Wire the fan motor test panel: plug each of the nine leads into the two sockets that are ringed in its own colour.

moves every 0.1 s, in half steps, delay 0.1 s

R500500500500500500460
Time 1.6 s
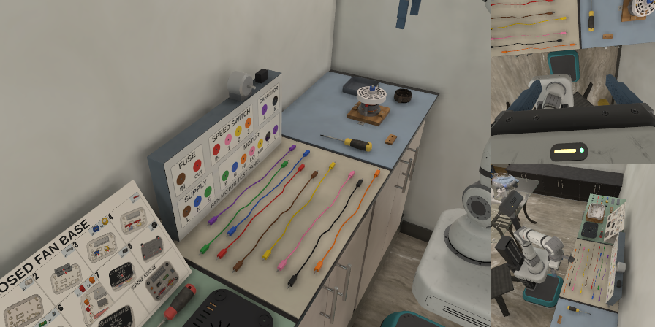C537 R601598531500600500557500582110e640587461

R482510485504500505460
R454526459509500514460
R433534439514500521460
R426538435516500522460
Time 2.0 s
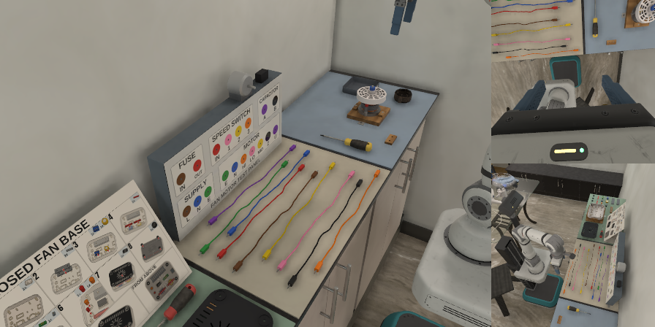C537 R592603524491599506557500582088e645586451

R425540438514500522460
R425540438515500524460
R424540436515500524460
R424540436515500524463
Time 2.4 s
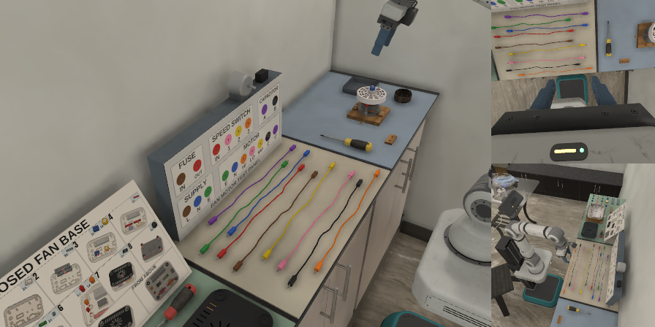C537 R576612510475595518557500582052e656587441

R424540436515500524500
R424540436517500524500
R424540436514500522500
R424540436514500522500
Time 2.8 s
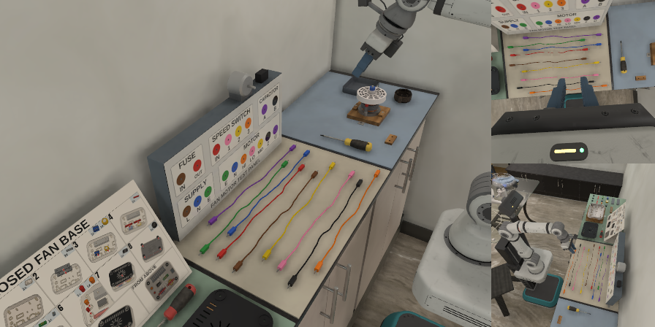C537 R560621496460587529557499582024e665588440

R425540440514500522500
R430536440514498522500
R450526456511498517500
R478512480
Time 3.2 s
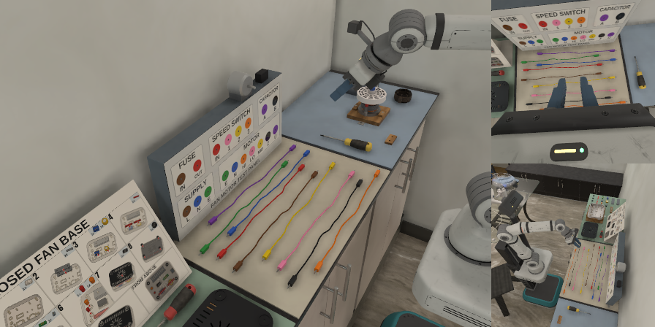C537 R546628485449578536557499582024e668589444

hold
R500498500
hold
hold
R500500500
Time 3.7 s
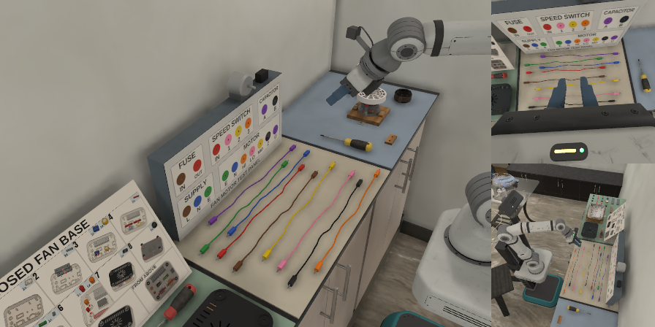C537 R545628484447577537557500582024e668589445

R500508500e498508501
R498522501e498524501
R498536501e498538501
R500548500e500542500
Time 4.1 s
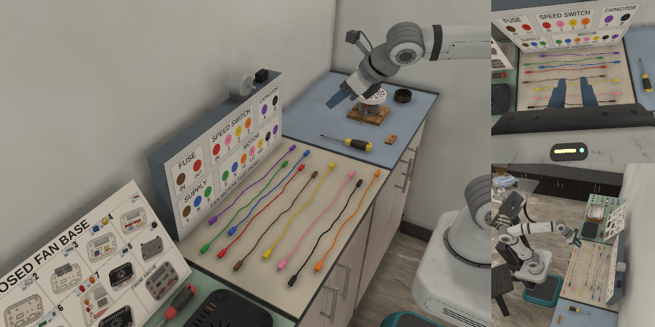C537 R545632484447577537557500582024e668591445

R500554500e500542500
R500546500e500542500
R500544500e500542500
R502540499e500542500
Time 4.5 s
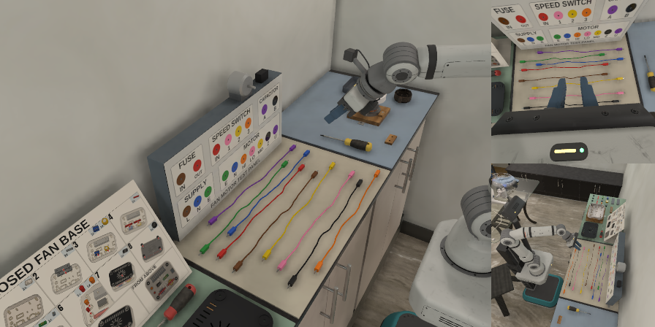C537 R545643484447576537557500582024e668600445

R502540499e500542500
R500540500e500542500
R500540500e500542500
R500538500e500542500
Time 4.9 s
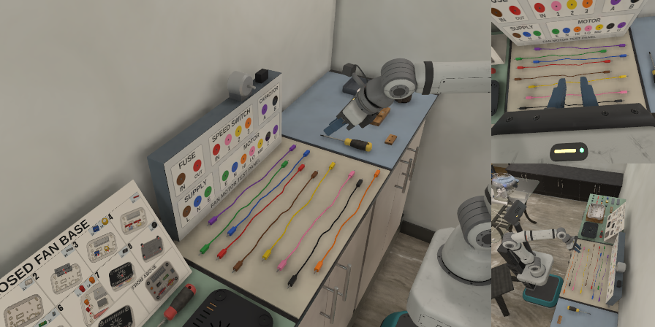C537 R545653484447577537557500582024e668612445

R500528500e498542501
R500514500e498526501
hold
R500500500
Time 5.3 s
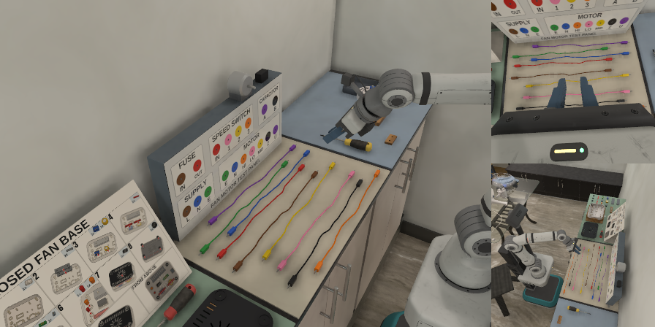C537 R545657484447577537557500582024e668617445

hold
hold
R496522531500516500503
R495544563500532500500
R492556577500536500500
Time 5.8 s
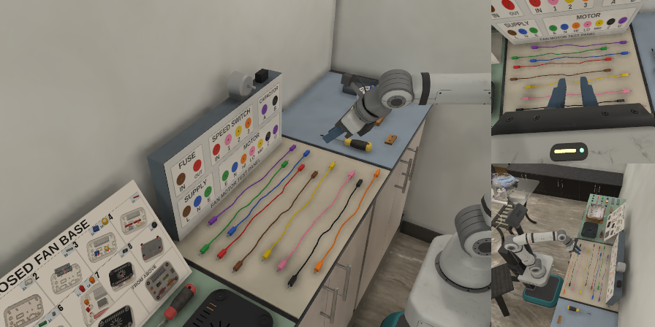C537 R545658486449576539561500579024e666617445

R495554574500536500500
R495552574500538500500
R493552575502538499500
R495552574502538499500
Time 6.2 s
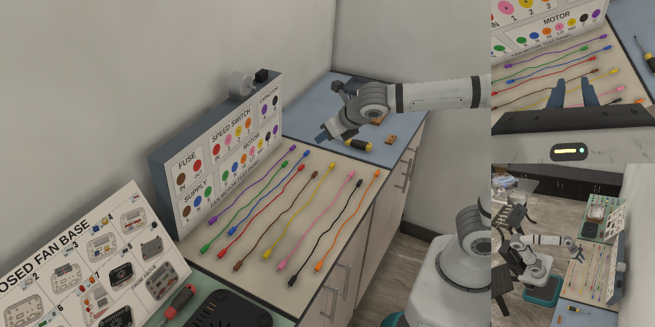C537 R543670503462577551580500560027e655615446

R497550573500536500500
R495552574500536500500
R495552574502538499500
R494552572502538499500
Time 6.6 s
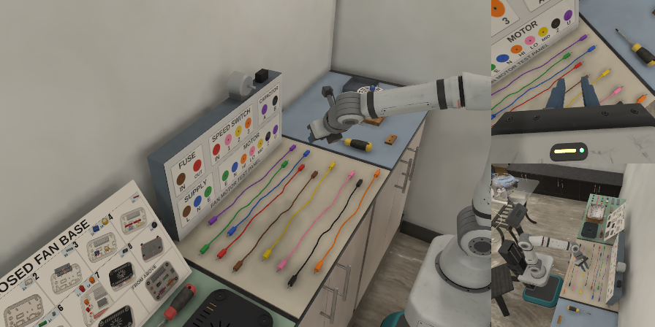C537 R542682519477577560594500535027e640615451

R494552572500536500500
R495550574500536500500
R494552572500536500500
R494552572502536499500
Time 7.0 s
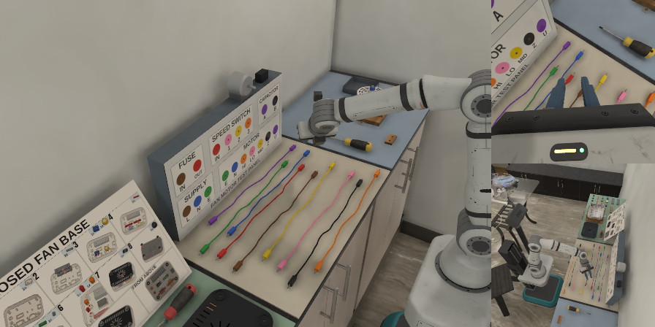C537 R541693535495577564600500508027e624618460

R494552572503536501500
R492552573501536502500
R492552571500536500500
R488552566502534499500
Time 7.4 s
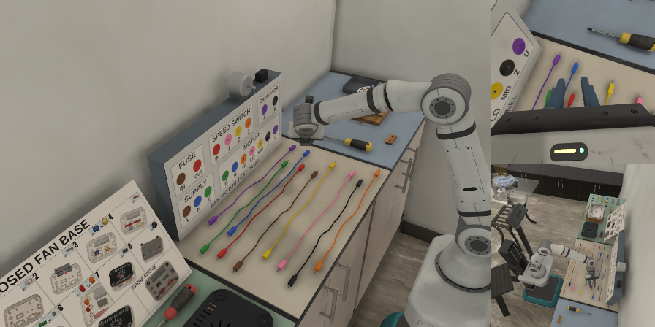C537 R539706553515577562597500477027e604628475

R483550559502530499500
R481546554500524500500
R479544548500520500500
R478540540500518500500
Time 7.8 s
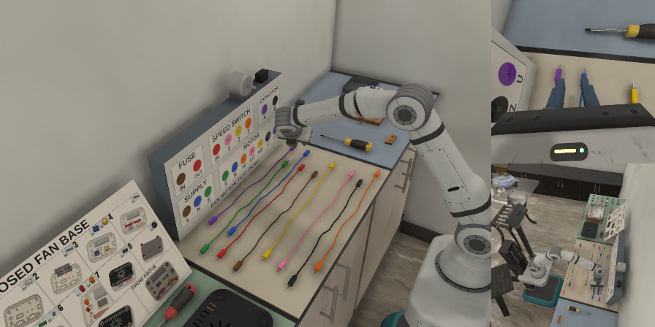C537 R536716565527577558591500458027e594637483

R480534533502514499500
R488520519502508499500
R496506506
R500498500501500502500
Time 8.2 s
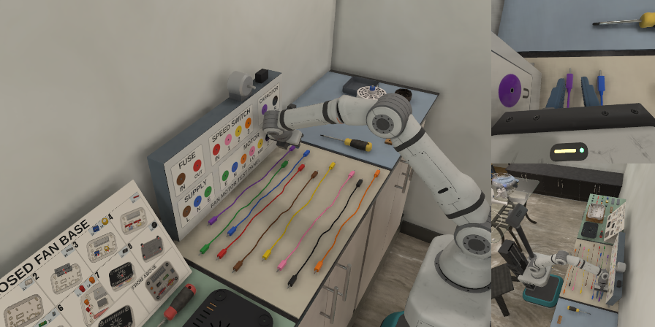C537 R532723572534576555586499449027e586647490

hold
R500500500500498500506
R501500504500496500500
R501502508500494500500
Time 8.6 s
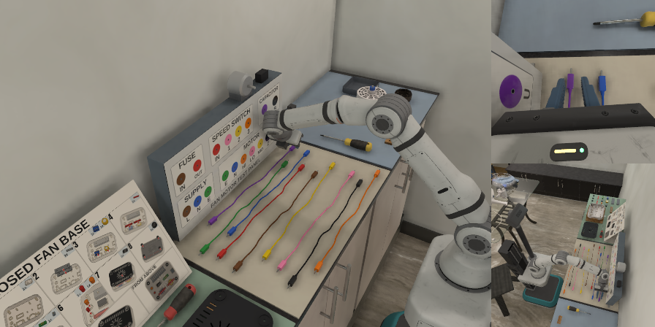C537 R532723572533576555586500449027e586647490

R501504510500494500500
R501504510500494500500
R501504510500494500500
R502506506500496500500
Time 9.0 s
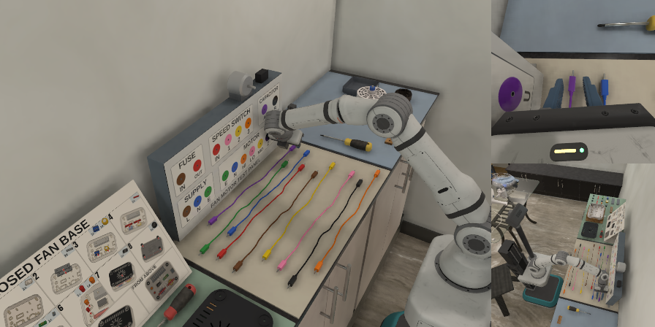C537 R532724574531576557588500453033e586647491

R501510502
R500512500
R500512500
R502510499
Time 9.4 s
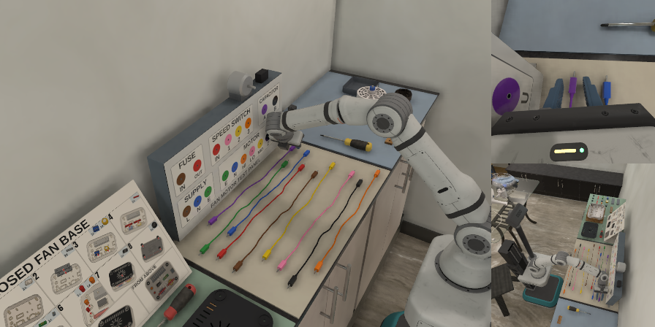C537 R532726575530576557589500454033e586647491

R502510499
R500512500
R500512500
R500500500
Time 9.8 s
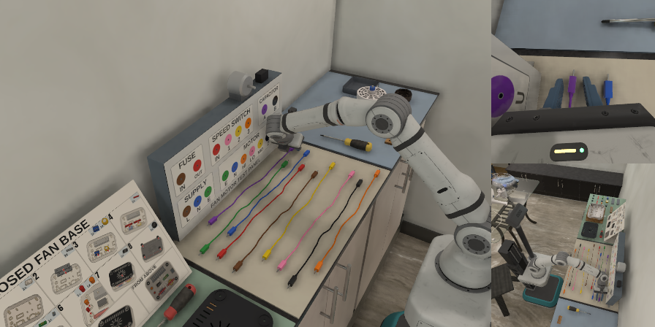C537 R532728575530576557589500454032e586648492

hold
hold
hold
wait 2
R500500500500500500467
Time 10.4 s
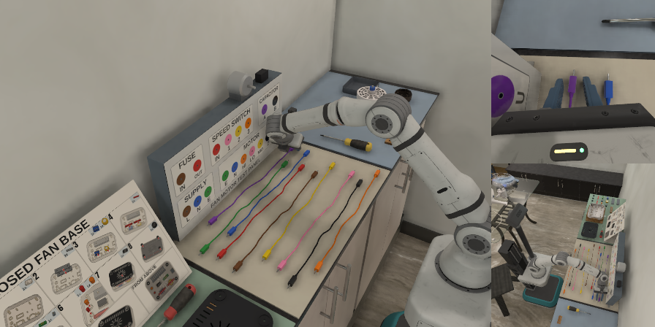C537 R532728575530576557589500454033e586648492

hold
hold
hold
hold
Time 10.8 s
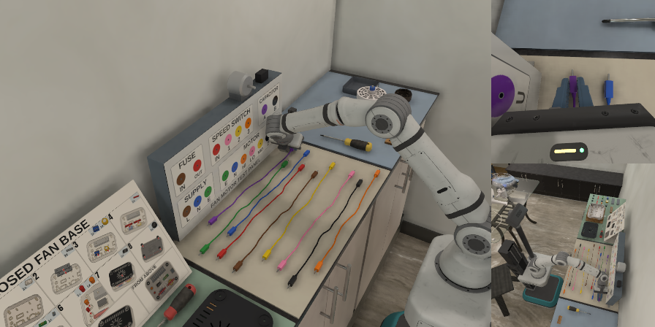C537 R532728575530576557589500454013e586648492

hold
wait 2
R502486495500484500500
R503474490500466500500
R504464488501460502500
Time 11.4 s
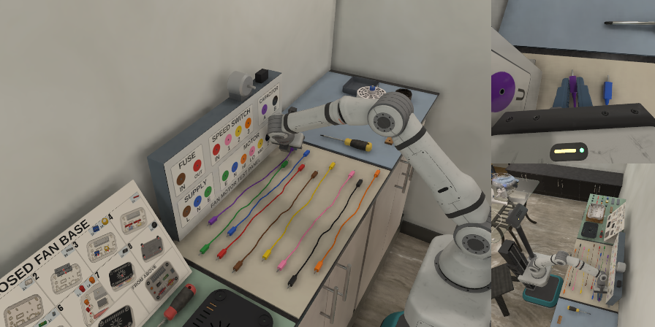C537 R532727574525576560592500462012e587646491

R502466489498462501500
R500468489498462501500
R500468487500462500500
R502468487500462500500
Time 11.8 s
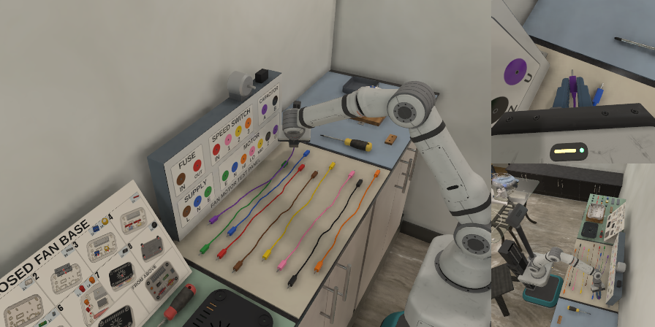C537 R533719572506577564600500490012e597636485

R502468487500462500500
R502468489500462500500
R502468489500462500500
R500468489498462501500
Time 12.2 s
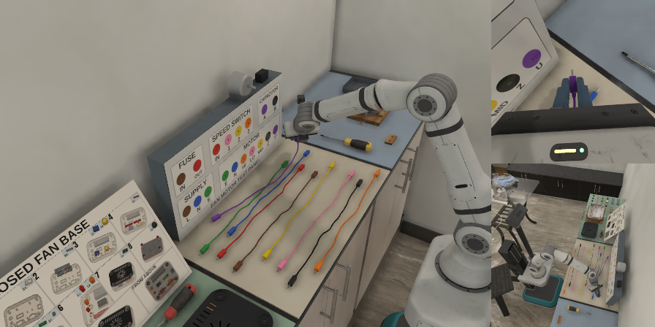C537 R533712569486576563597500523012e608628479

R502468489498462501500
R503470490500462500500
R501474491500460500500
R494486496500460500500
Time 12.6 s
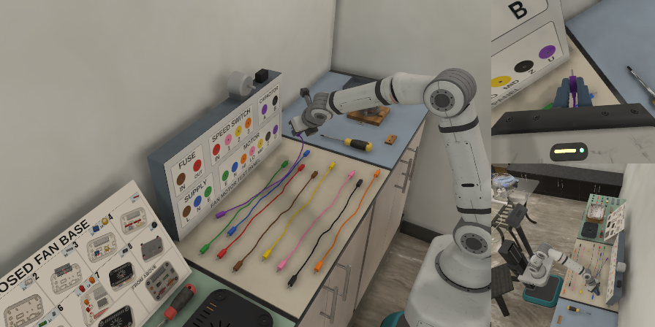C537 R533705566468577556587500550012e616624476

R484498504500462500500
R476510511500462500500
R469518513500460500500
R467524516500462500500
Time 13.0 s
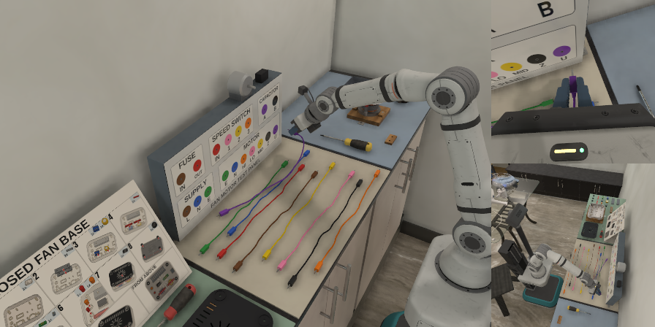C537 R529706568455577546572500570012e617624479

R467524516500466500500
R480514509500478500500
R492504501
hold
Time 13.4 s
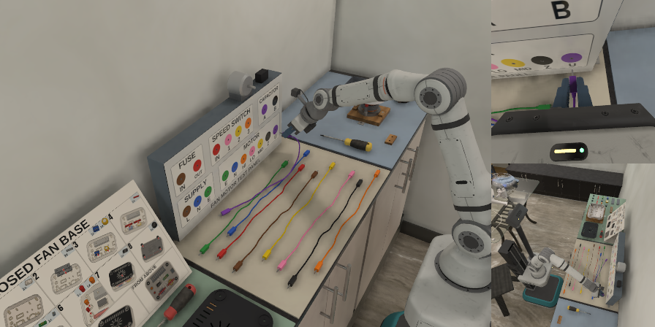C537 R524710570447577536556500583012e613628486

hold
R501500502
R497496503
R494496506
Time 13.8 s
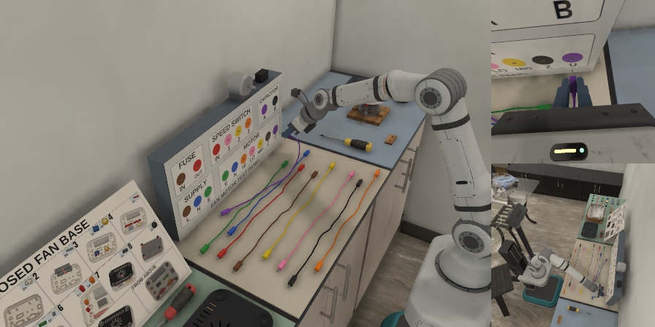C537 R524710570447577536556500583012e613628486

R492496507
R492496507
R494494506
R492494507
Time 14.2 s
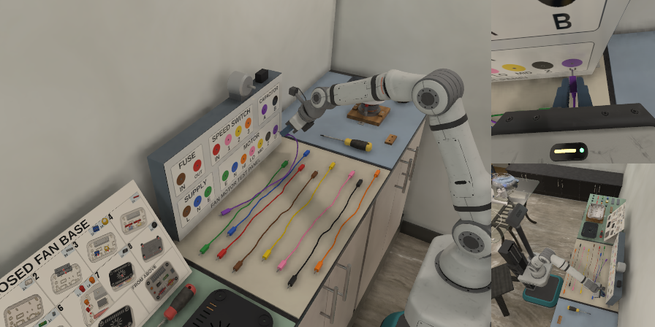C537 R522709572447577536556500583012e612629487

R492496507
R491498505
R491498505
R491500505
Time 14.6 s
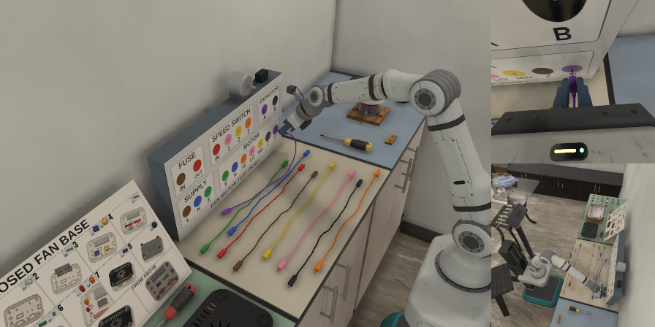C537 R520709573447577536556500583012e611630488

R490500508
R490502508
R488502508
R488502508
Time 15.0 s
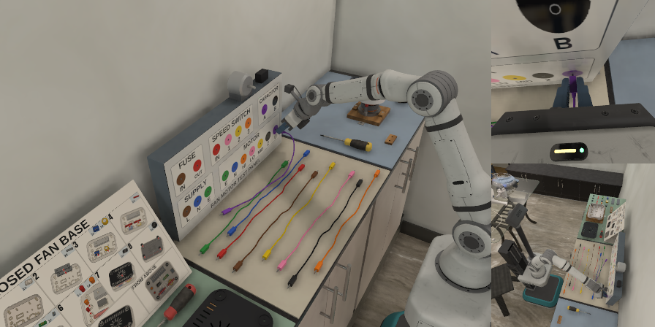C537 R519708574447577536556500583012e610631489

R486502509
R484504510
R485504512
R481504513
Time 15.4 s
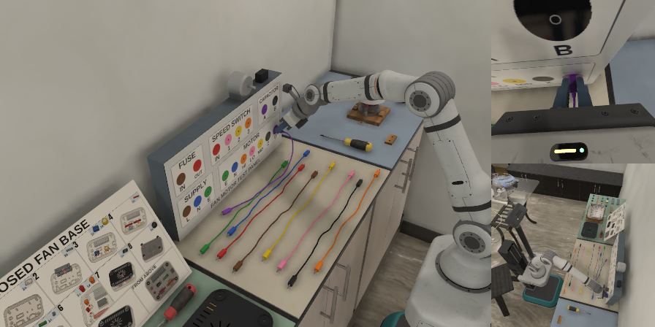C537 R518708575447577535556500583012e608632490

R478504516
R497504503501500502500
R497502503503500503500
hold
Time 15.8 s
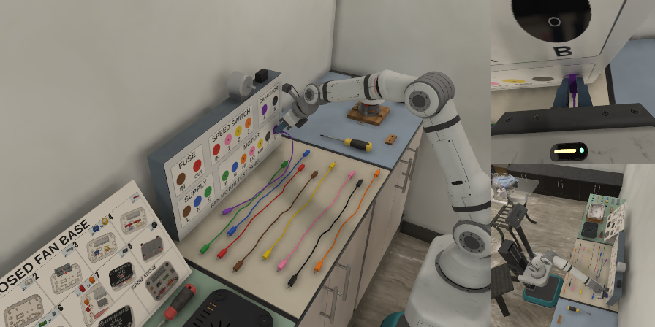C537 R518708575447577535556501583012e609632490

hold
hold
hold
R498502501503500501500
R502502499
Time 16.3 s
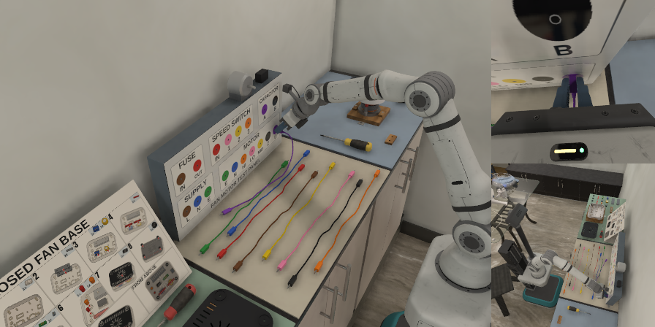C537 R518709575447577535556500583012e609632490

hold
hold
R502500499500500500510
R502500499500500500509
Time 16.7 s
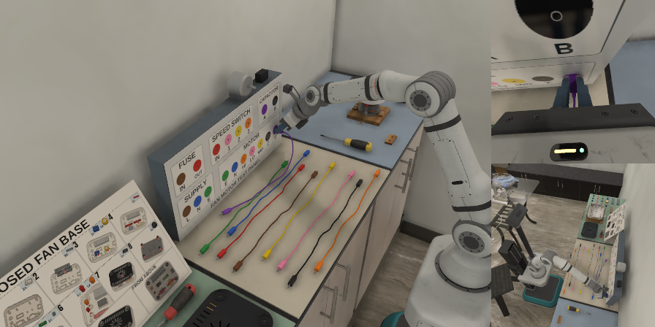C537 R518709575447576536556500583015e609631490

hold
hold
R503498497
R523490481500496500500
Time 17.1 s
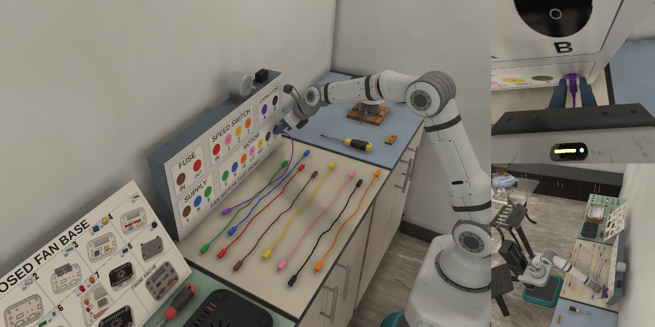C537 R518709575447577536556500583021e609631490

R541480460500490500509
R535472432500482500500
R516474409500474500500
R491480397500466500500
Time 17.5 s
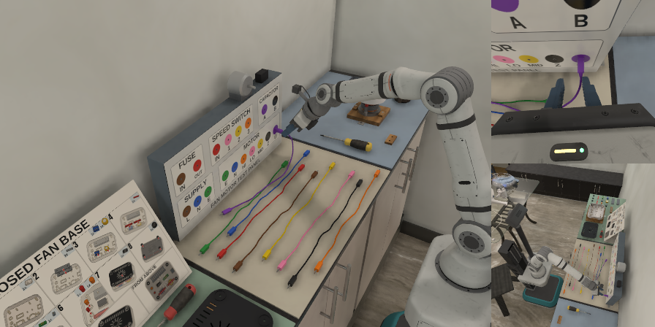C537 R524704564443576531548500588030e615626483

R473486395498464501500
R455498397497462499500
R441504402499462498500
R435508407500464500500
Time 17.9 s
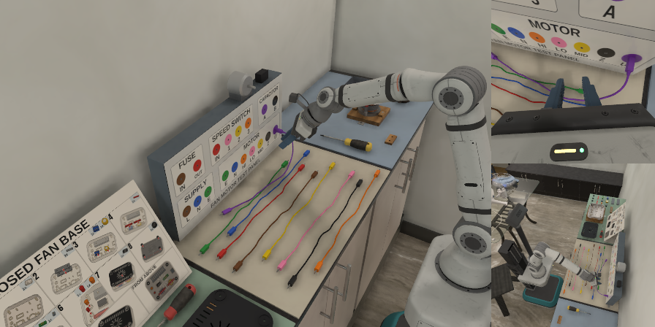C537 R517702542437577514522500597030e619622475

R435508409498464501500
R435508409498464501500
R435508409500464500500
R435510407500464500500
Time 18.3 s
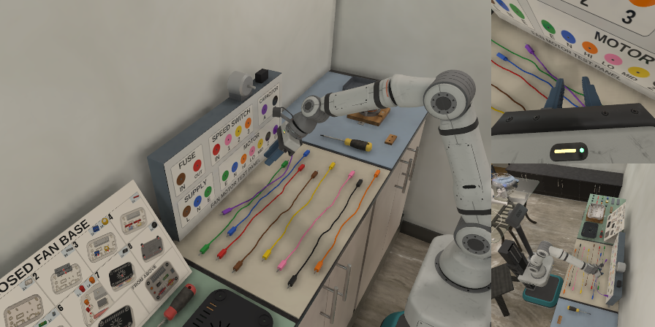C537 R503704521436577497496500600030e613624473

R435508409498466501500
R436510410498466501500
R435512413500464500500
R437522425500464500500
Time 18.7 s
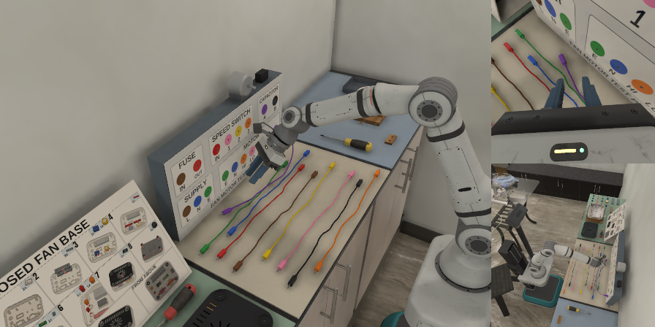C537 R489706501439577481470500595030e604628472

R440536441498468501500
R449550463499472503500
R457556481501476502500
R464556496500480500500
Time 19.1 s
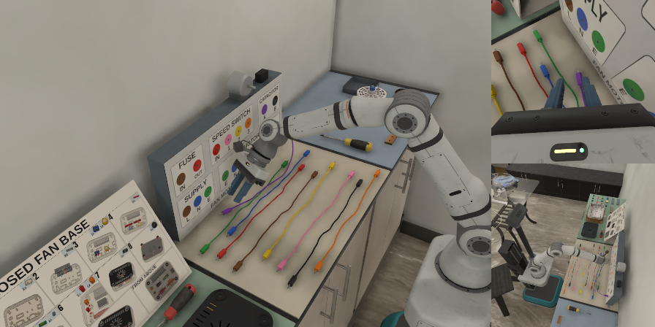C537 R477715490445577467448500586030e591636474

R470550500498486501500
R484530502498492501500
hold
R502498499
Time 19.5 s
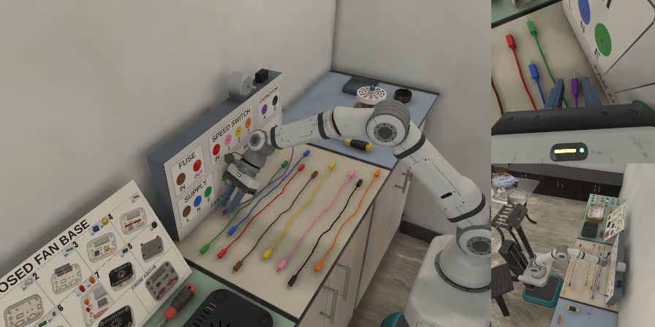C537 R472724490448577461441500580030e582644478

hold
R500500500500500500497
R500502500
R500508500500502500500
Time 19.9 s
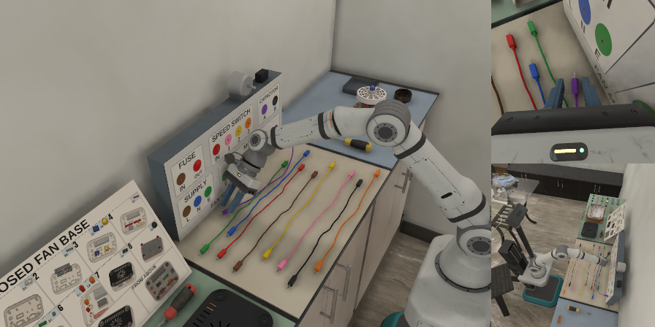C537 R472724490448576462441500580030e581644478

R498512501
R498510501
R500510500
R502512499
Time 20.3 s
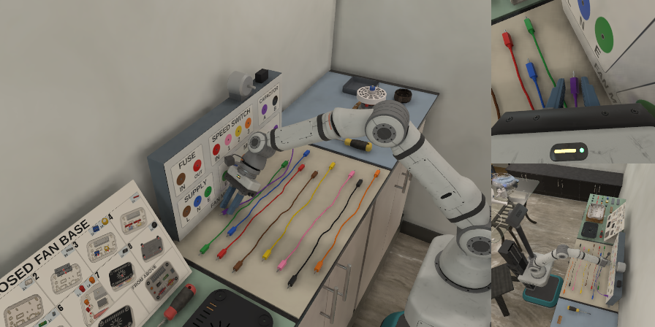C537 R471726490448576462441500581027e581645478

R500512500
R500512500
R500510500
R500500500
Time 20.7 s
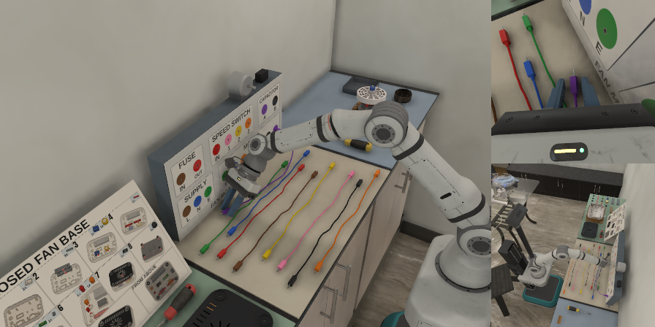C537 R471728490448576462441500581027e580646478

hold
hold
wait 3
R502500499502500499473
hold
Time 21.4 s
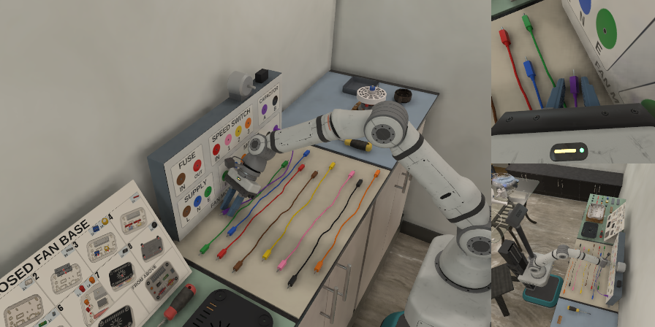C537 R471728490448577462441500581027e581645478

R500500500500500500500
hold
hold
hold
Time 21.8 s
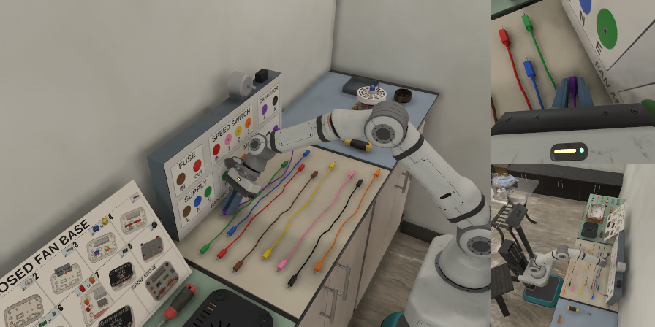C537 R471728490448577462441500581014e580646478

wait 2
R520474501500510500500
R542446504500520500500
R556422514501528502500
R560420530500532500500
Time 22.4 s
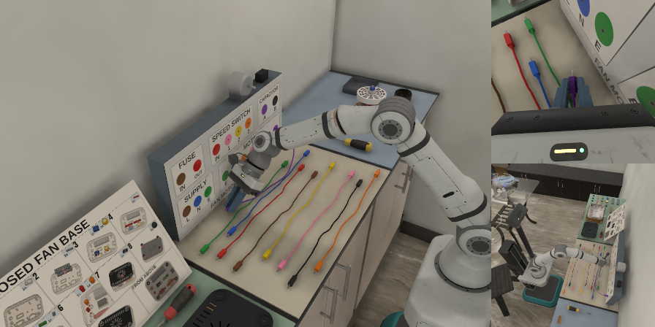C537 R475723490445577466448500585014e586640476

R558424549500536500500
R555428563500538500500
R552434568501538497500
R551436571501538497500
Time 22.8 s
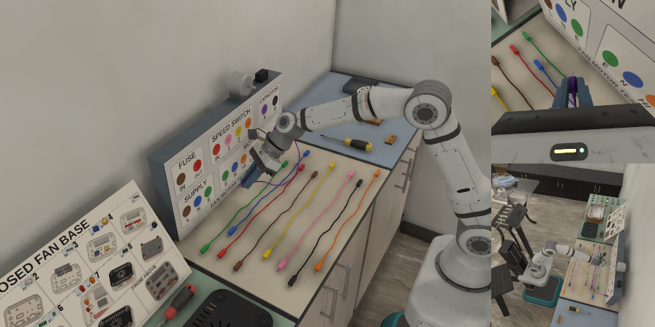C537 R488706500438576482472500596014e602628472

R551436571500538500500
R552436573500538500500
R550436573500538500500
R549434572502538499500
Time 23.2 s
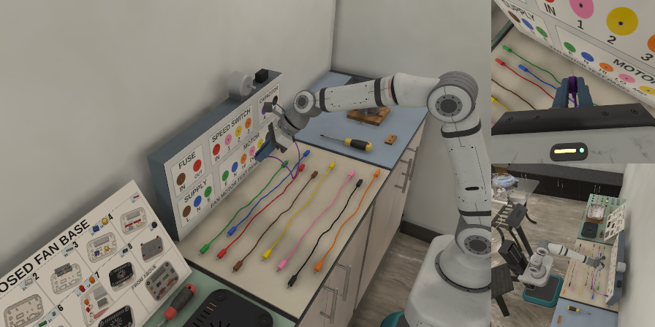C537 R499692516436576500500500600014e614622469

R551434571502540499500
R550438573500540500500
R541452579500538500500
R530470583500534500500
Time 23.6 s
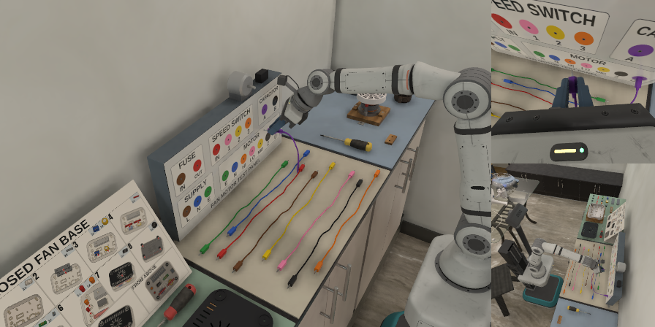C537 R510678532438576519529500596014e622620467

R513492583500530500500
R500510577500526500500
R491522569502520499500
R489522557502516499500
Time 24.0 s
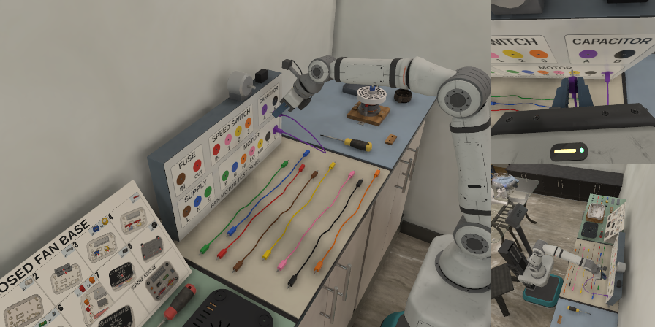C537 R514675549444577532550501586014e619621472

R494512532
R500504511
hold
R500500500
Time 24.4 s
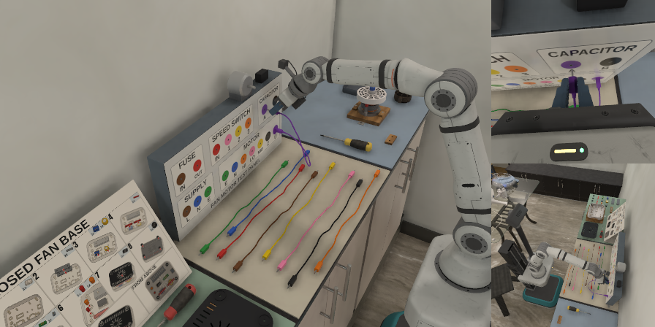C537 R513678557447577536556500583014e615624476

hold
R496500499
R492500501
R490502501
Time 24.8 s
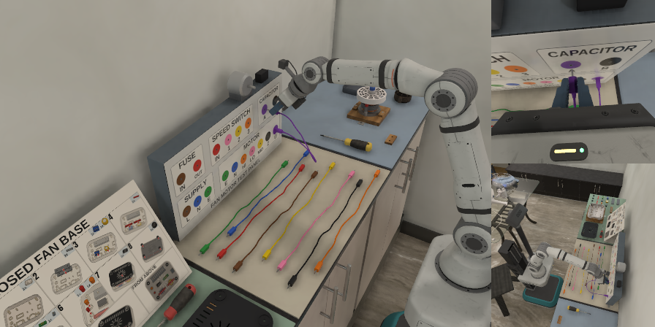C537 R512678557447577536556500583014e615624476

R491502503
R491500505
R489500506
R489500506
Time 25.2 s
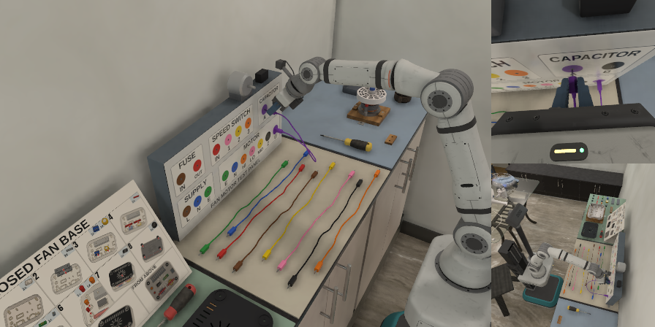C537 R510679558447577536556500583014e612625478

R489502506
R488502507
R488502507
R486502509
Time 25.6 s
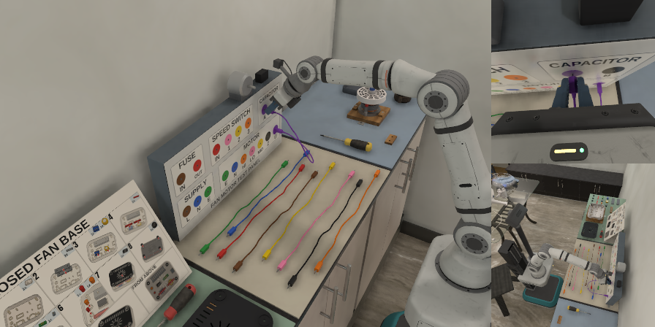C537 R509679559447577536556500583014e611626479

R483504511501500502500
R481504511
R481504511
R479504514
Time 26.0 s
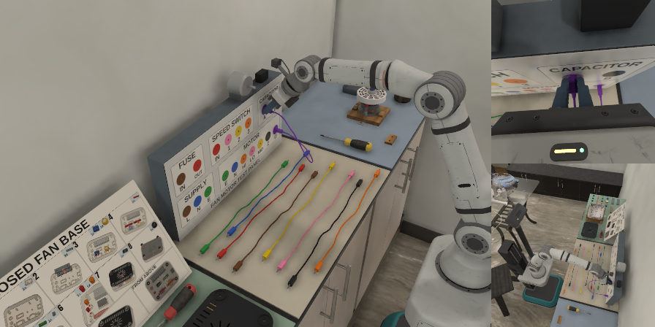C537 R507679560448577536557500582014e609627480

R474504516
R495504504501500502500
hold
hold
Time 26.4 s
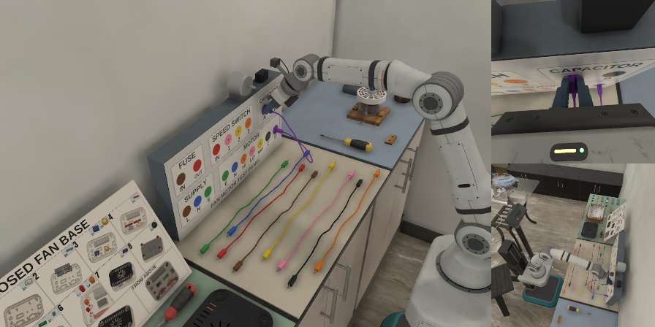C537 R507679560448578535556500583014e609627480

hold
hold
hold
R498502501503500503500
R500502500
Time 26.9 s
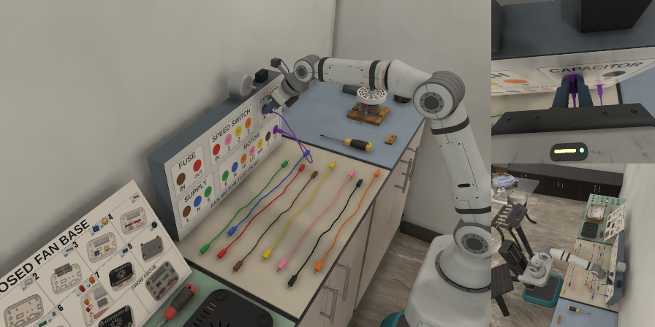C537 R507679560448578535556500583014e610627480

hold
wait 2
R501502497500500500510
R501502497500500500507
hold
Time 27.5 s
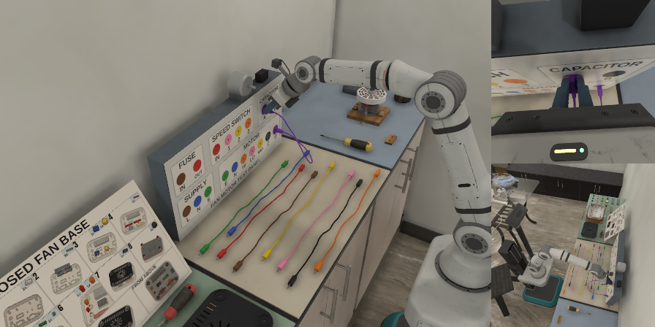C537 R507679560447576537556500583014e610627479

R500498500
R512492492500498500500
R533484473500494500500
R541472449500484500503
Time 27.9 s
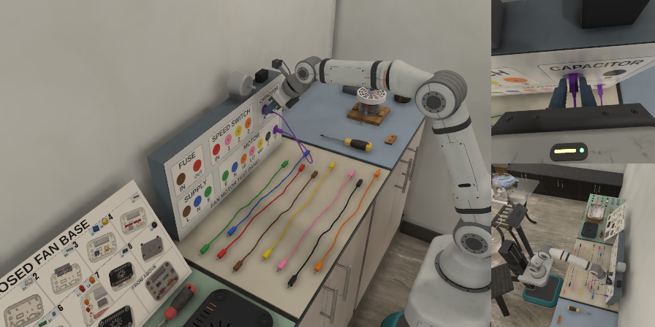C537 R508679559447577536556500583021e611626478

R531462425500474500500
R510468416500466500500
R494478411500462500500
R480498416497462499500
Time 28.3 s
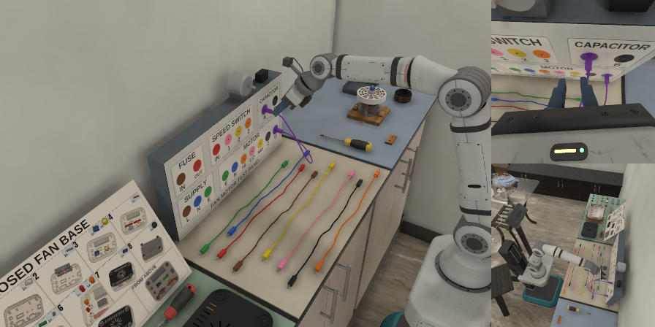C537 R514672545441576527540499591024e621620470

R471522419497462499500
R462540422500462500500
R460550425500462500500
R458554426500462500500
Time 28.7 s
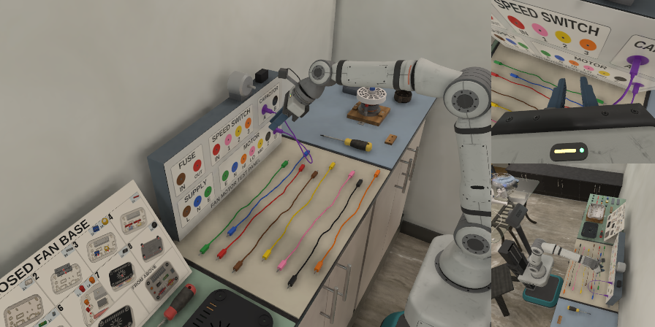C537 R508676527436577509513500599024e621620467

R457556426498462501500
R457554426498460501500
R458556426500460500500
R458556426500462500500
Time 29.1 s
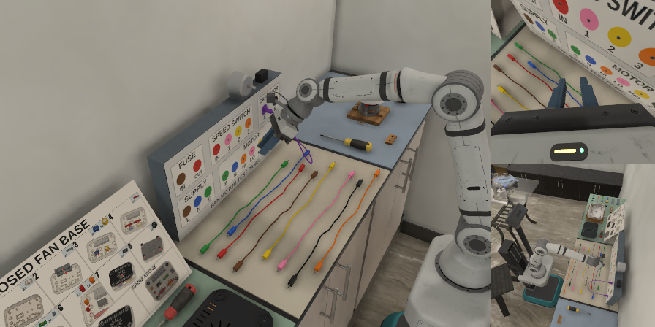C537 R499688511436577490484500599024e614622469

R458554426500462500500
R459554428500462500500
R459554428498462501500
R458556426498462501500
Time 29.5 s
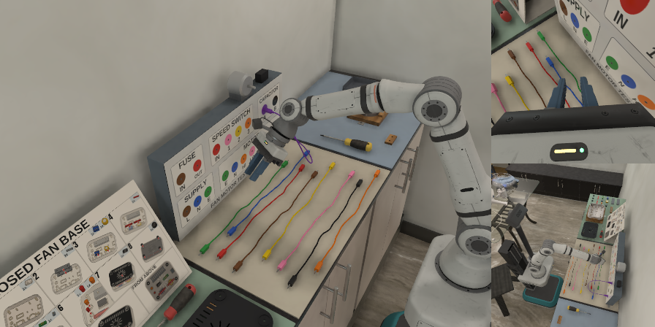C537 R490700494442577472456499590024e604627471

R457556428500462500500
R460556431500464500500
R464558436500468500500
R468558448500472500500
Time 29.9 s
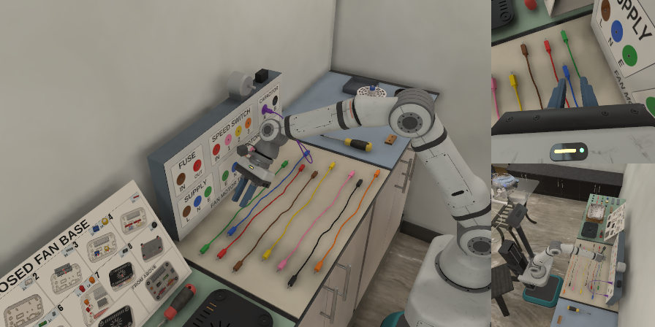C537 R480714477454577456431500572024e587637471

R474554458498478501500
R484538474498486501500
R494516489
hold
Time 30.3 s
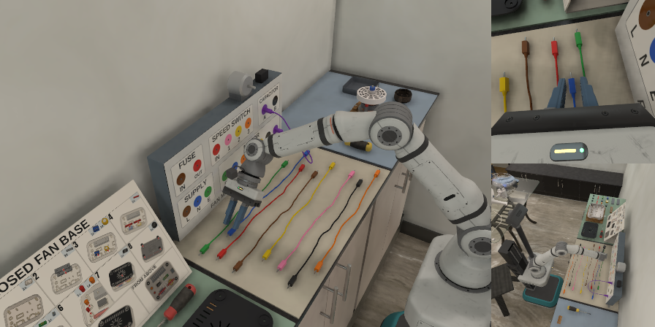C537 R475724469460577449421500562024e581643471

hold
hold
R505504502500498500500
R508508506500496500500
R506514504
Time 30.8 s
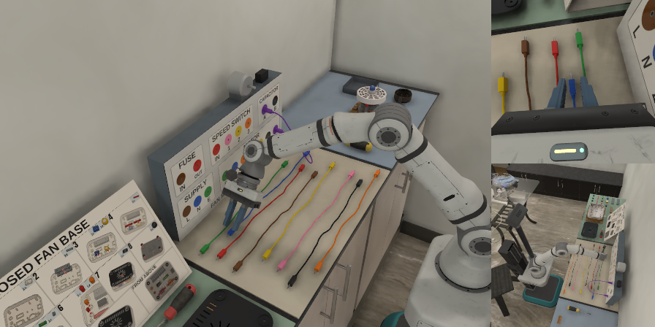C537 R476725469461576449420500561024e580643472

R503518501
R502516499
R500512500
hold
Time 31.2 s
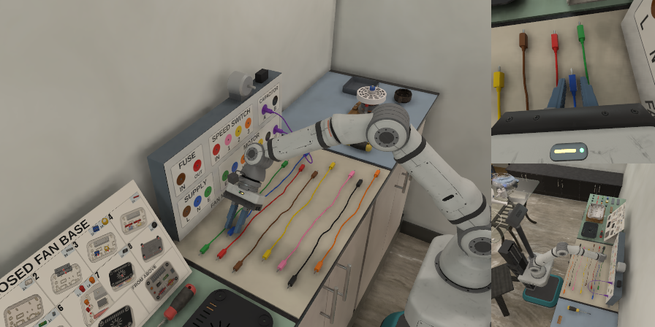C537 R476728470461576448420500560024e580644472

hold
R500502500500500500476
hold
hold
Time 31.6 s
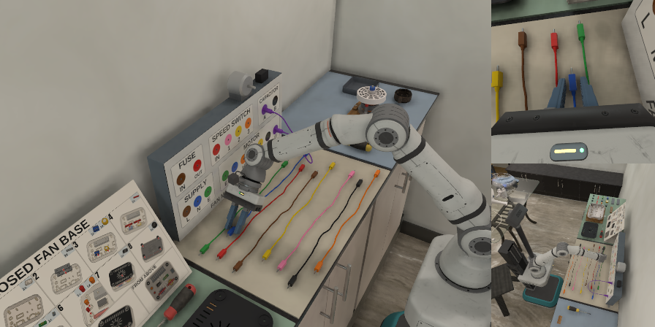C537 R476728470461576448420500560020e579644472

R498502501502500499500
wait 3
R500502500500500500500
hold
hold
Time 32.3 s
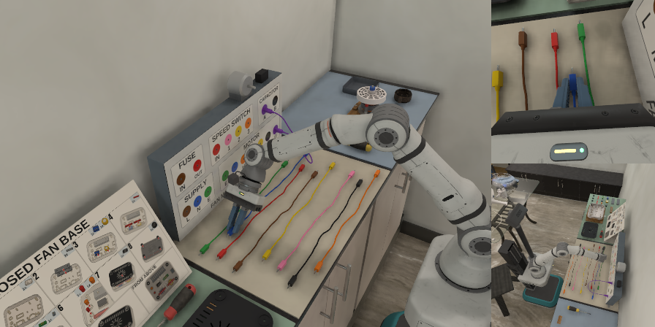C537 R476728470461576448420500560012e579644472

R505480509500514500500
R511460517500530500500
R514448522502536499500
R514454527502538499500
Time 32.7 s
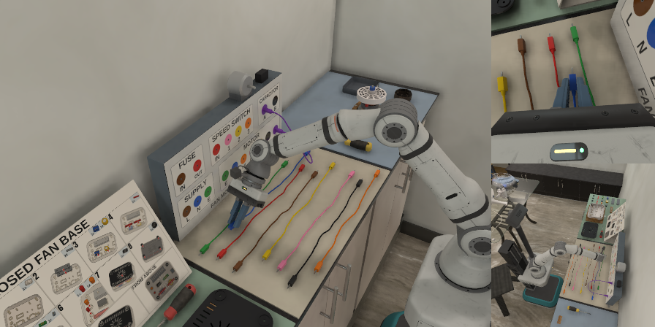C537 R478721473453577456432500573012e586638470

R513460531500538500500
R516462533500538500500
R516468533500536500500
R517474534500536500500
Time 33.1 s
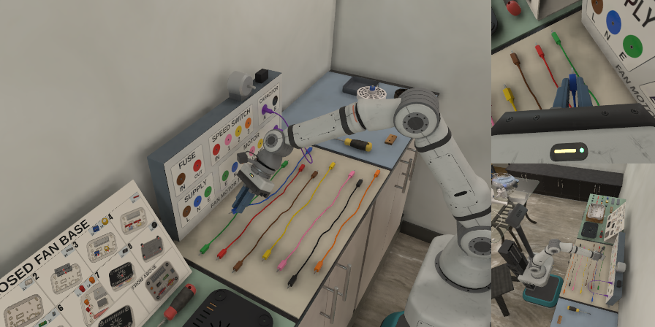C537 R481713480442576471455500589012e596631468

R516476539502538499500
R517476541502538499500
R517478541500538500500
R519480540500538500500
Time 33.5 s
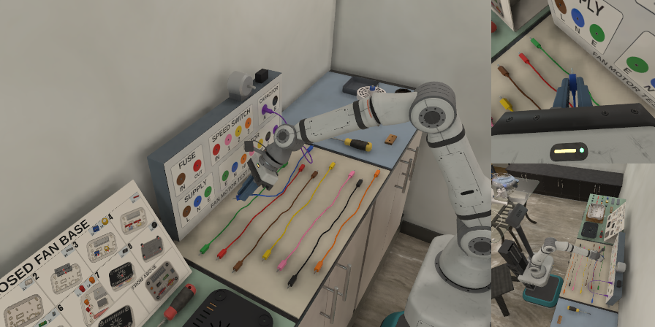C537 R484709487437577486478500598012e601627466

R517480541500538500500
R517482541502538499500
R515484541502538499500
R513486542500538500500
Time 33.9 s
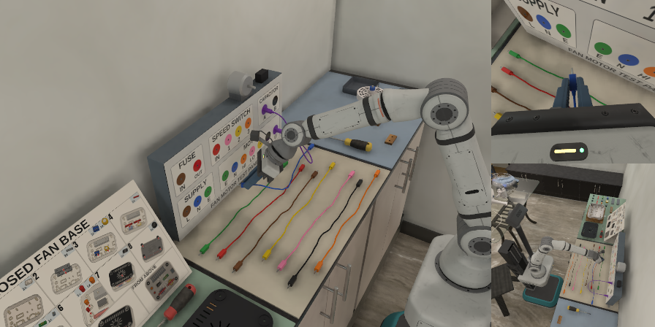C537 R488705496436577505507500600012e606624464

R508490546500538500500
R502498548500538500500
R497506550500538500500
R492512554500538500500
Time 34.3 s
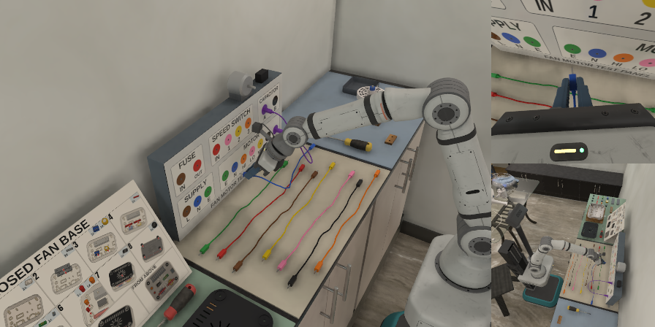C537 R489703506440577522534500594012e607624464

R487520553500536500500
R483524547501530502500
R489514527501518502500
hold
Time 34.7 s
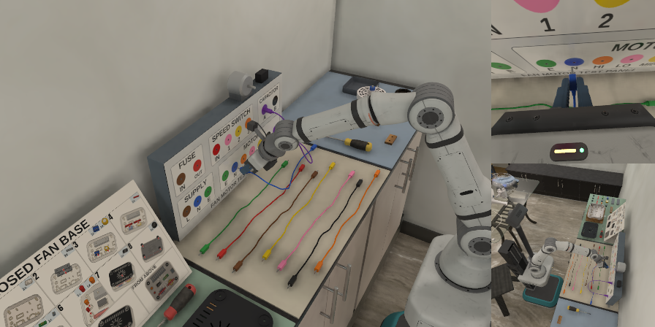C537 R486708517447576536556500583012e599628466

hold
hold
R500502500
R497504503
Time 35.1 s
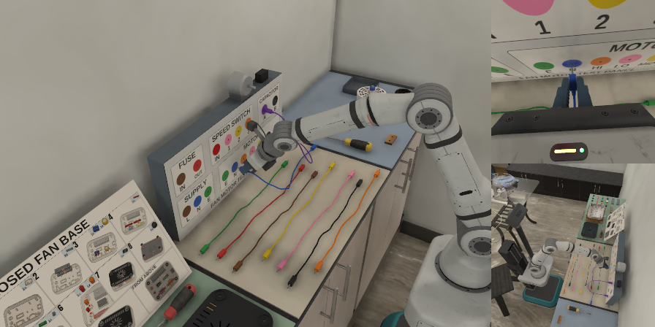C537 R486708517447576537557500582012e599628466

R493506505
R491504505
R491500505
R492500507
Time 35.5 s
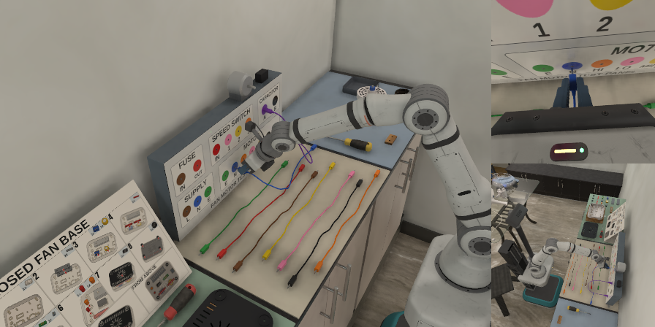C537 R485709518447576536556500583012e598629467

R492502507
R489502506
R489502506
R489502506
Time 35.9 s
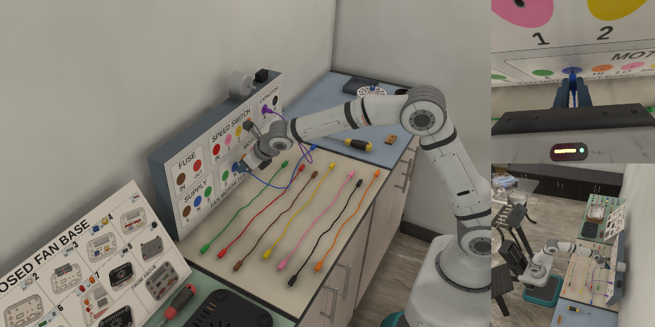C537 R483709520447576537557500582012e596630468

R488502508
R484502510
R484504510
R484504510
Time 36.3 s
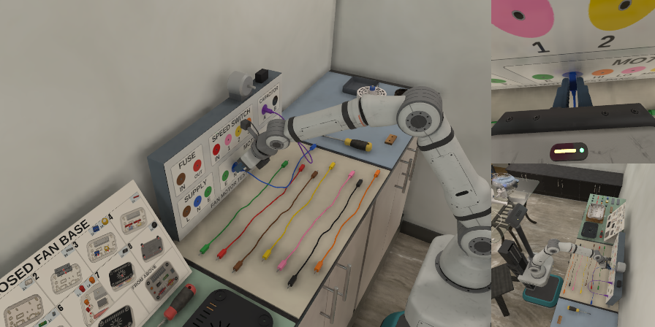C537 R482708520447577536557500582012e595631468

R481504513
R478504514
R495504504500500500500
hold
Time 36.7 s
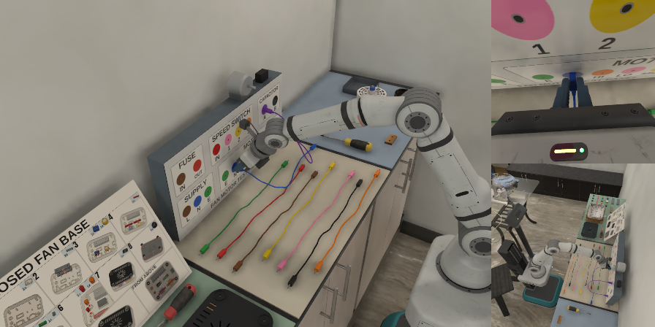C537 R482709520448578536557500582012e594632469

R495504504501500504500
hold
hold
hold
R498502501
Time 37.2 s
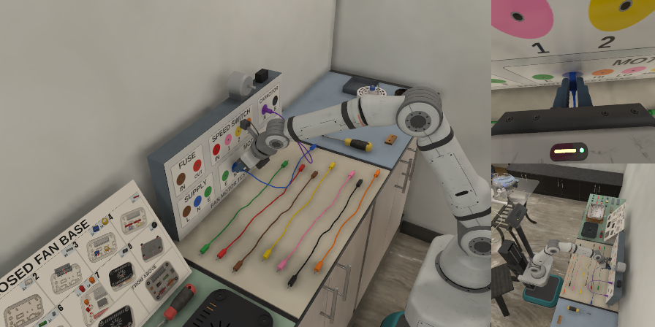C537 R482709520447577536557500582012e595632469

R500502500
R502502499
hold
hold
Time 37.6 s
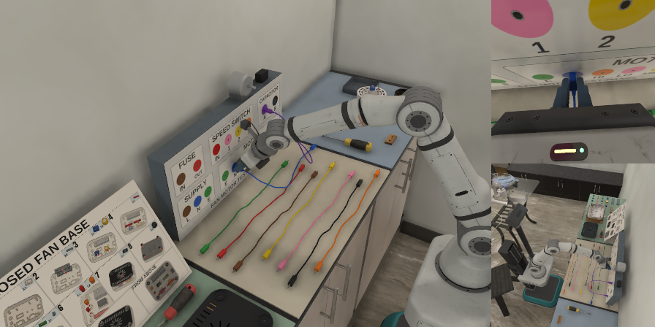C537 R482709520447577536557500582012e595631468

R502502499500500500510
R502502499500500500509
hold
hold
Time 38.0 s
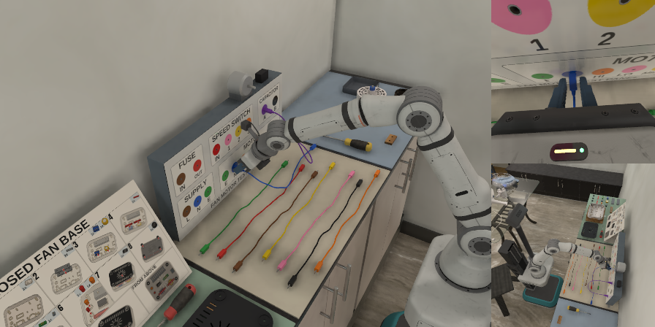C537 R482709520447577536557500582022e595631468

R511492490500496500500
R533482473500492500500
R549472459500482500503
R549470453500470500500
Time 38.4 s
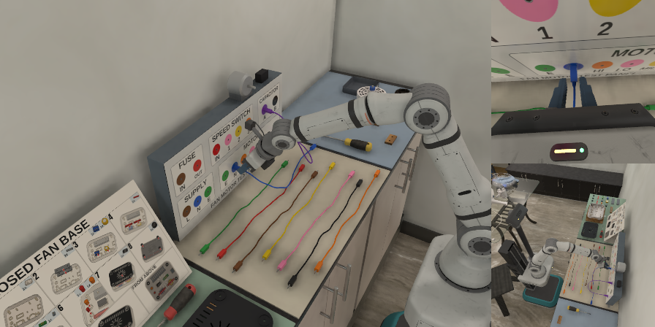C537 R486707517445577534553500585021e599629467

R531478451500464500500
R507490449500462500500
R487500445500462500500
R474508446499462498500
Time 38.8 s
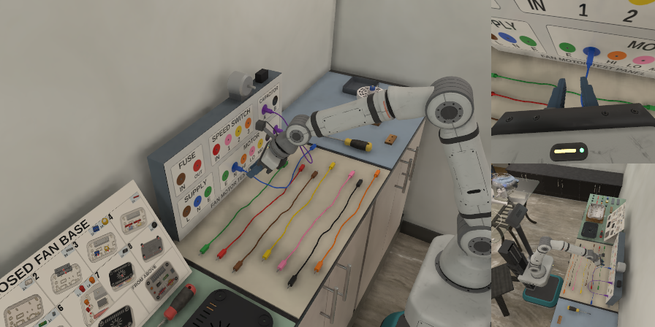C537 R491703506438576518528500596024e609623464

R465512445500462500500
R461516444500460500500
R461514444500460500500
R461514444500462500500
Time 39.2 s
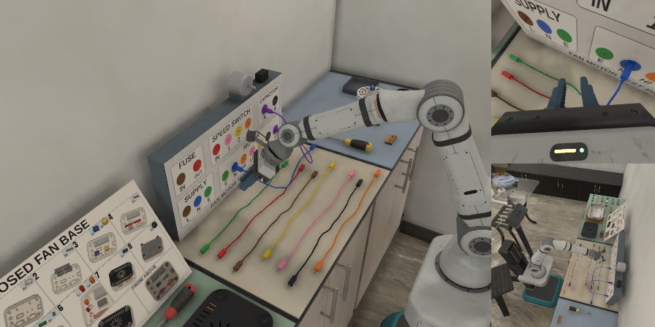C537 R483706492436577498496500600024e603626465

R459514445500462500500
R459514445500462500500
R461516444500462500500
R461516444498462501500
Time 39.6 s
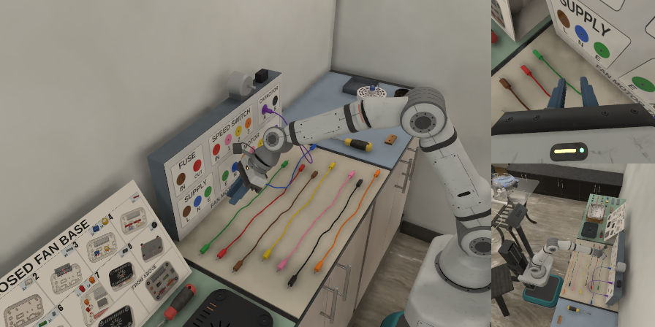C537 R475709481439577482472500596024e596630465

R461514446498462501500
R461514446500462500500
R463516443500460500500
R461518444500462500500
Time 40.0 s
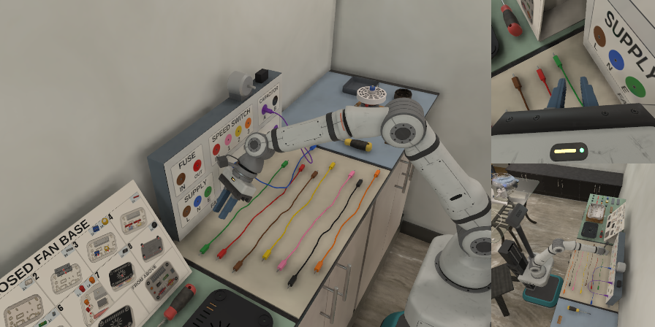C537 R466713467448577463442500581024e583640466

R462522448498462501500
R462528448498462501500
R464538453500466500500
R471544461500470500500
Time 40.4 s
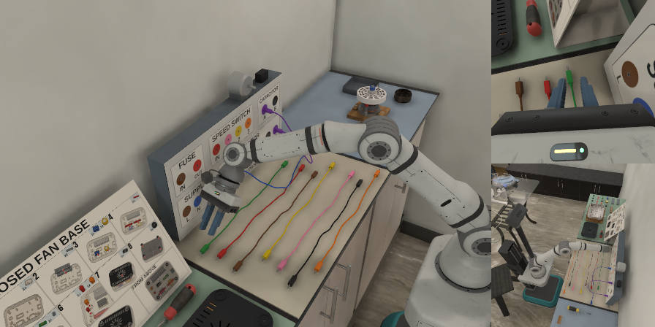C537 R457719456460577450422500563024e570653466

R482534473498480501500
R492516488498492501500
hold
hold
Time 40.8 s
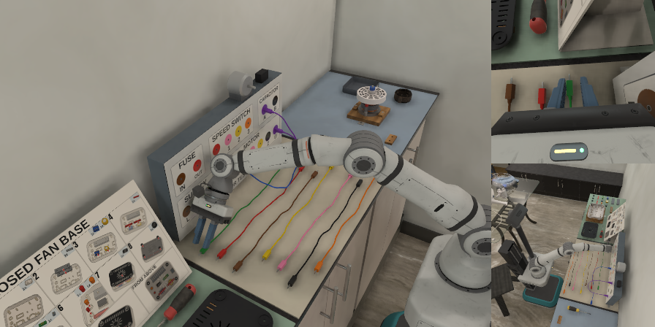C537 R455724453465577446416500555024e565659466

hold
R510504503501502502500
R518508504501504502500
R516512503
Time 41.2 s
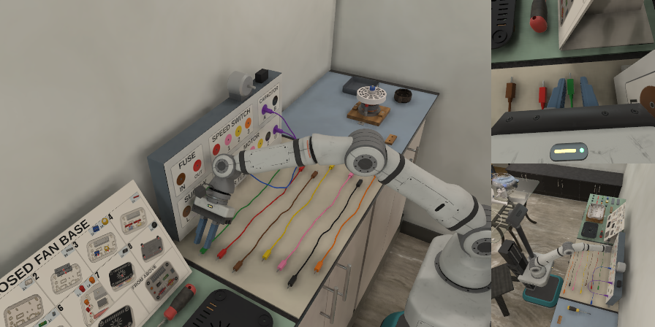C537 R456725453464576447417500556024e566658466

R504518501
R500518500
R502512499
R502506499
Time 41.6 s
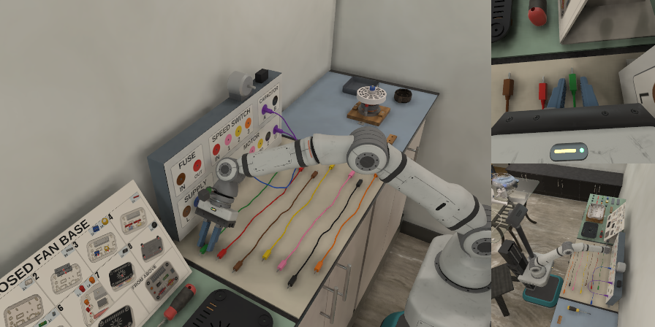C537 R458728453463576447417500556024e567657466

hold
R500502500500500500476
hold
hold
hold
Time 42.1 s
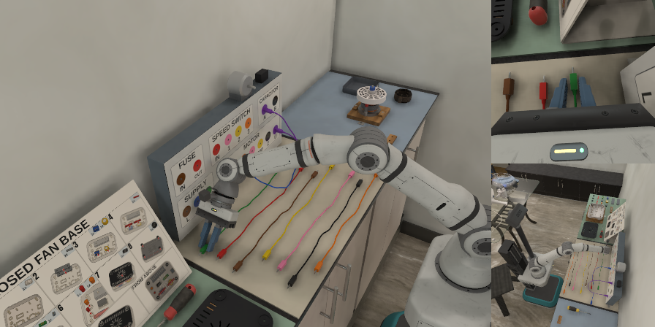C537 R458728453463576447417500556015e567657466

hold
hold
R503482508502516499500
R505464515502532499500
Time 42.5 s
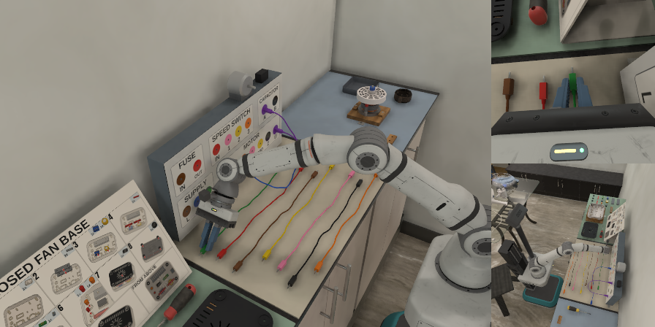C537 R458727454461577449420500560012e568655466

R512452517500538500500
R513458519500538500500
R512464521500538500500
R514464522500538500500
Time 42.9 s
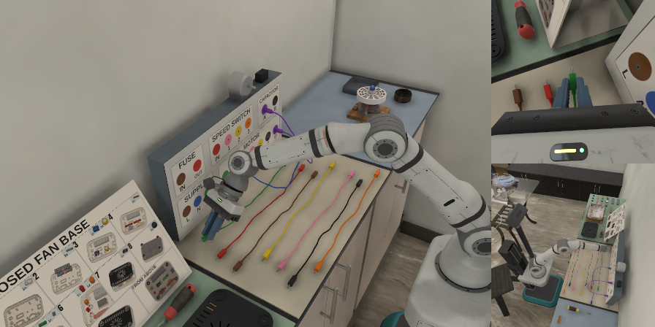C537 R460719457450576460438500578012e575646464

R515466524502538499500
R517470524502538499500
R517472524500538500500
R518474526500538500500
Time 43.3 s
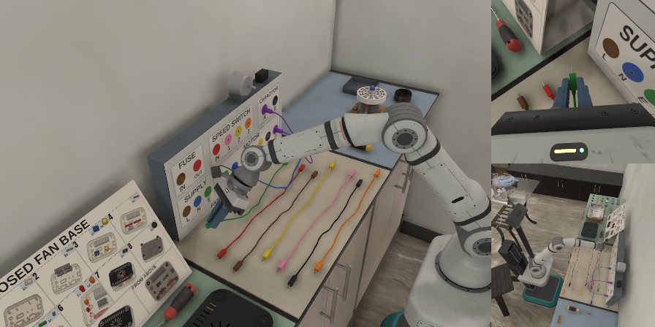C537 R464711463440577478466500594012e586636460

R518476526500538500500
R518478526500538500500
R518478527500538500500
R517480530500540500500
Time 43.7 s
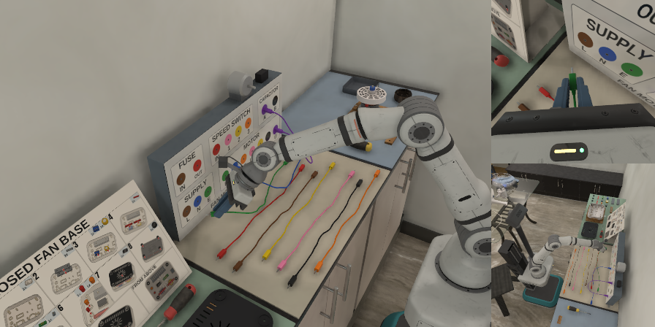C537 R467707468436576494490500600012e591632458

R513484529500540500500
R511488530500538500500
R508494533500538500500
R505498537500540500500
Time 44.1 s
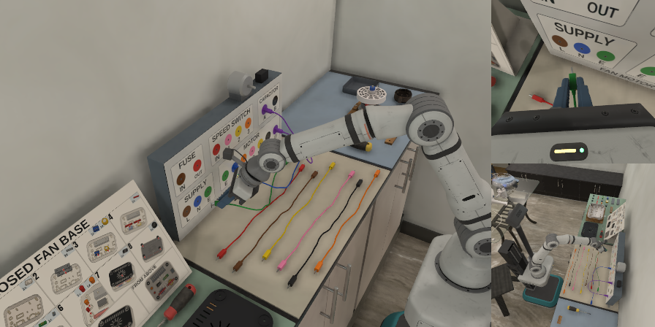C537 R470704475437576512519500598012e595629456

R497504539500540500500
R491510541502538499500
R485516541500536500500
R482522538500532500500
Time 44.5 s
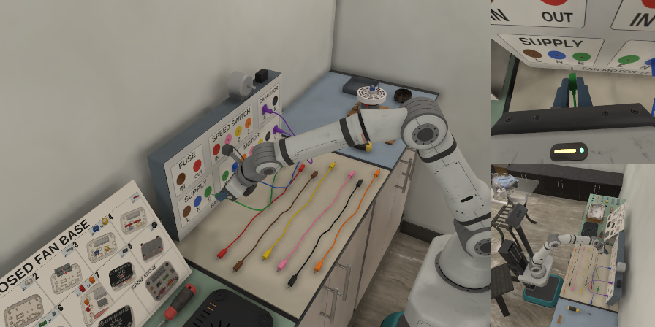C537 R468706485444577532549500587012e590633456

R488514526500520500500
R497504510
hold
hold
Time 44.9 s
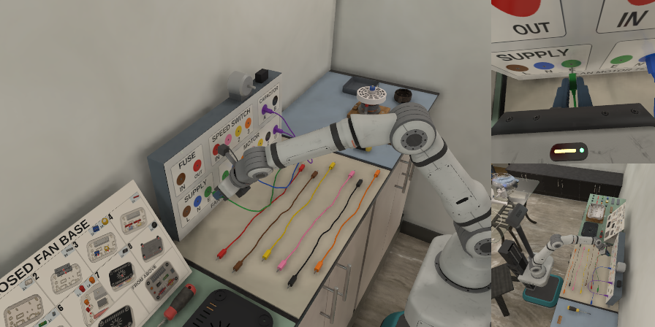C537 R467708488447576537557500582012e587635456

hold
R497502499
R494504500
R492504503
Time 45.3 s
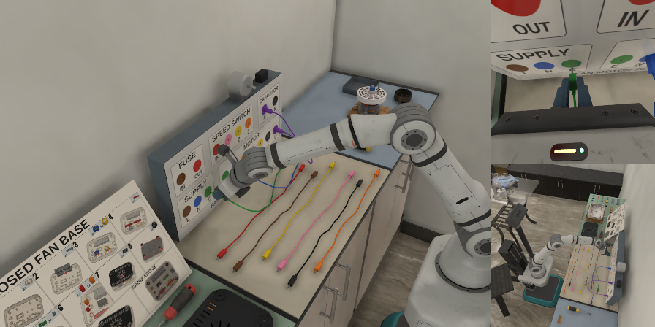C537 R466708488447577536557500582012e586635456

R491502505
R491500505
R489500506
R489500506
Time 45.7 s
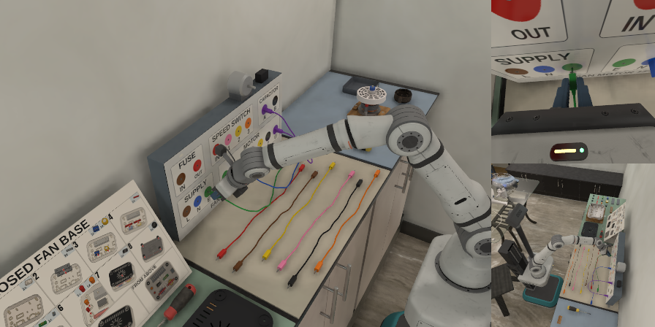C537 R465709489447577537557500582012e585637457

R489502506
R488502507
R486502507
R484502510
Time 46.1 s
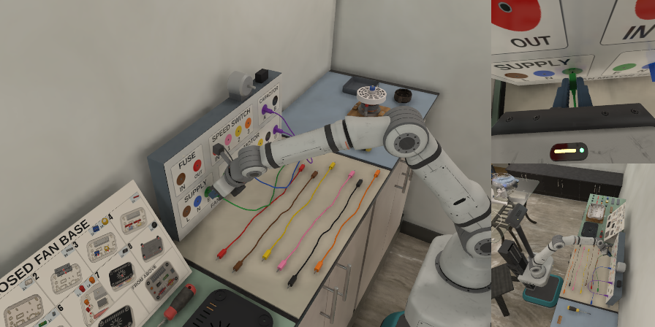C537 R463708490448577536557500582012e583638457

R483504511
R483504511
R481504511
R478504514
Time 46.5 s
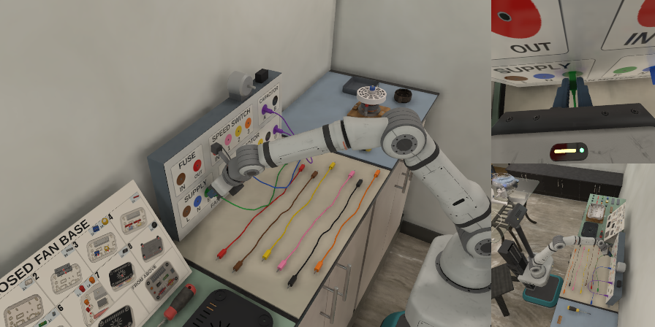C537 R462709491448578536557499582012e581639458

R496504501500500500500
R494504502501500504500
hold
hold
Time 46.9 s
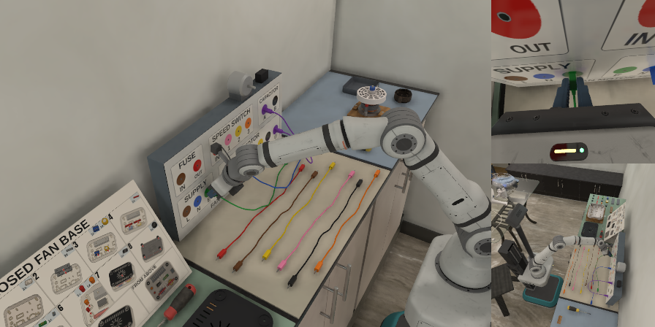C537 R462709491448577536557500582012e582639458

hold
hold
R498502501
R501502497501500504500
hold
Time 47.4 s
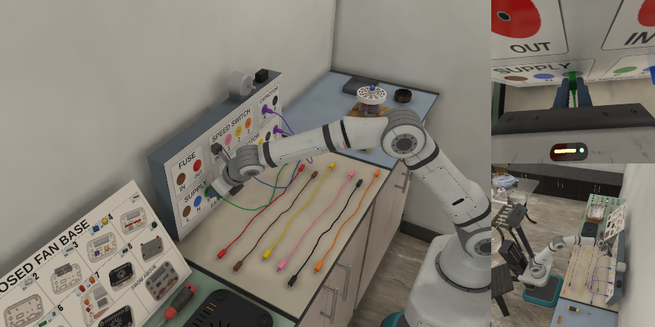C537 R462709491447577537557500582012e583638458

hold
hold
R501500497499500498510
R501500497499500498509
hold
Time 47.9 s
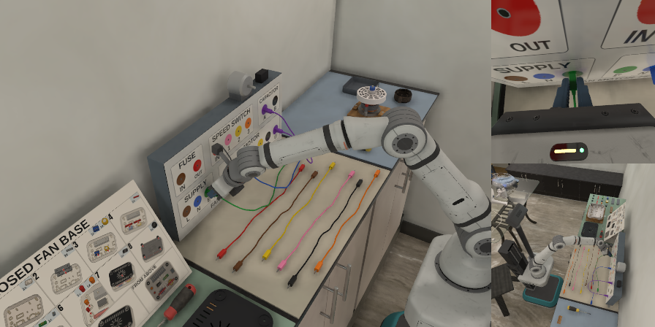C537 R462709491447576537557500582012e583638457

hold
R514492497500502500503
R538482488500506500500
R558472496500516500500
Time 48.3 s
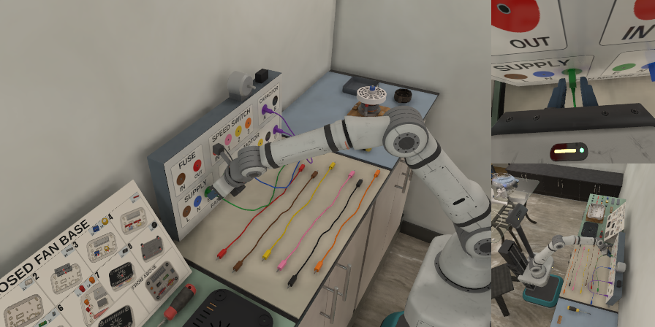C537 R466707489448577538559500581024e586636456

R564470526500528500500
R563474550500536500500
R561476559500538500500
R561474559500538500500
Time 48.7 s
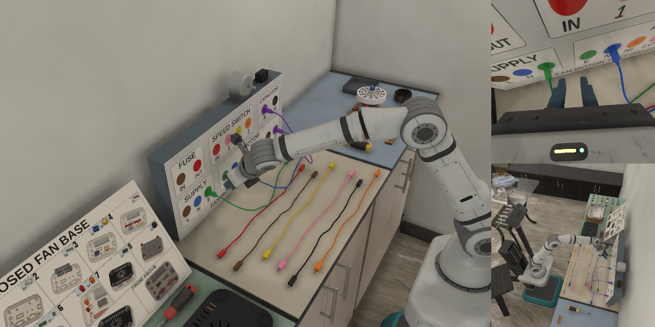C537 R478702496456576548574500567024e592631456

R561476559500538500500
R561476559500538500500
R561474559501538497500
R559478557501538497500
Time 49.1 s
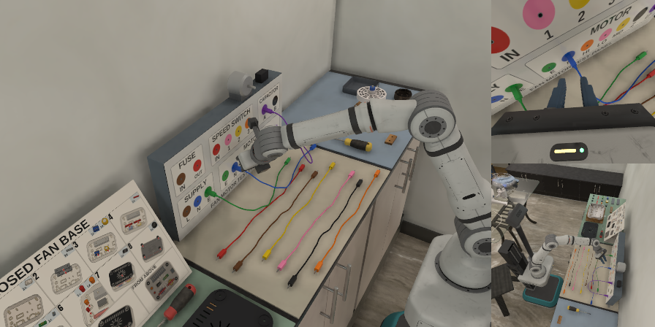C537 R493696511474577559591500541024e598628459

R555486553500538500500
R549502546500538500500
R542518540500538500500
R532540531502538499500
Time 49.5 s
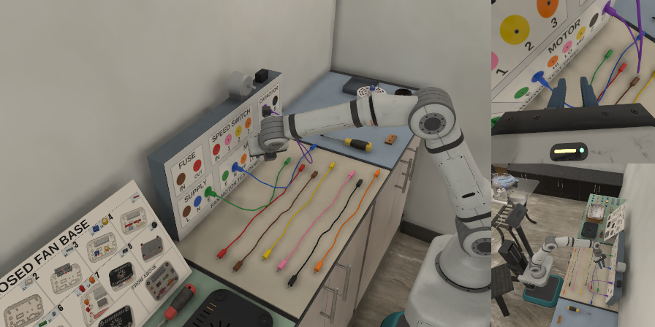C537 R504696521491577563599500513024e597629462

R523558522502538499500
R519572517500538500500
R518578519500538500500
R523572528500536500500
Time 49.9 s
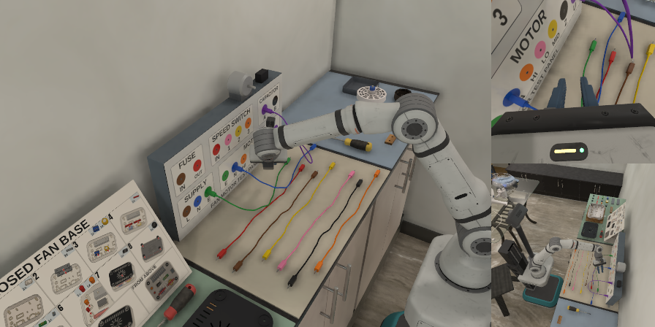C537 R508711526510577564599500484024e588635465

R529560540500532500500
R535542551500528500500
R535526557500522500500
R537518561500518500500
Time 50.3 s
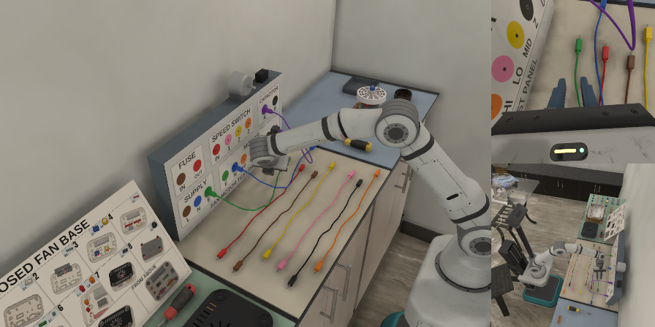C537 R514720534522577560594500465024e584640470

R539512562500518500500
R537510561500516500500
R534508558500514500500
R526506542500510500500
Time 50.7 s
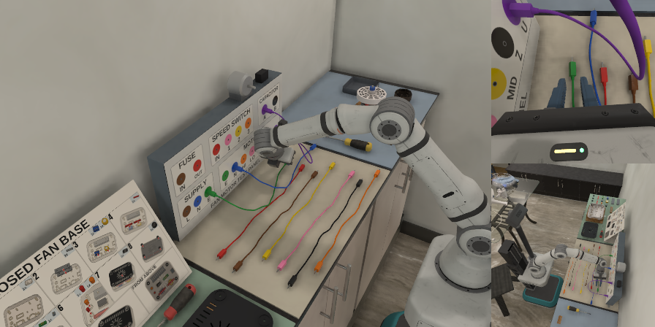C537 R522723548530577557589500454024e584642477

R513502519
R503500503500502500500
R500498500
hold
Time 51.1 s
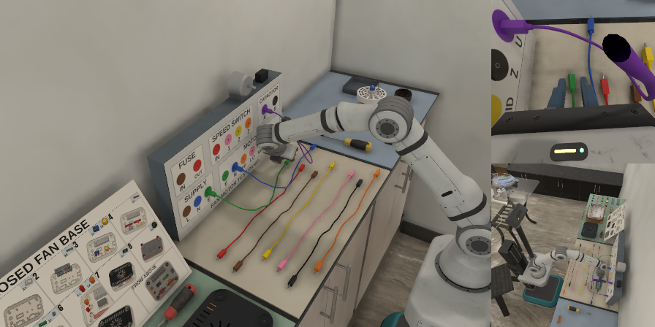C537 R525724552532577556587500450024e584643481

R499502503
R501506510502502499500
R502512512500504500500
R500516506500502500500
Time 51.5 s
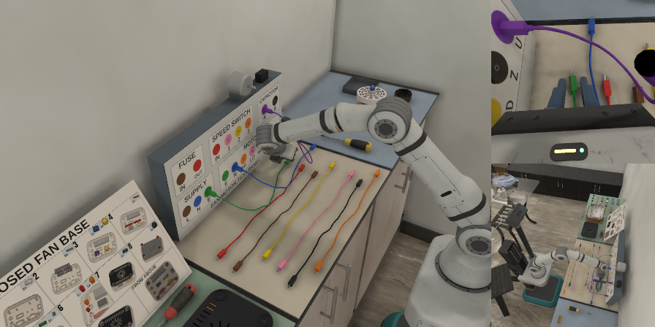C537 R525725553533576556586500449024e583644481

R500518500
R499516498
R500510500
hold
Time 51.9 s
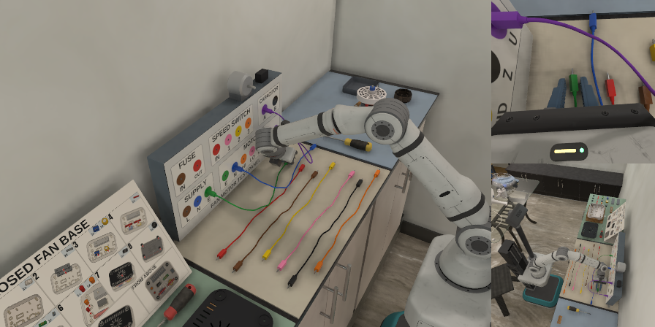C537 R525728554533576556586500449024e582646482

hold
R500502500500500500476
hold
R502502499
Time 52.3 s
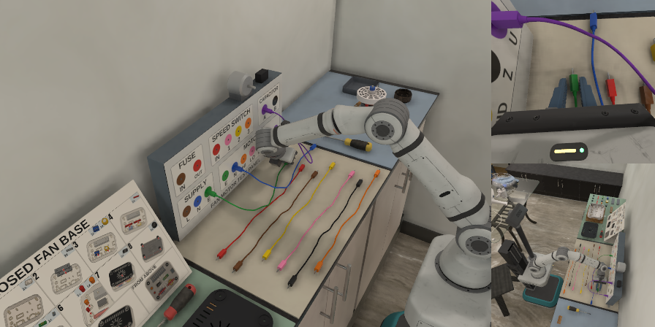C537 R525728554532576556586501449017e582646482

hold
hold
hold
R484492472497490499500
R464480441497478499500
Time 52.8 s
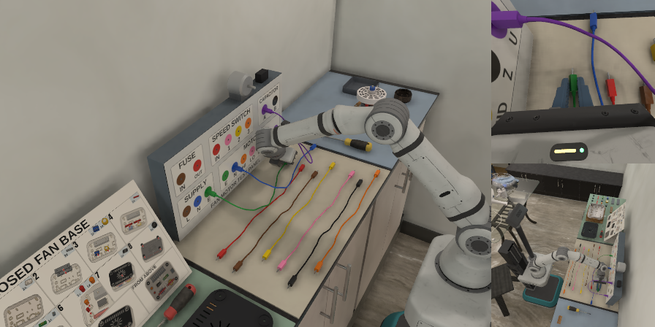C537 R525728553532576556586501449013e582645481

R452470420500472500500
R449466416500468500500
R453460423500464500500
R461452438500462500500
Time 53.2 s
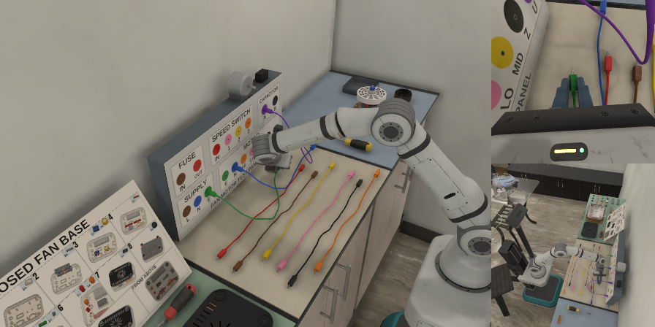C537 R514722536519576561595500470013e585639470

R472446457500462500500
R479442471498462501500
R487438481498462501500
R492436488500462500500
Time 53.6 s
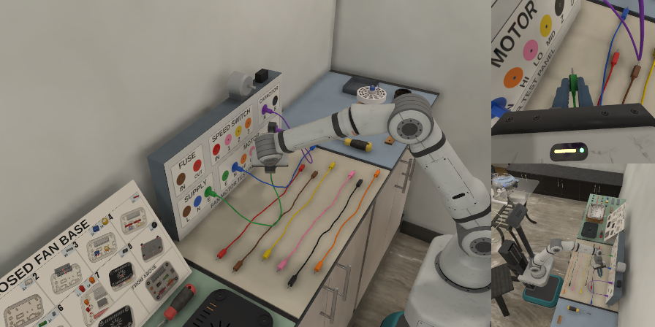C537 R508712528503577564600500495013e591634466

R490440491500462500500
R488446490500462500500
R482460485500462500500
R474474480500462500500
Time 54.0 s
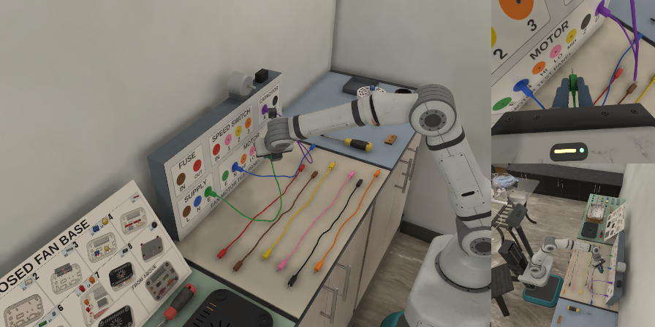C537 R506699526485577563597500524013e601627463

R463492475500462500500
R455508469498462501500
R449524463498462501500
R443534461500462500500
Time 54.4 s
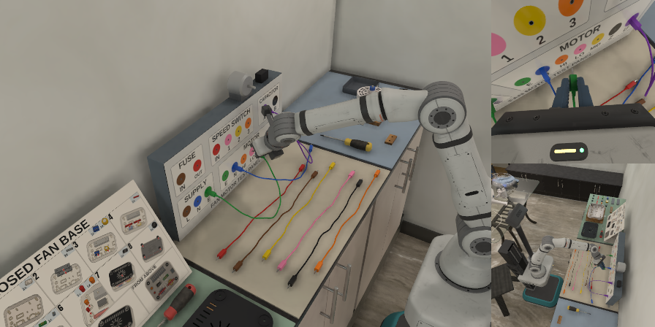C537 R497697519466577554584500554013e603626462

R441536460501462502500
R441536460499462503500
R443536461498464501500
R449532465500468500500
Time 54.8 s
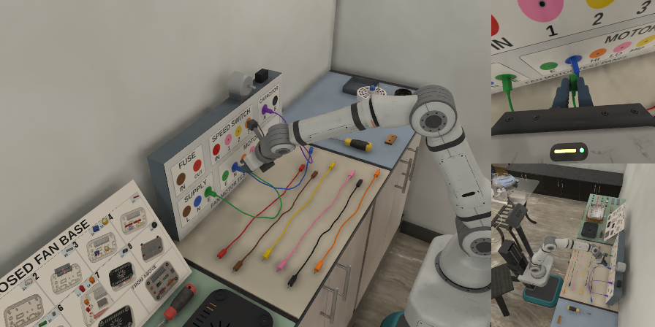C537 R486704511453576544568500573013e599628462

R469518479500480500500
R491506493
hold
hold
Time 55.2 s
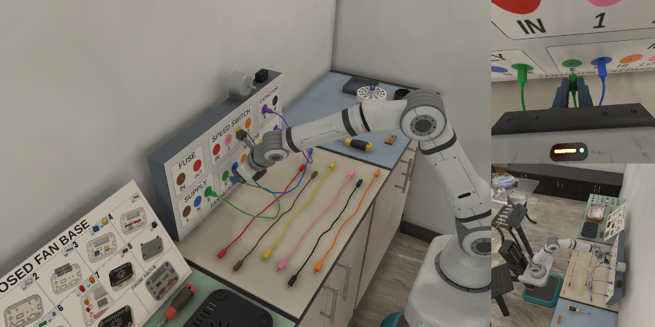C537 R479708507447577536556500583013e595630463

hold
R497498503
R493500505
R491502505
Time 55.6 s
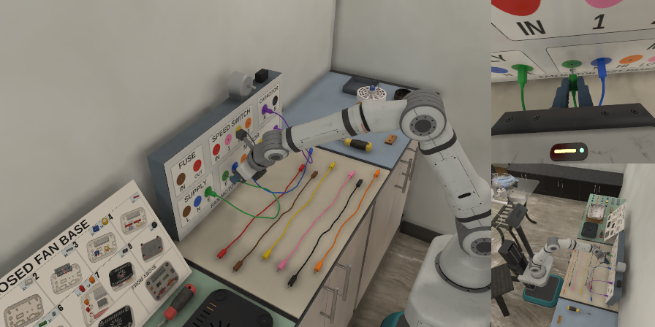C537 R478708507447577536556500583013e594631463

R492500507
R492500507
R490500508
R490500508
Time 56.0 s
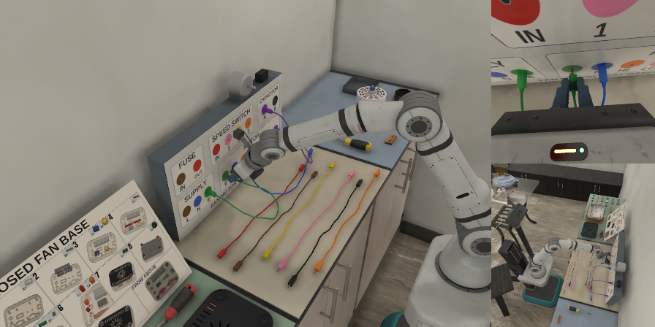C537 R477709508447577536556500583013e593632464

R488500508
R486500509
R486502509
R483502512
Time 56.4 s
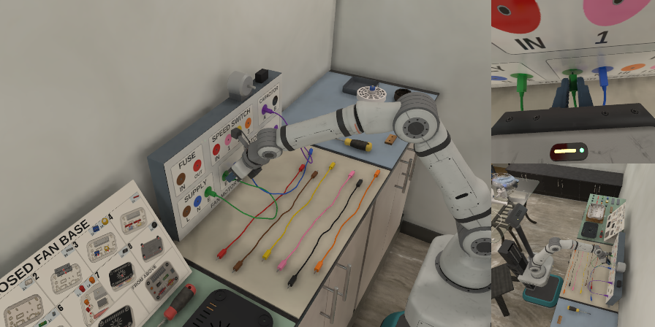C537 R475709509448577536557500582013e591633465

R481502513
R478502516
R478502516
R476502517
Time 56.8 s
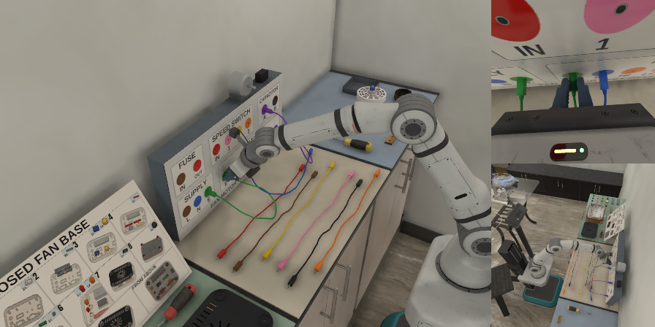C537 R474709510448578536557500582013e589634465

R497504503501500502500
R497502503
hold
hold
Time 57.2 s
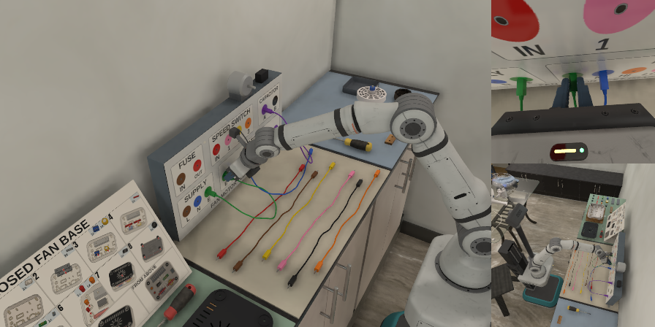C537 R474709510448578536557500582013e590634465

hold
hold
R498500501503500503500
R502500499
hold
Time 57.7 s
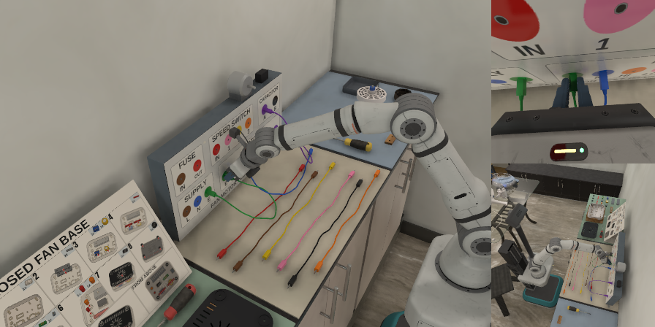C537 R474709510448577536557500582013e590634465

hold
R502500499500500500510
R502500499500500500508
hold
hold
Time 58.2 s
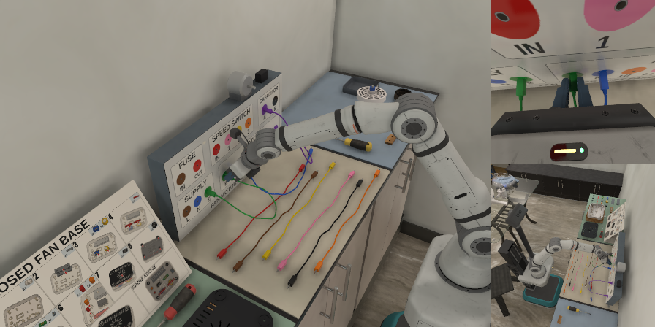C537 R474709510447577537557500582013e591633465

R505496496
R524488485500502500500
R549480472500506500503
R576478464500514500500
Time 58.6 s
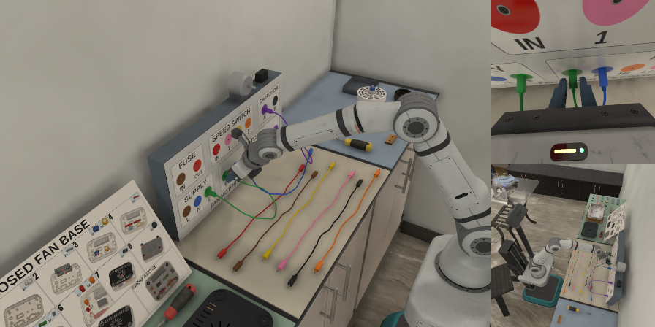C537 R478707508448577537558500582021e596630462

R591484463500520500500
R600488466500524500500
R606490468500526500500
R606490468499528498500
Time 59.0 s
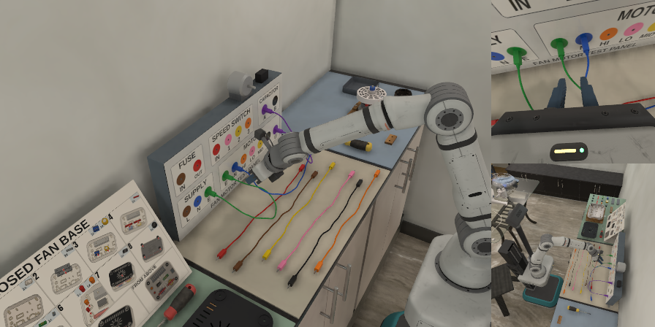C537 R498704500453576545569500572024e612621456

R606490468499528498500
R607494479499530498500
R609498495499532498500
R599506528500532500500
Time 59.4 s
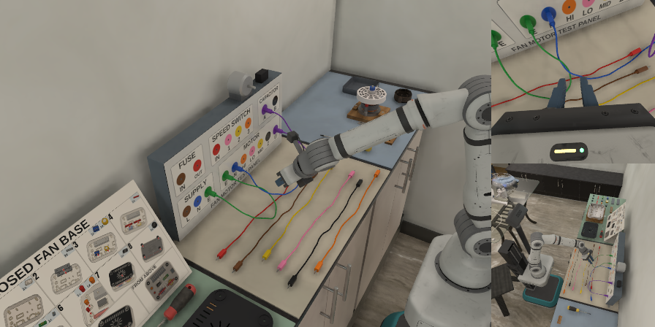C537 R518702495462576552581500558024e624617452

R587514560500532500500
R574518582499530498500
R565520587499530498500
R563522588499528498500
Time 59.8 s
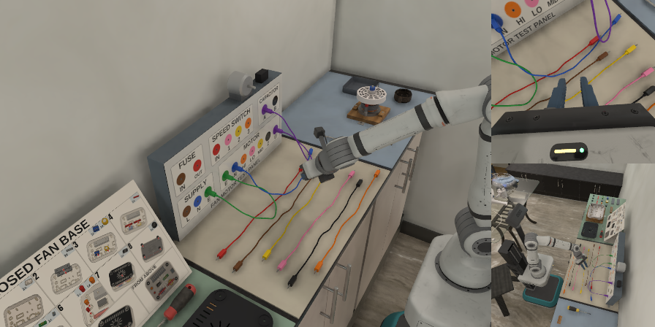C537 R539705508477577560593501536024e632616453

R563522588502528499500
R562520588502528499500
R562520588500528500500
R562520590500528500500
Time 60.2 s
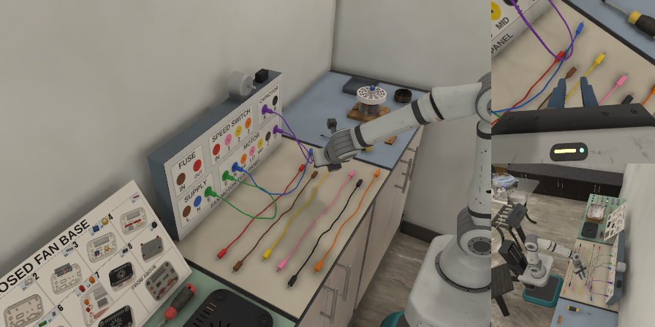C537 R551709525488577563598500518024e631616456

R560522589502528499500
R540524588502528499500
R518526585499528498500
R488526572499524498500
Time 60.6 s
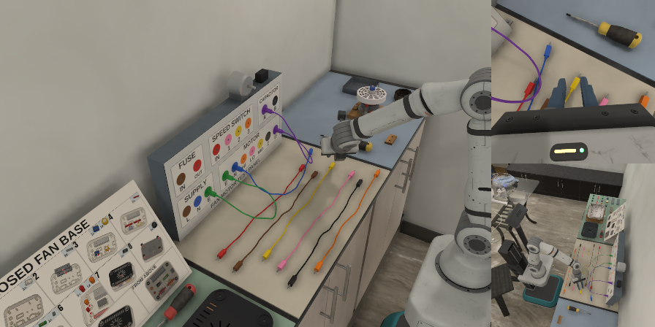C537 R563715547503577564600500494024e623619466

R465524557502520499500
R450522545502518499500
R445522541500516500500
R446520539501514502500
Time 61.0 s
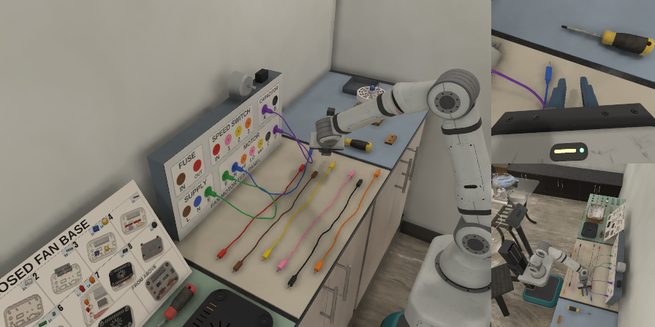C537 R557720558513577563598500481024e613624474

R452516532503512501500
R473510518500508500500
R491504505
R500498500
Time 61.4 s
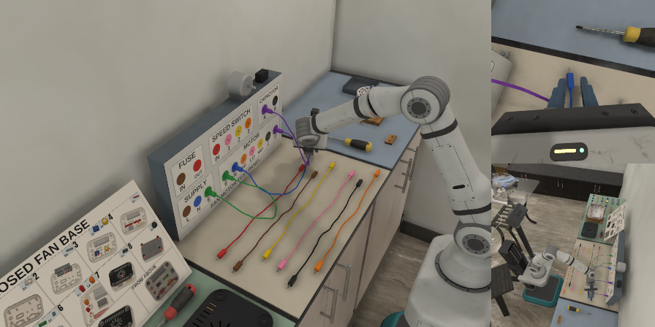C537 R547724565519577561596500471024e602631481

hold
hold
hold
R500504511
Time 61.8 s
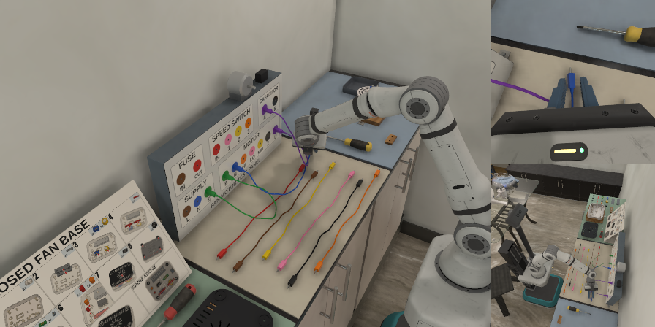C537 R547724564518577561596500472024e602631481

R499510520502502499500
R499516515
R499518504
R500516500
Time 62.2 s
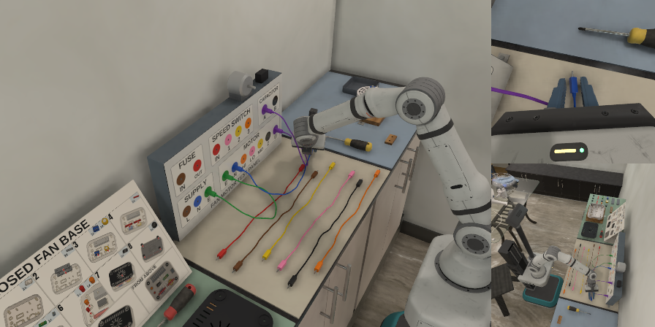C537 R547726567519576562596500471024e600633483

R500512500
R500506500
hold
hold
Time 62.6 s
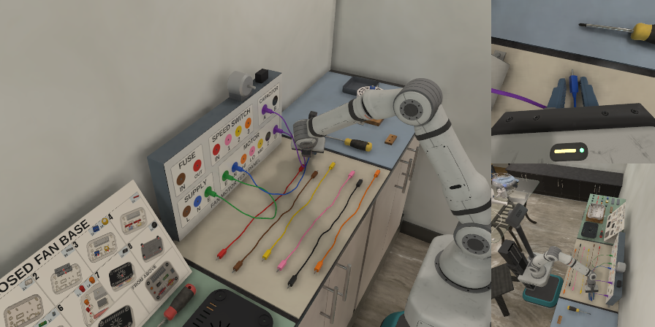C537 R547728567519576562596500471024e600634484

R502502499498500501476
hold
hold
hold
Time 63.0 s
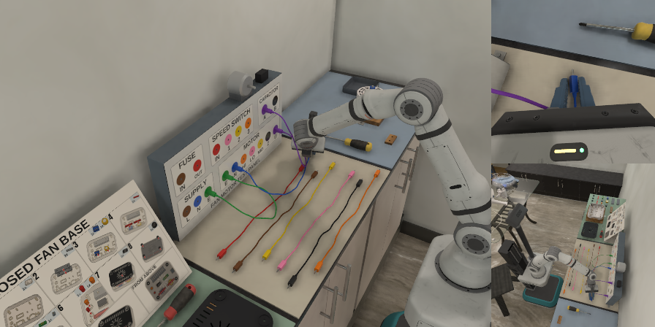C537 R547728567518577562596500471015e600633484

hold
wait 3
R516474490500496500500
R532446478500490500500
R555434463500484500500
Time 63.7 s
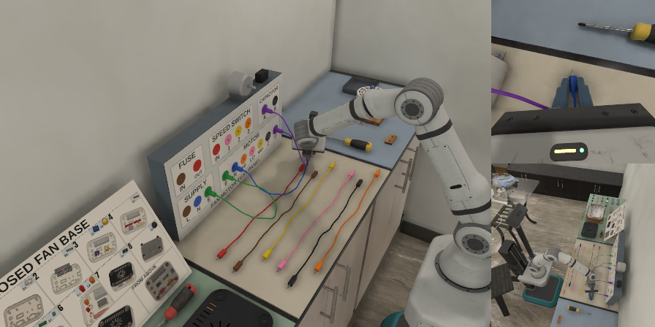C537 R548727567518577562596500472014e602632483

R568444452500482500500
R577456447500480500500
R581464441499480498500
R577468436499478498500
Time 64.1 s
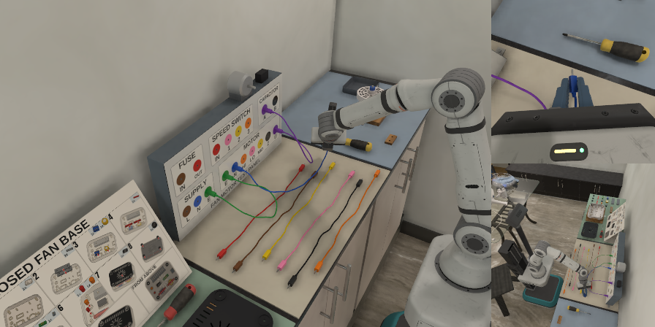C537 R562714557509576564599501485014e620621470

R562470431500476500500
R517476424500476500500
R467482420497474499500
R429490426497474499500
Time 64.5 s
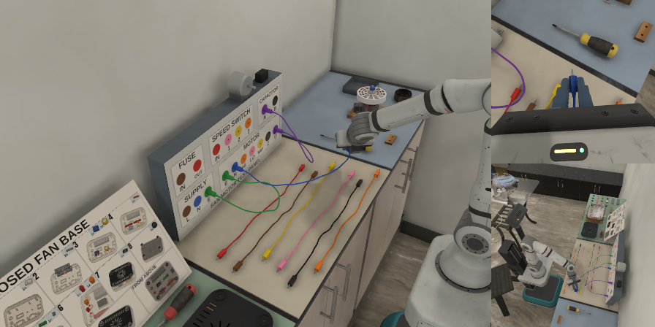C537 R574707542498576565600501503014e639615455

R414492431500476500500
R406494434500478500500
R406496434498478501500
R407496436498478501500
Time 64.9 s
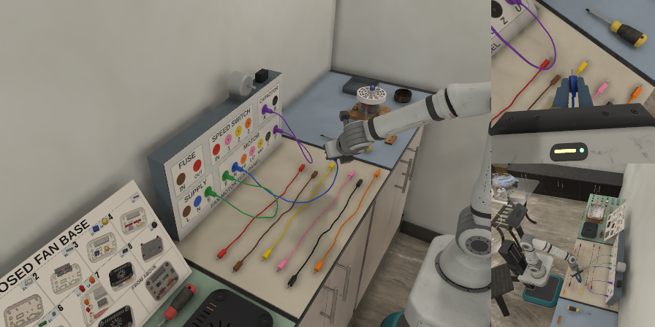C537 R557706526487576563598499521014e638615453

R407494436500478500500
R406494434500478500500
R408494433498478501500
R408494433499478503500
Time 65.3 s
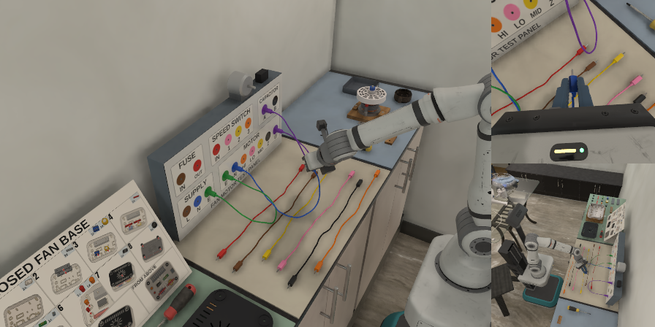C537 R537704512477576560593499536014e630616454

R409496435501478502500
R409496435500478500500
R408494433498478501500
R410494432498478501500
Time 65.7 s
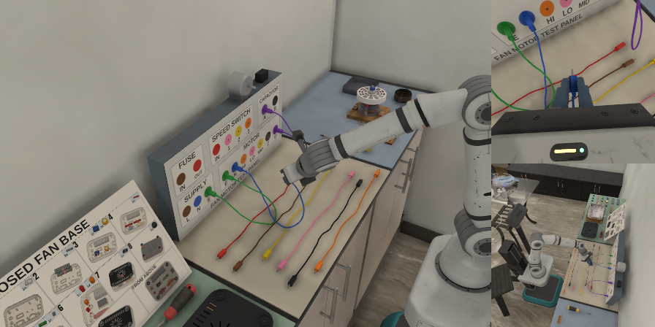C537 R518703497468576556586499551014e620618453

R411494434500478500500
R411494434501478502500
R411494434501478502500
R408496439500478500500
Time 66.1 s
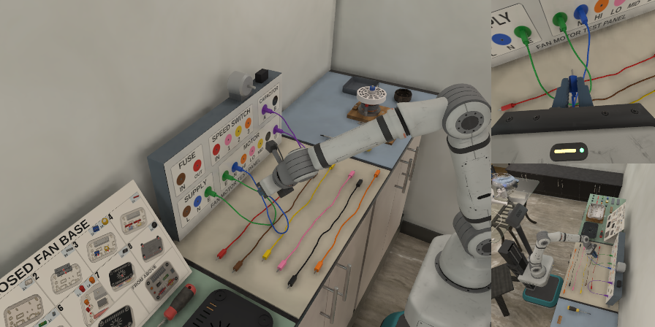C537 R498702483459577550577499564014e609622450

R406500451500478500500
R411508472498480501500
R421514494499484503500
R428518513501486502500
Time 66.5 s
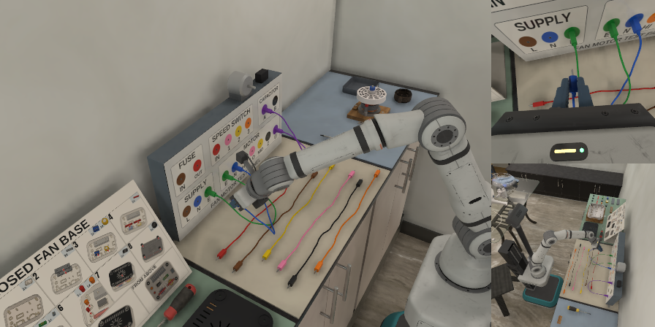C537 R476703472452577542565499576014e592631449

R432520522500488500500
R439520526498490501500
R447518525501490502500
R469510515501494502500
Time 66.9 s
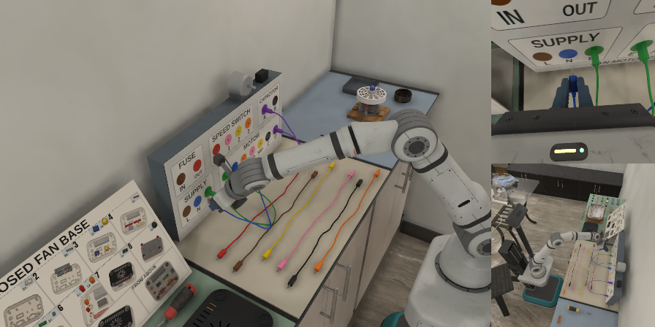C537 R463707476449577538559500581014e584637451

hold
hold
hold
hold
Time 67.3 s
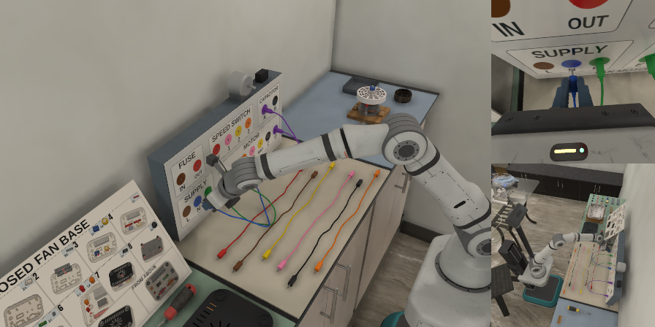C537 R460708478447577536556500583014e581639452

R496500501
R493500505
R491500505
R491500505
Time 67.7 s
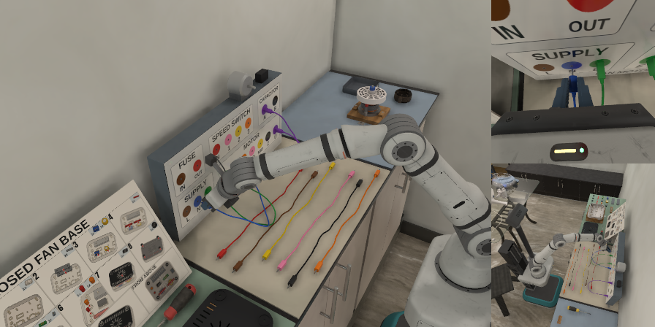C537 R458709478447577536557500582014e580640452

R491500505
R489502506
R490500508
R490500508
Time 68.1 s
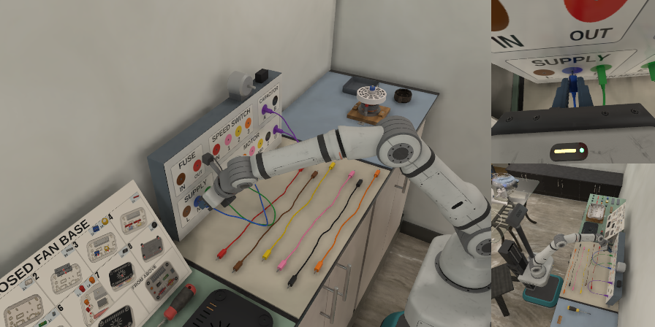C537 R456709479447577536557500582014e578642453

R488500508
R488500508
R486500509
R483502512
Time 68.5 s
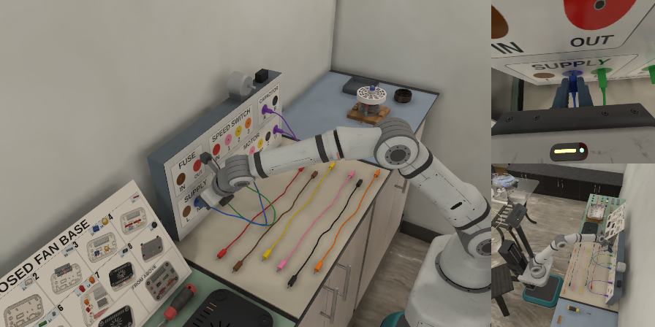C537 R455709480448577536557500582014e577643453

R479502514
R479502514
R498502501500500500500
R496502501501500502500
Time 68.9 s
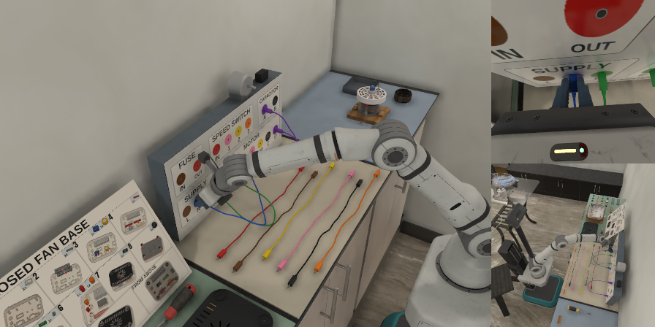C537 R454709481448578536557500582014e576644454

hold
hold
hold
hold
R500500500501498502500
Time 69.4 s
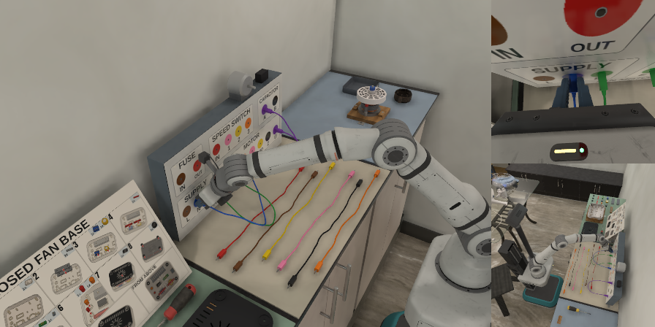C537 R454709481448577536557500582014e576644454

R504500499
hold
hold
R502498499500500500500
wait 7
R502498499500500500510
R500498500500500500508
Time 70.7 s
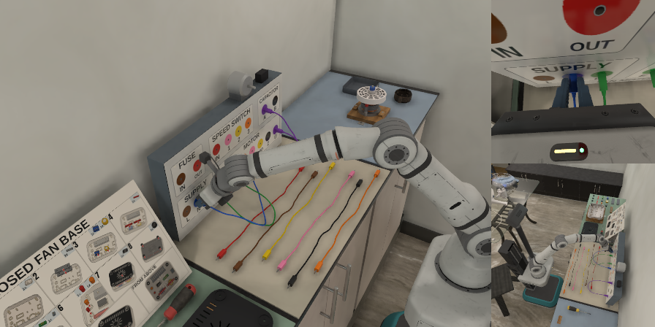C537 R454709481447577536556500583014e577643454

hold
hold
R502500499
R517494488500496500500
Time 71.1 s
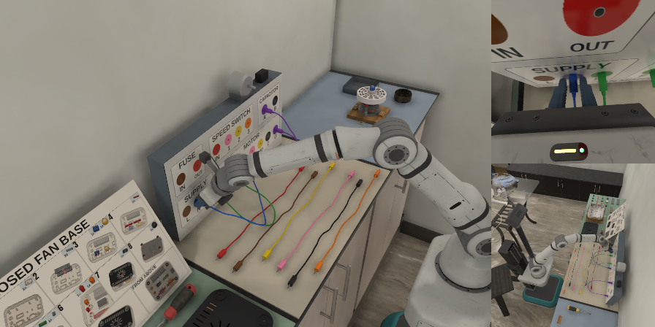C537 R455709481447577536556500583022e577643454

R539484471500488500500
R550478463500476500500
R549480465500468500503
R540488471500464500500
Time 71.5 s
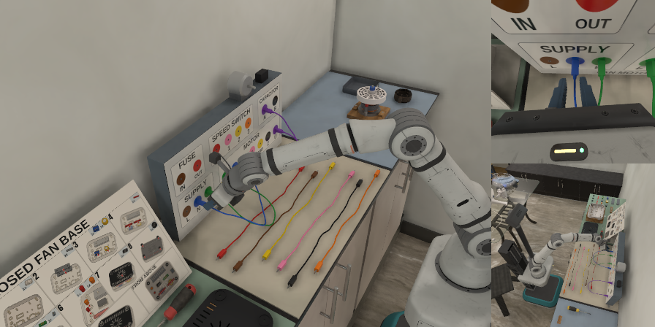C537 R462705475442576529545500589022e584637453

R536490470500462500500
R532490471500462500500
R531492474499462498500
R527494473499462498500
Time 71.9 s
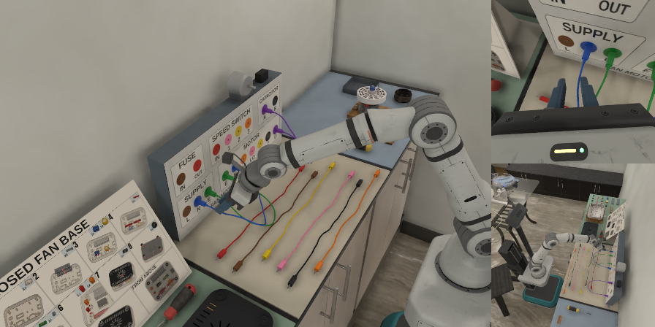C537 R470703469436576512519500598025e595629453

R521496469500462500500
R514500469500462500500
R508504469500462500500
R499510467500462500500
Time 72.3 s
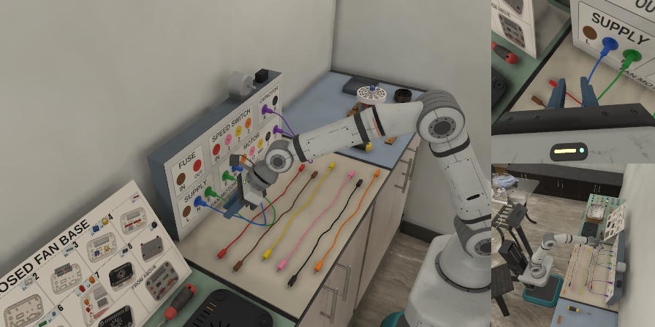C537 R474703462436576494490500600025e599627455

R492514465500462500500
R486520467500462500500
R483526470500462500500
R484532474500462500500
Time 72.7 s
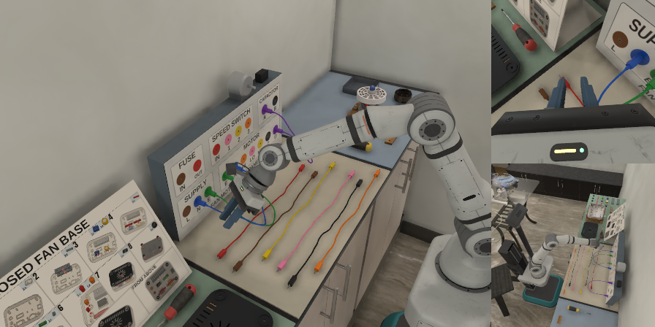C537 R472706455440576476463500593025e596629456

R487538477500462500500
R488542479500462500500
R489546481500462500500
R492548484500462500500
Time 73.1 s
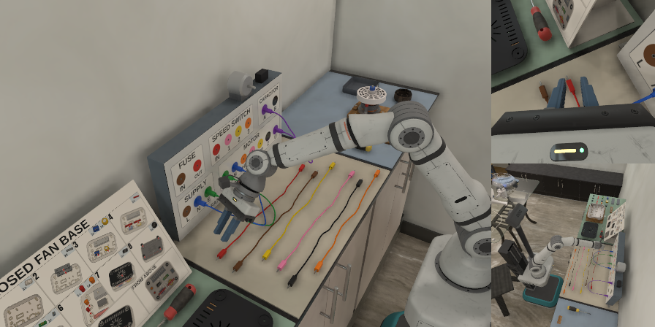C537 R469716449451577459435500576025e584638460

R493548486500464500500
R495534491500476500500
R499516496500490500500
hold
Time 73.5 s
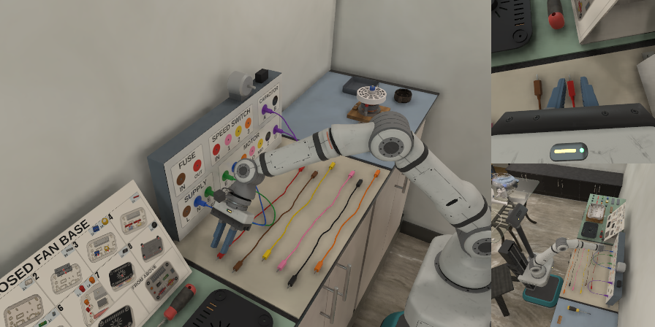C537 R468724447459577451423500563025e578643461

hold
R501500502499500498500
R508502504499494498500
R513506508500490500500
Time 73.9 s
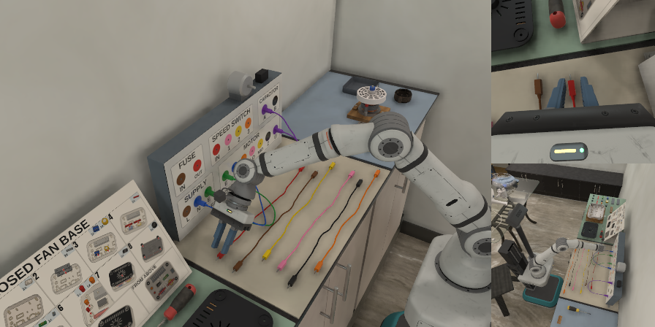C537 R468724448460577450422500563025e577644462

R511514507500492500500
R505518502
R500518500
R500512500
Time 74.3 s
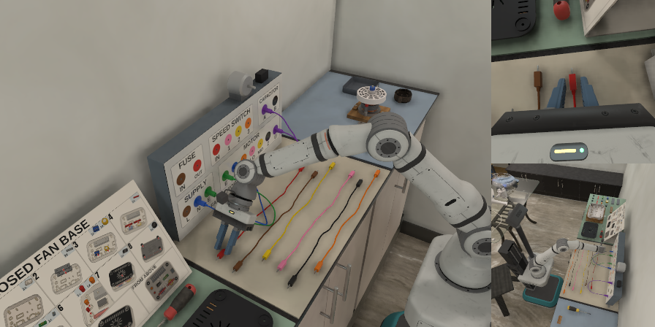C537 R470727449462577448419500559025e576645463

R500508500
hold
hold
R501502497500500500476
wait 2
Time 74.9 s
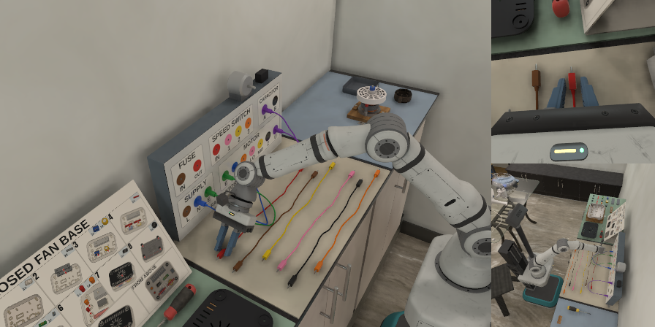C537 R470728449462577448419500559024e576645463

hold
R498502501
hold
hold
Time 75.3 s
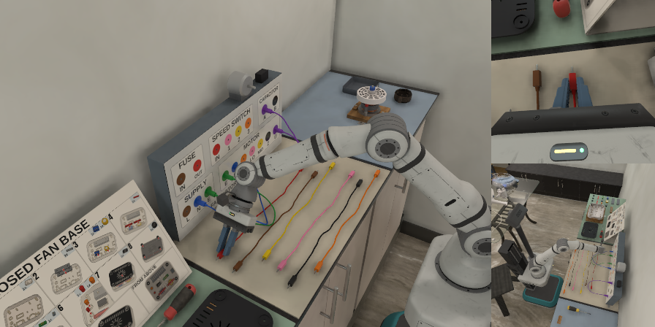C537 R470728448462577448419500559012e576645463

hold
R514472491500508500500
R532444478500518500500
R555430463501526502500
R569442454500530500500
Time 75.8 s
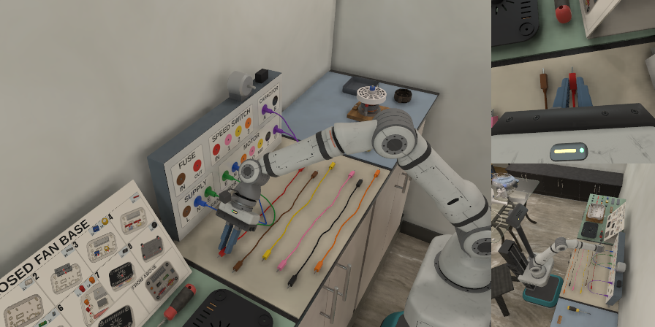C537 R473722446459577450423500564012e582640461

R579454448500532500500
R583460447502532499500
R582460456502534499500
R576456475499536498500
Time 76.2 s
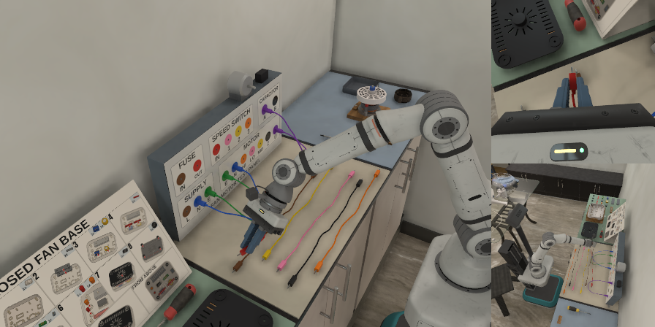C537 R491711434447577464443499582012e609622450

R562444512499538498500
R547434547500538500500
R534430571500536500500
R527430582500536500500
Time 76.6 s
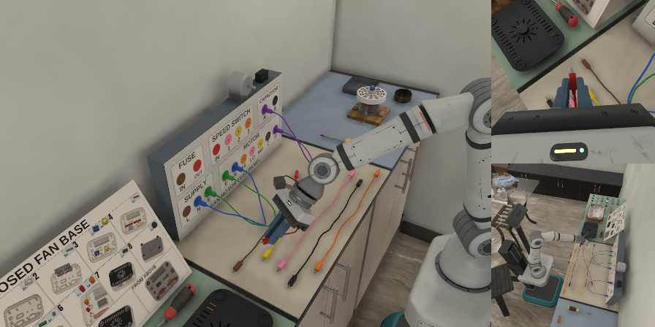C537 R503700437440576478465500594012e624617449

R522428586500536500500
R523428587499536498500
R522430590501536497500
R515434590502536499500
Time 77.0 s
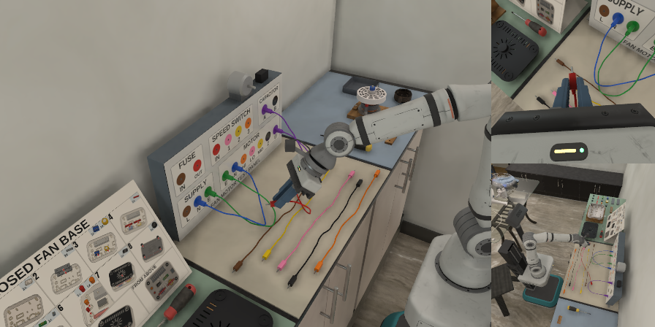C537 R509682458436577496494501600012e638615450

R496448584500536500500
R475466579500534500500
R456488567502530499500
R444502558502526499500
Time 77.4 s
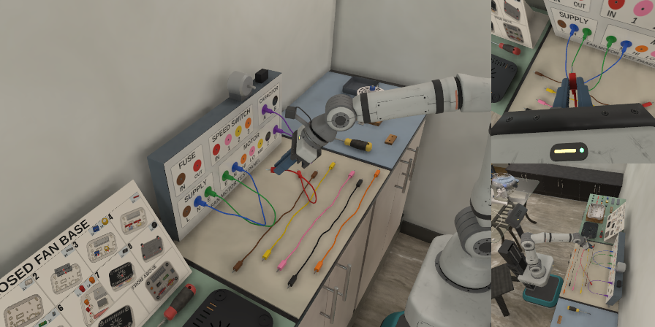C537 R509673473437577511517500599012e637615451

R439508549500522500500
R438512548500522500500
R438512546501522502500
R438510546501520502500
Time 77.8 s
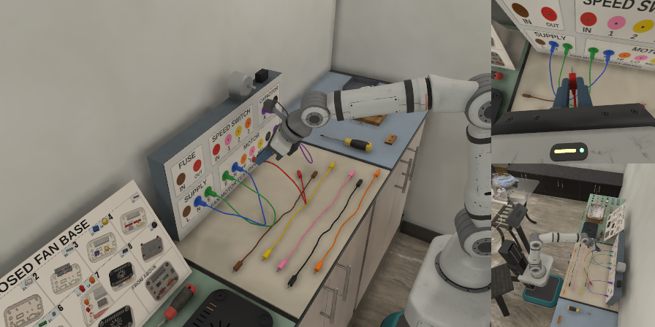C537 R496674485440577522535500594012e622618454

R440510547500520500500
R440512547500520500500
R440512545501520502500
R447510540501518502500
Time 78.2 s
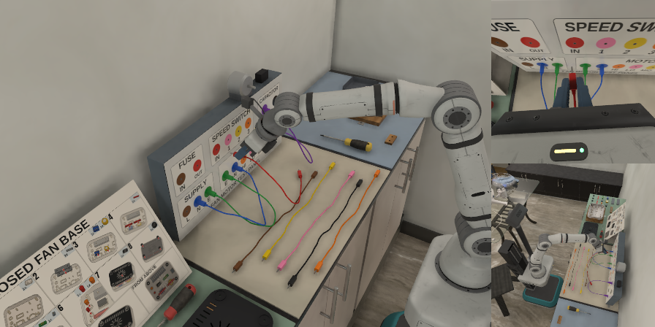C537 R483677495445577531549500587012e607624458

R468506524502512499500
hold
R499496498501500502500
hold
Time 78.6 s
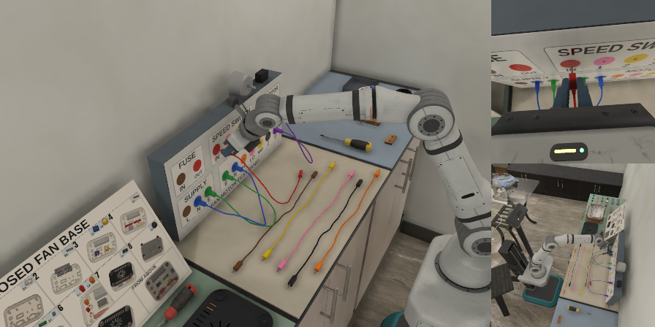C537 R475678501448577537557499582012e597628460

hold
hold
R497502499
R496504499
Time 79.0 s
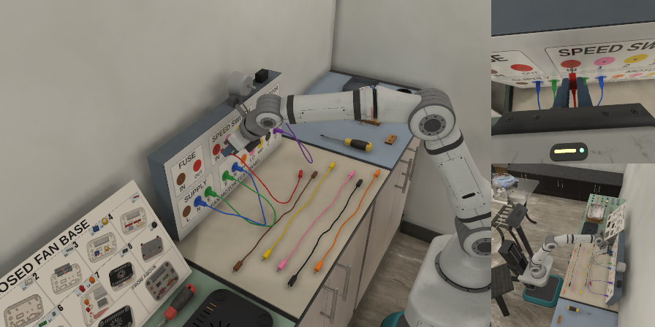C537 R475678501447577536557500582012e598628460

R492504503
R491500505
R489500506
R489500506
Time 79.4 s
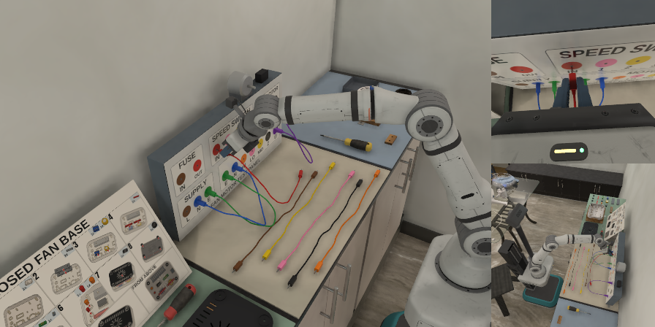C537 R474679501447577536556500583012e596629460

R489502506
R488502508
R484504510
R486504509
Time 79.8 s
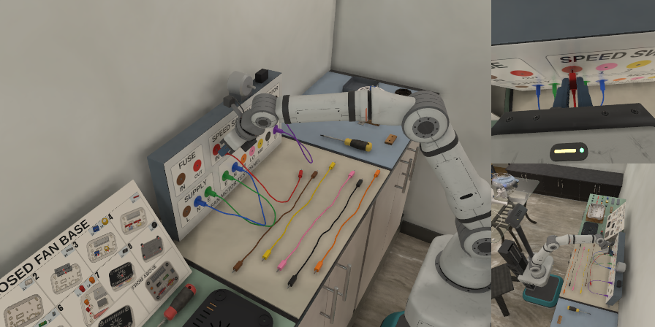C537 R472678502447577536557500582012e594630461

R483504512
R479504514
R476504517
R476506517
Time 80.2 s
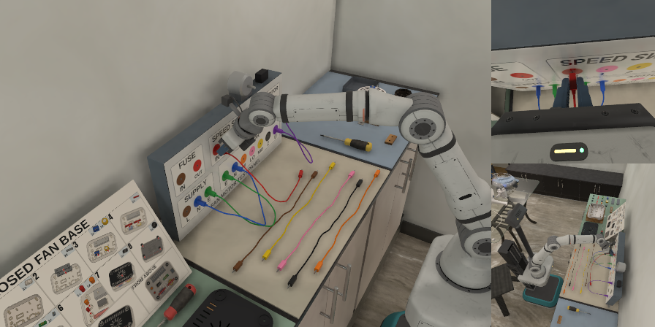C537 R471678503448578536557500582012e592632462

R496502501501500502500
hold
hold
hold
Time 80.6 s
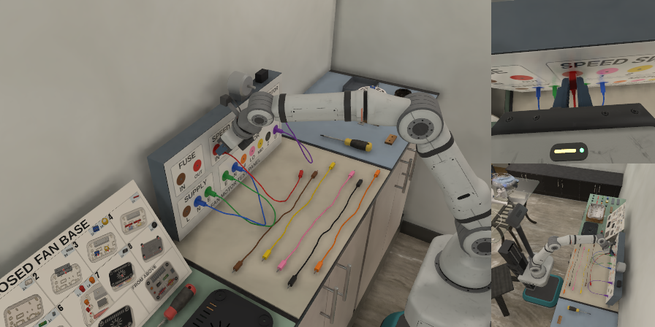C537 R471678503448578536557500582012e592632461

hold
hold
R500502500501500504500
R502502499
R504502499
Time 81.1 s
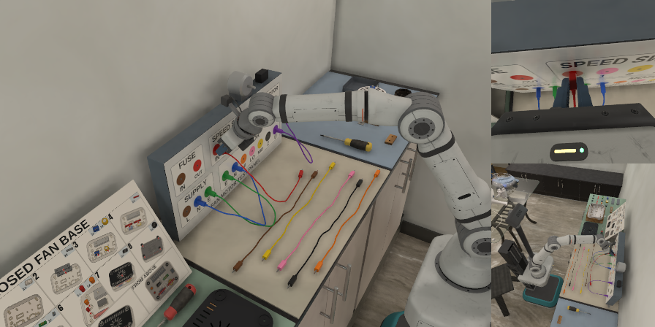C537 R471679503447576536556500583012e593631461

hold
hold
R502498499500500500500
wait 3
R502498499500500500510
R502498499500500500509
hold
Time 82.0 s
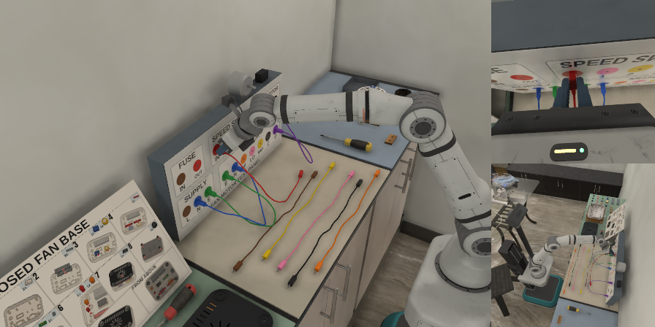C537 R471678503446576536556500583019e594631461

R500500500
R508498493499498498503
R532486478499494498500
R556476461500488500500
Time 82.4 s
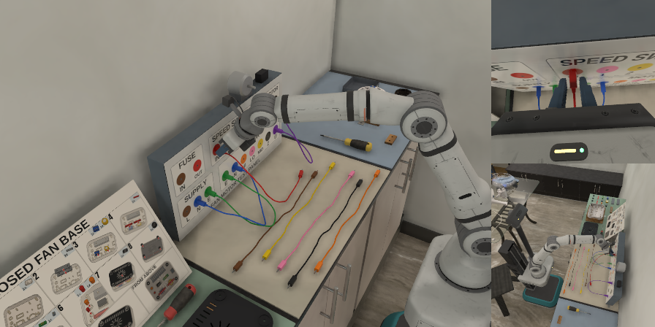C537 R472678502447577535555500583021e594630461

R568472448500476500500
R570476445499466498500
R570476445500462500500
R567480444500460500500
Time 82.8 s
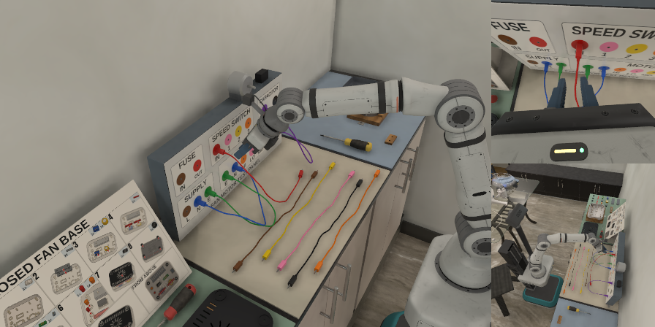C537 R488672490440576522535500594024e615620456

R559488445499460498500
R544500446499462498500
R527516446500462500500
R510532445500460500500
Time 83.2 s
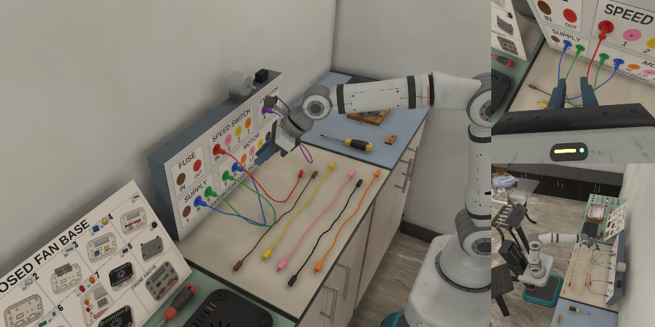C537 R498671479436576507510500600024e625617454

R492550448499460498500
R479562448499462498500
R474566446500462500500
R474566446500460500500
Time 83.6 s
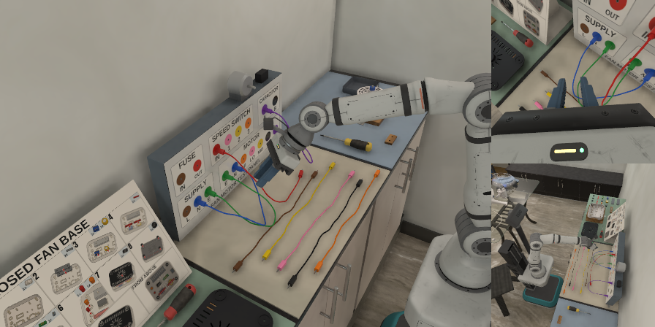C537 R495684466437577486477500597024e621618455

R472566446498460501500
R472568446498460501500
R474566446500462500500
R474566446500462500500
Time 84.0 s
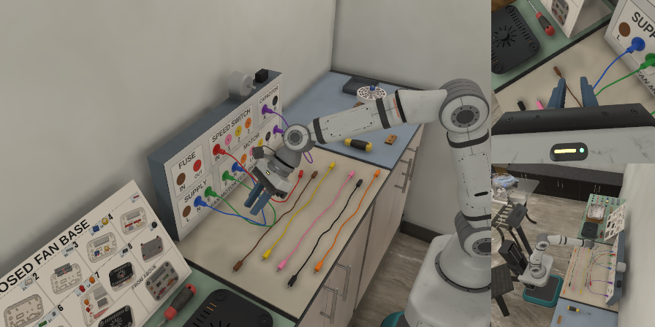C537 R490697455443577470453500588024e612621456

R474566446500460500500
R475568447500462500500
R474568450500464500500
R476566456500468500500
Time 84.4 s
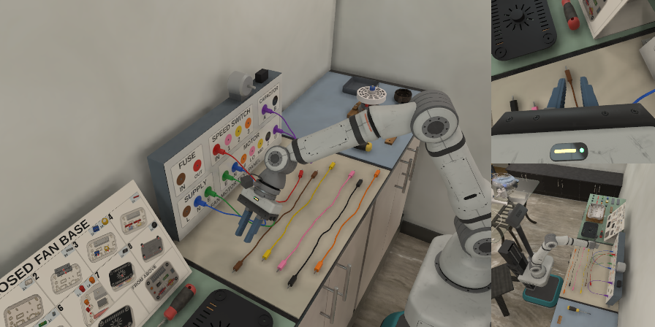C537 R484712444454577455430500571024e598628457

R478560463498474501500
R484546474498482501500
R493522486
hold
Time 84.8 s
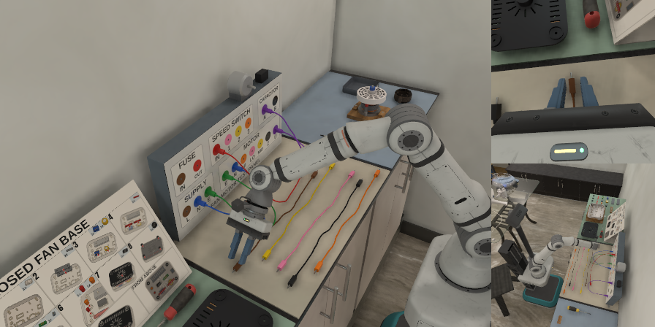C537 R480724436463577447419500558024e585636457

R502498499
hold
R501504502500498500500
R505510502500496500500
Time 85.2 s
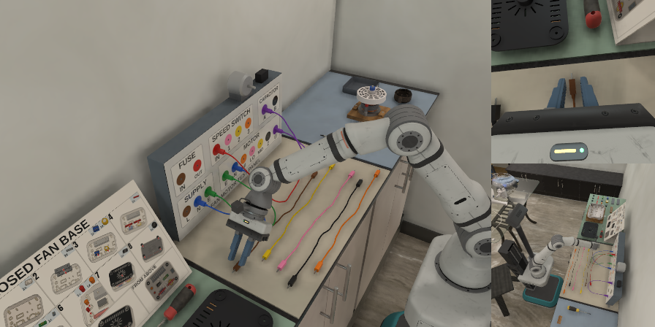C537 R480724436463576447418500558024e585637457

R505518502500494500500
R503522501
R501520502
hold
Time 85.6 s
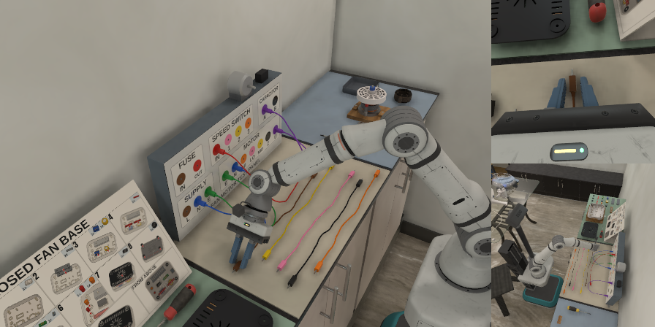C537 R481728437464576446417500555024e583638457

hold
R500504500502500499476
hold
hold
hold
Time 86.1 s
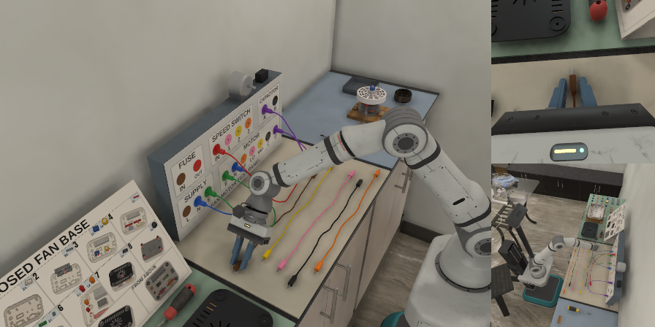C537 R481728436465577446417500555013e583638457

hold
hold
R500482506500516500500
R501460510500532500500
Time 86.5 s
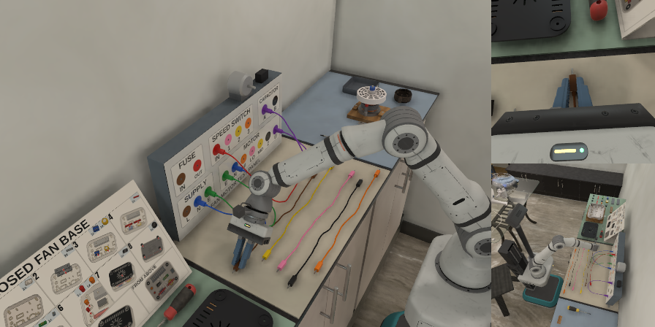C537 R481728437464577447417500556012e584637457

R506444511501538502500
R507446512502538499500
R503452514502540499500
R499454515500540500500
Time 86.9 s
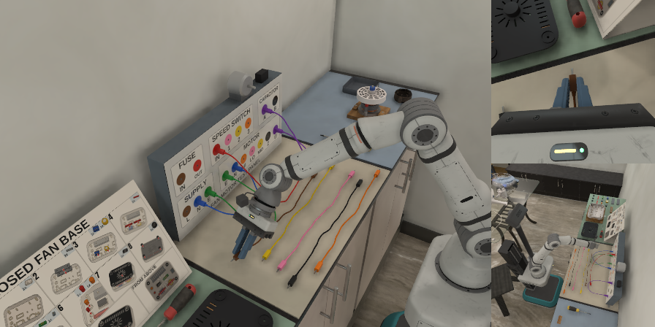C537 R482718439452577457434500575012e593631455

R493456517500538500500
R490462520500538500500
R485468522500538500500
R481472524500538500500
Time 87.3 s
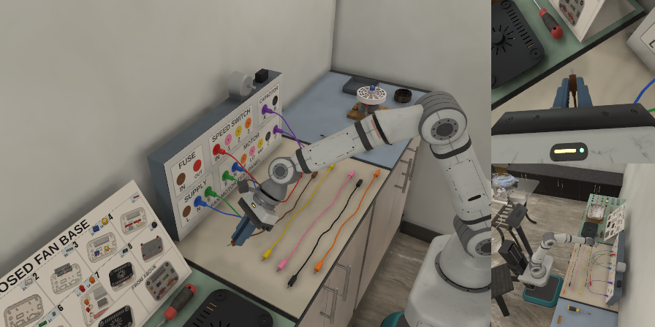C537 R480709443442577473458500591012e600626452

R475476526500538500500
R472480527501538502500
R468486530501540502500
R467492531500540500500
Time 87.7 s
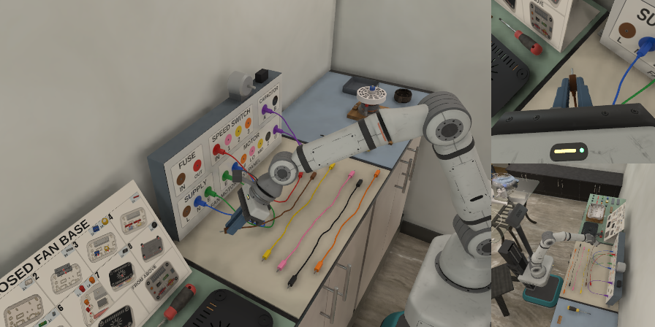C537 R475703449436576493489500599012e599627450

R465498532500538500500
R461500533500538500500
R459506534500540500500
R457510535500540500500
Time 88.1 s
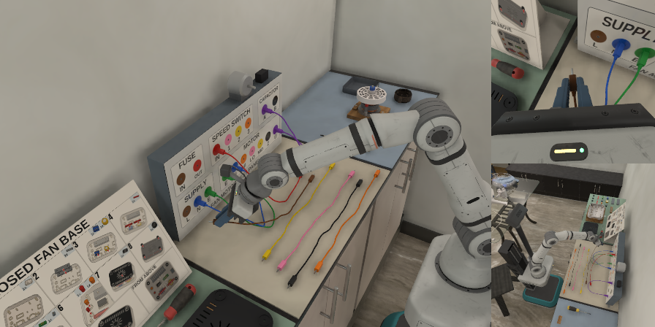C537 R468703455436577509514500599012e594630449

R457514535500540500500
R455516535500538500500
R455518535501538502500
R460518531501534502500
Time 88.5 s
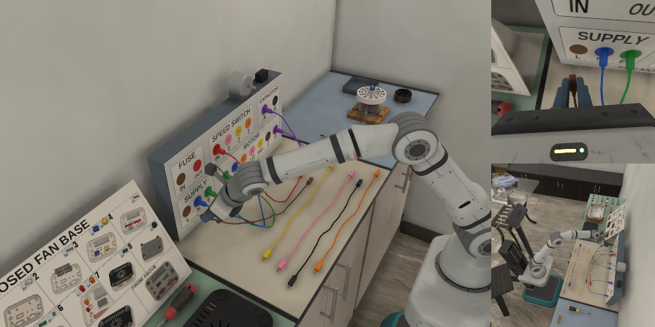C537 R458706463442577527542500591012e583638448

R477510519501520502500
hold
hold
hold
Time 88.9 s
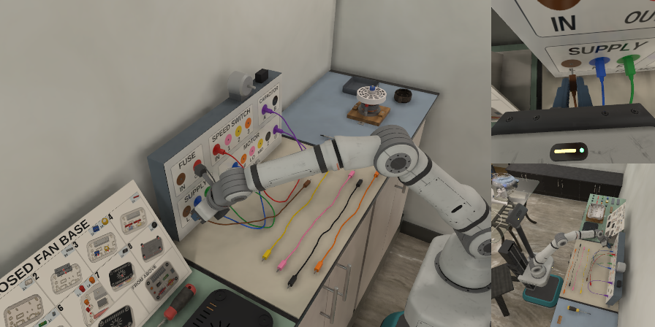C537 R453708467447576536556500583012e576644448

hold
R496500501
R492502503
R489502504
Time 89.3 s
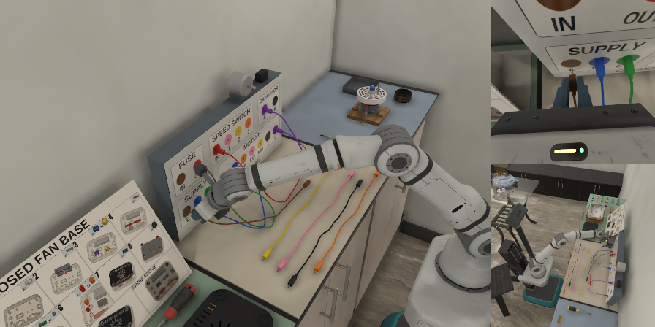C537 R453708467447576536556500583012e575644448

R489502506
R491500505
R491500505
R490500508500500500500
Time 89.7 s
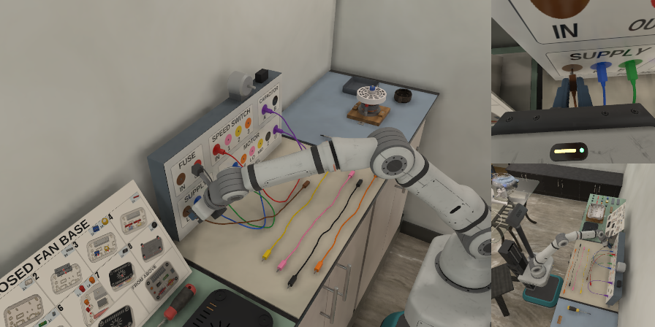C537 R450709468447576536556500583012e574646448

R488502507
R488502507
R488502507
R486502509
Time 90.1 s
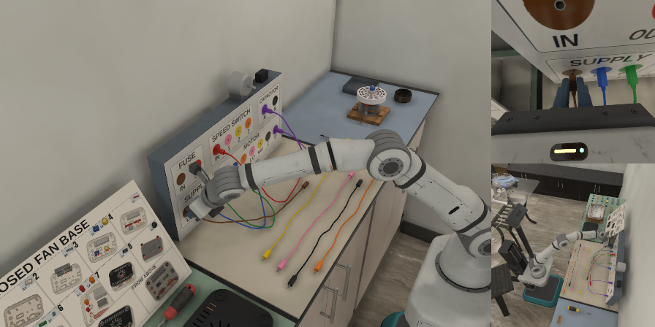C537 R449709470447577536557500582012e572648449

R484502510
R484504510
R481504511
R478504514
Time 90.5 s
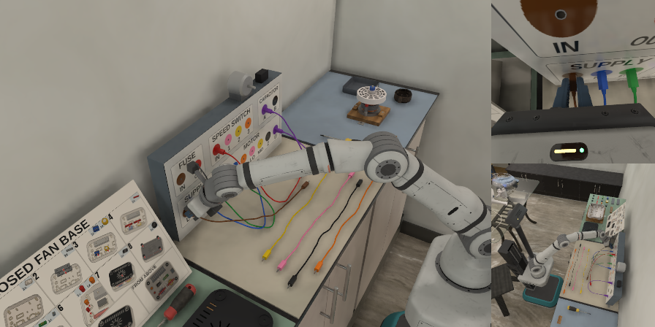C537 R448709470448577536557500582012e570650449

R496504501500500500500
R496504501501500504500
hold
hold
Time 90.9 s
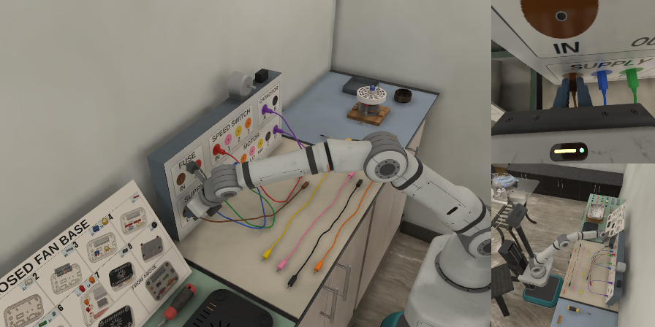C537 R448709470448577536557500582012e571649449

hold
hold
R498502501
R501502497
hold
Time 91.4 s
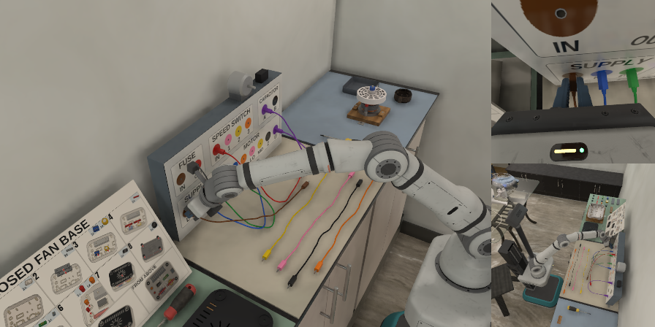C537 R448709470447577536557500582012e571649449

hold
R501502497500500500510
R501502497500500500509
hold
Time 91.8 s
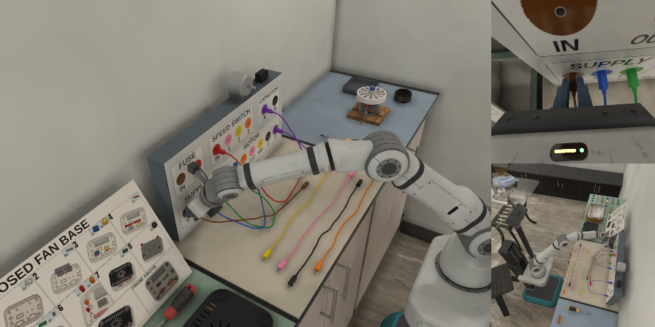C537 R448709470447576537557500582013e571649449

hold
R506496498500500500503
R524486485500504500500
R547478470500508500500
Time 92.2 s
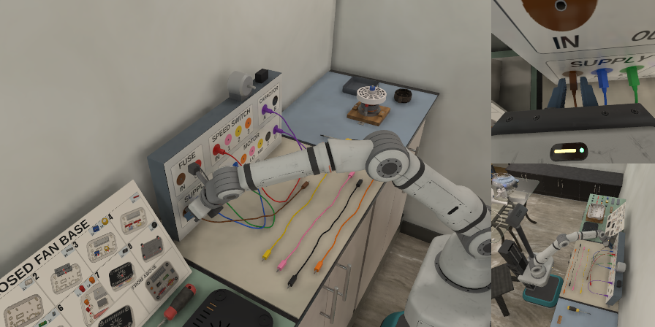C537 R449709469447577537557500582024e572649449

R570478458500520500500
R582482456500530500500
R586484454500536500500
R586486456500538500500
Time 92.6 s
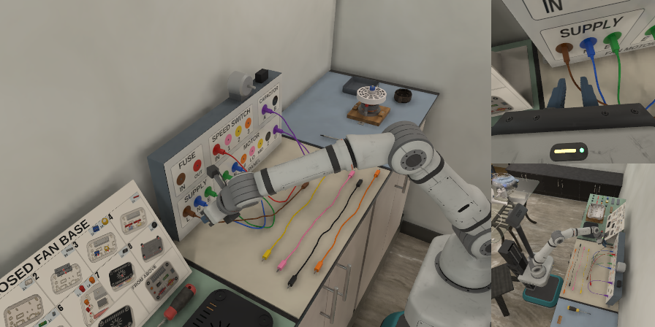C537 R464704461454576545570500572024e581640444

R582490468501538497500
R579494484501538497500
R575500509499540498500
R571506532500540500500
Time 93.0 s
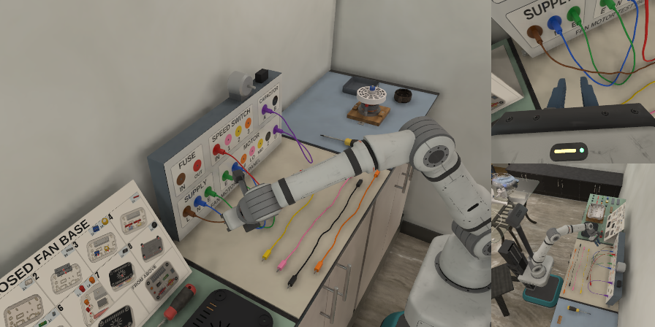C537 R482702455468576556587500549024e589634439

R565512555500538500500
R563514569499538498500
R561516576499538498500
R561516576500538500500
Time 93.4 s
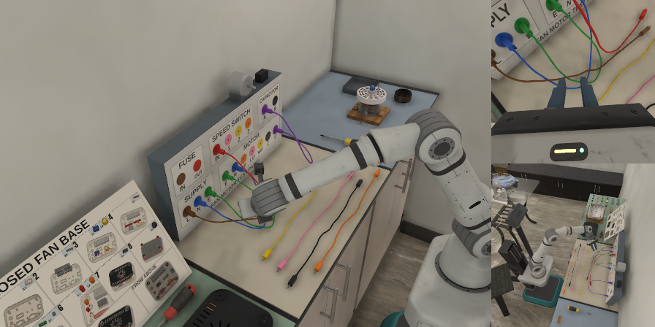C537 R496705468486577563597500522024e592631441

R561516576500538500500
R561516576500538500500
R559516575502538499500
R561516574501538497500
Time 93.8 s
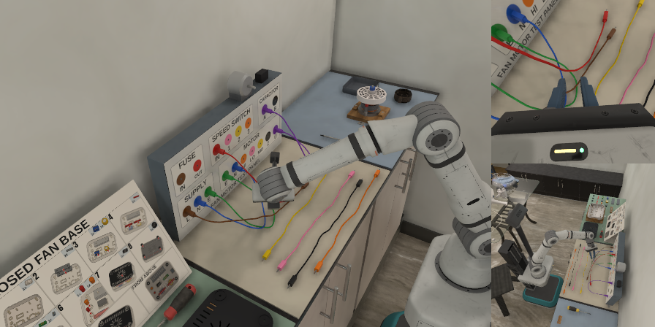C537 R509709484504577564600500494024e594630447

R561516574499538498500
R561516576500538500500
R561516574500538500500
R560518572500536500500
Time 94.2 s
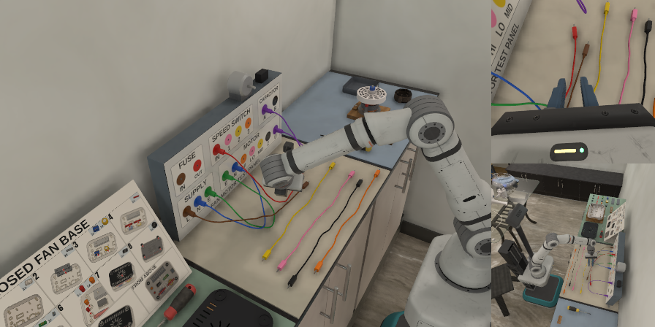C537 R524713503524577559593500463024e594630456

R554528568502534499500
R549536561502532499500
R538540548500526500500
R529540534500518500500
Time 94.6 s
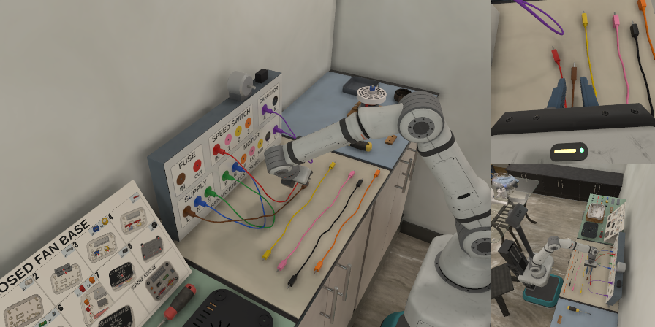C537 R534720516537577552581500442024e592632464

R514526516500510500500
hold
hold
hold
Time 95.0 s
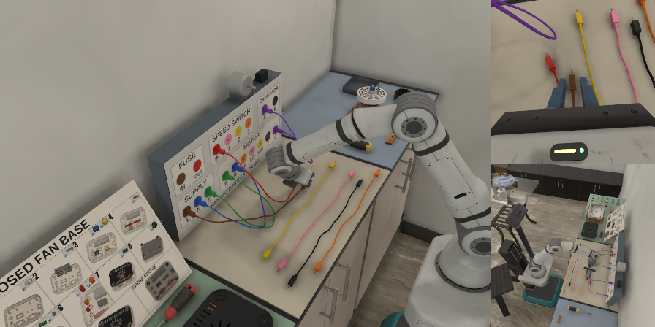C537 R536724518540577550579500438024e591633465

R501504502500502500500
R502510506500504500500
R499516504500504500500
R501518502
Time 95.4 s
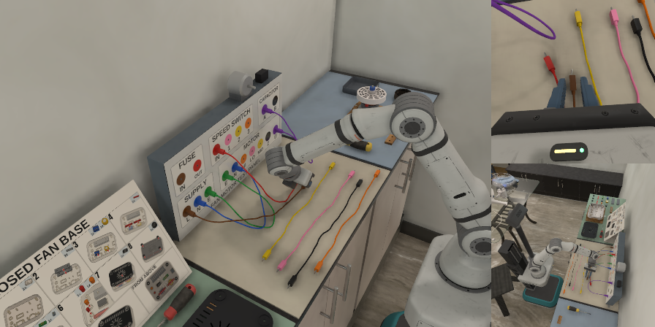C537 R536725519541577550578500437024e591634466

R500516500
R500512500
hold
R502502499
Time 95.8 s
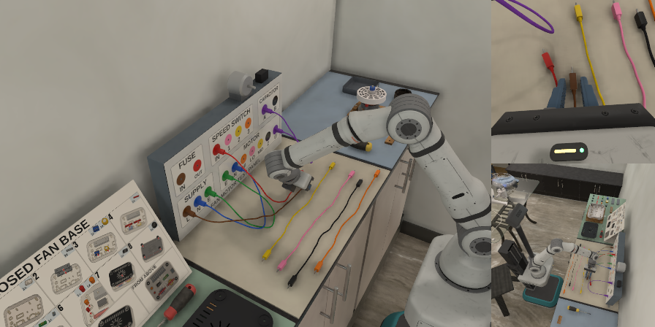C537 R536728519541577550577500436024e589635467

R502502499500500500476
hold
hold
hold
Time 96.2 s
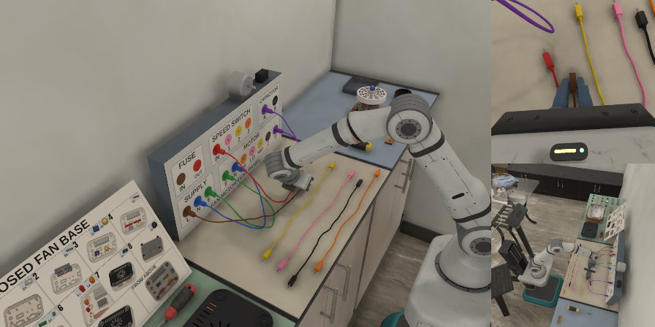C537 R536728519541576550577500437013e589635467

hold
hold
R492470488500490500500
R480440475500480500500
R472420459500472500500
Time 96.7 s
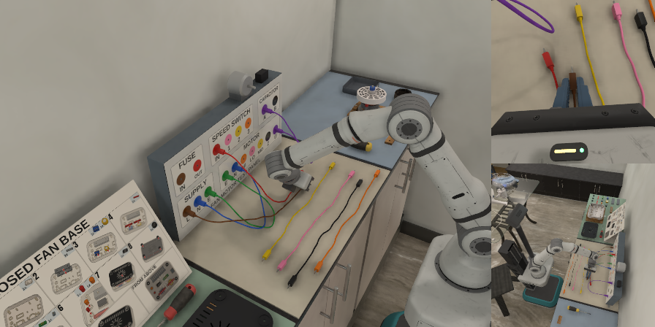C537 R535726518540576551579500439012e590634466

R466420446500468500500
R461426433500464500500
R460434423500462500500
R459440421500462500500
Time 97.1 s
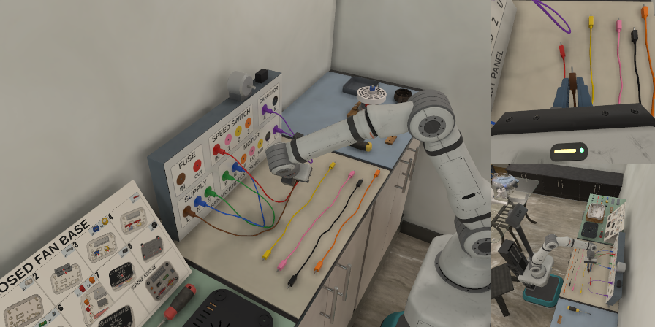C537 R528709507526576559591500459012e598628457

R456442420500464500500
R456442420500464500500
R458442419500462500500
R458442419500462500500
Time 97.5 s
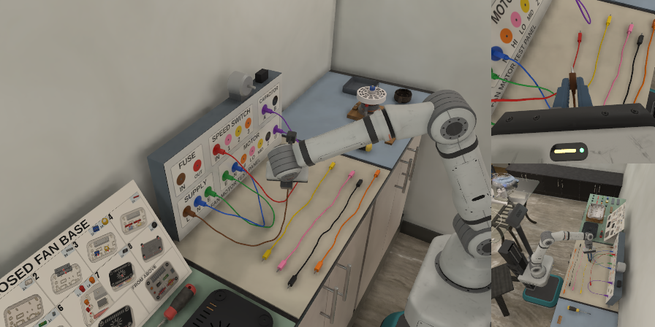C537 R518695487507576564599500490012e605624448

R458442419498462501500
R456444420498462501500
R456444420500462500500
R453446423500462500500
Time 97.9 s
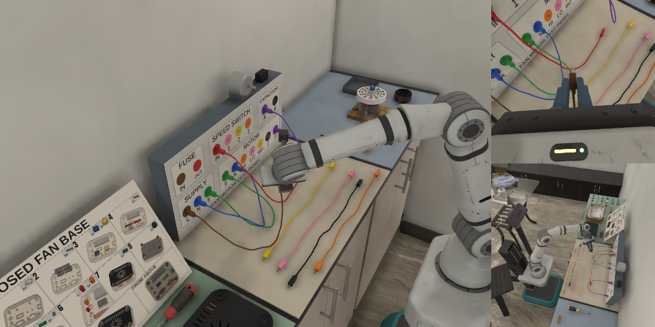C537 R510684471490577564599500515012e607623444

R450450433500462500500
R439464454500464500500
R427480475500466500500
R423498498500468500500
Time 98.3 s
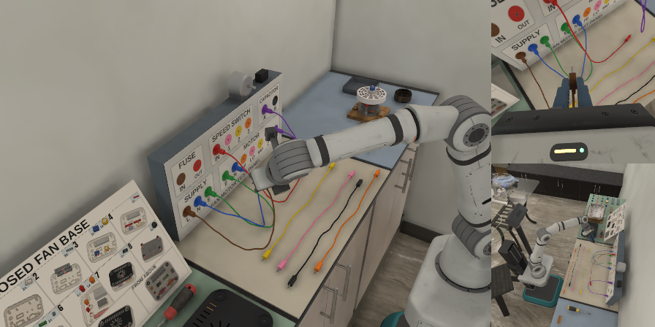C537 R497673456472577558589499545012e604625441

R424506514500472500500
R427510522498476501500
R426512524498476501500
R425512523501476502500
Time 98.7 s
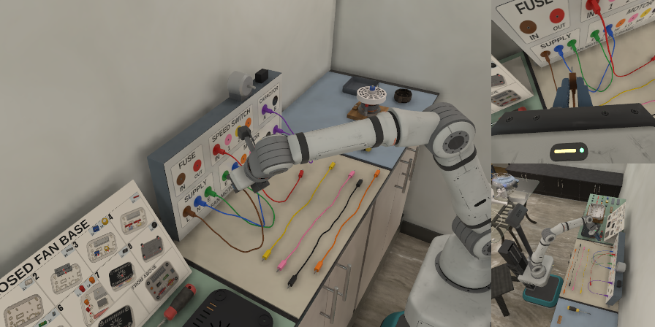C537 R480674459461577550579499562012e595630442

R427510522501476502500
R427510522500476500500
R428510524500476500500
R429512521501478502500
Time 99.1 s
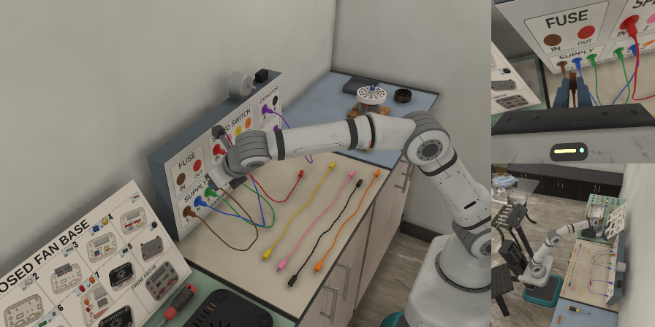C537 R464677464452577542566499575012e584637446

R437510519501480502500
R462504512501488502500
hold
R502498499
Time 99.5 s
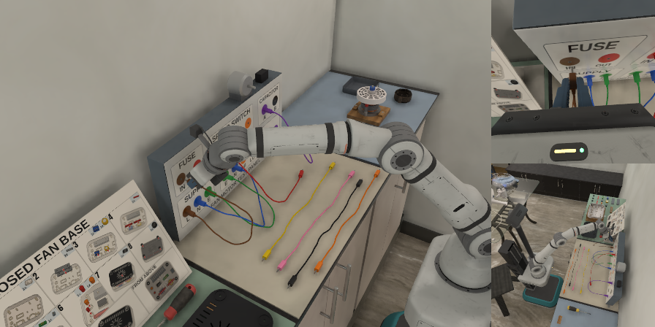C537 R453679467448577537557499582012e577643447

hold
hold
hold
R499498498
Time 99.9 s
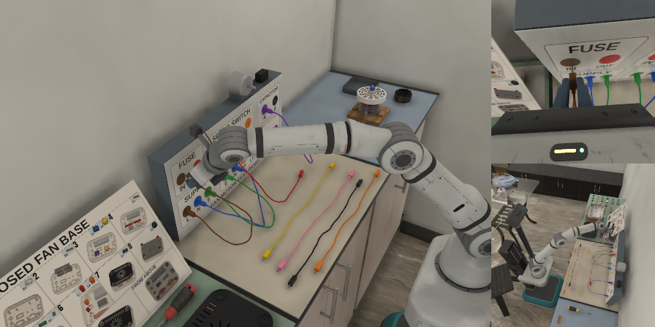C537 R453679467447576537557499582012e578642448

R494500500
R490502501
R489502504
R491500505
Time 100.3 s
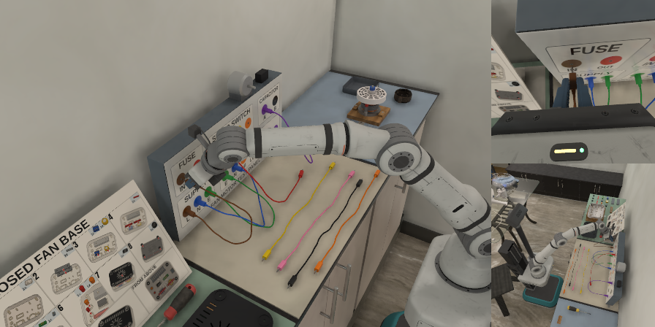C537 R452679467447576537557500582012e576644448

R492498507
R490500508500498500500
R489502506
R488502507
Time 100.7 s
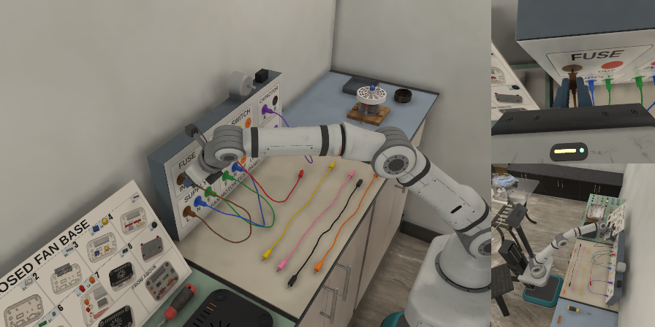C537 R450679469447577537556499583012e574646448

R486502509
R484502510
R483504511
R481504511501500502500
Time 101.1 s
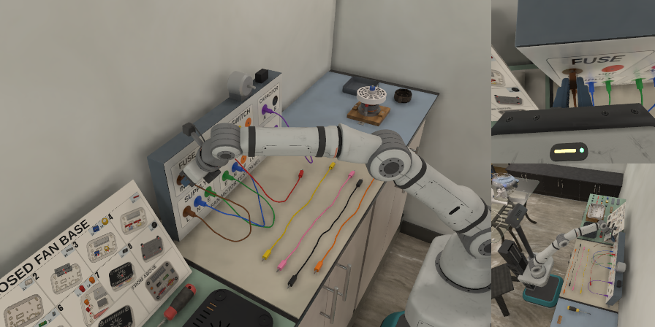C537 R449678469448577536556499583012e572648449

R481504511
R478504514
R494504502500500500500
R496504501501500504500
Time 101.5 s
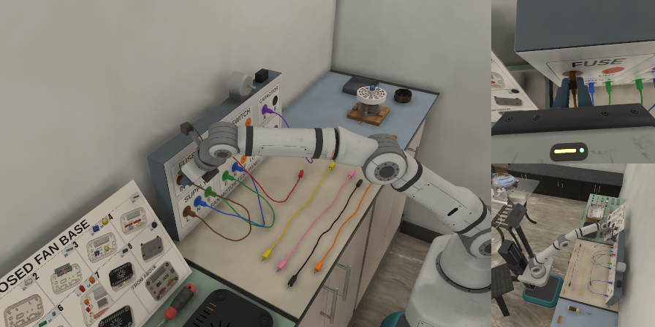C537 R449679470449578536557499582012e569651449

hold
hold
R494502502
hold
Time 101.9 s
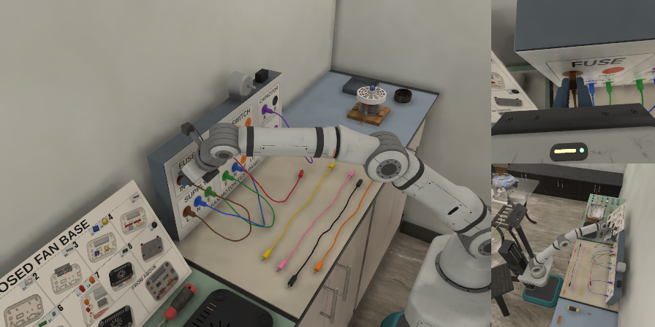C537 R449679470448577536557500582012e571649449

hold
R498502501501498502500
R501502497
hold
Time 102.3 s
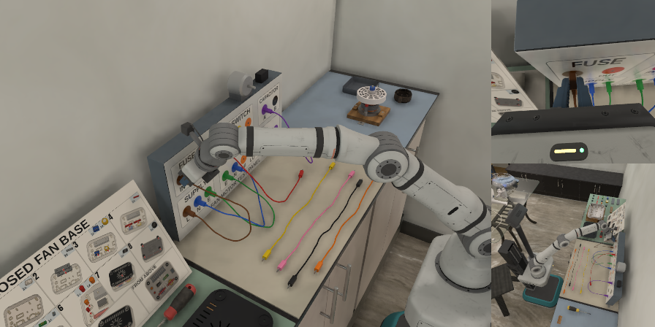C537 R449679470448577536557500582012e571649449

R501500497
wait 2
R501500497500500500510
R501500497500500500509
hold
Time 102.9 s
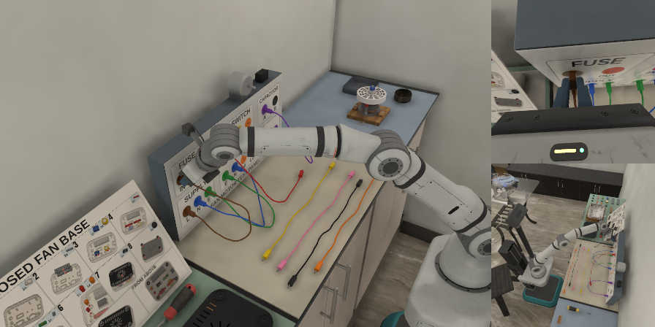C537 R449679470447577537557500582014e572648449

hold
R513494495500502500503
R536482481500504500500
R566472470500510500500
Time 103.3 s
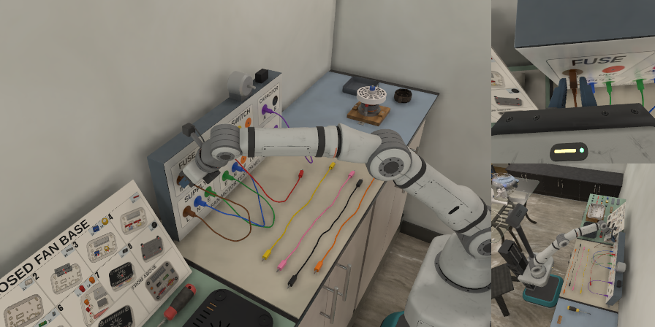C537 R451678468448577537557499582021e576644448

R592470471500522500500
R604472475500530500500
R609474478500534500500
R608482487499536498500
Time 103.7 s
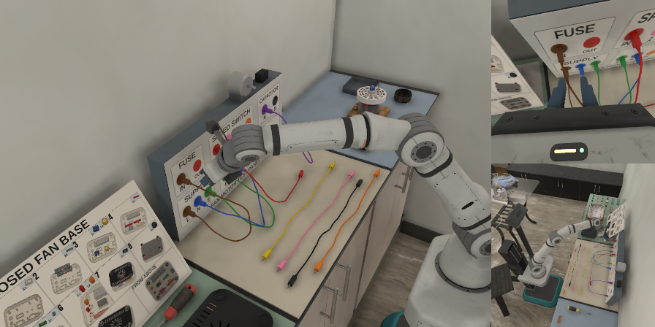C537 R467673463453576544568500573024e588634445

R605498503499538498500
R592520526499540498500
R577544549499540498500
R562562567500538500500
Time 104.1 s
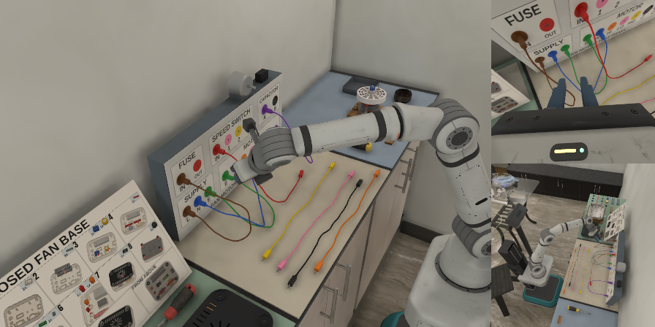C537 R489672464467577555586500552024e602626443

R556568573500536500500
R554568574499534498500
R554568574499534498500
R554570574500536500500
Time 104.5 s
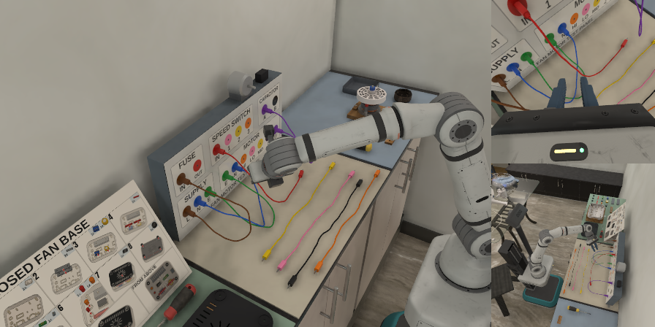C537 R504688481485577562597500524024e604624448

R554568572502536499500
R552568573502534499500
R552570573500534500500
R554568574499534498500
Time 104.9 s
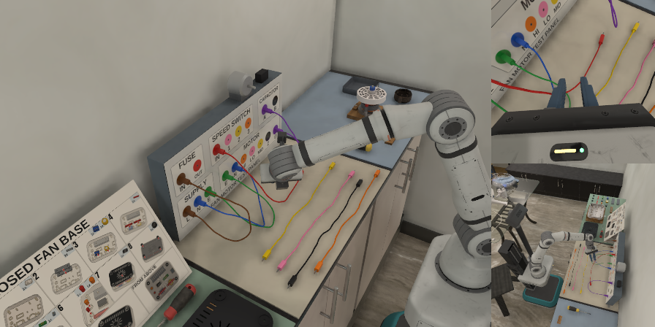C537 R514701495499576565600500501024e602625452

R554564574499532498500
R550558573500530500500
R543548572500524500500
R536536570500516500500
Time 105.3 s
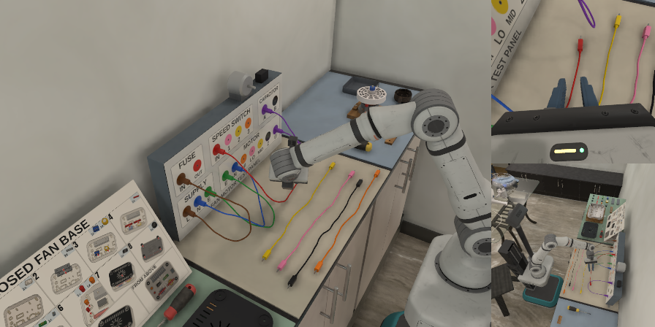C537 R525716511515577562597500477024e598628459

R531526568500512500500
R529518564500508500500
R524516561500506500500
R519510546
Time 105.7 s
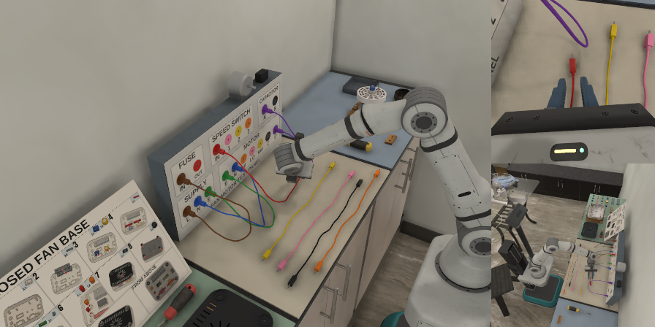C537 R532722527522577560594499467024e596630466

R508504523502502499500
hold
hold
hold
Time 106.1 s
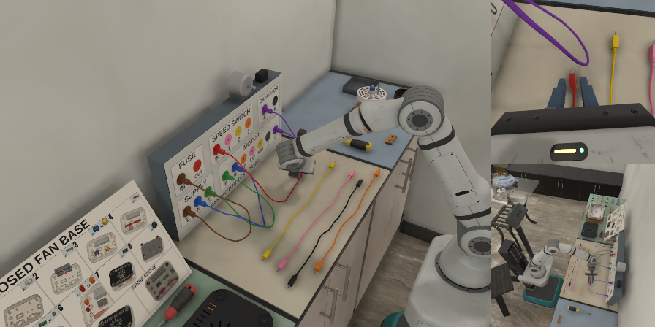C537 R534724533523576560594499465024e596631469

R503504508
R503508514
R504514511499498503500
R501518504
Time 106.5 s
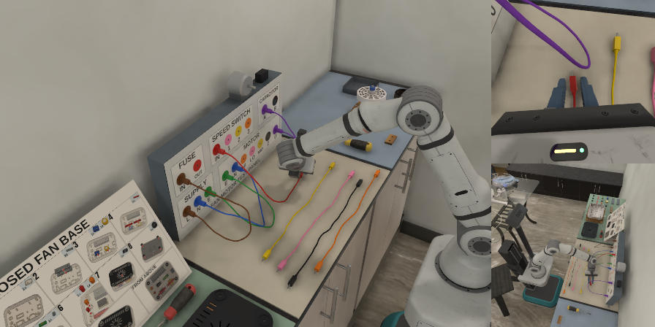C537 R535725535523576560594500465024e596631469

R500516500500500500500
R498514501
hold
hold
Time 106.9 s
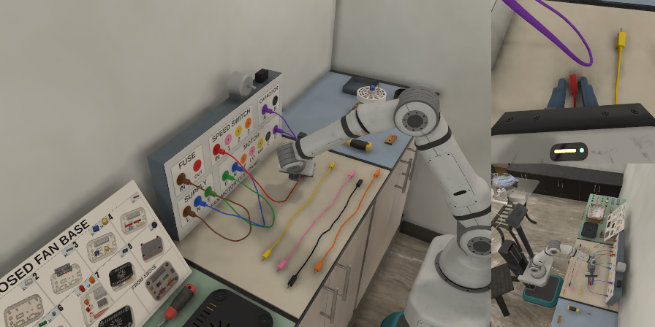C537 R535728535522577560594500465024e594632470

hold
R502502499500500500476
hold
hold
hold
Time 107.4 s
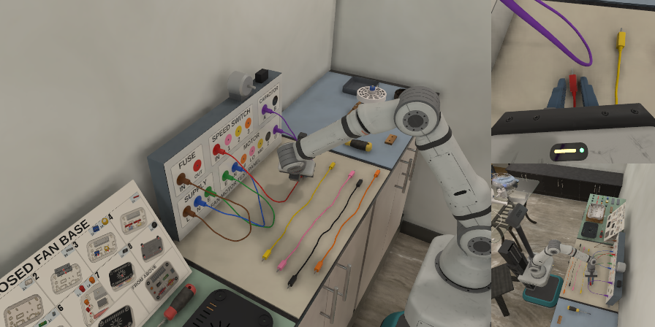C537 R535728535522577561594500466020e595632470

hold
hold
hold
hold
R495470487499492498500
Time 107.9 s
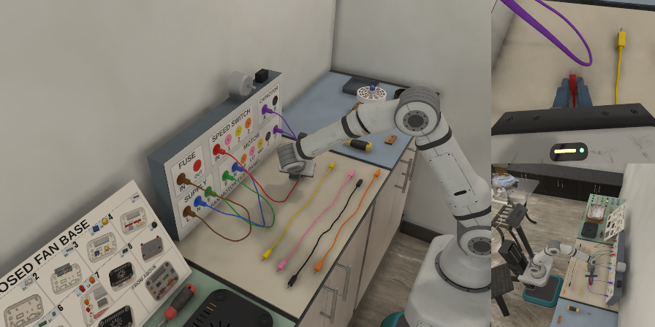C537 R535728535522576561594500466012e595632470

R488440472499482498500
R477420455500474500500
R469418443500470500500
R459424432500468500500
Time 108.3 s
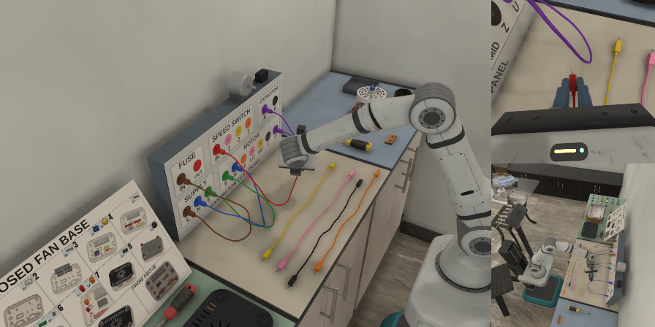C537 R531715528513577563598500480012e600628465

R454432425500466500500
R451438424498466501500
R451438422498464501500
R451438422500464500500
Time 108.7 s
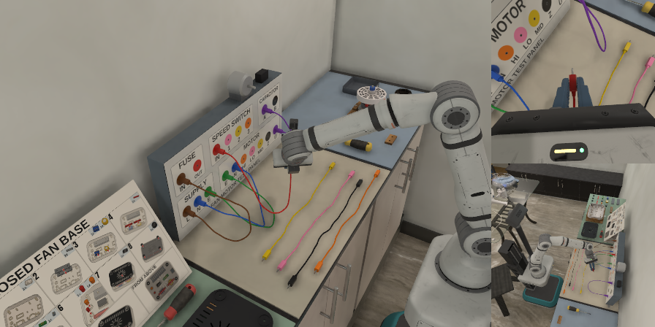C537 R521700511497577564600500505012e608623457

R452438420500464500500
R450438420500464500500
R451438422500464500500
R449438423499464503500
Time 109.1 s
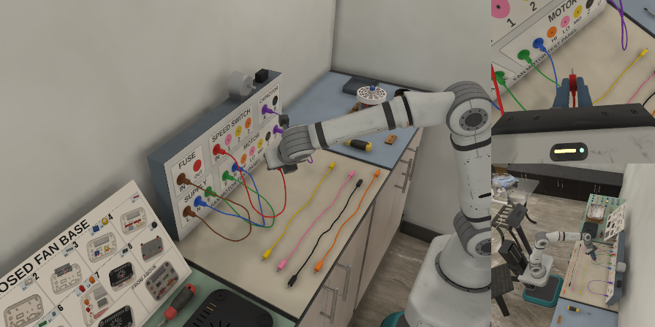C537 R509685492478577560594499535012e613620451

R447440423499464503500
R440450434500464500500
R429464451500466500500
R423484475500470500500
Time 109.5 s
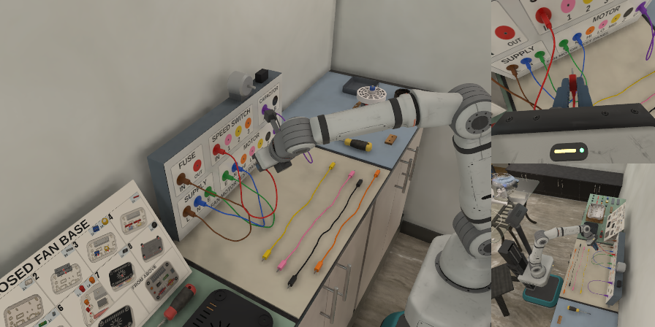C537 R498675478464577553583499556012e613621449

R422498496500474500500
R423508511498476501500
R424514514499478503500
R427514516501480502500
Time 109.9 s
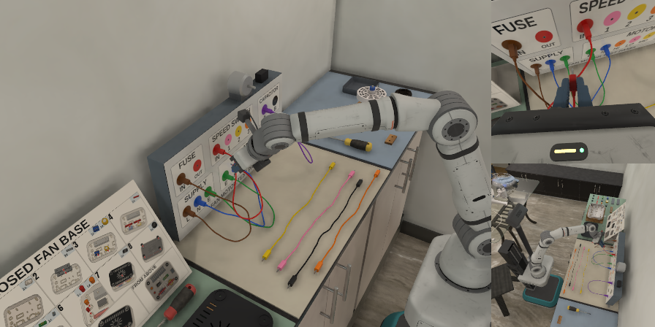C537 R481675478455577545570500571012e603625449

R427514516501480502500
R429516515500480500500
R437512514500482500500
R462508507
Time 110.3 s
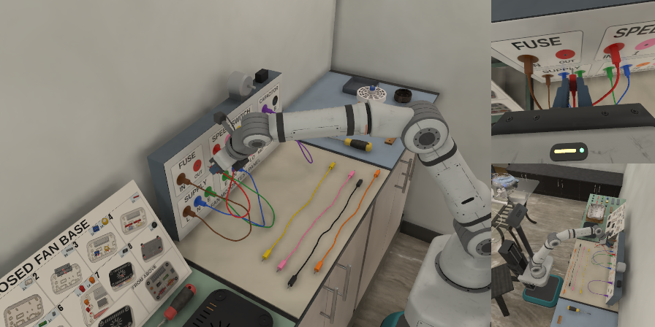C537 R466678481449577538559500581012e591632452

R488502502501496502500
hold
hold
hold
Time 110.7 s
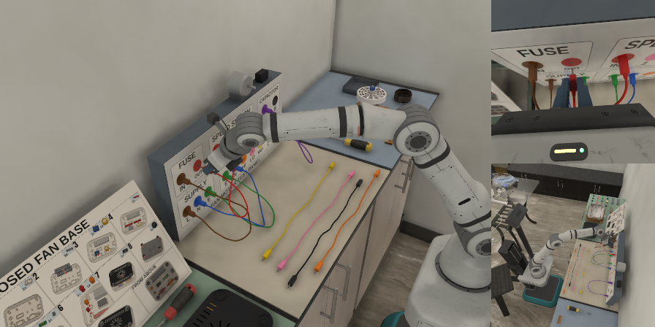C537 R463679482447577536556500583012e587635453

R499498503
R495496504
R491496505
R489498506
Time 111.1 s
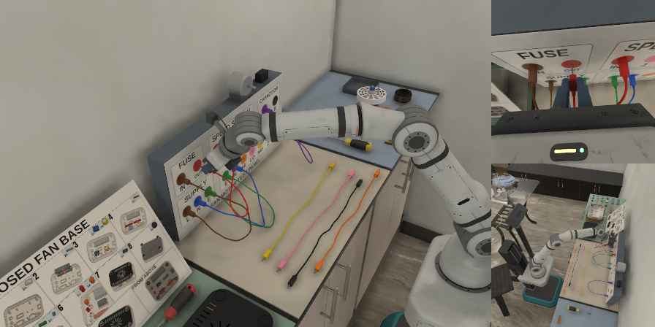C537 R462678482447577536556500583012e586635454

R490500508
R492500507
R492500507
R490500508
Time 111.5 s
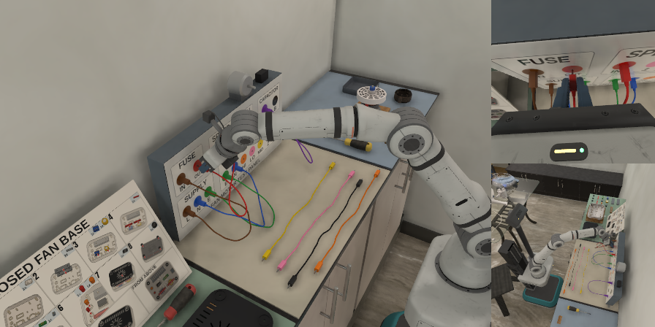C537 R460678483447577536556500583012e584637454

R487502511
R487502511
R487502511
R481502513
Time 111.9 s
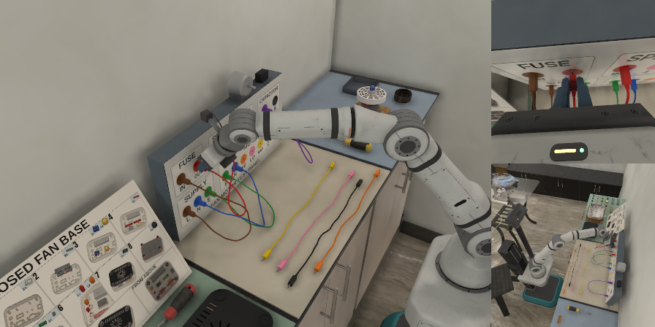C537 R459678484448577536556500583012e582639455

R480504516
R476504517
R478504516
R475504520
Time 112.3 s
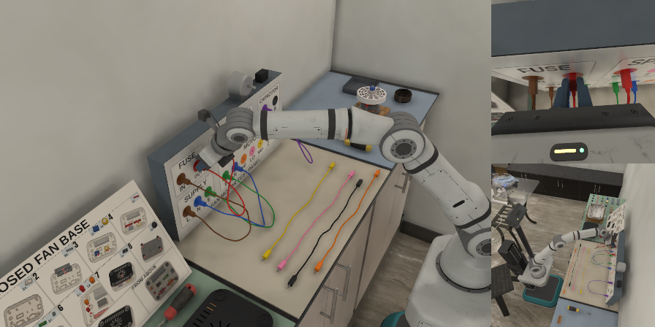C537 R458678485448578536556499583012e580640455

R495504504501500502500
R497502503501500504500
hold
hold
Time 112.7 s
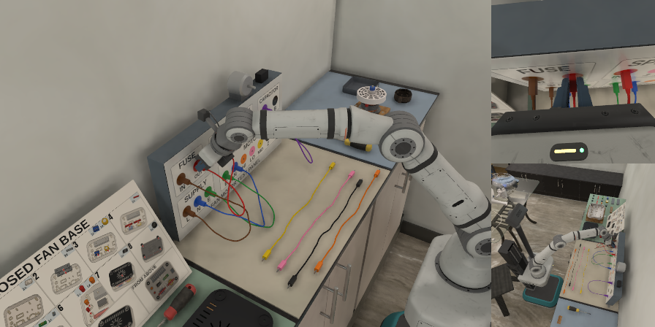C537 R458679485448578536556500583012e581640455

hold
hold
R501502502501500504500
R502500499
R504500499
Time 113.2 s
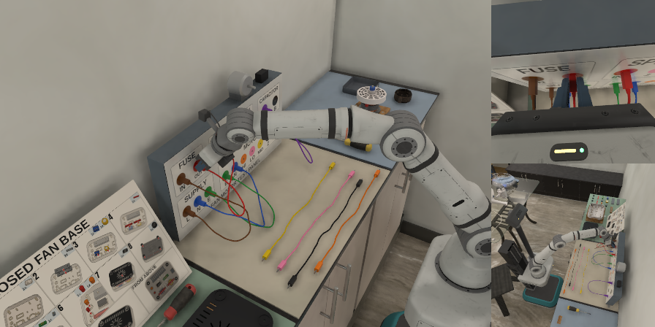C537 R458679485447577536556500583012e582639455

hold
hold
R502498499
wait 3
R502498499500500500510
R502498499500500500509
hold
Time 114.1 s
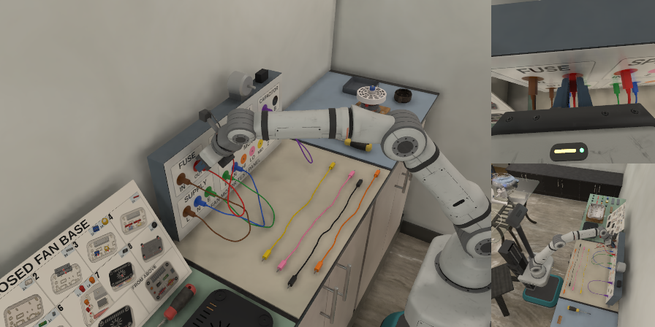C537 R458679485447577536556500583012e582639455

hold
R509498495
R533488480500504500500
R559478464500510500503
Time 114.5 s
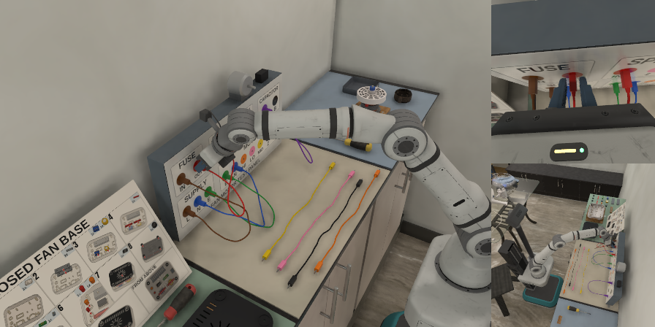C537 R459678484447577536557500582021e585636454

R579474453500518500500
R587478447500524500500
R592480448500528500500
R594480447499530498500
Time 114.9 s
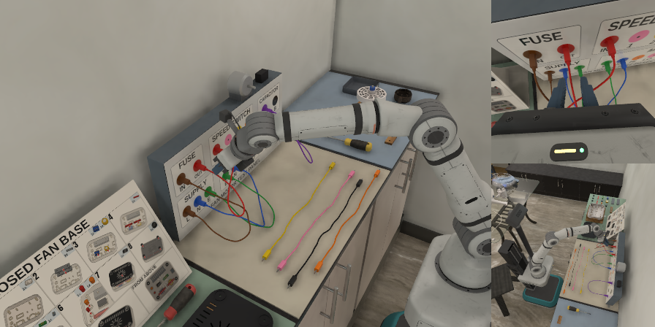C537 R474674475451576542566501575024e596629450

R596482447499532498500
R596486455501532497500
R599494473499534498500
R594508500499536498500
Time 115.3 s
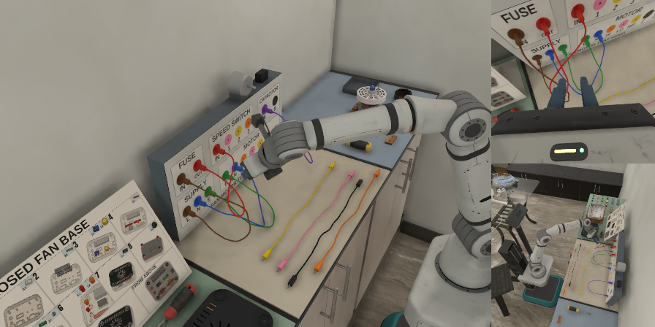C537 R497670463464576553583500556024e612621444

R583528536500536500500
R572542564500536500500
R563548580499534498500
R559548581499532498500
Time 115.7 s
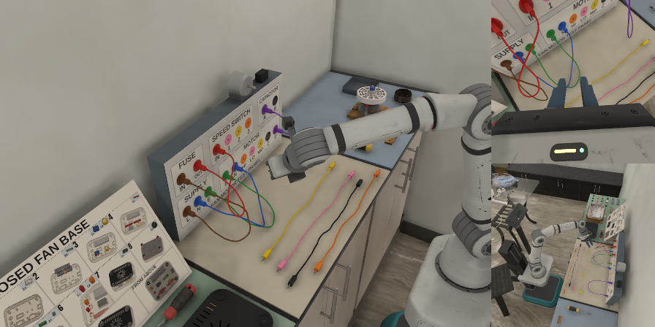C537 R513675470477576560594501535024e618619446

R559548581499530498500
R559548581500530500500
R557548582500530500500
R557548582500530500500
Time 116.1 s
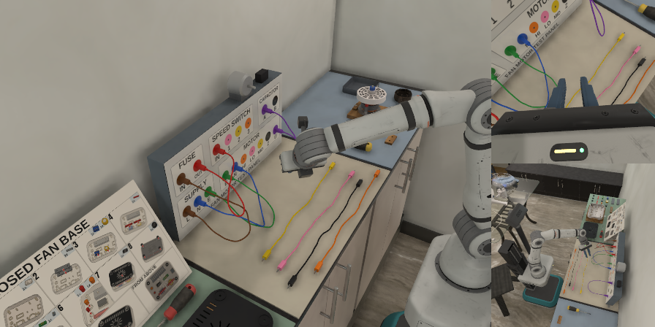C537 R525686488492577564599500513024e621618449

R559548581500532500500
R558548579501532497500
R558548579501530497500
R556548580500530500500
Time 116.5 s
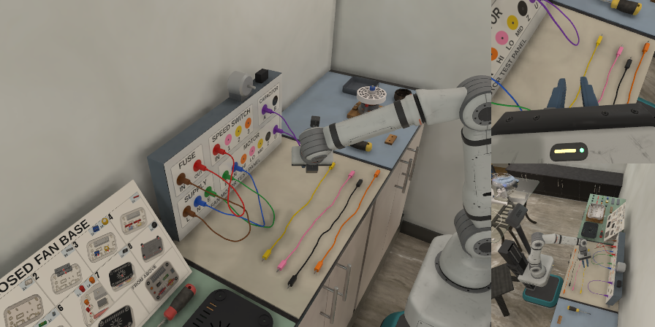C537 R539698508509577564599500486024e619619455

R556546580500530500500
R557546577500530500500
R556548578500530500500
R554548574500528500500
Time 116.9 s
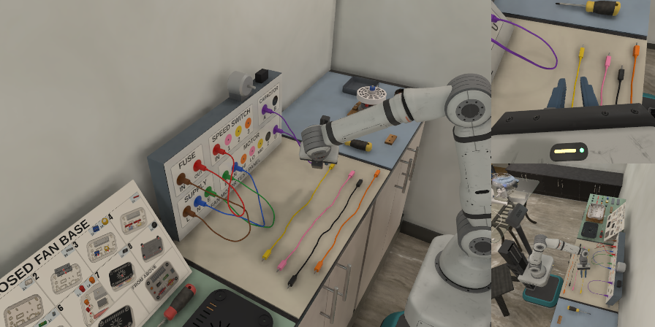C537 R552708526523577560593500464024e615621462

R547552566502524499500
R540552553502520499500
R530550542500516500500
R521540529500512500500
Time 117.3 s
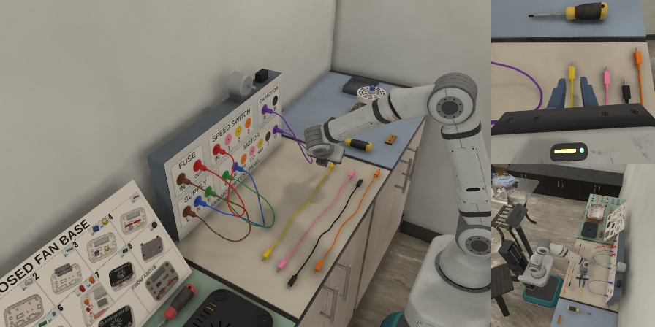C537 R562720539533577555586500448024e610624470

R509522514
hold
hold
hold
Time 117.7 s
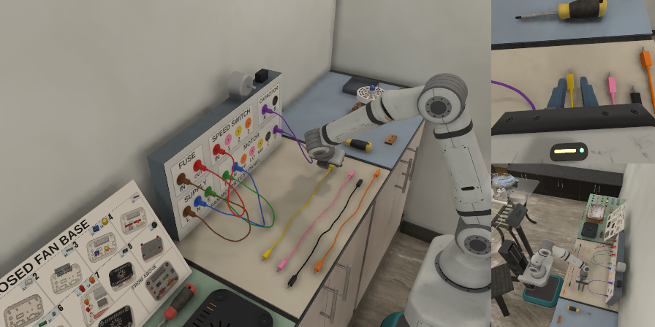C537 R563724542535577554584500445024e609625472

R498502507
R497508514
R498514511
R499518504
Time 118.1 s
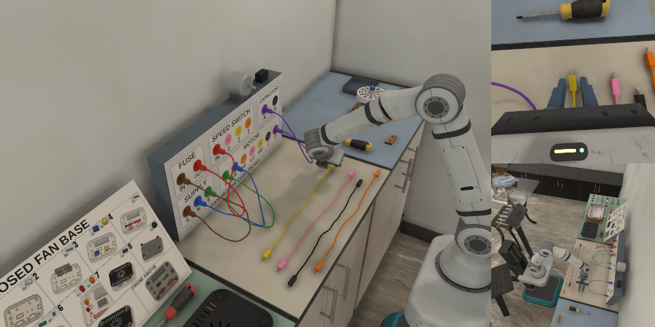C537 R563726544535577554584500445024e607626473

R500516500
R500512500
R500506500
hold
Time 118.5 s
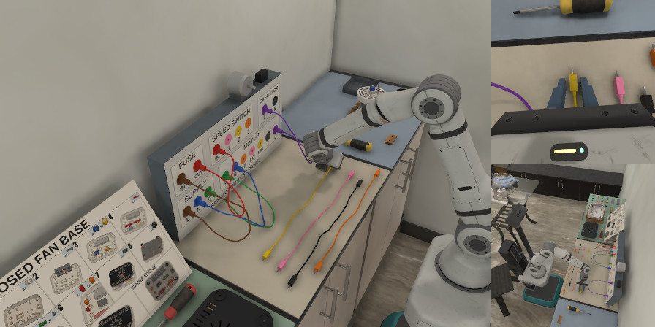C537 R563728544535577554584500445024e606627474

hold
R502502499500500500476
hold
hold
hold
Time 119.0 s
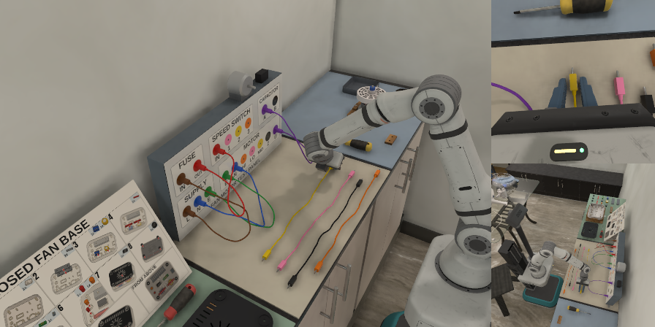C537 R563728544535576554584500445018e606627474

hold
hold
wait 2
R496474489500486500500
R492448477500472500500
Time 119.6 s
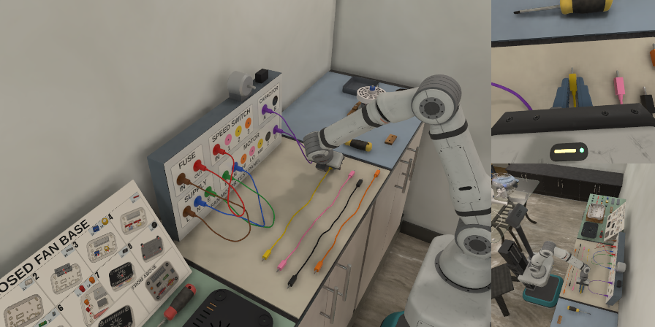C537 R563728544535576554584500445012e606627474

R489436468500466500500
R482442468500462500500
R477448466498462501500
R476450462498462501500
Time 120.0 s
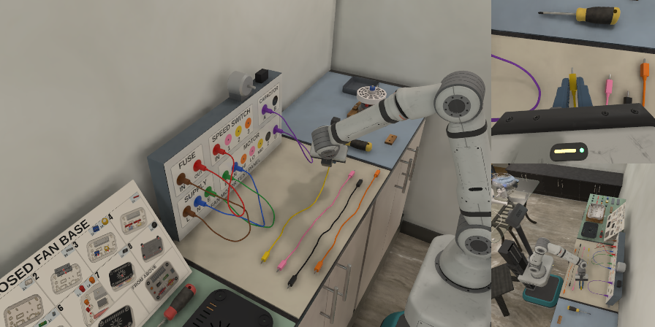C537 R559715538519576562596500471012e620619463

R474456463500462500500
R469462467500462500500
R466468472500462500500
R461474480500460500500
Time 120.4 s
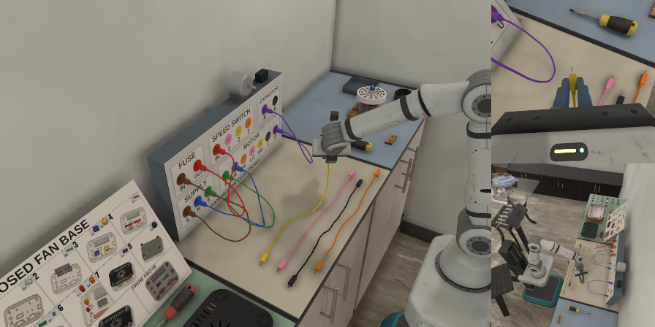C537 R554707530503577564600500496012e627617458

R455482493500460500500
R449488506500462500500
R442498521498462501500
R437504531498462501500
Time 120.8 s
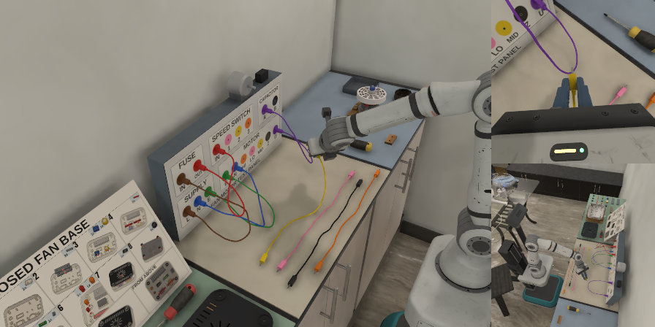C537 R543702529482577562596499528012e629617458

R435508538501462502500
R433510539501462502500
R434512541501464502500
R433512543500464500500
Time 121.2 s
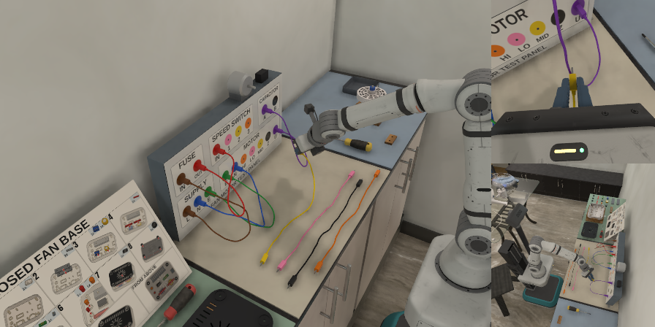C537 R529704537465577554584500554012e621619464

R435512543500462500500
R436510540501462502500
R438510539501464502500
R443510535502468499500
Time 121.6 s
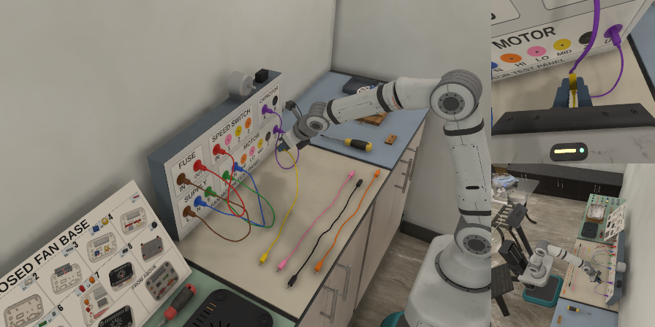C537 R516707545453577544569501573012e614623471

R463506522502480499500
hold
hold
hold
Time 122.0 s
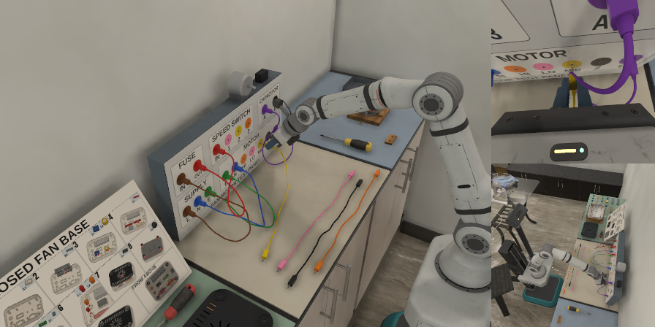C537 R508708550447577537557500582012e608627477

hold
hold
R530498478
R559496458
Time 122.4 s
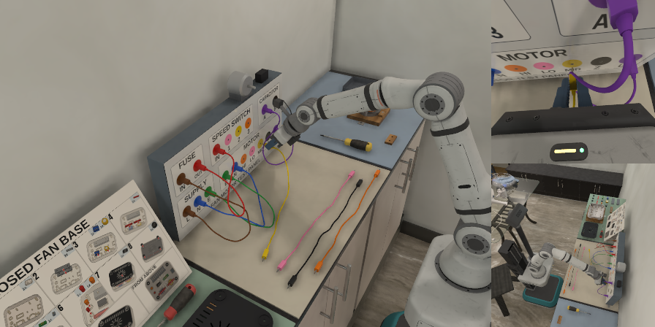C537 R509708549447577537557500582012e611625476

R580490444
R585494440
R586496437
R581494435
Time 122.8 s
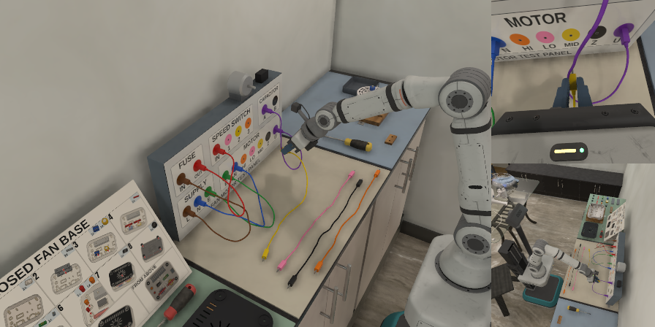C537 R526707537447576537557500582012e626618465

R553488430
R515482431497498499500
R464480466
R425486510
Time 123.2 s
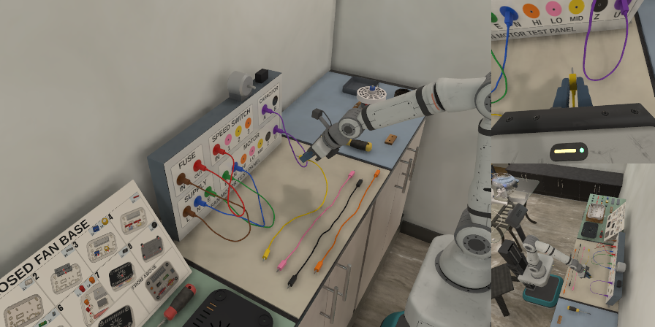C537 R535704524447576536557500582012e635616457

R409496543500500500500
R418500557
R441506560
R458512560
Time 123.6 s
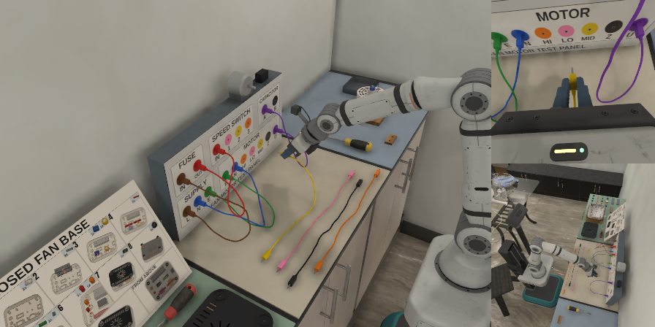C537 R518703531447577536556500583012e622619465

R470516558
R478518557
R484522555
R485520548
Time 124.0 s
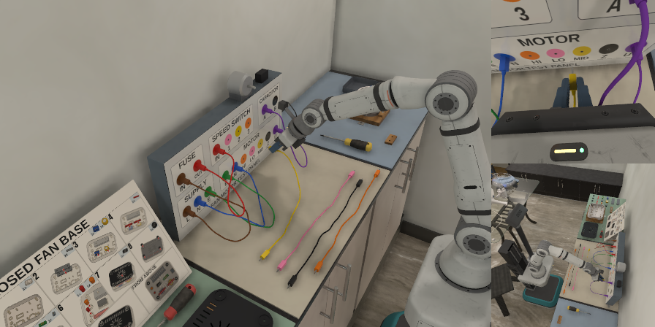C537 R510707545447577536556500583012e611625475

R491510529
hold
R502498499
hold
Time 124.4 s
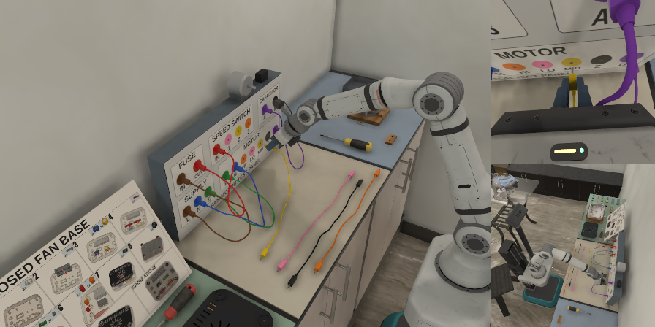C537 R508709550447577536556500583012e609627477

hold
R496498501
R493498505
R491498505
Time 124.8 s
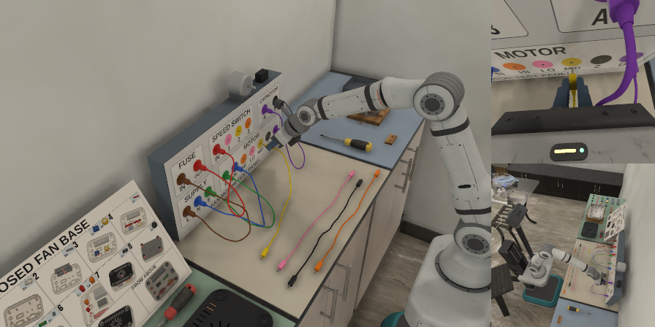C537 R508709550447577536556500583012e608627478

R491498505
R491498505
R490500508
R490500508
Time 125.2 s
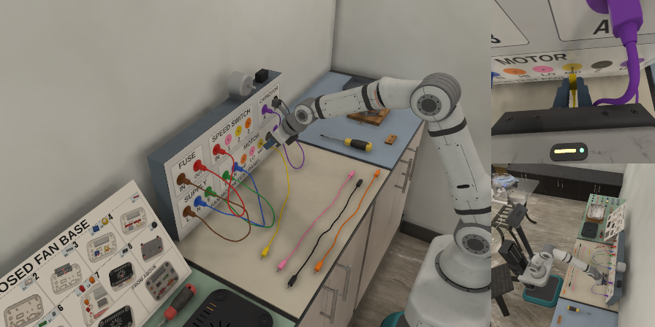C537 R506708551447577536556500583012e607628478

R490502508
R488502508
R488502508
R485502512
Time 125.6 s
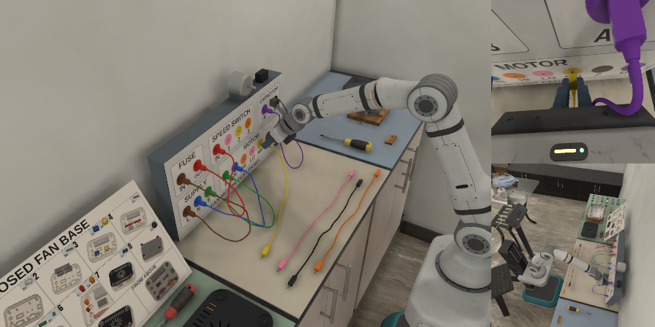C537 R505708552447577536556500583012e606629480

R483504512
R483504512
R481504513
R478504516
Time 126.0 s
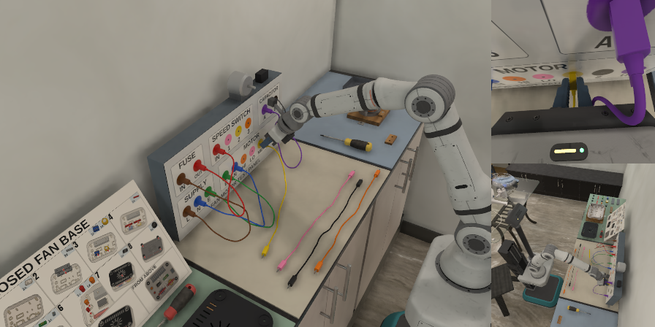C537 R504708553447577536556500583012e604630480

R497504503500500500500
R497502503
hold
R495502504501500502500
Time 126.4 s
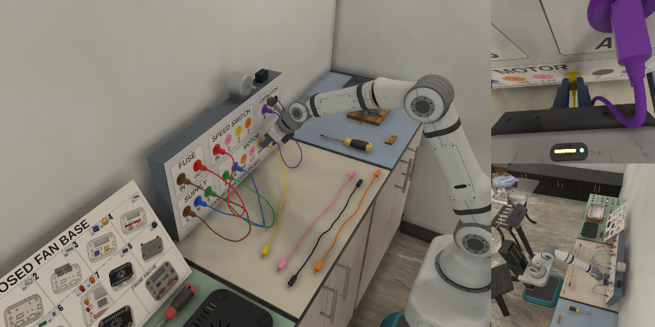C537 R504708553448578535556500583012e605630480

hold
hold
R499502503503500503500
R502502499
hold
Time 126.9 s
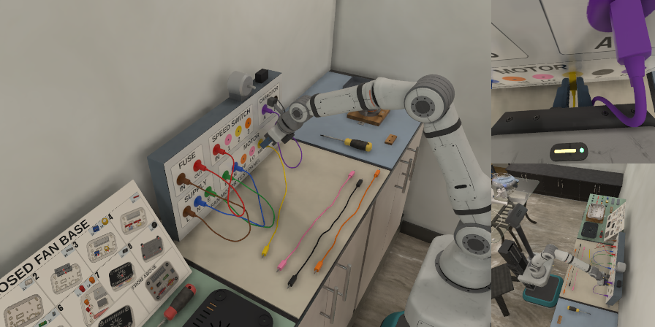C537 R504709553447577536556500583012e605629480

R502500499
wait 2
R502500499500500500510
R502500499500500500509
hold
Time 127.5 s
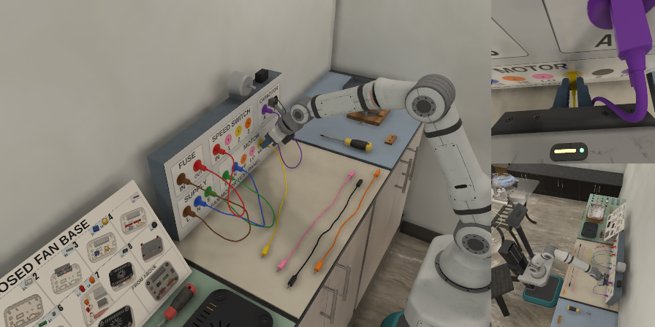C537 R504709553447576536556500583017e605629480

hold
R512490492
R532472478500502500500
R552452467500508500503
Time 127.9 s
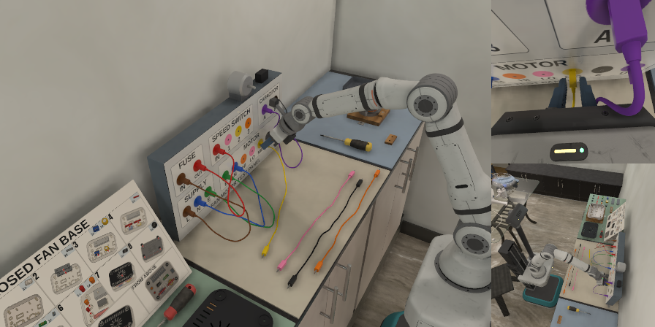C537 R506708552447577536556500583021e606628479

R562444459500514500500
R565442457500522500500
R565440457499532498500
R566440459499538498500
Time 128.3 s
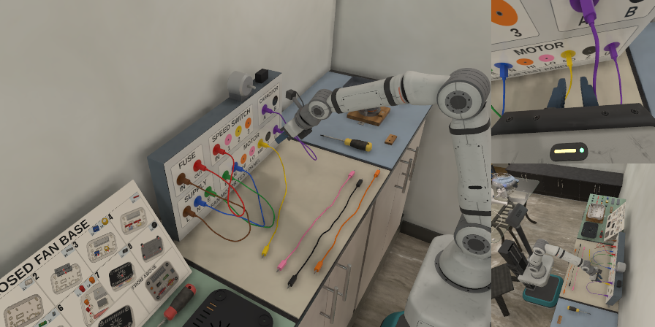C537 R521694542454576545569500572024e622619466

R566440459500540500500
R567440461500540500500
R566440459499540498500
R566444459499540498500
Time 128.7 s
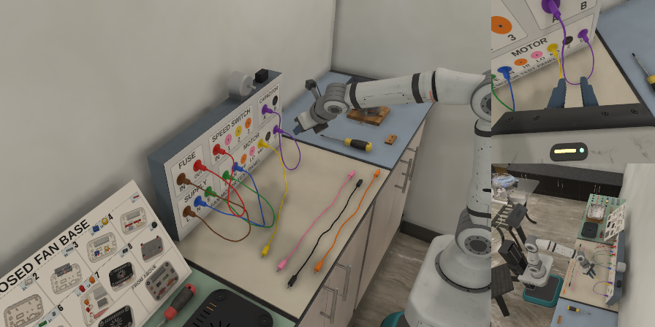C537 R535681533469576556587500548024e634616456

R567446461500540500500
R564462466500540500500
R561488474499540498500
R558520483499540498500
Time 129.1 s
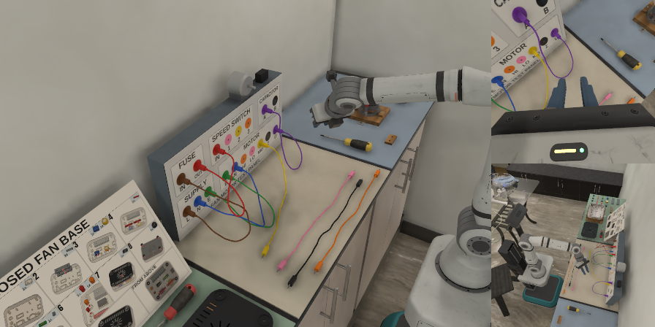C537 R548672526484576563597500524024e641615451

R555550493499540498500
R552570498498538501500
R552580503498538501500
R554582504499540498500
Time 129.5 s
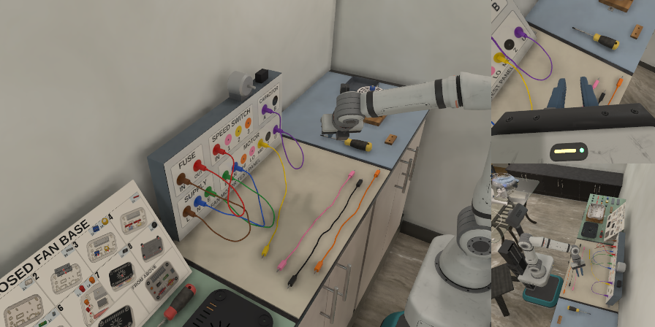C537 R560684525503577564600501495024e642615451

R552584503499540498500
R548586504500538500500
R545586507500538500500
R538582510500534500500
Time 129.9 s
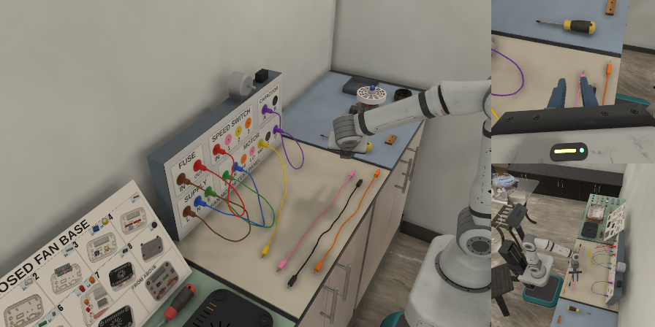C537 R571703526521577561594500466024e635616454

R527578511500530500500
R521570512500526500500
R515564514500522500500
R510546509500514500500
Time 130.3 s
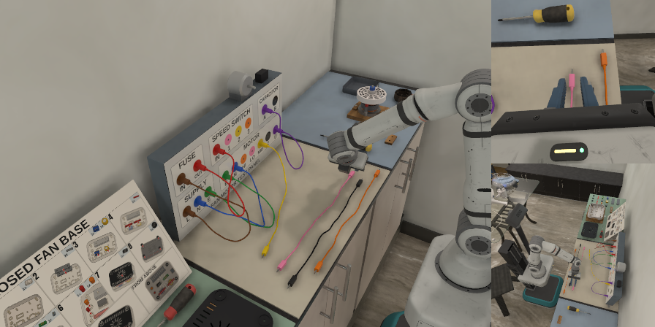C537 R577721529535576554584500445024e622619462

R506520504500506500500
hold
hold
hold
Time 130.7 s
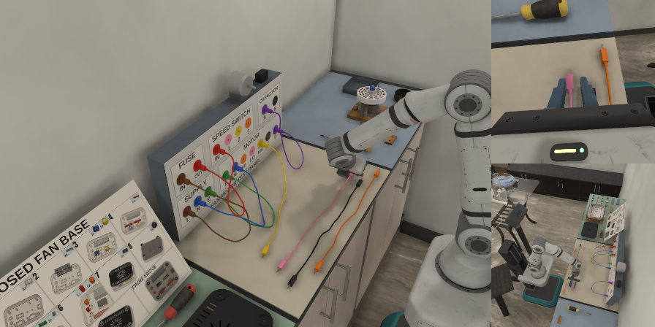C537 R578724530537576553582500443024e620620464

hold
R498504507500502500500
R497510516
R497516514
R499518504
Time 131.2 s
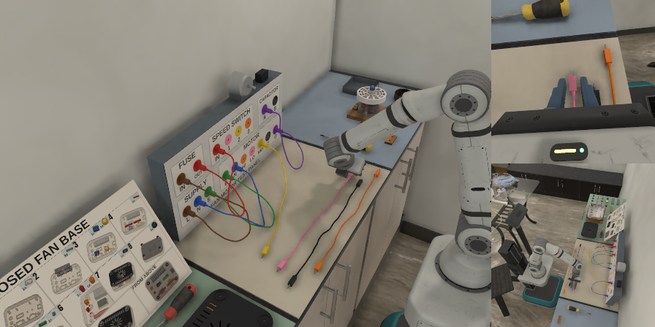C537 R577725532537576553581500442024e618620465

R500516500
R500512500
R500508500
hold
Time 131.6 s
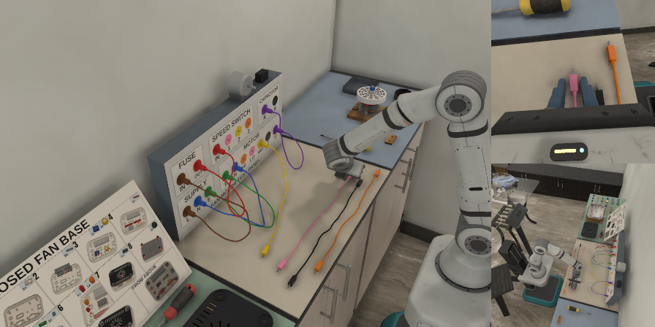C537 R577728532537576553581500442024e616621466

hold
R501502497498500501476
hold
hold
R502502499
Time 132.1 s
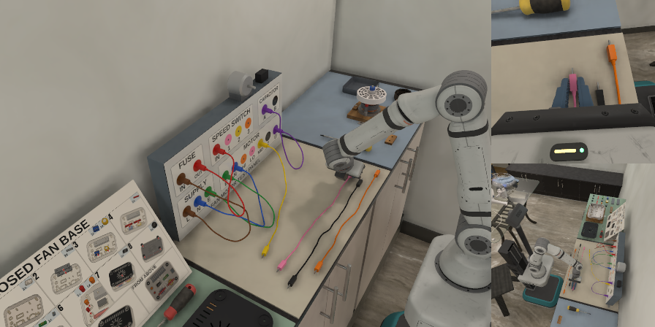C537 R577728532537577553582501442012e616621466

hold
hold
R492474490499488498500
R481448481499476498500
R470436475500468500500
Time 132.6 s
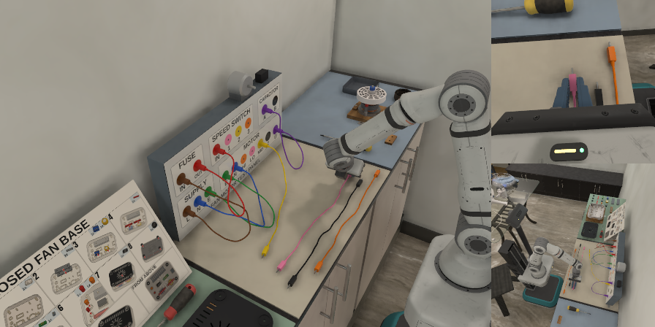C537 R576725530534577554585500447012e618620465

R459440474500464500500
R450450473500462500500
R446458473500464500500
R442466474500464500500
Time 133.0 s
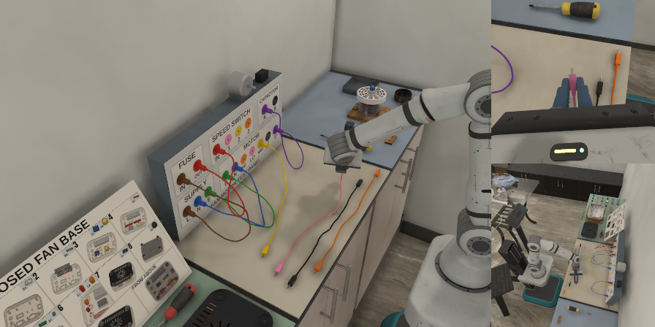C537 R565711524517576562597500475012e628617457

R437470474498462501500
R437470472499462503500
R438472475501462502500
R436478482500462500500
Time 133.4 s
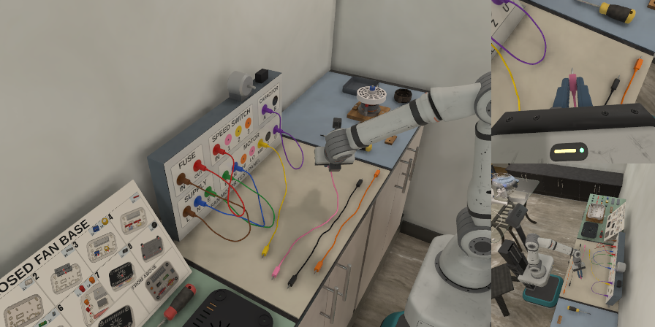C537 R551705518498577564600500503012e631616454

R435482491500464500500
R433488503500464500500
R432496512500462500500
R432504524499462503500
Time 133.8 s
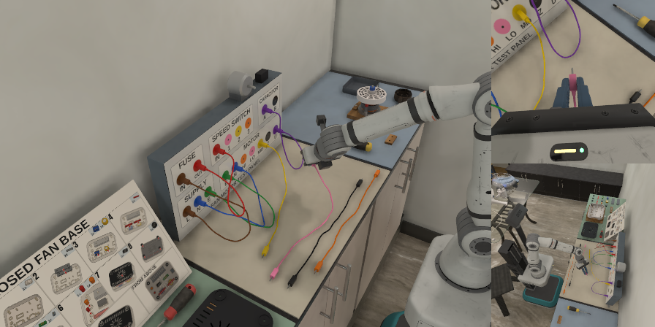C537 R537702518481577561595499530012e628617455

R434506534499464503500
R436510540500466500500
R436512540500466500500
R436510540501466502500
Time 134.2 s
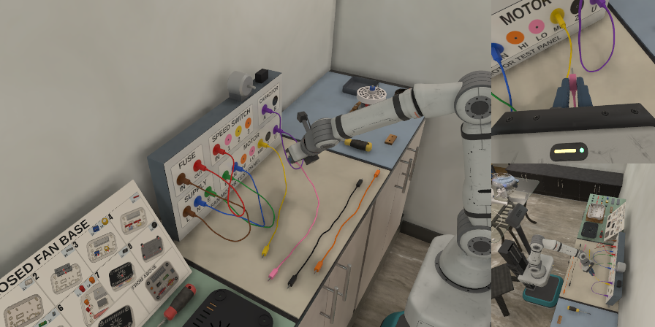C537 R524704525467577555586500552012e622618459

R438510539501466502500
R438510539501466502500
R438510539500466500500
R439510537500468500500
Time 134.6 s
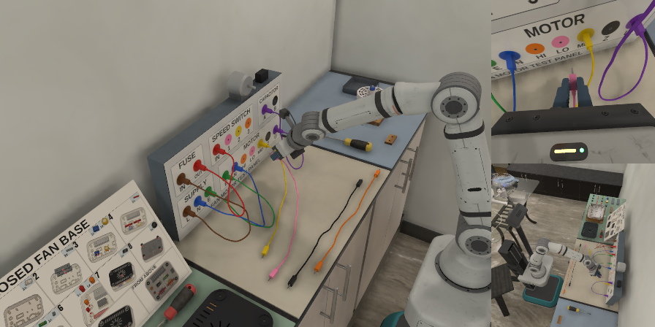C537 R509707534453577543568500574012e611623468

R444510533501470502500
R465504521501482502500
hold
hold
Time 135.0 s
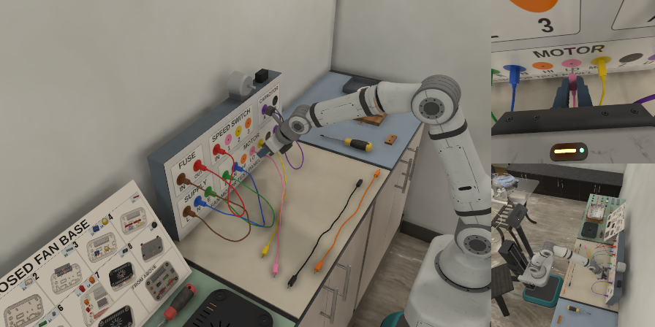C537 R501708539447577536557501582012e606627473

hold
hold
R498502501
R494502502
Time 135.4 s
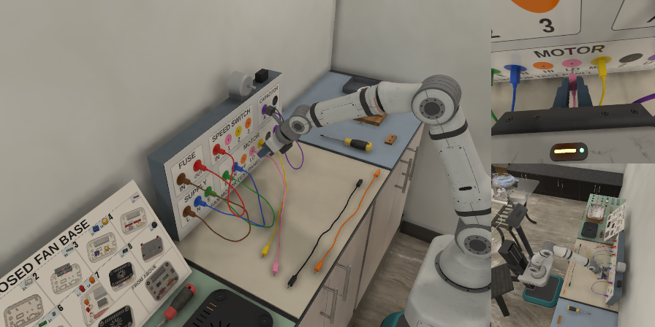C537 R501708539447577536557500582012e606627473

R491502505
R491500505
R492500507
R490500508500498500500
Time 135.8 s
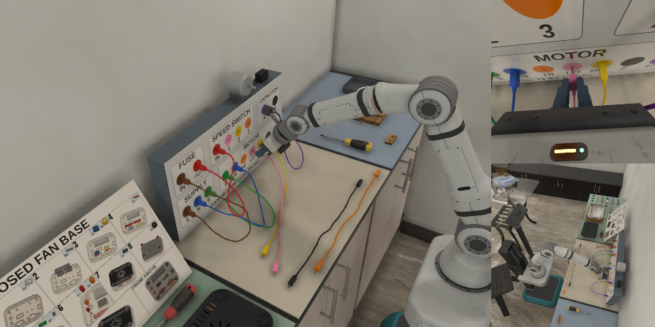C537 R499709540447577536557500582012e604628475

R490500508
R489502506500500500500
R488504507
R486504509
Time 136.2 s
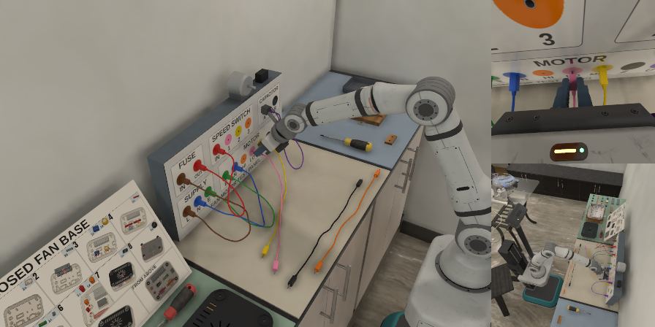C537 R498708541447577536556500583012e603629475

R484504510
R481504513
R479504514
R479506514
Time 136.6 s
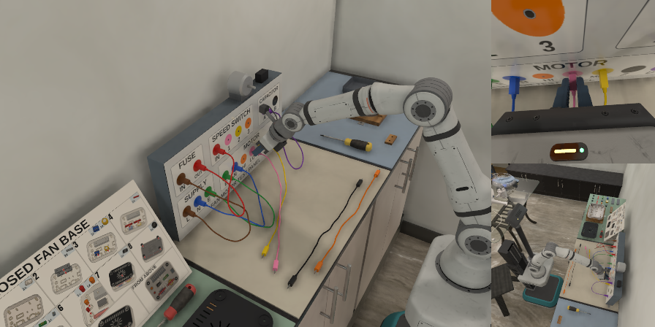C537 R496708542448578536556500583012e601630476

R478506514
R473506518
R495504504501500502500
hold
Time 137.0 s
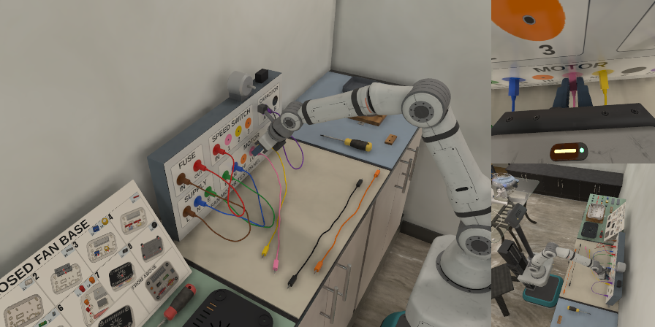C537 R496709542449578535557500582012e601630476

hold
hold
hold
hold
R498502501503500503500
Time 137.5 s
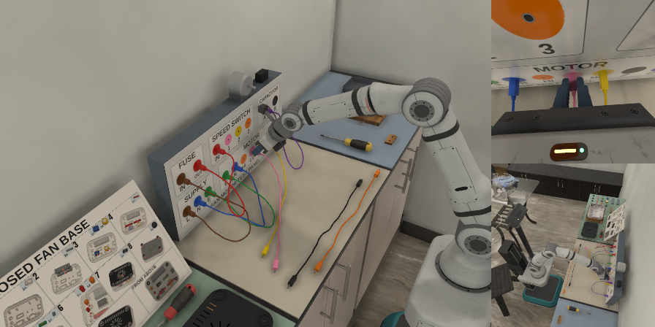C537 R496709542448578535557500582012e601630476

R501502497
hold
hold
R501502497500500500510
R501502497498500501509
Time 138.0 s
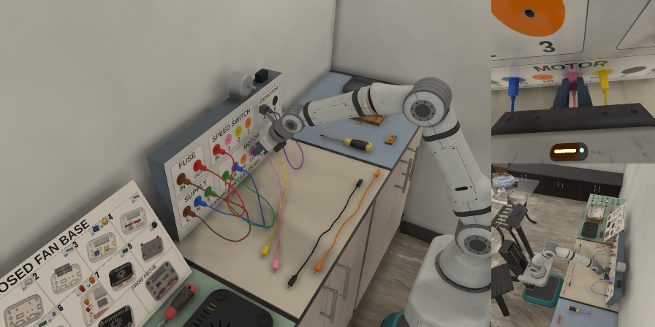C537 R496709542447577537557500582012e602629476

hold
hold
R506498498
R524488485500504500500
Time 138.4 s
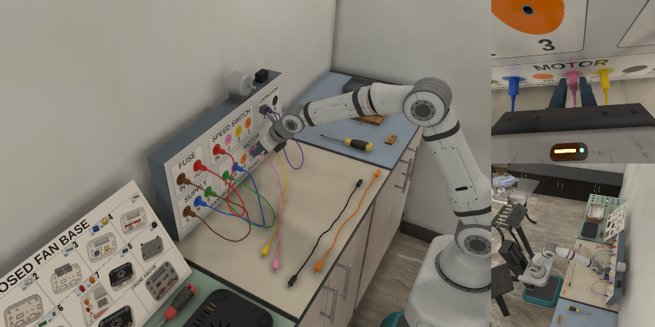C537 R496709542447577536557501582021e602629476

R548478468500512500503
R565470457502522499500
R571472455502532499500
R569472456499538498500
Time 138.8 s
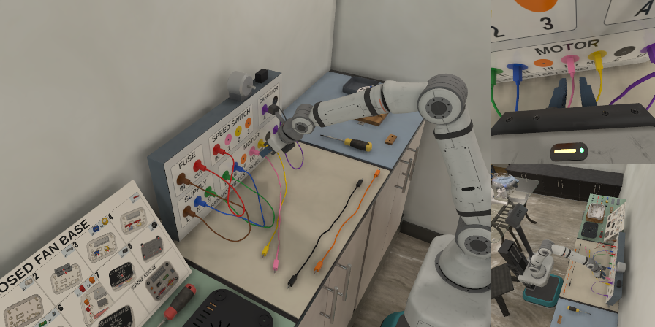C537 R507704535452576543566500575024e613622467

R569472456499538498500
R570474458500538500500
R571474460500540500500
R570474458500540500500
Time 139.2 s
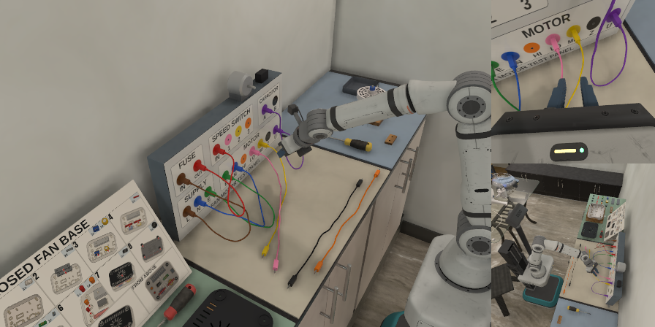C537 R521699527464576553583500556024e621619460

R568476459499540498500
R569482462499540498500
R569492467499540498500
R572504474499540498500
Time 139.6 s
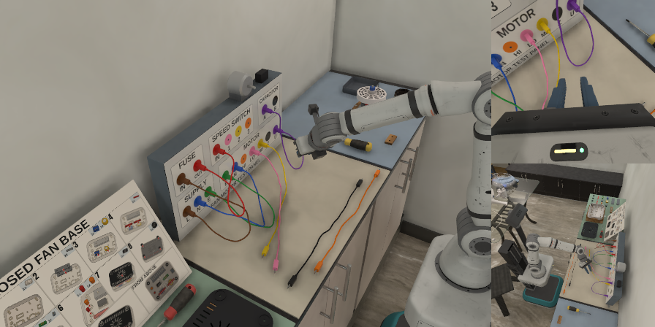C537 R536694518481576562595500530024e630616454

R572516481500540500500
R571530490500540500500
R571540496499540498500
R572546500499538498500
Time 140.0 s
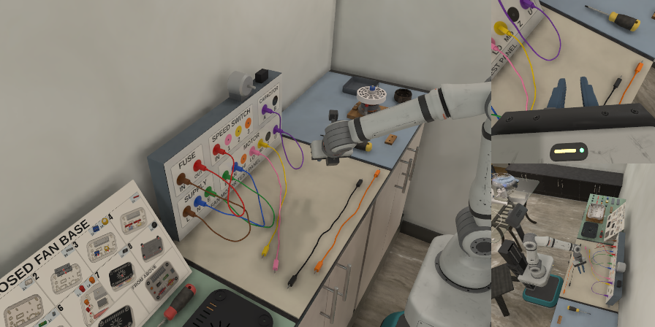C537 R553698514502576565600500497024e634616453

R572548500500538500500
R570548500500540500500
R568550501497540499500
R566554506497538499500
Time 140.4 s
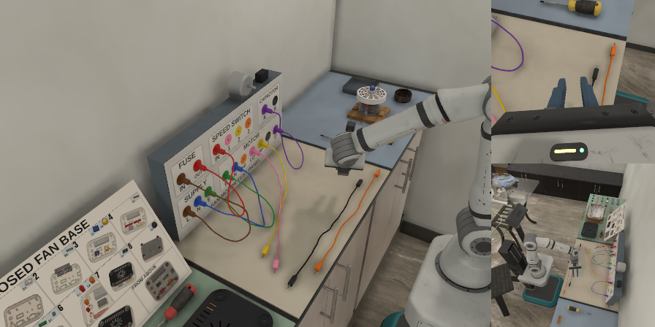C537 R567707514518576562596500472024e633616453

R561556510500536500500
R546556515500530500500
R532550518500522500500
R517530513500512500500
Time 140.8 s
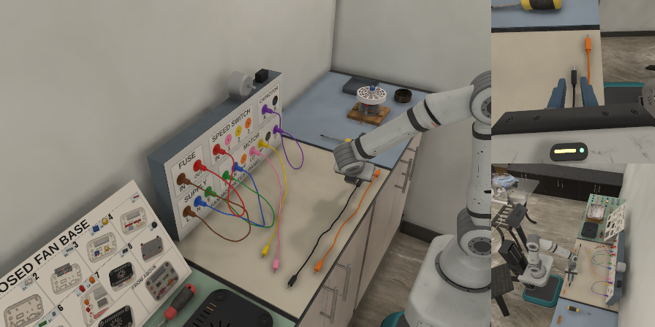C537 R579720516534577555585500447024e628617457

hold
hold
hold
R500500500
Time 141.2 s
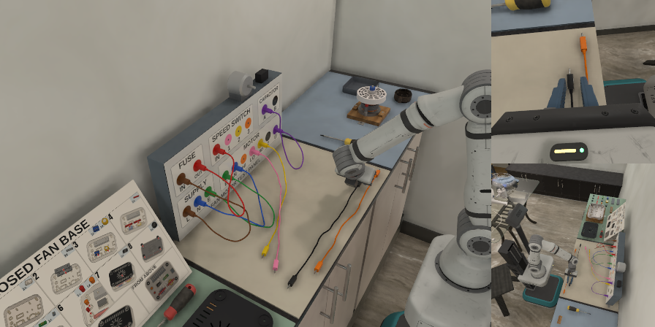C537 R581724518536577553582500443024e625618458

hold
R499502504
R498506511
R498512511
R498518507
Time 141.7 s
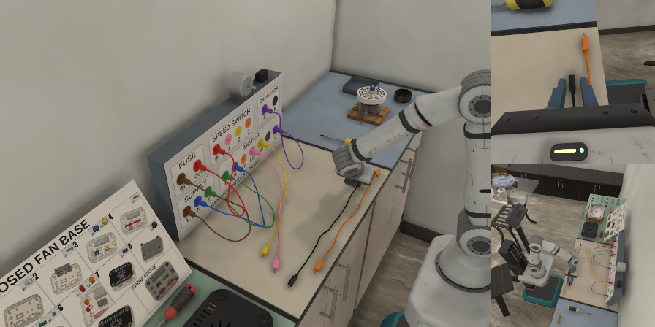C537 R581725519536577553582500443024e624618459

R501518502
R500514500
R500510500
hold
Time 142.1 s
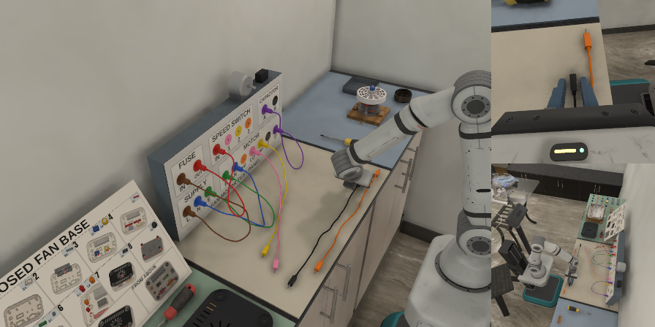C537 R581728520536577553582500443024e621619461

hold
hold
R500502500499500498476
hold
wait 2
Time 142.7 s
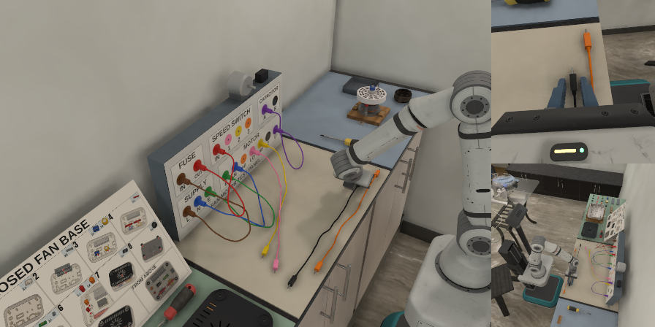C537 R581728520537576553582500443017e621619461

hold
R504502499
hold
hold
R495476504498486501500
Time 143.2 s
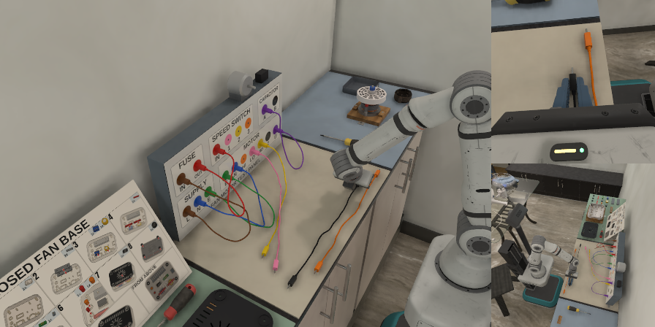C537 R581728520537576553582500443012e621619461

R486452509498470501500
R478442510500464500500
R468448511500462500500
R462458512500462500500
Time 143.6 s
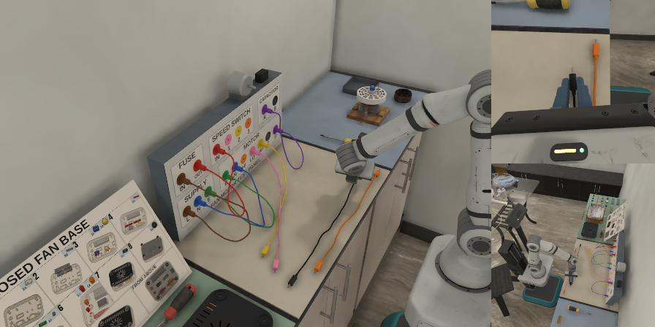C537 R578720521527577558591500458012e629617457

R459464510500460500500
R455472510500460500500
R451476511500462500500
R451478511501462502500
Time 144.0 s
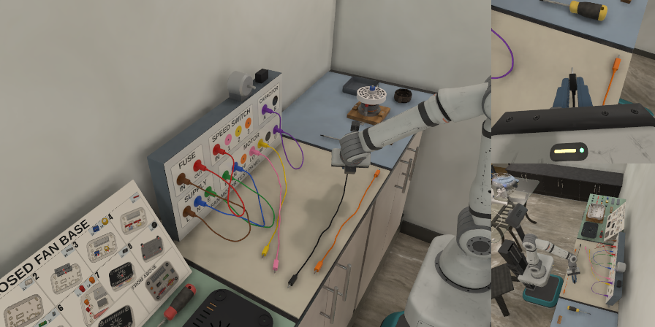C537 R569712523509577563599499487012e635616454

R451478511501460502500
R450478509500460500500
R450478509500462500500
R449480512501462502500
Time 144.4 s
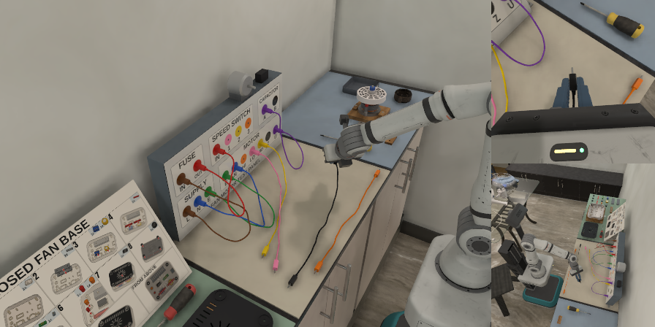C537 R558707526490577563599499516012e637615454

R449480516501462502500
R444484520500460500500
R441488525500460500500
R437492531498462501500
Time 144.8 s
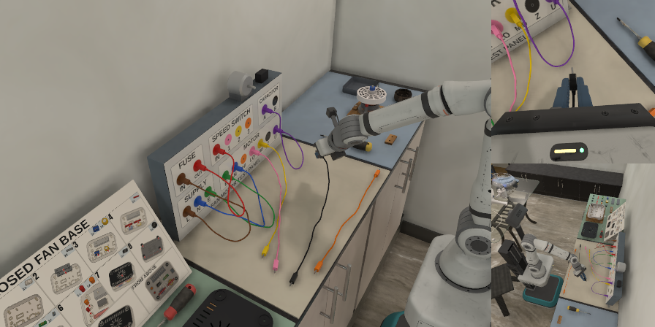C537 R547703529472577558590500544012e636616455

R433494539500462500500
R428498547500460500500
R428502554501462502500
R436508559501468502500
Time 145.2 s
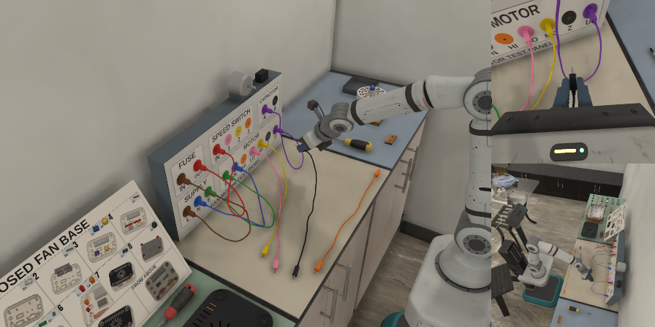C537 R530702539455577545571500570012e625619465

R447514559502476499500
R460518559502484499500
R468520558501490502500
R474520558501492502500
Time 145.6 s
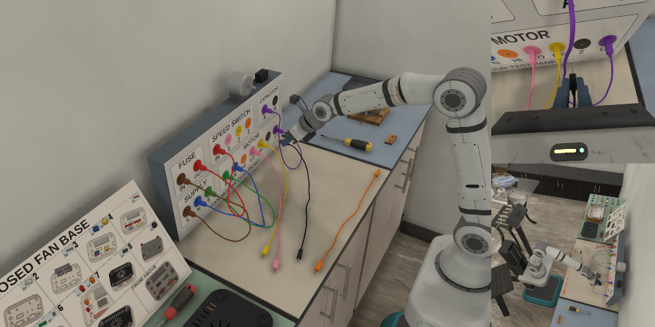C537 R520705550449577538560500580012e617623473

R478518550
R487512530500498500500
hold
R500498500
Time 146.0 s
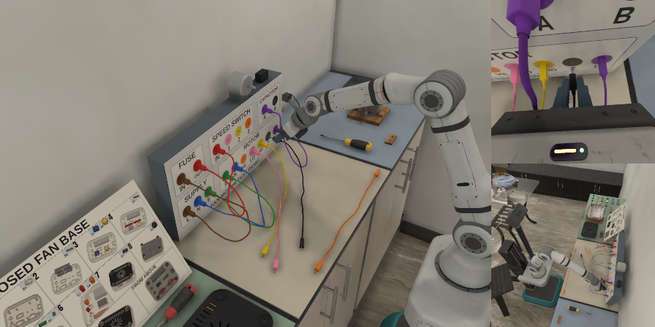C537 R515709561447577536556500583012e611627482

hold
hold
R498498501
R495496504
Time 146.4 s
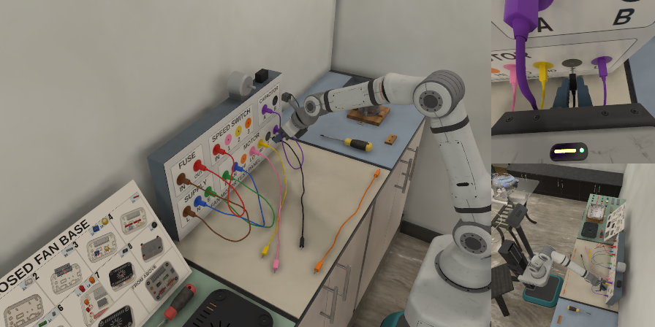C537 R515709561447577536556500583012e611627482

R491498505
R491500505
R491500505
R492500507
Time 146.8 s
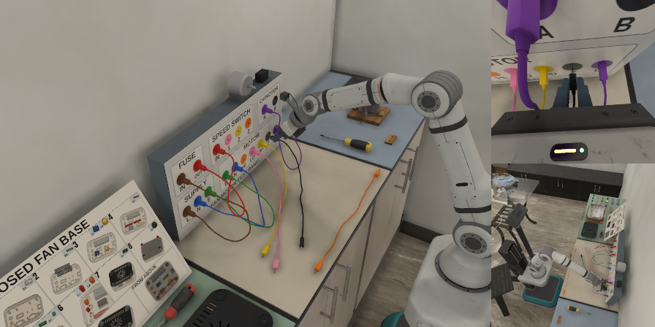C537 R514708562447577536556500583012e609628483

R489500506
R488500508
R486500509
R486502509
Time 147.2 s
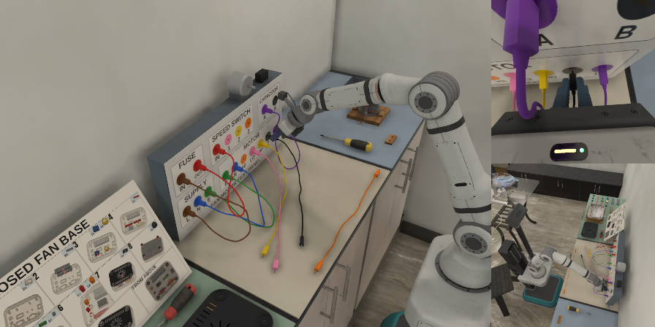C537 R512708563447577536556500583012e608629484

R483502511
R481502513
R479502514
R479502514
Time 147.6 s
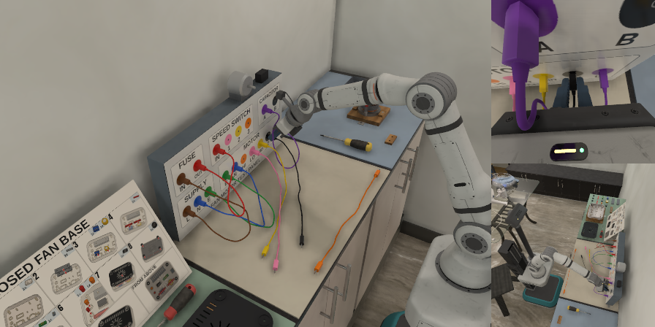C537 R511708564448578535556500583012e607630485

R476502517
R495502504501500502500
hold
hold
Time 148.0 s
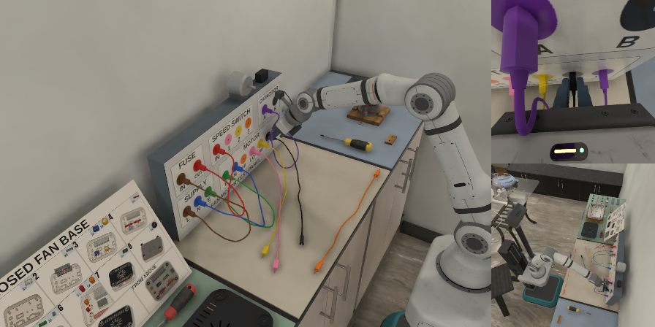C537 R511708564448578535556500583012e607630485

hold
hold
hold
R498500501503500503500
R502500499
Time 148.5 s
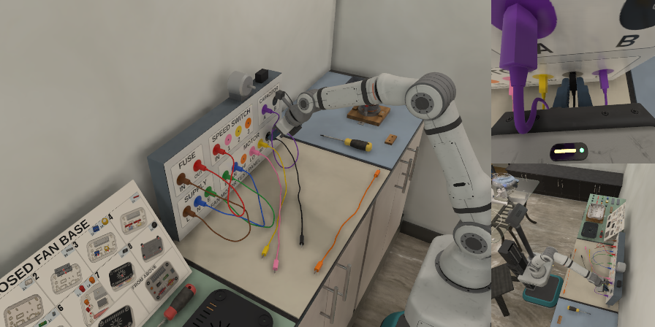C537 R511708564448578535556500583012e607630485

hold
hold
R501498497500500500510
R501498497500500500509
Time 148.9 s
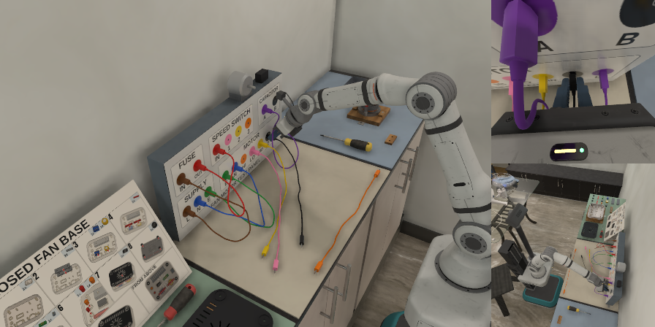C537 R511709564447577536556500583012e607630484

hold
hold
R504498499
R522482486
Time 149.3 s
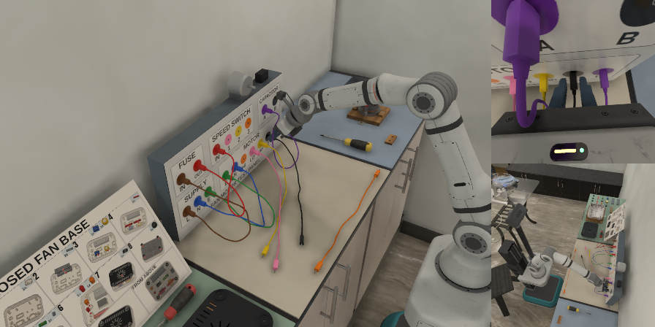C537 R511708563447577536556500583021e608630484

R542462470500496500503
R557448458500490500500
R561446457500482500500
R562444452499472498500
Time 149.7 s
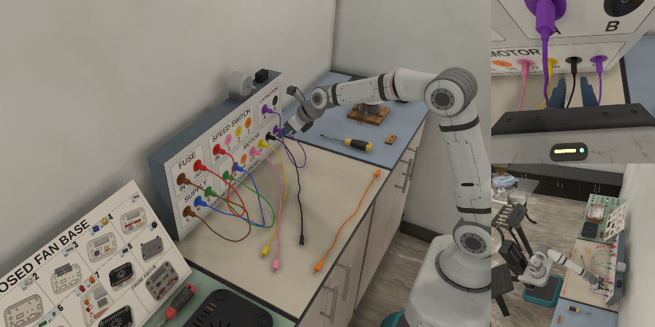C537 R521700557445577533552500585024e615624478

R561440451499464498500
R559440451498462501500
R559440451498462501500
R558440449500460500500
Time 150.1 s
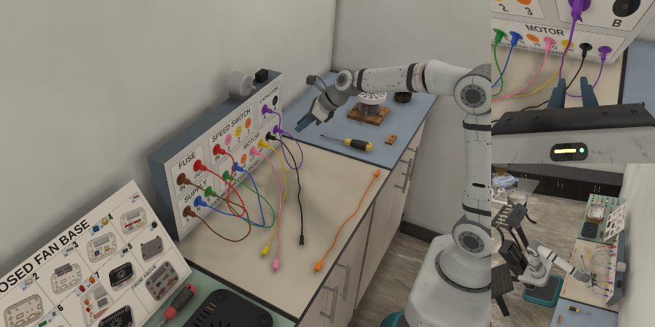C537 R534687546438576518528500596024e629618469

R560440449499460498500
R558444449497460499500
R552450449498460501500
R538466446500460500500
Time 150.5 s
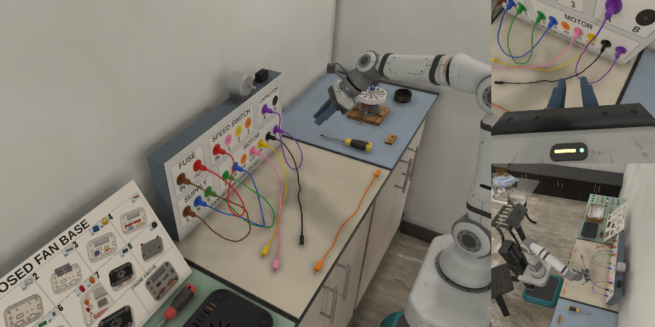C537 R547675535436576499499500600024e638616461

R523486441499460498500
R504512433499460498500
R487532428497460499500
R476546426497462499500
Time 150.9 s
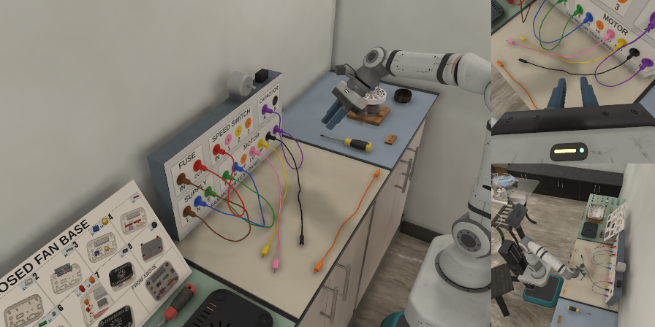C537 R550674521439577481470500595024e641615458

R469552426500462500500
R469554424500460500500
R470552424500460500500
R470554424498462501500
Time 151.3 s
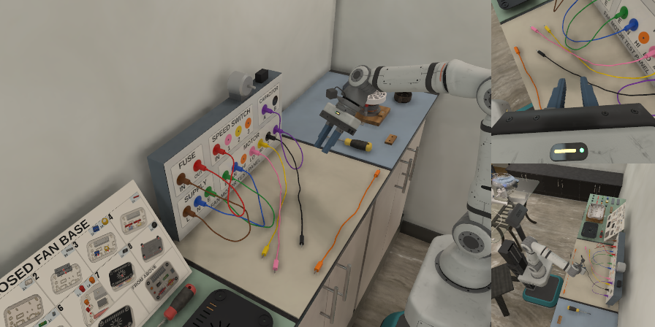C537 R544685505447577464443500582024e637616460

R470552424498462501500
R471552425500462500500
R469552426500462500500
R471552425500460500500
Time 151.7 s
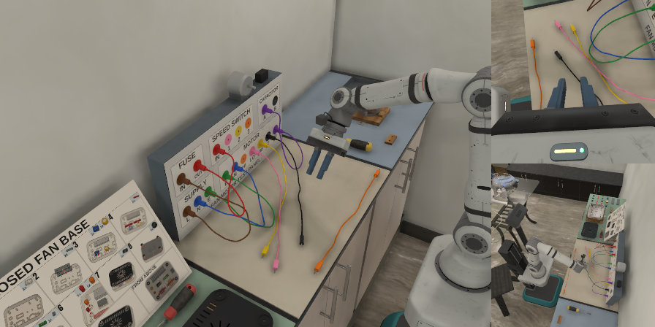C537 R537697488460577450422500563024e630617463

R471554425500460500500
R471554425498462501500
R472554427498462501500
R474556433500464500500
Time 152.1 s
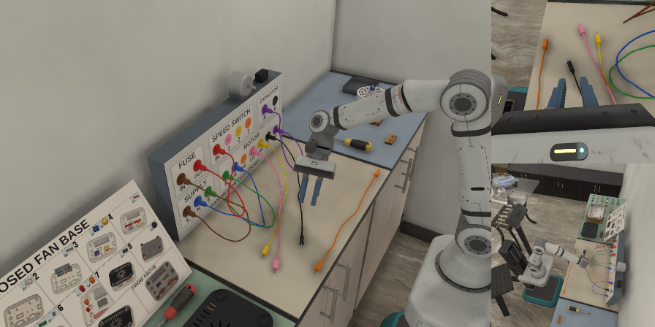C537 R531709472476577440407500537024e619620466

R480558437500468500500
R487556447500474500500
R492548460500482500500
R497528480500490500500
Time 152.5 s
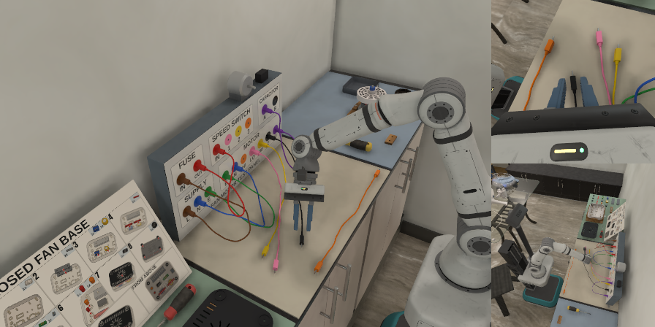C537 R527721459491577437401501515024e606625466

R498508494
hold
hold
R504504505500510500503
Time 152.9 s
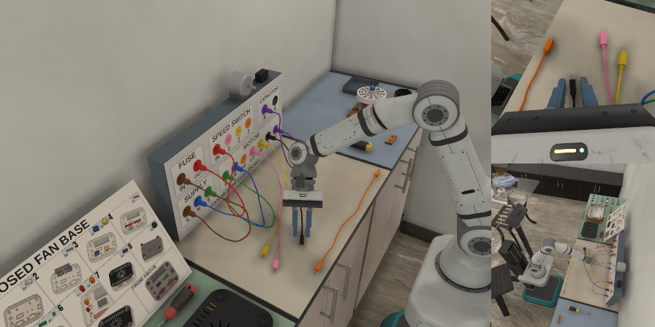C537 R526724457492577436401501512024e603626466

R507510508500518500500
R506516506500514500500
R501518502
R498518501
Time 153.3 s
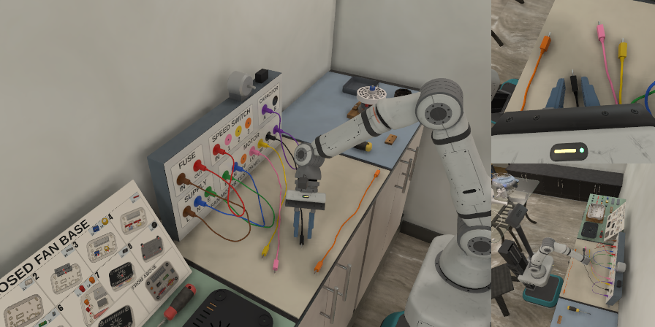C537 R527727459487577437402501521027e604626467

R500512500
hold
R500502500
R500502500500500500473
hold
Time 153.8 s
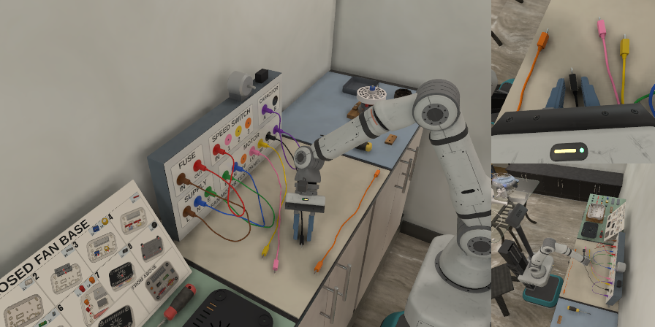C537 R527728459487577437402500521027e603626467

hold
R502502499500500500500
hold
hold
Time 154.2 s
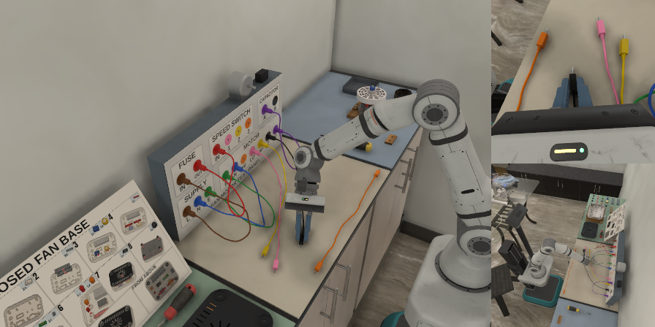C537 R527728459486577437402500521012e603626467

hold
hold
R501462504500512500500
R500422506500526500500
R503396508500534500500
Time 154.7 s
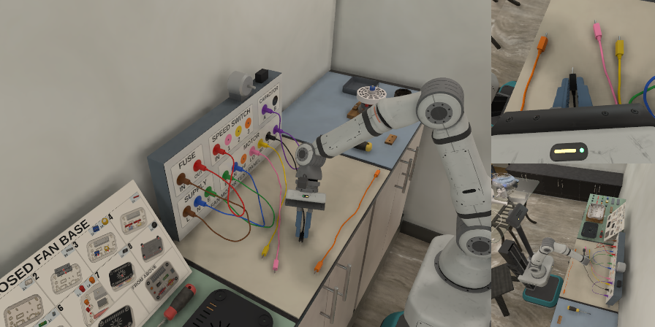C537 R527720459480577439405500530012e610623465

R501392508500536500500
R498390511500536500500
R500390511500534500500
R499392509500534500500
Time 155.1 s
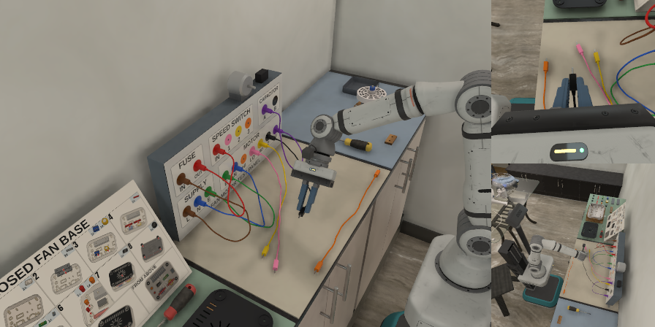C537 R527696462465577446416500555012e627617458

R498392511500536500500
R500396519500536500500
R500406530500538500500
R501430551500538500500
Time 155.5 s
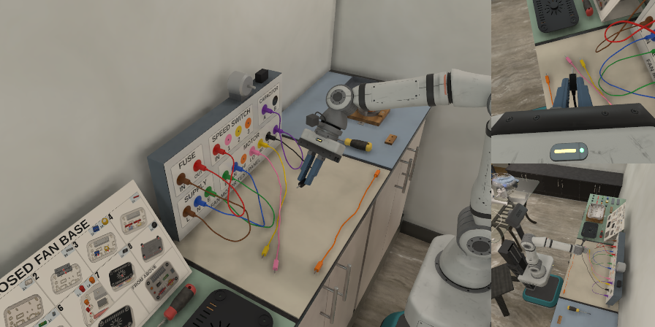C537 R527674466452577458434500575012e640615452

R502454571500538500500
R502478593500538500500
R502494607500538500500
R505500613500538500500
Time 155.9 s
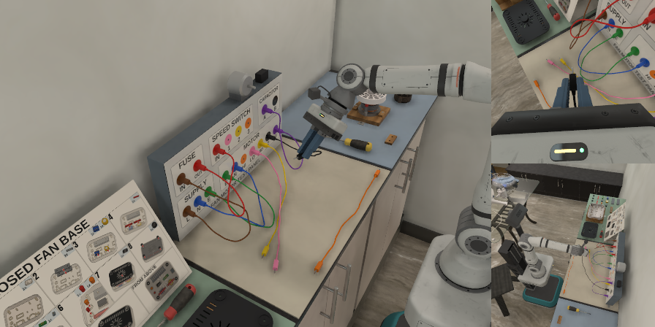C537 R528667485442577473458501591012e641615452

R505502613500540500500
R505500613502540499500
R503502614502538499500
R503502614502538499500
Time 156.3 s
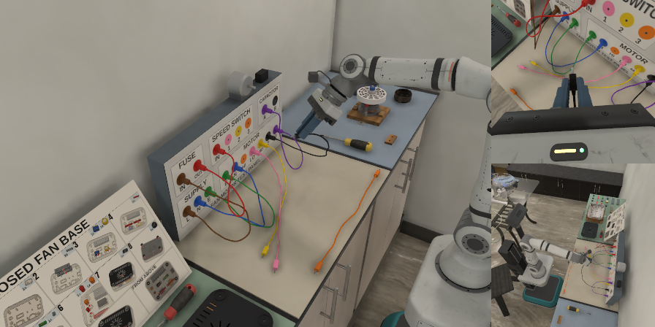C537 R529667507437577488483501599012e639615455

R505502615502540499500
R505500615503540501500
R505502613501538502500
R505502613500538500500
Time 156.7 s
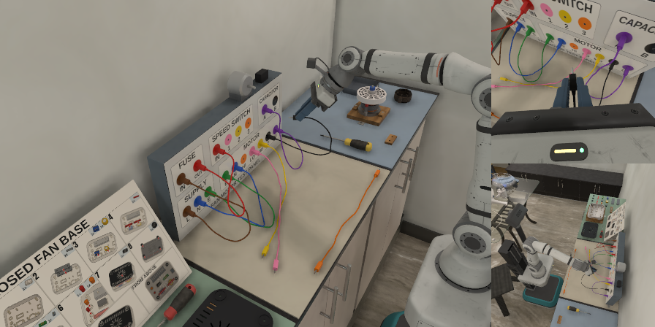C537 R530667531436577507512500599012e634616461

R505502613502540499500
R499508611502538499500
R492516603502536499500
R482530587502530499500
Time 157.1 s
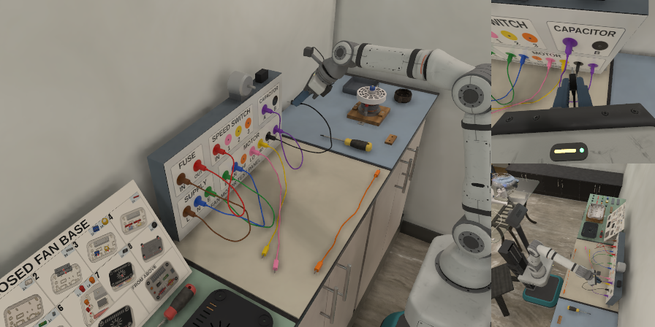C537 R530669556441577525539500592012e628619470

R475538566500524500500
R471542549500520500500
R470538536502514499500
R481522519503508501500
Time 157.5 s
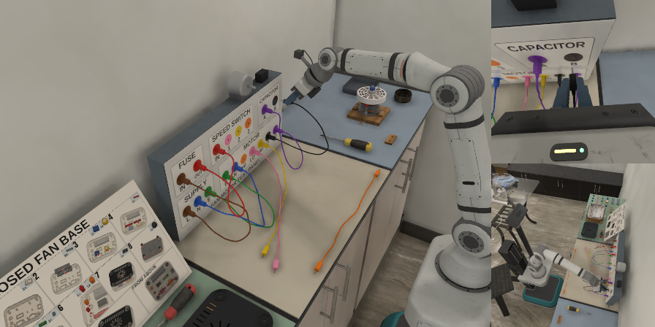C537 R525677569447577535555500584012e620623479

hold
R501500497500500500500
R501500497
R500500500
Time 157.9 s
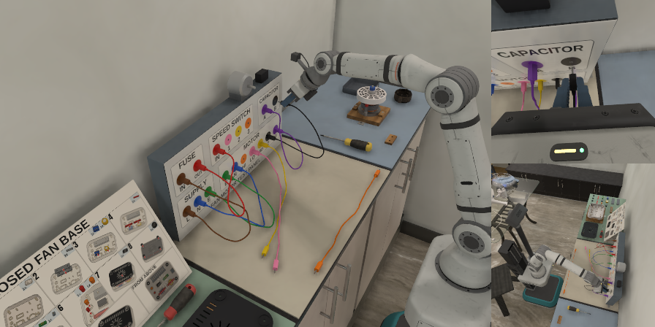C537 R523679571447577536557500582012e617625481

R498498501
R492498503
R489500504
R489500506
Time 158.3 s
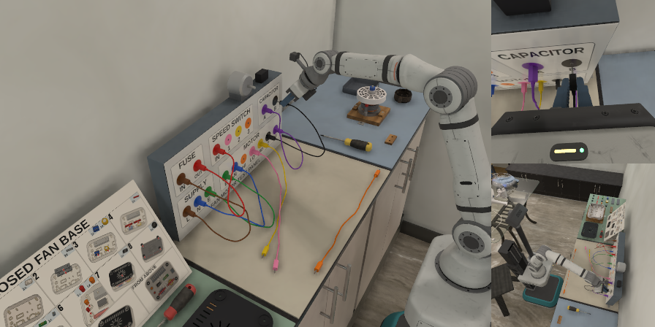C537 R522679571447577536557500582012e617625481

R491498505
R491498505
R489500506
R488502507
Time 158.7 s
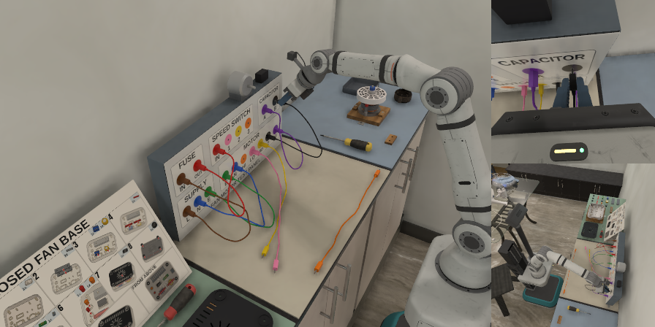C537 R520678572447577536557500582012e615626483

R488504507
R484504510
R484504510
R481504511
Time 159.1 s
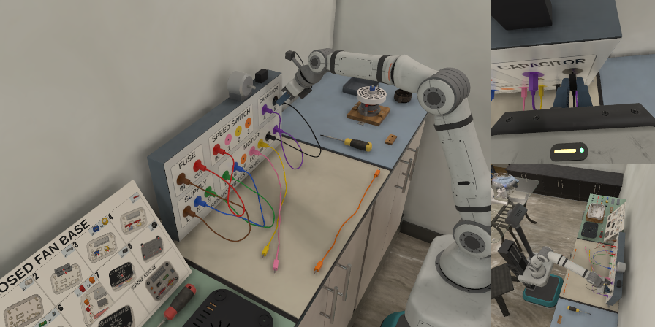C537 R519678573448577536557500582012e614627484

R479504514
R476506515
R476506515
R496502501501500502500
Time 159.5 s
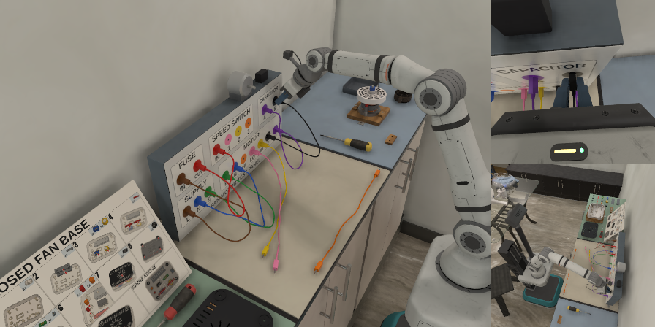C537 R518678574448578535556500583012e612629486

hold
hold
hold
hold
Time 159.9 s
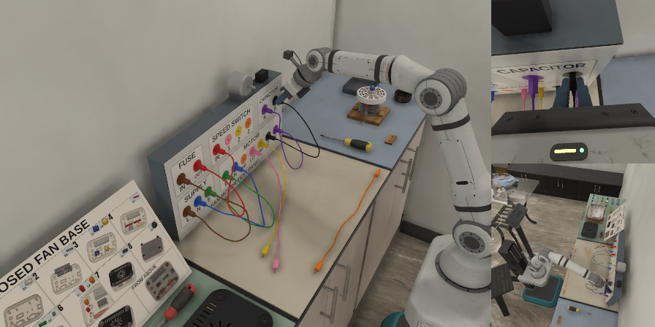C537 R518678574448578536557500583012e613628485

hold
R497502499501500504500
R501502497
hold
R501502497
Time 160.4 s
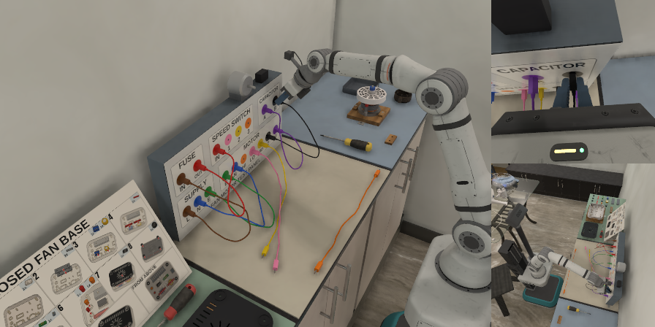C537 R518679574447576536557500582012e613627485

hold
hold
R500500500500500500500
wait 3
R500500500500500500510
R500500500500500500509
hold
hold
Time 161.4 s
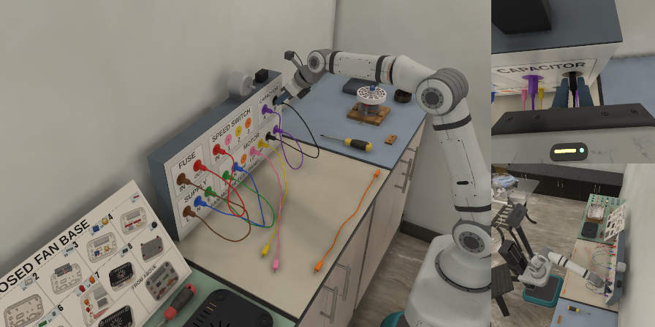C537 R518679574447576536557500582019e613627485

R510496492500498500500
R534486475499496498500
R557476456499490498503
R573472442500482500500
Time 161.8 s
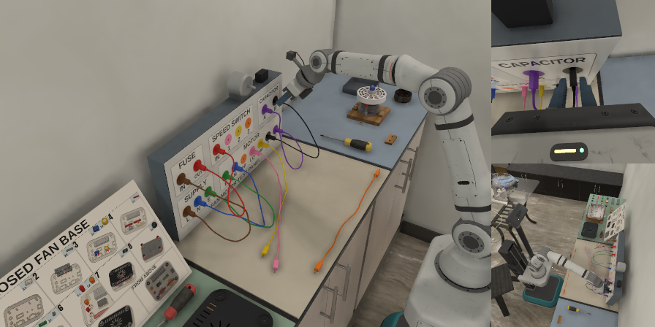C537 R521678572446577535555500583021e616626482

R578472434500476500500
R581472429500470500500
R578478421500468500500
R566488411499466498500
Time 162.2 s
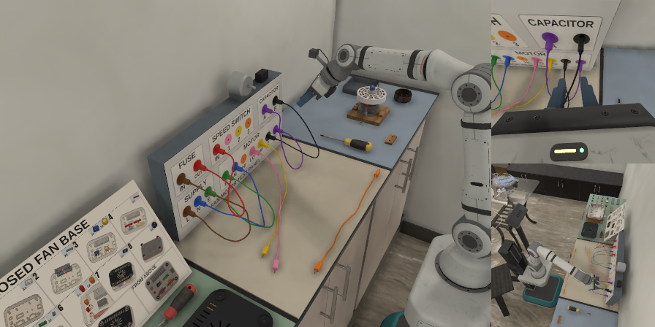C537 R537671558441576526540500591024e630618470

R544502399497464499500
R519520393497464499500
R499534390499466498500
R490538389499468498500
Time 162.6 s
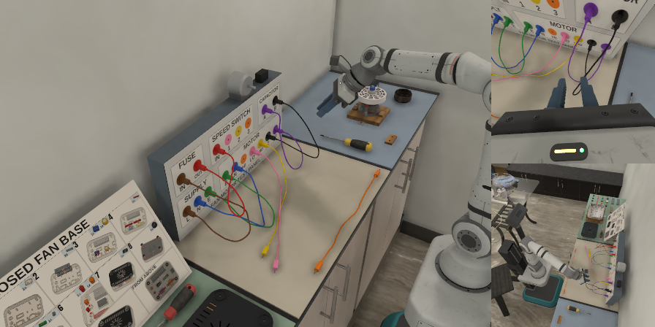C537 R548672537436576510516500599024e641615457

R488538390498468501500
R489538391498468501500
R489538391500468500500
R489538391499468498500
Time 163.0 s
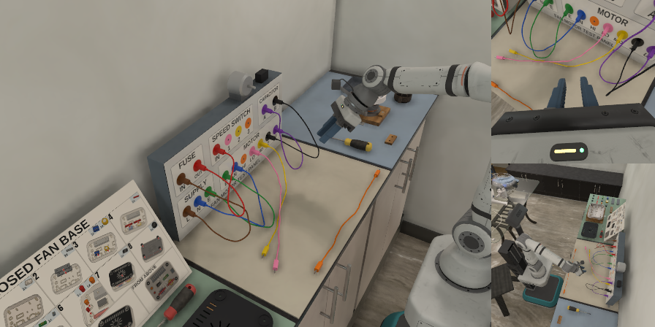C537 R545680513436576495492500600024e646615450

R489538391499468498500
R487538392498468501500
R489538391498466501500
R489538391498468501500
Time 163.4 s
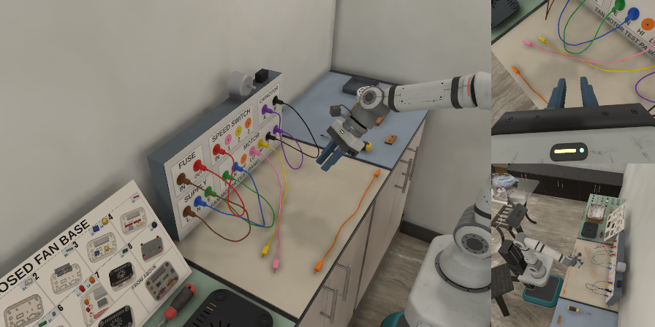C537 R543688489439577480469500595024e649615447

R489538391500468500500
R489538393500468500500
R489538393499468498500
R487538394497468499500
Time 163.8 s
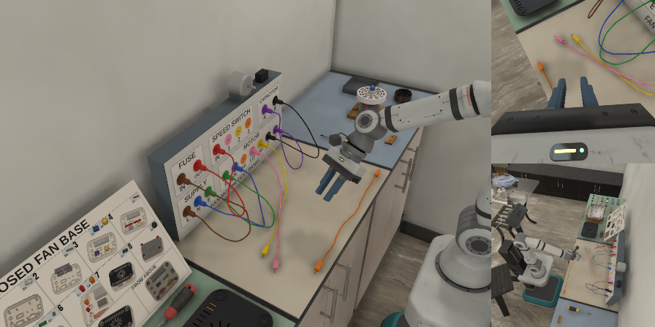C537 R540697466445577466447499585024e649615448

R488540396498468501500
R487550405498470501500
R487558422500472500500
R486562443500476500500
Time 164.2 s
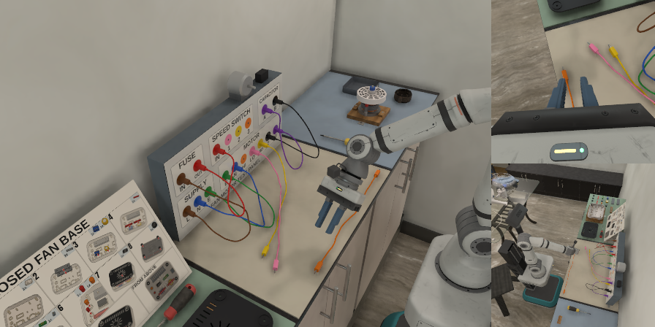C537 R537708441456577453427500568024e640615450

R488564462500480500500
R491562474498484501500
R492550484498488501500
R495526493500494500500
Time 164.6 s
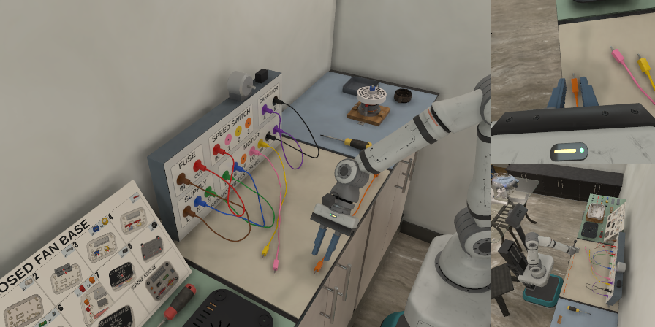C537 R535722433463576447418500557024e626617452

hold
hold
hold
hold
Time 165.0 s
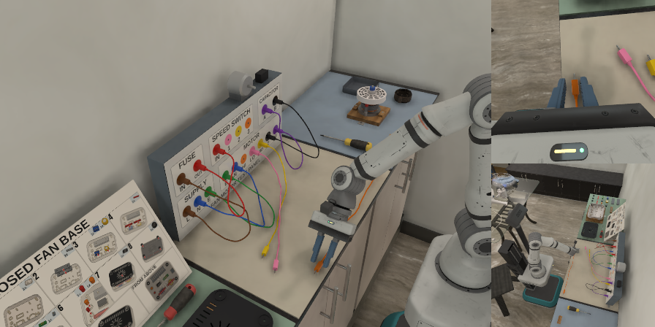C537 R535724433464577447417500556024e625617452

R501504508500498500500
R502510512
R501516510
R501518504
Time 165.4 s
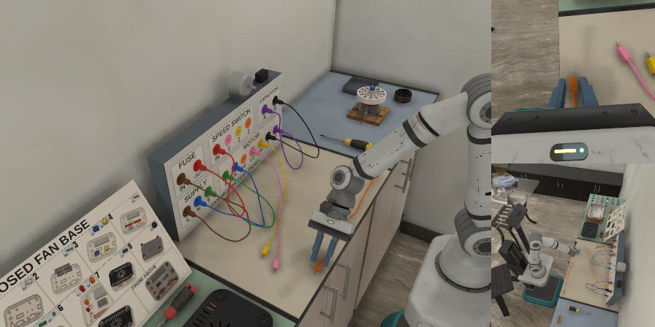C537 R535725434464577446417500555024e624617453

R500518500
R500514500
hold
hold
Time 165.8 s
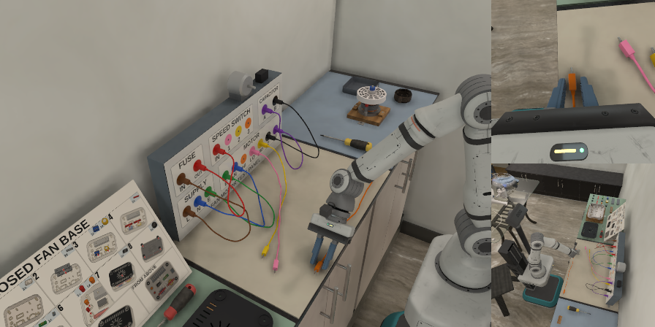C537 R535728434464576446417500555024e622618454

R500504500499500498476
hold
hold
hold
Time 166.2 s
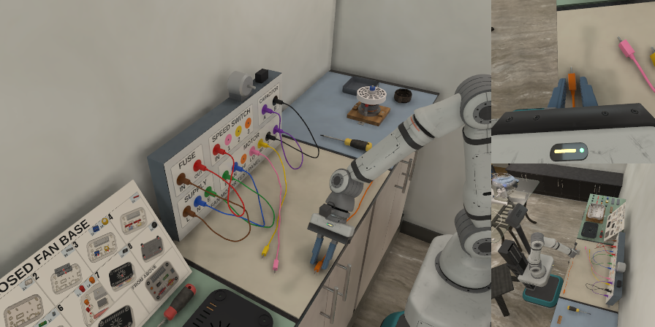C537 R535728435464576446417500555014e621618454

hold
hold
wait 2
R507474512502512499500
R508444529502524499500
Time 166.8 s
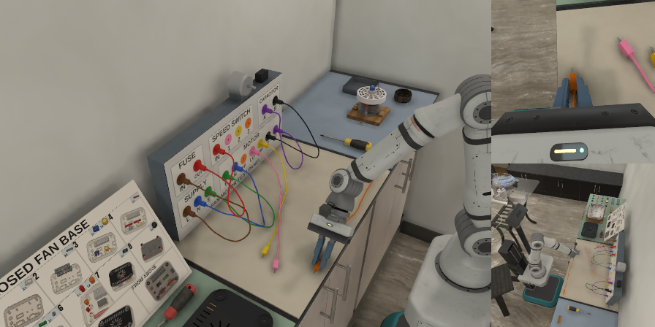C537 R535728435464576446417501556012e622618454

R504432547500532500500
R491444563500536500500
R480462573500538500500
R473472580500540500500
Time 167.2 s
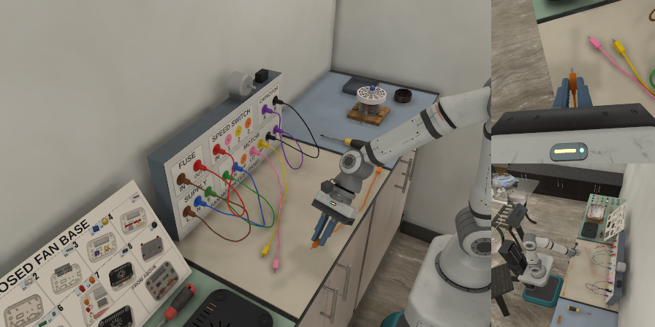C537 R534714448451577459436500577012e636615452

R469480585500540500500
R467484586502540499500
R469484585502540499500
R469484585501540502500
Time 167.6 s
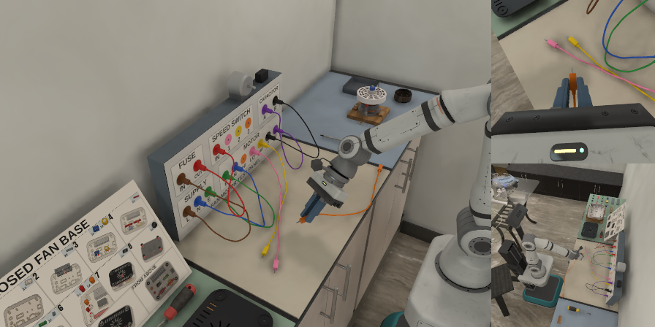C537 R527710467441577475462501592012e636615453

R467484586501540502500
R469484585502538499500
R469482585502538499500
R470482587500540500500
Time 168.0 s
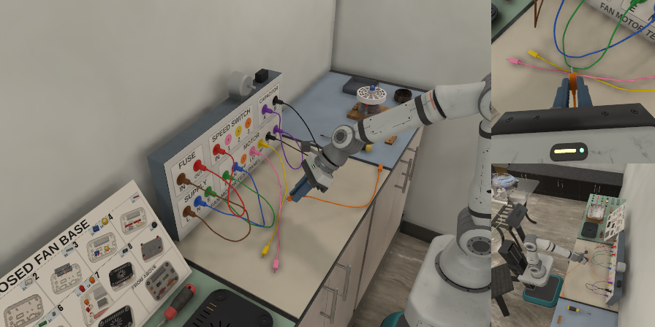C537 R520706486436577493490500600012e632616456

R470482587501540502500
R469484585503540501500
R467486584502540499500
R462490584500538500500
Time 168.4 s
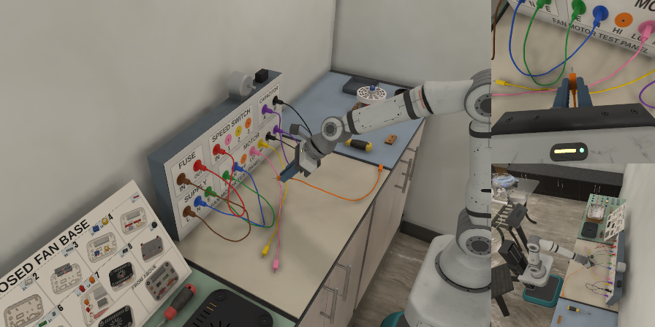C537 R513703505437577513520500598012e626618460

R457498577500536500500
R452508568500534500500
R446516558501530502500
R446522551501528502500
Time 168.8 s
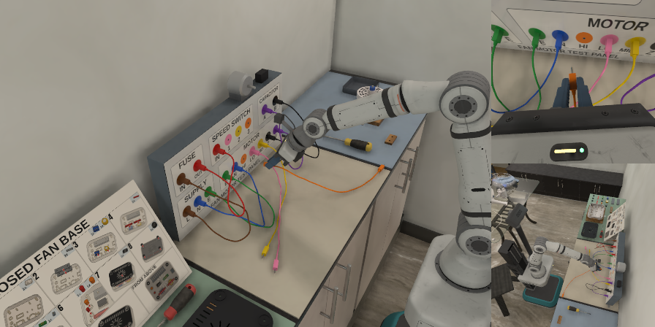C537 R503704520442577528544500590012e614622466

R449522546500524500500
R455518540500520500500
R474512522500512500500
hold
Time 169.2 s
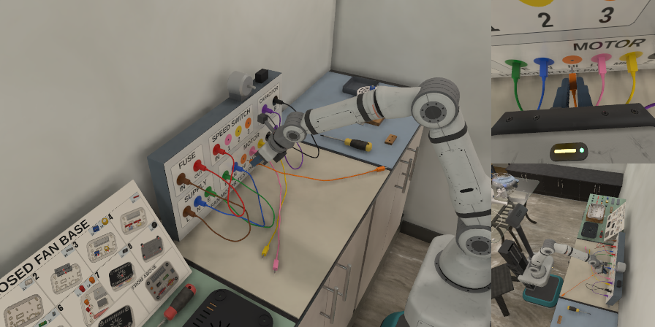C537 R494709528447577536556500583012e603627470

R502496499
hold
hold
R496500501
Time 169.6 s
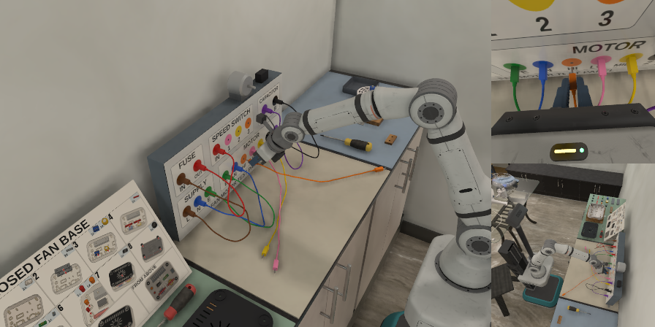C537 R494708528447577536556500583012e603627470

R493498505
R491500505
R491500505
R491500505
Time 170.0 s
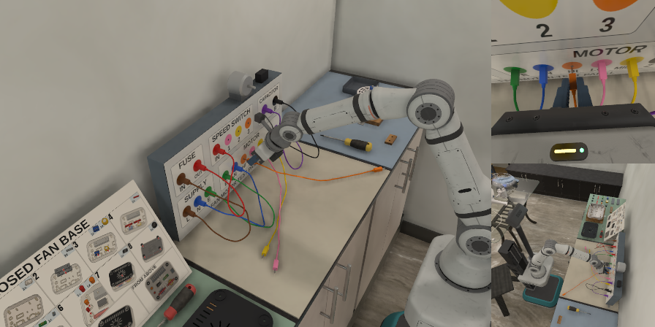C537 R492708529447577536556500583012e601628471

R492500507
R488500508
R488500507
R488502507
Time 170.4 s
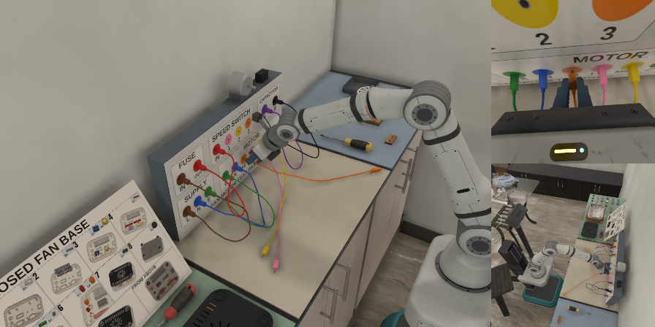C537 R490708530448577536556500583012e600629472

R488502508501500502500
R484502510
R484502510
R484502510
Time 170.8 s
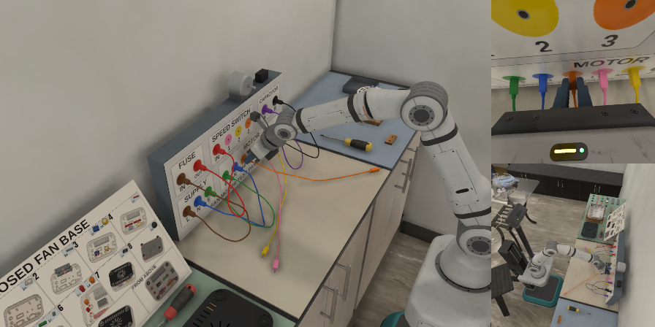C537 R489708531448577536556500583012e599630472

R479502514
R476502517
R497504503500500500500
R497502503503500503500
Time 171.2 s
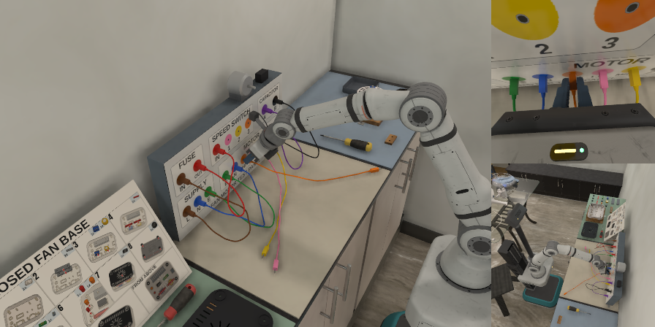C537 R489709531449579535557500582012e598631473

hold
hold
hold
hold
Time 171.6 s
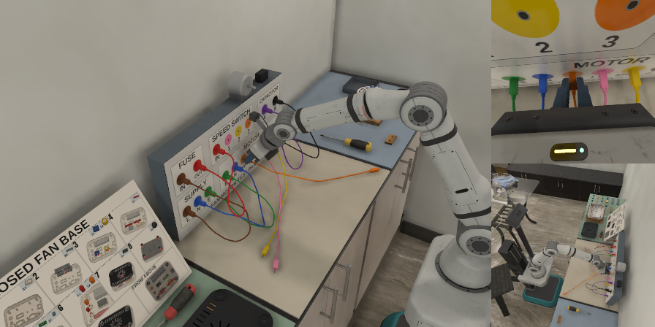C537 R489709531448578536557500582012e598630472

R498500501501500504500
R502500499
hold
hold
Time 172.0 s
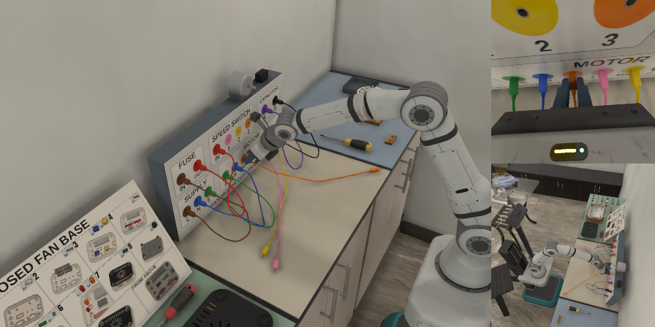C537 R489709531447577536557500582012e599630472

R502498499500500500510
R502498499500500500509
hold
hold
R505498496
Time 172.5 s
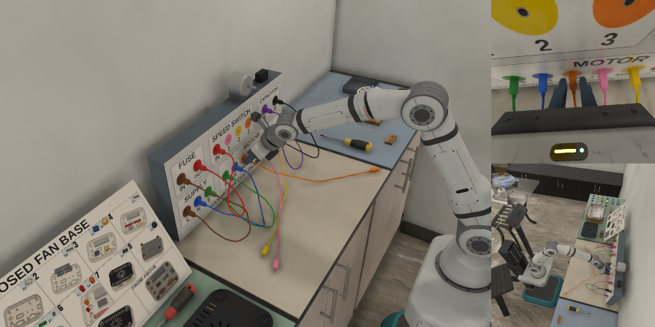C537 R490708531447577536557500582021e599630472

R524490483500504500500
R547480470500512500513
R562478461500522500500
R568484459500532500500
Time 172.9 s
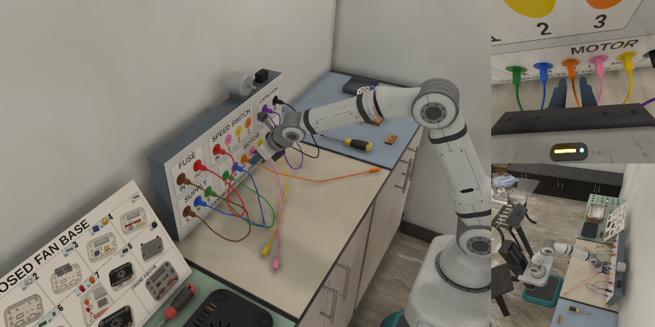C537 R496706527449577539562500579026e604627469

R567488461500538500500
R566488464500538500500
R566490466499538498500
R567492467499538498500
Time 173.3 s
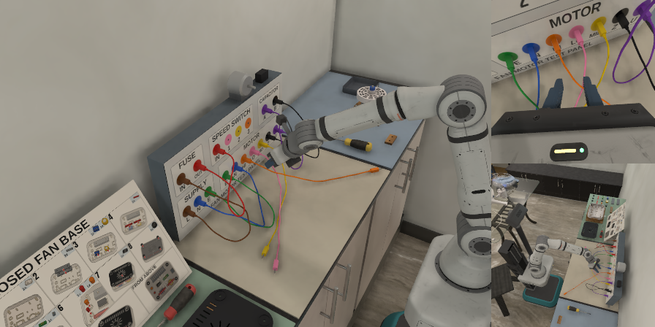C537 R513703517464577553582500557034e616620459

R565494474500538500500
R566498483500540500500
R568504493499540498500
R571506502499538498500
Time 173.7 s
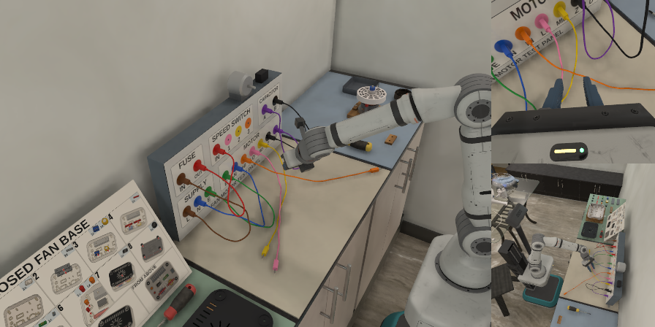C537 R525702513478576561594500534034e620619456

R572510510500538500500
R572512517500538500500
R571514519499538498500
R571514521499538498500
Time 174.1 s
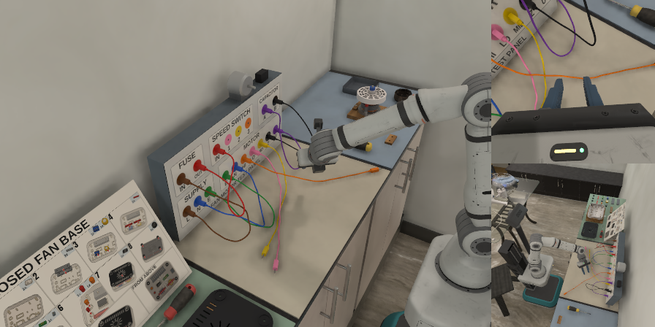C537 R541704516496577564600500506034e624618455

R571514521500538500500
R573514520500538500500
R573514520499538498500
R571514521501538497500
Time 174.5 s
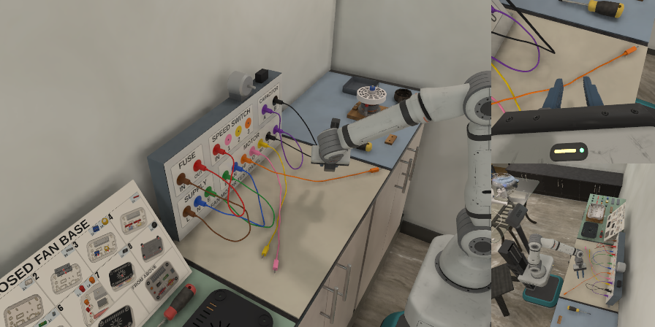C537 R557708521514577562597500478034e625617456

R571514519502538499500
R571514519500538500500
R573514519500538500500
R571514519500538500500
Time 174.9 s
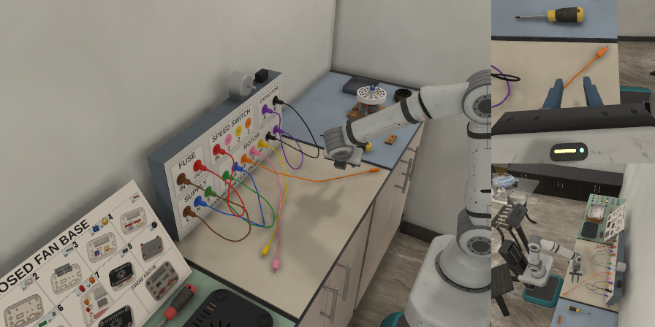C537 R572711525531577556587500451034e626617458

R571516519500538500500
R571518519499538498500
R567526521499536498500
R562532520500534500500
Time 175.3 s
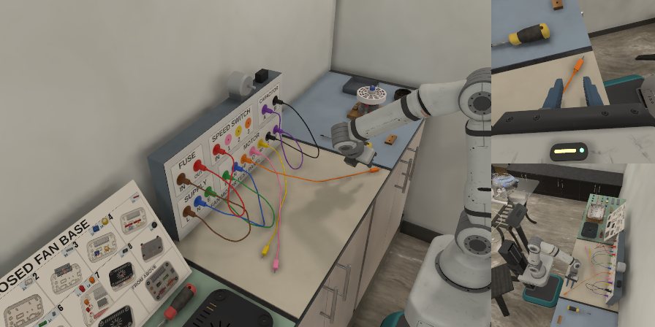C537 R589716530548577543567500426034e626618463

R552538520502530499500
R540540516502524499500
R520528510500514500500
hold
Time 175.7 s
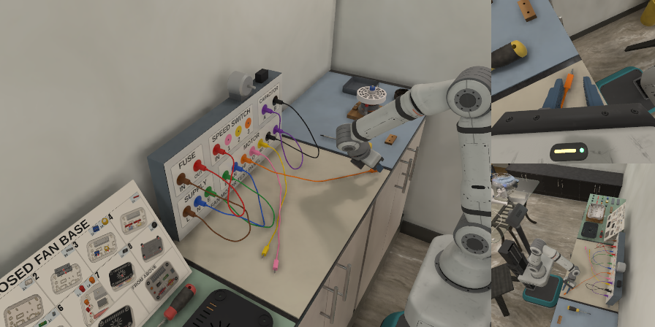C537 R598724534555577534553500415034e623620468

hold
hold
R499504509500508500497
R497510516500514500497
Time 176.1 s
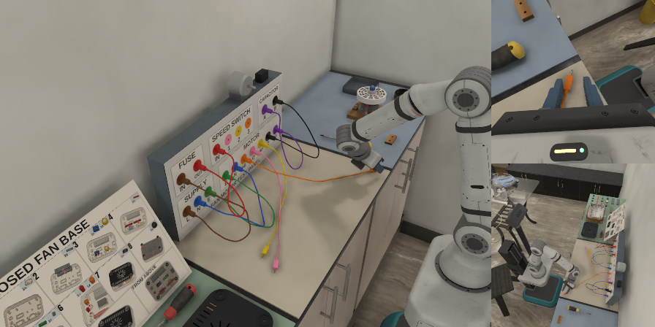C537 R598724534555577533551500414034e622620469

R497518514499510498500
R499518504
R500516500
R500512500
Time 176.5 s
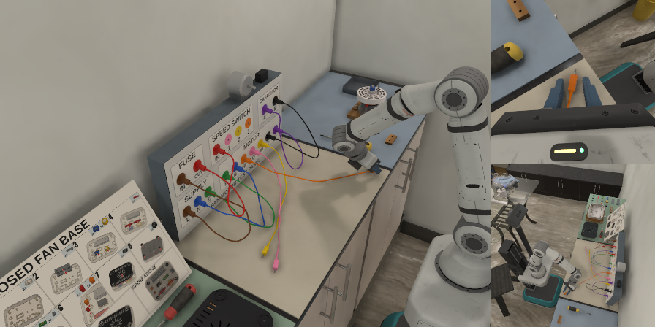C537 R598727536557576530547500412031e619622472

hold
hold
R500502500
R500502500500500500469
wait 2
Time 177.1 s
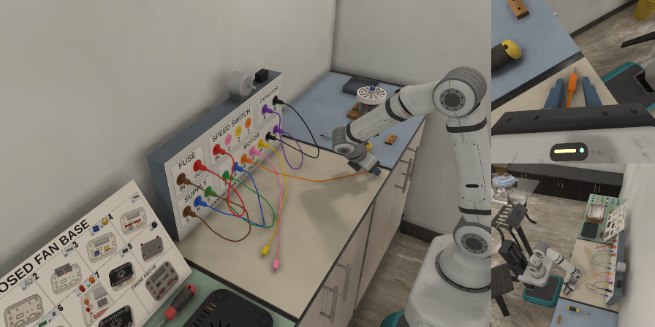C537 R598728536557576530547500412030e618622473

hold
hold
hold
hold
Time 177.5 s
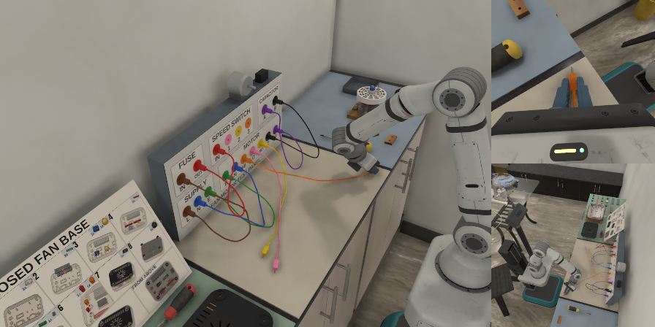C537 R598728536557576530547500412012e618622473

hold
hold
hold
R489472493498488501500
R474440488498476501500
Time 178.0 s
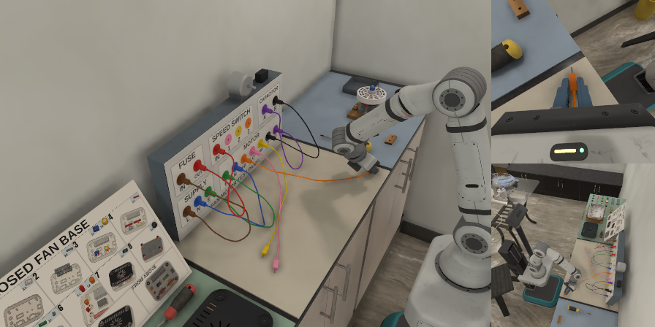C537 R597728536557576531548500412012e619621471

R464424483501466502500
R456426484500462500500
R452432483500462500500
R447438483500462500500
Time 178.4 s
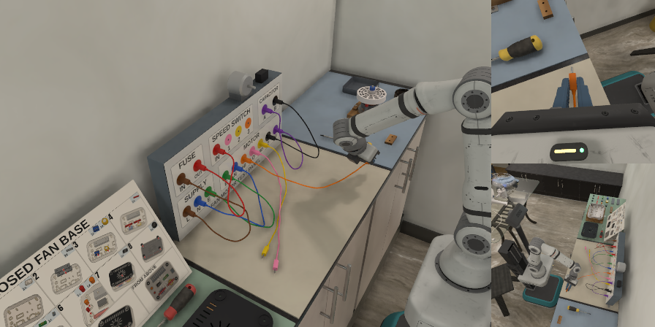C537 R590714533548577542566500425012e626618463

R445442482500462500500
R443444482500462500500
R445446482500462500500
R445446482500462500500
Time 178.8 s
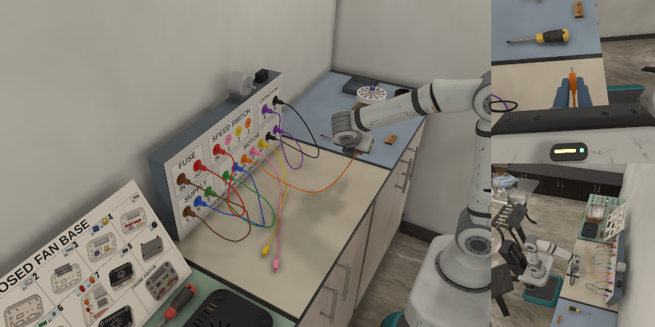C537 R578701529534577554585500447012e633616457

R444444480500460500500
R442444480500460500500
R444446480500462500500
R443446482500462500500
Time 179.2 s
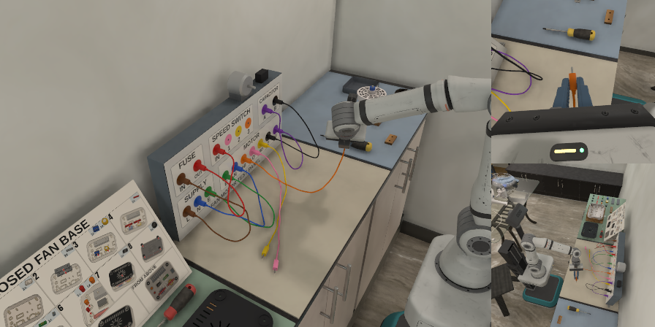C537 R566689524517576562597499474012e638615453

R445444482501462502500
R444446480499462503500
R441452483498462501500
R437460491500460500500
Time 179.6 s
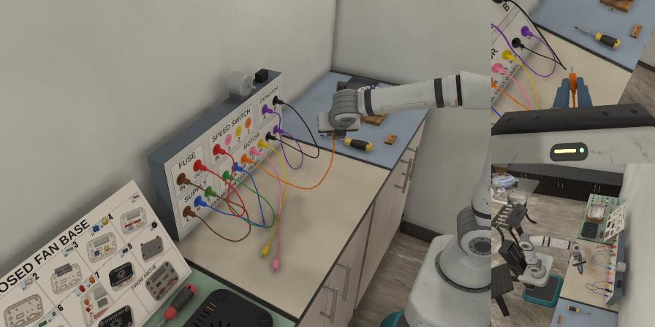C537 R554677520498577564600500502012e641615451

R432472501500460500500
R431482508500462500500
R428496517500464500500
R426508524501464502500
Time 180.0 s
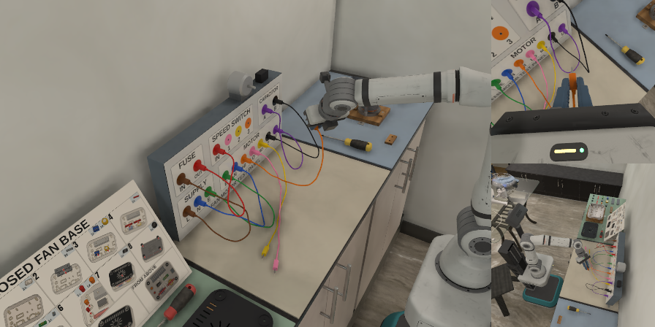C537 R537670520479577560594499534012e636615453

R426514531501466502500
R428516530501466502500
R428518530500466500500
R430516529500466500500
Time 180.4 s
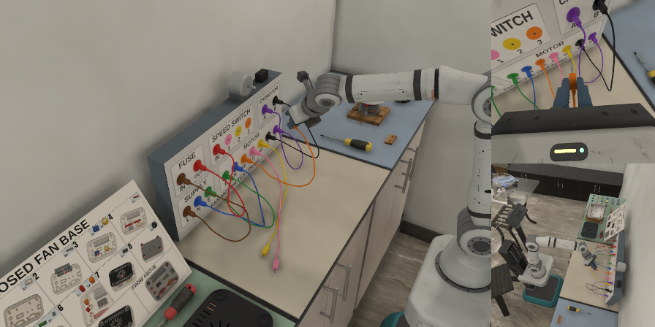C537 R521673526463577553582500558012e626617458

R431516531500468500500
R430516529501468502500
R432516529499468503500
R437514527500470500500
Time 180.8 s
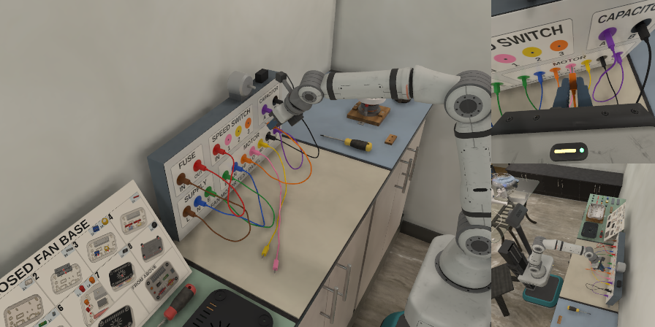C537 R508676532453577544568499574012e618620464

R461508516500482500500
hold
hold
hold
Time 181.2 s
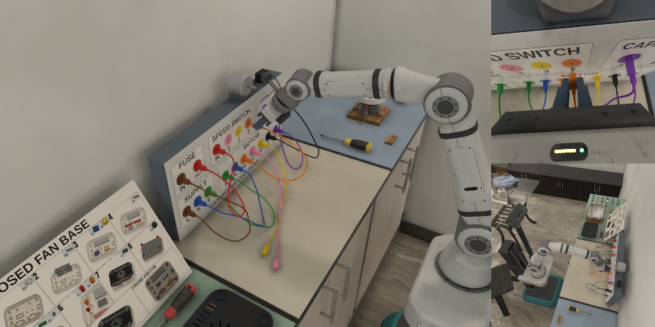C537 R499678536447577536557500582012e611623469

hold
R498498501
R495498504
R492500507
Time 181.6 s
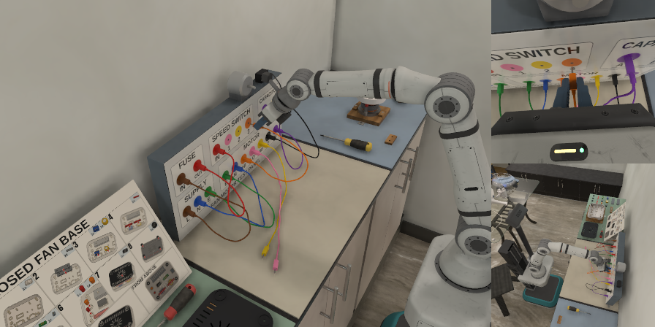C537 R499678536447577536557500582012e611624469

R492502507
R491500505
R491500505
R491500505
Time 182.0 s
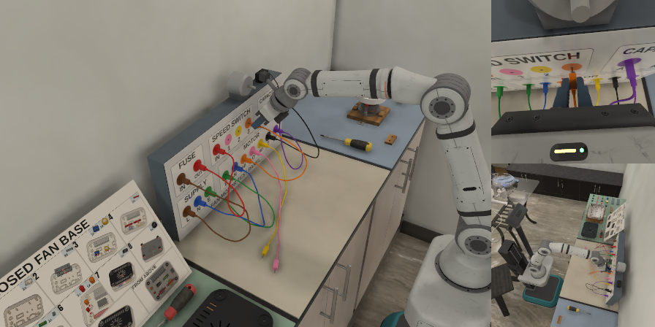C537 R497678537447577536557500582012e609624470

R490500508
R486502509
R484502510
R484502510
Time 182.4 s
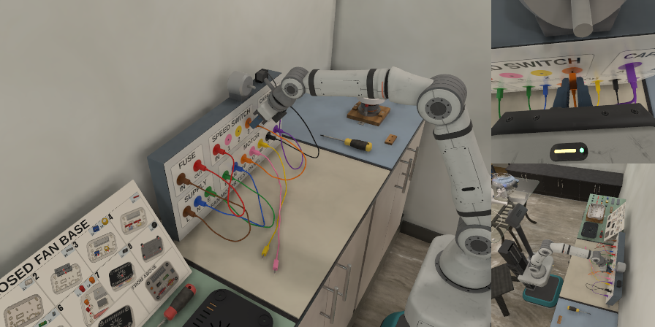C537 R496678538448577536557500582012e607626471

R481502513
R478504514
R476504517
R476504517
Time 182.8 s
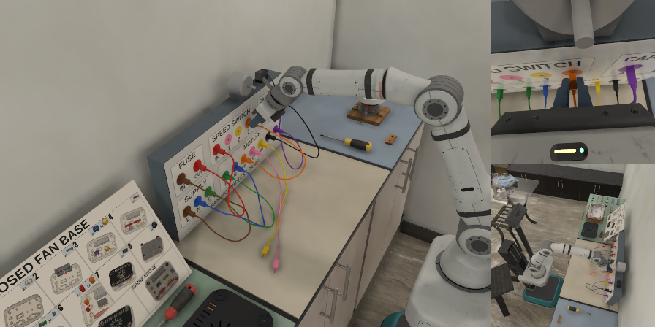C537 R495678538449578536557500582012e606627472

R474502518
R495502504501500502500
R498502501503500503500
hold
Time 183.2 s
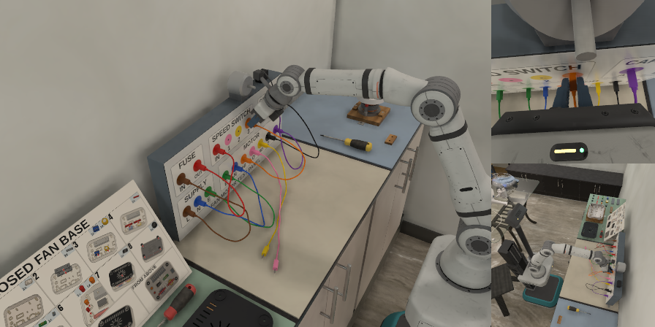C537 R494678539449578535557500582012e606626472

R498502501501500502500
hold
hold
R500500500501500504500
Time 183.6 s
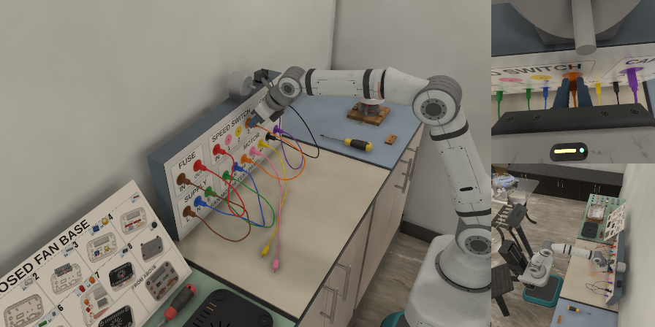C537 R494678539448578536557500582012e606626472

R504500499
hold
hold
hold
R502498499
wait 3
R502498499500500500510
R502498499500500500509
hold
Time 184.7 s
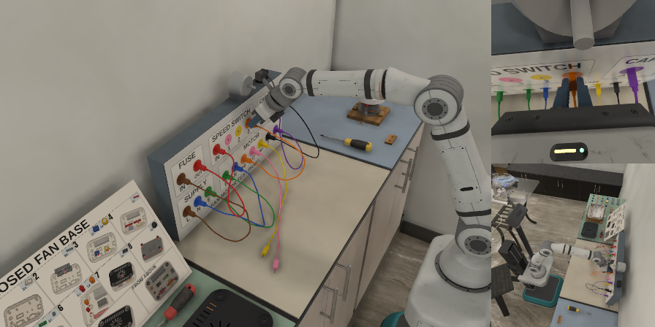C537 R494679539447577536557500582012e607626472

hold
R502500499500500500503
R520492484500496500500
R545480465500490500500
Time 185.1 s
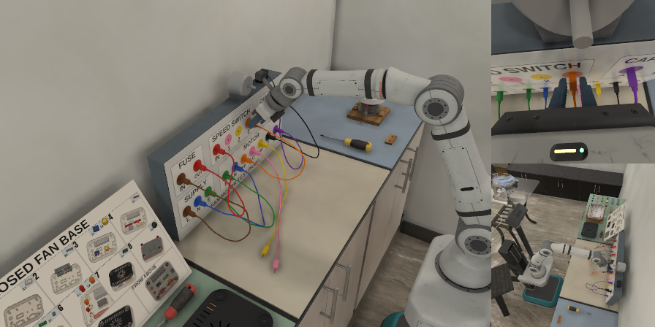C537 R495678538447577536556500583022e609625471

R561474446500480500500
R562480435500468500500
R559484432500462500500
R558484430499462498500
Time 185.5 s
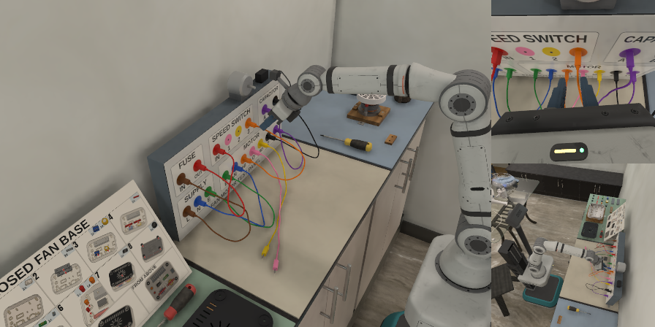C537 R507674526441576526540500591024e624618463

R557486428499462498500
R555486429499460498500
R556486431500460500500
R553488430498460501500
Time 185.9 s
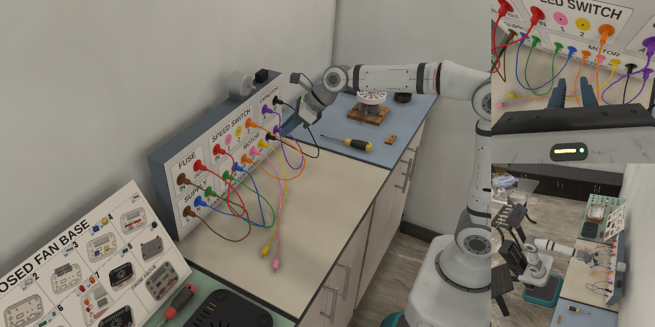C537 R519670511436577508512499599024e637615455

R545496431497460499500
R531504433499460498500
R514520433499460498500
R499532432500460500500
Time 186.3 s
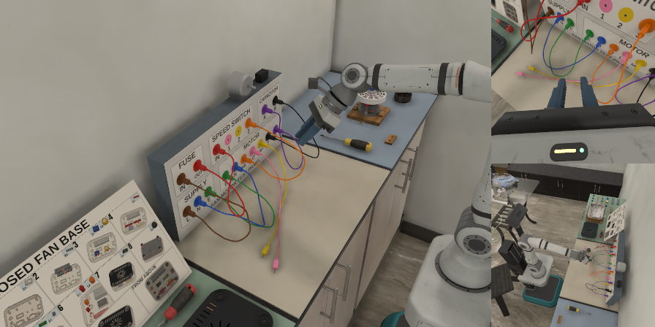C537 R528670496437577489483500599024e643615451

R485544433500460500500
R474552435499460498500
R471554436499462498500
R471554436498462501500
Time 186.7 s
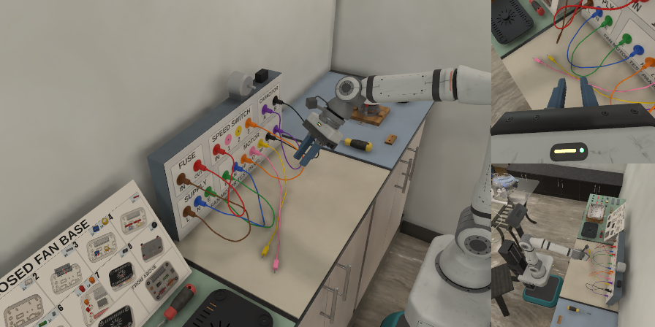C537 R525679483442577473458500591024e639615453

R473554435498460501500
R471554436500460500500
R471554436500462500500
R473554435500462500500
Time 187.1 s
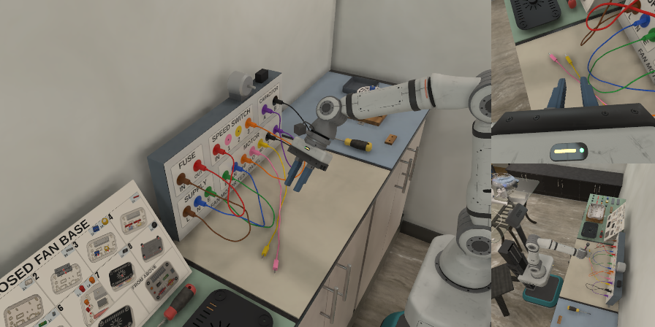C537 R518692468454577456430500572024e625618458

R473554435498460501500
R471554436498460501500
R471554436500462500500
R473556437500462500500
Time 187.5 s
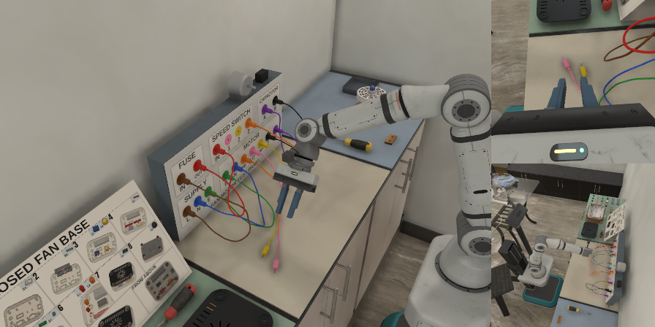C537 R512703455467577445414500551024e614621460

R476558439500462500500
R477560442500466500500
R484558449498472501500
R490552459498478501500
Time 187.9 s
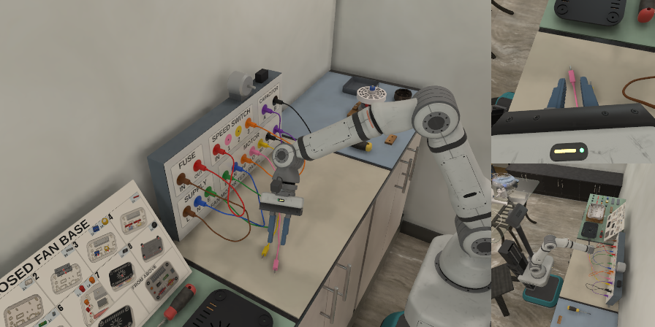C537 R507716442484577438403500526024e598628460

R496534476500486500500
hold
hold
hold
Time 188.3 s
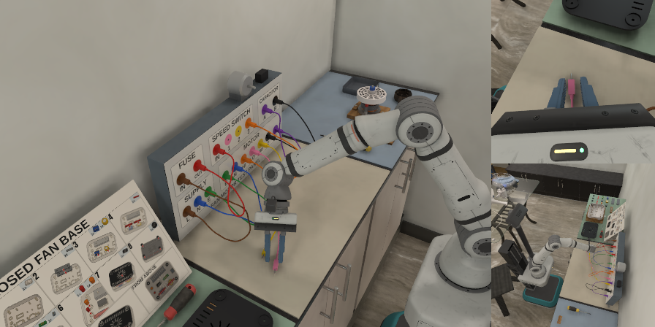C537 R506724436491577437401500514024e591632459

hold
hold
R503504503500504500500
R508510506500508500500
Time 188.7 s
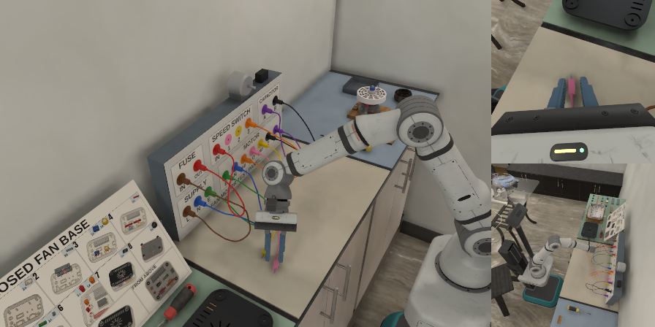C537 R506724436490577437401500516024e591632459

R508516504
R503518501
R500518500
R500512500
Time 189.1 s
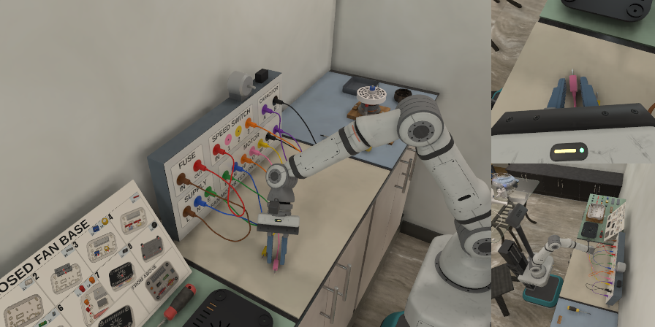C537 R507727437489577437402500518024e591632459

R500506500
hold
hold
R500500500500502500476
hold
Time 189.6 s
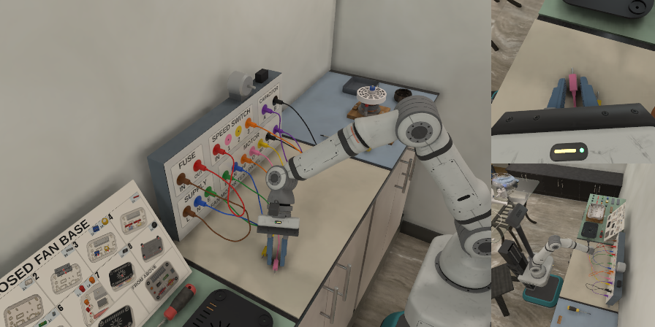C537 R507728437489577437402500518024e591632459

R500500500500500500500
hold
hold
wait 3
R502472512500512500500
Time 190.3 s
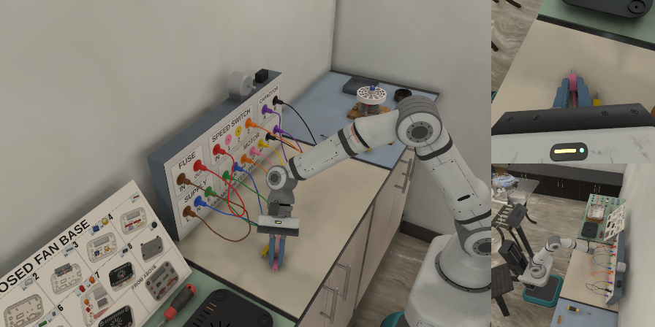C537 R507728437488577437402500519012e591632459

R505442526500524500500
R511426536501532502500
R510428541500536500500
R512432545500536500500
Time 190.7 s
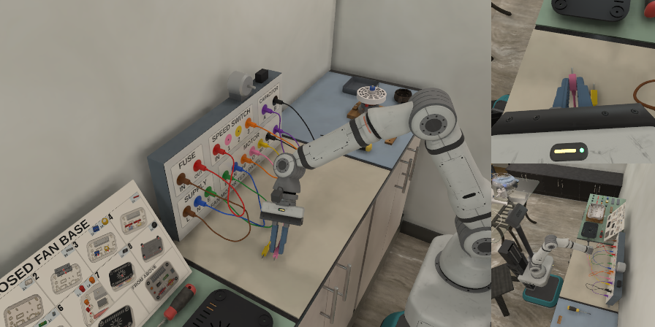C537 R508716443476577440407500537012e604625459

R515436548500536500500
R517440547500538500500
R515442548500538500500
R517444547502536499500
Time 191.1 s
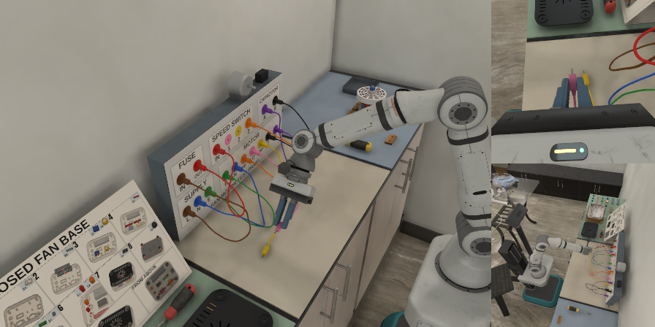C537 R511704452462576448419500559012e615621458

R516444550502536499500
R518444549500538500500
R518444549500538500500
R518444549500536500500
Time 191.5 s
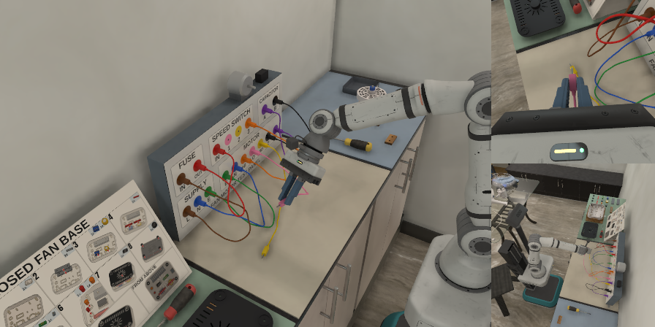C537 R515690464448576462441500581012e631616455

R516444550500536500500
R516444550500538500500
R515446548502538499500
R507452549502536499500
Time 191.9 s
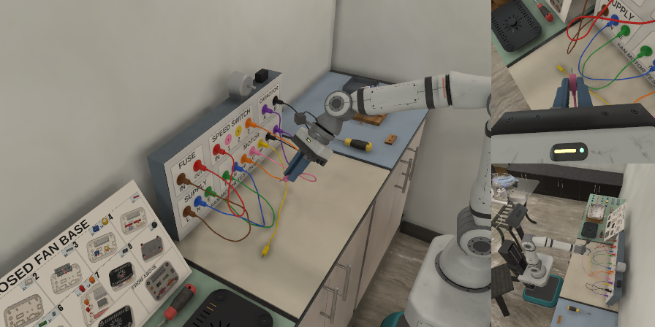C537 R519678474440576478466500594012e640615452

R497460552500536500500
R482474551500538500500
R470484551500538500500
R456500548500536500500
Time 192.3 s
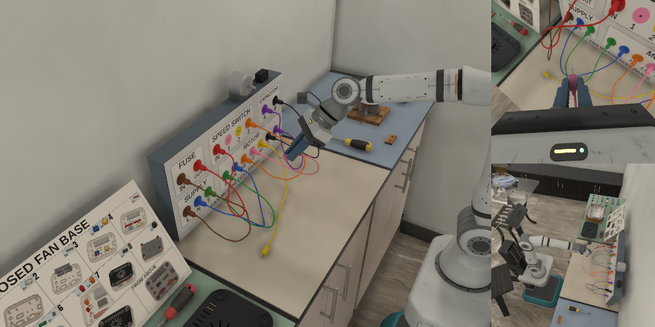C537 R517670485436577496493500600012e639615452

R445510549500534500500
R442514546501534502500
R442516544501532502500
R442516544502532499500
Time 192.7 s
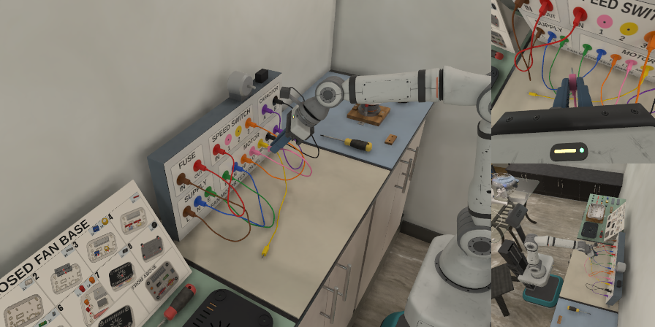C537 R505672496437577512519500598012e627617456

R440518547500532500500
R442518544501532502500
R443516544501532502500
R445514543500532500500
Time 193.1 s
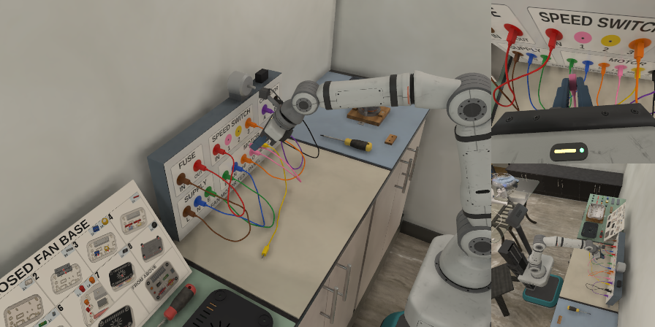C537 R492676506442577527542500591012e613621460

R448514540500528500500
R470508523500518500500
R492502507
hold
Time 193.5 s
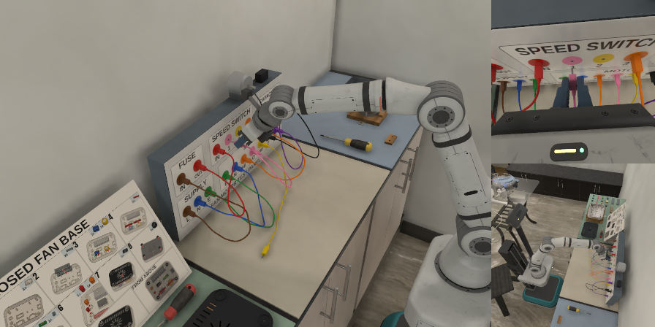C537 R484679513447577536557500582012e604626463

hold
R500500500
R496498501
R493496505
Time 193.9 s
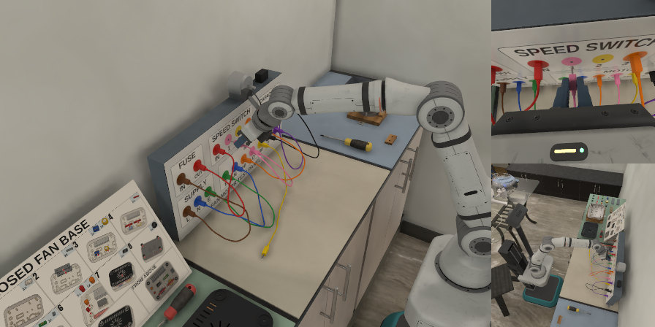C537 R484679512447577536556500583012e604626463

R491498505
R491498505
R491500505
R490502508
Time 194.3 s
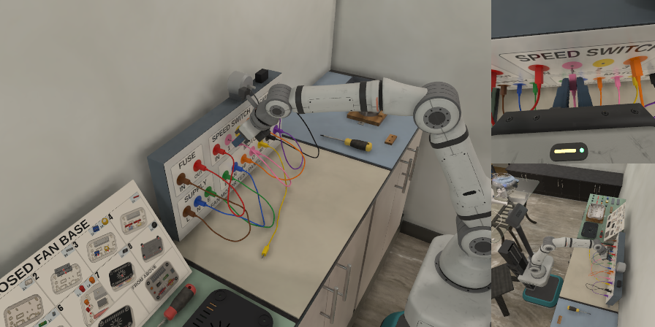C537 R482678514447577536556500583012e601627464

R490500508
R490500508
R488500508
R486500509
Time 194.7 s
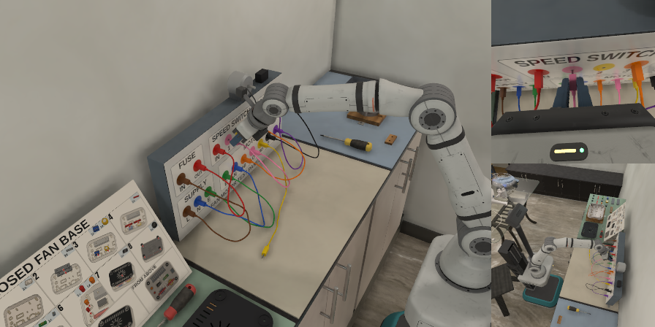C537 R481678515448577536556500583012e600628465

R486500509
R483502512
R481502513
R478502516
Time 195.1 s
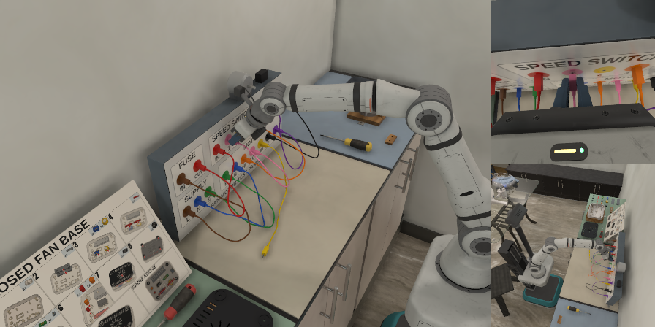C537 R479678515448578535556500583012e598629466

R478502516
R476502517
R495504504500500500500
R495502504501500504500
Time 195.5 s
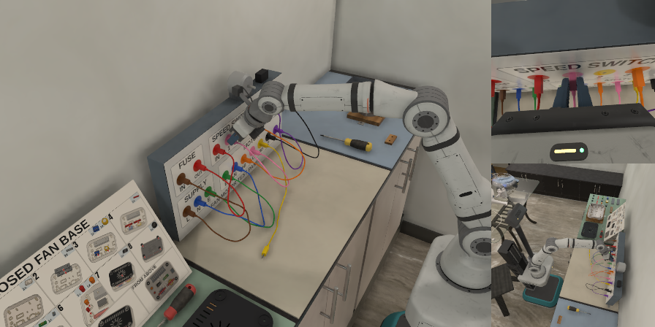C537 R479678516449579535556500583012e596630466

hold
hold
hold
hold
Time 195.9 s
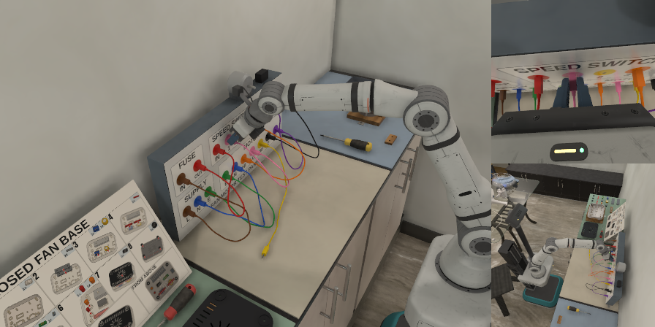C537 R479679516448578535556500583012e597629466

R498500501504500505500
R500500500
hold
hold
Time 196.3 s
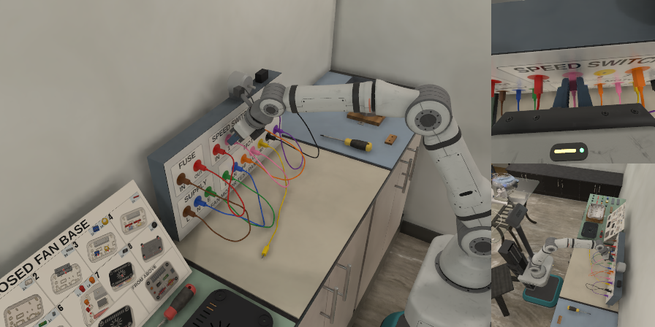C537 R479679516447577536556500583012e598629465

hold
R502500499500500500510
R502500499500500500509
hold
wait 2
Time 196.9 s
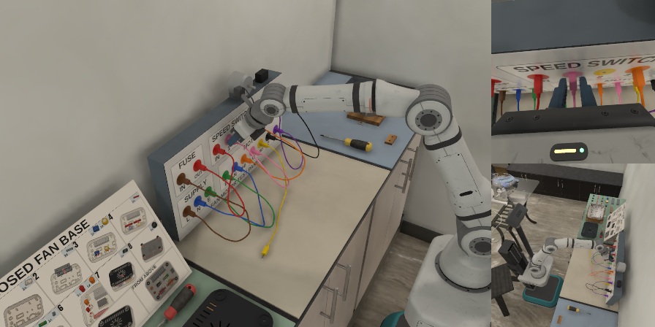C537 R479679516447577536556500583021e599628465

hold
R512494492500498500500
R534484475500494500500
R554476461500486500503
R565478451500474500500
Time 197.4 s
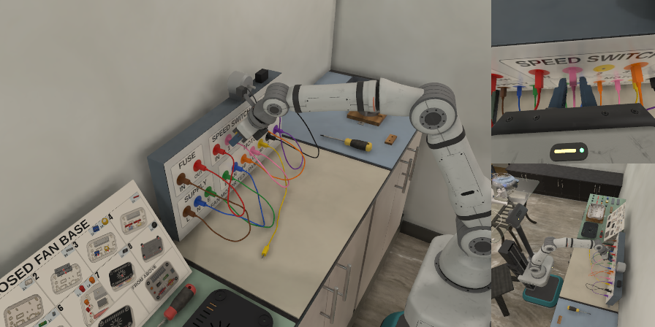C537 R482677514446577535555500584021e602626464

R567484450500466500500
R567484450500464500500
R566484448500464500500
R566486448499464498500
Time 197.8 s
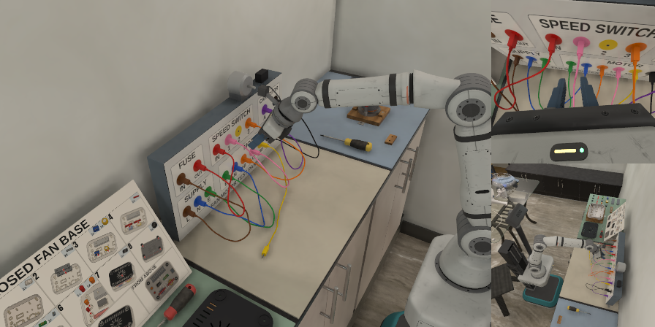C537 R498673502439576521531500595024e624618457

R566486448499464498500
R565486449498462501500
R559492451500462500500
R548500451499464498500
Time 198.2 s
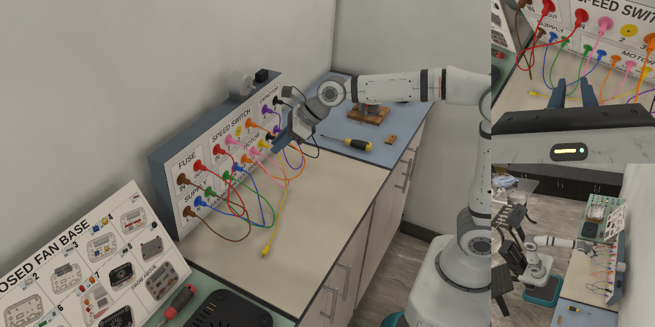C537 R511670492435576505508500600024e635616454

R534514452499464498500
R519528453499462498500
R501542455500462500500
R484554457500462500500
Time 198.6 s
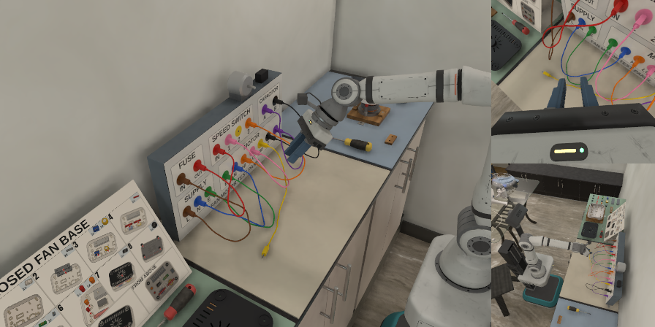C537 R519673481437577487480500598024e641615452

R476562458499462498500
R474566458499464498500
R472566459500464500500
R472566457500464500500
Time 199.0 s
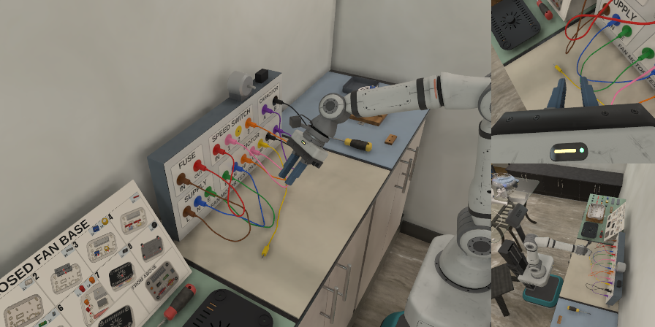C537 R514687471444577469451500587024e628617456

R472566457500464500500
R474566458498462501500
R474566458498462501500
R472566459500464500500
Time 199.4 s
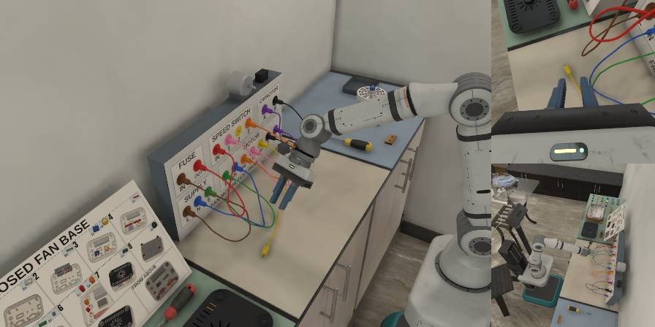C537 R508700462454577456431500572024e617620459

R472566459500466500500
R475566460500468500500
R476564464500472500500
R480556469500478500500
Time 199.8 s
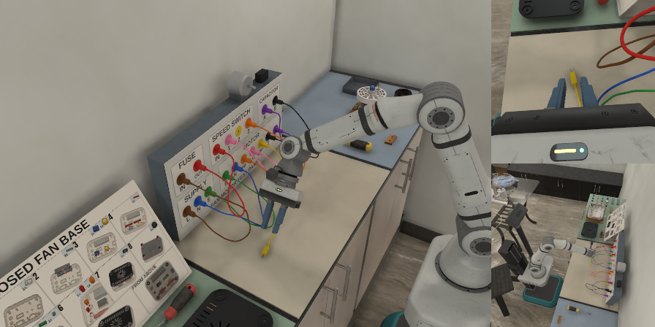C537 R502717452468577444413500550024e598628463

R486538479501486502500
R495516491
R499502498
R500500500500500500500
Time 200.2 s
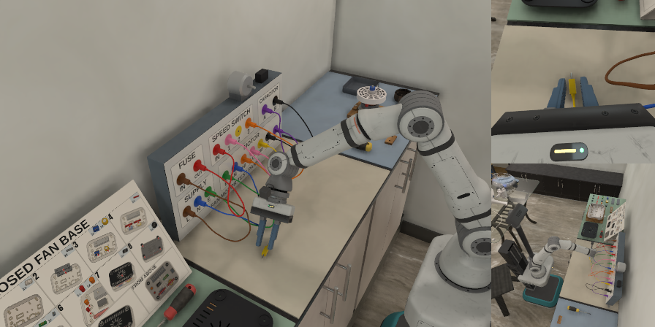C537 R499724449473577442409500542024e593631463

hold
R503502501
R506504504498498501500
R506510506
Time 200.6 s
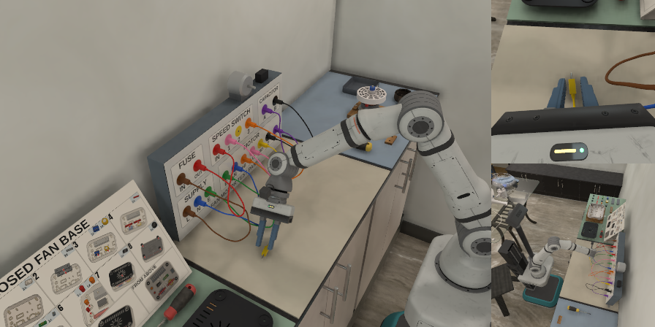C537 R500724449473577442409500542024e593631463

R504518505499498498500
R503520501
R500516500
R500508500
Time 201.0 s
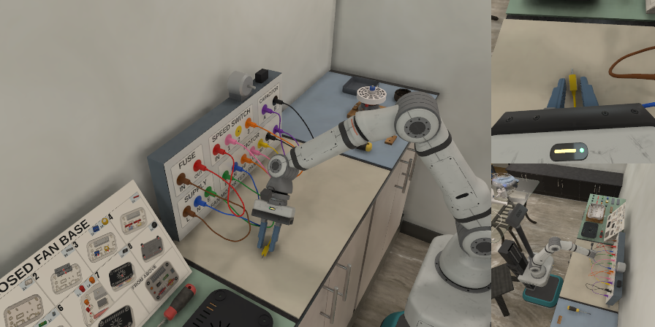C537 R500727450474576441408500540024e592632464

R500504500
R500502500500500500476
hold
hold
hold
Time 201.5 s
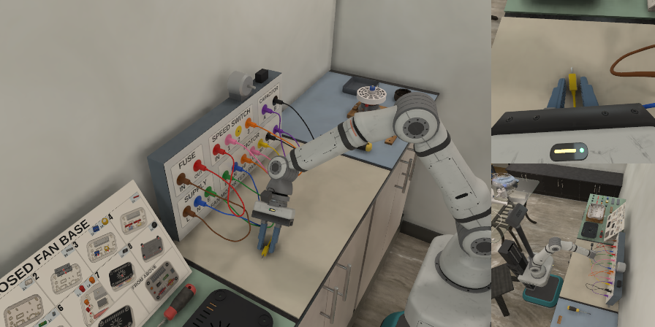C537 R500728450474576441408500540024e591633464

hold
hold
hold
hold
R506472511500512500500
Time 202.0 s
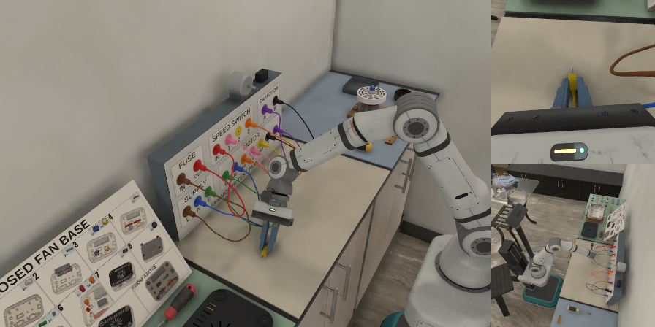C537 R500728450474576441408500540012e591633464

R513442525502524499500
R524420536503530501500
R528418543500534500500
R530424549500536500500
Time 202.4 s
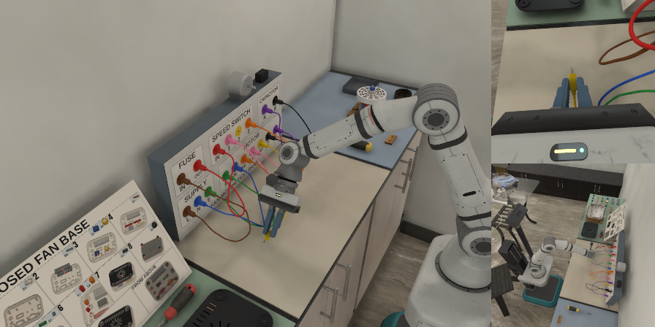C537 R504716456464577447417500556012e601627463

R533430552500538500500
R533436552500538500500
R534436554500536500500
R536436553500536500500
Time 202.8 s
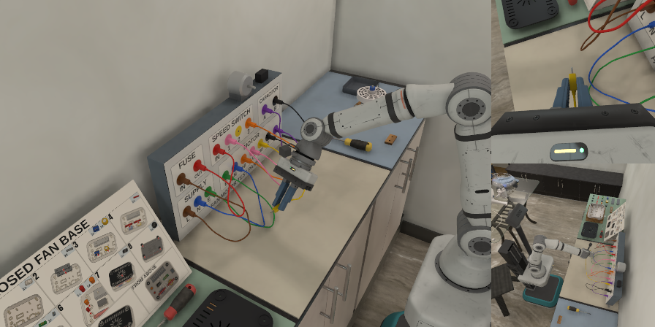C537 R512699469449576460439500579012e622618459

R536438553500538500500
R534438554502538499500
R534438554501538497500
R534438554500538500500
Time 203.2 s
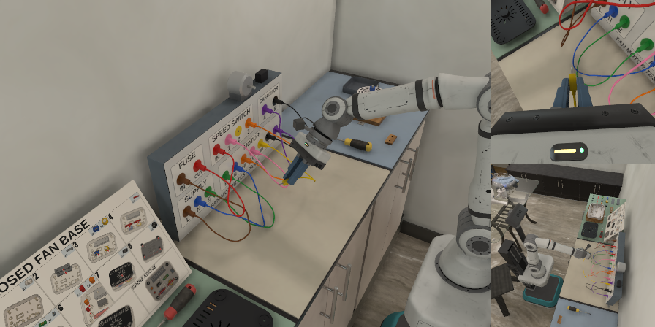C537 R520685480440577477464500593012e636616454

R534438554500536500500
R528442554500536500500
R518450555500538500500
R497466556502538499500
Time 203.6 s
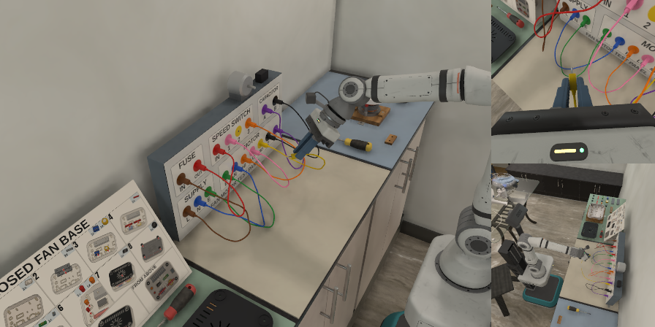C537 R526672492436576494491501600012e644615450

R476482557502536499500
R456498554500534500500
R445508549500532500500
R442514546500530500500
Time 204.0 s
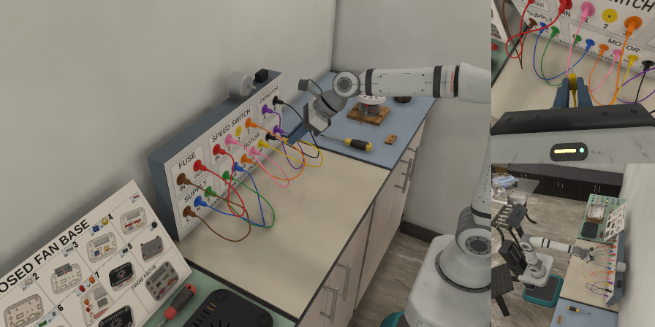C537 R519671503437577509514500599012e640615453

R442516546500528500500
R442516546501528502500
R442516544501528502500
R442514544501526502500
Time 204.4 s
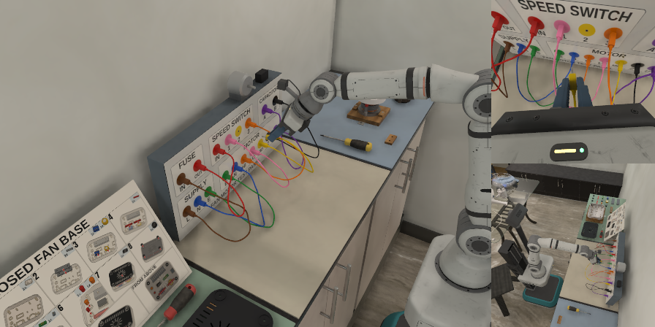C537 R506674513440577522535500594012e627617459

R442514544500526500500
R443516544500526500500
R448514540502524499500
R470508523503516501500
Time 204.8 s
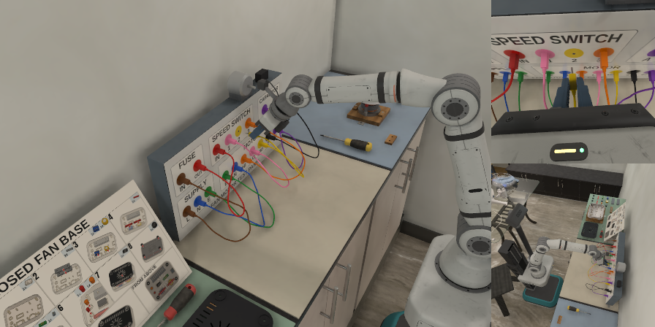C537 R493678523446577535554500584012e609623465

R490502508501506502500
R502496499
hold
hold
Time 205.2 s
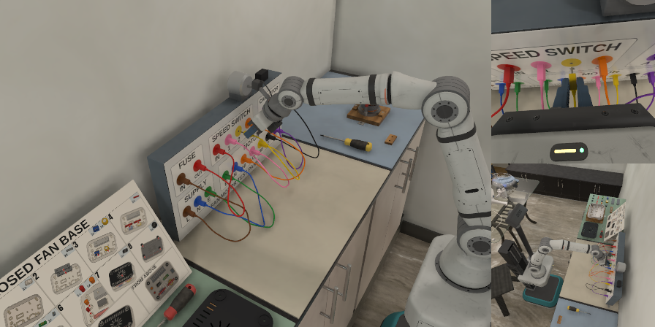C537 R491678524447577536556500583012e608624466

R498498501
R494498502
R491500505
R491500505
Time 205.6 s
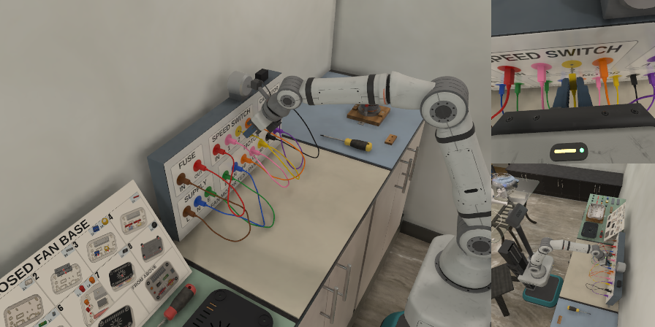C537 R490678525447577536556500583012e607625466

R491500505
R489500506
R490500508
R489500506
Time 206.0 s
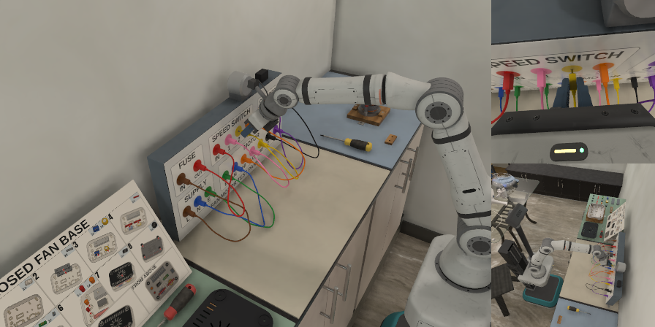C537 R489678526447577536556500583012e605626467

R488500507
R488502508
R486502509
R484502510
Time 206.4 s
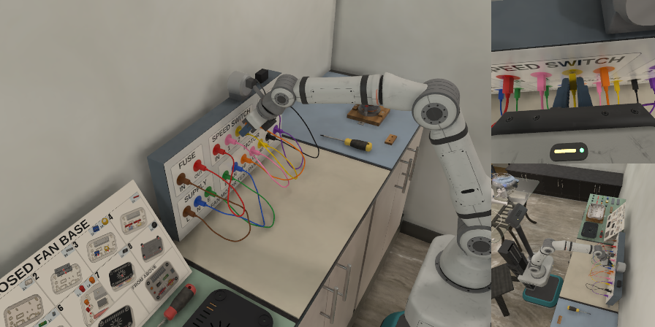C537 R487678527447577536556500583012e603627468

R483502512
R481502513
R478504516
R495504504500500500500
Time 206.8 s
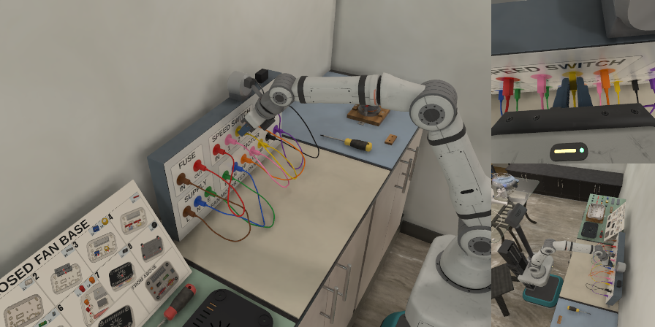C537 R487678527448578535557500582012e601628469

R495502504501500504500
hold
hold
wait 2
R498500501503500501500
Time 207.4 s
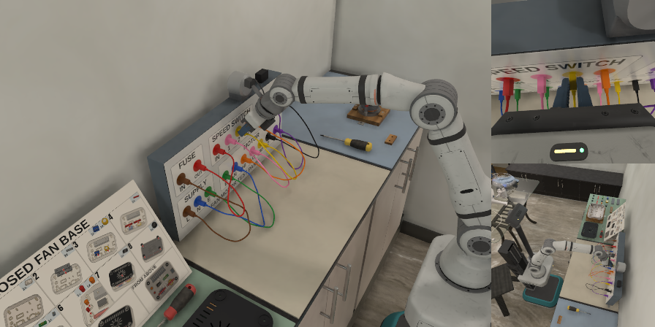C537 R487678527448578535557501582012e603627469

R500500500
R502500499
hold
hold
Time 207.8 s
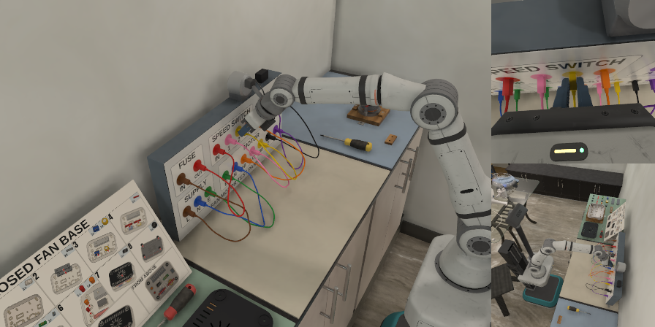C537 R487678527447577536557500582012e603627468

R502500499500500500512
hold
hold
hold
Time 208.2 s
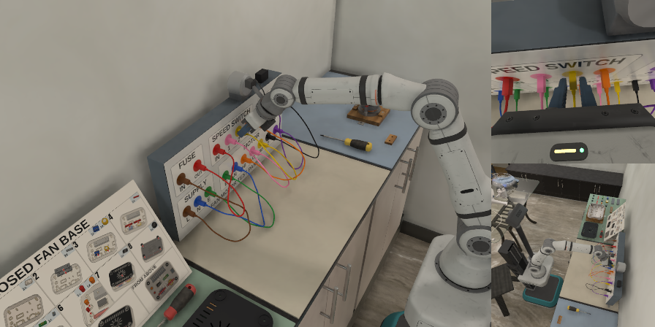C537 R487679527447577536557500582024e603627468

R512496492
R534488477
R553478464500500500509
R561470457
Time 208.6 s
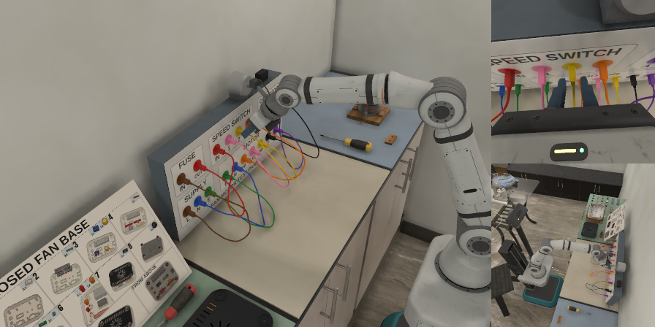C537 R493676523447577536557500582033e610623465

R565464455
R569454454
R572450451501500502540
R570454445501500502540
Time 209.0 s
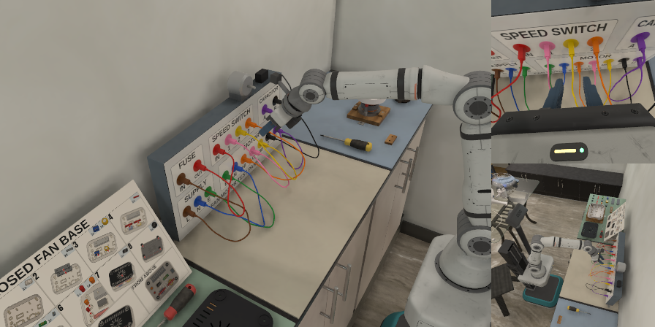C537 R506668514447576536557500582037e622618459

R568458441503500501540
R570464441503500503540
R571468438504500505540
R571470438504500505540
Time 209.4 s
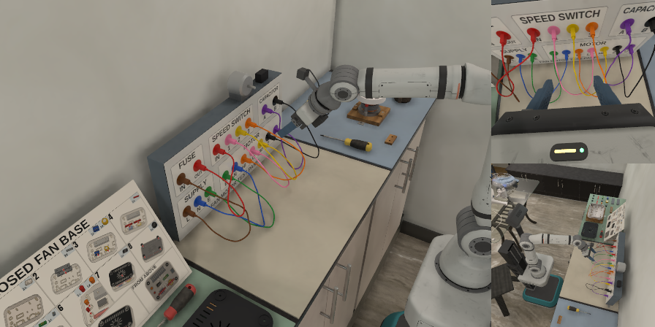C537 R521659501445574538557500582073e640615451

R564472443502500506532
R556476450501500504500
R541484466501500502500
R518494485
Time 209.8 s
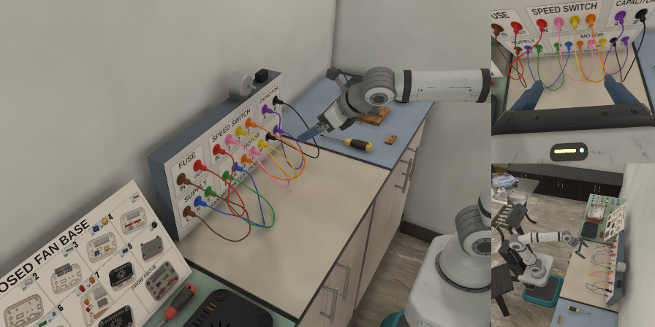C537 R536653489442571540557500582110e661616446

hold
hold
hold
hold
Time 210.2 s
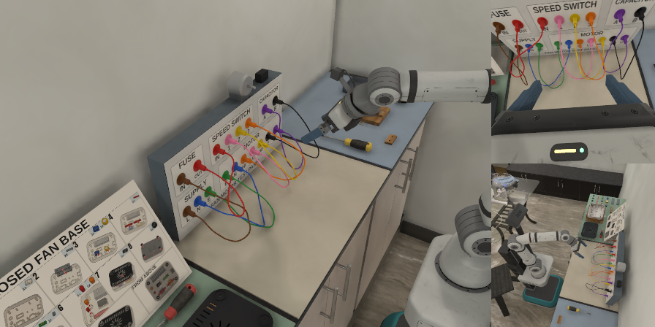C537 R536653489442571540557500582110e662616446

hold
hold
hold
hold
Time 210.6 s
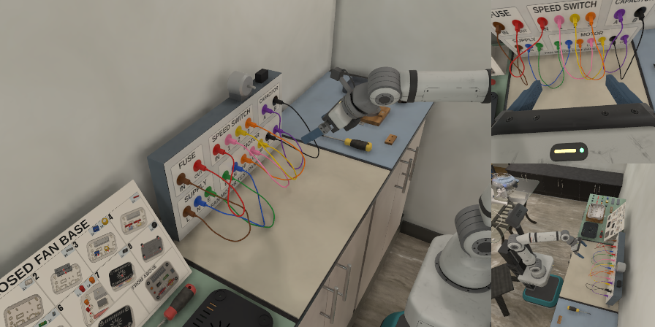C537 R536653489442571540557500582110e661616446

hold
hold
hold
hold
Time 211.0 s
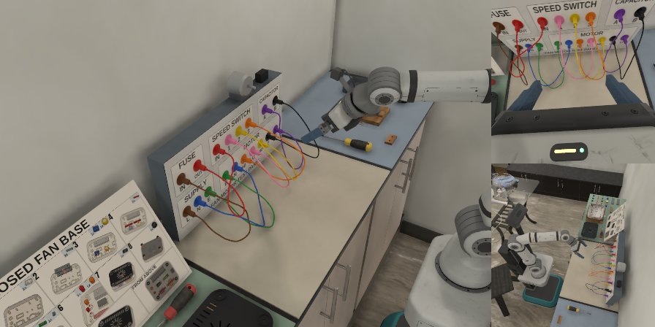C537 R536653489442571540557500582110e661616446

done
